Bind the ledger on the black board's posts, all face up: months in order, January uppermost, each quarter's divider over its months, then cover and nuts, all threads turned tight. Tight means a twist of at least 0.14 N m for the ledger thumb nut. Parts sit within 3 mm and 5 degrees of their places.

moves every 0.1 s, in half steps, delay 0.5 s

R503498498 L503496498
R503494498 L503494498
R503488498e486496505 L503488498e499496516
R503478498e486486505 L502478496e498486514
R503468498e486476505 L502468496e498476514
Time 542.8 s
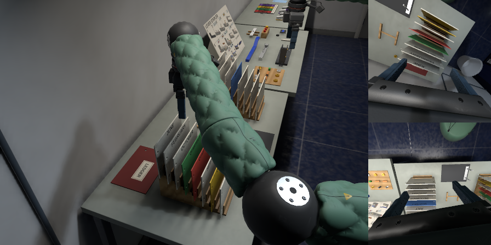C537 R605619543500600500481500402110e726587572 L496627441500600500482500402110e536599323

R505460496e486470505 L502460496e499468516
R505450496e486464505 L503452498e499462518
R503442498e484460505 L502442499e499456518
R503446498e484460505 L502446499e499458518
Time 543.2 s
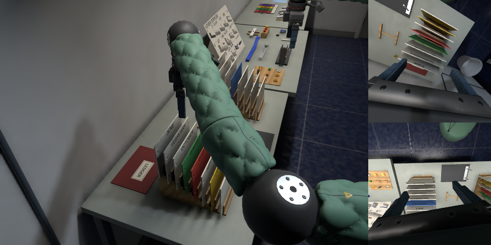C537 R605618543500600500481500402110e726586572 L496626441500600500482500402110e536599323

R503452498e484464505 L503450498e498462517
R503452498e485462507 L503452498e499462516
R502452496e486460505 L502454496e498460514
R502452496e486458505 L502454496e498460514
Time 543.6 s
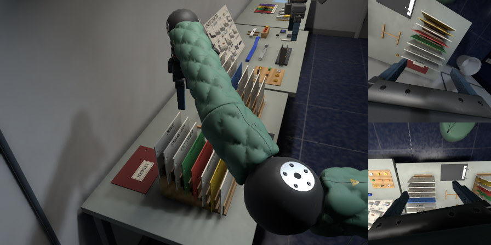C537 R605608543500600500481500402110e726576572 L496616441500600500482500402110e536589323

R503452498e486460505 L502452496e499460516
R503450498e486460505 L503450498e498460517
R503448498e486460505 L503448498e498458517
R505452496e486460505 L503452498e498460517
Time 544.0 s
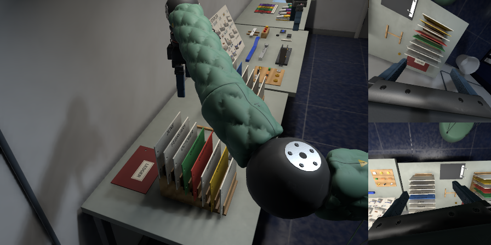C537 R605599543500600500481500402110e726570572 L496608441500600500482500402110e536582323

R505454496e486460505 L502452496e499458516
R503452498e485458504 L502452496e498460517
R503452498e484462505 L502454496e498462517
R503450498e486460505 L503452498e499460518
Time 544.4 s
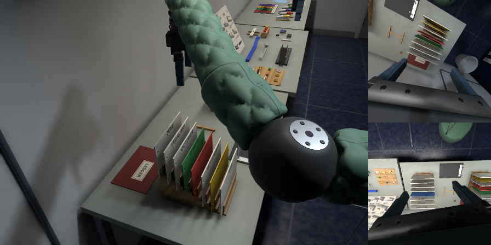C537 R605589543500600500481500402110e726558572 L496597441500600500482500402110e536570323

R505456496e486464505 L503456498e498462517
R503452498e485460507 L503452498e499460518
R503450498e484458505 L502450496e498458517
R503452498e484460505 L502450496e498460517
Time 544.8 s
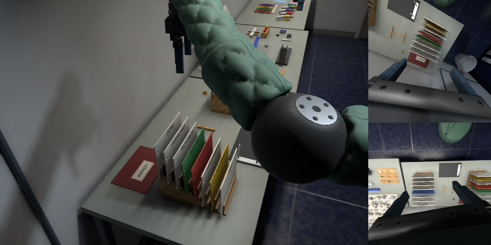C537 R605579543500600500481500402110e726548572 L496588441500600500482500402110e536561323

R505452496e486460505 L502452496e499460518
R505454496e485462507 L503456498e499462518
R505452496e484460505 L503454498e499460518
R503452498e484460505 L503450498e499460518
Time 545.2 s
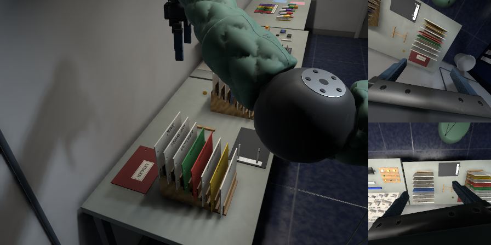C537 R605570543500600500481500402110e726539572 L496579441500600500482500402110e536551323

R503456498e484464505 L502454496e499464518
R503462498e485468507 L502462496e498468517
R504470495e485470507 L502472496e497472515
R504480495e485482507 L503482498
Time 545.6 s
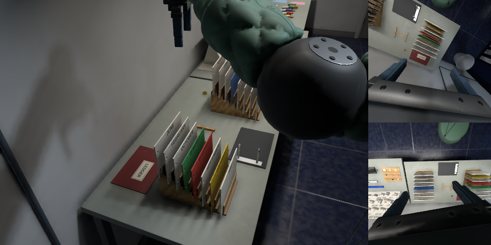C537 R605561543500600500481500402110e727530572 L496569441500600500482500402110e536542323

hold
hold
hold
hold
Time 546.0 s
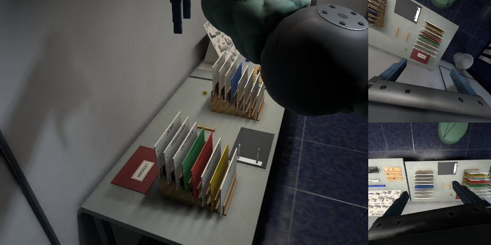C537 R605554543500600500481500402110e727524572 L496563441500600500482500402110e536536323

hold
hold
B503500500
B508500501
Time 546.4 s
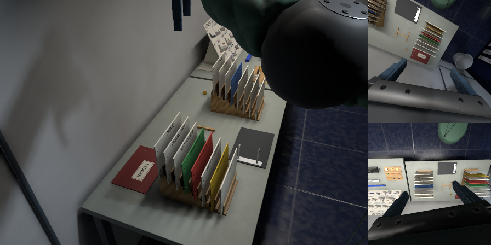C537 R605553543500600500481500402110e727521572 L496562441500600500482500402110e536533323

B513499502
B518499502
B522499503
B526499503
B529498504
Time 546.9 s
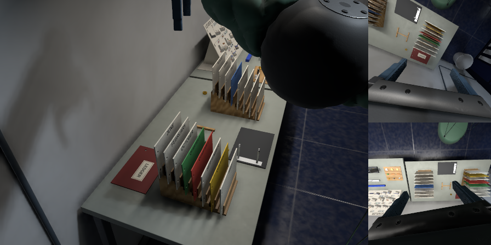C537 R605553543500600500481500402110e725521572 L496561441500600500482500402110e535533323

B532498504
B534499504
B535499504
B534498504
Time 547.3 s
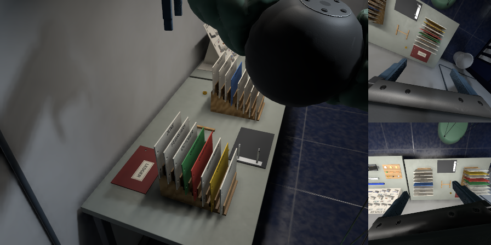C537 R597553544500600500482500402110e718521574 L489561441500600500482500402110e529534324

L502496496 B534498504
B533499504
B531499504
B528499504
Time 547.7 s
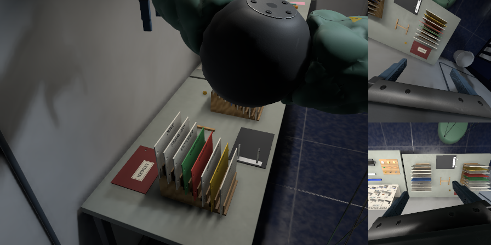C537 R583553546500600500483500401110e704521577 L476561442500600500483500401110e518533324

B525499503
B522499503
R506496498 B517499502
B511499501
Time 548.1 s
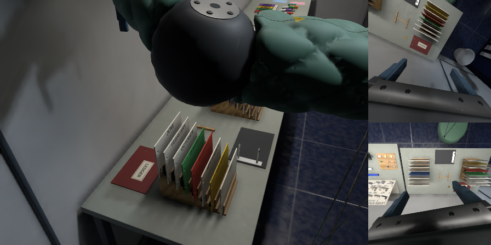C537 R567553548500600500484500401110e688521580 L461562443500600500484500401110e505533326

B506500501
hold
hold
hold
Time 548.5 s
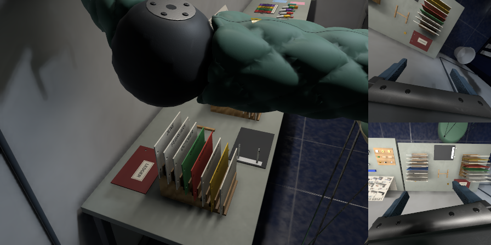C537 R555553548500600500485500401110e676520582 L450561442500600500485500401110e495533326

hold
hold
R505498506504504502460 L511498501501506502500
R514496515508506507460 L526492505504512502500
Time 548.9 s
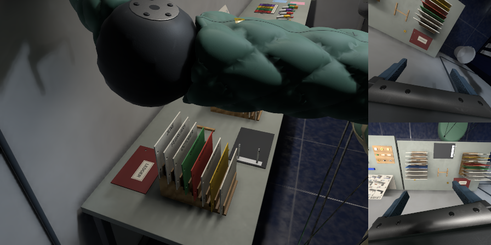C537 R552553549500600500485500401110e673520583 L447561442500600500486500401110e492533326

R526490523514510512460 L549486508505520504500
R536488533519516515460 L566482510506528505500
R550490548523522520460 L583480512508536507500
R561492562526524523460 L591480513509542505500e499508498
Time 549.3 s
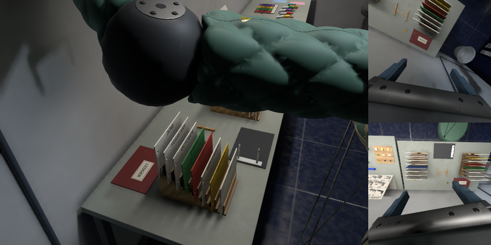C537 R552553549500600500485500401110e673520583 L447561442500600500486500401110e492533326

R570500570524526527476 L595482512511548507500e499506496
R576510575520528532500 L596482509509550508500e499508493
R581524579515530536500 L595484505507554509500e499508493
R584538576509528538500 L588486500506556511500
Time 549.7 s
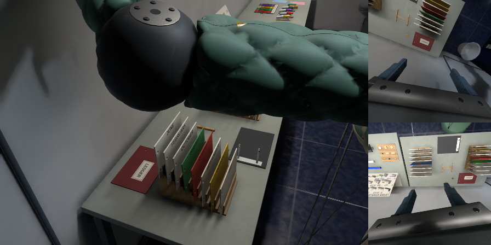C537 R557552555492599511476509403054e688514576 L457559445497600504469503405110e492534323

R584552576503528543500 L577486498506558511500
R578566571496528551500 L557492502504560512500
R567572564494526555500 L533490510504562512500
R558576562494526555500 L514486525505562514500
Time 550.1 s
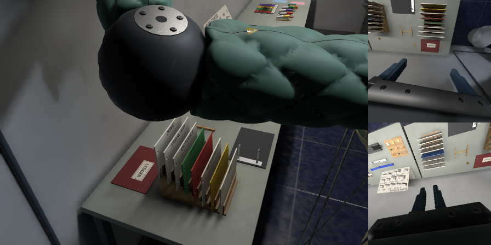C537 R571554570476593529455516412019e715510560 L477556447494599512439506421110e493534319

R553580558496528554500e569606452 L509480538510560513500
R548590556498532550500e556614462 L525476549515558513500e493514531
R537600547496536541500e529590482 L548476552519558515500e493516531
R514604532491542527500e490558523 L571480546521554517500
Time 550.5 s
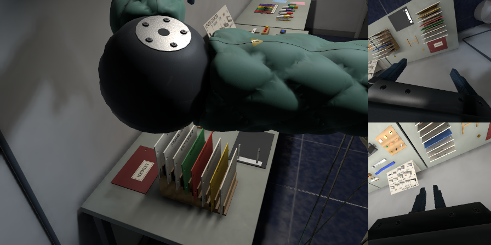C537 R588566586454581537436498423019e741521542 L491554448491598519412501453110e493537317

R489608519483548518500e459552562 L582496538521552517500
R465608510474550512500e439572588 L592516527522554518500
R450610501465550510500e419574601 L596536519522558518500
R441608485458546505500e401548607 L593554509519556521500
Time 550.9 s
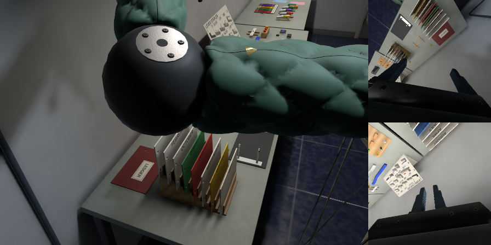C537 R598585599436561547427471438019e754542532 L495550457493595530400494495110e492540322

R434610467453540498500e386528611 L591570500518556524500
R432602449451534490500 L582582492517556525500
R433596433448530482500e364510603 L576594487514556527500
R433582420446524476500e357506596 L565598483512556529500
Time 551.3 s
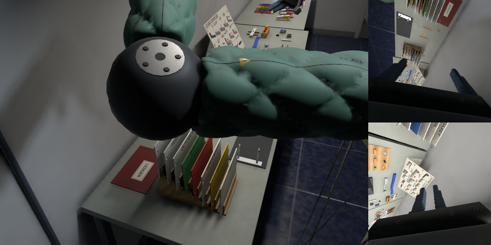C537 R596605603444559558417455465019e748551541 L510550464495590544405481527110e491545323

R437568412448518472500e358504585 L557606482510554530500
R442552406450514468500e354504575 L551616484513554533500
R452534408456510466500e364502563 L545616486513552536500
R463520420463506468500e378500549 L537622489512550539500
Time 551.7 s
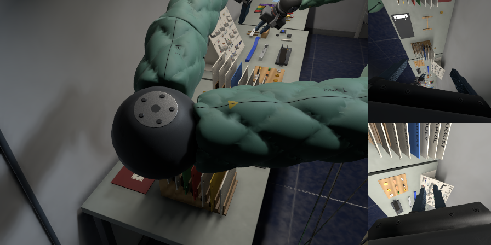C537 R581631596463580547412453510019e721559566 L529567465502582557432459561110e491565320

R475516436472502474500e397500534 L529620492513546540500
R484534454480500480500e417500526 L529626498514544545500
R492556471487500487500e429502520 L526628500515540549500
R499570486e445504514 L528632504515536552500
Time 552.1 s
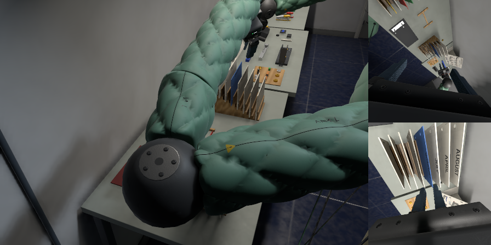C537 R568645579485597518408480535019e695560581 L540590462507578562470442576110e494582313

R501566494 L528630506513530553500
R502552499 L527628509513526556500
R502534499 L532628508513520559500
R503516498 L539626505512514561500
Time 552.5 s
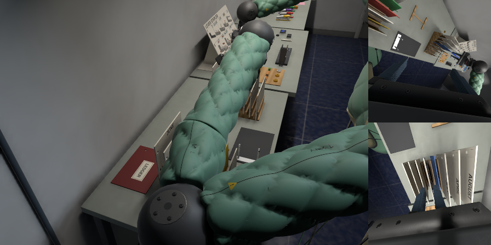C537 R562651567503600500407502538019e680560586 L546616462505573568514432572110e498596308

L548616500511508563500
L560614496509502564500
L568604493506498564500
L575582485504494558500
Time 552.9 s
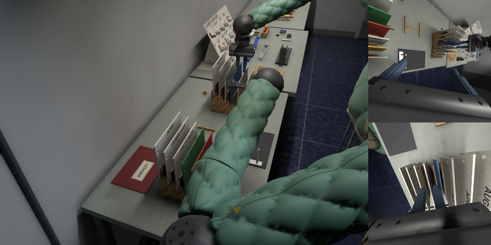C537 R562663566504600499408505538019e675560588 L550640463496567574549437560110e503609308

L578560480502490552500
R500498497 L570542479499488541500
R500498497 L555530483500490533500
L539522485500494523500
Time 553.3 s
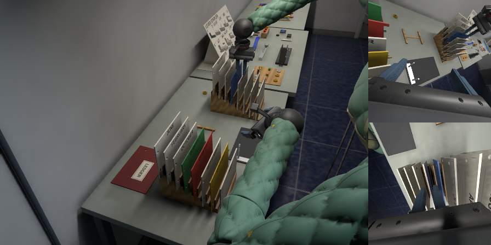C537 R562666566504600499408504538019e674560588 L560665464474555580576461552110e515633309

L525512490499496516500
L512504496
hold
hold
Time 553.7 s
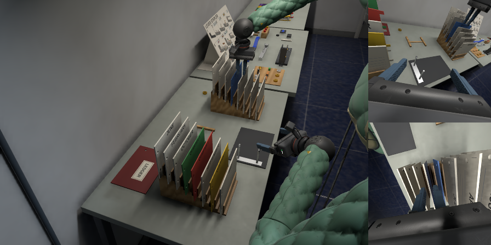C537 R562666566504600499408504538019e674560588 L576680461451539578582492556110e534656314

hold
hold
L502498496
R504492495 L504496495
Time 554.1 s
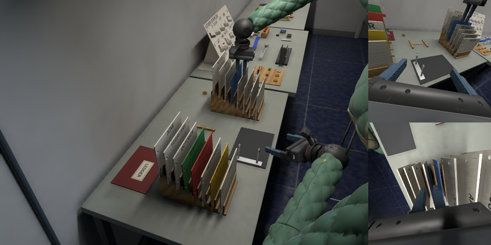C537 R562666566504600499408504538019e673560588 L580683459445535576581500558110e537659316

hold
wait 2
R503508498
R505520496498500501500
R505534496
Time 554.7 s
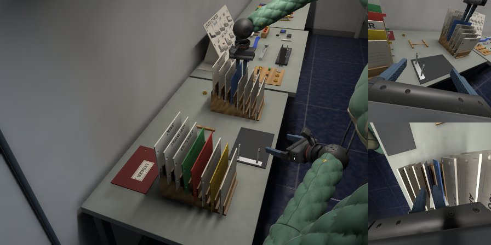C537 R562665566504600499408504538019e674560588 L581683459445535576581500558110e537659315

R505540496
R505534496
R505524496
R502510496
hold
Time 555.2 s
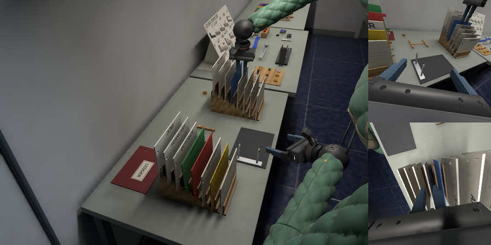C537 R562668566504600498407504538019e673560588 L581683459445535576581500558110e537659315

hold
R502496499500500500481
hold
hold
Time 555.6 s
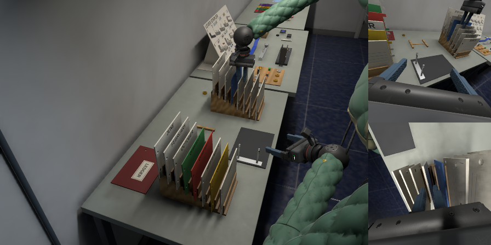C537 R563675566504600498408504538019e670560589 L581683459445535576581500558110e537659315

hold
R502494496
R500482497
R500466497
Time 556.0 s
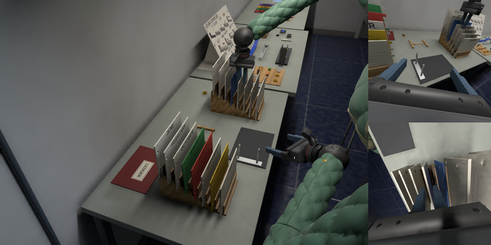C537 R563676566504600498408504538019e670560589 L581683459445535576581500558110e537659315

R499440498
R498422497
R493408491499500496500e509504495
R485406481498500491500
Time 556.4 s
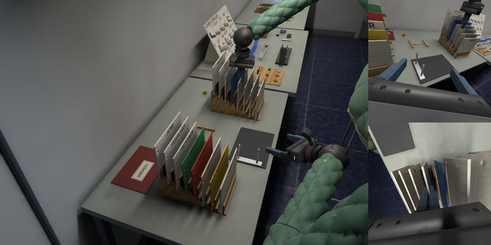C537 R563675565504600498408504538003e670560589 L581683459445535576581500558110e537659315

R474410472495500486500
R467420467494500482500
R459430461493500478500
R456440453490500475500
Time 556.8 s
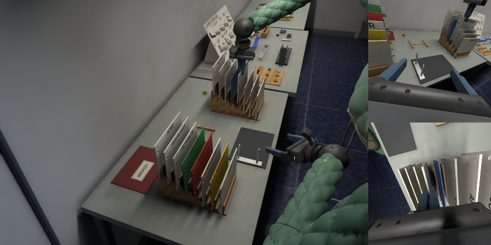C537 R562661565505600498408505538003e675560588 L581683459445535576581500558110e537659315

R463460445488500471500
R472476438488500469500
R482494428486500465500
R487510424486500465500
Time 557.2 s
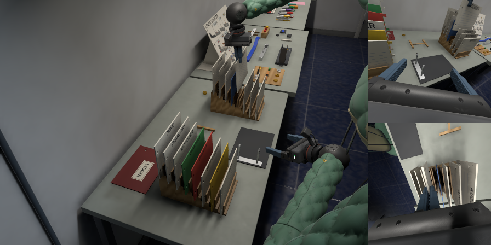C537 R556646560514599494409515538003e670560589 L581683459445535576581500558110e537659315

R493526419485500464500e384504497
R499538417486500463500e383510489
R503548416486500463500
R508558413485500464500
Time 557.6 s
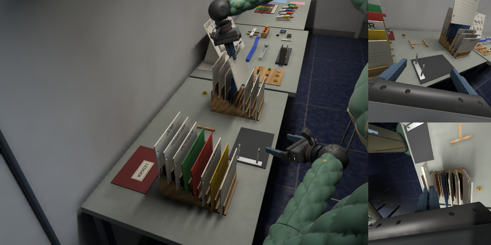C537 R549639549535593486414537536003e651560591 L581683459445535576581500558110e537659315

R509564414485500464500
R512570415485500464500
R515576418486500463500e388554463
R513578422486500463500e391558458
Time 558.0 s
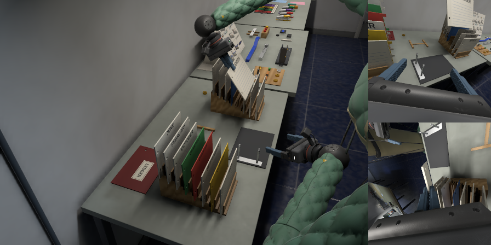C537 R547648531560576475430565529003e624562590 L581683459445535576581500558110e537659315

R512578427485500464500e398566453
R513580432486500465500
R514582436486500465500
R510578441488500469500
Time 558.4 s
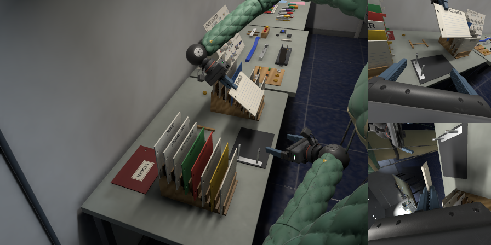C537 R548660516576557469447582522003e608569587 L581683459445535576581500558110e537659316

R508570451489500473500
R505566458490500475500e442574441
R504554469491500479500e452562448
R500542477495500484500e463550455
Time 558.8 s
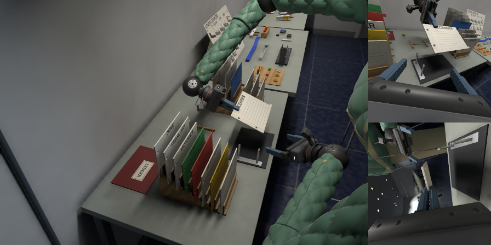C537 R550677501588532464470595512003e589581578 L581683459445535576581500558110e537659316

R499522488
hold
hold
R503496498
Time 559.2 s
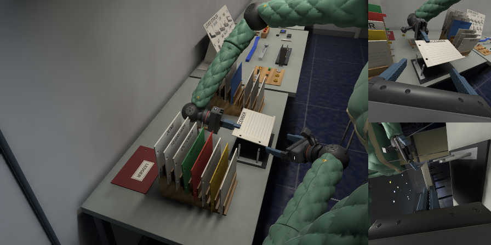C537 R551692492592511462490599504003e577597568 L581683459445535576581500558110e537659316

hold
R502500499
R500502500500502497500
R502506499
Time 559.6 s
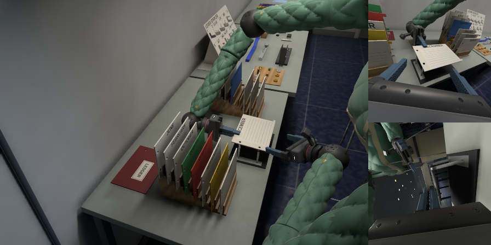C537 R551697490592506462494600502003e573603563 L581683459445535576581500558110e537659316

R502508499
R504508499
R503508500
R503510498
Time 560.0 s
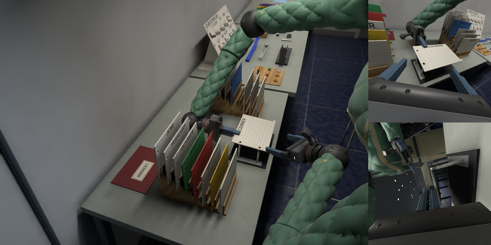C537 R551697490592506462494600502003e573603563 L581683459445535576581500558110e537659316

R500510497
R500508497
R502506499
R503502498
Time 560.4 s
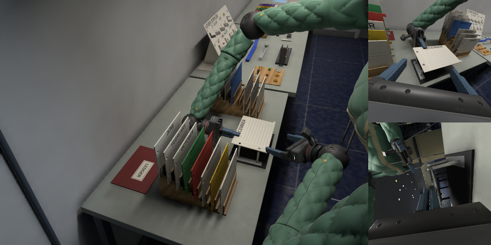C537 R551700490592505461495600502003e572605562 L581683459445535576581500558110e537659316

R503500498
hold
hold
R502496499
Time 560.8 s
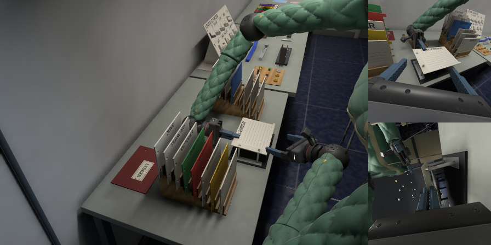C537 R551702490592505461495600502003e572607561 L581683459445535576581500558110e537659316

R502494499
hold
hold
hold
R500496497
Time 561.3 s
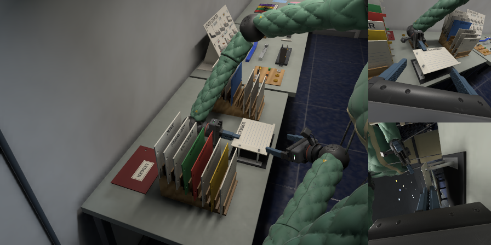C537 R551703490592505461496600502003e572607561 L581683459445535576581500558110e537659316

R500498497
R503500498
R503500498
hold
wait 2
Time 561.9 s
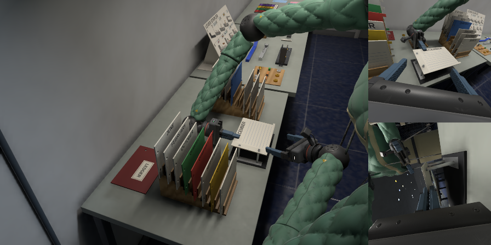C537 R551702490592505461495600502003e572607561 L581683459445535576581500558110e537659316

R502496499500500500540
R502496499501500502540
R502498499500500503540
R503498498501500504540
R503498498502500503540
R502498499504498505540
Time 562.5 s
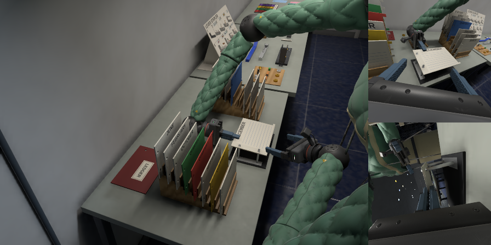C537 R551703490592505461495600502003e572607561 L581683459445535576581500558110e537659316

R502498499502498503540
R502496499501500502540
R503496498500500500540
R502496496500500500540
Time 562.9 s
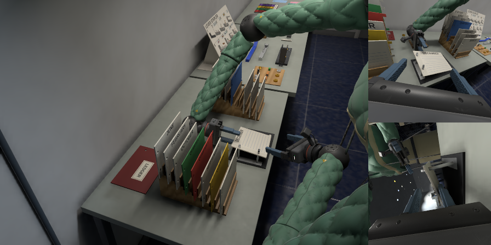C537 R551703490592507461493600502043e572607561 L581683459445535576581500558110e537659316

hold
hold
R502496499
R500496500
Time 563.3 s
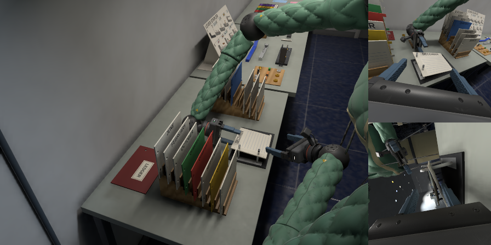C537 R551703490592510462491600504068e572606561 L581683459445535576581500558110e537659316

R492496503
R484496505
R470494510e477502483
R464492515e474500482
R468486520502500506500e484490492
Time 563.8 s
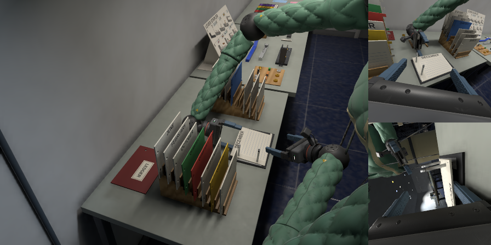C537 R551703490592509462491600504108e572606561 L581683459445535576581500558110e537659316

R480480526505500514500
R493470533508500519500
R502466539510500525460
R513458546512500529460
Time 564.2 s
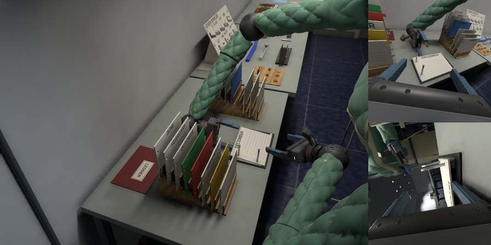C537 R548703492592509462491600504108e571606560 L581683459445535576581500558110e537659316

R517454548514500532460
R525452552514500535460
R529450554515500536460
R535448559515500536460e587432554
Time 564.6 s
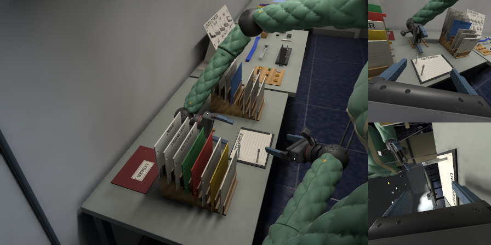C537 R543699498590520462482598508108e574598566 L581683459445535576581500558110e537659316

R538448559515500536463
R539448561514500537500
R542448564515500539500
R546450563515500536500
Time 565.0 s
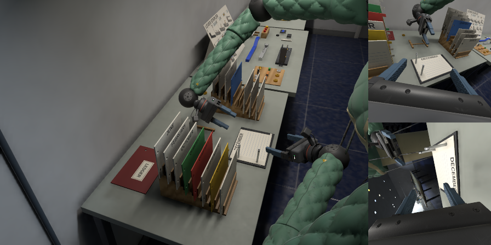C537 R546691507584541465462591516068e584588575 L581683459445535576581500558110e537659316

R547454564515500536500
R545458564515500536500
R546464563515500536500
R545472561515500536500
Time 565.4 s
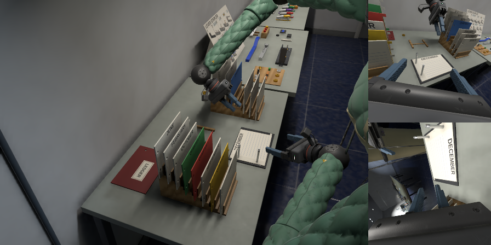C537 R553681520570565470440576525028e607574586 L581683459445535576581500558110e537659316

R542480564515500536500
R541488562514500535500
R537496557514500532500
R530506552513498530500e589490481
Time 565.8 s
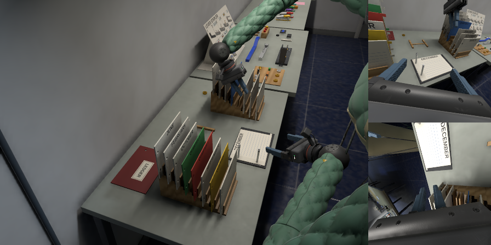C537 R563671535547586480421551533019e643564591 L581683459445535576581500558110e537659315

R525512549511498527500e572494482
R519518541509500521500e552496485
R513518530508502517500e529494492
R508512517506500511500e513498497
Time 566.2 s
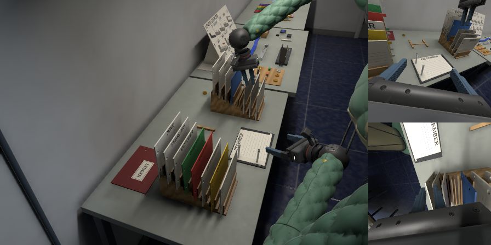C537 R571668547527596488412529537019e664561590 L581683459445535576581500558110e537659315

Re500500500
hold
hold
R504510495
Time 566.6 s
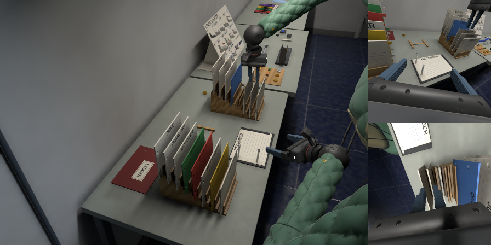C537 R576672558507600497408508538019e682558586 L581683459445535576581500558110e537659315

R506524495
R505536496
R503540498
R503534498
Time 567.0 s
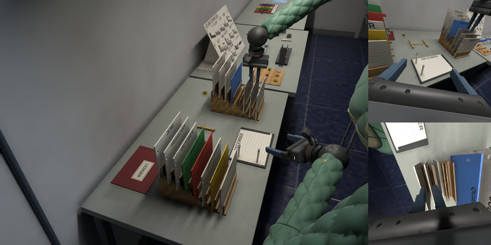C537 R577673560504600499408504538019e683558585 L581683459445535576581500558110e537659315

R503524498
R503510498
hold
hold
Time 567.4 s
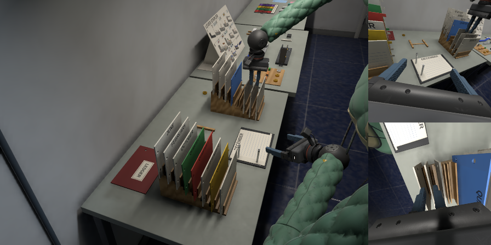C537 R578678559504600499408504538019e681558586 L581683459445535576581500558110e537659315

R500496497500500500481
R500496497
hold
hold
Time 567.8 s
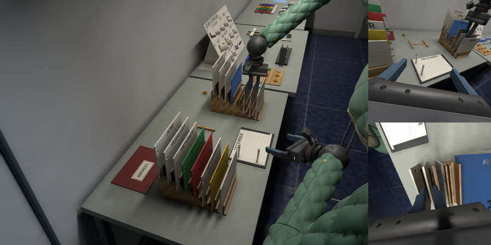C537 R578684559504600499408504538019e677559587 L581683459445535576581500558110e537659315

R503494498
R502484499
R499466498
R497440500e525502493 Le496496505
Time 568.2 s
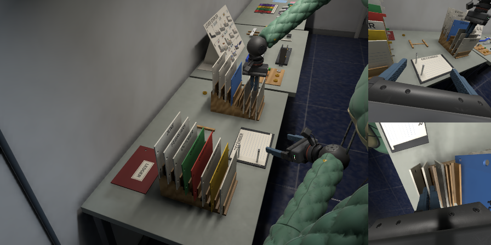C537 R578684559504600499408504538003e677559587 L581683459445535576581500558110e537659315

R498422497
R492410486498500497500
R483408475495500491500
R470412465495500486500
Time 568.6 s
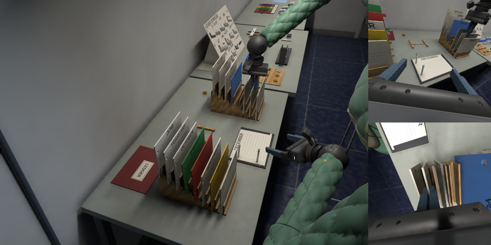C537 R577681559504600498408504538003e679558587 L581683459445535576581500558110e537659315

R461420459494500482500
R454432450493500478500
R452444444490500475500
R455460436488500471500
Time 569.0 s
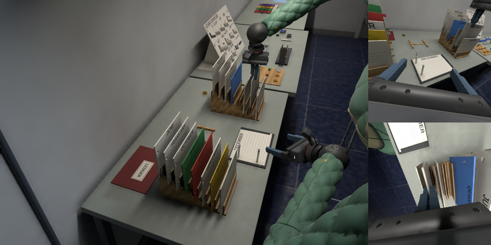C537 R576666558505600497408506538003e684558585 L581683459445535576581500558110e537659315

R463474433487500467500
R471490426486500465500
R477506424485500464500e369512508
R482522421486500463500e369512500
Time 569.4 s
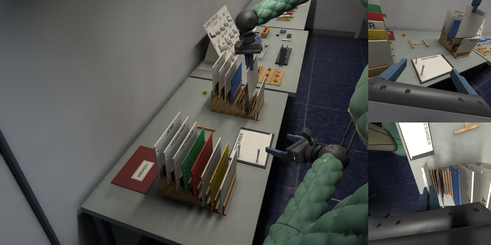C537 R567652549519598492410520538003e675559588 L580683459445535576581500558110e537659315

R484530421486500463500e364522491
R489544420485500461500e371532486
R491550426485500464500e378538480
R492560428485500464500e379542475
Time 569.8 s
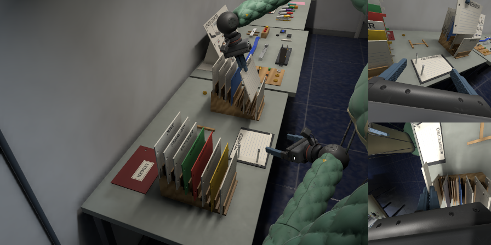C537 R559649534544588481419547534003e646562591 L581683459445535576581500558110e537659316

R496564430485500464500e381548468
R497568434485500464500
R497570437485500464500
R496572440486500463500
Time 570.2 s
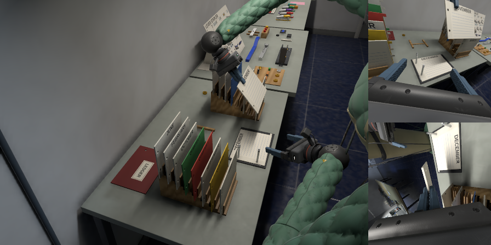C537 R556657519565571473435571527003e621567590 L580683459445535576581500558110e537659316

R496570445487500464500
R495568451487500467500e413574443
R495562458487500470500e426572444
R496558462488500471500e432572441
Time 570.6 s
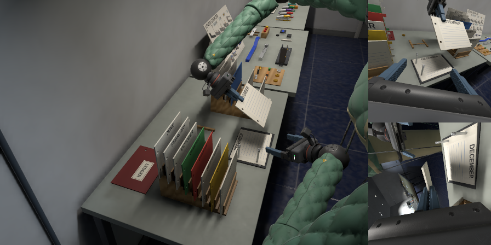C537 R554670507579551467453586519003e604574585 L581683459445535576581500558110e537659316

R497552467490500475500
R496544475492500481500
R497534482495500486500
R498518491
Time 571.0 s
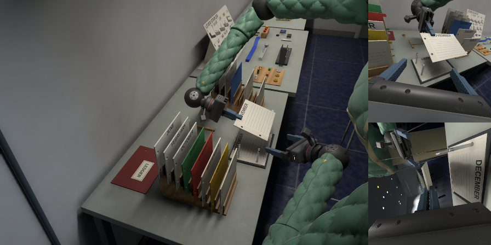C537 R553686495590523462479597508003e582592573 L581683459445535576581500558110e537659316

R501504494500500497500
hold
hold
hold
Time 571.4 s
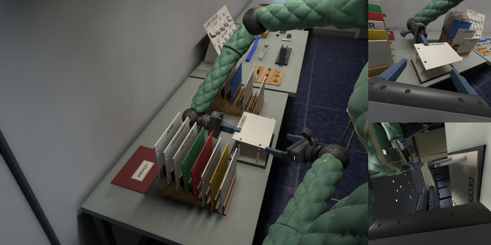C537 R551695491592508462492600503003e576601565 L581683459445535576581500558110e537659316

R502500499
R500504500500498497500
R500506500
R500508497
R502508499
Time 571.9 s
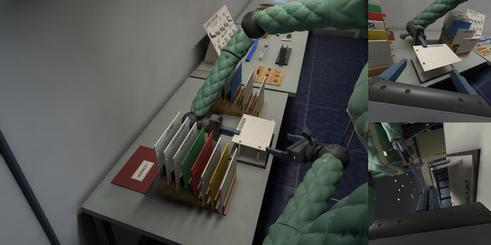C537 R551697490592506462494600502003e574604563 L581683459445535576581500558110e537659316

R503508498
R502508499
R503508498
R502508499
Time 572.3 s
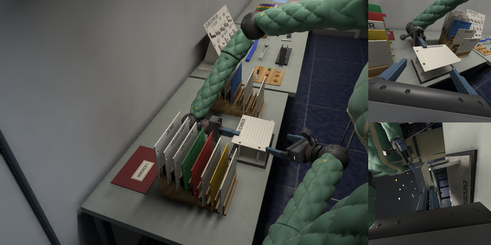C537 R551699490592505462496600502003e573606562 L581683459445535576581500558110e537659316

R502508499
hold
R503500498
hold
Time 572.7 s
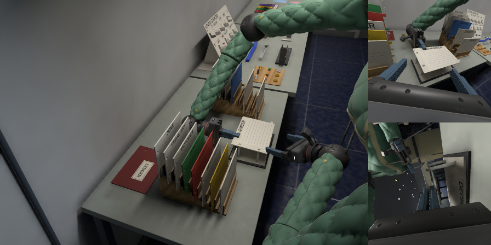C537 R551701490592505462495600502003e573607561 L581683459445535576581500558110e537659316

hold
R502496499501500502540
R502496499501500502540
R502496499501500502540
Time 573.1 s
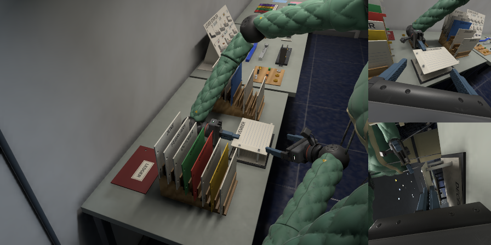C537 R551703490592505462495600502003e572608560 L581683459445535576581500558110e537659316

R502496496501500502540
R500496497501500502540
R502496499500500503540
R502496499500500503537
hold
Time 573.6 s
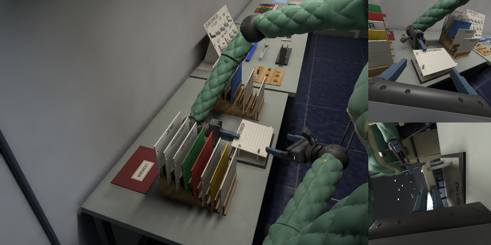C537 R551703490592506462494600503034e573608561 L581683459445535576581500558110e537659316

hold
hold
R493496501
R484494505
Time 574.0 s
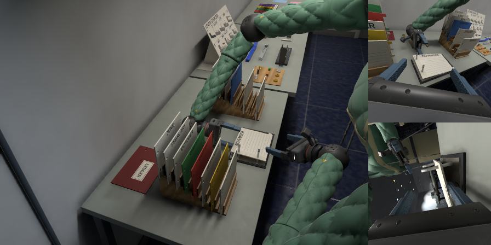C537 R551703490592508462493600503105e573607561 L581683459445535576581500558110e537659316

R470494510e475502481
R461492515
R457478516504500505500
R459464519507500512500
R460448521509500521500
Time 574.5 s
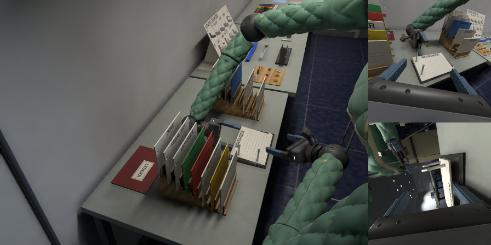C537 R549702491592508462493600503105e572607561 L581683459445535576581500558110e537659316

R461440518511500527460
R461430515512500531460e504436528
R459424509513500533460
R458420502514500535460
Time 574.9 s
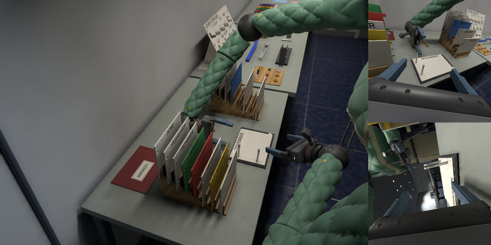C537 R540699495592512462489599505105e570604560 L580683459445535576581500558110e537659316

R458416492515500536460
R458416479515500536460
R458420469515500536479
R458428452514500537500e488452501
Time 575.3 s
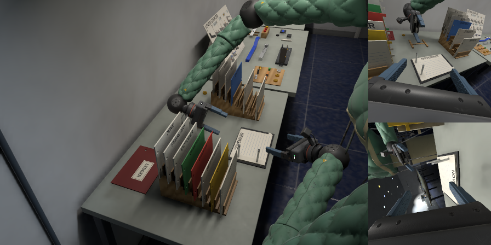C537 R532686498587534464469594513074e572590567 L581683459445535576581500558110e537659316

R458436436514500537500e477454493
R459446421515500536500
R459452408517500538500
R458462401514500537500
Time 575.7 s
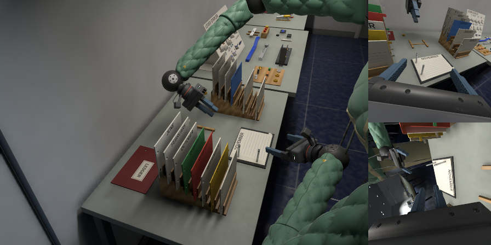C537 R523670495575559470446581523019e576578572 L581683459445535576581500558110e537659316

R455466393515500539500
R457478392514502537500e433482453
R457484392514502537500e427482445
R455492393514500537500e421482437
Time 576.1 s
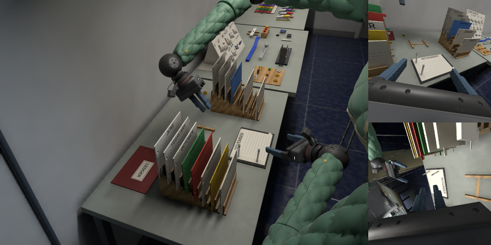C537 R514659481557579478427561531019e571569571 L581683459445535576581500558110e537659316

R457500399513500533500 Le496500498
R455502406512500531500e426500428
R457506415511500527500e433506430
R466518430507500522500e445514439
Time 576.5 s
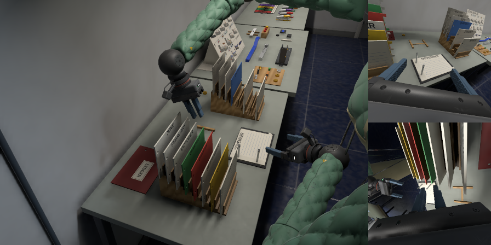C537 R505654462536592485415539536019e563566565 L581683459445535576581500558110e537659316

R471512449506500518500
R482504473
R496502488
hold
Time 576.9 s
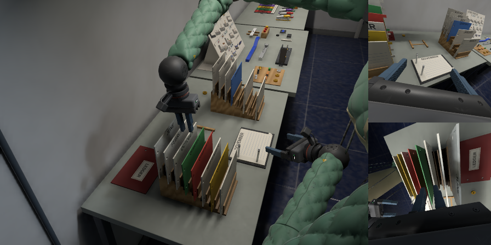C537 R494655440512599495408513538019e544563549 L581683459445535576581500558110e538659316

hold
hold
hold
R500498497501500502500
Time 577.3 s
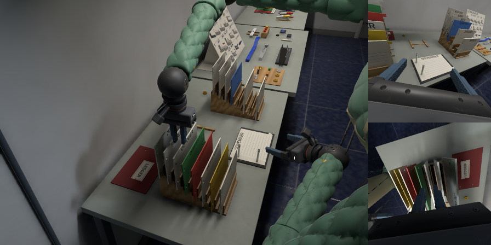C537 R490657433505600498408505538019e538563543 L581683459445535576581500558110e538659316

hold
R502498499
hold
hold
R503498498
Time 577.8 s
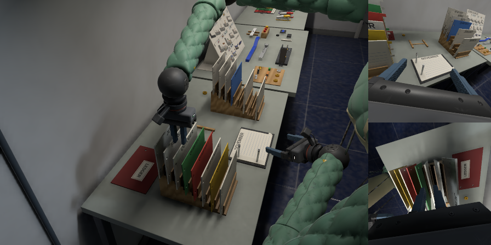C537 R490657433504600498408505538019e538563542 L581683459445535576581500558110e538659316

R503504498
R505516496
R505528496
R506540498
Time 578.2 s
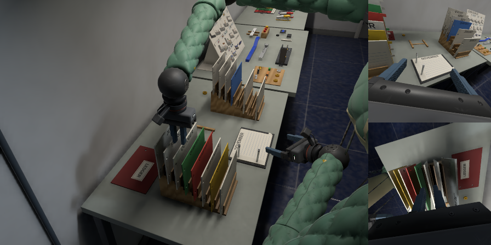C537 R490657433504600498408504538019e538563542 L581683459445535576581500558110e538659316

R506540498
R505528496
R504516495
R502506496
hold
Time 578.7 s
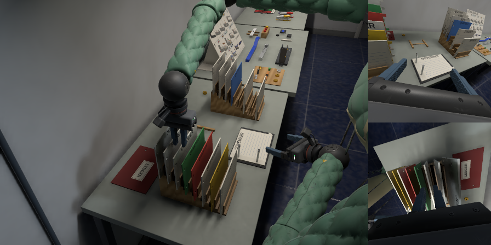C537 R490660433504600499408504538019e538565542 L581683459445535576581500558110e538659316

hold
R502496499500500500481
hold
hold
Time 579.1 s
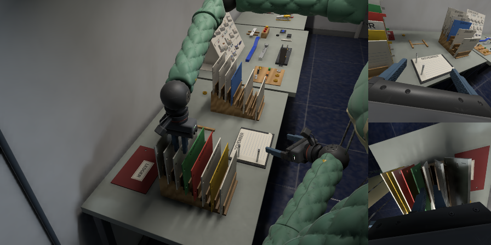C537 R491667433504600499408504538019e538569541 L581683459445535576581500558110e538659316

hold
R502490496
R500476497
R499454498
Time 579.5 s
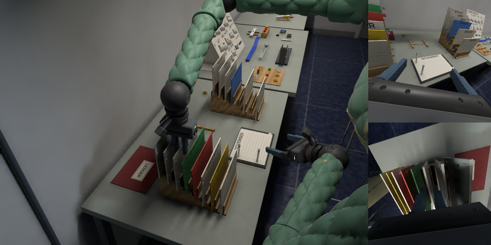C537 R491668433504600498408504538005e538569541 L581683459445535576581500558110e538659316

R498430501e501466504
R502412509499500498500e508454514
R503400523498500494500
R506402544497500490500
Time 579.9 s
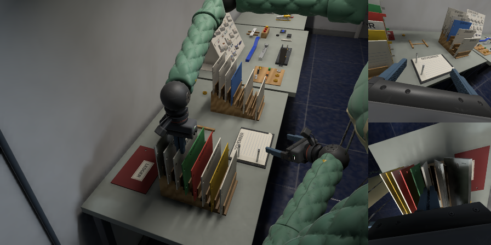C537 R491667433504600499408504538003e538569541 L581683459445535576581500558110e538659316

R508406559495500486500
R512418571494500482500
R518434579494500479500e551482549
R528454582492500476500e551490546
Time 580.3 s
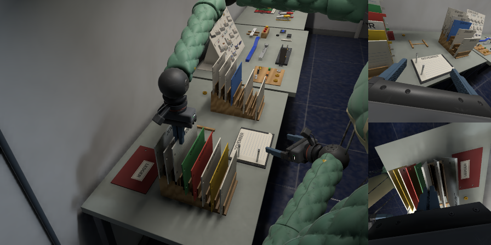C537 R490653434504600497408505538003e541559545 L581683459445535576581500558110e538659316

R541472582488500471500 Le492494496
R558496579487500467500e558524549
R570518577487500464500e557534544 Le492504499
R574526572487498464500e551530536
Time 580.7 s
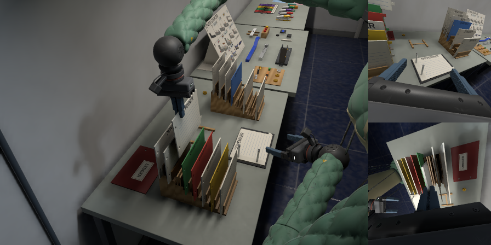C537 R492637445513599494409514538003e549554554 L581683459445535576581500558110e538659316

R581548569486500463500e551546534
R581552562485500461500e544542527
R582562553485500461500
R580568547486498463500
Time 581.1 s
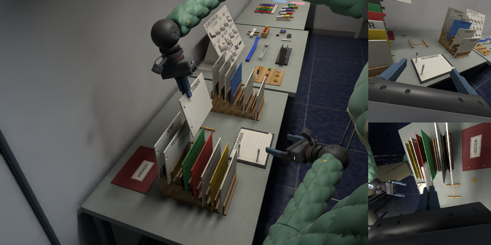C537 R500631463532594486413535536003e562555565 L581683459445535576581500558110e538659316

R575570541486500463500
R575578535486500463500
R569582527486500463500e504554495
R566586523486500463500e492558486
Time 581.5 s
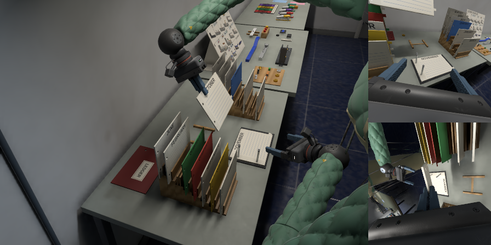C537 R518642479558578476428563530003e577564574 L581683459445535576581500558110e537660316

R559592515486500463500e483568478
R552594508486498465500e475574471
R546596504485500464500e469580463
R538590501487500467500e465578459
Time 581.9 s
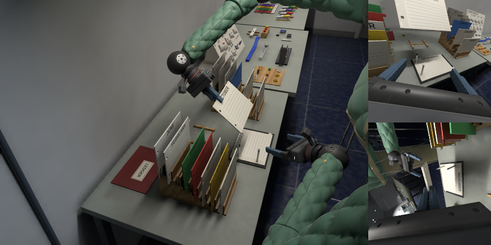C537 R533657487575557468447582522003e582575576 L581683459445535576581500558110e537660316

R533582497490500470500e466576456
R525568496492500476500
R520560497492500481500
R513538497495500486500
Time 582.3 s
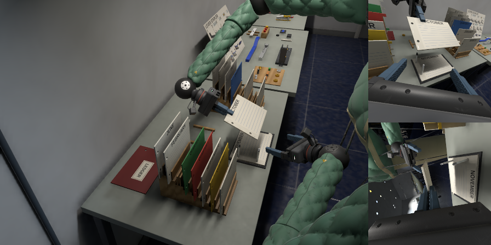C537 R544677490587532464470595512003e578588572 L581683459445535576581500558110e537659316

R508518497
hold
hold
hold
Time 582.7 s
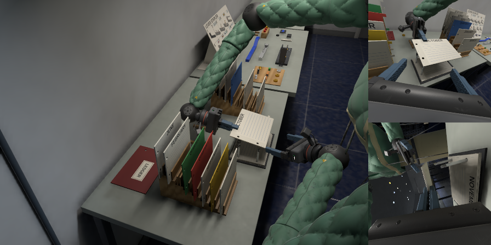C537 R550692490592512462489599505003e575599566 L581683459445535576581500558110e537659316

hold
hold
hold
R500496497
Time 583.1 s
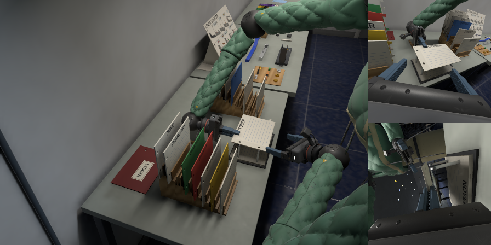C537 R551697490592506461494600502003e573604563 L581683459445535576581500558110e537659316

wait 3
R504496499
R506500501502498499500
R506504501
R503506498
R503508498
R502508499
R502510499
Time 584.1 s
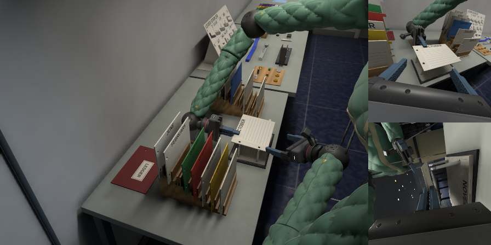C537 R551697490592506461494600502003e573604563 L581683459445535576581500558110e537659316

R502510499
R503508498
R503508498
R503506498
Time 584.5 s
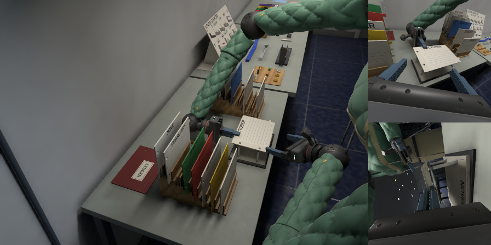C537 R551699490592505462495600502003e573605562 L581683459445535576581500558110e537659316

R502502499
hold
hold
hold
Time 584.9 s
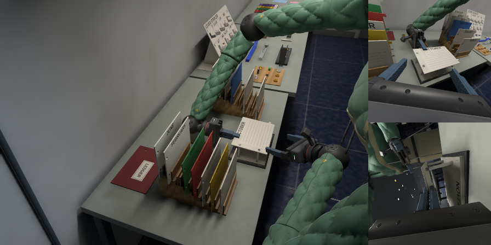C537 R551702490592506462495600502003e572607561 L581683459445535576581500558110e537659316

R502498499500500500540
R502498499500500500540
R503496498500500500540
R503496498500500500540
R502496499500500500540
R500498497502500499540
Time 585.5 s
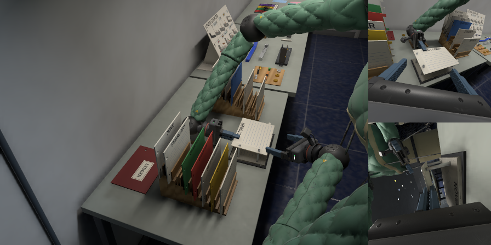C537 R551703490592506462495600502003e572607561 L581683459445535576581500558110e537659316

R500498497502500499540
R503498498500500500523
R503496498
hold
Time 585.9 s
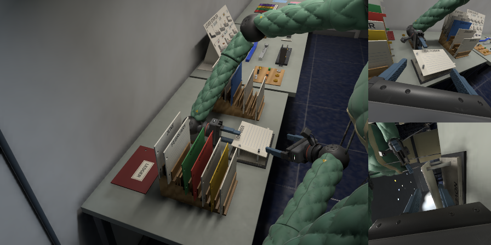C537 R551703490592506462495600502051e573607561 L581683459445535576581500558110e537659316

R497496500
R488496504
R476494508e477502483
R464494513
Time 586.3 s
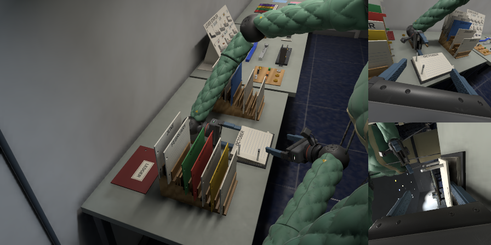C537 R551703490592506462495600502095e572608561 L581683459445535576581500558110e537659316

R462490517502500503500
R468482524505500509500
R480472533506500518500
R489464541508500524500
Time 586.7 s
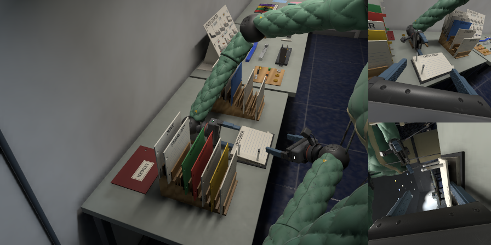C537 R550703491592506462495600502095e572608560 L581683459445535576581500558110e537659316

R496456544511500527460
R501452550513500530460
R505448552513500533460
R510442558514500535460e558428552
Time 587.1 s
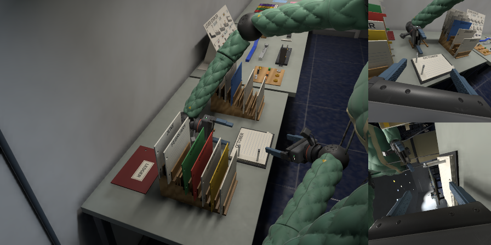C537 R542700497592512462489599505095e571603561 L580683459445535576581500558110e537659316

R515440562515500536464
R516440563515500536500
R519438567517500538500
R520436568515500536500
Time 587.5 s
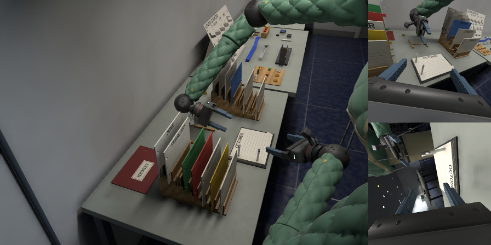C537 R542692506588531464471595512058e577594569 L581683459445535576581500558110e537659316

R522438571514500537500
R522442571515500536500
R522444574517500538500
R524448573515500536500
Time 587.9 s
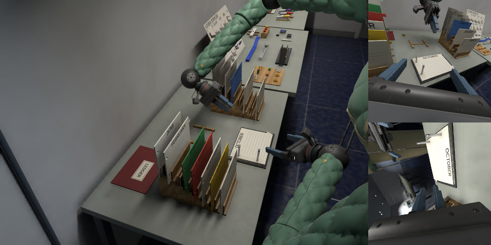C537 R545679521574559469445580523019e599576583 L581683459445535576581500558110e537659316

R521456572514500537500
R519464574515498536500
R518472575517500538500
R515480572515500536500
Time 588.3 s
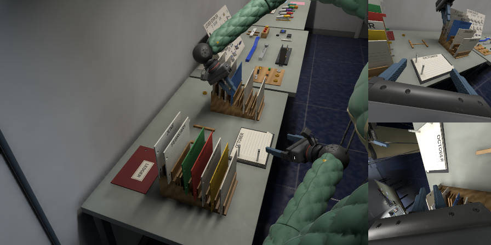C537 R549668536556580477426560531019e624567590 L581683459445535576581500558110e537659316

R511488567513500533500
R506496564512500529500
R503504553511500524500
R499508544509500521500
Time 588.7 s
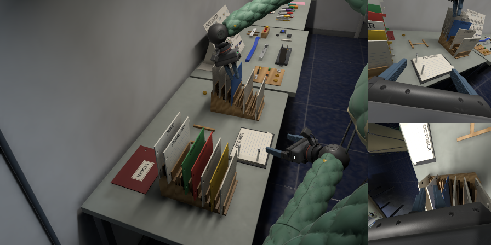C537 R553661549536592485415539535019e642563591 L581683459445535576581500558110e537659315

R496504528505500514500
R500500513
hold
R502496496501500502500
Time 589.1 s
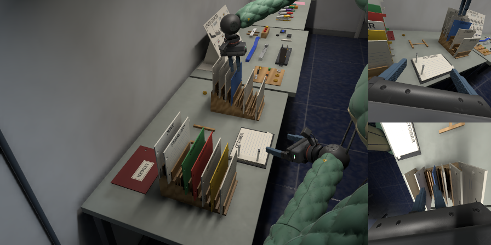C537 R555660565512599495409513538019e664560590 L581683459445535576581500558110e537659315

R502496496
hold
R505504496
R508516497
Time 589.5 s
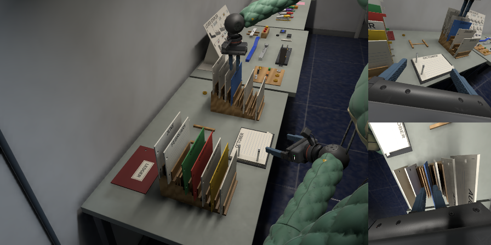C537 R554661569506600497408507538019e667559589 L581683459445535576581500558110e537659315

R509528495
R506538495
R504536495
R503530498
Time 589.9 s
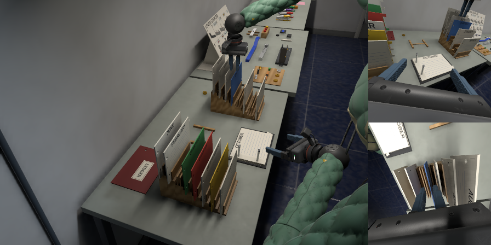C537 R554661569506600498408506538019e667559589 L581683459445535576581500558110e537659315

R503516498
R503504498
hold
R503496498500498500481
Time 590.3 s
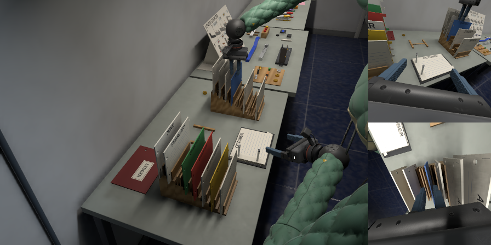C537 R555669568506600498408506538019e665560590 L581683459445535576581500558110e537659315

hold
R502496499500500500500
hold
R500494497
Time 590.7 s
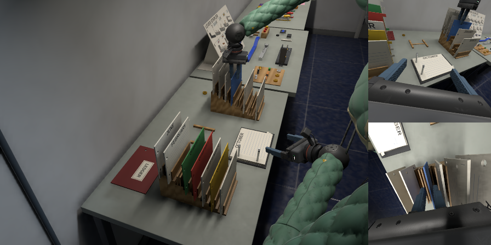C537 R555672568506600498408506538019e664560590 L581683459445535576581500558110e537659315

R499484498
R497466500e499504498
R496442501e508502497
R496420498e512502496
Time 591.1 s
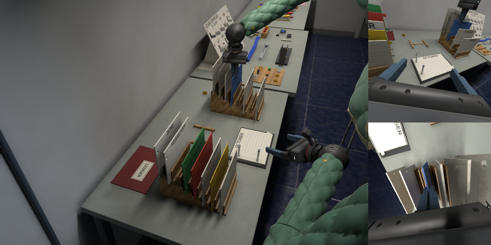C537 R555672568506600498408506538002e664560590 L581683459445535576581500558110e537659315

R496412488498500494500e503498500
R494416476496500488500e484502502
R492422463494500482500
R490428455491500479500
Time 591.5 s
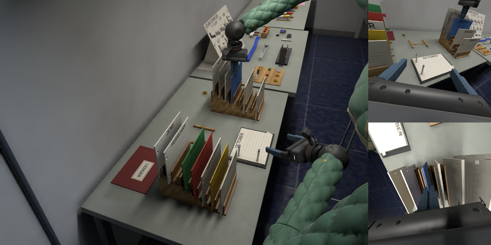C537 R554666569506600497408506538002e666560590 L581683459445535576581500558110e537659315

R490440445490500475500
R494450436488500471500
R496470430487500467500
R500486424486500465500
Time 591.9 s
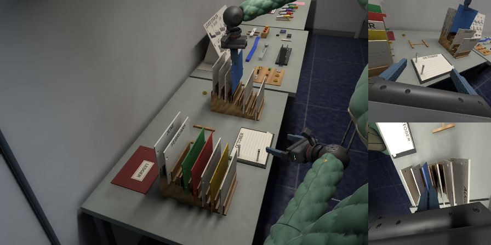C537 R553649565513599495409514538002e666560590 L581683459445535576581500558110e537659315

R500504419486500465500
R502518415485500464500e396506500
R504534414486500463500
R504542414486500463500
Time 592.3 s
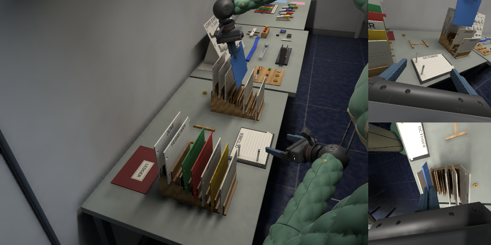C537 R551640553532594486413534536002e653560591 L581683459445535576581500558110e537659315

R505556412486500463500
R505562415485500464500
R506568417485500464500e385542473
R506572419485500464500
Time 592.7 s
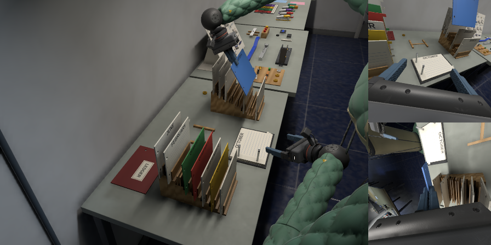C537 R551643537554581477425559531002e634561591 L581683459445535576581500558110e537659315

R506576422486500465500
R505580425486500465500
R505580431487500467500
R505580435487500467500e407574445
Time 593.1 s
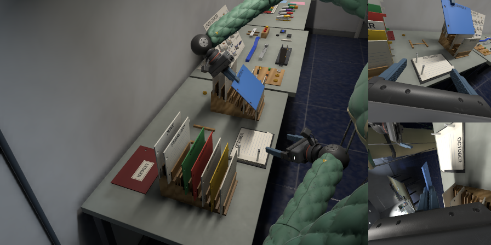C537 R551656519574560470444580523002e612568588 L581683459445535576581500558110e537659316

R504576444488500471500e420572446
R502572450489500473500e429574444
R501566456492500476500e439574444
R500556464492500481500e450564448
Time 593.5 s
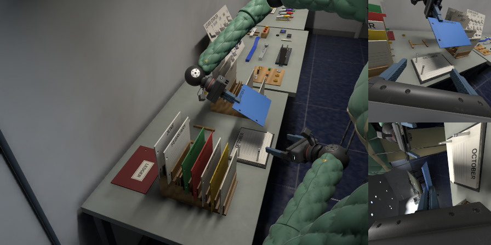C537 R551673504586536465466593514002e593582580 L581683459445535576581500558110e537659316

R501548472493500485500
R498536481496500488500
R500520487
hold
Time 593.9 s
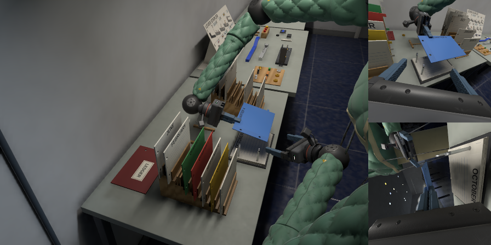C537 R552687495591518463484598507002e581592572 L581683459445535576581500558110e537659316

R503496498500500500500
hold
R502496499
R500500500
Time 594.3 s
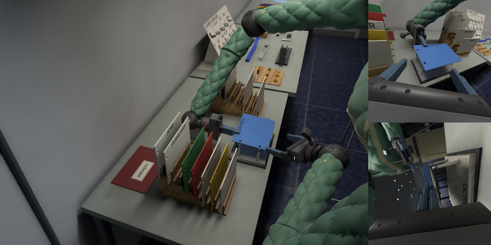C537 R551697490592506462494600502002e573604563 L581683459445535576581500558110e537659316

R501502502500502497500
R503506500
R502508499
R500508497
R502508499
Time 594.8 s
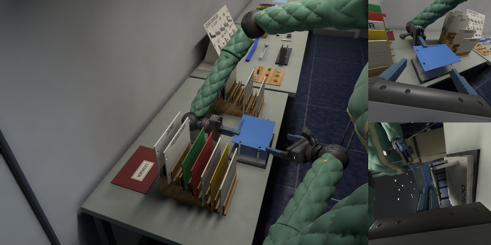C537 R551697490592506462494600502002e573604563 L581683459445535576581500558110e537659316

R503508498
R503510498
R502508499
R502508499
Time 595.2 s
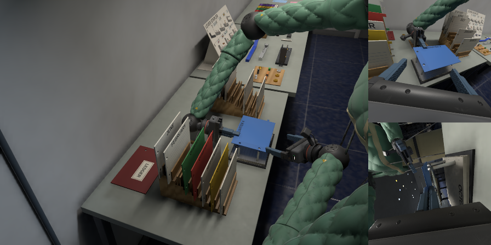C537 R551700490592505461496600502002e573606562 L581683459445535576581500558110e537659316

hold
hold
hold
R503496498
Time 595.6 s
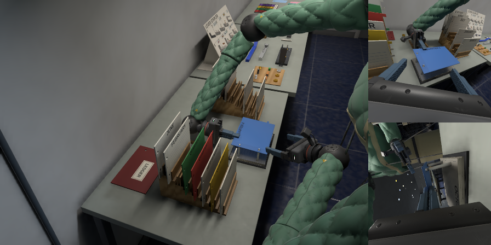C537 R551702490592505461495600502002e573607561 L581683459445535576581500558110e537659316

R505494496
R502494496
hold
R502498499
R503498500
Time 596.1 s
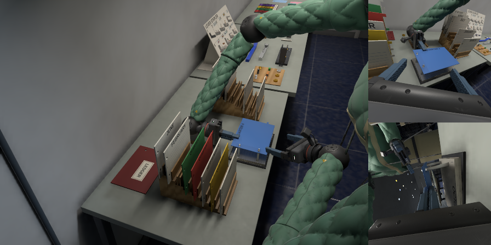C537 R551703490592505461496600502002e573608561 L581683459445535576581500558110e537659316

hold
R502498499
hold
R500498497
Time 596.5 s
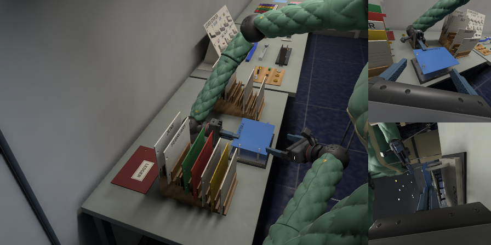C537 R551702490592505461495600502002e573608561 L581683459445535576581500558110e537659316

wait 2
R502498499500500500540
R502498499500500500540
R502496499500500500540
R502496499501500502540
R503496498501500502540
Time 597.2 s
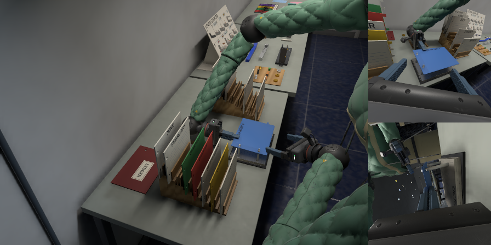C537 R551703490592505461495600502002e573608561 L581683459445535576581500558110e537659316

R503498498500500500540
R502498499500500500523
hold
R499496498
R493496501
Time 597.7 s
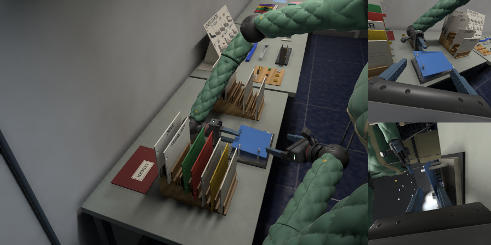C537 R551703490592506461495600502053e573608561 L581683459445535576581500558110e537659316

R484494505
R472494509
R463492514e471500479
R464480515503500508500
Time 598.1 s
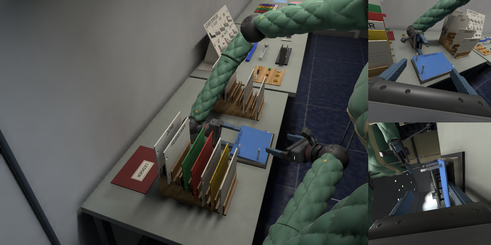C537 R551703490592506461495600502087e573608561 L581683459445535576581500558110e537659316

R471464515507500515500
R481450512511500524500
R488440507513500530460
R490428503514500535460
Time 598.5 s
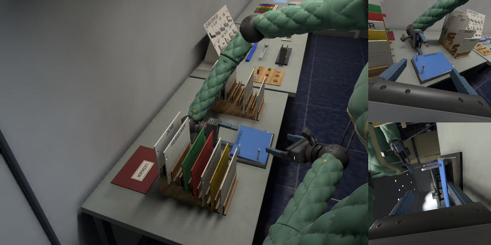C537 R546703492592506461495600502087e570608559 L581683459445535576581500558110e537659316

R490424497515500536460
R490420487515500536460e527434535
R490420480514500537461e527434532
R488422469514500537500e521442524
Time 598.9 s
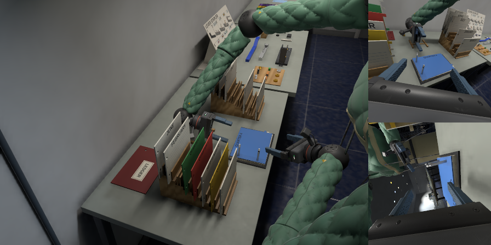C537 R541697495591516462486599506087e571601563 L580683459445535576581500558110e537659316

R487430457515500536500e512452516
R483440442515500536500
R476448430515500536500
R469458415514500537500
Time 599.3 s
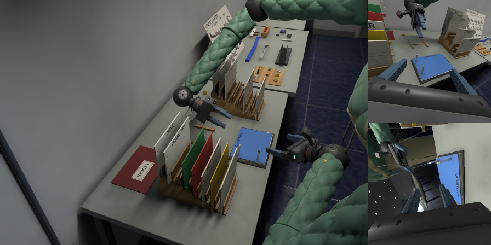C537 R539681494583545466459589518030e580583574 L581683459445535576581500558110e537659316

R465468403515500539500
R465480396515500536500e433486463
R463486390515500536500e420486453
R461494388514500537500e413488443
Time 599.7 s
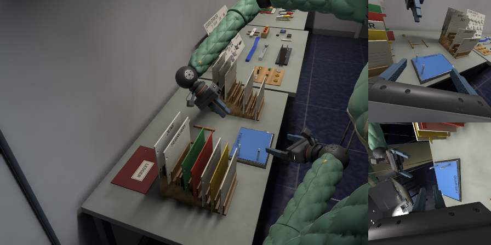C537 R536669487570566471439575525019e583575576 L581683459445535576581500558110e537659316

R463502387514500537500
R464506391514500535500
R464512391513500533500
R468518400512500531500
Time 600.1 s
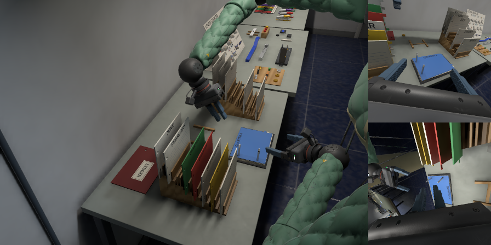C537 R527662466547586481421551533019e570570570 L581683459445535576581500558110e537659316

R473520410511500527500e425514419
R478520426507500522500e439512428
R483518442505500516500
R491512466
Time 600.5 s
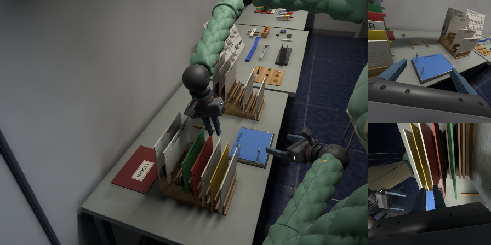C537 R519663444524597491411526537019e551570555 L581683459445535576581500558110e537659316

R499504488501500504500
hold
hold
hold
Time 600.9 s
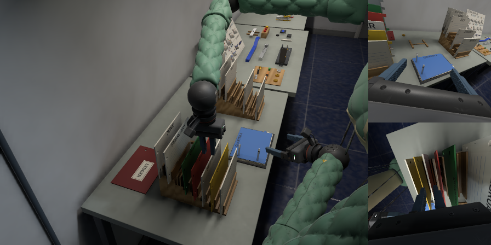C537 R513668426506600497408507538019e538572541 L581683459445535576581500558110e538659316

hold
R502510496
R503522498
R504536499
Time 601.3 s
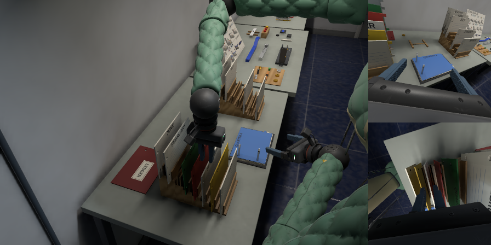C537 R512669424504600498408504538019e537573540 L581683459445535576581500558110e538659316

R504540499
R505536496
R502522496
R503512498
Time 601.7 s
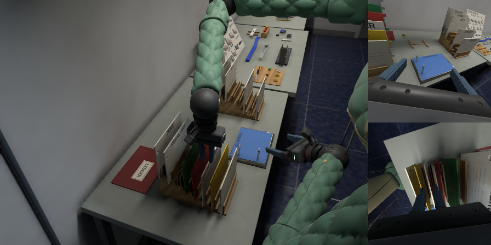C537 R512671424504600498408504538019e537574540 L581683459445535576581500558110e538659316

hold
hold
R500496497500500500481
hold
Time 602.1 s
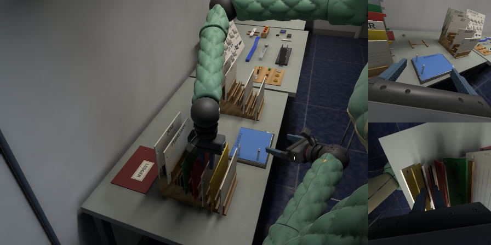C537 R512678424504600498408504538019e537579539 L581683459445535576581500558110e538659316

hold
R503498498
R502496499
R502484499e496488498
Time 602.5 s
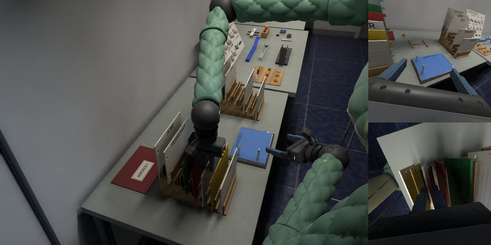C537 R513680424504600498408504538019e538580539 L581683459445535576581500558110e538659316

R502468499
R500440497
R500420500
R500408513500500497500
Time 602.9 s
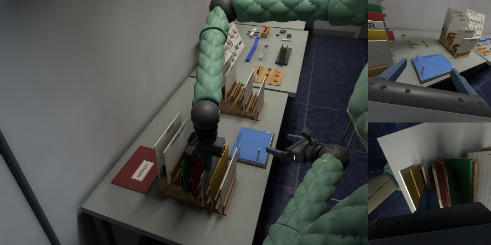C537 R512679424504600498408504538003e537580539 L581683459445535576581500558110e538659316

R504410528498500491500e521450534
R505414542496500488500e533456543
R504418555495500484500e543458553
R507430565492500481500
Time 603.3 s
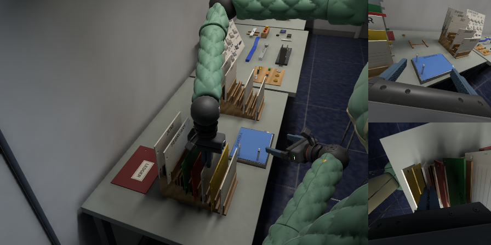C537 R512671424504600498408504538003e538573541 L581683459445535576581500558110e537659316

R510440571490500477500
R520458575490500475500
R530472575491500472500
R543492575490500467500e562510551
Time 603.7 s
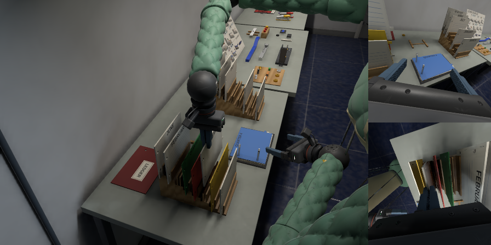C537 R512656429508600496408509538003e542565547 L581683459445535576581500558110e537659316

R550506575487500464500e563520545
R559522576486500463500e563530542 Le495492496
R562534571485500464500e558534536
R568552569485500461500e554546531
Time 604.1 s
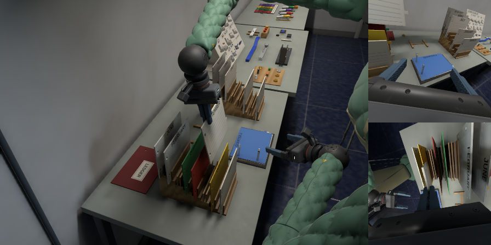C537 R515644444523597490411526537003e555561559 L581683459445535576581500558110e537659316

R566550565486500463500e544540521
R566564563486500463500
R561568556486498463500
R558574552486498463500
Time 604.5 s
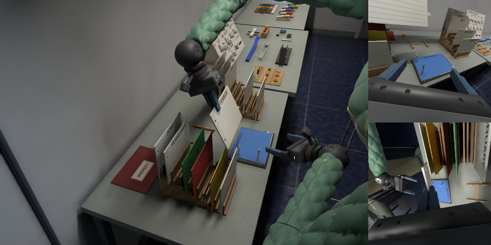C537 R526646462548585480421552533003e573566572 L581683459445535576581500558110e538659316

R548576546486500463500
R538580539486500463500e487556483
R530582532486500463500e475560474
R521580524486500465500e466566466
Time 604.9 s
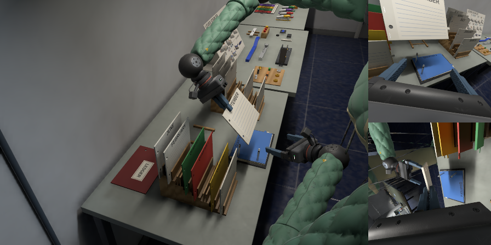C537 R538656474566569472436572527003e581572576 L581683459445535576581500558110e537659316

R515572519487500467500e465568461
R510570513487498467500e460570455
R505560509490498470500e462566454
R504548505492500476500e467558457
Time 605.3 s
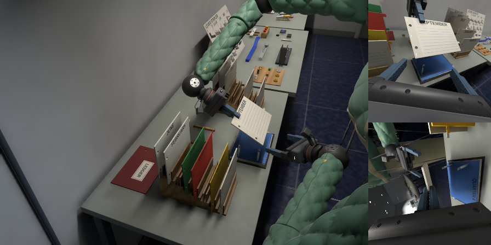C537 R548673484582546466458589517003e583583575 L581683459445535576581500558110e537659316

R502536503494500482500
R503518500495500491500
R502506499
hold
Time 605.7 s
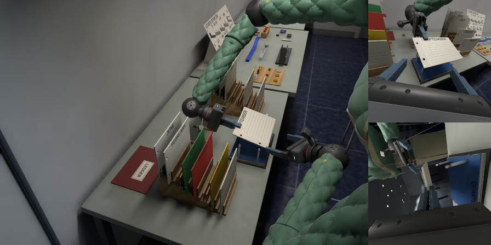C537 R551689489590520462481598508003e578596569 L581683459445535576581500558110e537659316

hold
R500498497502500499500
R500500497
R502504499502500499500
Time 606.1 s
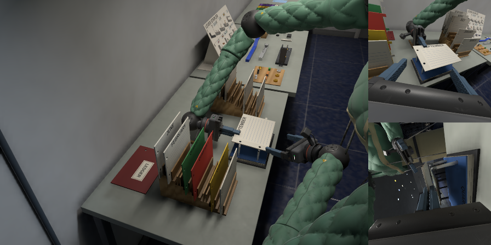C537 R551697490592506462494600502003e574604563 L581683459445535576581500558110e537659316

R503506498
R503508498
R502508499
R502508499
R502508499
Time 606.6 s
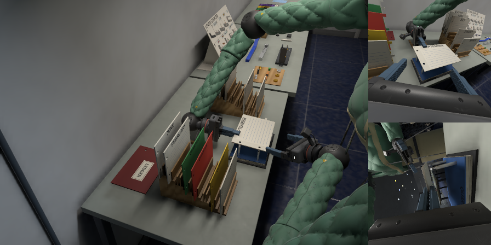C537 R551698490592506462495600502003e573605562 L581683459445535576581500558110e537659316

R502508499
R502508499
R503506498
hold
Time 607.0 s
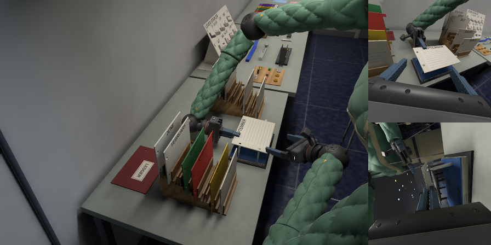C537 R551700490592506462495600503003e573606562 L581683459445535576581500558110e537659316

hold
hold
R500498497500500500540
R500498497500500500540
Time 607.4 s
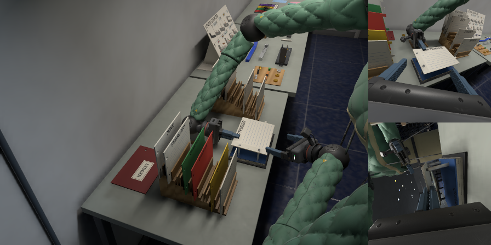C537 R551702490592506462495600503003e572607561 L581683459445535576581500558110e537659316

R502496499500500500540
R503496498502500499540
R503496498502500499540
R503498498500500500537
R502498499
hold
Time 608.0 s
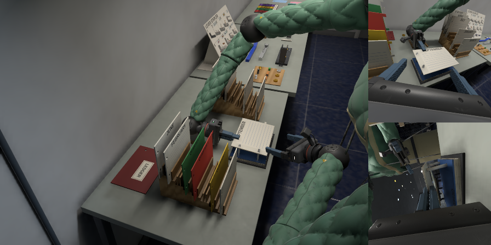C537 R551703490592506462495600502004e572608561 L581683459445535576581500558110e537659316

R497496500
R488496504
R476494508
R466494511
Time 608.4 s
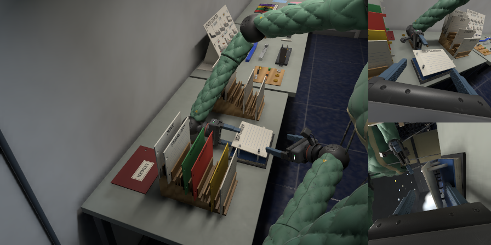C537 R551703490592506462495600503082e572608561 L581683459445535576581500558110e537659316

R461488518502500503500e476496486
R461478525505500509500e482480496
R467466536506500518500
R473456544508500524500
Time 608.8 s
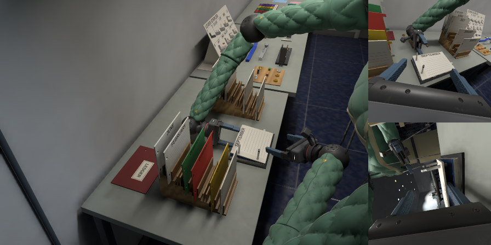C537 R549703491592506462495600503081e572608560 L581683459445535576581500558110e537659316

R477448548512500529460
R480440553514500532460
R481434560514500535460
R483428566515500536460
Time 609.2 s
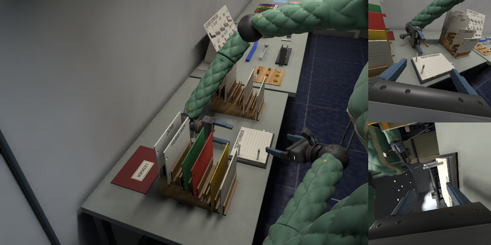C537 R542701495592509462492600504081e569606559 L580683459445535576581500558110e537659316

R484426568515500536469e553428545
R485422572514500537500
R489422574514500537500
R493420579517500538500
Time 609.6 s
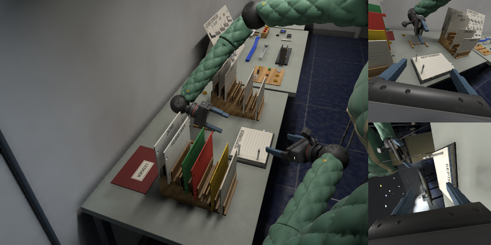C537 R536690507587532464470595513061e578590571 L581683459445535576581500558110e537659316

R494422581517500538500
R494424581517498538500
R496432579515498536500
R495436582515500536500
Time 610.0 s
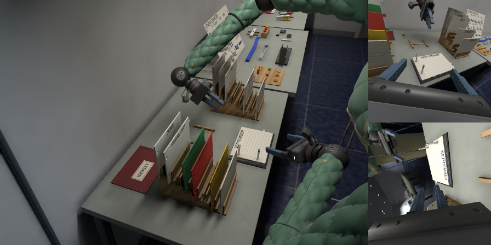C537 R533675521576557468447582522019e594575581 L581683459445535576581500558110e537659316

R499444584515500536500
R501454580515500536500
R502464582515500536500
R502476582514500535500
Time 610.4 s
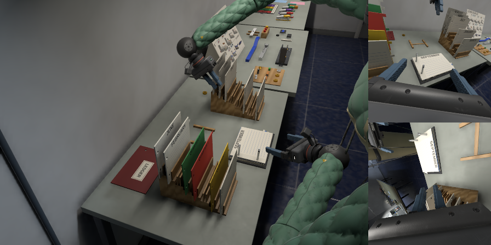C537 R531660538557579476427562530019e613565588 L581683459445535576581500558110e537659316

R506488579513500533500
R507496571513500530500
R507500561511500527500
R506502551510500523500
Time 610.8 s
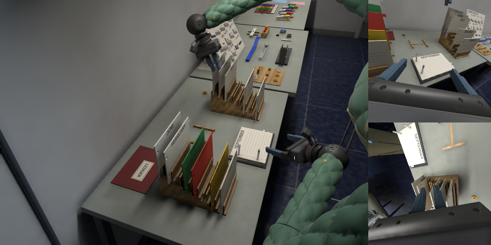C537 R531651553537591485416540535019e628562591 L581683459445535576581500558110e537659315

R504502532507498515500
R503498513
hold
hold
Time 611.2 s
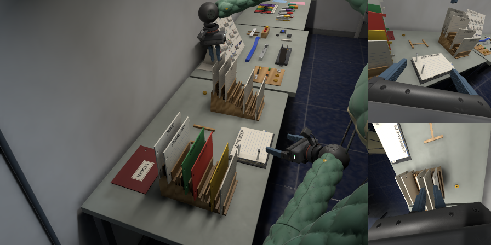C537 R532648570515599494409516538019e645561592 L581683459445535576581500558110e537659315

hold
R503496498
hold
hold
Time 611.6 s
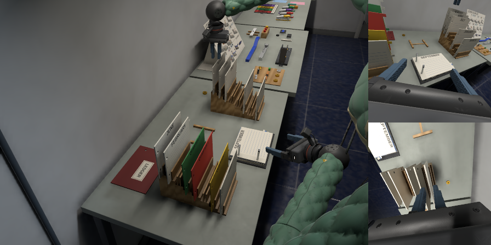C537 R532649578504600498408504538019e652560591 L581683459445535576581500558110e537659315

R503496498
hold
hold
R503510498
R505524496
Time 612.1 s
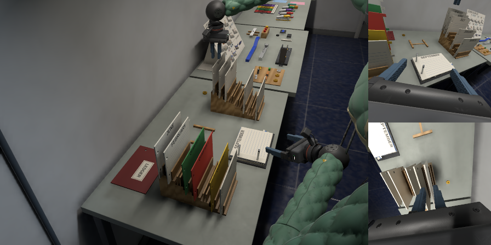C537 R533649578504600498408504538019e652560591 L581683459445535576581500558110e537659315

R505536496
R503540498
R503532498
R503522498
R502508496
R502500496
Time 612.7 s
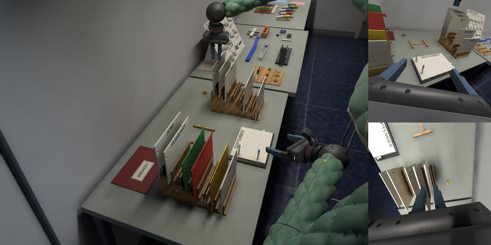C537 R533652578504600498408504538019e652560591 L581683459445535576581500558110e537659315

hold
R503496498500500500481
hold
hold
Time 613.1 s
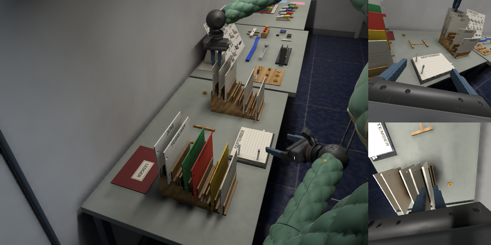C537 R533660578504600498408505538019e650561591 L581683459445535576581500558110e537659315

hold
R500494497
R500482497
R500466497
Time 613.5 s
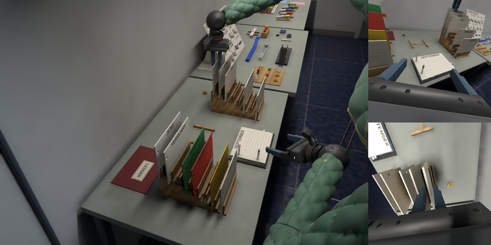C537 R533660578504600498408505538009e650561591 L581683459445535576581500558110e537659315

R502440499
R499418498
R488404491500500497500
R479404483498500494500
R471406472497500490500
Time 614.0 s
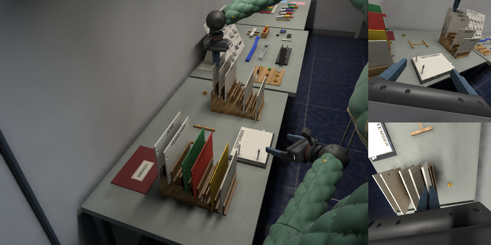C537 R533658578504600498408505538003e650561591 L581683459445535576581500558110e537659315

R469410463495500486500e440490501 Le495498506
R473422452494500482500e430486501
R480432442491500479500
R490450429490500475500
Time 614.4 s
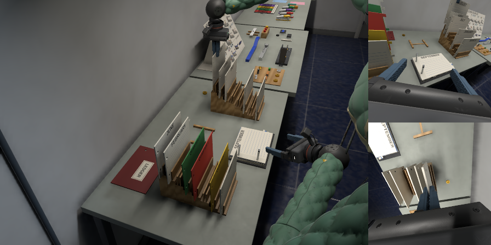C537 R532644577505600498408505538003e652560591 L581683459445535576581500558110e537659315

R503480422488500471500
R512504415487500467500
R519524410486500465500
R525544408486500465500e424510490
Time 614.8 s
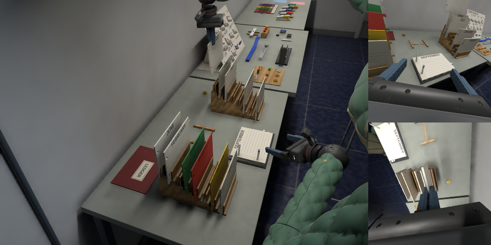C537 R526628571513599494409514538003e644558592 L580683459445535576581500558110e537659315

R529558404486500465500e426510489
R535566407485500464500
R535568412486500463500
R535572417486500463500
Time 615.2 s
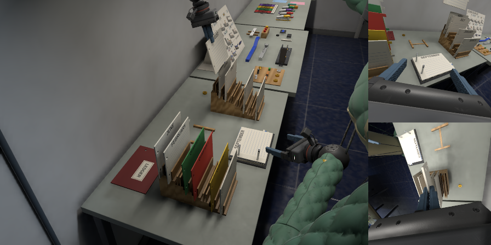C537 R525623556532594486414535536003e630557591 L581683459445535576581500558110e537659316

R534576420485500464500
R535580425483500462500
R535578427485500464500e421550470
R536580429487500464500e420554466
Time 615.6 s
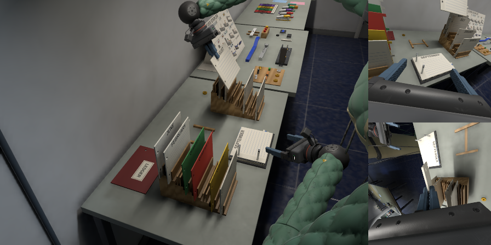C537 R530635537555581477425559531003e617560589 L581683459445535576581500558110e537659316

R536582432487500464500e422562462
R534586433486500465500e427572458
R534586436487500467500e432576454
R531582438488500471500e438576452
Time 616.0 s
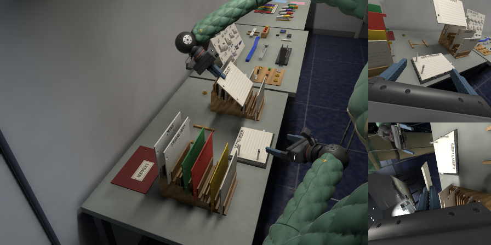C537 R537651521574560469444580523003e603568585 L581683459445535576581500558110e537659316

R530584441489500473500e440580448
R525580448492500476500e447578448
R522574453492500481500e455574449
R516562462493500485500e464564454
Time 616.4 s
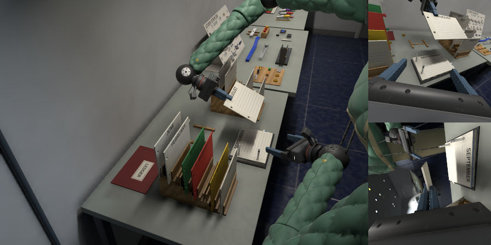C537 R544670506587533464469594512003e586583577 L581683459445535576581500558110e537659316

R512550473496500488500e472552461
R506528485e480532475
hold
hold
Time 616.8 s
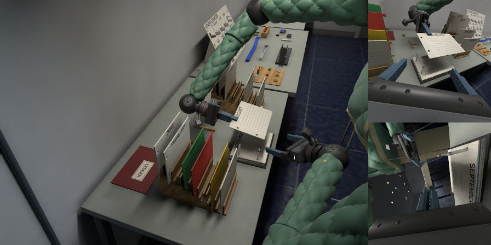C537 R549686496591515462486599506003e578594570 L581683459445535576581500558110e537659316

R503496498
hold
R502500499500500497500
R502504499
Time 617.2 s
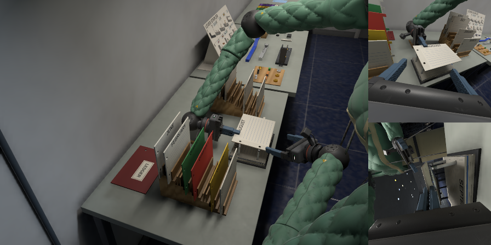C537 R551697490592506462495600502003e574604563 L581683459445535576581500558110e537659316

R502508499
R502508499
R502508499
R502508499
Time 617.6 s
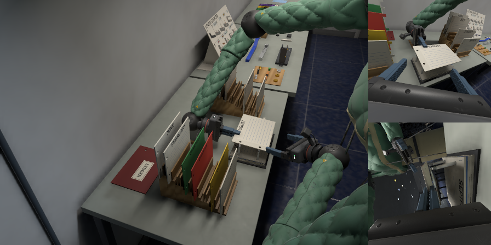C537 R551697490592506462494600502003e574604563 L581683459445535576581500558110e537659316

R502508499
R503508498
R503508498
R502508499
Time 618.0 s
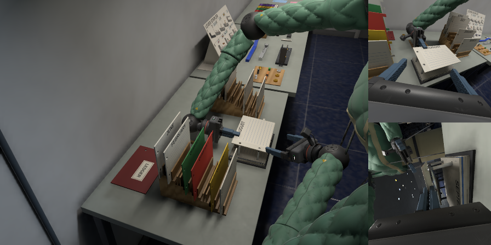C537 R551700490592505462495600502003e573606562 L581683459445535576581500558110e537659316

R502504499
hold
hold
R503498498500502500540
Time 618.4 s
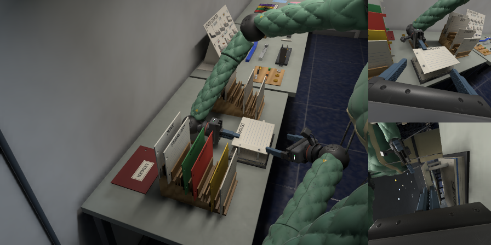C537 R551702490592505462495600502003e573607561 L581683459445535576581500558110e537659316

R503498498500502500540
R502496499500500500540
R502496499500500500540
R502496499500500500540
R503498498502500499526
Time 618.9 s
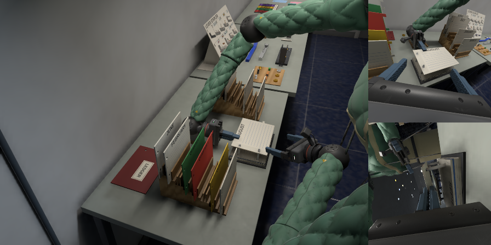C537 R551703490592505462495600502003e573608561 L581683459445535576581500558110e537659316

hold
hold
R499496498
R491496502
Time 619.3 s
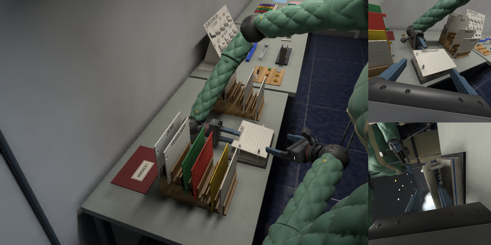C537 R551703490592505462495600502046e573608561 L581683459445535576581500558110e537659316

R482494506
R472494509
R463492514500500503500e475500481
R464486523503500508500e480488490
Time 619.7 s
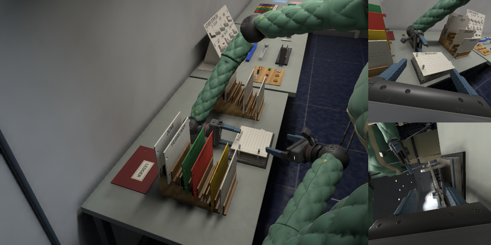C537 R551703490592505462496600502072e573608561 L581683459445535576581500558110e537659316

R472476529505500514500
R482466539509500521500
R489458544510500525460
R494448551512500531460
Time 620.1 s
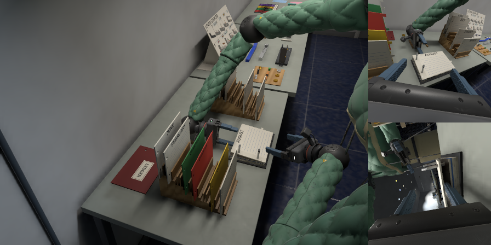C537 R548703492592505462496600502072e571608560 L581683459445535576581500558110e537659316

R499444554514500535460
R501440557515500536500
R503434563515500536469
R507432565515500536500e571430549
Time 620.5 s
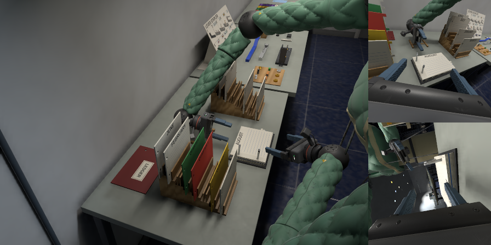C537 R541698499591517462484599507072e573599565 L581683459445535576581500558110e537659316

R510432568515500536500
R514432573515500536500
R515432575515500536500
R513432576517500538500
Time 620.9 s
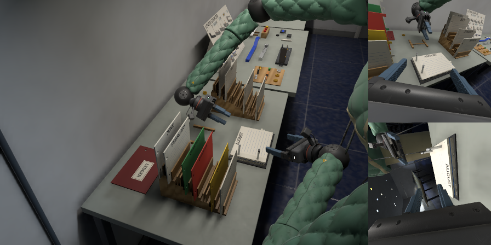C537 R541689509585539464464592515032e583588574 L581683459445535576581500558110e537659316

R515436575517500538500
R516442576515498536500
R515450575514498535500
R512456577514500537500
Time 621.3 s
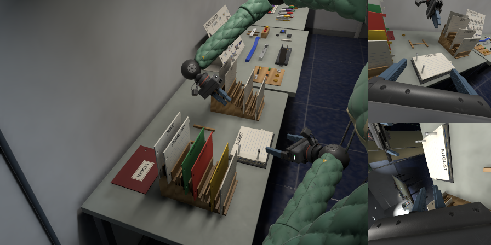C537 R543674526570566471439575525019e608571586 L581683459445535576581500558110e537659316

R510466575514500537500
R510476575515500536500
R508484572517500535500
R505494565514500532500
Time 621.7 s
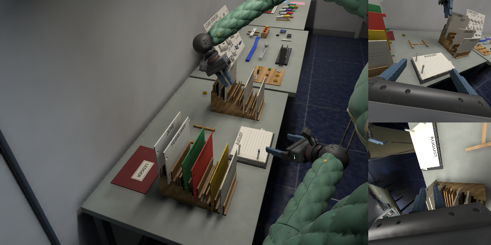C537 R546662542549585480422553532019e631564591 L581683459445535576581500558110e537659316

R501500560512500529500
R500504548508500524500
R498504537506500518500
R499502518506500511500
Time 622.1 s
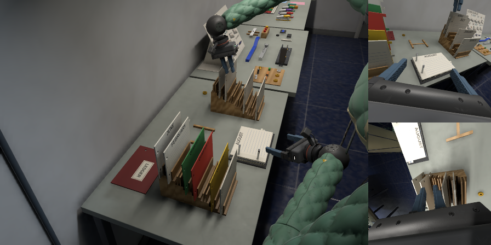C537 R548656558526596489411528537019e652561591 L581683459445535576581500558110e537659315

hold
R503498498
R503496498
R503498498
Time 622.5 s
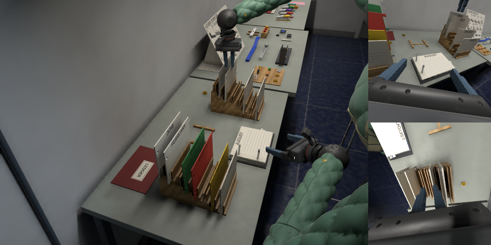C537 R548656570507600497408508538019e663560590 L581683459445535576581500558110e537659315

R503508498
R505522496
R505534496
R505540496
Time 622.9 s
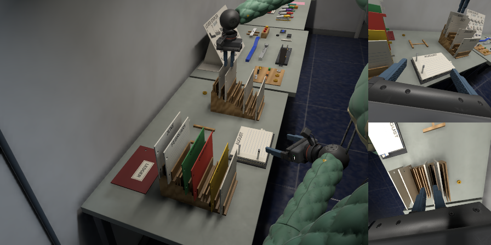C537 R548657572504600499408504538019e664560590 L581683459445535576581500558110e537659315

R505534496
R503522498
R503510498
hold
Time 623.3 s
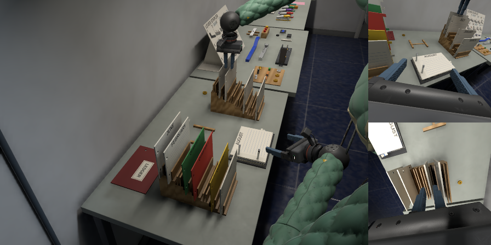C537 R548662572504600499408504538019e662560590 L581683459445535576581500558110e537659315

hold
R502496496500500500481
hold
hold
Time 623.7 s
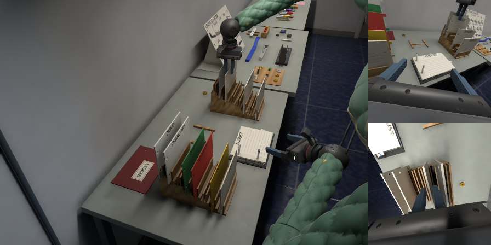C537 R548668572504600499408504538019e660560590 L581683459445535576581500558110e537659315

hold
R503494498
R502482499
R499466498
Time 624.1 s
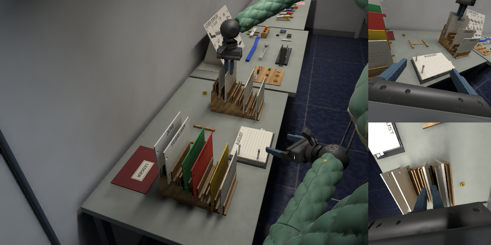C537 R548668571504600499408504538003e660560590 L581683459445535576581500558110e537659315

R497440500
R498420497
R499416486498500494500e503502498
R501424472496500488500
R501434459494500482500
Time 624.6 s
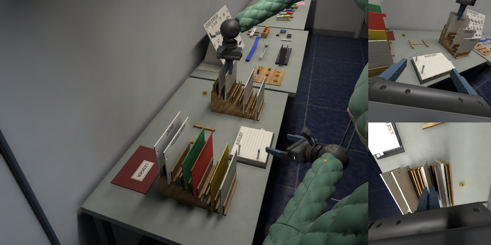C537 R548666572504600498408504538003e661560590 L581683459445535576581500558110e537659315

R501444449490500477500
R503456439489500473500
R505466431488498469500
R507480421487498467500e422502507
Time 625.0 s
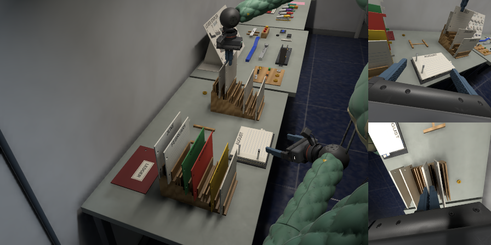C537 R548653571505600498408506538003e664559590 L581683459445535576581500558110e537659315

R509490417486500465500e415502505
R509506414486500465500e408502503
R510520411485500464500
R509532410486500463500
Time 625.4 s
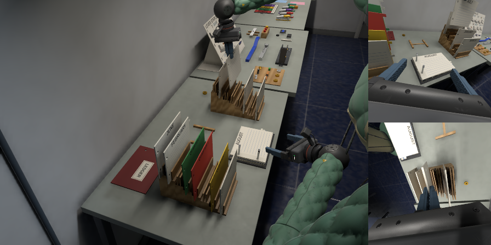C537 R548641560523597491411524537003e654560591 L580683459445535576581500558110e537659315

R509544410485500461500
R508554413486500463500
R510562411483500462500e387534479
R508568415485500464500
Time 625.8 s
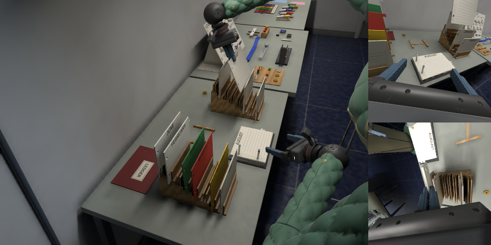C537 R549641545543589482418546534003e642560592 L581683459445535576581500558110e537658315

R508572418485500464500
R508576423486500463500
R508578425487500464500
R507578434487500467500e408568453
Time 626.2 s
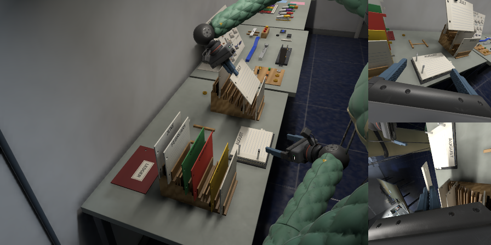C537 R550652525567569473436572527003e617566589 L580683459445535576581500558110e537659316

R507578437486500468500e411572447
R504574444487500470500e423574446
R505570451491500472500e432576444
R503564458492500476500e443570446
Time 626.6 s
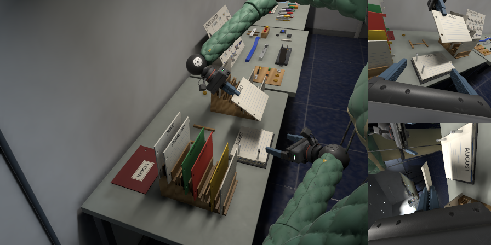C537 R551665511581549467455587518003e601575584 L581683459445535576581500558110e537659316

R503556465492500481500e454566450
R502546473493500485500e463556455
R500536480496500488500e468546462
R499518488497500492500
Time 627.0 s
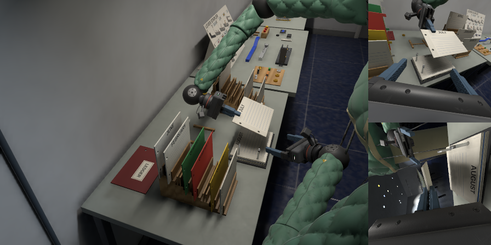C537 R552684497590522463479597508003e581593572 L581683459445535576581500558110e537659316

hold
hold
hold
R502498499502500499500
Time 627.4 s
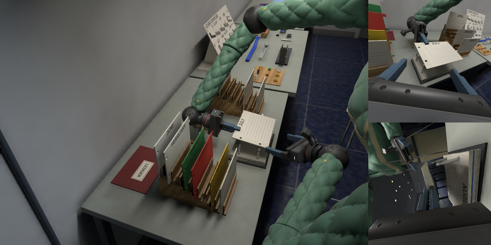C537 R552695491592508462492600503003e574603564 L581683459445535576581500558110e537659316

R503500500
R503504500502500499500
R502508499
R500508497
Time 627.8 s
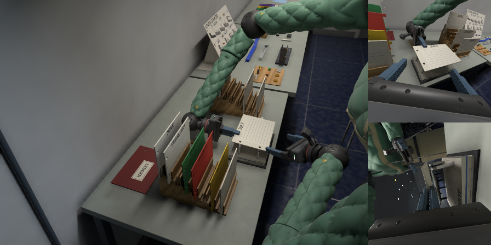C537 R551697490592506462494600502003e574604563 L581683459445535576581500558110e537659316

R502508499
R502508499
R503510498
R503508498
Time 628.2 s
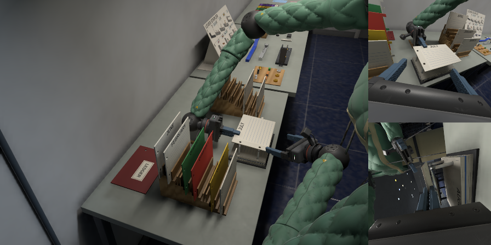C537 R551698490592506462495600502003e573605562 L581683459445535576581500558110e537659316

R502508499
R502506499
hold
hold
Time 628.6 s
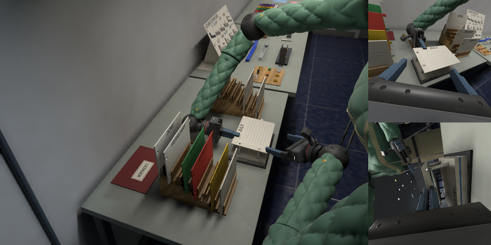C537 R551700490592506462495600502003e573606562 L581683459445535576581500558110e537659316

hold
R502496499503500500540
R502498499502500499540
R502498499500500500540
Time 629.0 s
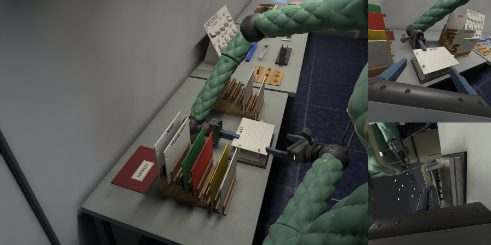C537 R551703490592506462495600502003e573608561 L581683459445535576581500558110e537659316

R503498498500500500540
R503496498500500500537
hold
hold
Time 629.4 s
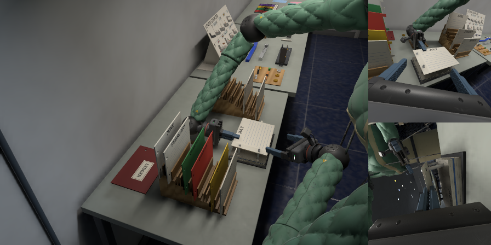C537 R551703490592506462495600503006e573608561 L581683459445535576581500558110e537659316

R500496497
R497496500
R488496504
R476494508
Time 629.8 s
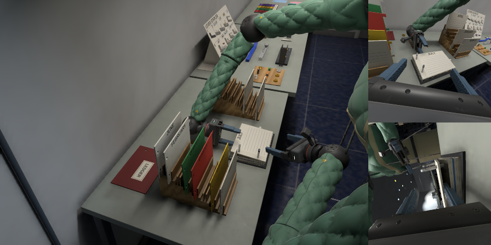C537 R551703490592506462495600503065e573608561 L581683459445535576581500558110e537659316

R466494511
R461486515502500506500e477492487
R462470517504500512500e483474501
R466452519508500519500
R474440515512500526500
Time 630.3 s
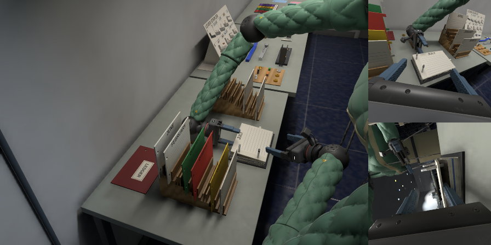C537 R550703491592506462495600503065e572608560 L581683459445535576581500558110e537659316

R474428512514500532460 L503496498
R475420510514500535460
R474416502514500537460e521428534
R472414494514500537460
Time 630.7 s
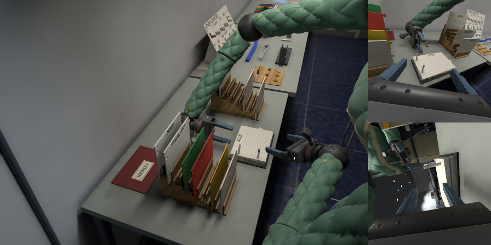C537 R541699495592511462490599505065e570602562 L580683459445535576581500558110e537659316

R471416482514500537479
R469420473515500536500
R467430457515500536500
R460438442515500536500
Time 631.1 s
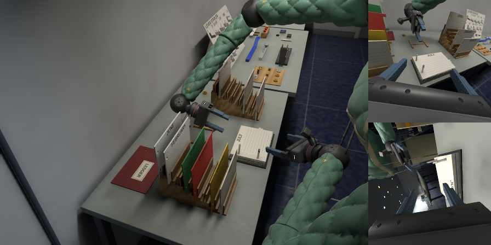C537 R536685498587535464468594514051e576588571 L581683459445535576581500558110e537659316

R458452426514500537500e466466486
R454462414514500537500
R451472401515500539500
R450484397515502536500
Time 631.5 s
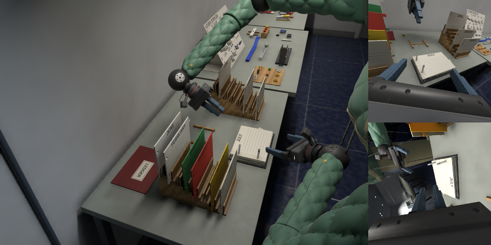C537 R531671495576557469447582522019e580578575 L581683459445535576581500558110e537659316

R451490394514502537500
R451494391514500537500e420492443
R452500393514500535500e414488435
R454502392513500533500
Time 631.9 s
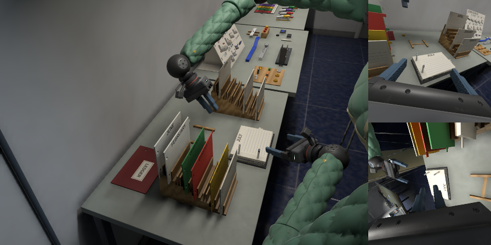C537 R520660479555581478426559531019e573569572 L581683459445535576581500558110e537659316

R457506399510500530500
R461504407511500527500
R468506419507500522500
R475504431506500518500e449500444
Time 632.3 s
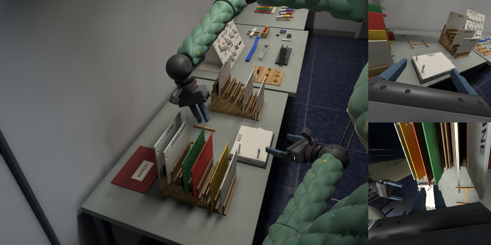C537 R509658457532594487413535536019e557567561 L581683459445535576581500558110e537659316

R484502457504500512500
R493498478
R501500494
hold
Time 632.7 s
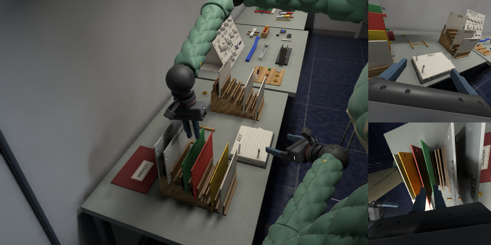C537 R501660440515599494409516538019e546567551 L581683459445535576581500558110e537659316

hold
hold
hold
R500498497
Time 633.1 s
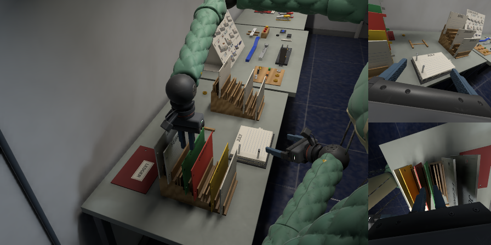C537 R497661430506600498408507538019e538566542 L581683459445535576581500558110e537659317

hold
hold
hold
R503510498
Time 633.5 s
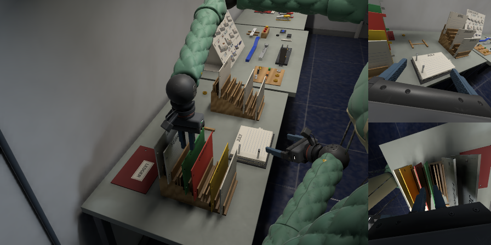C537 R497661430506600497408507538019e538566542 L581683459445535576581500558110e537659316

R504522499
R506536498
R505540496
R505534496
R503524498
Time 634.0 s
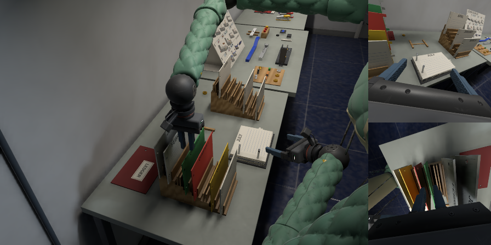C537 R497661430506600497408507538019e538567542 L581683459445535576581500558110e537659316

hold
R502502496
hold
R502498496500500500481
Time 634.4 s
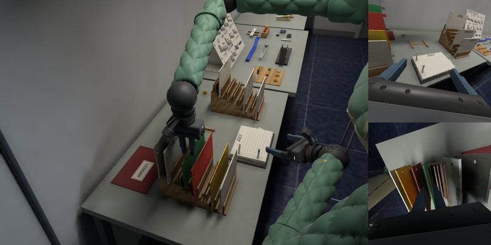C537 R497669430506600497408507538019e538572541 L581683459445535576581500558110e537659316

hold
hold
R502496499
hold
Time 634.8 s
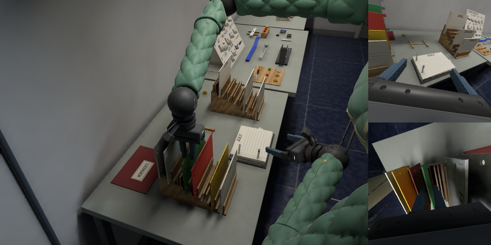C537 R497672430506600497408507538019e538573541 L581683459445535576581500558110e537659316

hold
R502490499
R500476497
R499454498
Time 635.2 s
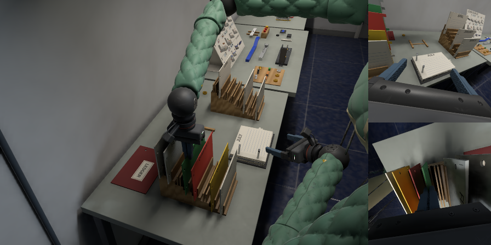C537 R497672430506600497408507538002e538573541 L581683459445535576581500558110e537659316

R499430498e499460506
R499416508
R498406524499500496500
R500410543496500488500
R503414556495500484500
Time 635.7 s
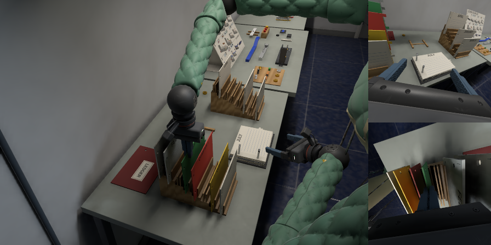C537 R497667430506600497408507538002e538571542 L581683459445535576581500558110e537659316

R510424565492500481500
R518432572490500477500
R528448575490500475500e552492551
R537462577490498470500e552498548
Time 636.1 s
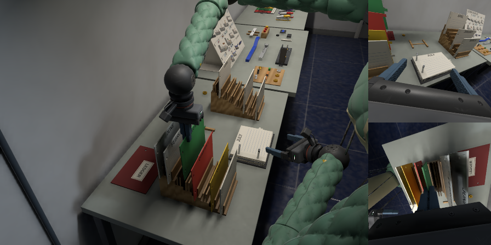C537 R496652434508600496408509538002e540563545 L581683459445535576581500558110e537659316

R550482578489500466500e553508545
R557502577489500466500
R564516577487500464500
R570530575486500463500
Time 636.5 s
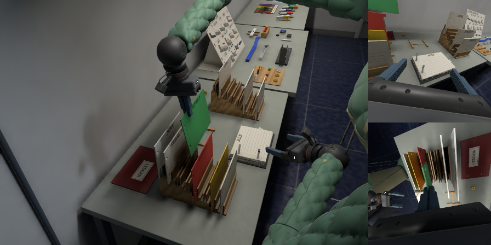C537 R499638448522597490410524537002e551558556 L581683459445535576581500558110e537659316

R573544568485500461500
R573554565486500463500e540540522
R574564559486498463500
R569568550486500463500
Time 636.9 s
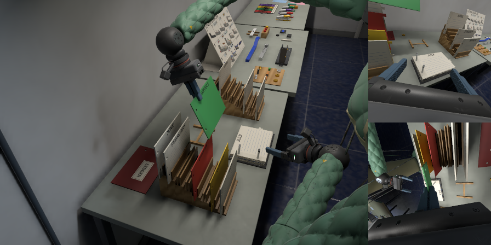C537 R511636466546586481420550533002e567560569 L581683459445535576581500558110e537659316

R570576545485500461500
R565580538485500464500
R559586530485500464500e495560486
R554594521486500463500e483564478
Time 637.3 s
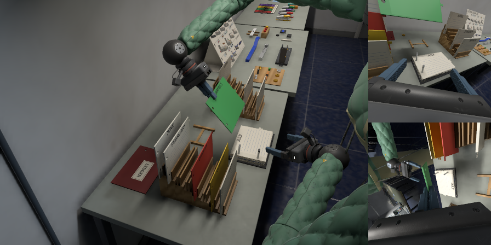C537 R525647480567569472437573526002e578568575 L581683459445535576581500558110e537659316

R549596510487498464500e470570468
R544594504488498469500e469576463
R537588499488500471500e469574460
R533584497489500473500
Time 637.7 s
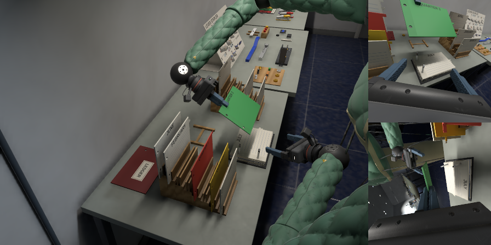C537 R538664489582545465458589517002e582579575 L581683459445535576581500558110e537659316

R525570496493500478500
R519558495494500482500
R512538496496500488500
R506516495
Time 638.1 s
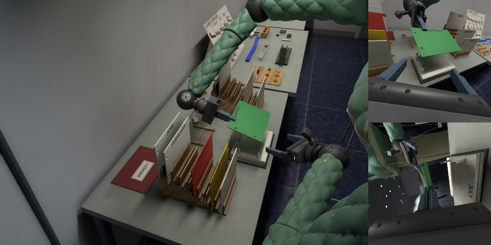C537 R547684491590520462481598507002e577593569 L580683459445535576581500558110e537659316

hold
hold
hold
hold
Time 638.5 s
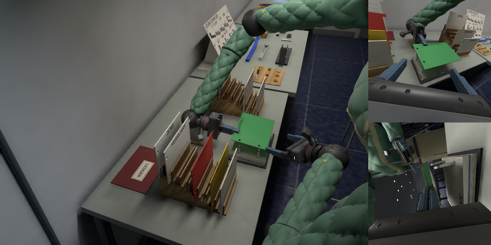C537 R551697490592506462494600502002e574604563 L581683459445535576581500558110e537659316

R502496499
hold
R502494499
hold
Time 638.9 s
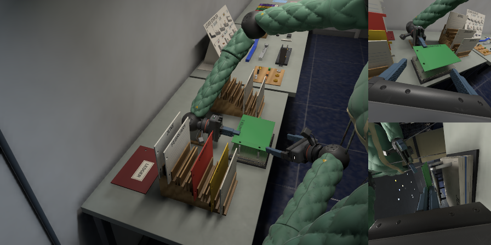C537 R551697490592506462495600502002e574605563 L581683459445535576581500558110e537659316

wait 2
R503500498
R503504498
R503506498
R502508499
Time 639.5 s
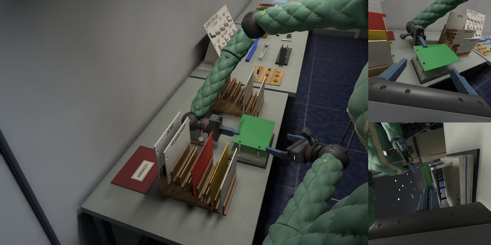C537 R551697490592506462495600502002e574605563 L581683459445535576581500558110e537659316

R502508499
R502508499
R503508498
R503510498
R503510498
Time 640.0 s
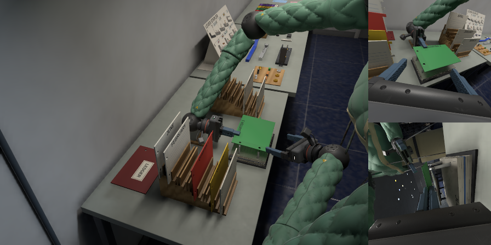C537 R551698490592506462495600502002e574605563 L581683459445535576581500558110e537659316

R502510499
R502506499
hold
hold
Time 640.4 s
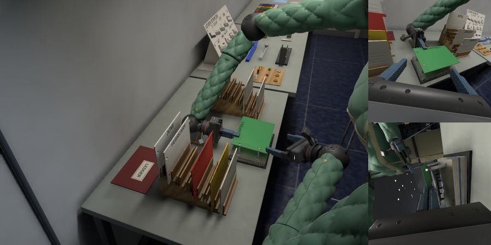C537 R551701490592506462495600502002e573607562 L581683459445535576581500558110e537659316

hold
R502496499500500500540
R502496499500500500540
R502496499500500500540
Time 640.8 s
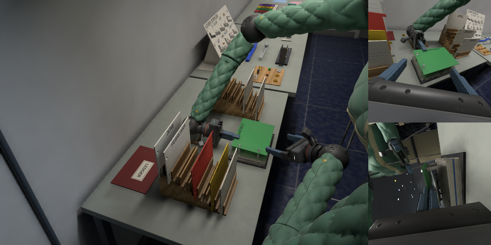C537 R551703490592506462495600502002e573608561 L581683459445535576581500558110e537659316

R502498496500500500531
hold
hold
R496496501
R488496504e483500488
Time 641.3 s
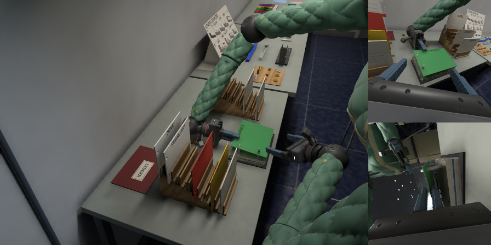C537 R551703490592506462495600502022e573608561 L581683459445535576581500558110e537659316

R476494508
R466494511
R458488515502500503500
R454474516505500509500
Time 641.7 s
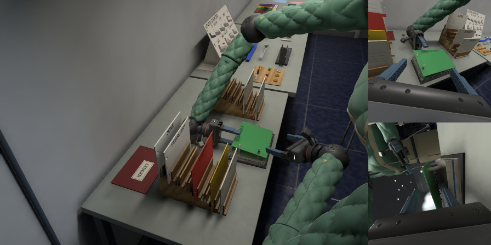C537 R551703490592506462495600502053e573609561 L581683459445535576581500558110e537659316

R451458515508500517500
R449444512510500523500
R445434507511500527465e487442515
R446428502512500531500
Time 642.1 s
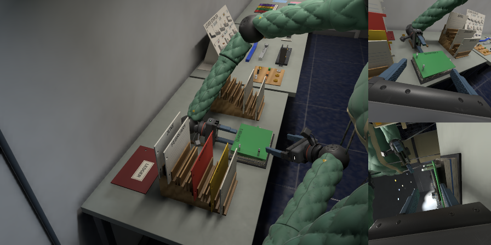C537 R545703492592506462495600502053e570608559 L581683459445535576581500558110e537659316

R444420496514500535500
R444414490515500536500
R444410480515500536500
R448412472515500536500e491440507
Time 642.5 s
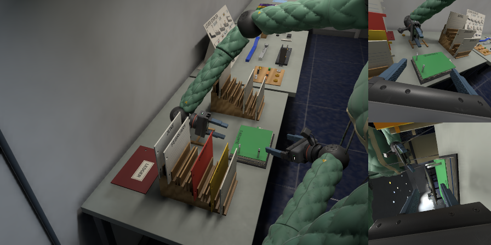C537 R536696495591517462484599507053e569601561 L581683459445535576581500558110e537659316

R447412460515500539500e488438504
R450416448515500539500
R450422435515500536500
R448428426515500536500
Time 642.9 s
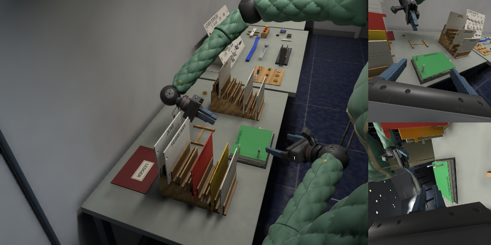C537 R523678495583544466459590517018e570584568 L581683459445535576581500558110e537659316

R446438418514500537500
R444452414514500537500e447464465
R440464410514500537500
R435474406517500538500
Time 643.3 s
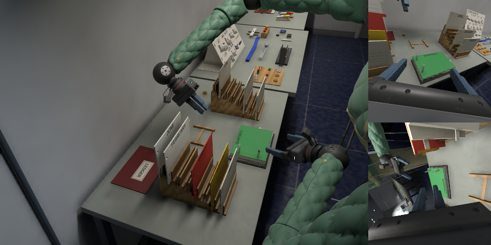C537 R513664488570566471439575525018e570574569 L581683459445535576581500558110e537659316

R435484406515500536500
R436490411514500537500
R438496417513500536500e437488438
R444500424513500533500e438484437
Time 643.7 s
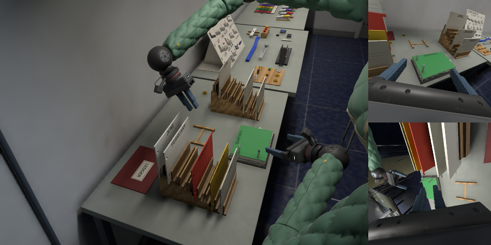C537 R502651473550584479422554532018e563566565 L581683459445535576581500558110e537659316

R453502436511500527500
R461504447508500524500
R472498464505500516500
R489500483
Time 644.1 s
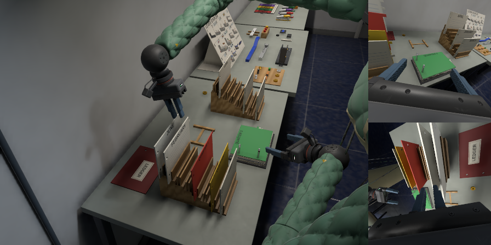C537 R486648452523597491410525537018e547560552 L581683459445535576581500558110e537659316

hold
R503498500
hold
hold
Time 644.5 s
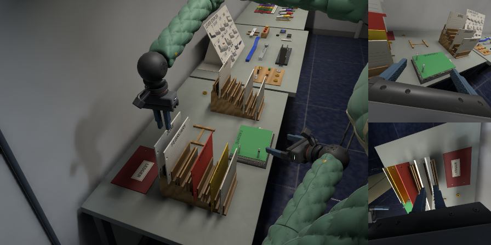C537 R476649440506600498408506538018e538557543 L581683459445535576581500558110e537660317

hold
R502498496
hold
R503498498
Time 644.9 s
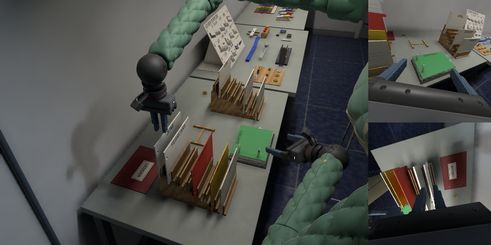C537 R475649439504600498408504538018e538558542 L581683459445535576581500558110e537660317

hold
hold
R503508498
R505520496
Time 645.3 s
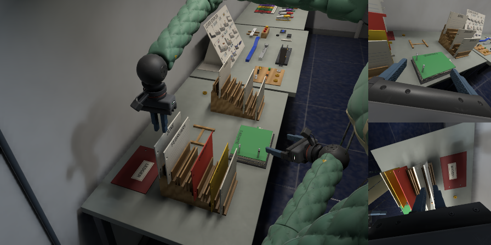C537 R475649439504600498408504538018e538558542 L581683459445535576581500558110e537660316

R506536498
R503540498
R503534498
R503524498
hold
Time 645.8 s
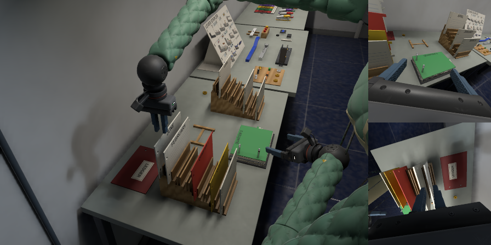C537 R475651439504600498408504538018e538558542 L581683459445535576581500558110e537660317

R503502498
hold
R503498498500500500481
hold
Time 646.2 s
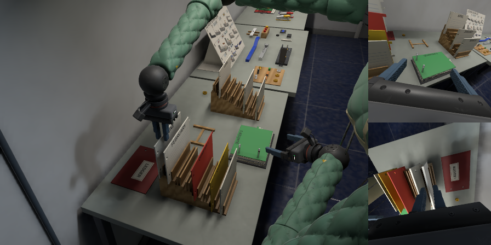C537 R475658439504600498408505538018e537562541 L581683459445535576581500558110e537660316

hold
hold
hold
hold
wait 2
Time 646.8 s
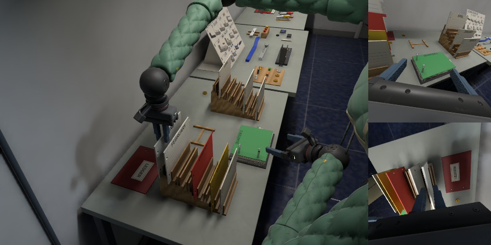C537 R476660439504600498408505538018e537564541 L581683459445535576581500558110e537660317

R502490496
R500476497
R500454497e498480497
R499428498e497464500
R498410507
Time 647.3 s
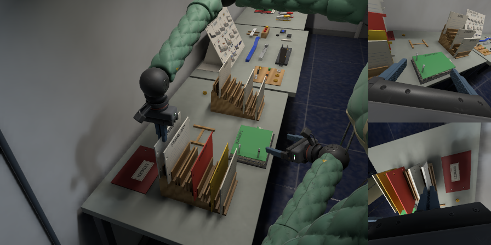C537 R476660439504600498408504538003e537564541 L581683459445535576581500558110e537660317

R500408523499500496500
R499400538498500491500
R505408552496500488500
R512418561495500484500
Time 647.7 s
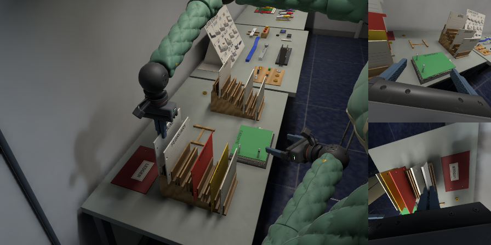C537 R475654439504600498408505538003e538561542 L580682459445535576581500558110e537659316

R523430566492500481500e535484536
R536448566492500476500e541490539
R550468568489500473500
R560496565490500470500
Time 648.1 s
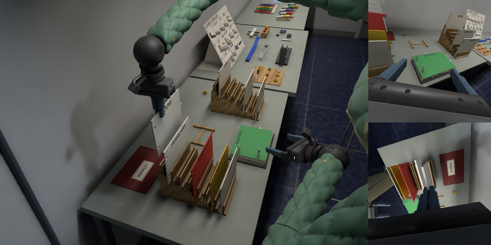C537 R475633447509600496408510538003e543551548 L581683459445535576581500558110e537660317

R567512564488500469500
R576534562489500466500
R581548559487500464500e541544534
R583560555486500463500e536548527
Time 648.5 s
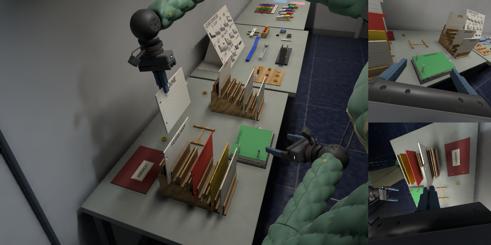C537 R482622461524596489411527537003e554548558 L581683459445535576581500558110e537660316

R582566550486500463500e533548523
R581572543486500463500e524552514
R578574538485500461500
R577576534485500461500
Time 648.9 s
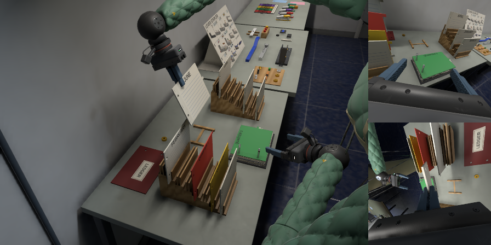C537 R497629474546587481420550533003e564555567 L581683459445535576581500558110e537659316

R573578529486500463500
R574582526486498463500
R573584522486498463500e501562492
R569582515486500465500e495558486
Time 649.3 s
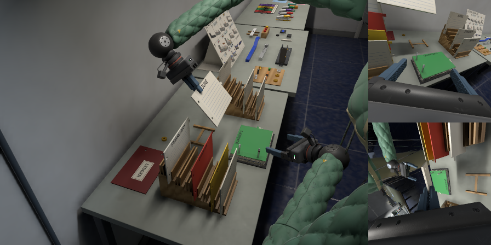C537 R513643484567569472436572526003e572565572 L581683459445535576581500558110e537659316

R569586510487500467500
R564586504488500469500
R564590498490500470500
R559586495490500475500
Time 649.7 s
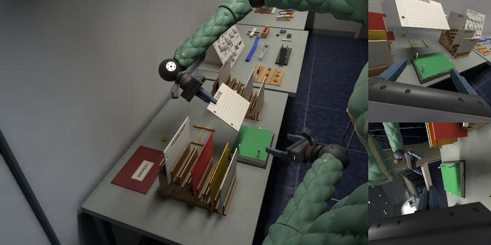C537 R528661490582546466458589517003e575577572 L581683459445535576581500558110e537659316

R552582492491500479500e481566466
R544572491492500481500
R534560494495500484500
R522540496
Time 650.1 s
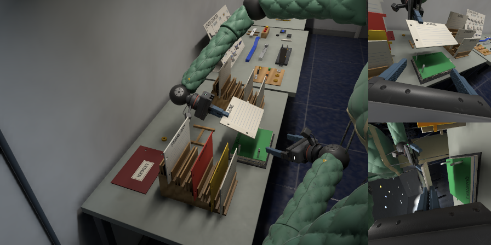C537 R539677491589525463477597510003e575587570 L581683459445535576581500558110e537659316

R513518497
R503500498500500500500
hold
hold
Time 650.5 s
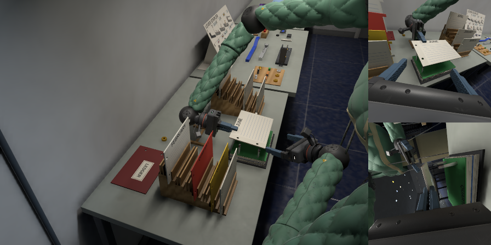C537 R550695490592507462493600503003e573602564 L581683459445535576581500558110e537659316

hold
hold
R503498500
R503502500499500498500
R504506499
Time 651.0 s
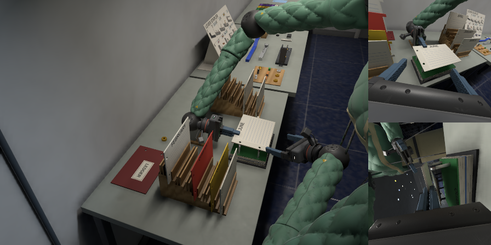C537 R551697490592506462494600502003e573604563 L581683459445535576581500558110e537659316

R503508498
R502508499
R502508499
R502508499
R502508499
R502508499
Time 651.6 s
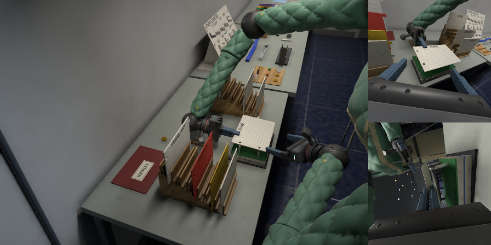C537 R551698490592505462495600502003e573605563 L581683459445535576581500558110e537659316

R503508498
hold
R502500499
R502498499
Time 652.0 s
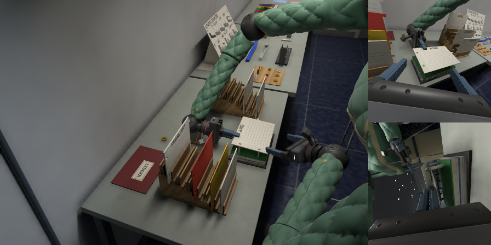C537 R551701490592505462495600502003e573607561 L581683459445535576581500558110e537659316

hold
R503496498502498499540
R503496498502498499540
R500496497500500500540
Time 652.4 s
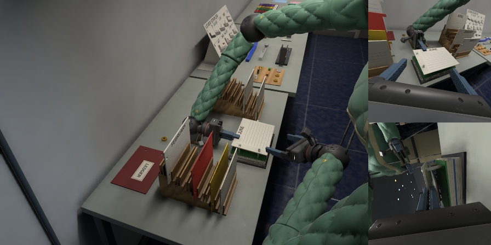C537 R551703490592505462495600502003e573608561 L581683459445535576581500558110e537659316

R502498499500500500540
R502498499500500500523
hold
R500496497
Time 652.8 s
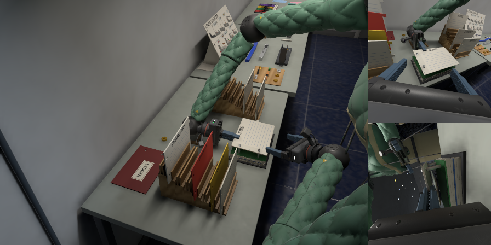C537 R551703490592505462495600502006e572608561 L581683459445535576581500558110e537659316

R493496501
R484496505e482502486
R470494510e477502483
R464492513501500502500e475502481
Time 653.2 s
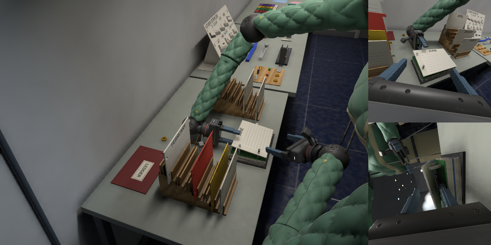C537 R551703490592505462495600502051e572608561 L581683459445535576581500558110e537659316

R467484510503500508500
R482474503505500514500
R498464494509500521500
R508458484511500527468
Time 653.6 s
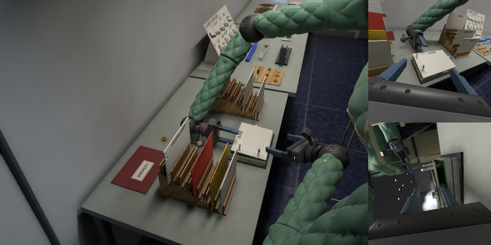C537 R549703491592505462495600502051e571608560 L581683459445535576581500558110e537659316

R513452477513500533500
R515450471514500535500
R516446462515500536500
R514442453515500536500e519444528
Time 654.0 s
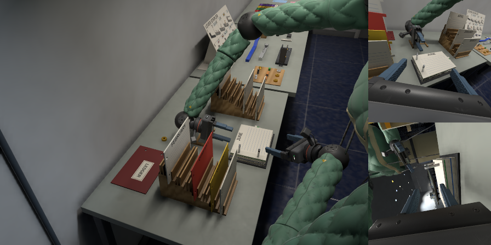C537 R543699493592514462487599506051e571603562 L580683459445535576581500558110e537659316

R513442445514502537500
R508446438514502537500
R502450430515500539500
R497456421515500536500
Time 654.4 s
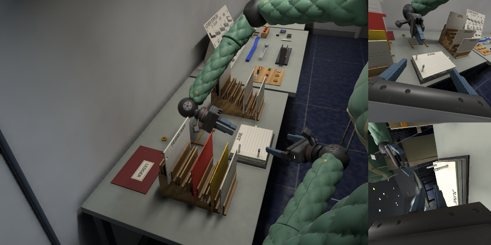C537 R546689487585539466464592515019e577591570 L581683459445535576581500558110e537659316

R490462412515500536500e462476484
R482468405515500536500e444482470
R477476399514500537500e430484458
R474486398514500537500
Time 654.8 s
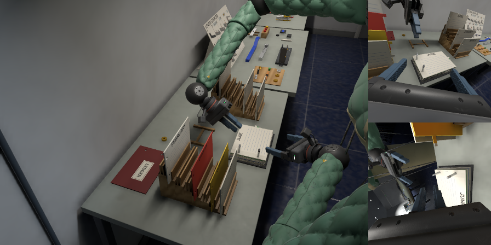C537 R547680477573561470443579523019e581583574 L581683459445535576581500558110e537659316

R470492396514500537500
R468498396514502537500
R466504400515502536500
R465508406514500535500e411506415
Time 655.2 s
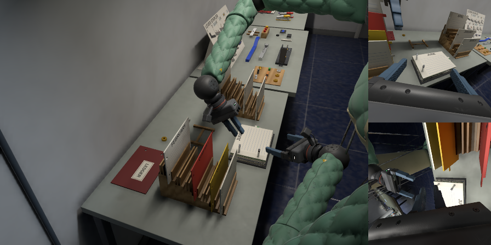C537 R544672457552583479423556532019e570577569 L581683459445535576581500558110e537659316

R464512414512500531500e419506416
R467516425509500528500
R471516439508500524500
R476514453508500519500
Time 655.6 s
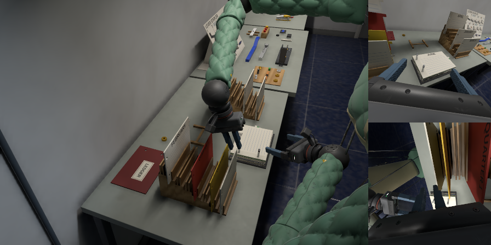C537 R537672438531594487413534536019e557577560 L581683459445535576581500558110e537659316

R486508475
R497502490
R502498499
hold
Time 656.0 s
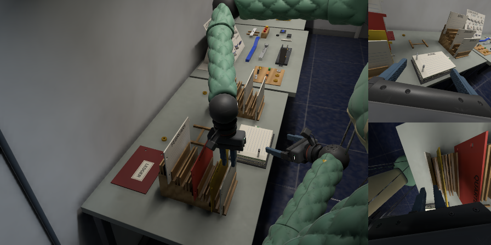C537 R530675422510599496408511538019e541578543 L581683459445535576581500558110e537659316

hold
hold
R502510499
R502522499
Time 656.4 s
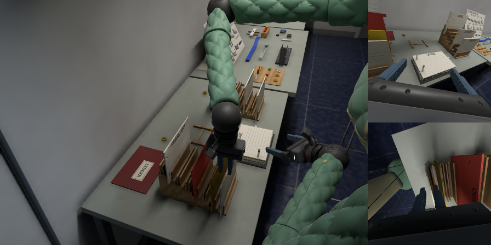C537 R527677417504600498408505538019e535580536 L581683459445535576581500558110e537659317

R504536499
R503540498e497520490
R503536498
R503524498501500502500
R503512498
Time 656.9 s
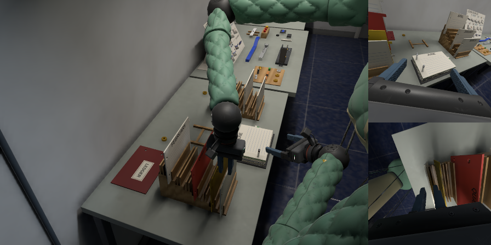C537 R527679418504600498408505538019e536582536 L581683459445535576581500558110e537659316

hold
hold
R503498498500500500481
hold
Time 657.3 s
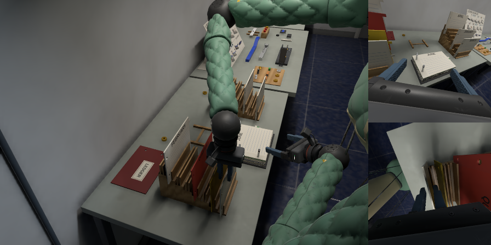C537 R527686418504600498408505538019e535585534 L581683459445535576581500558110e537659316

hold
hold
hold
hold
R502494499
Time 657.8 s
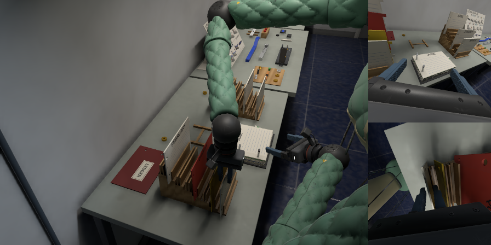C537 R527688418504600498408504538019e535586534 L581683459445535576581500558110e537659316

R500484497
R500468497
R499442498
R500422503
R505420514499500496500e508450524
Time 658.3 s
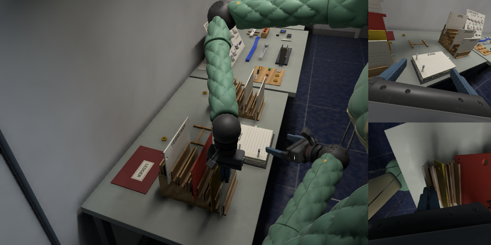C537 R527688418504600498408504538003e535586534 L581683459445535576581500558110e537659316

R511428527497500490500
R515440542495500484500
R520452552492500481500
R523460563490500477500
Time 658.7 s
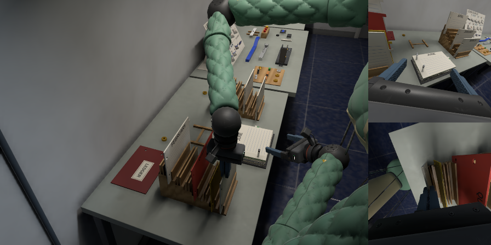C537 R527677418504600498408505538003e536580536 L581683459445535576581500558110e537659316

R526472566490500475500
R530482571490500470500e565496561
R529490574488500469500e569502560
R530500575487500467500e568506556
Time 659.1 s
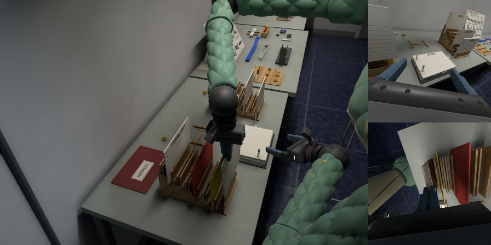C537 R529665426514599494409515538003e543572547 L581683459445535576581500558110e537659316

R532508577487498464500
R530516578486498463500
R529522576486500463500
R530530575486500463500
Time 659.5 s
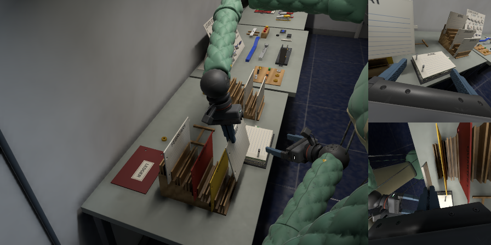C537 R534661439530594487413533536003e554571557 L581683459445535576581500558110e537659316

R528534569486500463500
R526540566486500463500e525534509
R525544564486500463500e514534502
R524548560486500463500e502538493
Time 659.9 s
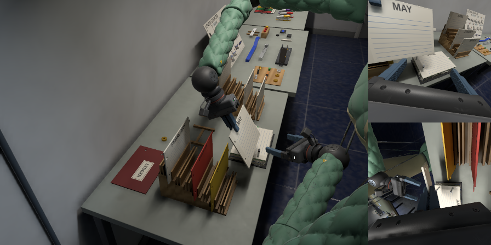C537 R540664455553582478424557531003e568573568 L581683459445535576581500558110e537659316

R519548554485500464500
R517552548486500463500
R513552540487498464500
R511552534487498467500
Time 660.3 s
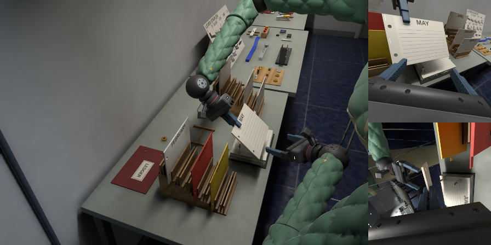C537 R546672470572562470442578524003e577579573 L581683459445535576581500558110e537659316

R508550529488500469500
R507544525489500473500
R508538519490500475500
R507530515492500481500e477538470
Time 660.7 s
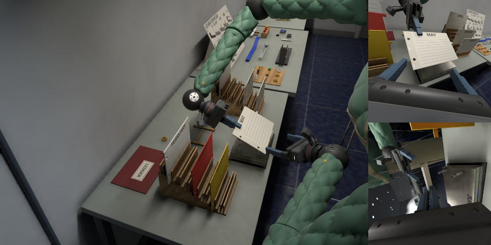C537 R549682481585538464465592515003e579587572 L581683459445535576581500558110e537659316

R504522512495500486500
R502512506497500492500
hold
hold
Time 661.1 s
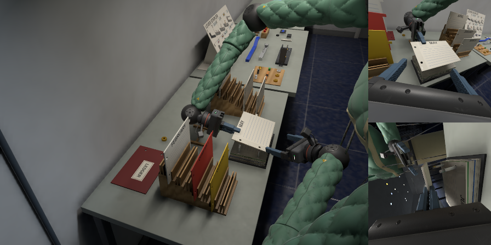C537 R551693488591516462485599506003e575598567 L581683459445535576581500558110e537659316

hold
R503496498502500499500
R503500500502498499500
R503504500502498499500
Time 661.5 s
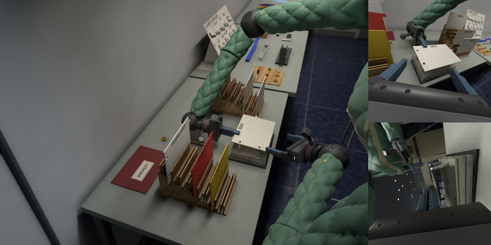C537 R551697490592506462494600502003e573604563 L581683459445535576581500558110e537659316

R503506498
R503508498
R502508499
R502510499
R502508499
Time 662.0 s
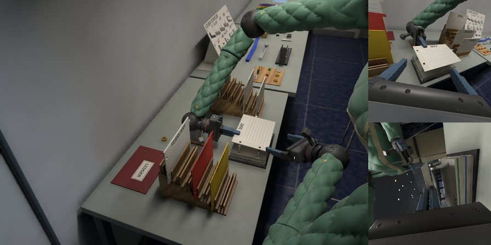C537 R551698490592506462494600502003e573604563 L581683459445535576581500558110e537659316

R503508498
R503508498
R502506496
hold
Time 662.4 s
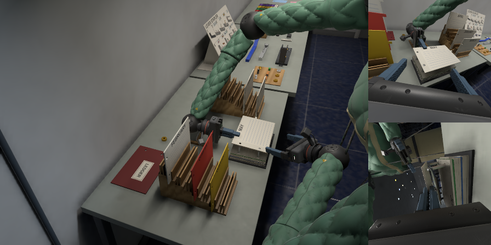C537 R551700490592506462495600502003e572606562 L581683459445535576581500558110e537659316

R502498499
hold
hold
hold
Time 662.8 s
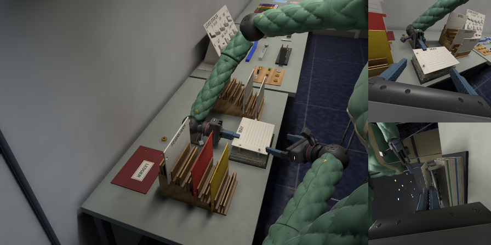C537 R551702490592506462495600502003e572607561 L581683459445535576581500558110e537659316

R500496497502500499540
hold
R503496498500500500500
R503498498
hold
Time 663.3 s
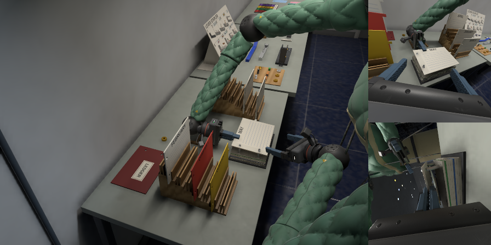C537 R551703490592506462495600502003e572607561 L581683459445535576581500558110e537659316

hold
R500496500
R494496502
R484494505
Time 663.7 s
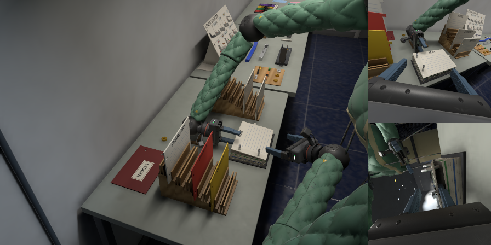C537 R551703490592506462495600503043e572607561 L581683459445535576581500558110e537659316

R470494510
R461492515
R462486522502500506500e480490490
R469474529505500514500e489472506
R475462540509500521500
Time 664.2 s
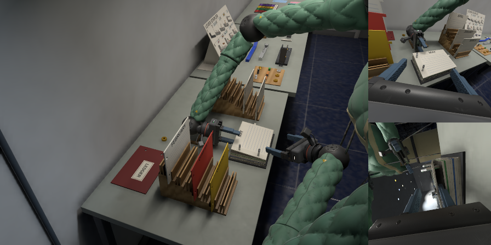C537 R551703490592506462495600503043e572607560 L581683459445535576581500558110e537659316

R480454546511500527476
R484446555513500530500
R487440558514500535500
R489436561514500535500
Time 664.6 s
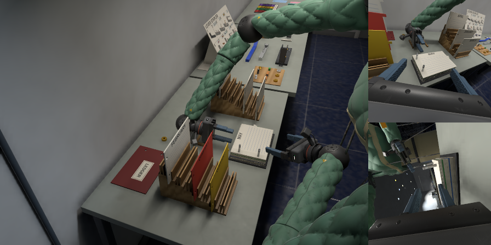C537 R543701495592508462492600504043e569604560 L580683459445535576581500558110e537659316

R490432566515500536500
R494430571515500536500e564428547
R498426575515500539500
R500424576514500537500
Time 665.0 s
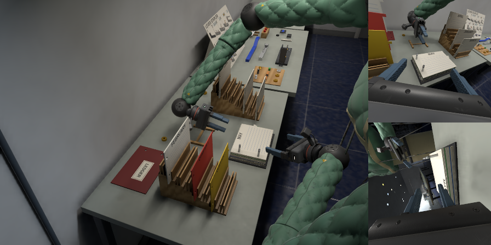C537 R538692505589529464474596512021e577591570 L581683459445535576581500558110e537659316

R502426577515500536500
R501428580515500536500
R502432582515500536500
R506440579515500536500
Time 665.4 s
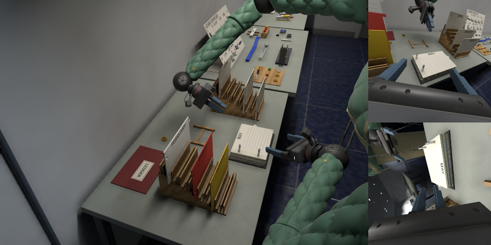C537 R537679519578554468450584521019e593576581 L581683459445535576581500558110e537659316

R506446579515500536500
R507454578515500536500
R507462578515500536500
R509474577515498536500
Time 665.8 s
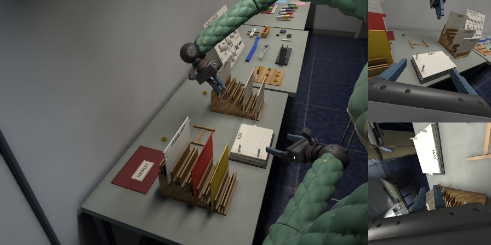C537 R537666534562574474432567529019e609568587 L581683459445535576581500558110e537659316

R509484574515498536500
R507494565513500533500
R507500558512500529500
R506504546510500523500
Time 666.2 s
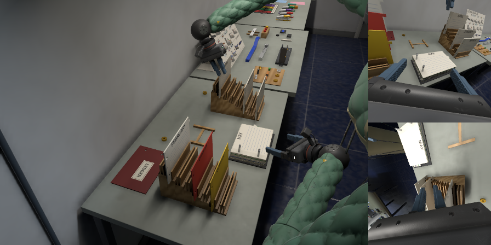C537 R538654553538591484416541536019e636562591 L581683459445535576581500558110e537659315

R505504536506500518500
R503500518503500510500
hold
hold
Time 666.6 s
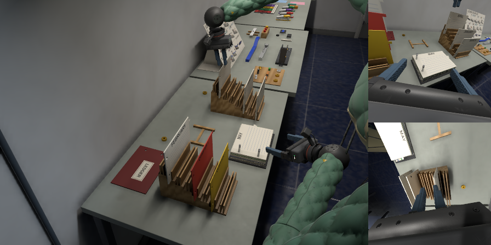C537 R539652567517598493409518538019e649561591 L581683459445535576581500558110e537659315

R503510498
R505522496
R505534496
R505540496501500502500
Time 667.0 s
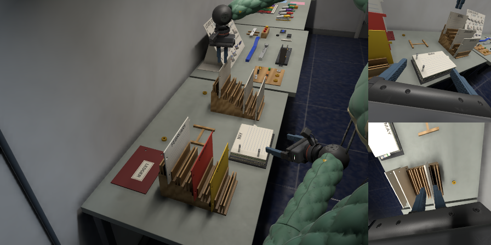C537 R540653575504600498408505538019e658560591 L581683459445535576581500558110e537659315

R503536498
R503524498
hold
R503500498
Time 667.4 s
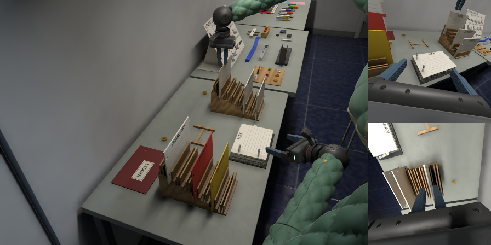C537 R540656575504600498408505538019e657560591 L581683459445535576581500558110e537659315

hold
R502496496500500500481
hold
hold
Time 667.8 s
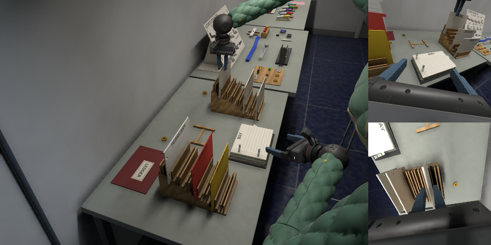C537 R540664575504600498408504538019e655561591 L581683459445535576581500558110e537659315

hold
R502490499
R502476499
R502454499
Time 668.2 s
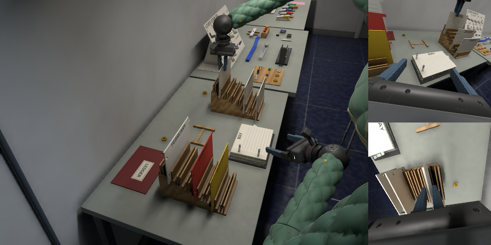C537 R540664574504600498408504538003e655561591 L581683459445535576581500558110e537659315

R499428498
R500418490500500497500
R502422476497500492500
R504436459493500485500
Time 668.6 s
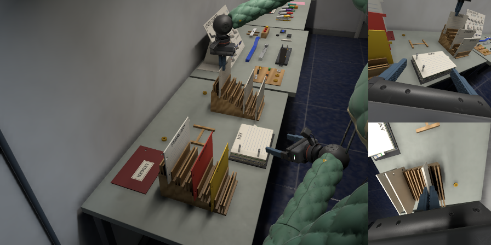C537 R540662575504600498408504538003e655561591 L581683459445535576581500558110e537659315

R505450448492500481500
R507460434492500476500
R511474426489500473500
R512484417488498469500e428500502 Le495498506
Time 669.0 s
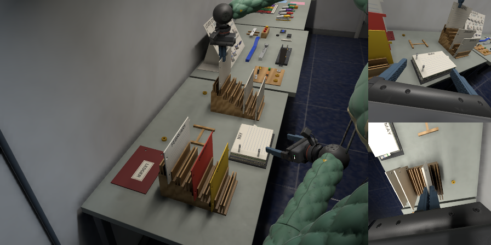C537 R540650574505600498408505538003e658560591 L581683459445535576581500558110e537659315

R514492411486498465500
R515500405486500463500
R517514401485500461500
R515528405485500464500
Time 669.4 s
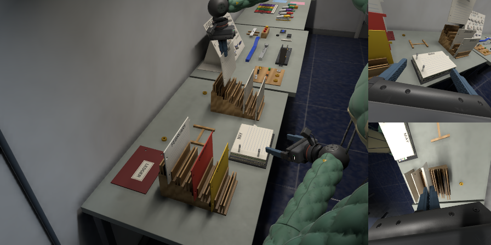C537 R541641563519598492410520538003e653560591 L580683459445535576581500558110e537659315

R515538405483500462500e397516488
R516548407485500461500e394522484
R516556409486500463500e393528479
R515564412486500463500e394540474
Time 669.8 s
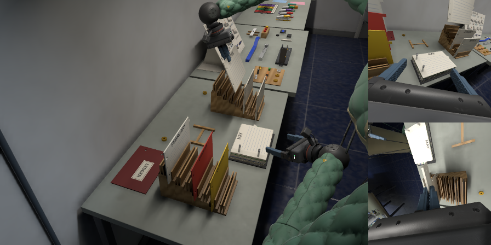C537 R544641543545588482419548534003e635560591 L581683459445535576581500558110e537659316

R515570418485500464500e398548470
R516574422485500464500e399554464
R516578427485500464500
R513578432486500465500
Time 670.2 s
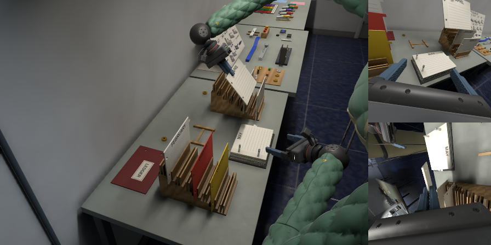C537 R546651524566570473435571527003e616564589 L581683459445535576581500558110e537658316

R512580437487500467500
R512578443488500469500
R510572451490500470500e430574445
R511568456489500473500e437572445
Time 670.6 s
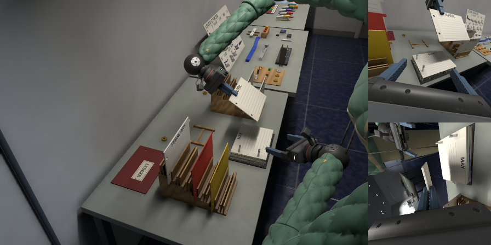C537 R548665510580550467454587519003e601572584 L581683459445535576581500558110e537659316

R506562462492500476500e446568446
R505554471492500481500e458562452
R503544478495500486500e465552459
R502528486495500491500
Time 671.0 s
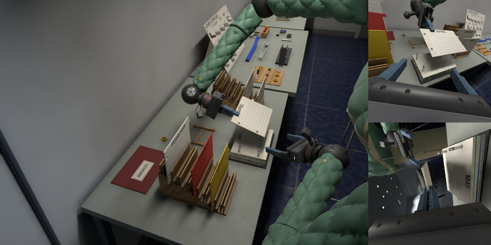C537 R551683497590523463478597509003e582590573 L581683459445535576581500558110e537659316

R502510493
hold
hold
R503496498502500499500
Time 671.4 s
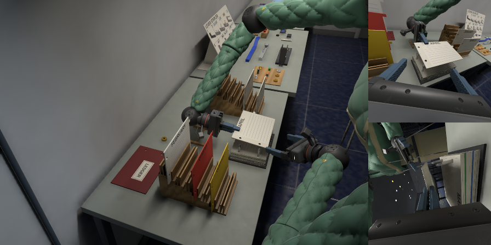C537 R551695490592508462492600503003e573602564 L581683459445535576581500558110e537659316

hold
R502500499
R502502499502500499500
R502506499
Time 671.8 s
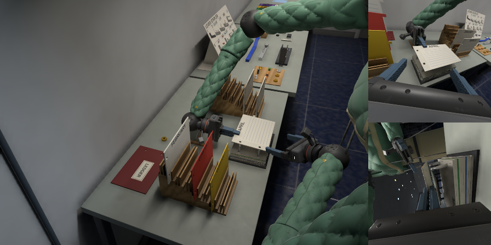C537 R551697490592506462494600502003e573604563 L581683459445535576581500558110e537659316

R503508498
R503510498
R502508499
R502508499
R502508499
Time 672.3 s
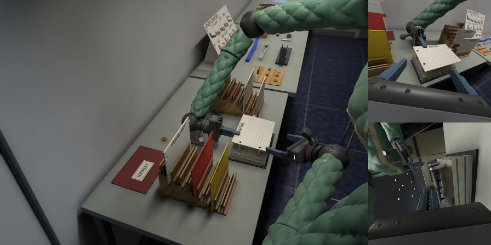C537 R551698490592506462495600502003e572604562 L581683459445535576581500558110e537659316

R503510498
R503508498
hold
hold
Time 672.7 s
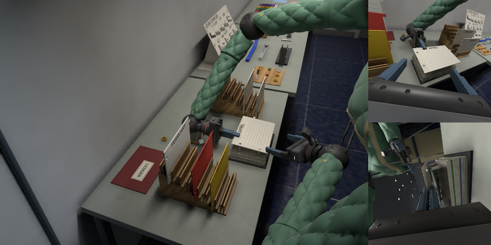C537 R551700490592506462495600503003e572605561 L581683459445535576581500558110e537659316

hold
R500498497500500500531
hold
hold
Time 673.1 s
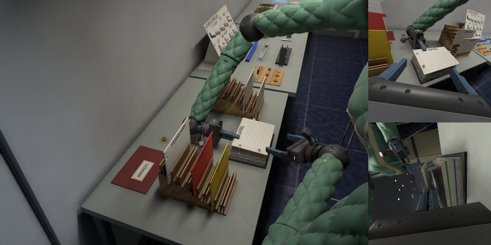C537 R551703490592505462495600502003e572607561 L581683459445535576581500558110e537659316

R502496499
R497496500
R488496504
R476494508
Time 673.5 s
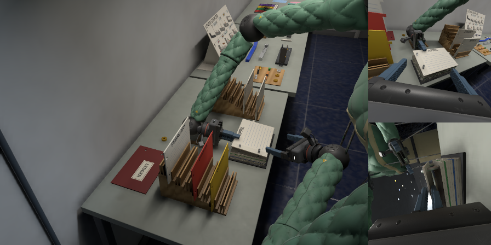C537 R551703490592506462495600502022e572607560 L581683459445535576581500558110e537659316

R466494511
R461486515502500503500
R465472517506500511500e484476499
R471454518508500519500e495454516
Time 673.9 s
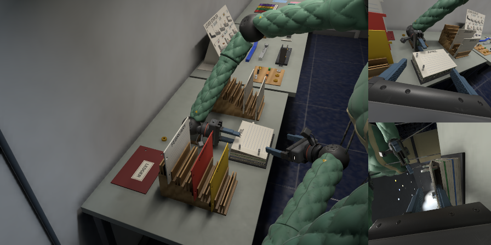C537 R550703490592505462495600502034e571607560 L581683459445535576581500558110e537659316

R475442514510500525500
R477432510512500529485
R479426506514500535500
R480420498515500536500
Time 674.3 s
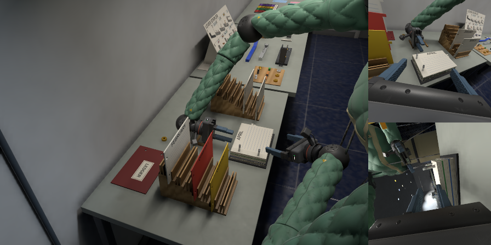C537 R543701493592507462493600503034e569607559 L580683459445535576581500558110e537659316

R482420486515500536500e524436532
R483422475515500536500e516438523
R482426463514500537500
R484436447514500537500
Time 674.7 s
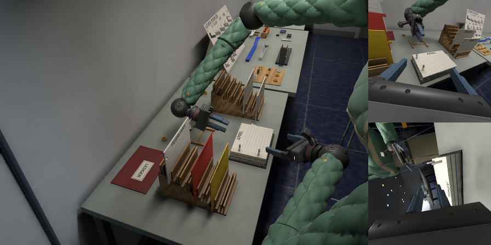C537 R537688496588531464472595512019e574591568 L581683459445535576581500558110e537659316

R486448430514500537500
R485460415515500536500
R484472401515500536500e460478481
R482484392514500537500e441482467
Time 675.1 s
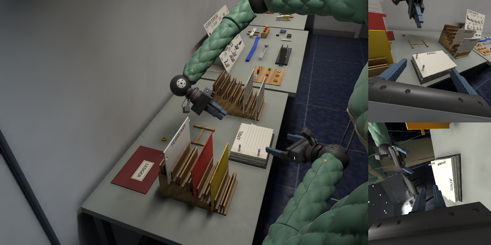C537 R533672492576556469448583522019e579578574 L581683459445535576581500558110e537659316

R480492386514500537500
R482502385514502537500
R482508385514502537500
R483516387514500535500
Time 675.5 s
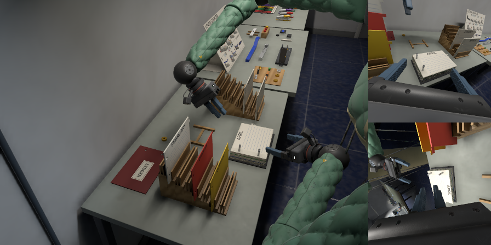C537 R530665479561575475431566529019e579573575 L581683459445535576581500558110e537659316

R483520387513500533500e408508420
R482524392512500531500e410510413
R483524399509500528500e421514417
R487524411508500524500
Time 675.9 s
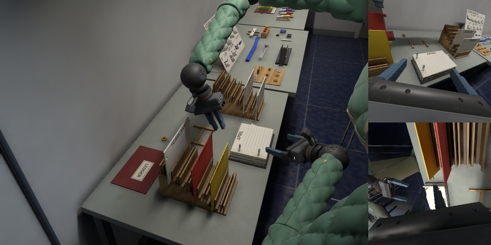C537 R526664456539591484416542535019e566570567 L580683459445535576581500558110e537659316

R489518430508500519500
R494512454505500514500
R498504478
hold
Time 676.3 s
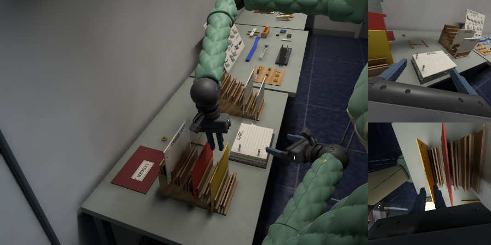C537 R521670431515599494409517538019e544572548 L581683459445535576581500558110e537659316

hold
hold
hold
R502510496
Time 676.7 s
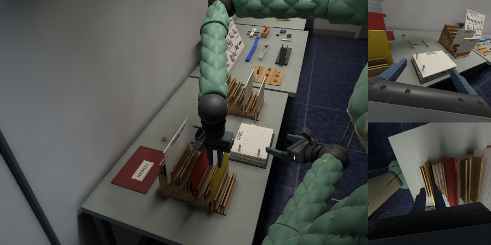C537 R519673421506600498408506538019e536575538 L581683459445535576581500558110e537659317

R502522496
R503536498
R503540498
R505536496
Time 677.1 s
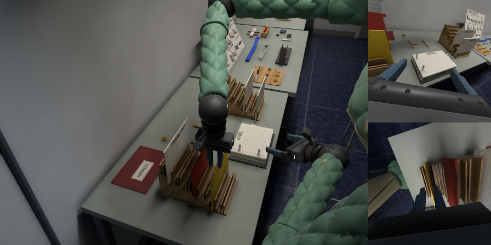C537 R519673421506600497408506538019e536575538 L581683459445535576581500558110e537659317

R505524496
R503512498
hold
hold
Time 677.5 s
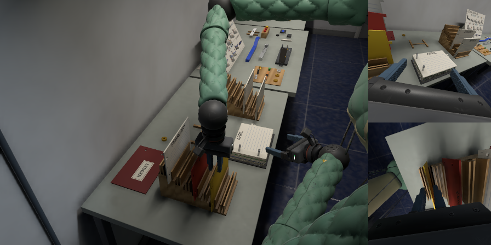C537 R519680421506600498408506538019e536579537 L581683459445535576581500558110e537659317

R502496499500500500481
hold
hold
hold
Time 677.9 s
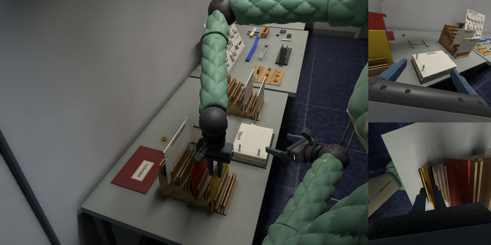C537 R519684421506600497408506538019e536582537 L581683459445535576581500558110e537659317

hold
hold
R500496497e495492496
R500484497e495488496
R500468497
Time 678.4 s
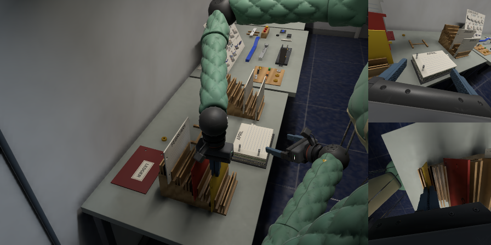C537 R519684421506600497408507538002e536581537 L581683459445535576581500558110e537659317

R499442498
R500422503
R504418512499500496500
R513426523497500490500e520458532
R519440534495500486500
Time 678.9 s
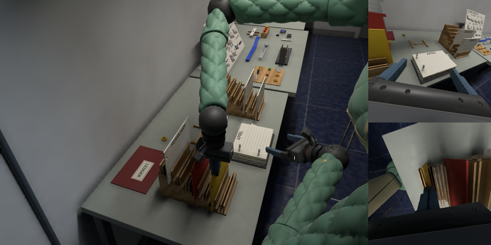C537 R519681421506600497408507538002e536579537 L581683459445535576581500558110e537659317

R524446544494500482500
R532460554493500478500
R535468559490500475500
R538478562489500473500
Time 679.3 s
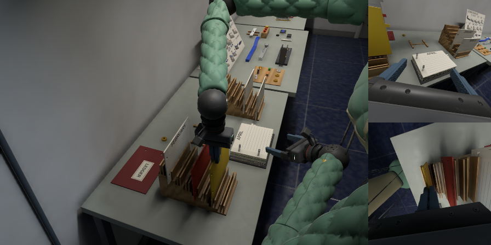C537 R520666424509600496408510538002e539571542 L581683459445535576581500558110e537659317

R540486565490500470500e561504556
R541496567488500469500e561512549
R543504568487500467500e562516548
R544514570487498464500
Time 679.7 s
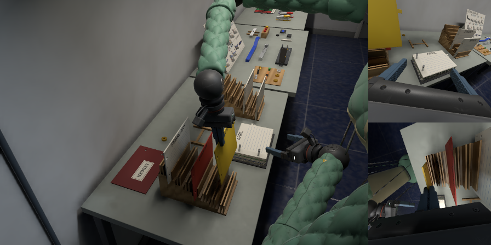C537 R525657434523597490411525537002e549567554 L581683459445535576581500558110e537659317

R544522570486498463500
R541530569486500463500
R539536566486500463500
R536542563486500463500
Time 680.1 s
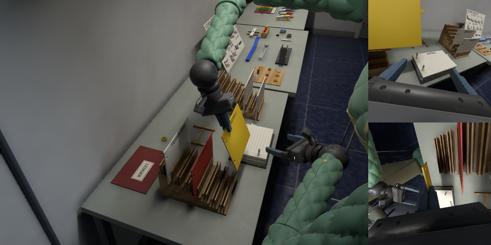C537 R532656447541590483417544534002e560568563 L581683459445535576581500558110e537659316

R534548560486500463500e518538504
R531554560486500463500e508538497
R527558555486500463500
R521562550485500464500
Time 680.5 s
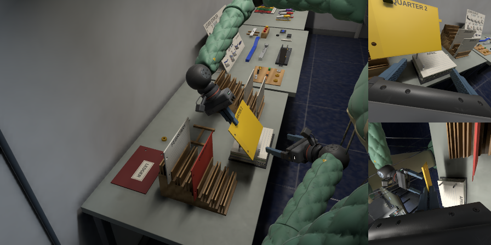C537 R541662461562574474432567528002e572573571 L581683459445535576581500558110e537659316

R517562545486498465500
R515562542486498465500
R511558534488500469500
R508554529490500470500
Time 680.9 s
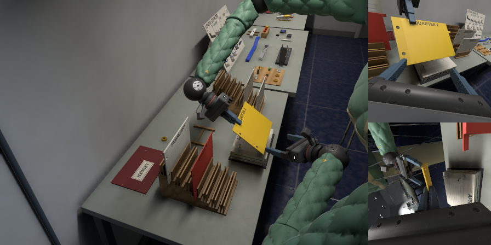C537 R548672474579551467452586520002e578580573 L581683459445535576581500558110e537659316

R504548525490500475500e472550464
R502540519492498481500
R503530513493498485500
R503516508
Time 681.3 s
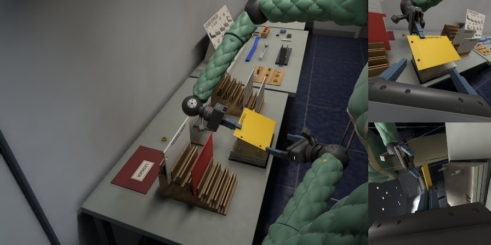C537 R551686484589526463475596509002e577591570 L581683459445535576581500558110e537659316

R502504503500500497500
R502496499
hold
R502496496
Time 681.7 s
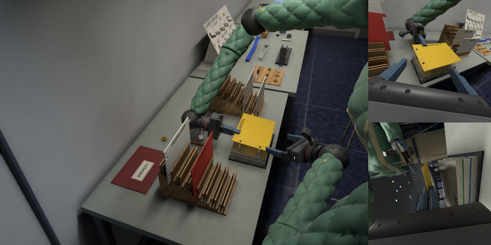C537 R551696489592508462492600503002e573601564 L581683459445535576581500558110e537659316

hold
R500498497
R500502497
R502504499
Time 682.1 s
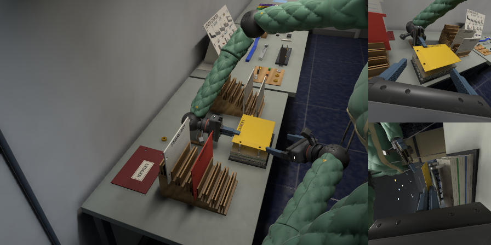C537 R551697490592506462494600502002e573604563 L581683459445535576581500558110e537659316

R503506498500500497500
R503508498
R503510498
R502510499
R502508499501500502500
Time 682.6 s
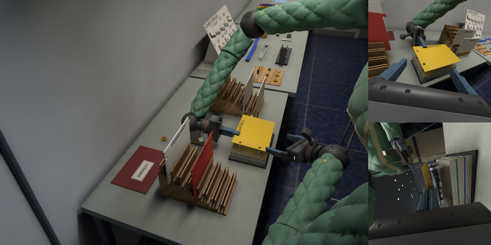C537 R551698490592506462494600502002e572604562 L581683459445535576581500558110e537659316

R502508499
R502508499
R500506497
R500502497
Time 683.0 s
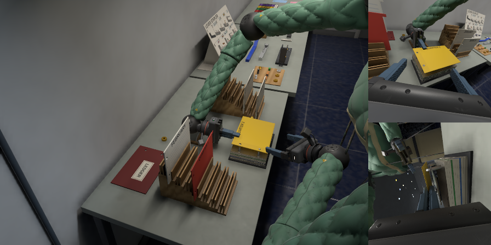C537 R551700490592505462496600502002e572606561 L581683459445535576581500558110e537659316

hold
hold
hold
R503496498500500500523
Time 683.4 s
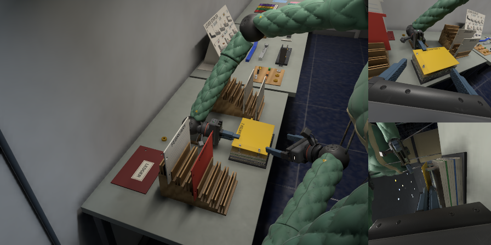C537 R551703490592505462495600502002e572607560 L581683459445535576581500558110e537659316

hold
hold
hold
R497498500
R488496504
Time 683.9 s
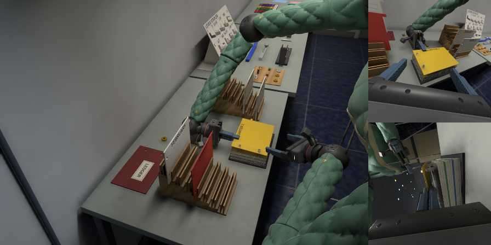C537 R551703490592506462495600502002e572607560 L581683459445535576581500558110e537659316

R476494508
R464494513
R465492517502500503500
R477488523505500509500e490484500
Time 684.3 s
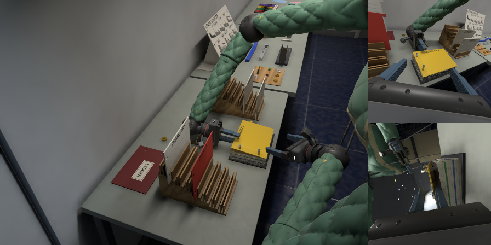C537 R551703490592505462495600502025e572608560 L581683459445535576581500558110e537659316

R492482529506500518500e503468518
R504478535508500524500
R515474536512500529494
R525472542513500533500
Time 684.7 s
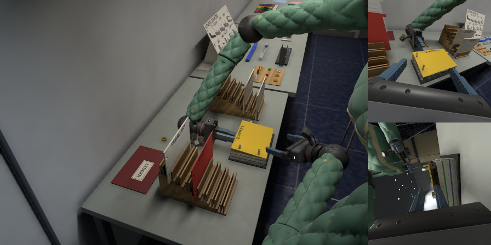C537 R544703493592506462494600503025e569608559 L581683459445535576581500558110e537659316

R531468544514500535500
R538466549515500536500
R544464550515500536500
R548462552515500536500
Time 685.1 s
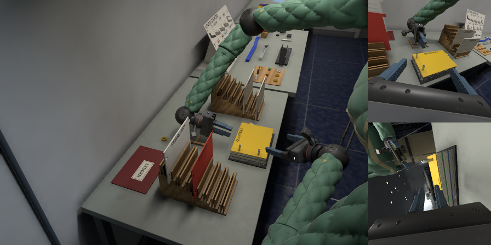C537 R544699500590523463479597509025e574599566 L581683459445535576581500558110e537659316

R550460555514500537500e602436550
R551462556514500537500
R555462558517500538500
R555464558515500536500
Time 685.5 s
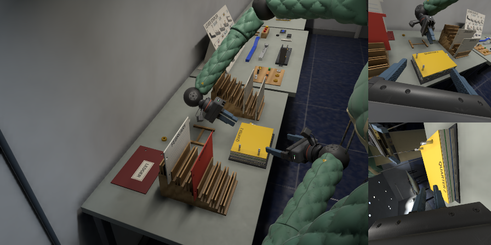C537 R552693510581548467455588518019e591586578 L581683459445535576581500558110e537659316

R554464560515500536500
R552468561515500536500
R549472560515500536500
R548476562515500536500
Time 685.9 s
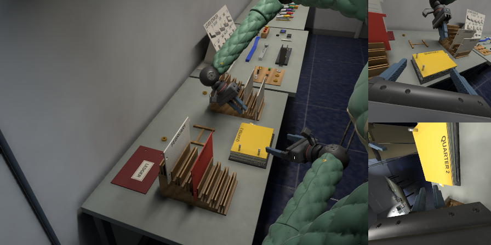C537 R562686522565571473434570527019e616573588 L581683459445535576581500558110e537659316

R543480563515500536500
R537486560514500535500
R533492558513500533500
R527494555512500531500e597482481
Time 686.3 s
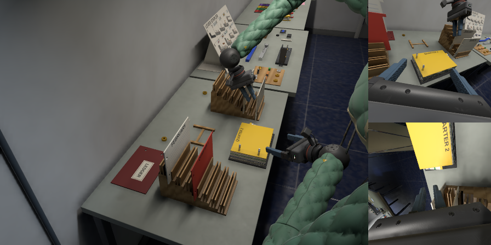C537 R572680533546587481420550533019e639567591 L581683459445535576581500558110e537659316

R523496546511500527500e577490481
R517500538509500521500e559494485
R510500525507500515500
R506500511
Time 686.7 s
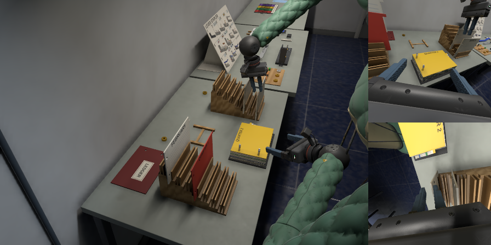C537 R581677548520598492410521537019e672559588 L581683459445535576581500558110e537658315

hold
hold
R500508497
R503522498
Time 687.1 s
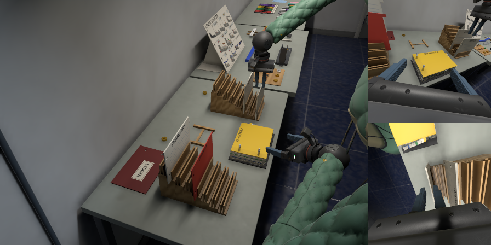C537 R584677556505600498408505538019e686557584 L581683459445535576581500558110e537658315

R503534498
R506540498
R503534498
R503524498
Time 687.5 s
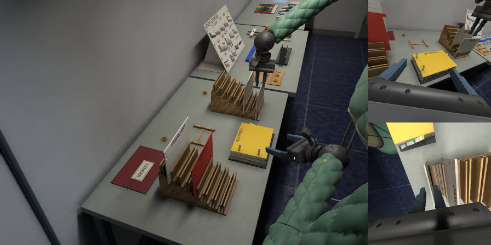C537 R584678556504600498408504538019e686557584 L580683459445535576581500558110e537658316

R502510496
hold
hold
R502496499500500500481
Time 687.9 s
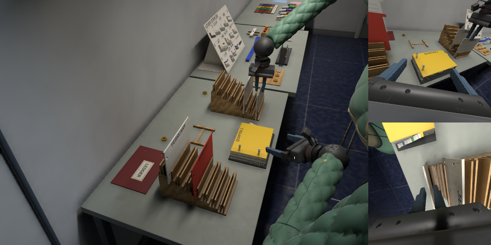C537 R585685556504600498408504538019e682557586 L581683459445535576581500558110e537658316

hold
hold
hold
R502496499
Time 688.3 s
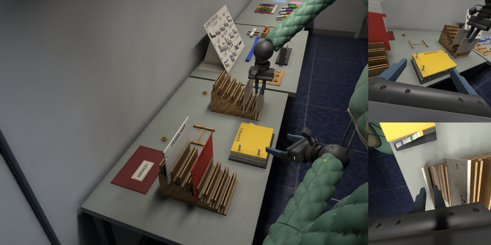C537 R585688556504600498408504538019e680557586 L581683459445535576581500558110e537659316

R500484497
R500466497
R499440498e529498492
R499422498e540500487
R497424490499500496500e519496492
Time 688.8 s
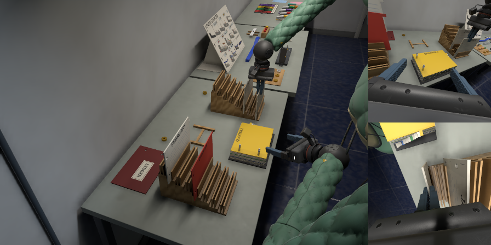C537 R585687556504600498408505538003e680557586 L581683459445535576581500558110e537658316

R494436482497500490500e491500502
R488452471494500482500e465506510
R483466465490500477500
R481478456489500473500
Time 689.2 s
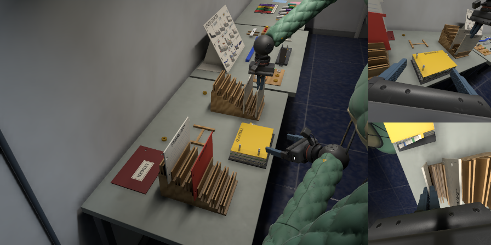C537 R584677556504600498408505538003e687557584 L581683459445535576581500558110e537658315

R482484451490500470500
R480492442488500469500
R479500440487500467500
R478506436486498465500
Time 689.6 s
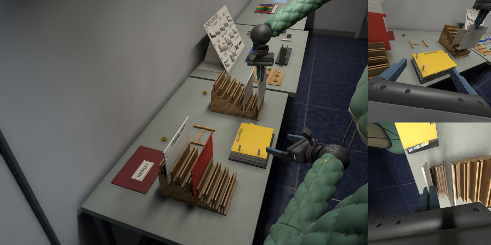C537 R582667551515599493409516538003e682557586 L581683459445535576581500558110e537658315

R474512434485500464500
R473518432485500461500
R473520432486500463500
R470524429485500464500e363534490
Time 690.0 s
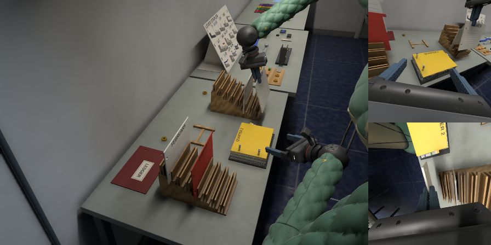C537 R577666541536592485415539535003e663560590 L581683459445535576581500558110e537658316

R472526431485500464500e364538481
R472530431486500463500e364542474
R472532431486500463500
R470534432485500464500
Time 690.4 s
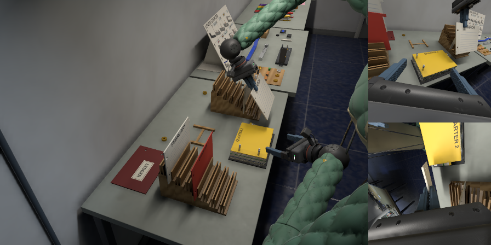C537 R571670528559577476429564530003e637567591 L581683459445535576581500558110e537658316

R470534435486500465500
R472536438486500465500
R473536442487500467500
R474538447488500469500
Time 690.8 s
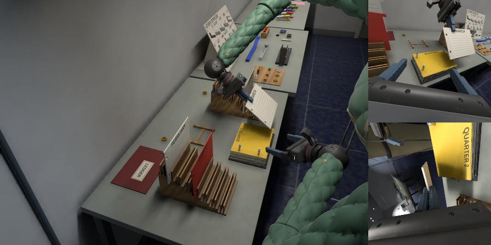C537 R566676515575559469446581523003e618572588 L581683459445535576581500558110e537659316

R475538451489500473500e419564441
R479538456489500476500e427560442
R481536462491500479500
R487534470494500482500
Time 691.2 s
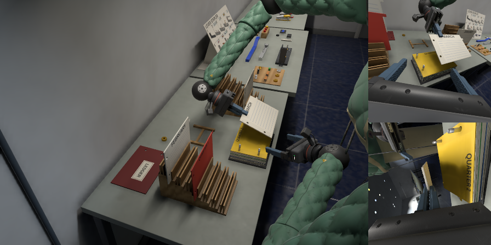C537 R558685501588531464471595512003e591588578 L581683459445535576581500558110e537659316

R490528477496500488500
R495516486
hold
hold
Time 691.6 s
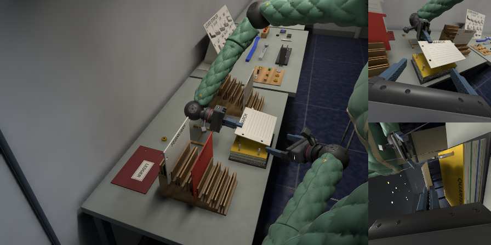C537 R553693493592511462489599504003e577599567 L581683459445535576581500558110e537659316

hold
hold
hold
R502500499
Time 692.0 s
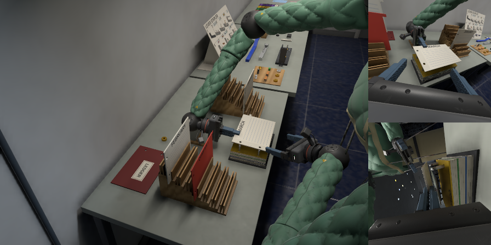C537 R551697490592506462494600502003e574604563 L581683459445535576581500558110e537659316

R503502500500498497500
R503506500
R502508499502500499500
R502508499
R502508499
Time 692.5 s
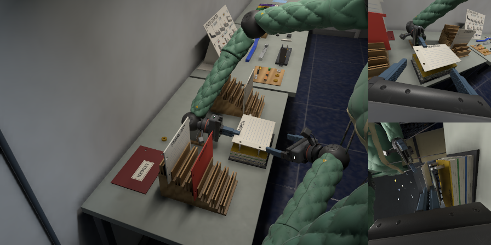C537 R551697490592506462494600502003e573604563 L581683459445535576581500558110e537659316

R503508498
R503508498
R502508499
R502508499
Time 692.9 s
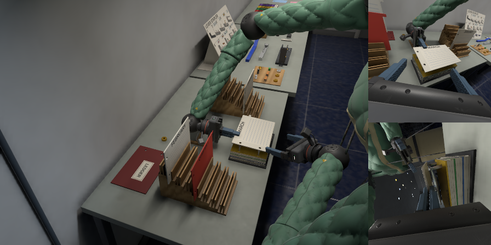C537 R551699490592505462495600502003e573606562 L581683459445535576581500558110e537659316

R503504498
hold
hold
hold
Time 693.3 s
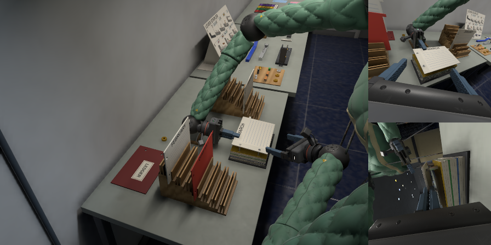C537 R551702490592505462495600502003e573607561 L581683459445535576581500558110e537659316

R500496497
hold
R502494499
hold
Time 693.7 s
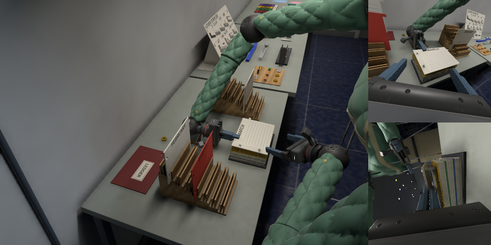C537 R551703490592505462496600502003e572608560 L581683459445535576581500558110e537659316

R502496499
R502498496
hold
R502500499
hold
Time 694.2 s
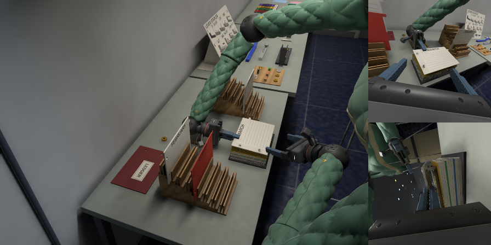C537 R551702490592506462495600503003e572608561 L581683459445535576581500558110e537659316

hold
hold
R503496498500500500517
hold
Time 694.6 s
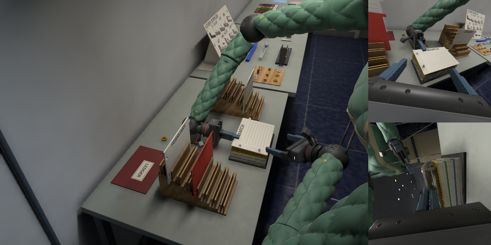C537 R551703490592505462495600503003e572608561 L581683459445535576581500558110e537659316

hold
hold
R497498500
R487496503
R476494508e477502483
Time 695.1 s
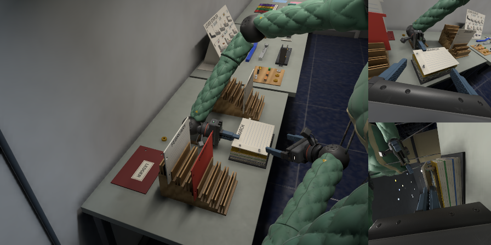C537 R551703490592506462495600502017e573608561 L581683459445535576581500558110e537659316

R466494511
R457488513502500503500
R455476510505500509500
R458462507506500518500
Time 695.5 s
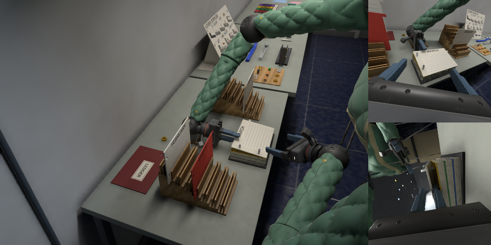C537 R550703491592505462495600502020e572608560 L581683459445535576581500558110e537659316

R458452502508500524500
R455440497512500529500
R457434490513500530500e493440518
R458426485514500535500
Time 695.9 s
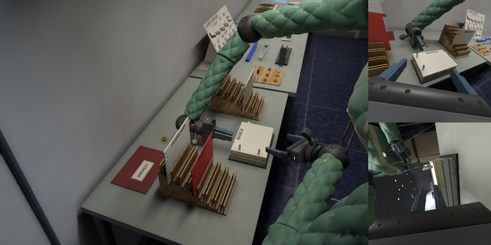C537 R542701493592508462493600504020e569606559 L580683459445535576581500558110e537659316

R459424476515500536500
R461422469515500536500
R461418459514500537500
R465422451514500537500e492446506
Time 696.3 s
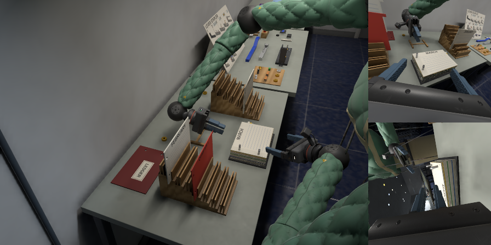C537 R533690493589528464474596511020e569595564 L581683459445535576581500558110e537659316

R465424441514500537500e486444501
R463428433515500536500
R461436427515500536500
R454446422514500537500
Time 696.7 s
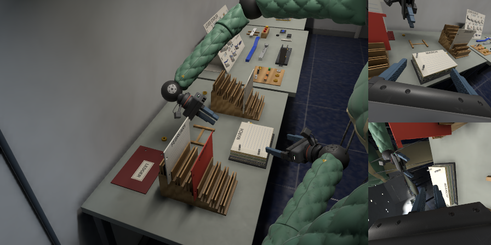C537 R525677489580551468453586520020e571585568 L581683459445535576581500558110e537659316

R446456418514500537500
R438464414514500537500
R435474413515500536500e432474449
R433484413514502537500e429474441
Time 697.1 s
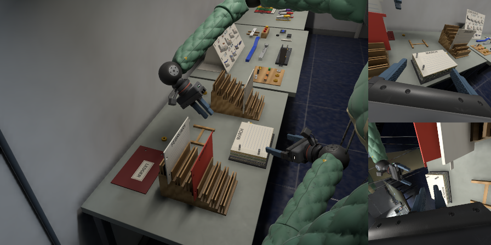C537 R516661475561576476430565529020e568571568 L581683459445535576581500558110e537659316

R431490414514502537500
R436494421514500535500
R440496430513500533500
R449498441510500530500
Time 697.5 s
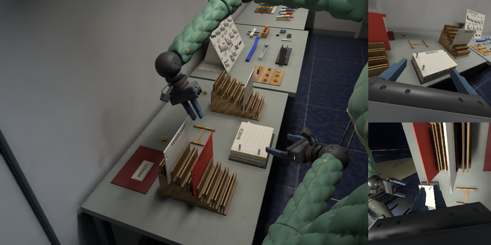C537 R503654459539591484416542535020e557565561 L581683459445535576581500558110e537659316

R459500453508500524500
R473500468507500515500
R489500486
hold
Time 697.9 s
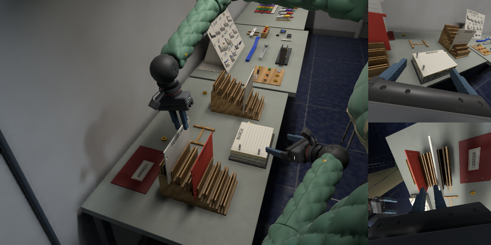C537 R491653444518598493409520538020e546561552 L581683459445535576581500558110e537659316

hold
hold
hold
R502508496
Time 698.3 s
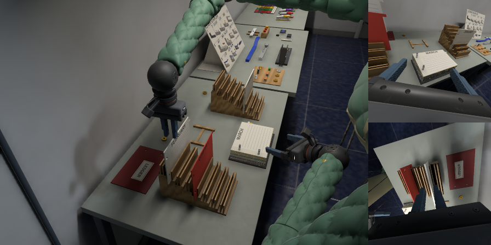C537 R482653436504600499408504538020e538560542 L581683459445535576581500558110e537659317

R502522496e493514491
R503536498e494522492
R503540498e494522492
R505536496
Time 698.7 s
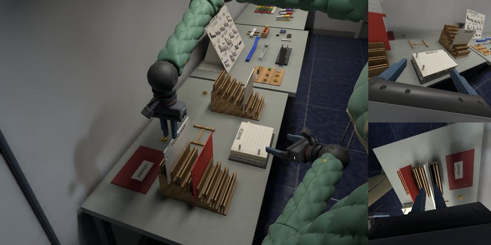C537 R483653436504600498408505538020e538560542 L581683459445535576581500558110e537659317

R503522498
R503510498
R503502498
hold
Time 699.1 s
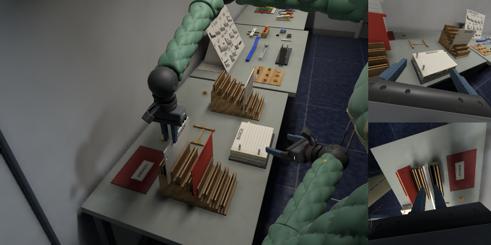C537 R483659436504600498408505538020e537561542 L581683459445535576581500558110e537659316

R503498498500500500480
hold
hold
hold
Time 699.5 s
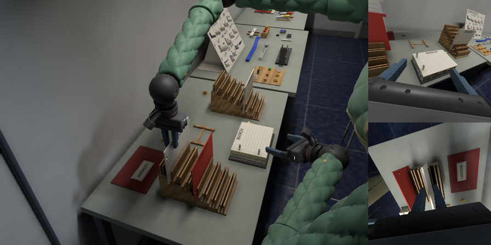C537 R483663436504600498408505538020e537564541 L581683459445535576581500558110e537659317

hold
hold
R502490496
R500476497
R500454497
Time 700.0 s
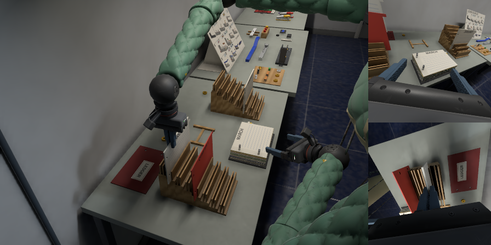C537 R483664436504600498408505538003e537564541 L581683459445535576581500558110e537659317

R500430500
R505416506499500498500
R516416518498500494500
R532430531495500486500e527474532 Le494494495
R540440542494500482500
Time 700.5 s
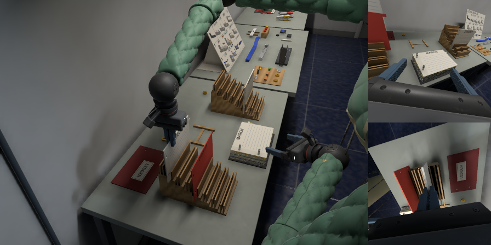C537 R483661436504600498408505538003e537564541 L581683459445535576581500558110e537659317

R549452553492500476500
R558462559489500473500
R566472563490500470500
R571482566488500469500
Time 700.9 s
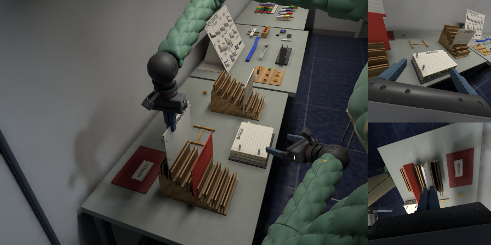C537 R486644440508600496408509538003e542555547 L581683459445535576581500558110e537659317

R574496566487498464500e555520548
R578508568486498463500e556524546
R579520566486500463500e551532536
R579532563486500463500e554544537
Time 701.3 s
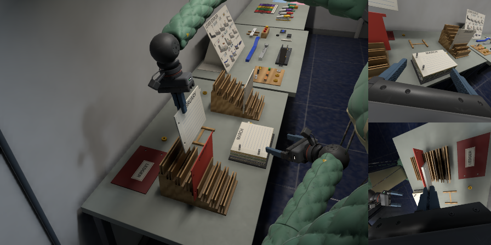C537 R495637450523597490411525537003e550554555 L581683459445535576581500558110e537659317

R578540561485500461500e544540527
R575552558485500461500e535546519
R569560550486500463500
R566568545486500463500
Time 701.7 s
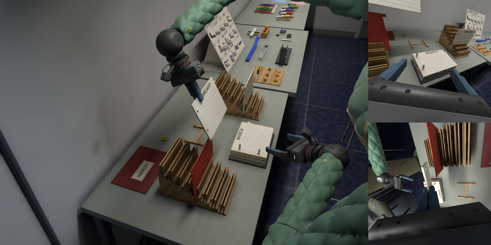C537 R510637464545587481419549533003e563557566 L581683459445535576581500558110e537659316

R563578539485498461500
R560582535486498463500
R555588528487500464500e491560485
R551592524487500464500e483564478
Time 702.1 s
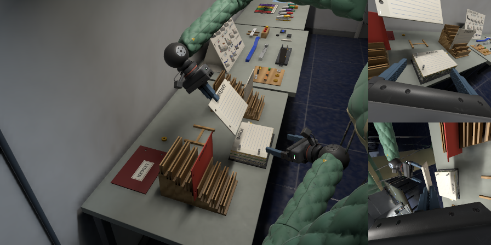C537 R527648478569567471438574525003e576567574 L581683459445535576581500558110e537659316

R543590517487500467500e478568472
R541592514488500469500e473574465
R534584511489500473500
R531578507492498476500
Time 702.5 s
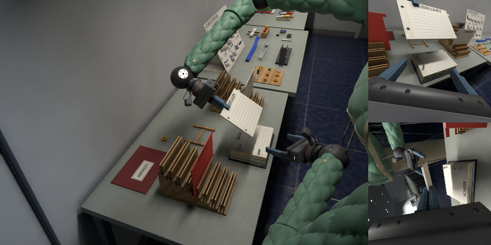C537 R539666486584542465461591516003e579580574 L581683459445535576581500558110e537659316

R525568503492498481500
R520554500495500484500
R512534499497500490500
R507514499498500494500
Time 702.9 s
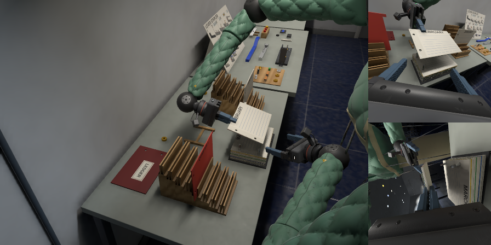C537 R547682489590522462480598508003e576589570 L581683459445535576581500558110e537659316

hold
hold
hold
hold
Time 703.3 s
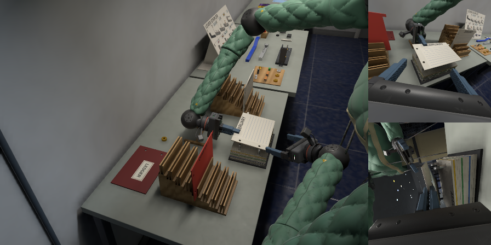C537 R551697490592507462494600503003e573603563 L581683459445535576581500558110e537659316

R500498497
R500500497
R502502499
R504506499
R503508498
R503508498
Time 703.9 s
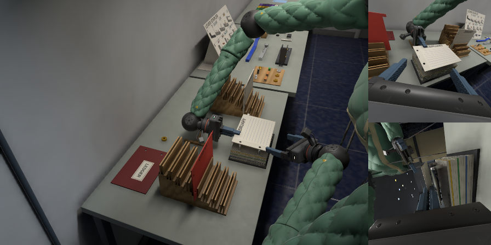C537 R551697490592506462495600502003e573604563 L581683459445535576581500558110e537659316

R502508499
R502510499
R502510499
R502508499
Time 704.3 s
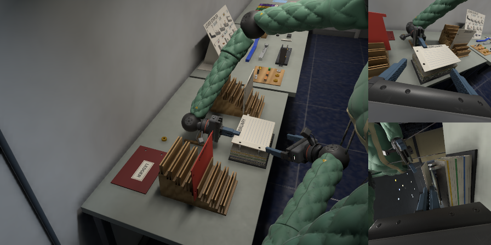C537 R551699490592506462495600502003e573605562 L581683459445535576581500558110e537659316

R502508499e485506487
Re485504487
hold
hold
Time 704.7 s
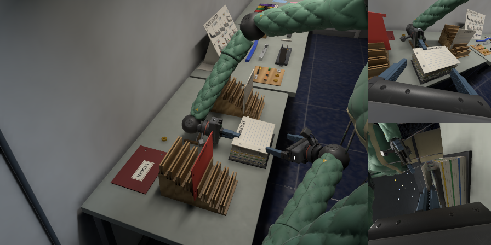C537 R551701490592506462495600502003e572607561 L581683459445535576581500558110e537659316

hold
R502496496500500500510
hold
hold
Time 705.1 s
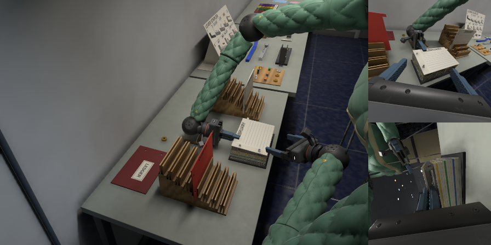C537 R551703490592506462495600502003e571607560 L581683459445535576581500558110e537659316

hold
R500498500
R492496503
R484496505
R470494510
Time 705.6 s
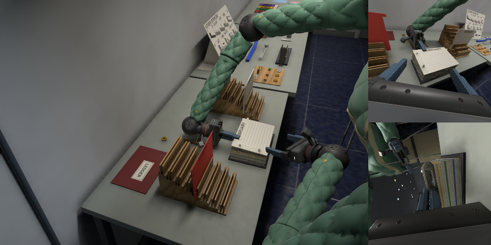C537 R551703490592506462495600502013e571607560 L581683459445535576581500558110e537659316

R463494514501500502500
R464488523503500508500
R476482528505500514500
R488476537509500521500
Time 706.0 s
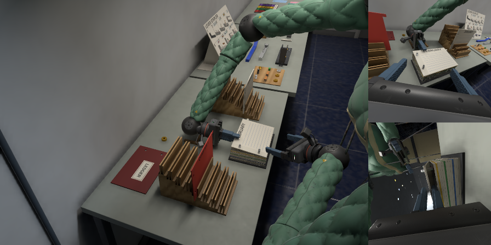C537 R551703490592506462495600502013e571607560 L581683459445535576581500558110e537659316

R497472542511500524506
R502466549513500530500
R509462551513500533500e541440547
R513458556514500535500
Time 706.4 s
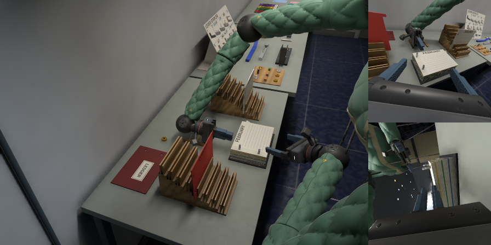C537 R543702494592509462492600503013e569604560 L580683459445535576581500558110e537659316

R518456559515500536500
R523454566517500538500
R529452566515500539500
R531452567514500537500
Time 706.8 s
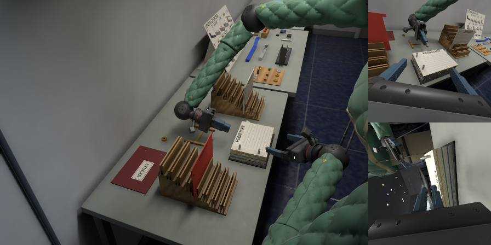C537 R542697503589526463476597510019e575597567 L581683459445535576581500558110e537659316

R531454567515500536500
R533454568515500536500
R534456567515500536500
R536458566515500536500
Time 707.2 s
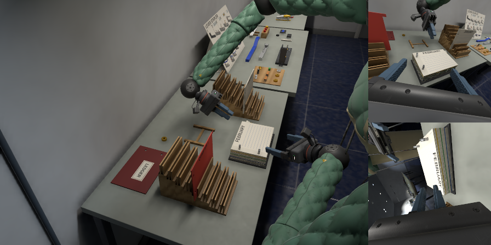C537 R546688517577555468449584521019e597579582 L581683459445535576581500558110e537659316

R537460567515500536500
R537464567515500536500
R537472565515500536500
R535478561515500536500
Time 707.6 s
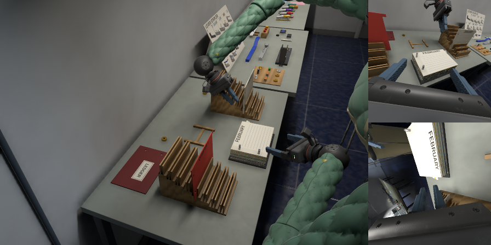C537 R552680530562574474432567528019e615571588 L581683459445535576581500558110e537659316

R534484557514500535500
R532488551513500533500e597488485
R528492546512500529500e591494483
R524494537510500523500
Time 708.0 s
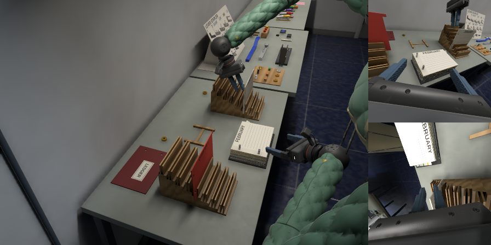C537 R560672546538591485416541535019e649563591 L581683459445535576581500558110e537658316

R518496527506500518500
R511498514503500510500
hold
hold
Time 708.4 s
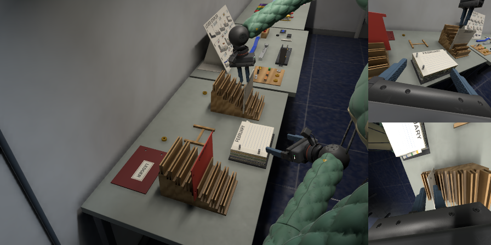C537 R567669557514599494409516538019e671560588 L581683459445535576581500558110e537659315

hold
R502510496
R505522496
R505534496
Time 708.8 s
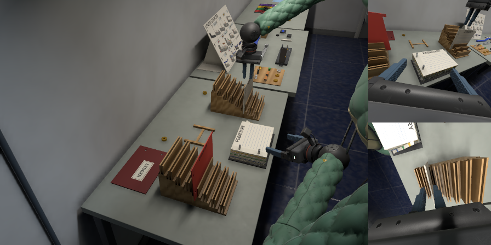C537 R570669563504600498408505538019e679559587 L581683459445535576581500558110e537658315

R505540496
R503536498
R503524498
R502510496501498502500
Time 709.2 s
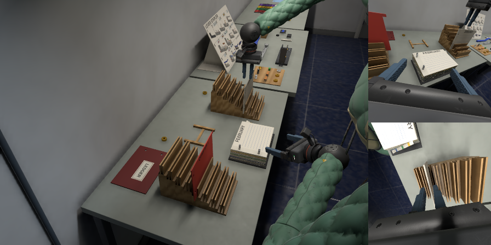C537 R569671562504600498408505539019e678559587 L581683459445535576581500558110e537658315

hold
R503496498
R503496498500500500481
R502496499
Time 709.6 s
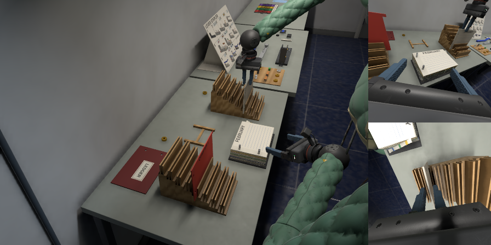C537 R570679562504600498408505539019e674559588 L581683459445535576581500558110e537658315

hold
hold
R502494496
R500482497
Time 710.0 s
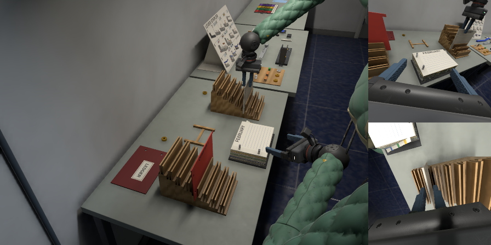C537 R570680562504600498407504538019e674559588 L581683459445535576581500558110e537658315

R500466497
R500442500
R499422498502500499500
R499422488498500494500e514504495
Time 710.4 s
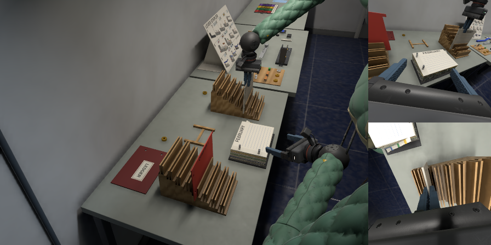C537 R570680562504600498408504538003e674559588 L581683459445535576581500558110e537658315

R496436478497500490500
R494456469494500482500
R493470462493500478500
R492482453489500473500
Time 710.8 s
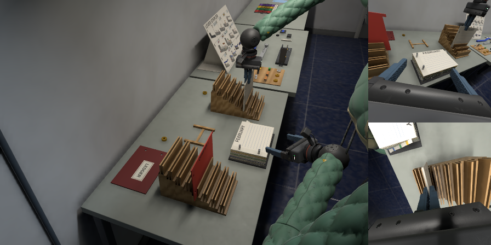C537 R570672562504600498408504538003e678558587 L581683459445535576581500558110e537658315

R491490446488500471500
R493500439488500469500
R495508435487500467500
R493516432485500464500
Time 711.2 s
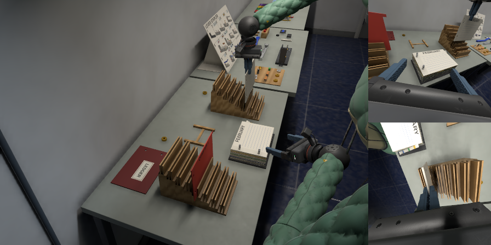C537 R569661559511599496408512538003e677559587 L581683459445535576581500558110e537659315

R490520429486500463500
R488526426486500463500e370522499
R487530424486500463500e371524494
R487532424485500464500e371528486
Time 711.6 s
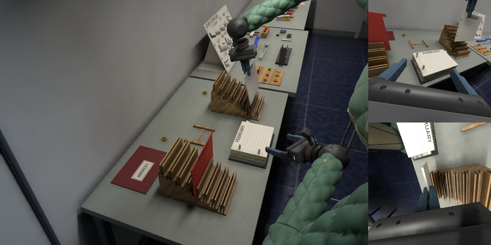C537 R567660549530594487413533536003e662561590 L580683459445535576581500558110e537659316

R488536423485500464500
R487536424485500464500
R485540425485500461500
R485542428486500463500
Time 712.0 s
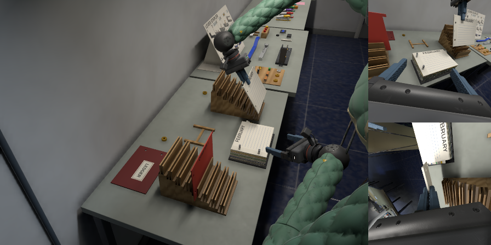C537 R564665533556579477427561531003e633566591 L581683459445535576581500558110e537658316

R483542429486500465500
R486542433487500467500e398562450
R487542437487500467500e402564445
R486542443488500469500
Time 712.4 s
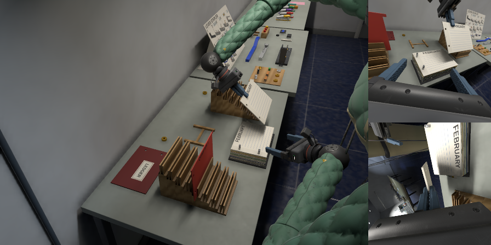C537 R561673518575559469446581522003e609574586 L581683459445535576581500558110e537659316

R484542447488500471500
R486542453489500476500
R487540460491500479500
R488534469495500484500
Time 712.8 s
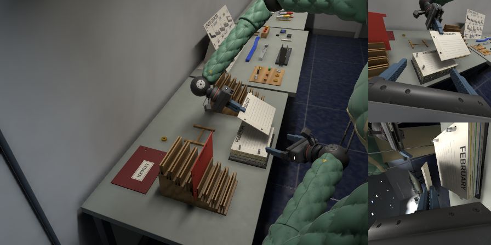C537 R557683504587534464468594513003e589586577 L581683459445535576581500558110e537659316

R490528475496500488500
R496514485
hold
hold
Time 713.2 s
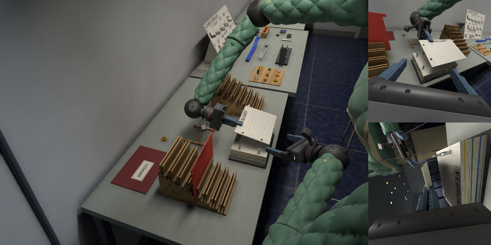C537 R553692494592514462487599505003e577599567 L581683459445535576581500558110e537659316

hold
R500498497
R500502497500500497500
R502504499
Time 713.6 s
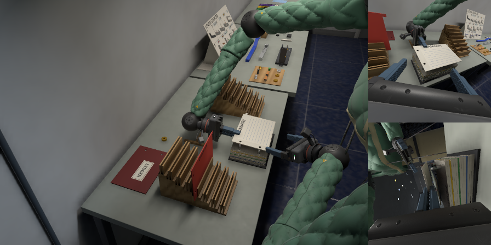C537 R551697490592506462494600502003e573604563 L581683459445535576581500558110e537659316

R504506499
R502506499
R502508499e483508485
R502508499
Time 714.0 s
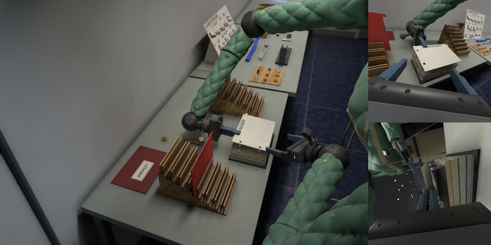C537 R551697490592506462494600502003e573604563 L581683459445535576581500558110e537659316

R502508499
R503510498
R503510498
R503508498
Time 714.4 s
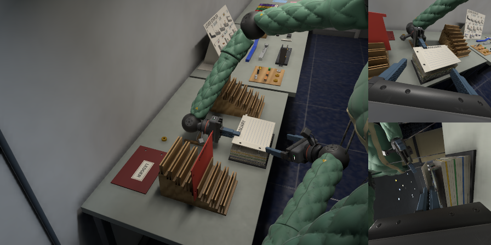C537 R551699490592505462495600502003e572605562 L581683459445535576581500558110e537659316

hold
hold
hold
R500498497502500499510
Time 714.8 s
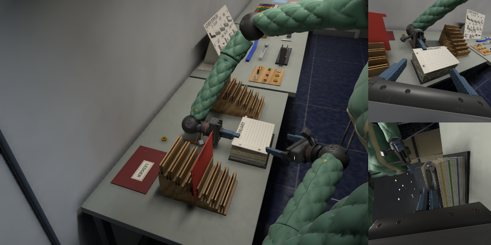C537 R551702490592505462495600502003e571606561 L581683459445535576581500558110e537659316

R500498497502500499506
hold
hold
R497498500
R488496504
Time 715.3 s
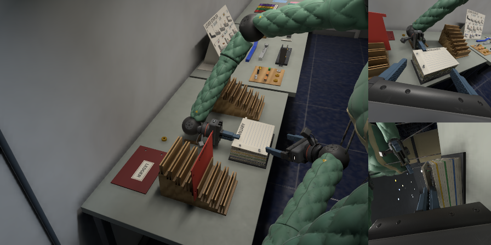C537 R551703490592505462495600502003e571607560 L581683459445535576581500558110e537659316

R476494508
R467494513
R461488512501500504500
R459480506503500510500
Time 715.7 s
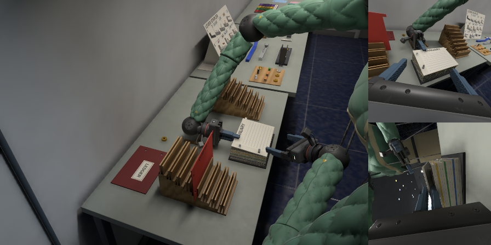C537 R551703490592505462496600503008e571607560 L581683459445535576581500558110e537659316

R460468501506500518500
R465458494510500523500
R467450487511500527510e487450513
R466444479513500530500e492444516
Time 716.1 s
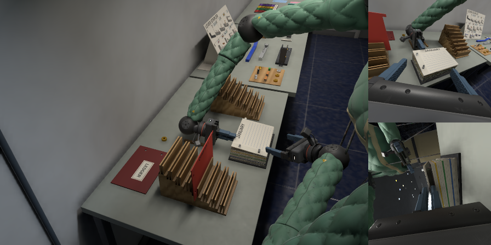C537 R546703492592505462496600503008e569607558 L581683459445535576581500558110e537659316

R464440473514500535500e495444516
R467440470515500536500
R467434460515500539500
R469436456514500537500
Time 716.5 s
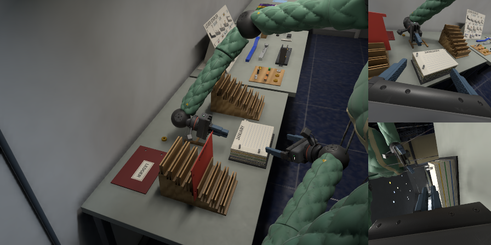C537 R538697493591517462485599507008e568602561 L581683459445535576581500558110e537659316

R466436446514500537500
R466440440515500536500
R465446431517500538500e475458491
R467454425517500538500e467462483
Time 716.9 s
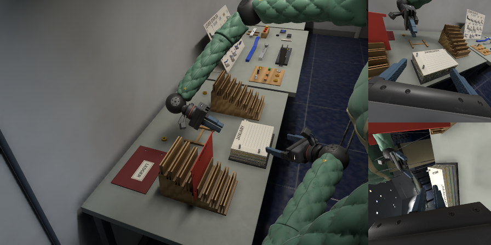C537 R530685487583544466459590517018e569586567 L581683459445535576581500558110e537659316

R466462417514500537500e458466475
R466470410514500537500
R466478407514500537500
R468484403515500539500
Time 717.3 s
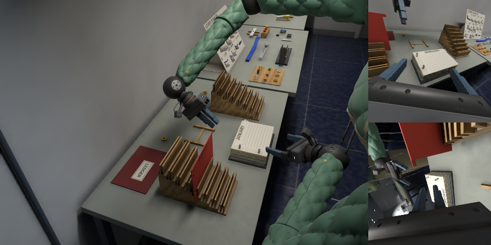C537 R523673476568568472438574526018e568577567 L581683459445535576581500558110e537659316

R469490405514502537500e436480446
R473494407514502535500
R477496414513500533500
R479498420512500531500
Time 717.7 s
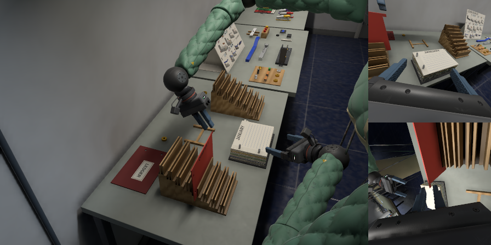C537 R515666460548586481421551533018e558570562 L581683459445535576581500558110e537659316

R480498432510500525500
R486500445508500519500
R492500463505500514500
hold
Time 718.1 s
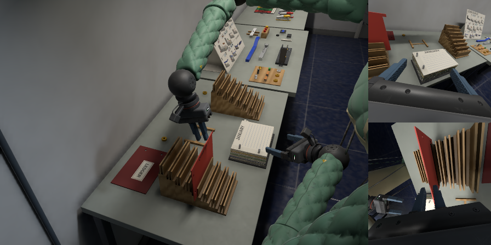C537 R508665441524596490411526537018e545566550 L581683459445535576581500558110e537659316

hold
hold
hold
R503510498
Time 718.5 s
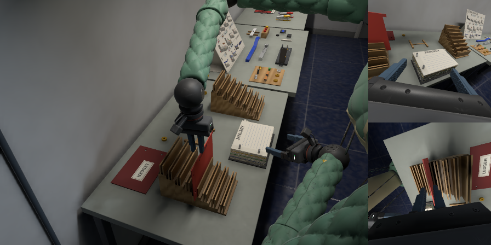C537 R504665428508600497408509538018e537565541 L581683459445535576581500558110e537659317

R503524498
R505536496e493520488
R503540498
R503534498
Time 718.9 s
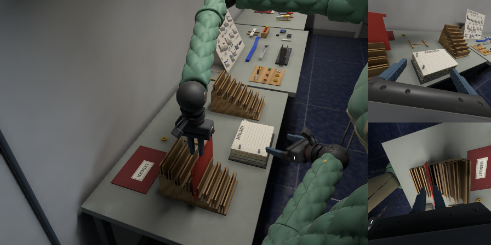C537 R504665427506600497408507538018e537565540 L581683459445535576581500558110e537659317

R503526498
R503510498
R503502498
hold
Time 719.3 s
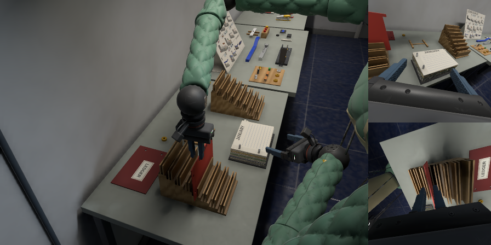C537 R504671427507600498408507538018e536568539 L581683459445535576581500558110e537659316

R503498498501500502481
hold
hold
hold
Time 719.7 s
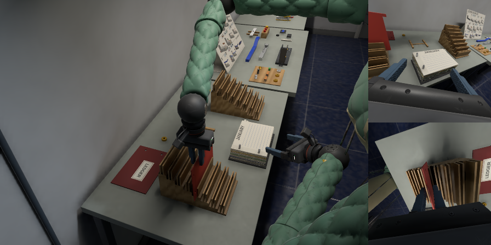C537 R505676427506600497408507538018e536571539 L581683459445535576581500558110e537659317

R500494497
R500484497
R499468498
R500442500
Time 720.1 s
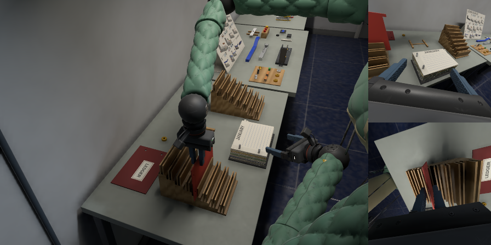C537 R505676427506600498408506538002e536571538 L581683459445535576581500558110e537659316

R498422501499500498500
R505426506498500494500e508462514
R511442514497498490500
R517460522493500485500
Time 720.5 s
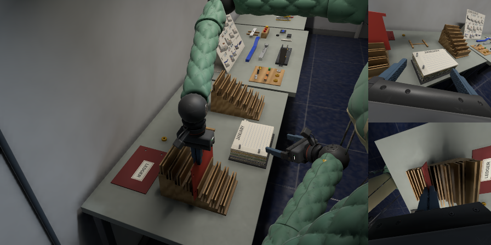C537 R505675427506600498408506538002e536570539 L581683459445535576581500558110e537659316

R523472530492500481500
R533486535492500476500
R536496540489500473500
R540508545488500469500
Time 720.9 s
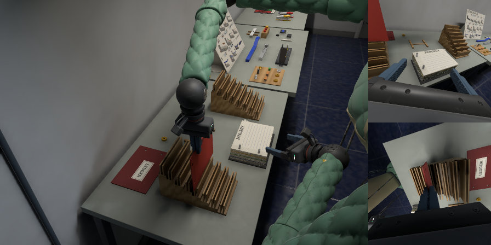C537 R504662428507600497408508538002e538563542 L581683459445535576581500558110e537659317

R544516547487500467500
R546522550486500465500
R548528556487500464500e540538532
R550534555487500464500e535538526
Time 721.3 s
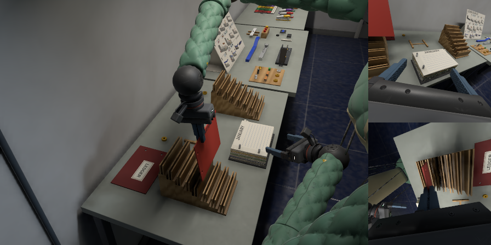C537 R510656435523597491410525537002e546563551 L581683459445535576581500558110e537659317

R553538558486500463500e536542523
R551542559485500461500
R551544562485498461500
R549546560486498463500
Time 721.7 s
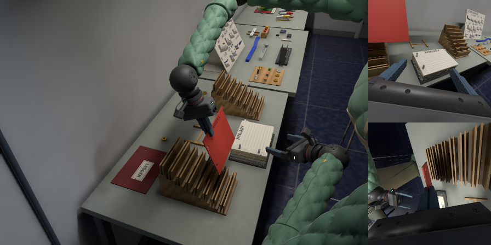C537 R517659444542589482418545534002e553569557 L581683459445535576581500558110e537659316

R550546558486500463500
R548548559486500465500
R545548559486500465500e514544499
R542546554487500467500
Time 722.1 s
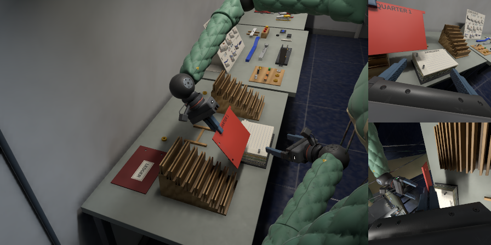C537 R529669458566570473435571527002e564579564 L581683459445535576581500558110e537659316

R539544551488500469500
R537544547490498470500
R534544547490498470500
R528538539490500475500
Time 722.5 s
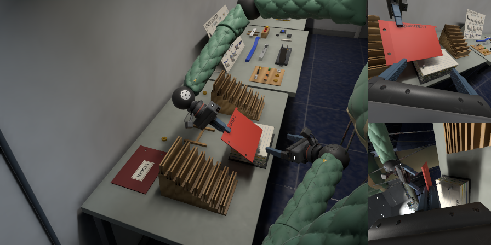C537 R537678469580551467453586519002e569586566 L581683459445535576581500558110e537659316

R524534534491500479500
R521526527495500484500
R516520521496500488500
R509510511
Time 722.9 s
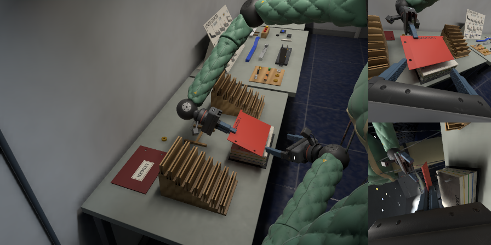C537 R546688481589528463474596510002e572594566 L581683459445535576581500558110e537659316

Re486506488
R502496499502498499500
hold
hold
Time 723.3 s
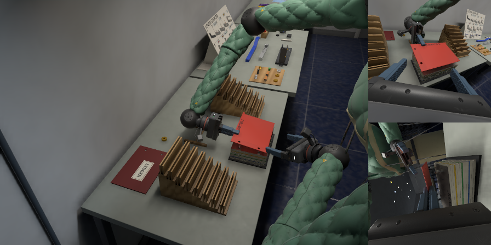C537 R551696489592510462491599504002e574603564 L581683459445535576581500558110e537659316

hold
R502500499
R503502498
R503506498
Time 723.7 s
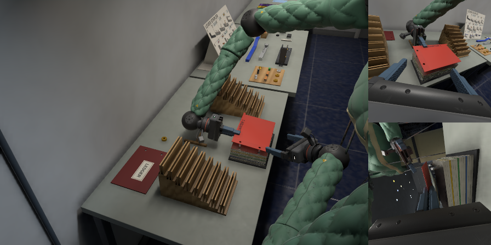C537 R551697490592508462492600503002e573603563 L581683459445535576581500558110e537659316

R503508498
R502508499
R500508497
R500508497
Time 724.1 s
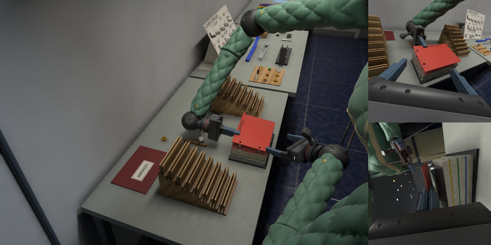C537 R551697490592508462493600503002e573603563 L581683459445535576581500558110e537659316

R503510498
R503510498
R503508498
hold
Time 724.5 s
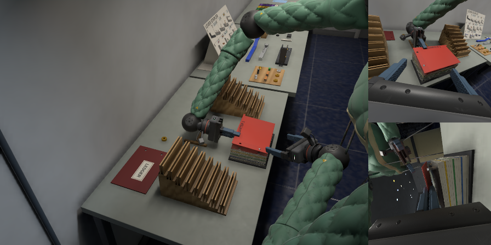C537 R551699490592508462493600503002e572604562 L581683459445535576581500558110e537659316

R502498499
hold
hold
hold
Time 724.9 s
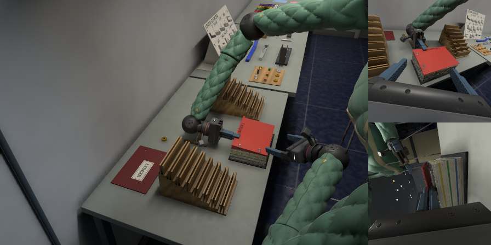C537 R551702490592508463493600503002e572606561 L581683459445535576581500558110e537659316

R503496498500500500510
R503498498500500500507
R502498499
hold
R500500500
R491498507
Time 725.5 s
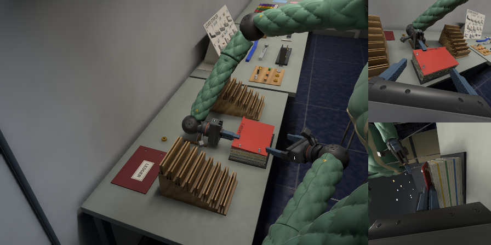C537 R551703490592508463493600503002e572606561 L581683459445535576581500558110e537659316

R479496519
R466494529502500503500
R459492529502500506500
R453486518505500514500e478484492
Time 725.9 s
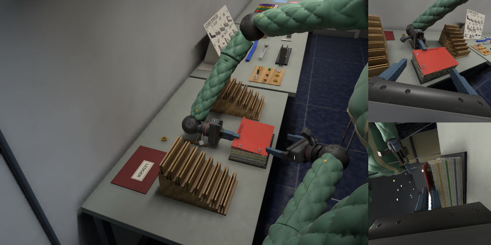C537 R551702490592507462493600503007e572606561 L581683459445535576581500558110e537659316

R449482506509500521500e476472496
R440476498513500530500
R435478497514500535500
R429480500514500537500
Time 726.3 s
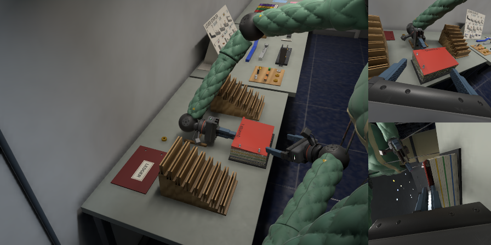C537 R547702494592509462492600503008e571606561 L581683459445535576581500558110e537659316

R430488498515500536540
R428494498515500536540
R426500499514500537540e473476488
R426508499514500537540
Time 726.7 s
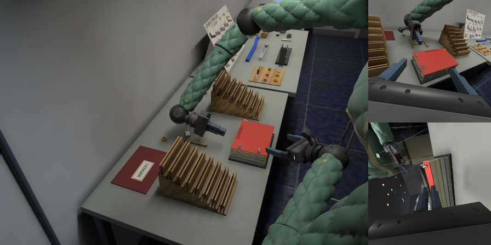C537 R535699496589526464476597510008e568600561 L581683459445535576581500558110e537659316

R424508500517500538540
R426512499515500536539
R424510500514500537500
R426512499514500537500
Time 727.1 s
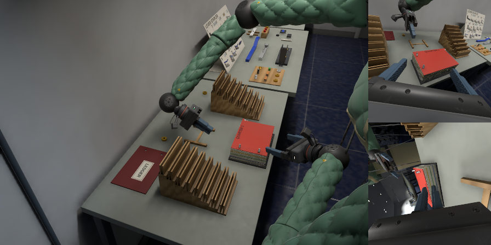C537 R518698497578554468450584520033e565592562 L581683459445535576581500558110e537659316

R426510499517502538500e474488482
R424510500515502536500e471488479
R424508500515500536500
R424512500514500537500
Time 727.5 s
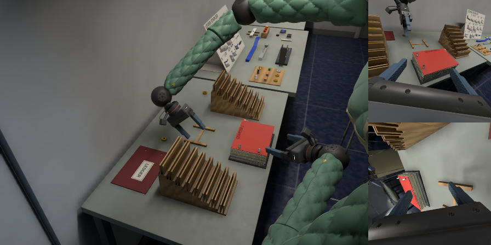C537 R504700497563573474432568528090e562588561 L581683459445535576581500558110e537659316

R422514500515500539500
R423516502517500538500
R426518502515500536500
R434518500513500533500
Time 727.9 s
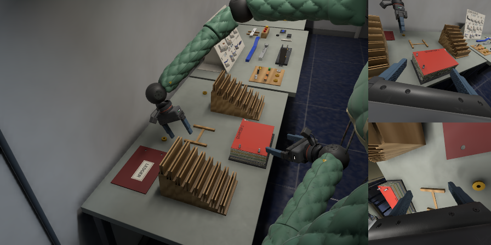C537 R486703498540590484417543535090e558584558 L581683459445535576581500558110e537659316

R444518500509500528500
R464520500506500518500
R484522499505500509500e483518478
R496514498e485512481
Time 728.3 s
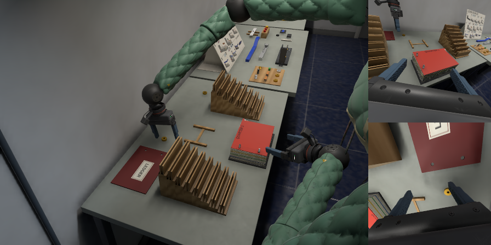C537 R471706498518598493409519538090e555584556 L581683459445535576581500558110e537659316

hold
hold
hold
hold
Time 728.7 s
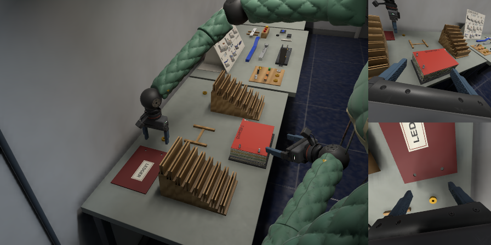C537 R461712499501600499408501538090e552586553 L581683459445535576581500558110e537659316

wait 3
L488492494500500500480
L469486489
L444478483
L426472479502500499500
L408466475500498497500
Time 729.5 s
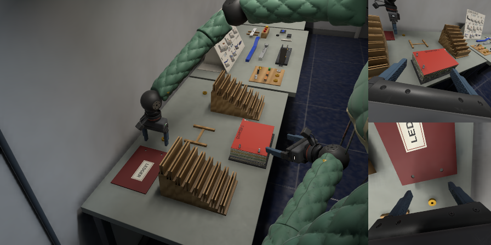C537 R461713499501600500408501538090e551586552 L581683459445535576581500558110e537659316

L396464474502498496500e446426446
L395462475501498494500
L395462475501498492500
R504494499 L392462475500496490500
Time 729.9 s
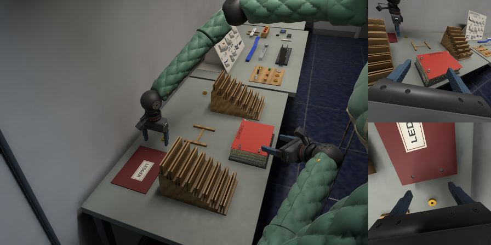C537 R461713499501600500408501538090e551586552 L570679456445535576581499558090e532652310

L392464475501496489500e462420451
L390464476502496486500e464418454
L394468478501494484500e468422459
L392468478501492482500e473424465
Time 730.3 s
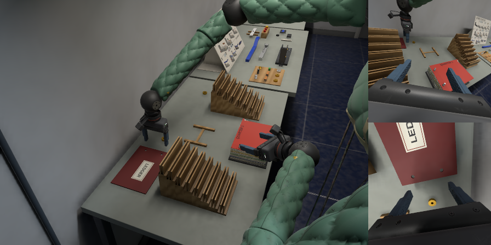C537 R461713499501600500408501538090e551586552 L551673452446537576580496559090e524642302

L391470480502492480500e474426470
L386470480502488476500
R502496499 L393476482502486473500
L390476482501484469500
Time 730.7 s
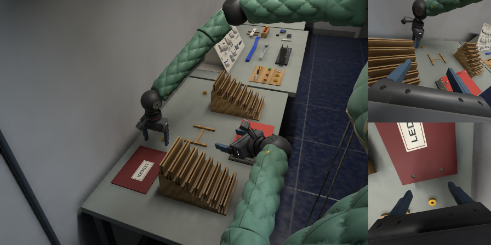C537 R461713499501600500408501538090e552586553 L525665447447542574577487562090e515622289

L390482482501482466500
L388484483501478462500
L392492485500474457500
L399498487499470456500
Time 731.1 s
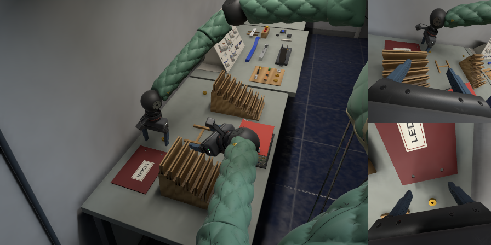C537 R461713499501600500408501538090e552586553 L502660444449550571569474568090e511608284

L405504488497466454500
L419510490496464455500
L426514489497462457500
L434520490495462458500
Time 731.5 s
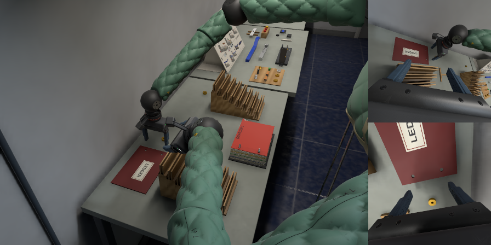C537 R461713499501600500408501538090e552586553 L479658441455562564549458576090e506595283

L441524490494460459500
L448526492492458461500
L455532491492456463500
L461536492489454466500
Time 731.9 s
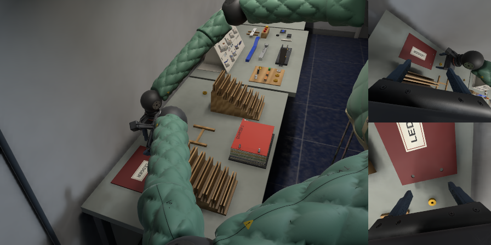C537 R461713499501600500408501538090e552586553 L461660440463577552513449585090e501587290

L467538493487454467500e485516569
L469540493487452470500e486518574
L471542492485452471500e490524576
L478546492485452474500e491528580
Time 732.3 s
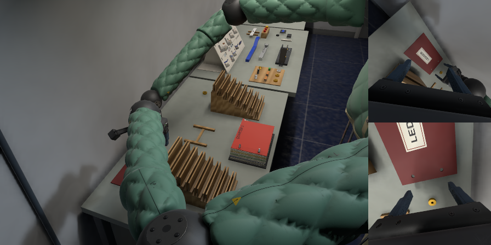C537 R461713499501600500408501538090e552586553 L449666439473589538473455585090e498587299

L482548493483450475500
L484554492483452478500
L485558494482456481500
L485578494485464487500
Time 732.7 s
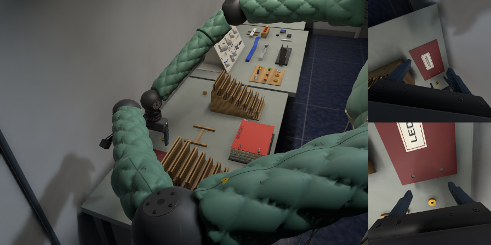C537 R461713499501600500408501538090e552585553 L442675438484596522438473574090e496590311

L485598497487472490500e514558590
L489600496494484495500e515562582
L493588498e519556567
L498566497
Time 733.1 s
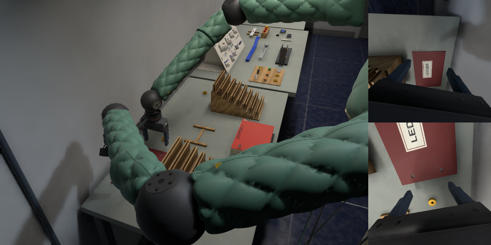C537 R461713499501600500408501538090e552585553 L438685437494600508416491554090e495593321

L500542497
L500518497
hold
L502496499
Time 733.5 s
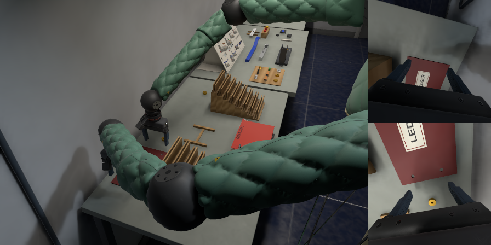C537 R461713499501600500408501538090e552585553 L435707437501600500408501538090e498605335

hold
hold
hold
R500504497 L502504499
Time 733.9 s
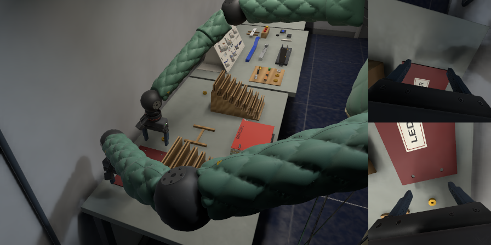C537 R461713499501600500408501538090e552585553 L435713437500600500408500539090e499608337

R499514498 L502512499
R500524497 L502524499
R500530497 L502528499
R503528498 L504526499
R503522498 L504520499
R502510496 L503512500
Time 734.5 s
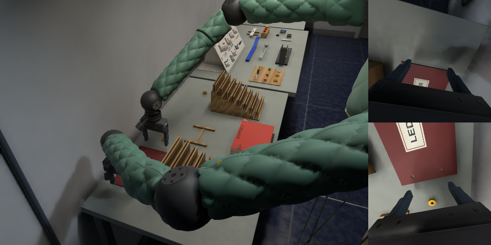C537 R461714499501600500408501538090e552586553 L435714437500600500408500539090e500609337

R501504494 L503504500
R499498493 L504498502
R500498490 L505498504
R500496490 L505496506
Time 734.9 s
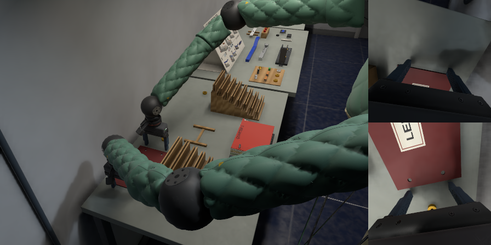C537 R460721499501600500408501538090e551590550 L435720437500600500408500539090e501613340

R499496493 L504496505
R499494493 L505494506
R499492493 L505490506
R501480494498500501500 L505480506
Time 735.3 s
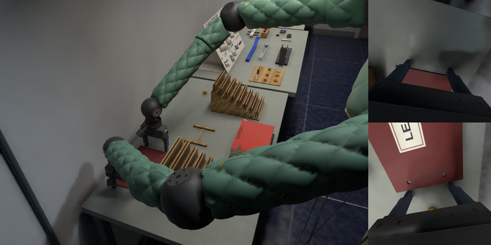C537 R460721498500600500408501538090e550591549 L435721438500600500408500539090e502613341

R505468496498502501500 L507470512502504499500
R523462510498510501500 L507464532502512499500e498490550
R544462527498520501500 L510462558502520499500
R562462541498526501500 L517460583502528499500
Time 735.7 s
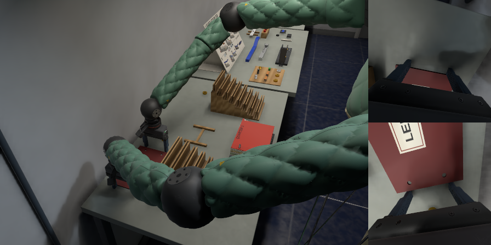C537 R460721498501600500408501539090e550591549 L435721438500600500408500539090e502613342

R574460544498532501500e552476551 L521458592502532499500
R583458539498534501500e554476550 L528460595502534499500
R588456535498536501500 L533460595503536500500
R592462527498534501500 L543464591503536500500
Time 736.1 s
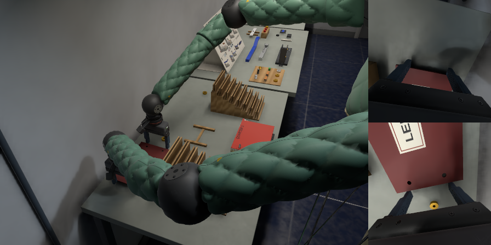C537 R464716501501600501411500545090e554587555 L435716443500600500411500545090e500610345

R591462523498534501500 L547464590502536499500e519494594
R596464519498536501500 L554466590502538499500e519492594
R598466515498536501500 L559466589502538499500e521494590
R600468511497536500500 L566470588503538498500e525502584
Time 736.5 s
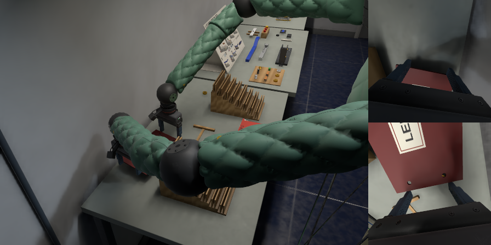C537 R481709511500600501424500565091e569580567 L439709461500600499424501565090e501607359

R600470508497536500500 L571472585503536498500e526502579
R601472503498536501500 L578474581503536498500
R599476497498534501500 L582476576502536499500
R599478491498536501500e568492523 L586478572502536499500
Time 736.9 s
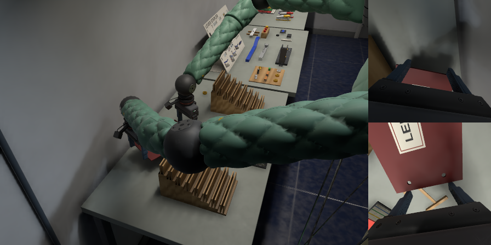C537 R501703516500600501442499582091e586576578 L448703478499600499442501582091e502604371

R600480488498534501500 L592482570502536499500
R595482485498532501500 L593486562503534498500
R599486481500532500500 L601488558502534496500e527506558
R594488478500530503500 L602490550500532497500e526504550
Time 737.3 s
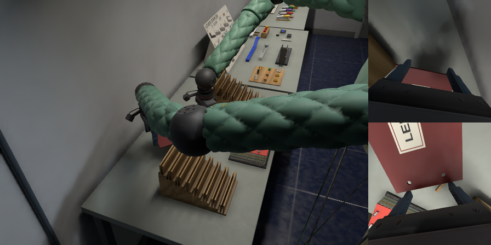C537 R522698517501600500464500593091e603574585 L461698494499600499464501593090e505602381

R594492475500530503500 L606492545500530497500e527508548
R595496469498528501500 L611498535500530497500e525512539
R594500465498528501500 L613502529502528496500e523516533
R592504462500526503500 L613504519502526496500e521518527
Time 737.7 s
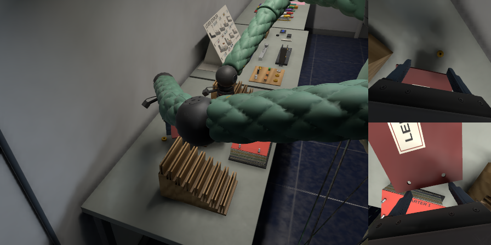C537 R543696515501600500488500599091e619572589 L478696507499600499488500599090e508602388

R591508457500524503500 L614508510500526497500e520520522
R586512454501520502500 L608514500500522497500e516520518
R580516453501518502500 L605518492500518497500
R571516455501514502500 L595518485500516497500
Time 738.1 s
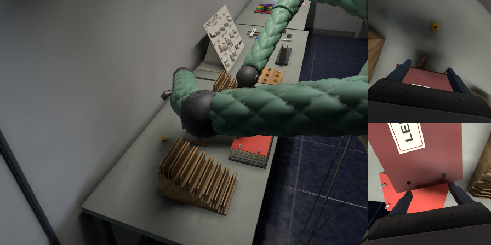C537 R563696509501600500508500600091e630572590 L498696514499600499508501600090e510601393

R559516459498510501500 L581516480500512497500
R546514464500508503500e488514497 L566514477500508497500
R532514470 L552514480500506497500
R517514482 L535516486
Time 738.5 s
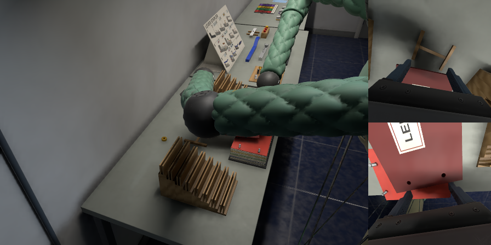C537 R581699500501600500524500597090e634575590 L518698515499600500523500597090e511604394

R504514492 L521516491
R496508498500500503500 L512508496
hold
hold
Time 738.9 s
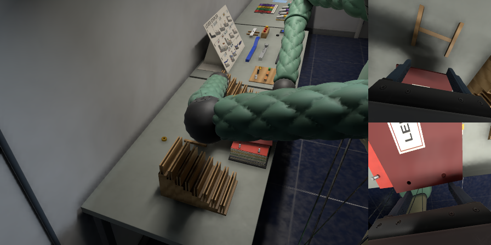C537 R592702493501600500529500596090e633578590 L529702512499600501529500596090e512606393

hold
R499496498 L507498499500502497500
R502496496 L504498499
R506496495501500502500 L498496501
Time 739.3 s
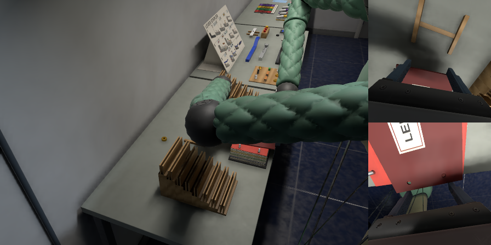C537 R593705492501600499530500595090e631581589 L531704511499600500530500595090e512608392

R509494495 L493494501
R509490495e516500501 L493490501
R508486497e521498501 L496486498
R508480501500496500500e528490504 L498478494500496500500
R508476507500490500500e526480505 L497476487500490500500
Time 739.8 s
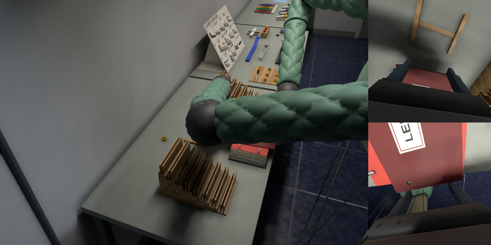C537 R594704492500600499530500595090e631581589 L531705511500600500531500595090e513608393

R509478521500480500500 L494478472500478500500
R510484535501468502500 L493482458500466500500e486500473
R507486558501452502500 L496484440500450500500e482502453
R504488573500436500500 L501484423500438500500
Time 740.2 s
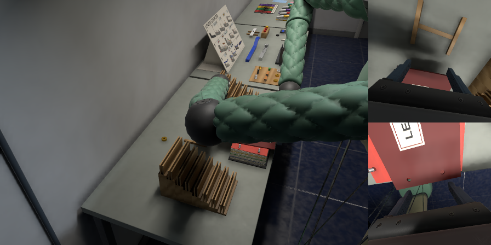C537 R595703491500600500530500595090e633581589 L530703512500600500531500595090e512607392

R494488578500430500500 L511484416500432500500
R486490577500430500500 L519484417499432498500
R475490575500432500500 L528484422499432498500
R464490574500430500500 L536486426499430498500
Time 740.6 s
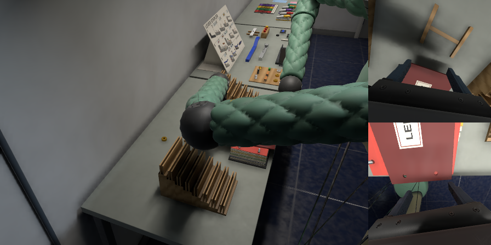C537 R596699497500600500513500599090e641576590 L528699506500600500512500599090e509606387

R454490568500430500500 L547488430498430501500e500528447
R447490559501430502500 L554488436498432501500e506532455
R439494552501430502500 L564492443500430500500e512540460
R436496545500430500500 L568496450499430498500
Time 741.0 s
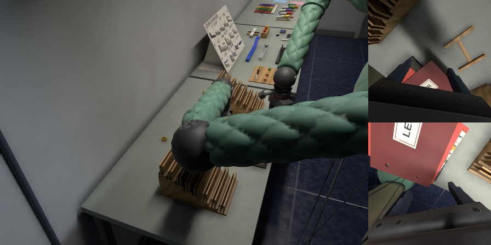C537 R595697513500600500465500594090e656566591 L530696489500600500466500594090e504608371

R430498537500430500500 L575498460499430498500
R425498528500430500500 L580498469500430500500
R422496517501430502500 L582498479500430500500
R421496506501428502500 L583498486500430500500
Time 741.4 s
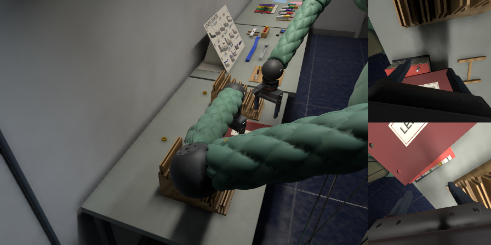C537 R585696527500600500425500566090e661563590 L540694476500600500425500566090e504614358

R421496496501430502500 L583498499500430500500
R421498486500430500500e418520498 L583498509500430500500e552566531
R423498476500430500500 L580498519500432500500
R427496471500432500500 L576500527500432500500
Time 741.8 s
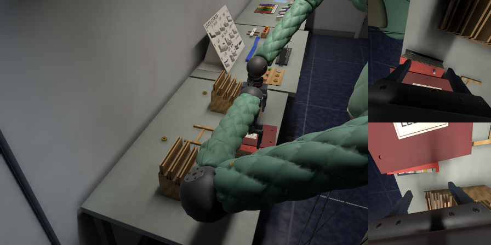C537 R570696535501600499403501523090e655565591 L555694468500600500403500522090e508625351

R433498459500432500500 L574502536499430498500
R435496449501430502500 L570502545500430500500
R443496440501430502500e411514486 L562502553500430500500
R452496438500434500500 L553502555500434500500
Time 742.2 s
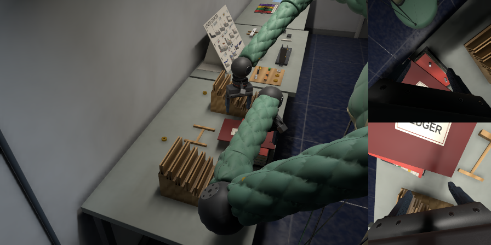C537 R551696533500600500406500467090e638569591 L573694469500600500405500467090e521642355

R462496441500440500500 L541500557500440500500e568538559
R473498445500448500500 L531500550501450502500e556528553
R484496457500462500500 L521500540501462502500e542518541
R491496469500474500500 L512500526501474502500
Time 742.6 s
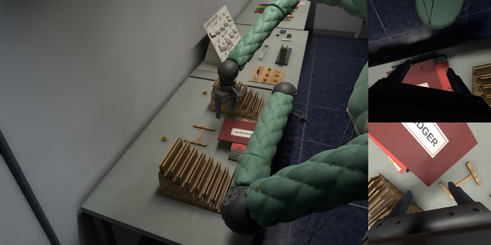C537 R538696524500600500433500426090e622573589 L587695479500600500433500426090e537657364

R498496484 L507498512501486502500
R501498492500496500500
hold
hold
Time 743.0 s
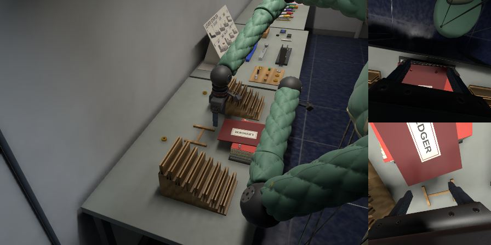C537 R531696514500600500462500407090e612575587 L594696488500600500461500408090e547663372

R503506498 L500508497
R503518498 L499518496500502500500
R503526498 L499528496
R503530498 L500530497
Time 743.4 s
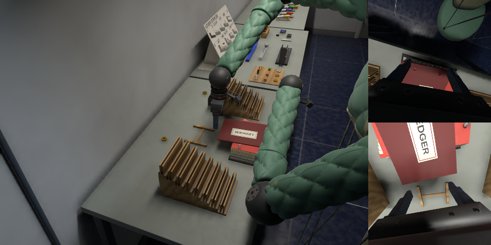C537 R530696512500600500470500405090e608575586 L595696491500600500470500405090e552665375

R505528496 L499530498
R505524496 L499524498
R505514496 L499514498
R505506496 L500506500
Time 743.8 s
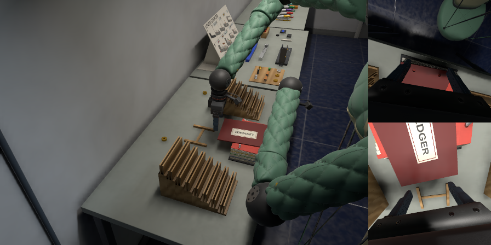C537 R531699512501600500470500405090e607577585 L594699491500600500469500405090e552665374

R506500498 L497500500
R508498497 L496498501
R509496495 L494498499
R509496495 L496496501
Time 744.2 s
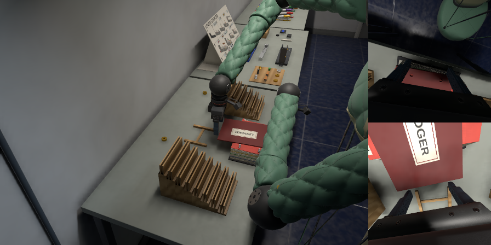C537 R531705511501600500470500405090e605579585 L594705491500600500469500405090e553666373

R509496495500500500500 L493494501
R509492495 L493492501
R511482494 L494482499
R513474497499502498500 L496472498501504502500e484486512
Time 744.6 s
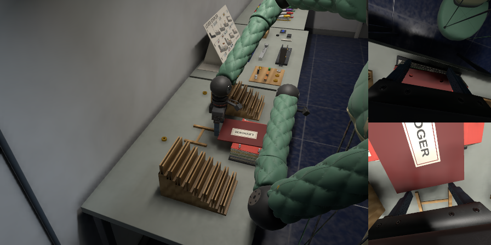C537 R532705511500600500469500405090e605579585 L593705491500600500469500405090e553666373

R521472511499512498500 L497468492501512502500
R531474527499522496500 L497472487501522502500
R539476538499530496500 L497476482502532503500
R543478543498536497500 L491478479502536503500
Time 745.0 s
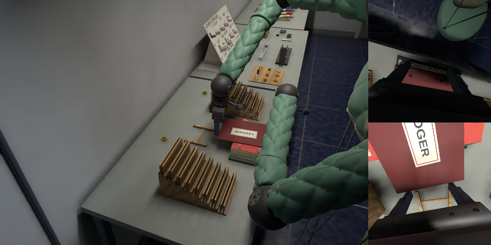C537 R532704512499600500469500405090e606579585 L593704491501600499469500405090e553666373

R546480540499538498500 L487478477501538502500
R547482537499538498500 L484480477501538502500
R547484534498538497500 L480482478502540503500e451462492
R547486532498540497500 L476484478502540503500e451458492
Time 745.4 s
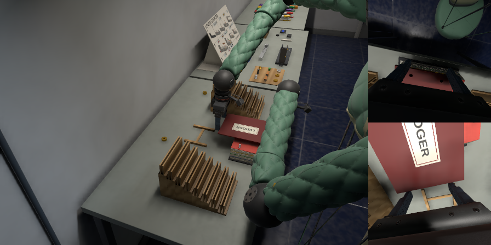C537 R535700516499600501459500409090e612577587 L594700489501600499459500409091e550664373

R548488529498540497500 L474486480501540502500e454460493
R550488525498538497500 L474488482503538500500e457462493
R550490522499538498500 L471490485504538502500e457462493
R550490519499540498500 L467488487502540503500e459460493
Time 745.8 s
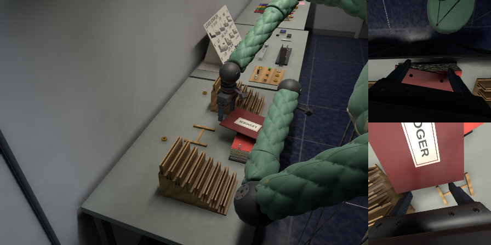C537 R543696527499600501434500425091e628572590 L592696484501600499434500425091e540658370

R551490514498538497500 L466488489502538503500e464460495
R553490512496540498500 L465490491503540500500e462458497
R553494507497538500500 L464494493503540500500
R551496504499538498500 L464494495504538502500
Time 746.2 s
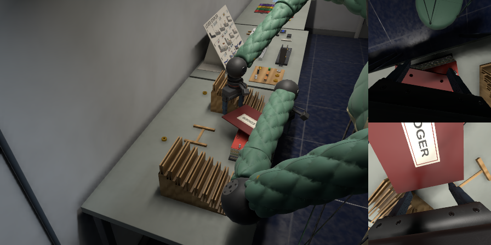C537 R552694534499600501416500446091e640569591 L587695479501600499416501446091e531650367

R551496501498538497500 L464494500504538502500
R552496498496538498500 L463494501504540502500
R551498494497538500500 L464496503504538502500
R550500489497538500500 L465498504503538500500
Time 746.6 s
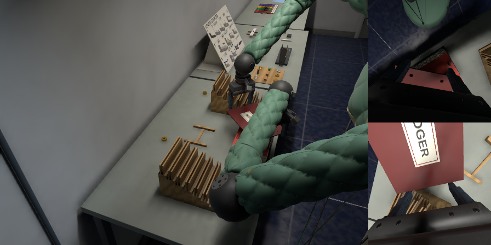C537 R561694539499600501404499471091e650566591 L580694476501600498404501471091e523643364

R549500485497538500500 L465500507503538500500
R547502482497536500500 L466502509503538500500
R540506479497532500500 L472504509503532500500
R533506477497528500500 L476506508503528500500
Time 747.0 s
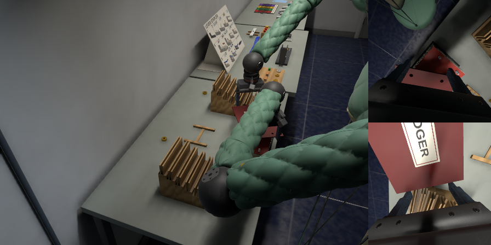C537 R571694541500600501400500498091e658563591 L572694476501600499400501498091e517635363

R526506478497522500500 L481508508504524502500
R520508477496518501500 L486508505504518499500
R515508481496512501500 L494506505504512499500
R509506483497508500500 L498506504503508500500
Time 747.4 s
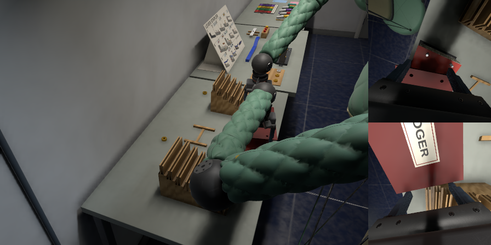C537 R579695540500600502402500521091e663561590 L566695476501600498402501521091e514630362

R505502486 L501502504503504500500
hold
hold
hold
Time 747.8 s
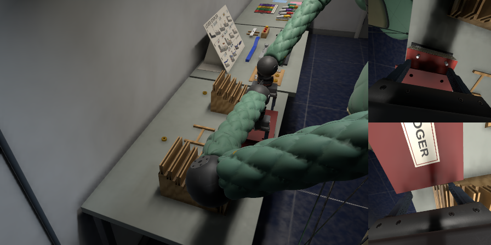C537 R584698537500600501407500536091e665561590 L561698477501600499407501536090e511627362

R494496476 L501496492
R489496463 L496496478e493492485
R483496452 L490496467
R481496449 L487496464
R484502454 L491500469
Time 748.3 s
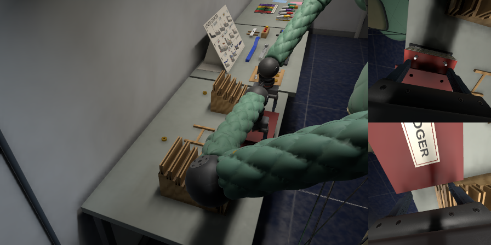C537 R585698537500600501408500538091e664561590 L560699477501600499407501538090e511627362

R490504465 L495504481
R496504478 L502502493
R499500486
hold
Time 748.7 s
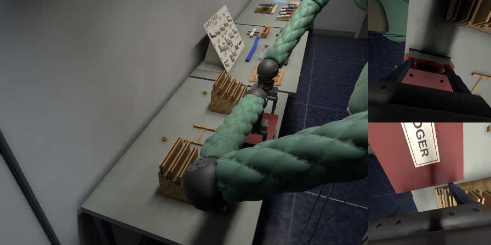C537 R582698531501600501408500538091e658564591 L558699470500600499407501538090e509625356

hold
hold
R499498488 L504498505
R499500488 L504500505503502500500
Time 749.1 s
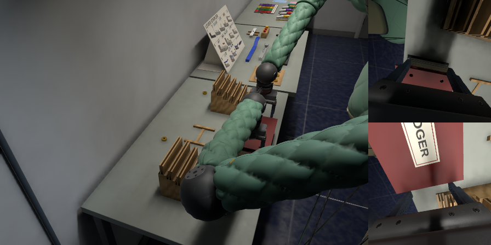C537 R581700527501600501408500538091e655566591 L556700467500600499407501538090e509625353

R499504488 L504504505
R500506490 L505504506
R500508490 L506506505
R499508488 L505508504
R499508488 L505508504
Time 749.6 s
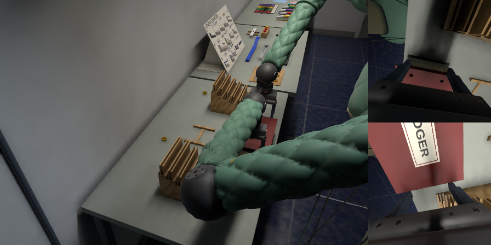C537 R581700527501600501408500538091e654566591 L556700467500600498408501538090e509625353

R499506488 L505508504
R500504490 L506504505
L506500505
R500498490
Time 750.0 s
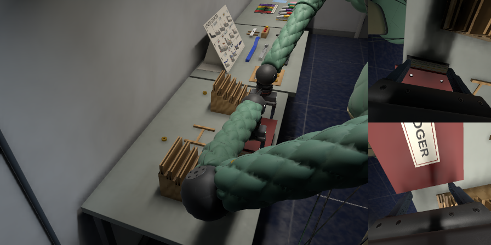C537 R581702527501600501408500538091e653567591 L556702467500600498408501538090e509626353

R500498490 L505496506
R498498491 L505496506
hold
R497496490 L504496505
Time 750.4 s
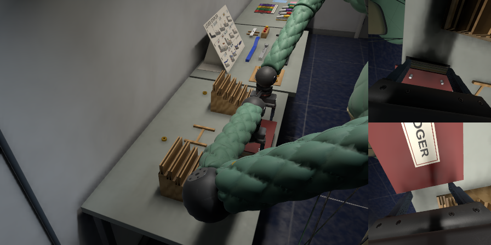C537 R581704527501600501408500538091e652567591 L556704467500600498408501538090e510627353

R497496487 L504496502
hold
R500496487 L507496502
L505498504
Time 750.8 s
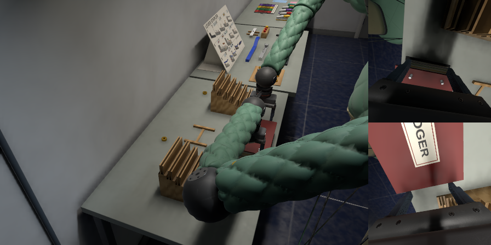C537 R581704527501600501408500538091e652567591 L556705467500600498408501538090e510627353

R500498490 L506498505
hold
hold
hold
R502496496 L504496499
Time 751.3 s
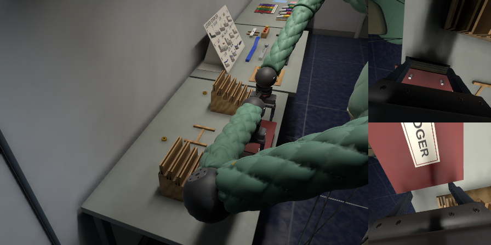C537 R581705527501600501408500538091e651568591 L556705467500600498408501538090e510627352

R504496502 L501496494
R506492508498500501500 L499494488
R507488509 L498490484
R506474508 L495480481
R499462506500500500460 L492470476
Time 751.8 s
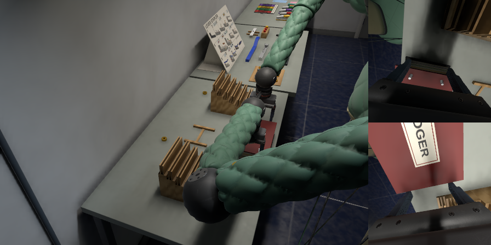C537 R581705527501600501408500538091e651568591 L556705467500600498408501538090e510627353

R469466499500498500460 L482464461
R433480486500496500461 L472462444
R404492481500492500500e413528502 L461462424e476464427
R388494480500492500500 L454456412e477456414
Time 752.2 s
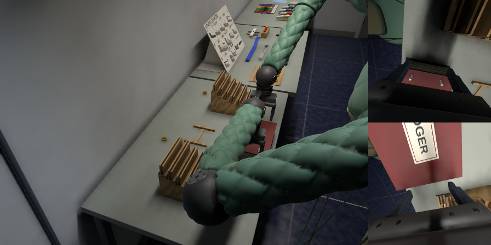C537 R582704529500600500408500538090e654566591 L556704466500600499408500539090e509627350

R378494480500492500500 L453454407e480454409
R376496477500492500500 L455452409e486454407
R387500479500492500500 L456452407e491452406
R388500480501492502500 L457452409e495452405
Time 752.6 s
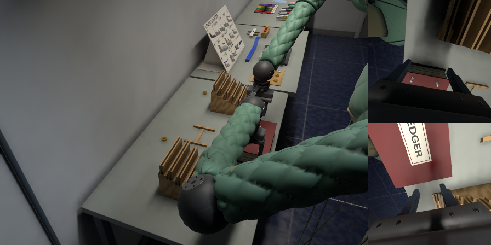C537 R576698529500600500407500537050e653566591 L552698458500600500408500539090e507623342

R388504480501492502500 L455452409e499450404
R386506480500492500500 L453452407e505450402
R386510480500492500500 L452454406e511450400
R386512480501492502500 L454456404e517450401
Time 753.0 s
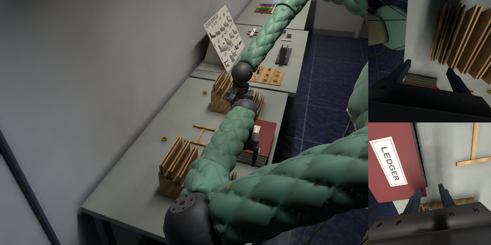C537 R549698525501600500405501531044e627572590 L541688438500600500408500539090e502611317

R387514479501492502500 L454456404e521450403
R388512480500494503500 L455458409e525452408
R388514480498494501500 L453458407e532454407
R390514482500492500500 L453458407e536452409
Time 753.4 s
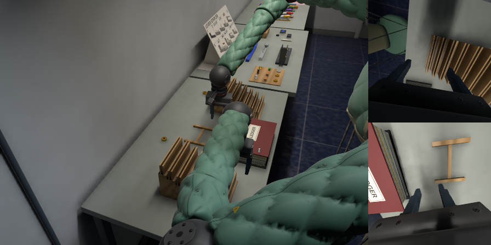C537 R525700521501600500403501526044e606576585 L531678420500600500408500539090e503601296

R390514479501492502500 L455462406e539454414
R391514480501492502500 L456464407e543460419
R397512481501494502500 L458464413e542460424
R414512483501494502500 L464470427
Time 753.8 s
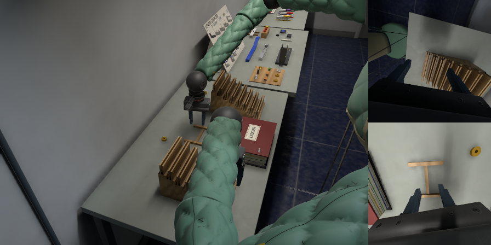C537 R501704518500600500402500521044e587580578 L520670401500600500408500539090e509590275

R450518491 L475478448
R476522496 L486484465
R496516501 L495490484
hold
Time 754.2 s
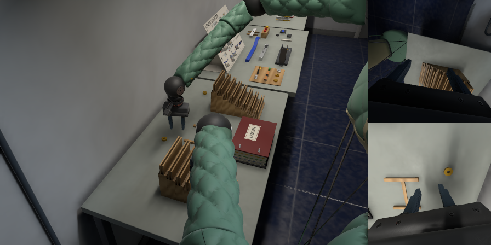C537 R478707514501600500401501515044e569585567 L511662382500600500408500539090e518581256

L502498499
hold
hold
L502498499
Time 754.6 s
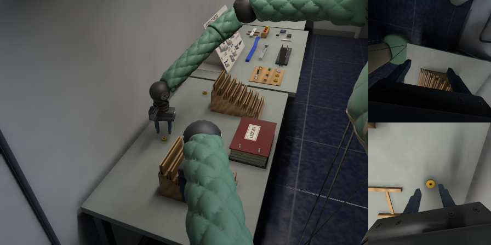C537 R468711512501600500401501513044e564587563 L505659373500600500408500539090e522578250

hold
L503498500
hold
R502496499
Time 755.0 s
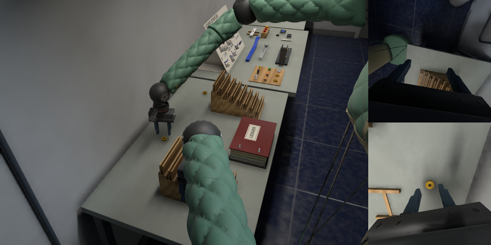C537 R468712513500600500401500513044e564588562 L505659372500600500408500539090e523578250

hold
hold
R502508499
R502520499
R502528499
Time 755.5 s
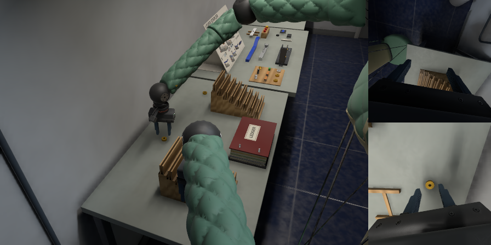C537 R468712513500600500401500513044e564588562 L505659372500600500408500539090e522578250

R500526500
R502526499
R502520499500500500460
R502510499500500500460
R502500499500500500460
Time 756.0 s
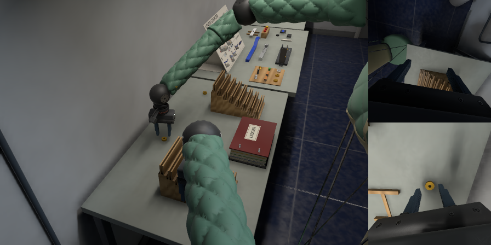C537 R468715513500600500401500513044e563590561 L505659372500600500408500539090e522578250

R504496499500500500460
hold
hold
R502496499500498500500
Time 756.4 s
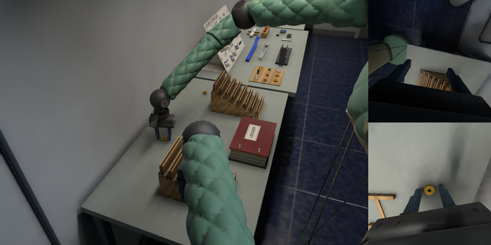C537 R468720513500600500401500513044e562593559 L505659372500600500408500539090e522578250

R506494495500494500500
R514490492500488500500
R524486489500482500500
R532482486500474500500
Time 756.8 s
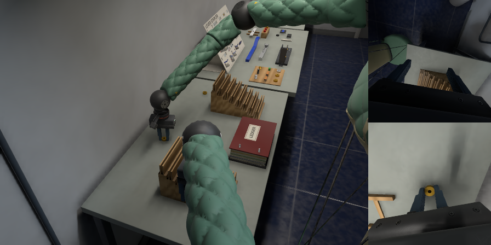C537 R468721513501600500401501513023e562593559 L505659372500600500408500539090e522578250

R541478481500464500500
R550474476500456500500
R560470473500448500500
R568466467500440500500
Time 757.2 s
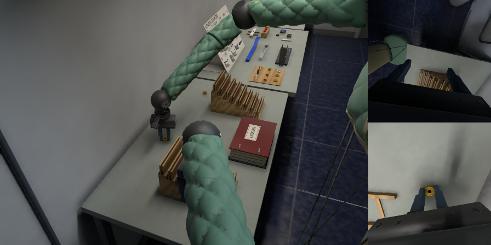C537 R470719511501600500400501505023e563592561 L505659372500600500408500539090e522578250

R576462464500432500500
R587462458500424500500e516472518
R594464458499420498500
R594464455499416498500
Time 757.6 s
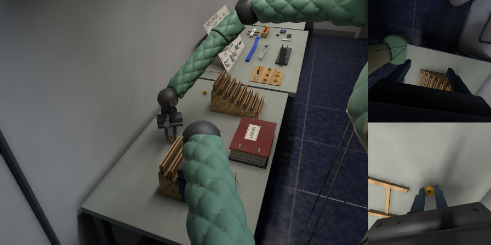C537 R480715507500600500403500475023e568588565 L505659372500600500408500539090e522578250

R595470457500416497500
R596472454502416499500e509482508
R596474454500416500500e504480505
R594474455500418500500e500478503
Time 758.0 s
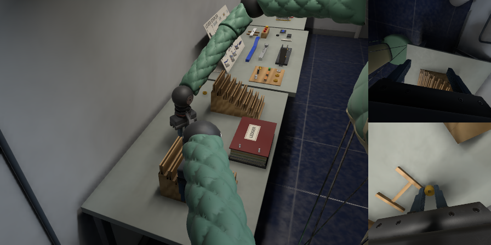C537 R494709500499600500424500435023e573584569 L505659372500600500408500539090e522578250

R593476456499418498500 L502498499
R588476457499420498500
R580478463499428498500
R574480465500436500500e508512501
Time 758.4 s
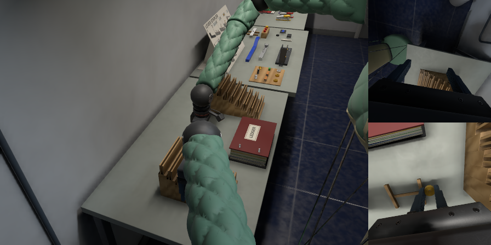C537 R513703491500600500474500404023e578579574 L505659372500600500408500539090e522578250

R562482469500446500500e508516501
R553486474500454500500e502510499
R545486480500462500500
R536492485500470500500
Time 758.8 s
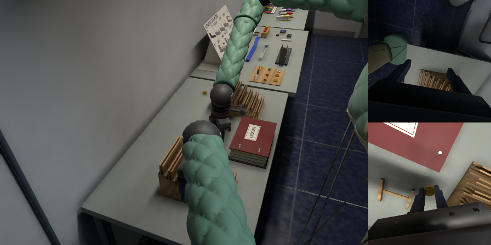C537 R531698482500600499530499405023e581574575 L505659372500600500408500539090e522578250

R521504488500482500500
R511516494502492499500
R503514498
hold
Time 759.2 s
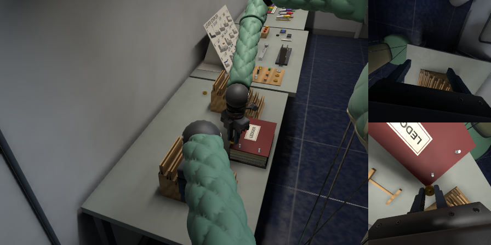C537 R544695476500600500565500424023e584575577 L505659372500600500408500539090e522577250

hold
hold
R504498499
R507500502
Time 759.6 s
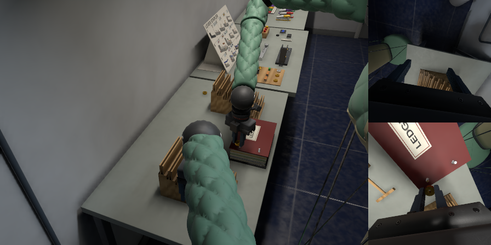C537 R547697475501600500572500430023e582577576 L505659372500600500408500539090e522578250

R508500507
R509500508
R509500508
R511502507
R511502507
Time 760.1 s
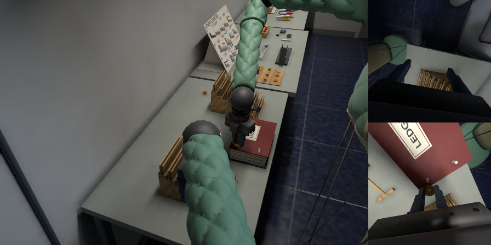C537 R547697475501600500572500430023e582577576 L505659372500600500408500539090e522578250

R511500507
R506500505
R505502504
R503504500
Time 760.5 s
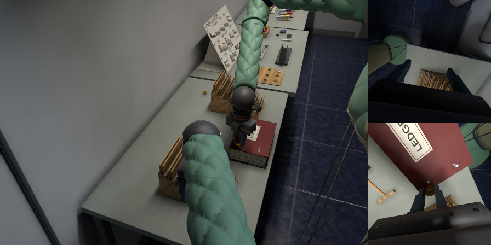C537 R549698476501600500572500430023e585577577 L505659372500600500408500539090e522578250

R502506499
R502506499
R503506498
R503506498
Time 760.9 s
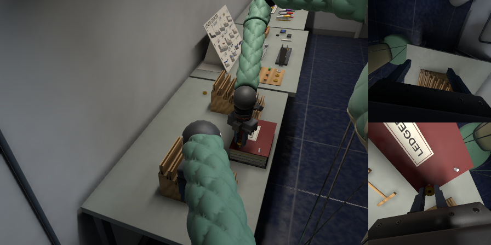C537 R550699478501600500572500430023e586577578 L505659372500600500408500539090e522578250

R502506499
hold
hold
R502500499500526500506
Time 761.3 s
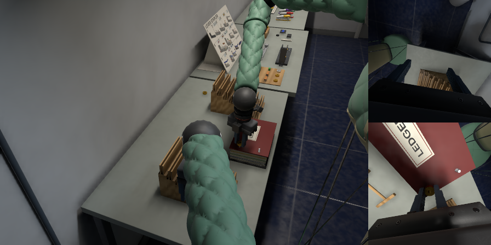C537 R550700478501600500572500430023e586578578 L505659372500600500408500539090e522578250

R502500499500554500500e507514502
R502500499500584500500
R502500499500604500500
R502500499501616502500e524532504
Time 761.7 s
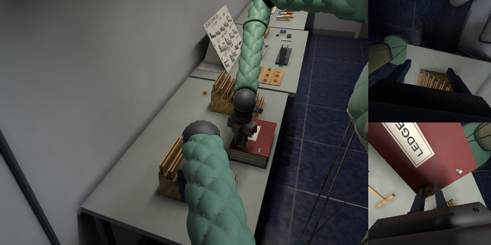C537 R550702478501600500572500430023e586578577 L505659372500600500408500539090e522578250

R502500499501620502500
R502500499500620500500
R502500499500618500500e520528502
R502500499500620500500
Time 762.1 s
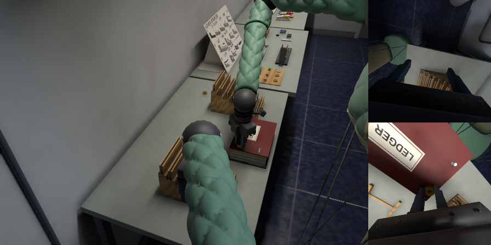C537 R550702478501600500536500407023e590583579 L505659372500600500408500539090e522578250

R502500499500620500500
R502500499500620500500e517526499
R503500500500620500500
R503500500502620499500
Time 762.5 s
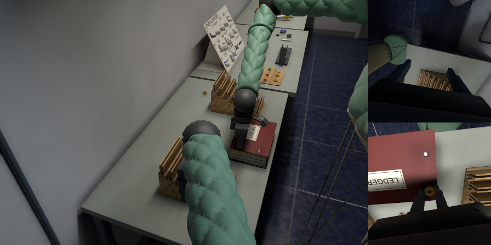C537 R550702478500600500455500411024e596589580 L505659372500600500408500539090e522578250

R503500500502620499500e512526496
R503500500500616500500
R503500500500620500500
R503500500500620500500
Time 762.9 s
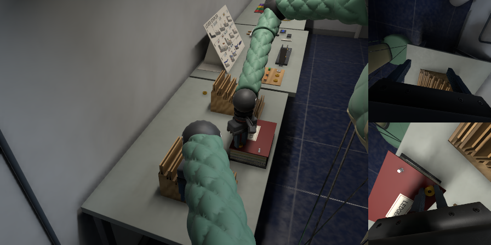C537 R550702478500600500404500473023e601594580 L505659372500600500408500539090e522578250

R503500500502616499500e509522495
R503500500502618499500
R503500500502620499500
R503500500500620500500e514524495
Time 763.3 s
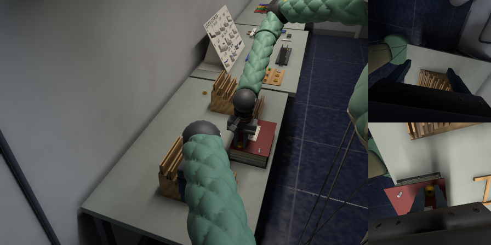C537 R550702478500600499416500555024e606599580 L505659372500600500408500539090e522578250

R503500500500620500500
R503500500502616499500
R503500500502620499500e512526493
R504500499502620499500
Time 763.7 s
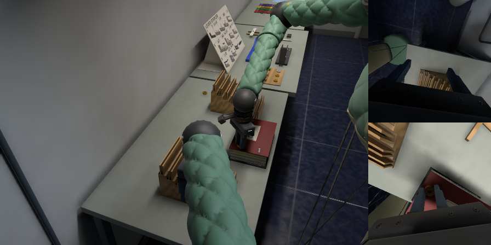C537 R550702478500600500473500596024e609602580 L505659372500600500408500539090e522578250

R504500499502614499500
R504500499500598500500e509522493
R504500499500570500512
R503500500500516500500
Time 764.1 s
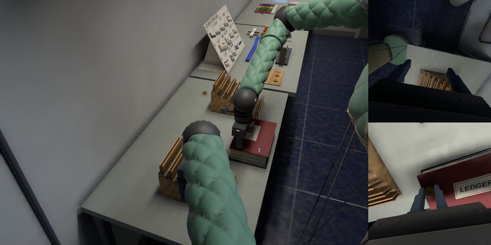C537 R550702478500600500563500578024e614607579 L505659372500600500408500539090e522578250

R502500499502464499500
R502498499502418499500
R503496498500394500500e473482501
R502496499500384500500
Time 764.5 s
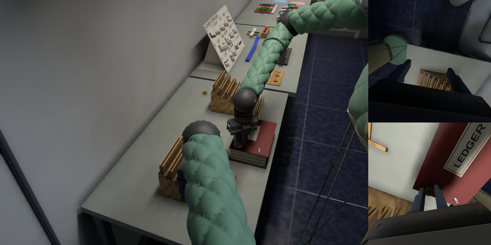C537 R550702478500600500599500515024e618611578 L505659372500600500408500539090e522578250

R502498499500382500500
R503498498500382500500e472480499
R502496499500382500500
R502496499500382500500
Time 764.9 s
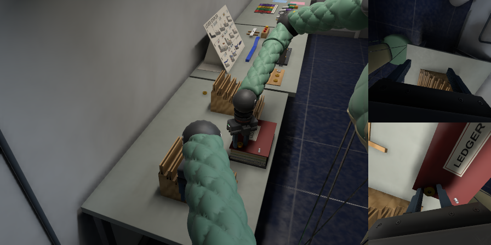C537 R550702478500600500590500545036e615609579 L505659372500600500408500539090e522578250

R503498498500380500500e472482499
R502498499500380500500
R500496497500382500500
R502496499499382498500e470478498
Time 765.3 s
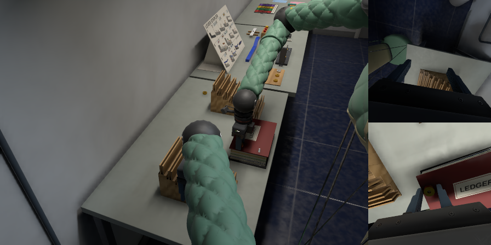C537 R550702478500600500537500593036e612605579 L505659372500600500408500539090e522578250

R502496499500380500500
R502498499500384500500
R503498498500384500500e472482496
R500496497500382500500
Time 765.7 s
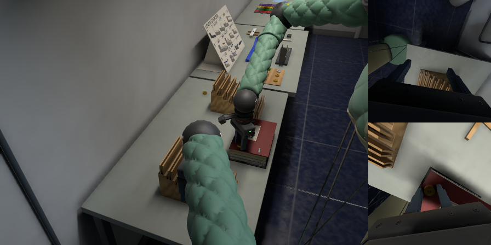C537 R550702478500600500446500584036e607600580 L505659372500600500408500539090e522578250

R502496499500382500500e466474496
R502498499500384500500
R502498499500380500500
R503498498500382500500e464474493
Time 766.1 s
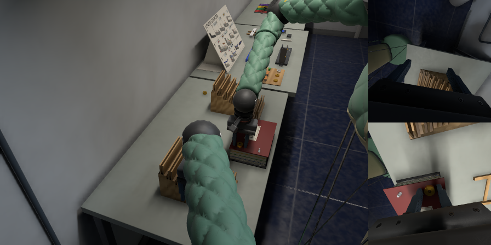C537 R550702478500600500401500516036e603595580 L505659372500600500408500539090e522578250

R502496499500384500500
R500496497500382500500
R502498499502380499500
R502498499500380500500e460472488
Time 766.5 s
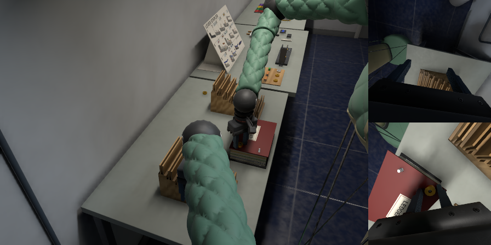C537 R550702478500600500416500446036e599591580 L505659372500600500408500539090e522578250

R502498499500384500500
R502496499500404500500e461468489
R503496498500426500500
R503496498502458499500
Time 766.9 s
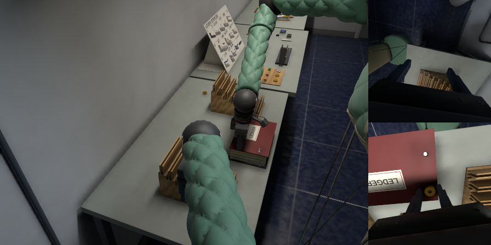C537 R550702478500600500494500400036e592585579 L505659372500600500408500539090e522578250

hold
hold
hold
hold
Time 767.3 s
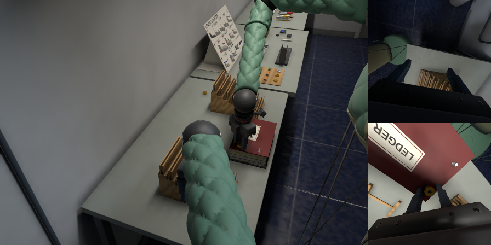C537 R550702478500600500559500419036e587580578 L505659372500600500408500539090e522578250

hold
R503500500
hold
hold
hold
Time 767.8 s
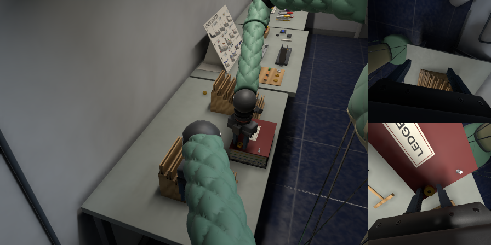C537 R550702478500600500573500431036e585578577 L505659372500600500408500539090e522578250

R499498498500526500484
R498498497500554500500
R500498497500586500500
R502498499500604500500e521528504
R502498499501614502500
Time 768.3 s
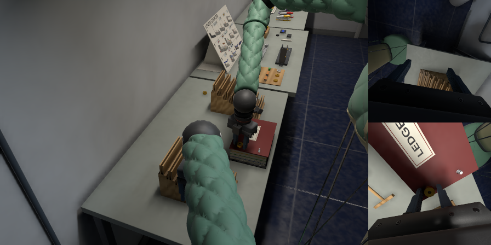C537 R550702478500600500572500431036e585578577 L505659372500600500408500539090e522578250

R502498499501618502500
R502498499500618500500e521530501
R502498499500620500500
R500498497500616500500
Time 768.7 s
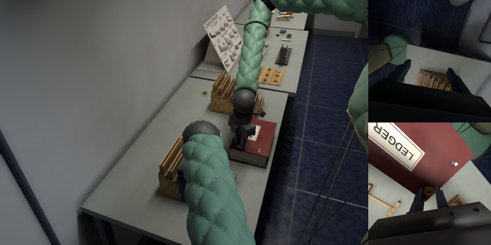C537 R550702478501600500537500407025e590583578 L505659372500600500408500539090e522578250

R500498497500618500500e517528499
R500498497500618500500
R500498497500618500500
R500498497501618502500e513524497
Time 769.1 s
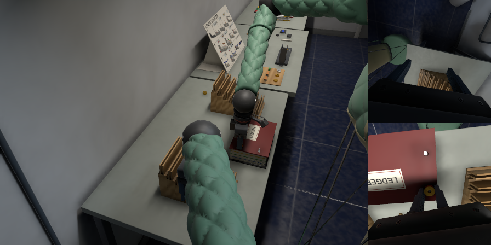C537 R550703478500600500465500406025e595588579 L505659372500600500408500539090e522578250

R500498497501620502500
R500498497500618500500
R500498497500618500500e512524496
R500498497500620500500
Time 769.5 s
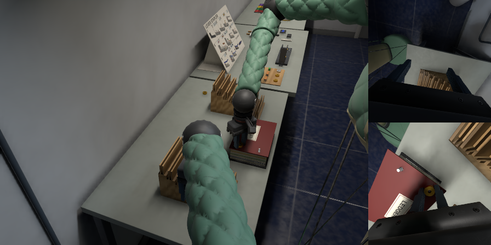C537 R550703478501600500407500463025e600593580 L505659372500600500408500539090e522578250

R499498496501618502500
R499498498501616502500e512522496
R499498498500618500500
R499498498500620500500
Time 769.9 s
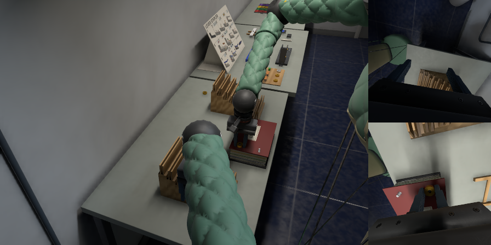C537 R550703478500600500410500544025e605598580 L505659372500600500408500539090e522578250

R500498497501620502500
R500498497501618502500e511522494
R500498497501618502500
R500498497500620500500
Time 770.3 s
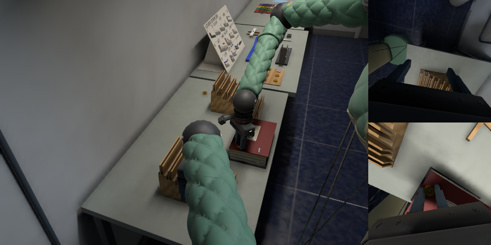C537 R550703478501600500482500598025e610603579 L505659372500600500408500539090e522578250

R502498499500612500500
R502498499500598500500e508520494
R502498499500570500511
R502498499500518500500
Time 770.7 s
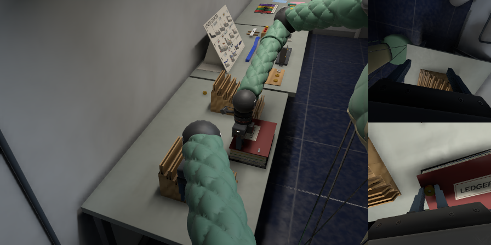C537 R550703478500600500553500585025e613607579 L505659372500600500408500539090e522578250

R502498499500462500500
R502498499500418500500
R502498499500394500500e470480500
R502496499500384500500
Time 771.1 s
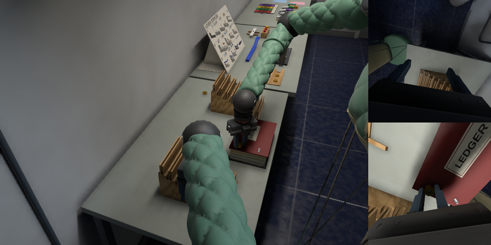C537 R550703478500600500599500516025e617611578 L505659372500600500408500539090e522578250

R502496499500384500500
R503498498500382500500
R502498499500380500500e470480500
R502496499500380500500
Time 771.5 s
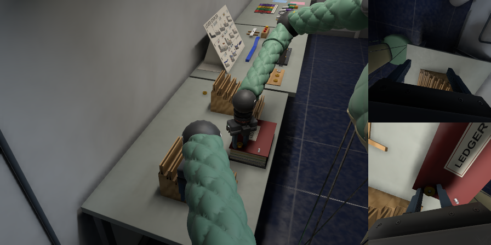C537 R550703478500600499593500537036e616610578 L505659372500600500408500539090e522578250

R502496499500380500500
R503498498498382501500e470478498
R502498499498382501500
R502496499500382500500
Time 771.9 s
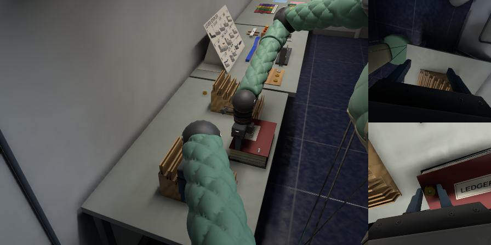C537 R550703478501600500526500597036e611605579 L505659372500600500408500539090e522578250

R503498498500382500500
R502496499500382500500e470480498
R502496499500382500500
R500496497500384500500e466476496
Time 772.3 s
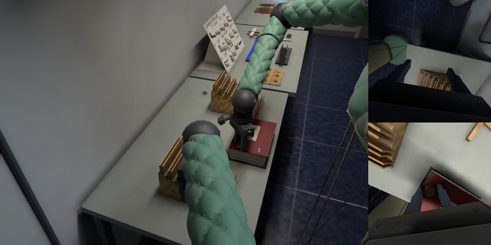C537 R550703478500600500445500583036e606600580 L505659372500600500408500539090e522578250

R502498499500384500500
R502498499500380500500
R503498498500380500500e465476494
R502496499500382500500
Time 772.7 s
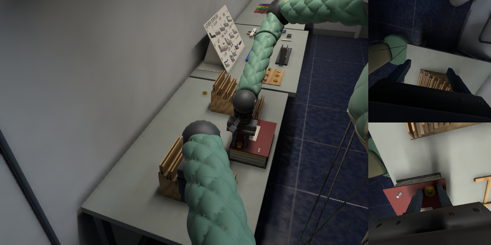C537 R550703478500600500403500524036e604597580 L505659372500600500408500539090e522578250

R502496499500382500500
R502498499500382500500e463472491
R502498499500382500500
R502498499500382500500
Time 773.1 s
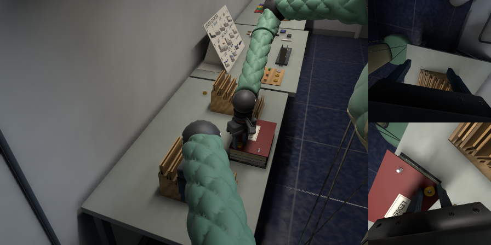C537 R550703478500600500423500436036e597591579 L505659372500600500408500539090e522578250

R503498498500386500500e456468486
R502496499500404500500
R502496499500426500500
R502498499502458499500
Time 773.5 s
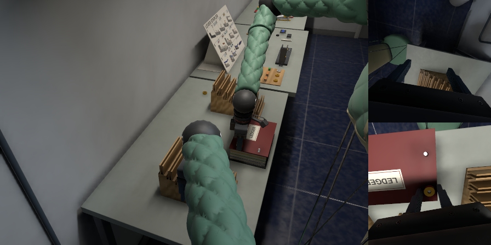C537 R550703478500600500496500400036e591585579 L505659372500600500408500539090e522578250

R502498499502484499500
hold
hold
R504496499500526500484
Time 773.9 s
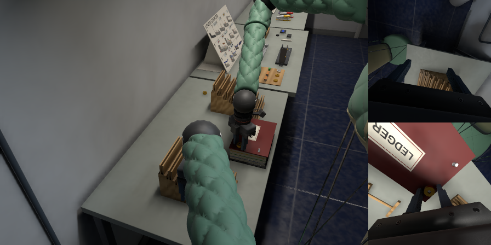C537 R550703478500600500559500420036e587580578 L505659372500600500408500539090e522578250

R504496499500554500500
R502496499501584502500
R502498499501604502500e525532506
R502498499500616500500
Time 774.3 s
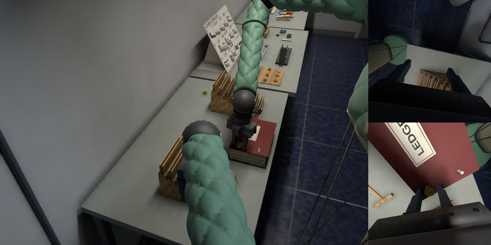C537 R550703478501600500574500432036e585578577 L505659372500600500408500539090e522578250

R502498499500618500500e522530503
R502498499500616500500
R502498499500618500500e518526501
R502498499501620502500
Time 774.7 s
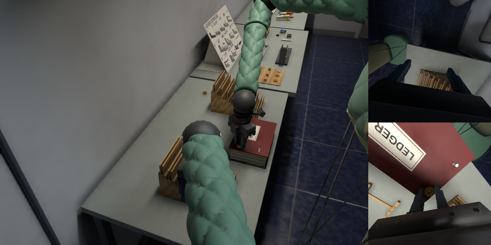C537 R550703478500600500538500407025e590583578 L505659372500600500408500539090e522578250

R502498499501618502500
R502498499500618500500e517526499
R502498499500618500500
R502498499500618500500
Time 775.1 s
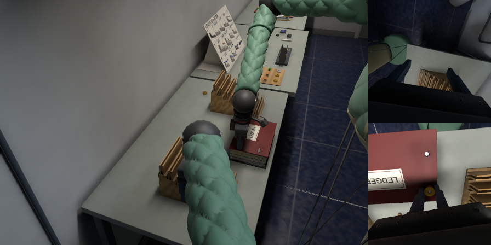C537 R550703478501600500457500410025e596589579 L505659372500600500408500539090e522578250

R502498499500618500500e513522497
R502498499500620500500
R502498499502618499500
R502498499502616499500
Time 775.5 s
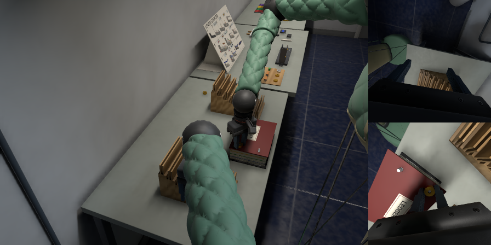C537 R550703478500600500404500472025e601594580 L505659372500600500408500539090e522578250

R502498499500616500500e512522496
R502498499500618500500
R502498499500620500500
R502498499500620500500e514524495
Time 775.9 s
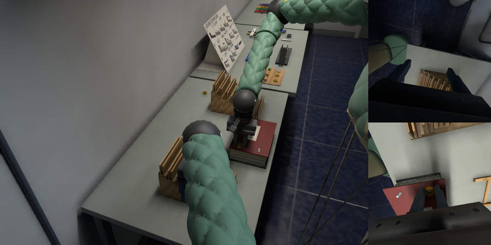C537 R550703478500600500415500553025e606599580 L505659372500600500408500539090e522578250

R502498499500618500500
R502498499502620499500
R502498499502616499500e509524493
R502498499502618499500
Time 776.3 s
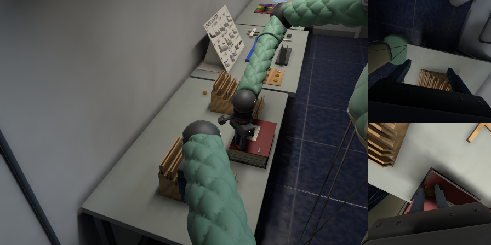C537 R550703478500600500471501596025e609602580 L505659372500600500408500539090e522578250

R502498499501614502500
R503498498501596502500e509522493
R503498498500570500511
R503498498500516500500
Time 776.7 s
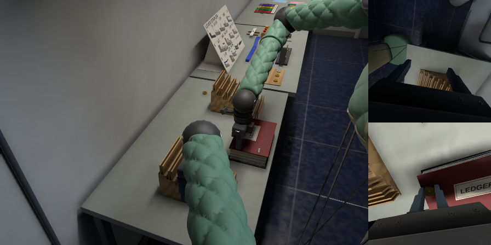C537 R550703478501600500561500579025e614608579 L505659372500600500408500539090e522578250

R503498498500462500500
R502498499500418500500
R502496499500396500500e473482501
R502496499500384500500
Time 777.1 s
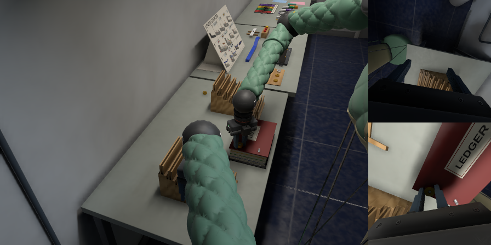C537 R550703478500600500598500518025e617611578 L505659372500600500408500539090e522578250

R502496499500382500500
R502498499500382500500e470480500
R502498499500382500500
R502496499500384500500
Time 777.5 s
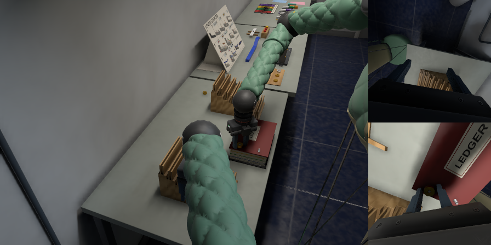C537 R550703478500600500592500538036e617610578 L505659372500600500408500539090e522578250

R503496498500382500500e472480499
R503496498500380500500
R502498499500380500500
R502498499500382500500e473480498
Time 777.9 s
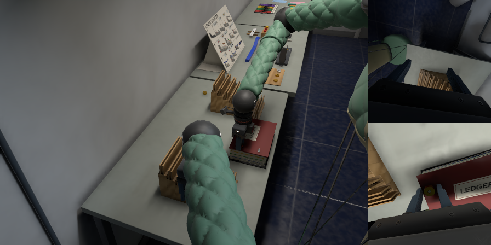C537 R550703478500600500533500594036e612606579 L505659372500600500408500539090e522578250

R500498497500382500500
R500496497500382500500
R502498499500382500500e469476499
R502496499500382500500
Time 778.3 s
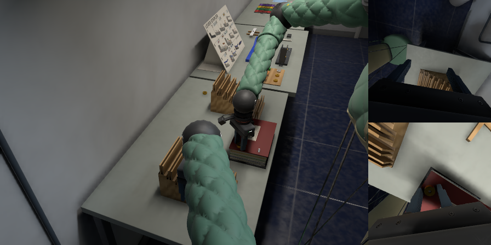C537 R550703478500600500452500588036e608601580 L505659372500600500408500539090e522578250

R502496499500384500500
R503498498499382498500e468478494
R503498498500380500500
R502496499500380500500
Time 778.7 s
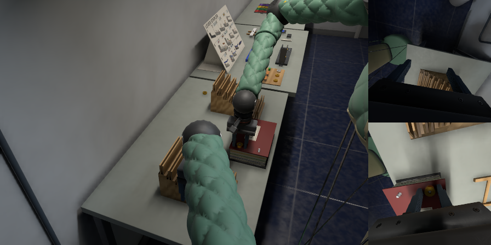C537 R550703478500600500403500524036e604597580 L505659372500600500408500539090e522578250

R502496499500380500500e464472493
R502498499500382500500
R502498499500382500500
R502498499500384500500e459468489
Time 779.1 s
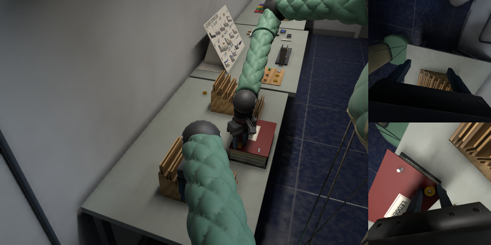C537 R550703478500600500417500444036e599592580 L505659372500600500408500539090e522578250

R502496499500386500500
R502496499500402500500
R502498499502426499500
R502498499500458500500
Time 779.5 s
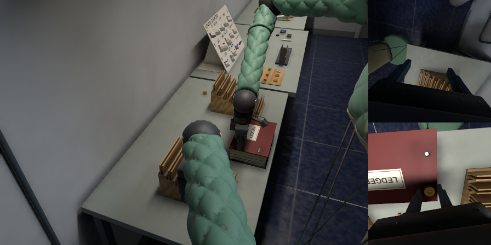C537 R550703478500600500498500400036e592585579 L505659372500600500408500539090e522578250

hold
R503496498500498500500
R502496499
R502498499501504502484
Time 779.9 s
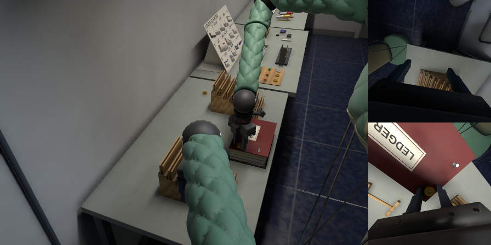C537 R550703478500600500566500425036e586579577 L505659372500600500408500539090e522578250

R502498499501526502500
R500498497500552500500e502512499
R502498499500582500500
R502498499500606500500
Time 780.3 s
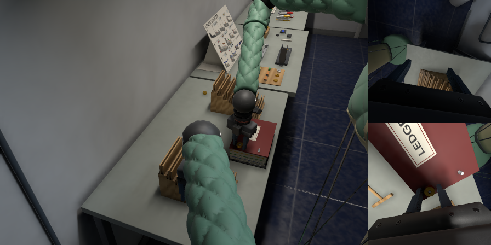C537 R550703478500600500575499433036e585579577 L505659372500600500408500539090e522578250

R503498498500616500500
R503498498500616500500e521532501
R503498498500620500500
R502498496500618500500e516526501
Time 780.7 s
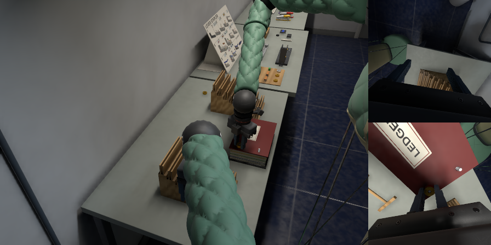C537 R550703478500600500556500417024e588581578 L505659372500600500408500539090e522578250

R502498496500616500500
R502498496500618500500
R502498496500620500500e516524501
R502498496500620500500
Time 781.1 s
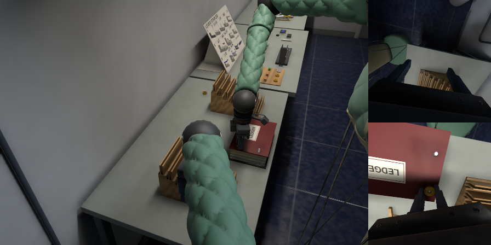C537 R550703478500600500489500401024e593587579 L505659372500600500408500539090e522578250

R502498496500620500500
R502498496500620500500
R502498496500616500500e513524497
R502498496500616500500
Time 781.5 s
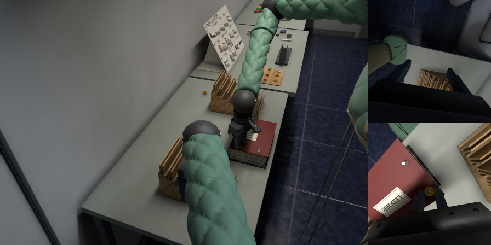C537 R550703478500600500413500450024e600593580 L505659372500600500408500539090e522578250

R500498497500618500500
R500498497500618500500e512522496
R500498497501618502500
R500498497501618502500
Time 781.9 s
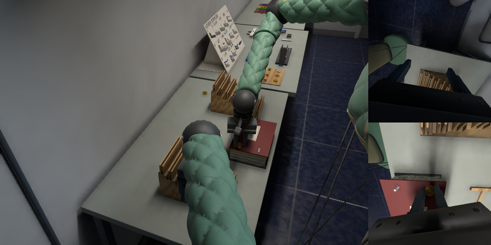C537 R550703478501600500403500523024e604597580 L505659372500600500408500539090e522578250

R500498497500616500500
R500498497500618500500e511522494
R500498497500620500500
R500498497501618502500
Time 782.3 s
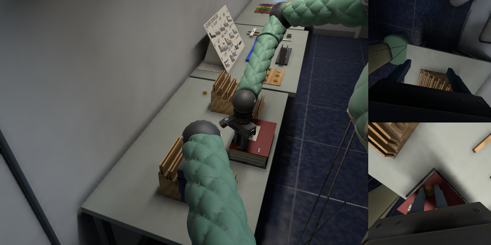C537 R550703478501600500451501587024e608601580 L505659372500600500408500539090e522578250

R500498497501620502500e512526493
R500498497500616500500
R502498499500596500500
R502498499500570500512
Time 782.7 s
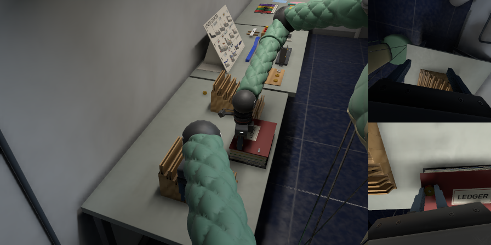C537 R550703478501600500541500591024e613607579 L505659372500600500408500539090e522578250

R502498499500516500500
R502498499500464500500
R502498499500420500500e474484500
R502498499500394500500
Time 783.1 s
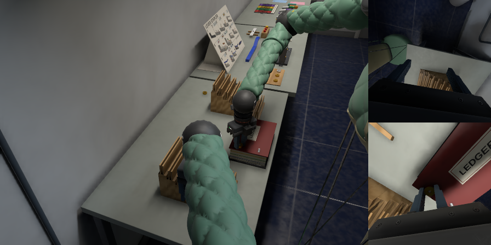C537 R550703478500600500595500532024e617611578 L505659372500600500408500539090e522578250

R502496499500384500500
R503496498500382500500e471482502
R502496499500382500500
R502498499500384500500
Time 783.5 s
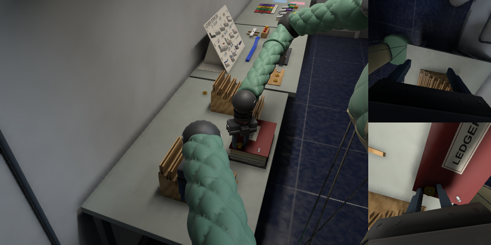C537 R550703478500600500595500531036e616611578 L505659372500600500408500539090e522578250

R502496499500382500500e472480499
R502496499500382500500
R502496499498384501500
R503498498498384501500e473480498
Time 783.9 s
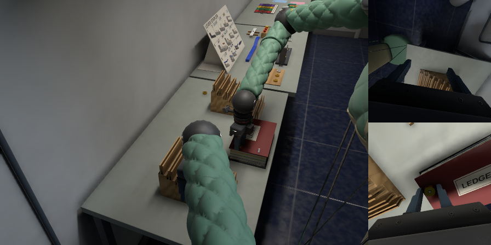C537 R550703478500600500542500591036e612606579 L505659372500600500408500539090e522578250

R502498499500382500500
R500498497500382500500
R502498499500384500500e469478496
R502496499500382500500
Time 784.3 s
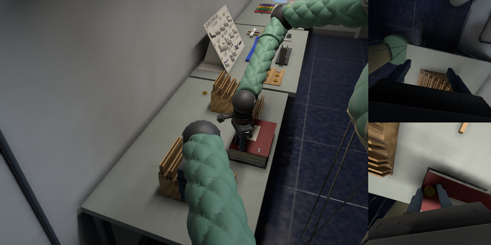C537 R550703478500600500460500592036e608602580 L505659372500600500408500539090e522578250

R502496499500384500500
R503498498500382500500e468480494
R503498498500384500500
R500496497500382500500
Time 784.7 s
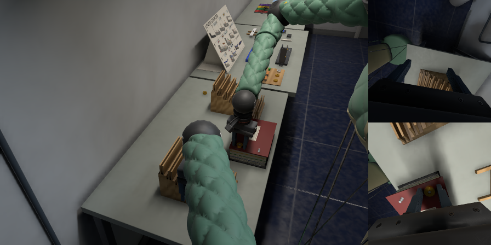C537 R550703478500600500405500532036e603597580 L505659372500600500408500539090e522578250

R502496499500382500500e466472496
R502496499500382500500
R502498499500380500500
R502498499500382500500e463472491
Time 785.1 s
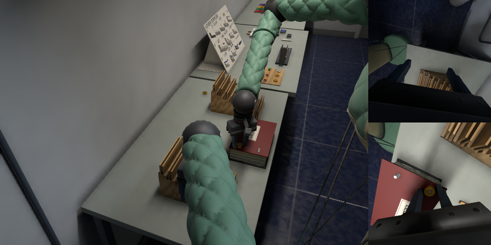C537 R550703478500600500413500451036e599592580 L505659372500600500408500539090e522578250

R502498499500382500500
R502496499500388500500e453464486
R503498498500402500500
R502496499500428500500
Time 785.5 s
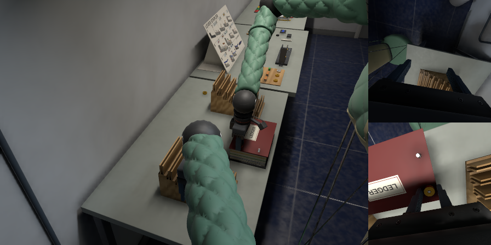C537 R550703478500600500478500402036e593587579 L505659372500600500408500539090e522578250

R503498498502458499500
hold
hold
hold
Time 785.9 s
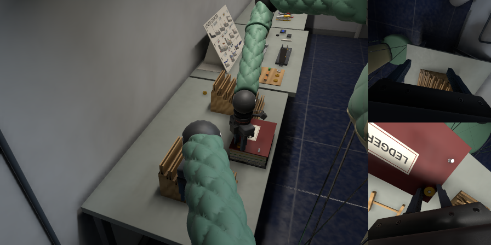C537 R549703478500600499556500417036e586580577 L505659372500600500408500539090e522578250

R501498502500524500479
R501498502500552500500
R503498500500580500500
R503498500501600502500
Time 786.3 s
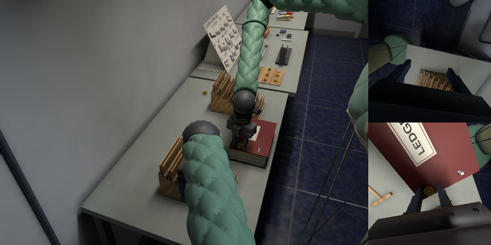C537 R550703478501600500576500435036e584579577 L505659372500600500408500539090e522578250

R502498499501610502500e522532503
R502498499500612500500
R502498499500610500500e520526502
R502498499500612500500
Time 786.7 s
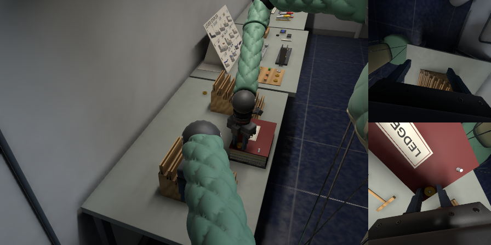C537 R550703478501600500558499419036e588582578 L505659372500600500408500539090e522578250

R502498499500610500500e518526501
R502498499501612502500
R502498499501612502500e514524499
R502498499500612500500
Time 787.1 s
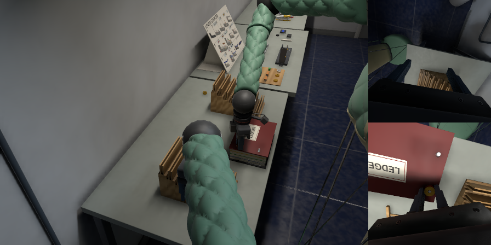C537 R550703478501600500495500400024e593586579 L505659372500600500408500539090e522578250

R502498499500610500500
R502498499500614500500e513522497
R502498499500610500500
R502498499500606500500
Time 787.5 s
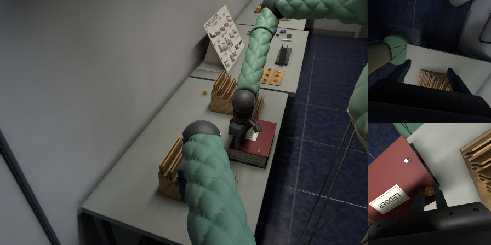C537 R550703478500600500418500442023e599593580 L505659372500600500408500539090e522578250

R502498499500582500500
R502498499502556499500
R502498499502542499500
R502498499500538500500
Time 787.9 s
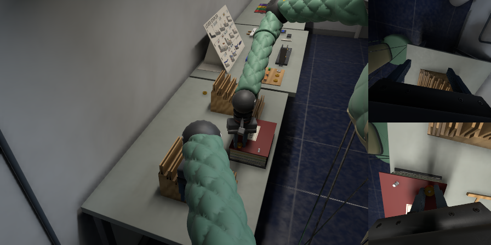C537 R550703478500600500402500517023e604597580 L505659372500600500408500539090e522578250

R502498499500536500500e495506496
R502498499500542500500
R502498499500566500500
R502498499500594500500
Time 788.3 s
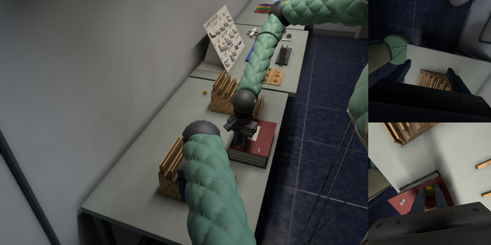C537 R550703478500600500421500562023e606600580 L505659372500600500408500539090e522578250

R500498500501608502500e508520494
R500498500502606499500
R500498500500582500500
R500498500501556502500
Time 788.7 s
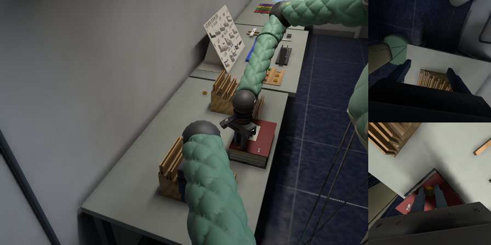C537 R550703478500600500446501584023e608602580 L505659372500600500408500539090e522578250

R502498499501540502500
R502498499500536500500
R502498499500536500500
R502498499500538500500
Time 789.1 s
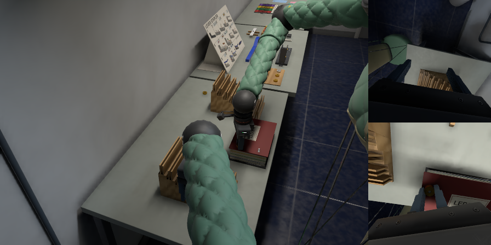C537 R550703478501600499516500599023e612605579 L505659372500600500408500539090e522578250

R502498499500488500500
hold
hold
hold
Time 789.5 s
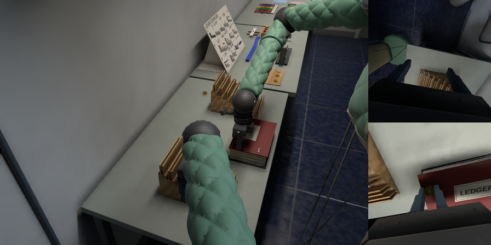C537 R550703478500600499544500590023e613607579 L505659372500600500408500539090e522578250

hold
R502498499500520500500
R502498499500542500500
R502498499500556500500e499510496
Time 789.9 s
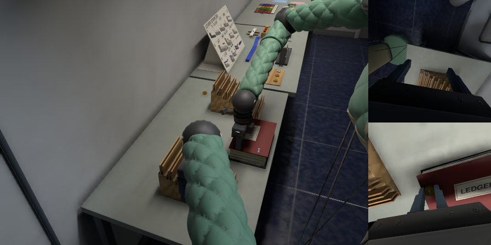C537 R550703478500600499542500591023e613607579 L505659372500600500408500539090e522578250

R502498499500554500500
R502498499500534500500
hold
R502496499500506500500
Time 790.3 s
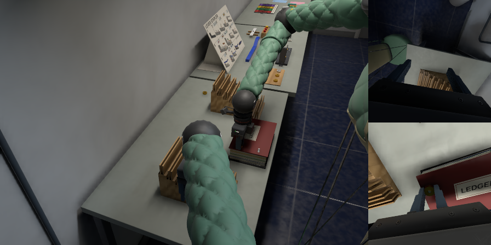C537 R550703478500600499550501587023e614607579 L505659372500600500408500539090e522578250

hold
hold
hold
hold
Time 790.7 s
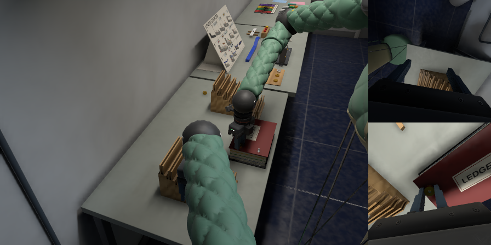C537 R550703478500600499573501569023e615609579 L505659372500600500408500539090e522578250

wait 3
R503494498500502500520
R503490498
R502488499
R502490499
R502482499
R501472504502498499500
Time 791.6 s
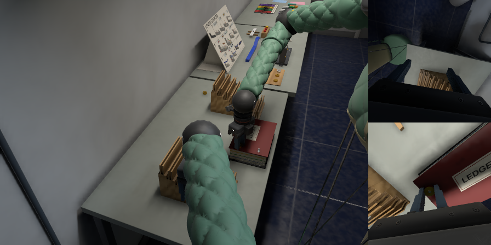C537 R550703478500600499573501568023e615609579 L505659372500600500408500539090e522578250

R496468524502492499500
R490468549501484502500
R485468575500474500500
R481466596500468500500
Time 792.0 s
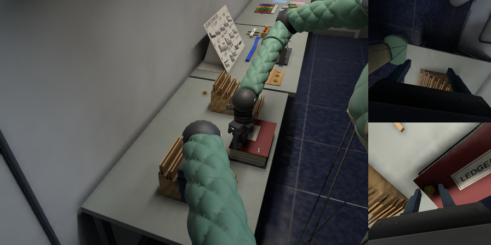C537 R550701478500600499574501568043e615608579 L505659372500600500408500539090e522578250

R478466606500466500500
R479466607500466500500e538434523
R476466607501464502500e535438519
R477466604501464502500
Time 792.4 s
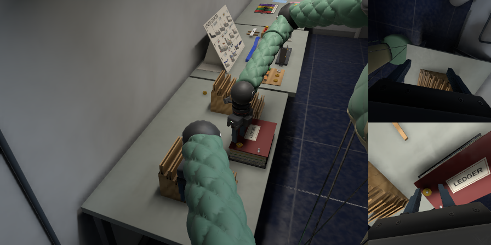C537 R548696485500600500568500573043e618603581 L505659372500600500408500539090e522578250

R478466606500464500500
R478466606500464500500
R478466608501464502500
R478468606501464502500
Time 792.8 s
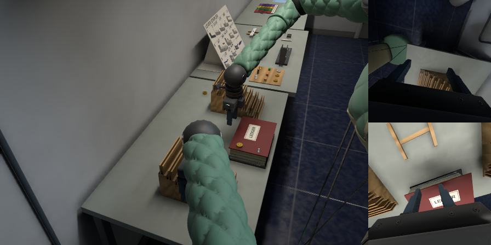C537 R543688510500600500545500589043e630585588 L505659372500600500408500539090e522578250

R476468607500464500500
R478470608500462500500
R476474607501464502500
R476478610501464502500
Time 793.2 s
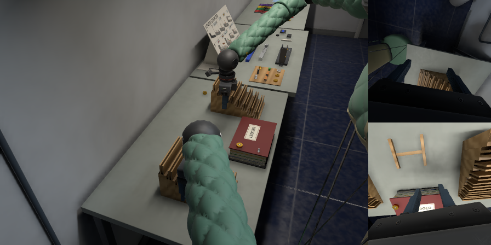C537 R539683529500600499524500597043e636578590 L505659372500600500408500539090e522578250

R476482610500462500500
R477484611502462499500
R477488611503462500500
R477492611501462502500
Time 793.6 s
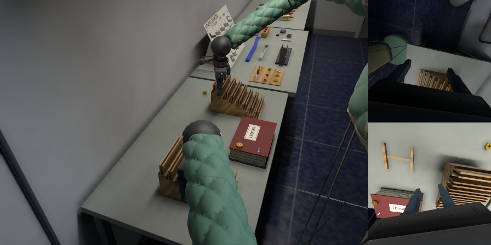C537 R533677555500600499495501600043e644570591 L505659372500600500408500539090e522578250

R476494610501462502500
R476496610501462502500
R478508608501462502500e458522497
R478524603503466500500
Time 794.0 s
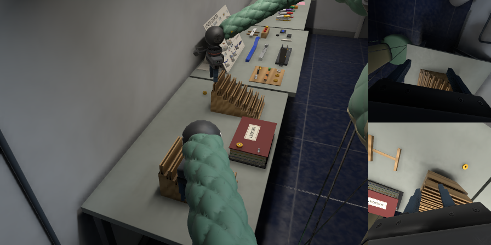C537 R529674578501600500469501595043e644569591 L505659372500600500408500539090e522578250

R484550581503472500500
R488580557500480500500
R496600531500488500500
R497608510
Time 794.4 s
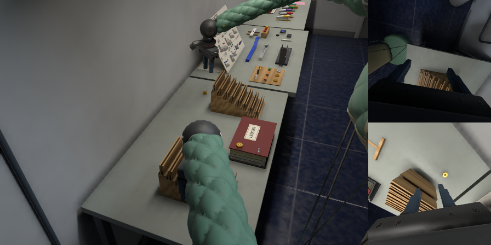C537 R524675601500600499445501583043e641571591 L505659372500600500408500539090e522578250

R503600498
R504586495
R503562498
R502540496
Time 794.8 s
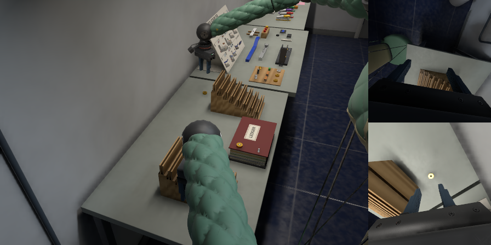C537 R521690615500600499433501574043e632578590 L505659372500600500408500539090e523578250

R503518498
hold
hold
hold
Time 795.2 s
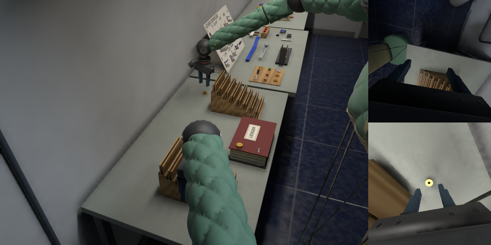C537 R521707615500600499432501574043e627586588 L505659372500600500408500539090e523578250

hold
R502506499e479510493
R504518499
R504528499
R504530499
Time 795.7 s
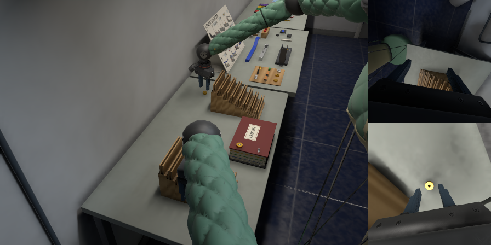C537 R521712615500600500432500574043e625589587 L505659372500600500408500539090e523578250

R504526499
R503520498501500502460
R503510498501500502460
R502500499500500500460
R502494499500500500470
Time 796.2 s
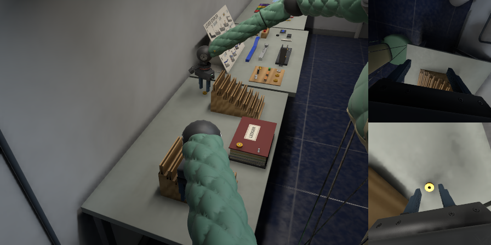C537 R521716615500600500432501574043e623591586 L505659372500600500408500539090e523578250

hold
hold
R502492499
R502480499
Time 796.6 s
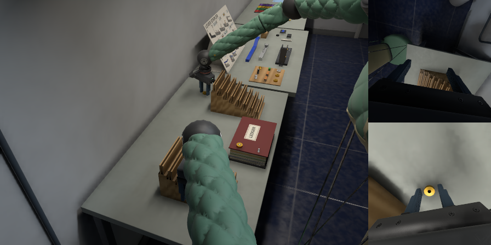C537 R522721615500600500432500574023e622593585 L505659372500600500408500539090e523578250

R500462497
R500438497
R502418496
R504398499
R504388495
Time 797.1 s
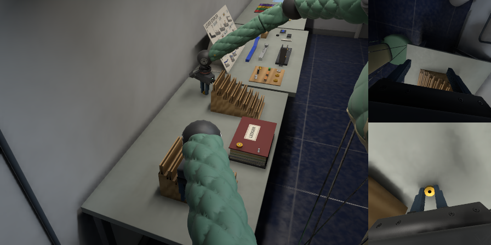C537 R522720615500600500432500574023e623592586 L505659372500600500408500539090e523578250

R504382489500496500500
R507386479500490500500
R512390463500482500500
R517404444499474498500
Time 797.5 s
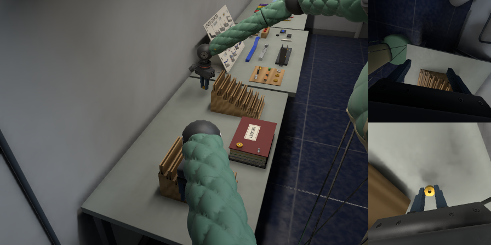C537 R521707615500600500432500574023e628584588 L505659372500600500408500539090e523578250

R525426425499464498500
R530446408500456500500
R533472396500450500500
R534488390499448498500
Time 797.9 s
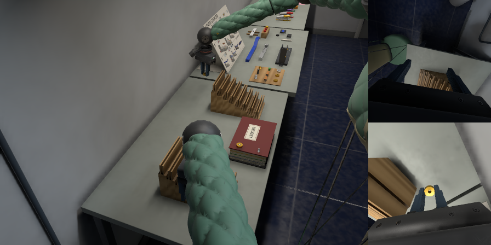C537 R522684612499600500429499570023e638574591 L505659372500600500408500539090e523578250

R535498389499446498500
R535500389499446498500
R535500389500444500500
R536502386500444500500
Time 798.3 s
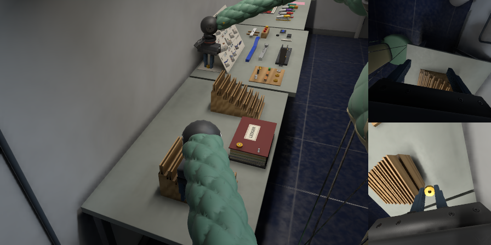C537 R527671597499600501413499549023e646567591 L505659372500600500408500539090e523578250

R534506390498448501500
R534510390497448500500
R535516389499446498500
R535520392500446500500
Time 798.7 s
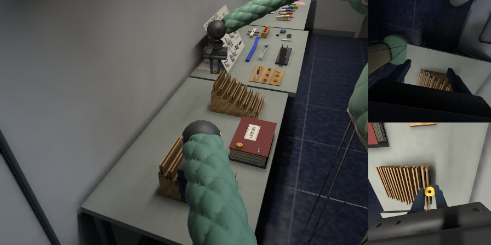C537 R533671577500600500402500518023e649565591 L505659372500600500408500539090e522578250

R535522392500448500500
R535524389500448500500e462528499
R535526392500448500500e454536496
R534524390500446500500
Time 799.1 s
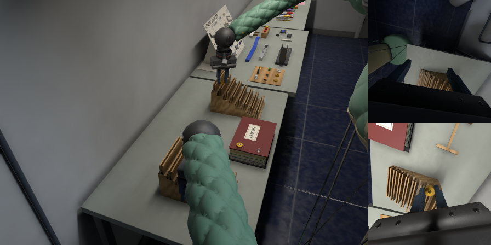C537 R540673552500600500403500474023e649566591 L505659372500600500408500539090e522578250

R537528388499446498500
R535526392499448498500
R535526392500448500500
R534526393500448500500
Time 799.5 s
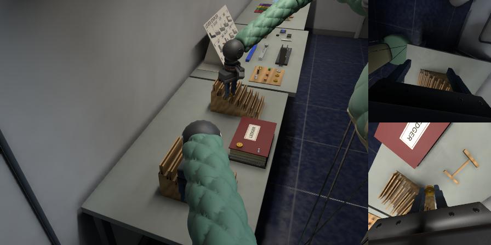C537 R547678531500600500419500441023e644571591 L505659372500600500408500539090e522578250

R534526393500448500500
R534526393500448500500
R534526397500450500500e428564472
R531522406500454500500
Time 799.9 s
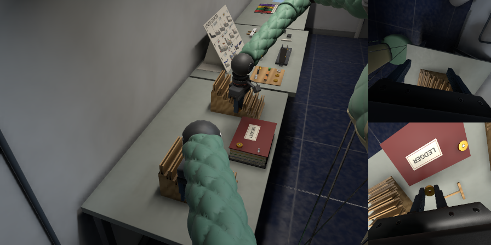C537 R553684508500600500447500415023e635581589 L505659372500600500408500539090e522578250

R524518420500462500500
R521516433499468498500
R515520461499480498500
R508522481
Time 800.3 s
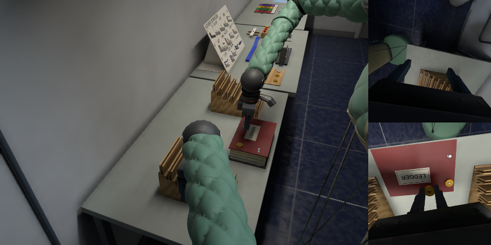C537 R559689489500600500478500403023e626591586 L505659372500600500408500539090e522578250

R504514495
R503504498
R502498499
hold
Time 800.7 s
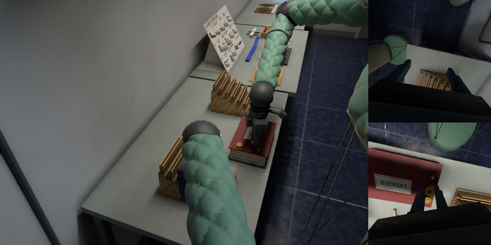C537 R564694472500600500506500400023e614602581 L505659372500600500408500539090e522578250

hold
R504500499
R510500500
R513502500
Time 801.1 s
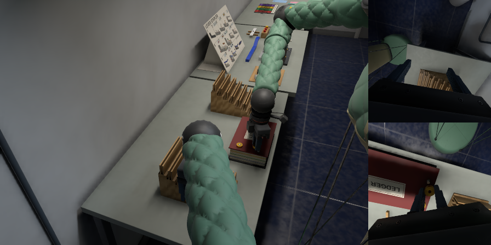C537 R565697470501600500510500400023e613605580 L505659372500600500408500539090e522578250

R513502500501498502500
R513502500
R513500500500500500500
R510500500
R507502499
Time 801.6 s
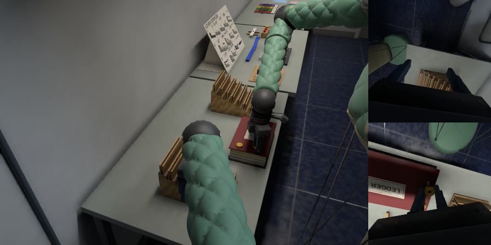C537 R566698470501600500510500400023e613605580 L505659372500600500408500539090e522578250

R504504499
R503506498
R502506499
R502508499
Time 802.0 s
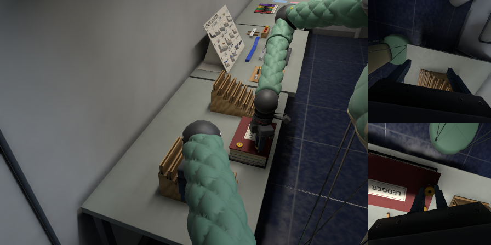C537 R568699470500600500510500401023e615605580 L505659372500600500408500539090e522578250

R502506499
R502506499
R502502499
hold
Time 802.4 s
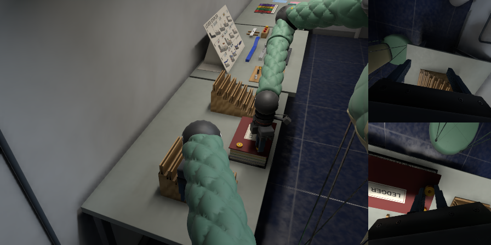C537 R568700470500600500510500401023e615605580 L505659372500600500408500539090e522578250

hold
hold
hold
R502500499
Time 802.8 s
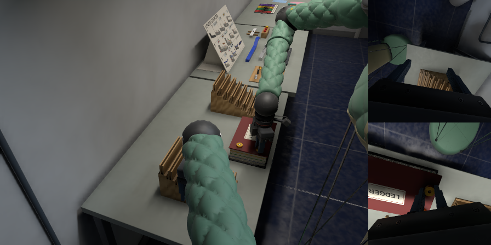C537 R568702470500600500510500401023e615606580 L505659372500600500408500539090e522578250

hold
hold
R502498499
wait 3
R502498499500526500507
R502500499500554500500
R502500499501584502500
R500500497501604502500
R500500497500616500500
R500500497500618500500
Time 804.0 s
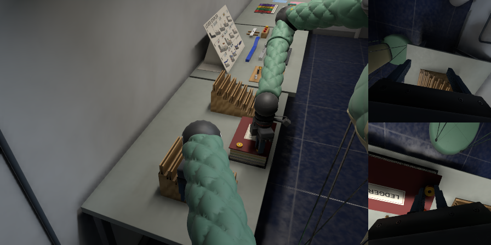C537 R568702470500600500504500400023e615606580 L505659372500600500408500539090e522578250

R500500497500618500500e515522493
R500500497500620500500
R500500497500620500500
R500500497501618502500
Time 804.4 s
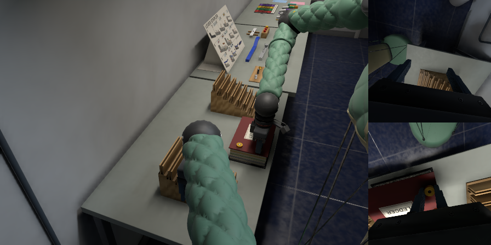C537 R568702470500600500440500420024e620610579 L505659372500600500408500539090e522578250

R500500497501620502500
R500500497501618502500
R500500497498620501500e520524490
R500500497498618501500
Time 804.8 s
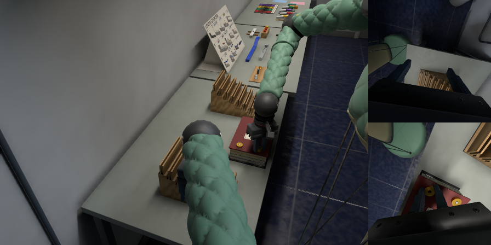C537 R568702470501600500400501491024e624615578 L505659372500600500408500539090e522578250

R502500499501618502500
R502500499501616502500
R502500499500618500500
R502500499500618500500e525532483
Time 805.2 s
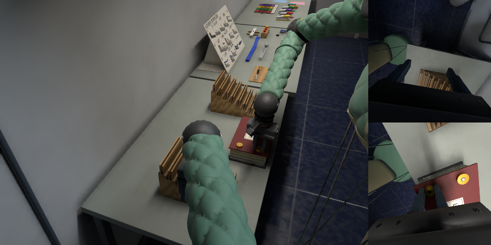C537 R568702470501600501420500561024e628619576 L505659372500600500408500539090e522578250

R502500499500620500500
R502500499500618500500
R502500499501620502500
R502500499501618502500e533540474
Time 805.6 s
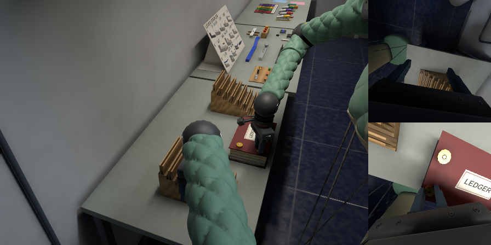C537 R568702470500600500490500600024e634623574 L505659372500600500408500539090e522578250

R502500499500618500500
R502500499500618500500
R502500499500620500500
R502500499500612500500
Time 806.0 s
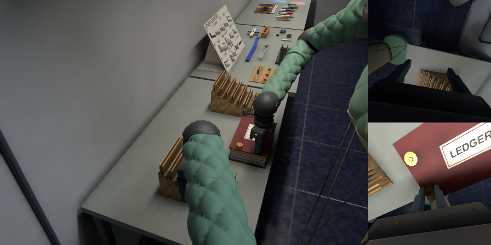C537 R568702471500600500575500566024e643631570 L505659372500600500408500539090e522578250

R502500499501594502500e538544461
R500500497501568502500e534544459
R502500499500530500512e529538462
R502500499498482501500
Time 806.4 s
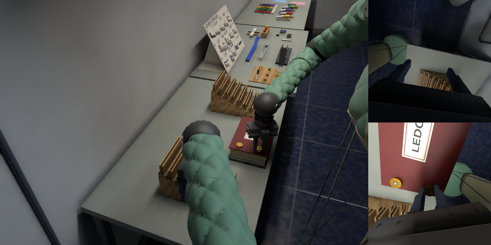C537 R568702471500600500600500499024e650637566 L505659372500600500408500539090e522578250

R502500499498438501500
R500498497500404500500
R500498500500386500500
R500498500500382500500
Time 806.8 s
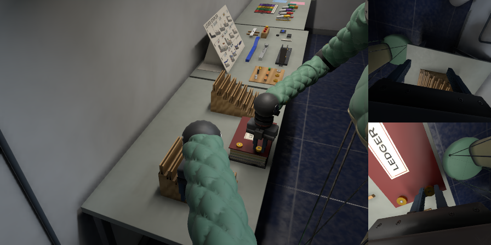C537 R568702471500600501582500443024e659646558 L505659372500600500408500539090e522578250

R502496499500380500500
R505496496500382500500
R503496498500380500500
R502498499499382498500
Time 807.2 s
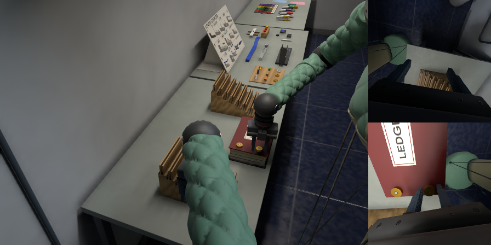C537 R568703470500600500600500497036e653641562 L505659372500600500408501539090e522578250

R502498499499382498500e452464522
R502498499500380500500
R502496499500382500500
R502496499499384498500
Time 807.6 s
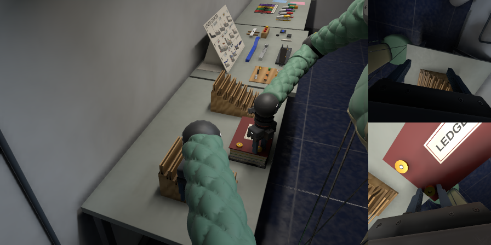C537 R568702470500600501576500565036e646634568 L505659372500600500408500539090e522578250

R502496499499382498500
R502498499500382500500
R503498498500382500500
R502498499500382500500
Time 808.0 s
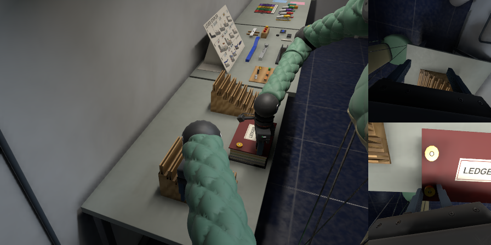C537 R568703470500600501502499600036e638627573 L505659372500600500408500539090e522578250

R502498499499382498500
R502498499499384498500e466476509
R502498499500382500500
R502496499500384500500
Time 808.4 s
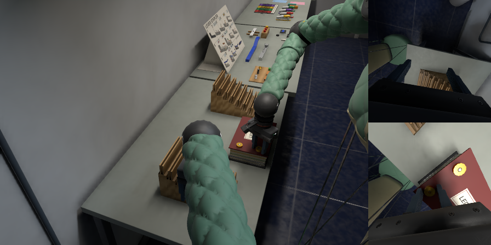C537 R568702470500600501420500560036e630620576 L505659372500600500408500539090e522578250

R502496499500382500500
R502498499500382500500
R503498498500382500500e467478503
R503498498500380500500
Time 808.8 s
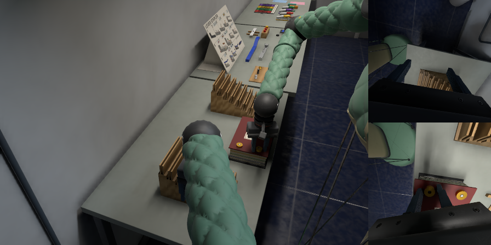C537 R568703470500600500402500481036e625615578 L505659372500600500408500539090e522578250

R502496499500394500500
R502498499500414500500
R502498499502444499500
R502498499502474499500
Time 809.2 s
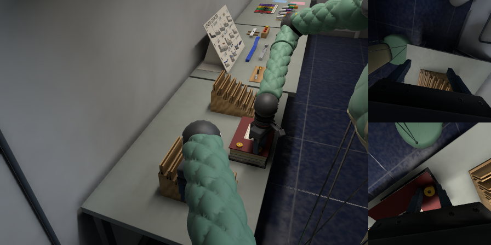C537 R568703470500600500449500414036e620611579 L505659372500600500408500539090e522578250

R503498498500492500500
hold
hold
R500498500500526500484
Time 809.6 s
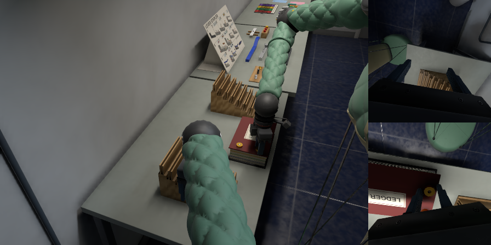C537 R568702470500600500508500400036e616607579 L505659372500600500408500539090e522578250

R500498500500556500500
R502498499500584500500
R502496499500604500500
R502496499500616500500e514520495
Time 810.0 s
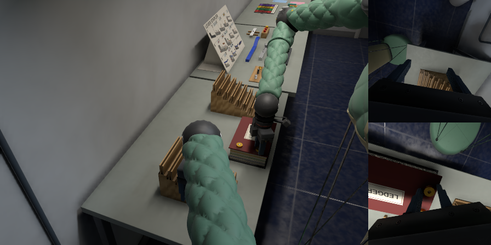C537 R568702470500600500512500401036e616607579 L505659372500600500408500539090e522578250

R502496499500618500500
R502496499500616500500
R500496497500618500500
R500496497501620502500
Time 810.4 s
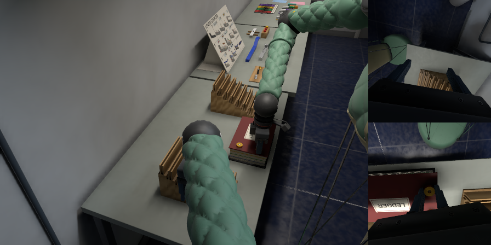C537 R568703471500600500469500405025e618609579 L505659372500600500408500539090e522578250

R500496497501618502500
R500498497500616500500e517522492
R500498497500616500500
R500498497501618502500
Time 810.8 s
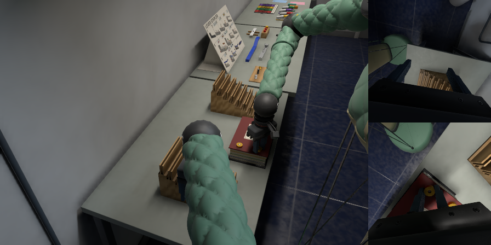C537 R568703471500600500409500459025e623613578 L505659372500600500408500539090e522578250

R500498497501620502500
R500498497500618503500
R500498497500616503500
R502498499500616500500e522528486
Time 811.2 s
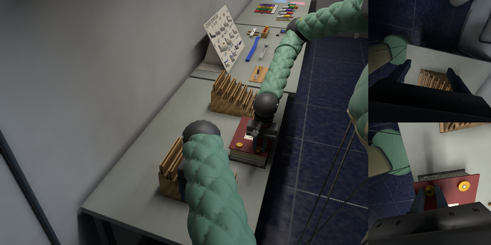C537 R568703471501600500413501550025e629619576 L505659372500600500408500539090e522578250

R502498499500620500500
R502498499500616500500
R502498499501618502500
R502498499501620502500
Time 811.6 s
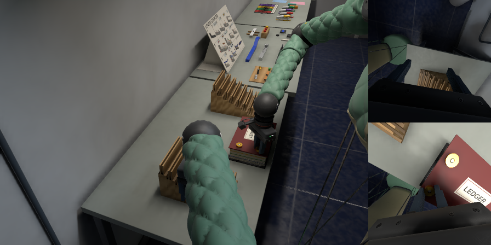C537 R568703470500600500469500595025e634623575 L505659372500600500408500539090e522578250

R502498499500618500500e534540471
R502498499500616500500
R502498499500616500500
R502498499500620500500
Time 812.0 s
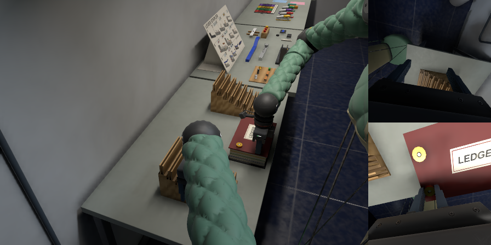C537 R568703470500600500559500581025e642631571 L505659372500600500408500539090e522578250

R503498500500614500500e544552453
R503498500500596500500
R503498500500570500511
R502498499500516500500
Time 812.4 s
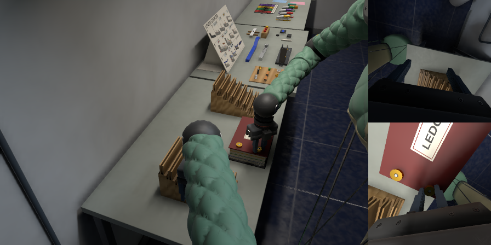C537 R568703470500600500600500510025e651639564 L505659372500600500408500539090e522578250

R503498498500462500500
R502498499500418500500
R500498500500394500500
R500496500500384500500e437450546
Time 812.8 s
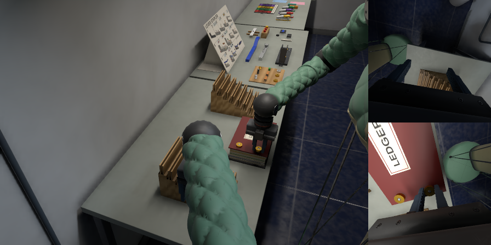C537 R568703471500600500584500445028e661648556 L505659372500600500408500539090e522578250

R502496499500382500500
R504496499500380500500
R503498498499382498500
R503498498499384498500
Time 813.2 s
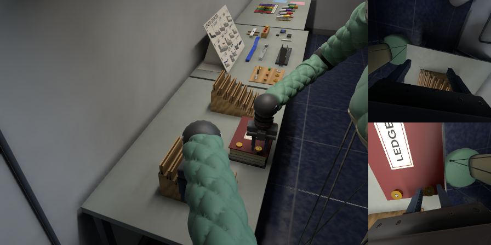C537 R568703470500600500598500479036e657645559 L505659372500600500408500539090e522578250

R502496499500382500500
R502496499500382500500
R500498500500382500500e458468517
R502498499499382498500
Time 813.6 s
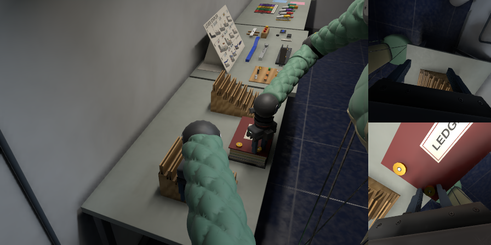C537 R568703470500600501575500566036e644633569 L505659372500600500408500539090e522578250

R502496499500382500500
R502496499500382500500
R502498499500384500500
R503498498499380498500
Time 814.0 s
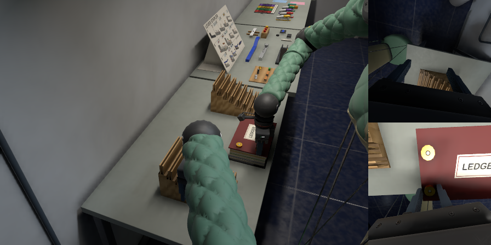C537 R568703470500600501511499599036e639628572 L505659372500600500408500539090e522578250

R503498498499384498500
R502498499500382500500e465476507
R502498499500384500500
R502496499500382500500
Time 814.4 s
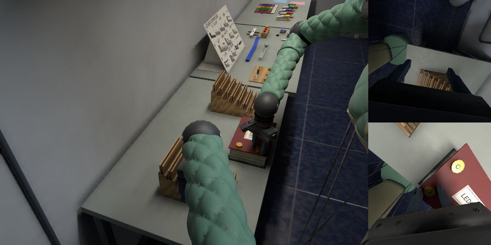C537 R568703471500600501433499574036e632621575 L505659372500600500408500539090e522578250

R502496499500384500500
R502498499500380500500
R502498499500380500500
R502498499500382500500e464478503
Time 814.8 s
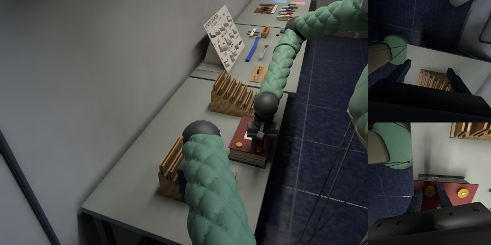C537 R568703470500600500401500489036e625615578 L505659372500600500408500539090e522578250

R502496499500386500500
R502496499502402499500
R503498498502426499500
R503498498500458500500
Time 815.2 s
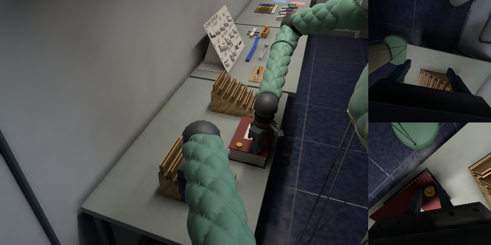C537 R568703470500600500433500425036e621612579 L505659372500600500408500539090e522578250

hold
hold
hold
R502500499500526500484
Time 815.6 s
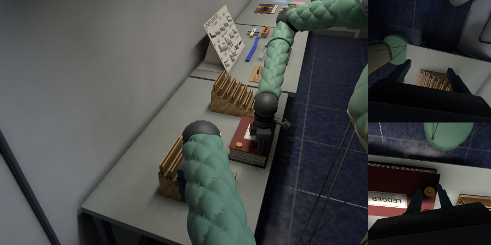C537 R568703470500600500506500400036e615607579 L505659372500600500408500539090e522578250

R500500500500556500500
R502498499500586500500
R499496498500606500500
R499496498500616500500
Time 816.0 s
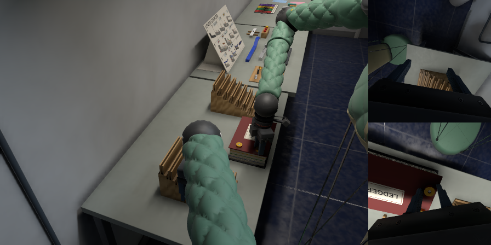C537 R568703471500600500513500401036e615607580 L505659372500600500408500539090e522578250

R500496500500616500500e518520494
R502496499500618500500
R502498499501620502500
R502496499501620502500
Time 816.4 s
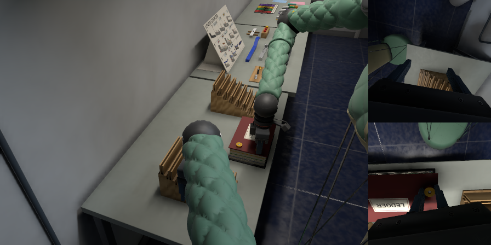C537 R568703471500600500459500409025e619610579 L505659372500600500408500539090e522578250

R502496499500618500500e517522492
R502496499500618500500
R502496499500618500500
R502498499500620500500
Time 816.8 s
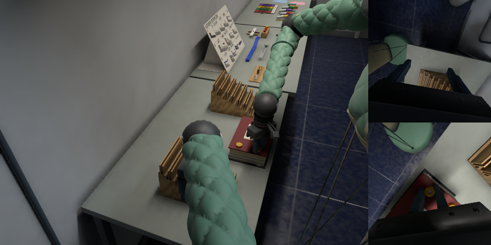C537 R568703470500600500405500468025e624614578 L505659372500600500408500539090e522578250

R502498499500620500500
R502498499500616500500e519526488
R502498499500616500500
R502498499500616500500
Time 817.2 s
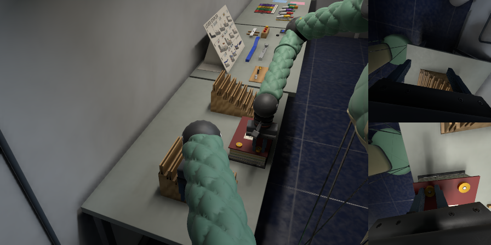C537 R568703470500600500413500548025e629619576 L505659372500600500408500539090e522578250

R503498498500618500500
R503498498500618500500
R503498498500620500500
R503498498500618500500e527536476
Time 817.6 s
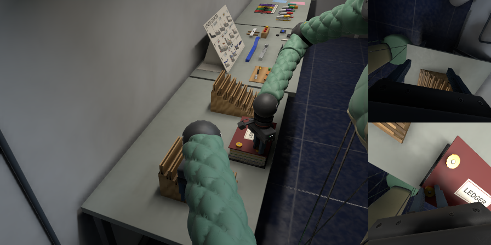C537 R567703471500600500468500595025e633623575 L505659372500600500408500539090e522578250

R503498498500620500500
R503498498500618500500
R503498498500618500500
R503498498500618500500
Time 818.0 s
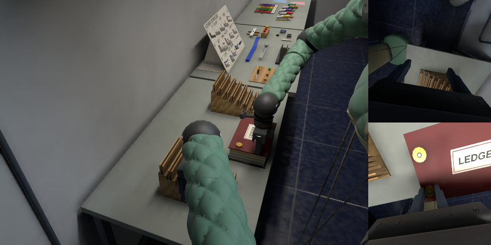C537 R567703471500600500549500587025e640629572 L505659372500600500408500539090e522578250

R503498498500614500500
R502498496500596500500e537548456
R502498496500570500511
R500498497497518500500
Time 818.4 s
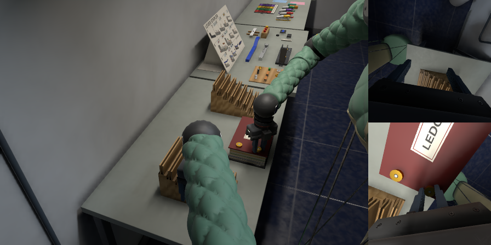C537 R568703471500600500599500512025e651638565 L505659372500600500408500539090e522578250

R500498497497462500500
R500496500500420500500
R502498499500394500500
R502498499500382500500
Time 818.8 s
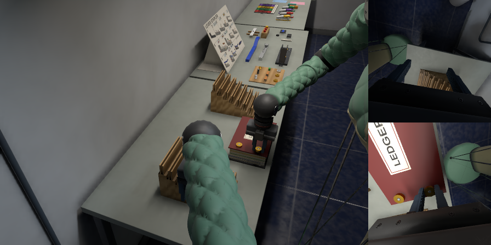C537 R568703471500600501584501446025e659647557 L505659372500600500408500539090e522578250

R502498499500382500500e441454538
R504496499500382500500
R503496500500382500500
R502496499499380498500
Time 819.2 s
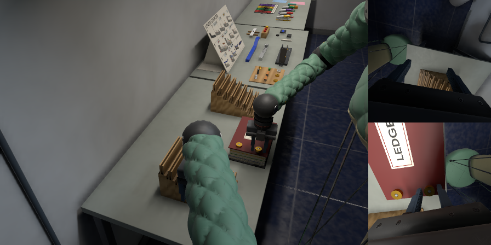C537 R567703470500600500598500479036e656644560 L505659372500600500408500539090e522578250

R502498499499382498500
R502498499500382500500
R502498499500380500500
R503496498500380500500
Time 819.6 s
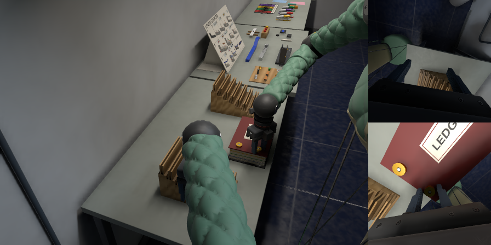C537 R568703471500600501574500567036e643632570 L505659372500600500408500539090e522578250

R502496499500380500500e460470513
R502496499500382500500
R502498499499382498500
R503498498499382498500
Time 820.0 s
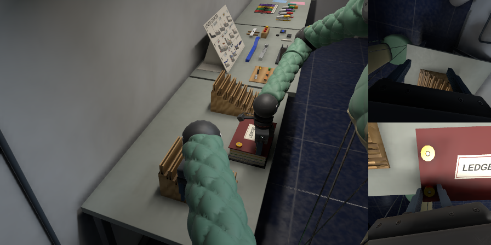C537 R568703471500600501511499599036e638627573 L505659372500600500408500539090e522578250

R502498499500380500500
R502496499500382500500
R502498499500382500500
R502498499500382500500e464476505
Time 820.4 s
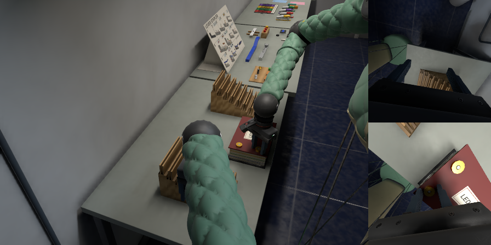C537 R568703471500600500426500567036e630620576 L505659372500600500408500539090e522578250

R502498499500382500500
R502496499500380500500
R503496498502382499500
R503498498502382499500
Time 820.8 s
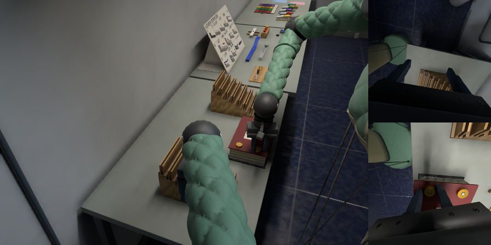C537 R568703471500600500401500488036e625615578 L505659372500600500408500539090e522578250

R502498499499386498500
R502498499499404498500
R502498499500428500500
R503498498500458500500
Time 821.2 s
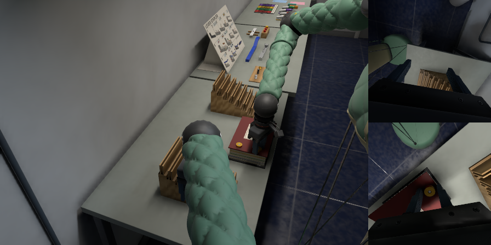C537 R568703471500600500434500425036e621611579 L505659372500600500408500539090e522578250

R502496499500484500500
hold
hold
R502498499500526500484
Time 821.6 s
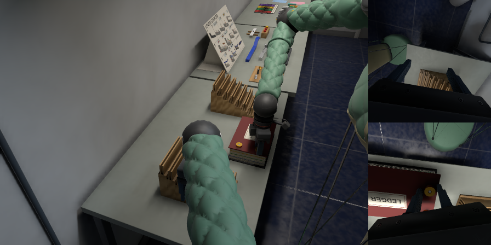C537 R568703471500600500507500400036e616607579 L505659372500600500408500539090e522578250

R500498497500554500500e499508496
R500498497500584500500
R502498499500606500500
R503498498500616500500
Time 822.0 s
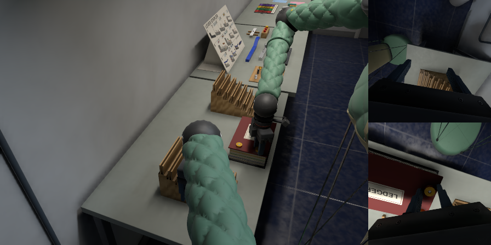C537 R568703471500600500514500401036e615607580 L505659372500600500408500539090e522578250

R503498498500616500500
R503498498500618500500
R502498496500618500500e514524492
R502498496500618500500
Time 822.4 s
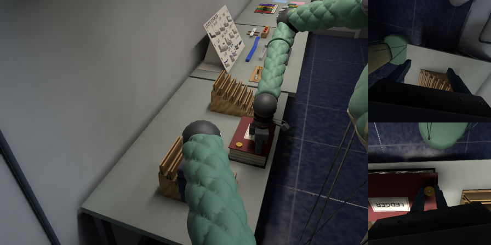C537 R567703471500600500461500408024e618609579 L505659372500600500408500539090e522578250

R502498496500620500500
R502498496500620500500
R500498497500616500500
R500498497500618500500
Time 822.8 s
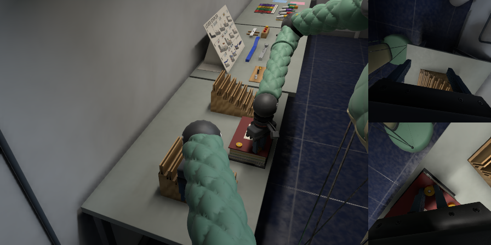C537 R567703471500600500410500457024e622613578 L505659372500600500408500539090e522578250

R500498497501620502500e520528487
R500498497501618502500
R499498496501616502500
R499498498500620500500
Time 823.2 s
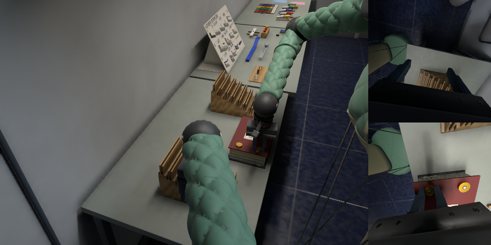C537 R568703471501600500412500547024e629618577 L505659372500600500408500539090e522578250

R499498498500618500500
R499498498501618502500e527532482
R499498498501620502500
R500498500501618502500
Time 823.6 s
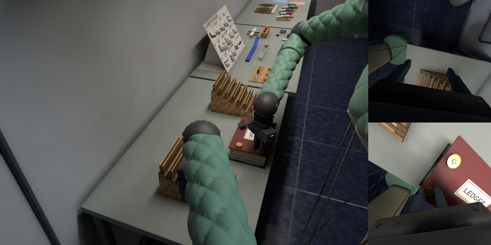C537 R568703471500600500466500594024e633622575 L505659372500600500408500539090e522578250

R500498500501618502500
R500498500501618502500e535544470
R502498499500618500500
R502498499500618500500
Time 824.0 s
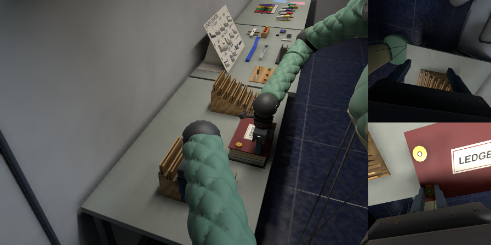C537 R568703470501600500548500588024e639628572 L505659372500600500408500539090e522578250

R503498500500616500500
R503498500500596500500e538546458
R503498500500570500512
R504498499500516500500
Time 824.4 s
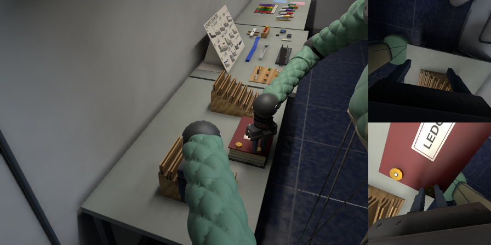C537 R567703470500600500599500514024e649638565 L505659372500600500408500539090e522578250

R504498499500462500500
R500498500500420500500
R499500498500396500500
R500498500500384500500e439452542
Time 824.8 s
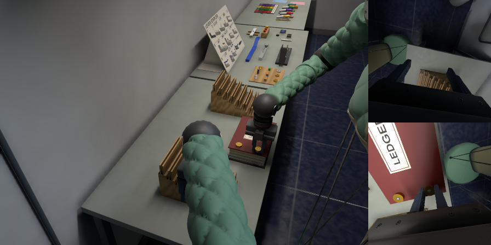C537 R567703470500600500587500451024e657645559 L505659372500600500408500539090e522578250

R503498498500382500500
R503496500500380500500
R504496499500382500500
R502496499500380500500
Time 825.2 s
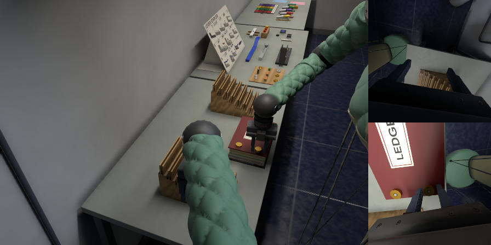C537 R567703471500600500600500492036e653641563 L505659372500600500408500539090e522578250

R503498498499380498500
R502498499499382498500e455468517
R502498499500382500500
R502496499500382500500
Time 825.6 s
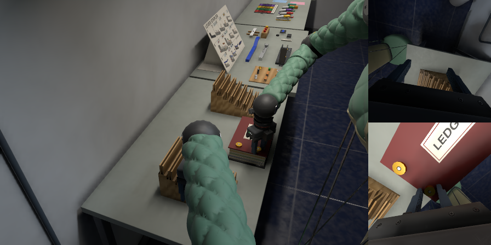C537 R567703471500600500580500560036e645634568 L505659372500600500408501539090e522578250

R502496499500380500500
R502496499500382500500
R503498498500382500500
R503498498499384498500
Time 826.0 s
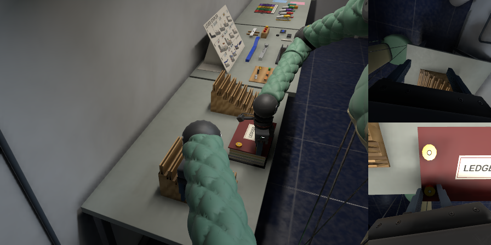C537 R567703470500600500499500600036e635625574 L505659372500600500408500539090e522578250

R502498499499380498500e463474508
R500498500500382500500
R500498500500382500500
R503498498500384500500
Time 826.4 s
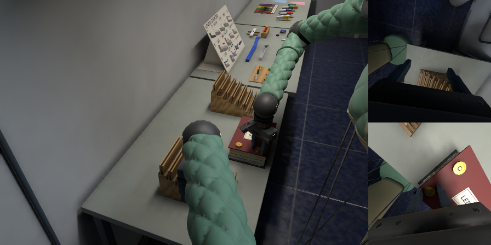C537 R567703470500600500425500566036e630620576 L505659372500600500408500539090e522578250

R502496499500382500500
R502496499500380500500
R502496499500380500500e464478503
R503498498500382500500
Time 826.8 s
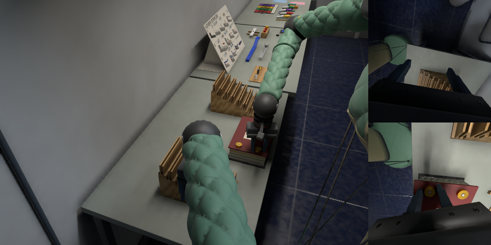C537 R567703471500600500400500498036e625616577 L505659372500600500408500539090e522578250

R502498499500388500500
R502498499502404499500
R502496499500426500500
R503496498500460500500
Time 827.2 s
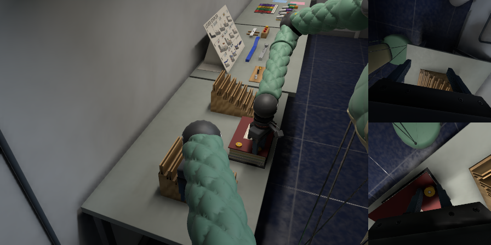C537 R567703471500600500436500424036e620612579 L505659372500600500408500539090e522578250

R503498498500484500500
hold
hold
R500498500500524500479
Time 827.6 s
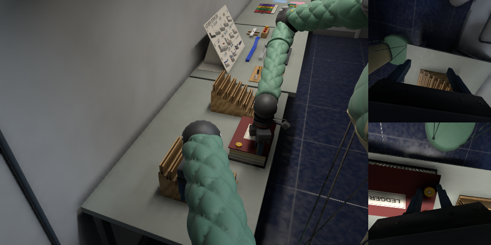C537 R567703471500600500504500400036e615608579 L505659372500600500408500539090e522578250

R498498501500552500500
R500498500500580500500
R500496500500598500500e509514495
R500496500500608500500
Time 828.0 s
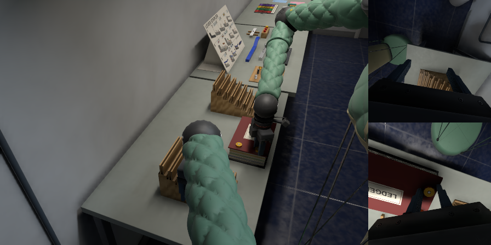C537 R568703470500600500516500401036e614607579 L505659372500600500408500539090e522578250

R502496499500602500500
R502496499500582500500
R502496499500554500500
R500496497500540500500
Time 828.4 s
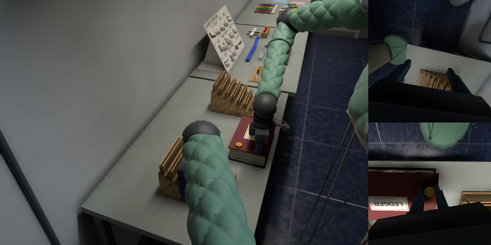C537 R567703471500600500465500406025e617609579 L505659372500600500408500539090e522578250

R500496497500536500500
R500496497500536500500
R500496497500542500500
R500496497500566500500
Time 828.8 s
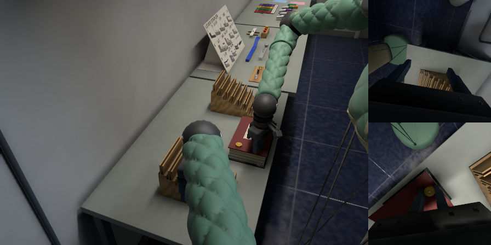C537 R567703471500600500420500440025e621612579 L505659372500600500408500539090e522578250

R500496497500590500500
R502496499500606500500
R502496499500606500500e514518492
R502496499500580500500
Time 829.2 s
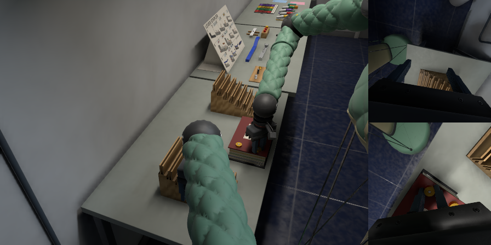C537 R567703471500600500407500464025e623614578 L505659372500600500408500539090e522578250

R500496497500554500500
R500496497500540500500
R500496497500536500500
R500496497500536500500
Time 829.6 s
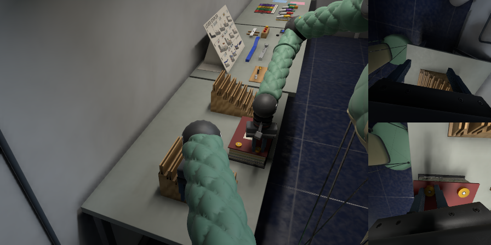C537 R567704471500600500403500523025e626616577 L505659372500600500408500539090e522578250

R502496499500540500500
R502496499500566500500
R502496499500592500500
R502496499500608500500
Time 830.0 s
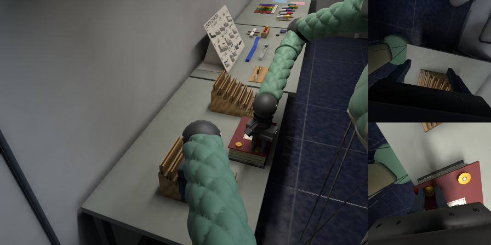C537 R567704471500600500419500559025e629619577 L505659372500600500408500539090e522578250

R502496499500602500500e516524488
R502496499500582500500
R500496500500556500500
R500496500500538500500
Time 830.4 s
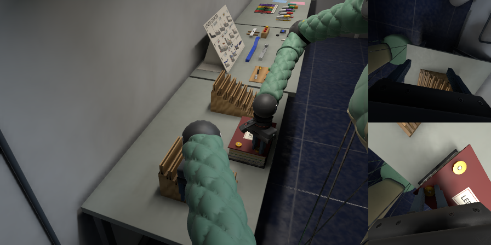C537 R567704471500600500448500585025e631621576 L505659372500600500408500539090e522578250

R500496500500536500500
R502496499500536500500
R502496499500540500500
R502496499500564500500
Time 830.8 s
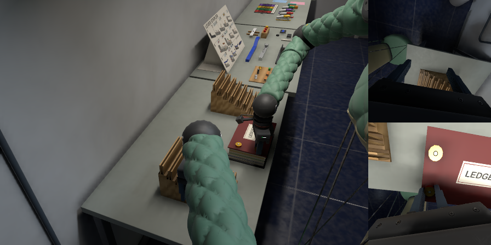C537 R567704471500600500509500600025e636625574 L505659372500600500408500539090e522578250

R502496499500592500500
R502496499500608500500
R503496500500606500500e526534475
R502498499500460500500
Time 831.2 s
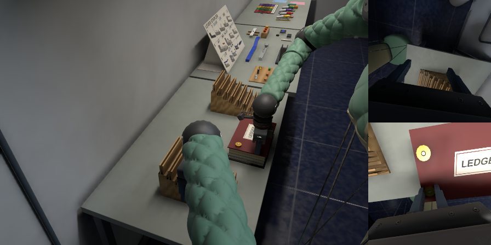C537 R567704471500600500535500594025e638627573 L505659372500600500408500539090e522578250

hold
R502498499
hold
hold
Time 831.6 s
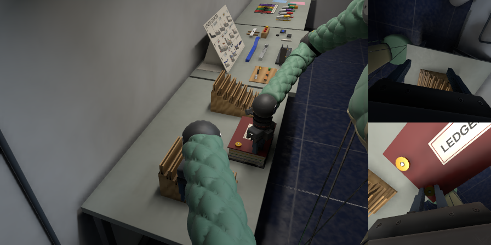C537 R567704471500600499588500547025e645634568 L505659372500600500408500539090e522578250

R503498498500524500500
R503498498500546500500
R502498499500556500500
R502498499500554500500
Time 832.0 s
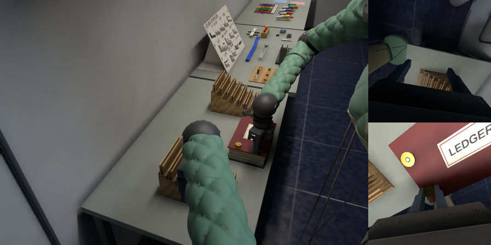C537 R567704471500600500565500576023e642630571 L505659372500600500408501539090e522578250

R502498499500538500500
hold
hold
hold
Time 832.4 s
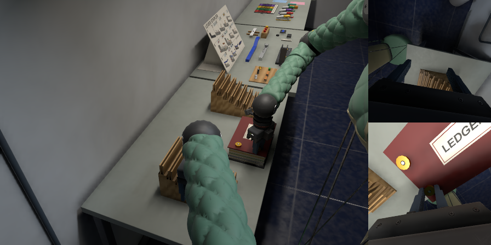C537 R567704471500600499581500558025e644633569 L505659372500600500408500539090e522578250

R502498499500520500500
R503498500500538500500
R503498500500530500500
hold
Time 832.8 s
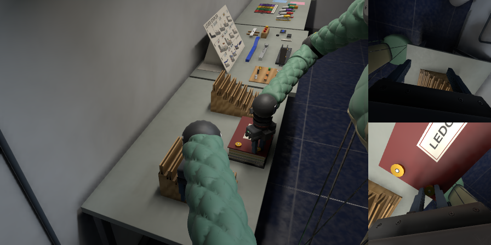C537 R567704471500600499590500544025e646634568 L505659372500600500408500539090e522578250

R503498498503502500500
hold
R503498498500500500500
hold
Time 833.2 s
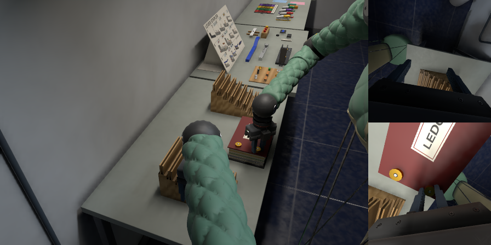C537 R567704471500600499596500528024e648636567 L505659372500600500408500539090e522578250

hold
R503498498500520500500
R503498498500536500500
R503498500500528500500
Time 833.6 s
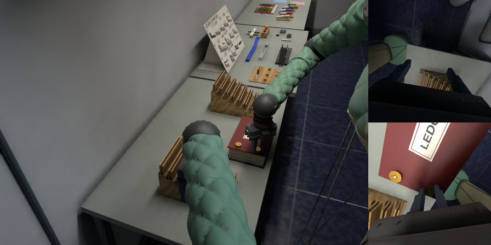C537 R567704471500600500596500527024e648636567 L505659372500600500408500539090e522578250

R503498500500512500500
hold
hold
R503496500500502500521
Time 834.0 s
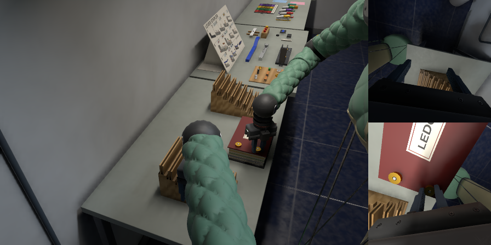C537 R567704470500600500599500515024e650638565 L505659372500600500408500539090e522578250

R503494500
R503490500
R503484500
R502474503500498500500
R502462509500494500500
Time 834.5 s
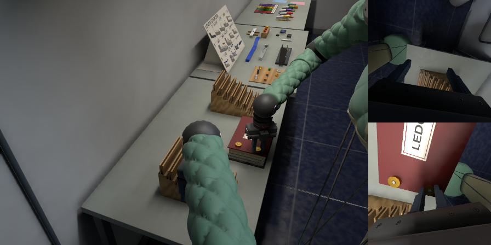C537 R567704470500600499600500510023e650638565 L505659372500600500408500539090e522578250

R500456526502486499500
R500452543502476499500
R504448560500466500500
R503444569500462500500
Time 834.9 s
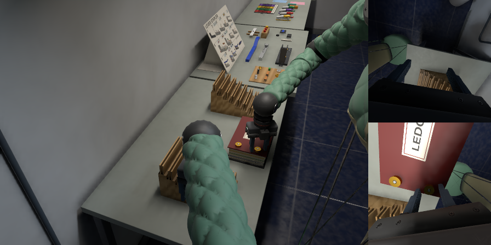C537 R567701471500600499600500510044e650637566 L505659372500600500408500539090e522578250

R502444572500460500500
R502446572500460500500
R502450572500460500500
R502452572500460500500
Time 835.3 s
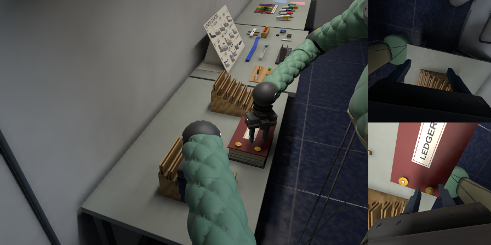C537 R567691479500600500597500525044e650625574 L505659372500600500408501539090e522578250

R504454570500458500500
R504454570501458502500
R501454570501460502500
R503454569500462500500
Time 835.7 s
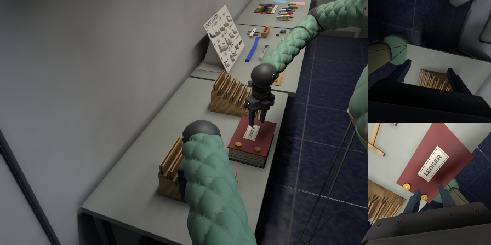C537 R567681494500600500586500551044e651600585 L505659372500600500408500539090e522578250

R503458563500464500500
R503464556500468500500
R503474540500476500500
R502480526500484500500
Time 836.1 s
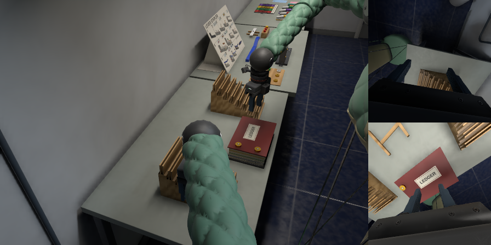C537 R568672509500600500567500574044e654573590 L505659372500600500408500539090e522578250

R501488512
R502494503
hold
hold
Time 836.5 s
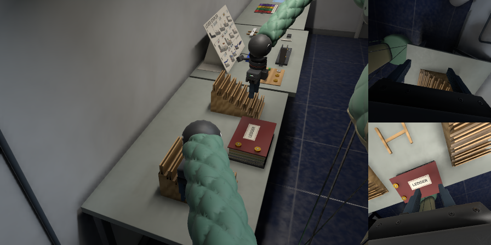C537 R568666520500600500550500586044e655555591 L505659372500600500408500539090e522578250

hold
hold
hold
hold
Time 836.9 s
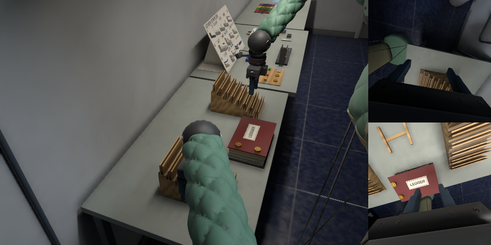C537 R568664523500600500546500589044e656548591 L505659372500600500408500539090e522578250

hold
hold
hold
hold
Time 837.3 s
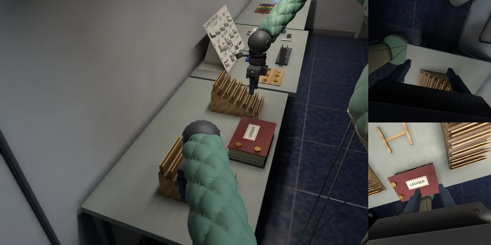C537 R568664522500600500546500589044e656548591 L505659372500600500408500539090e522578250

hold
hold
hold
hold
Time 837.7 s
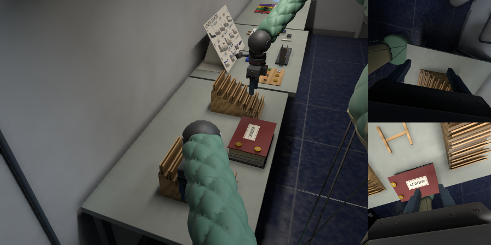C537 R568664522500600500546500589044e656548591 L505659372500600500408500539090e522578250

done
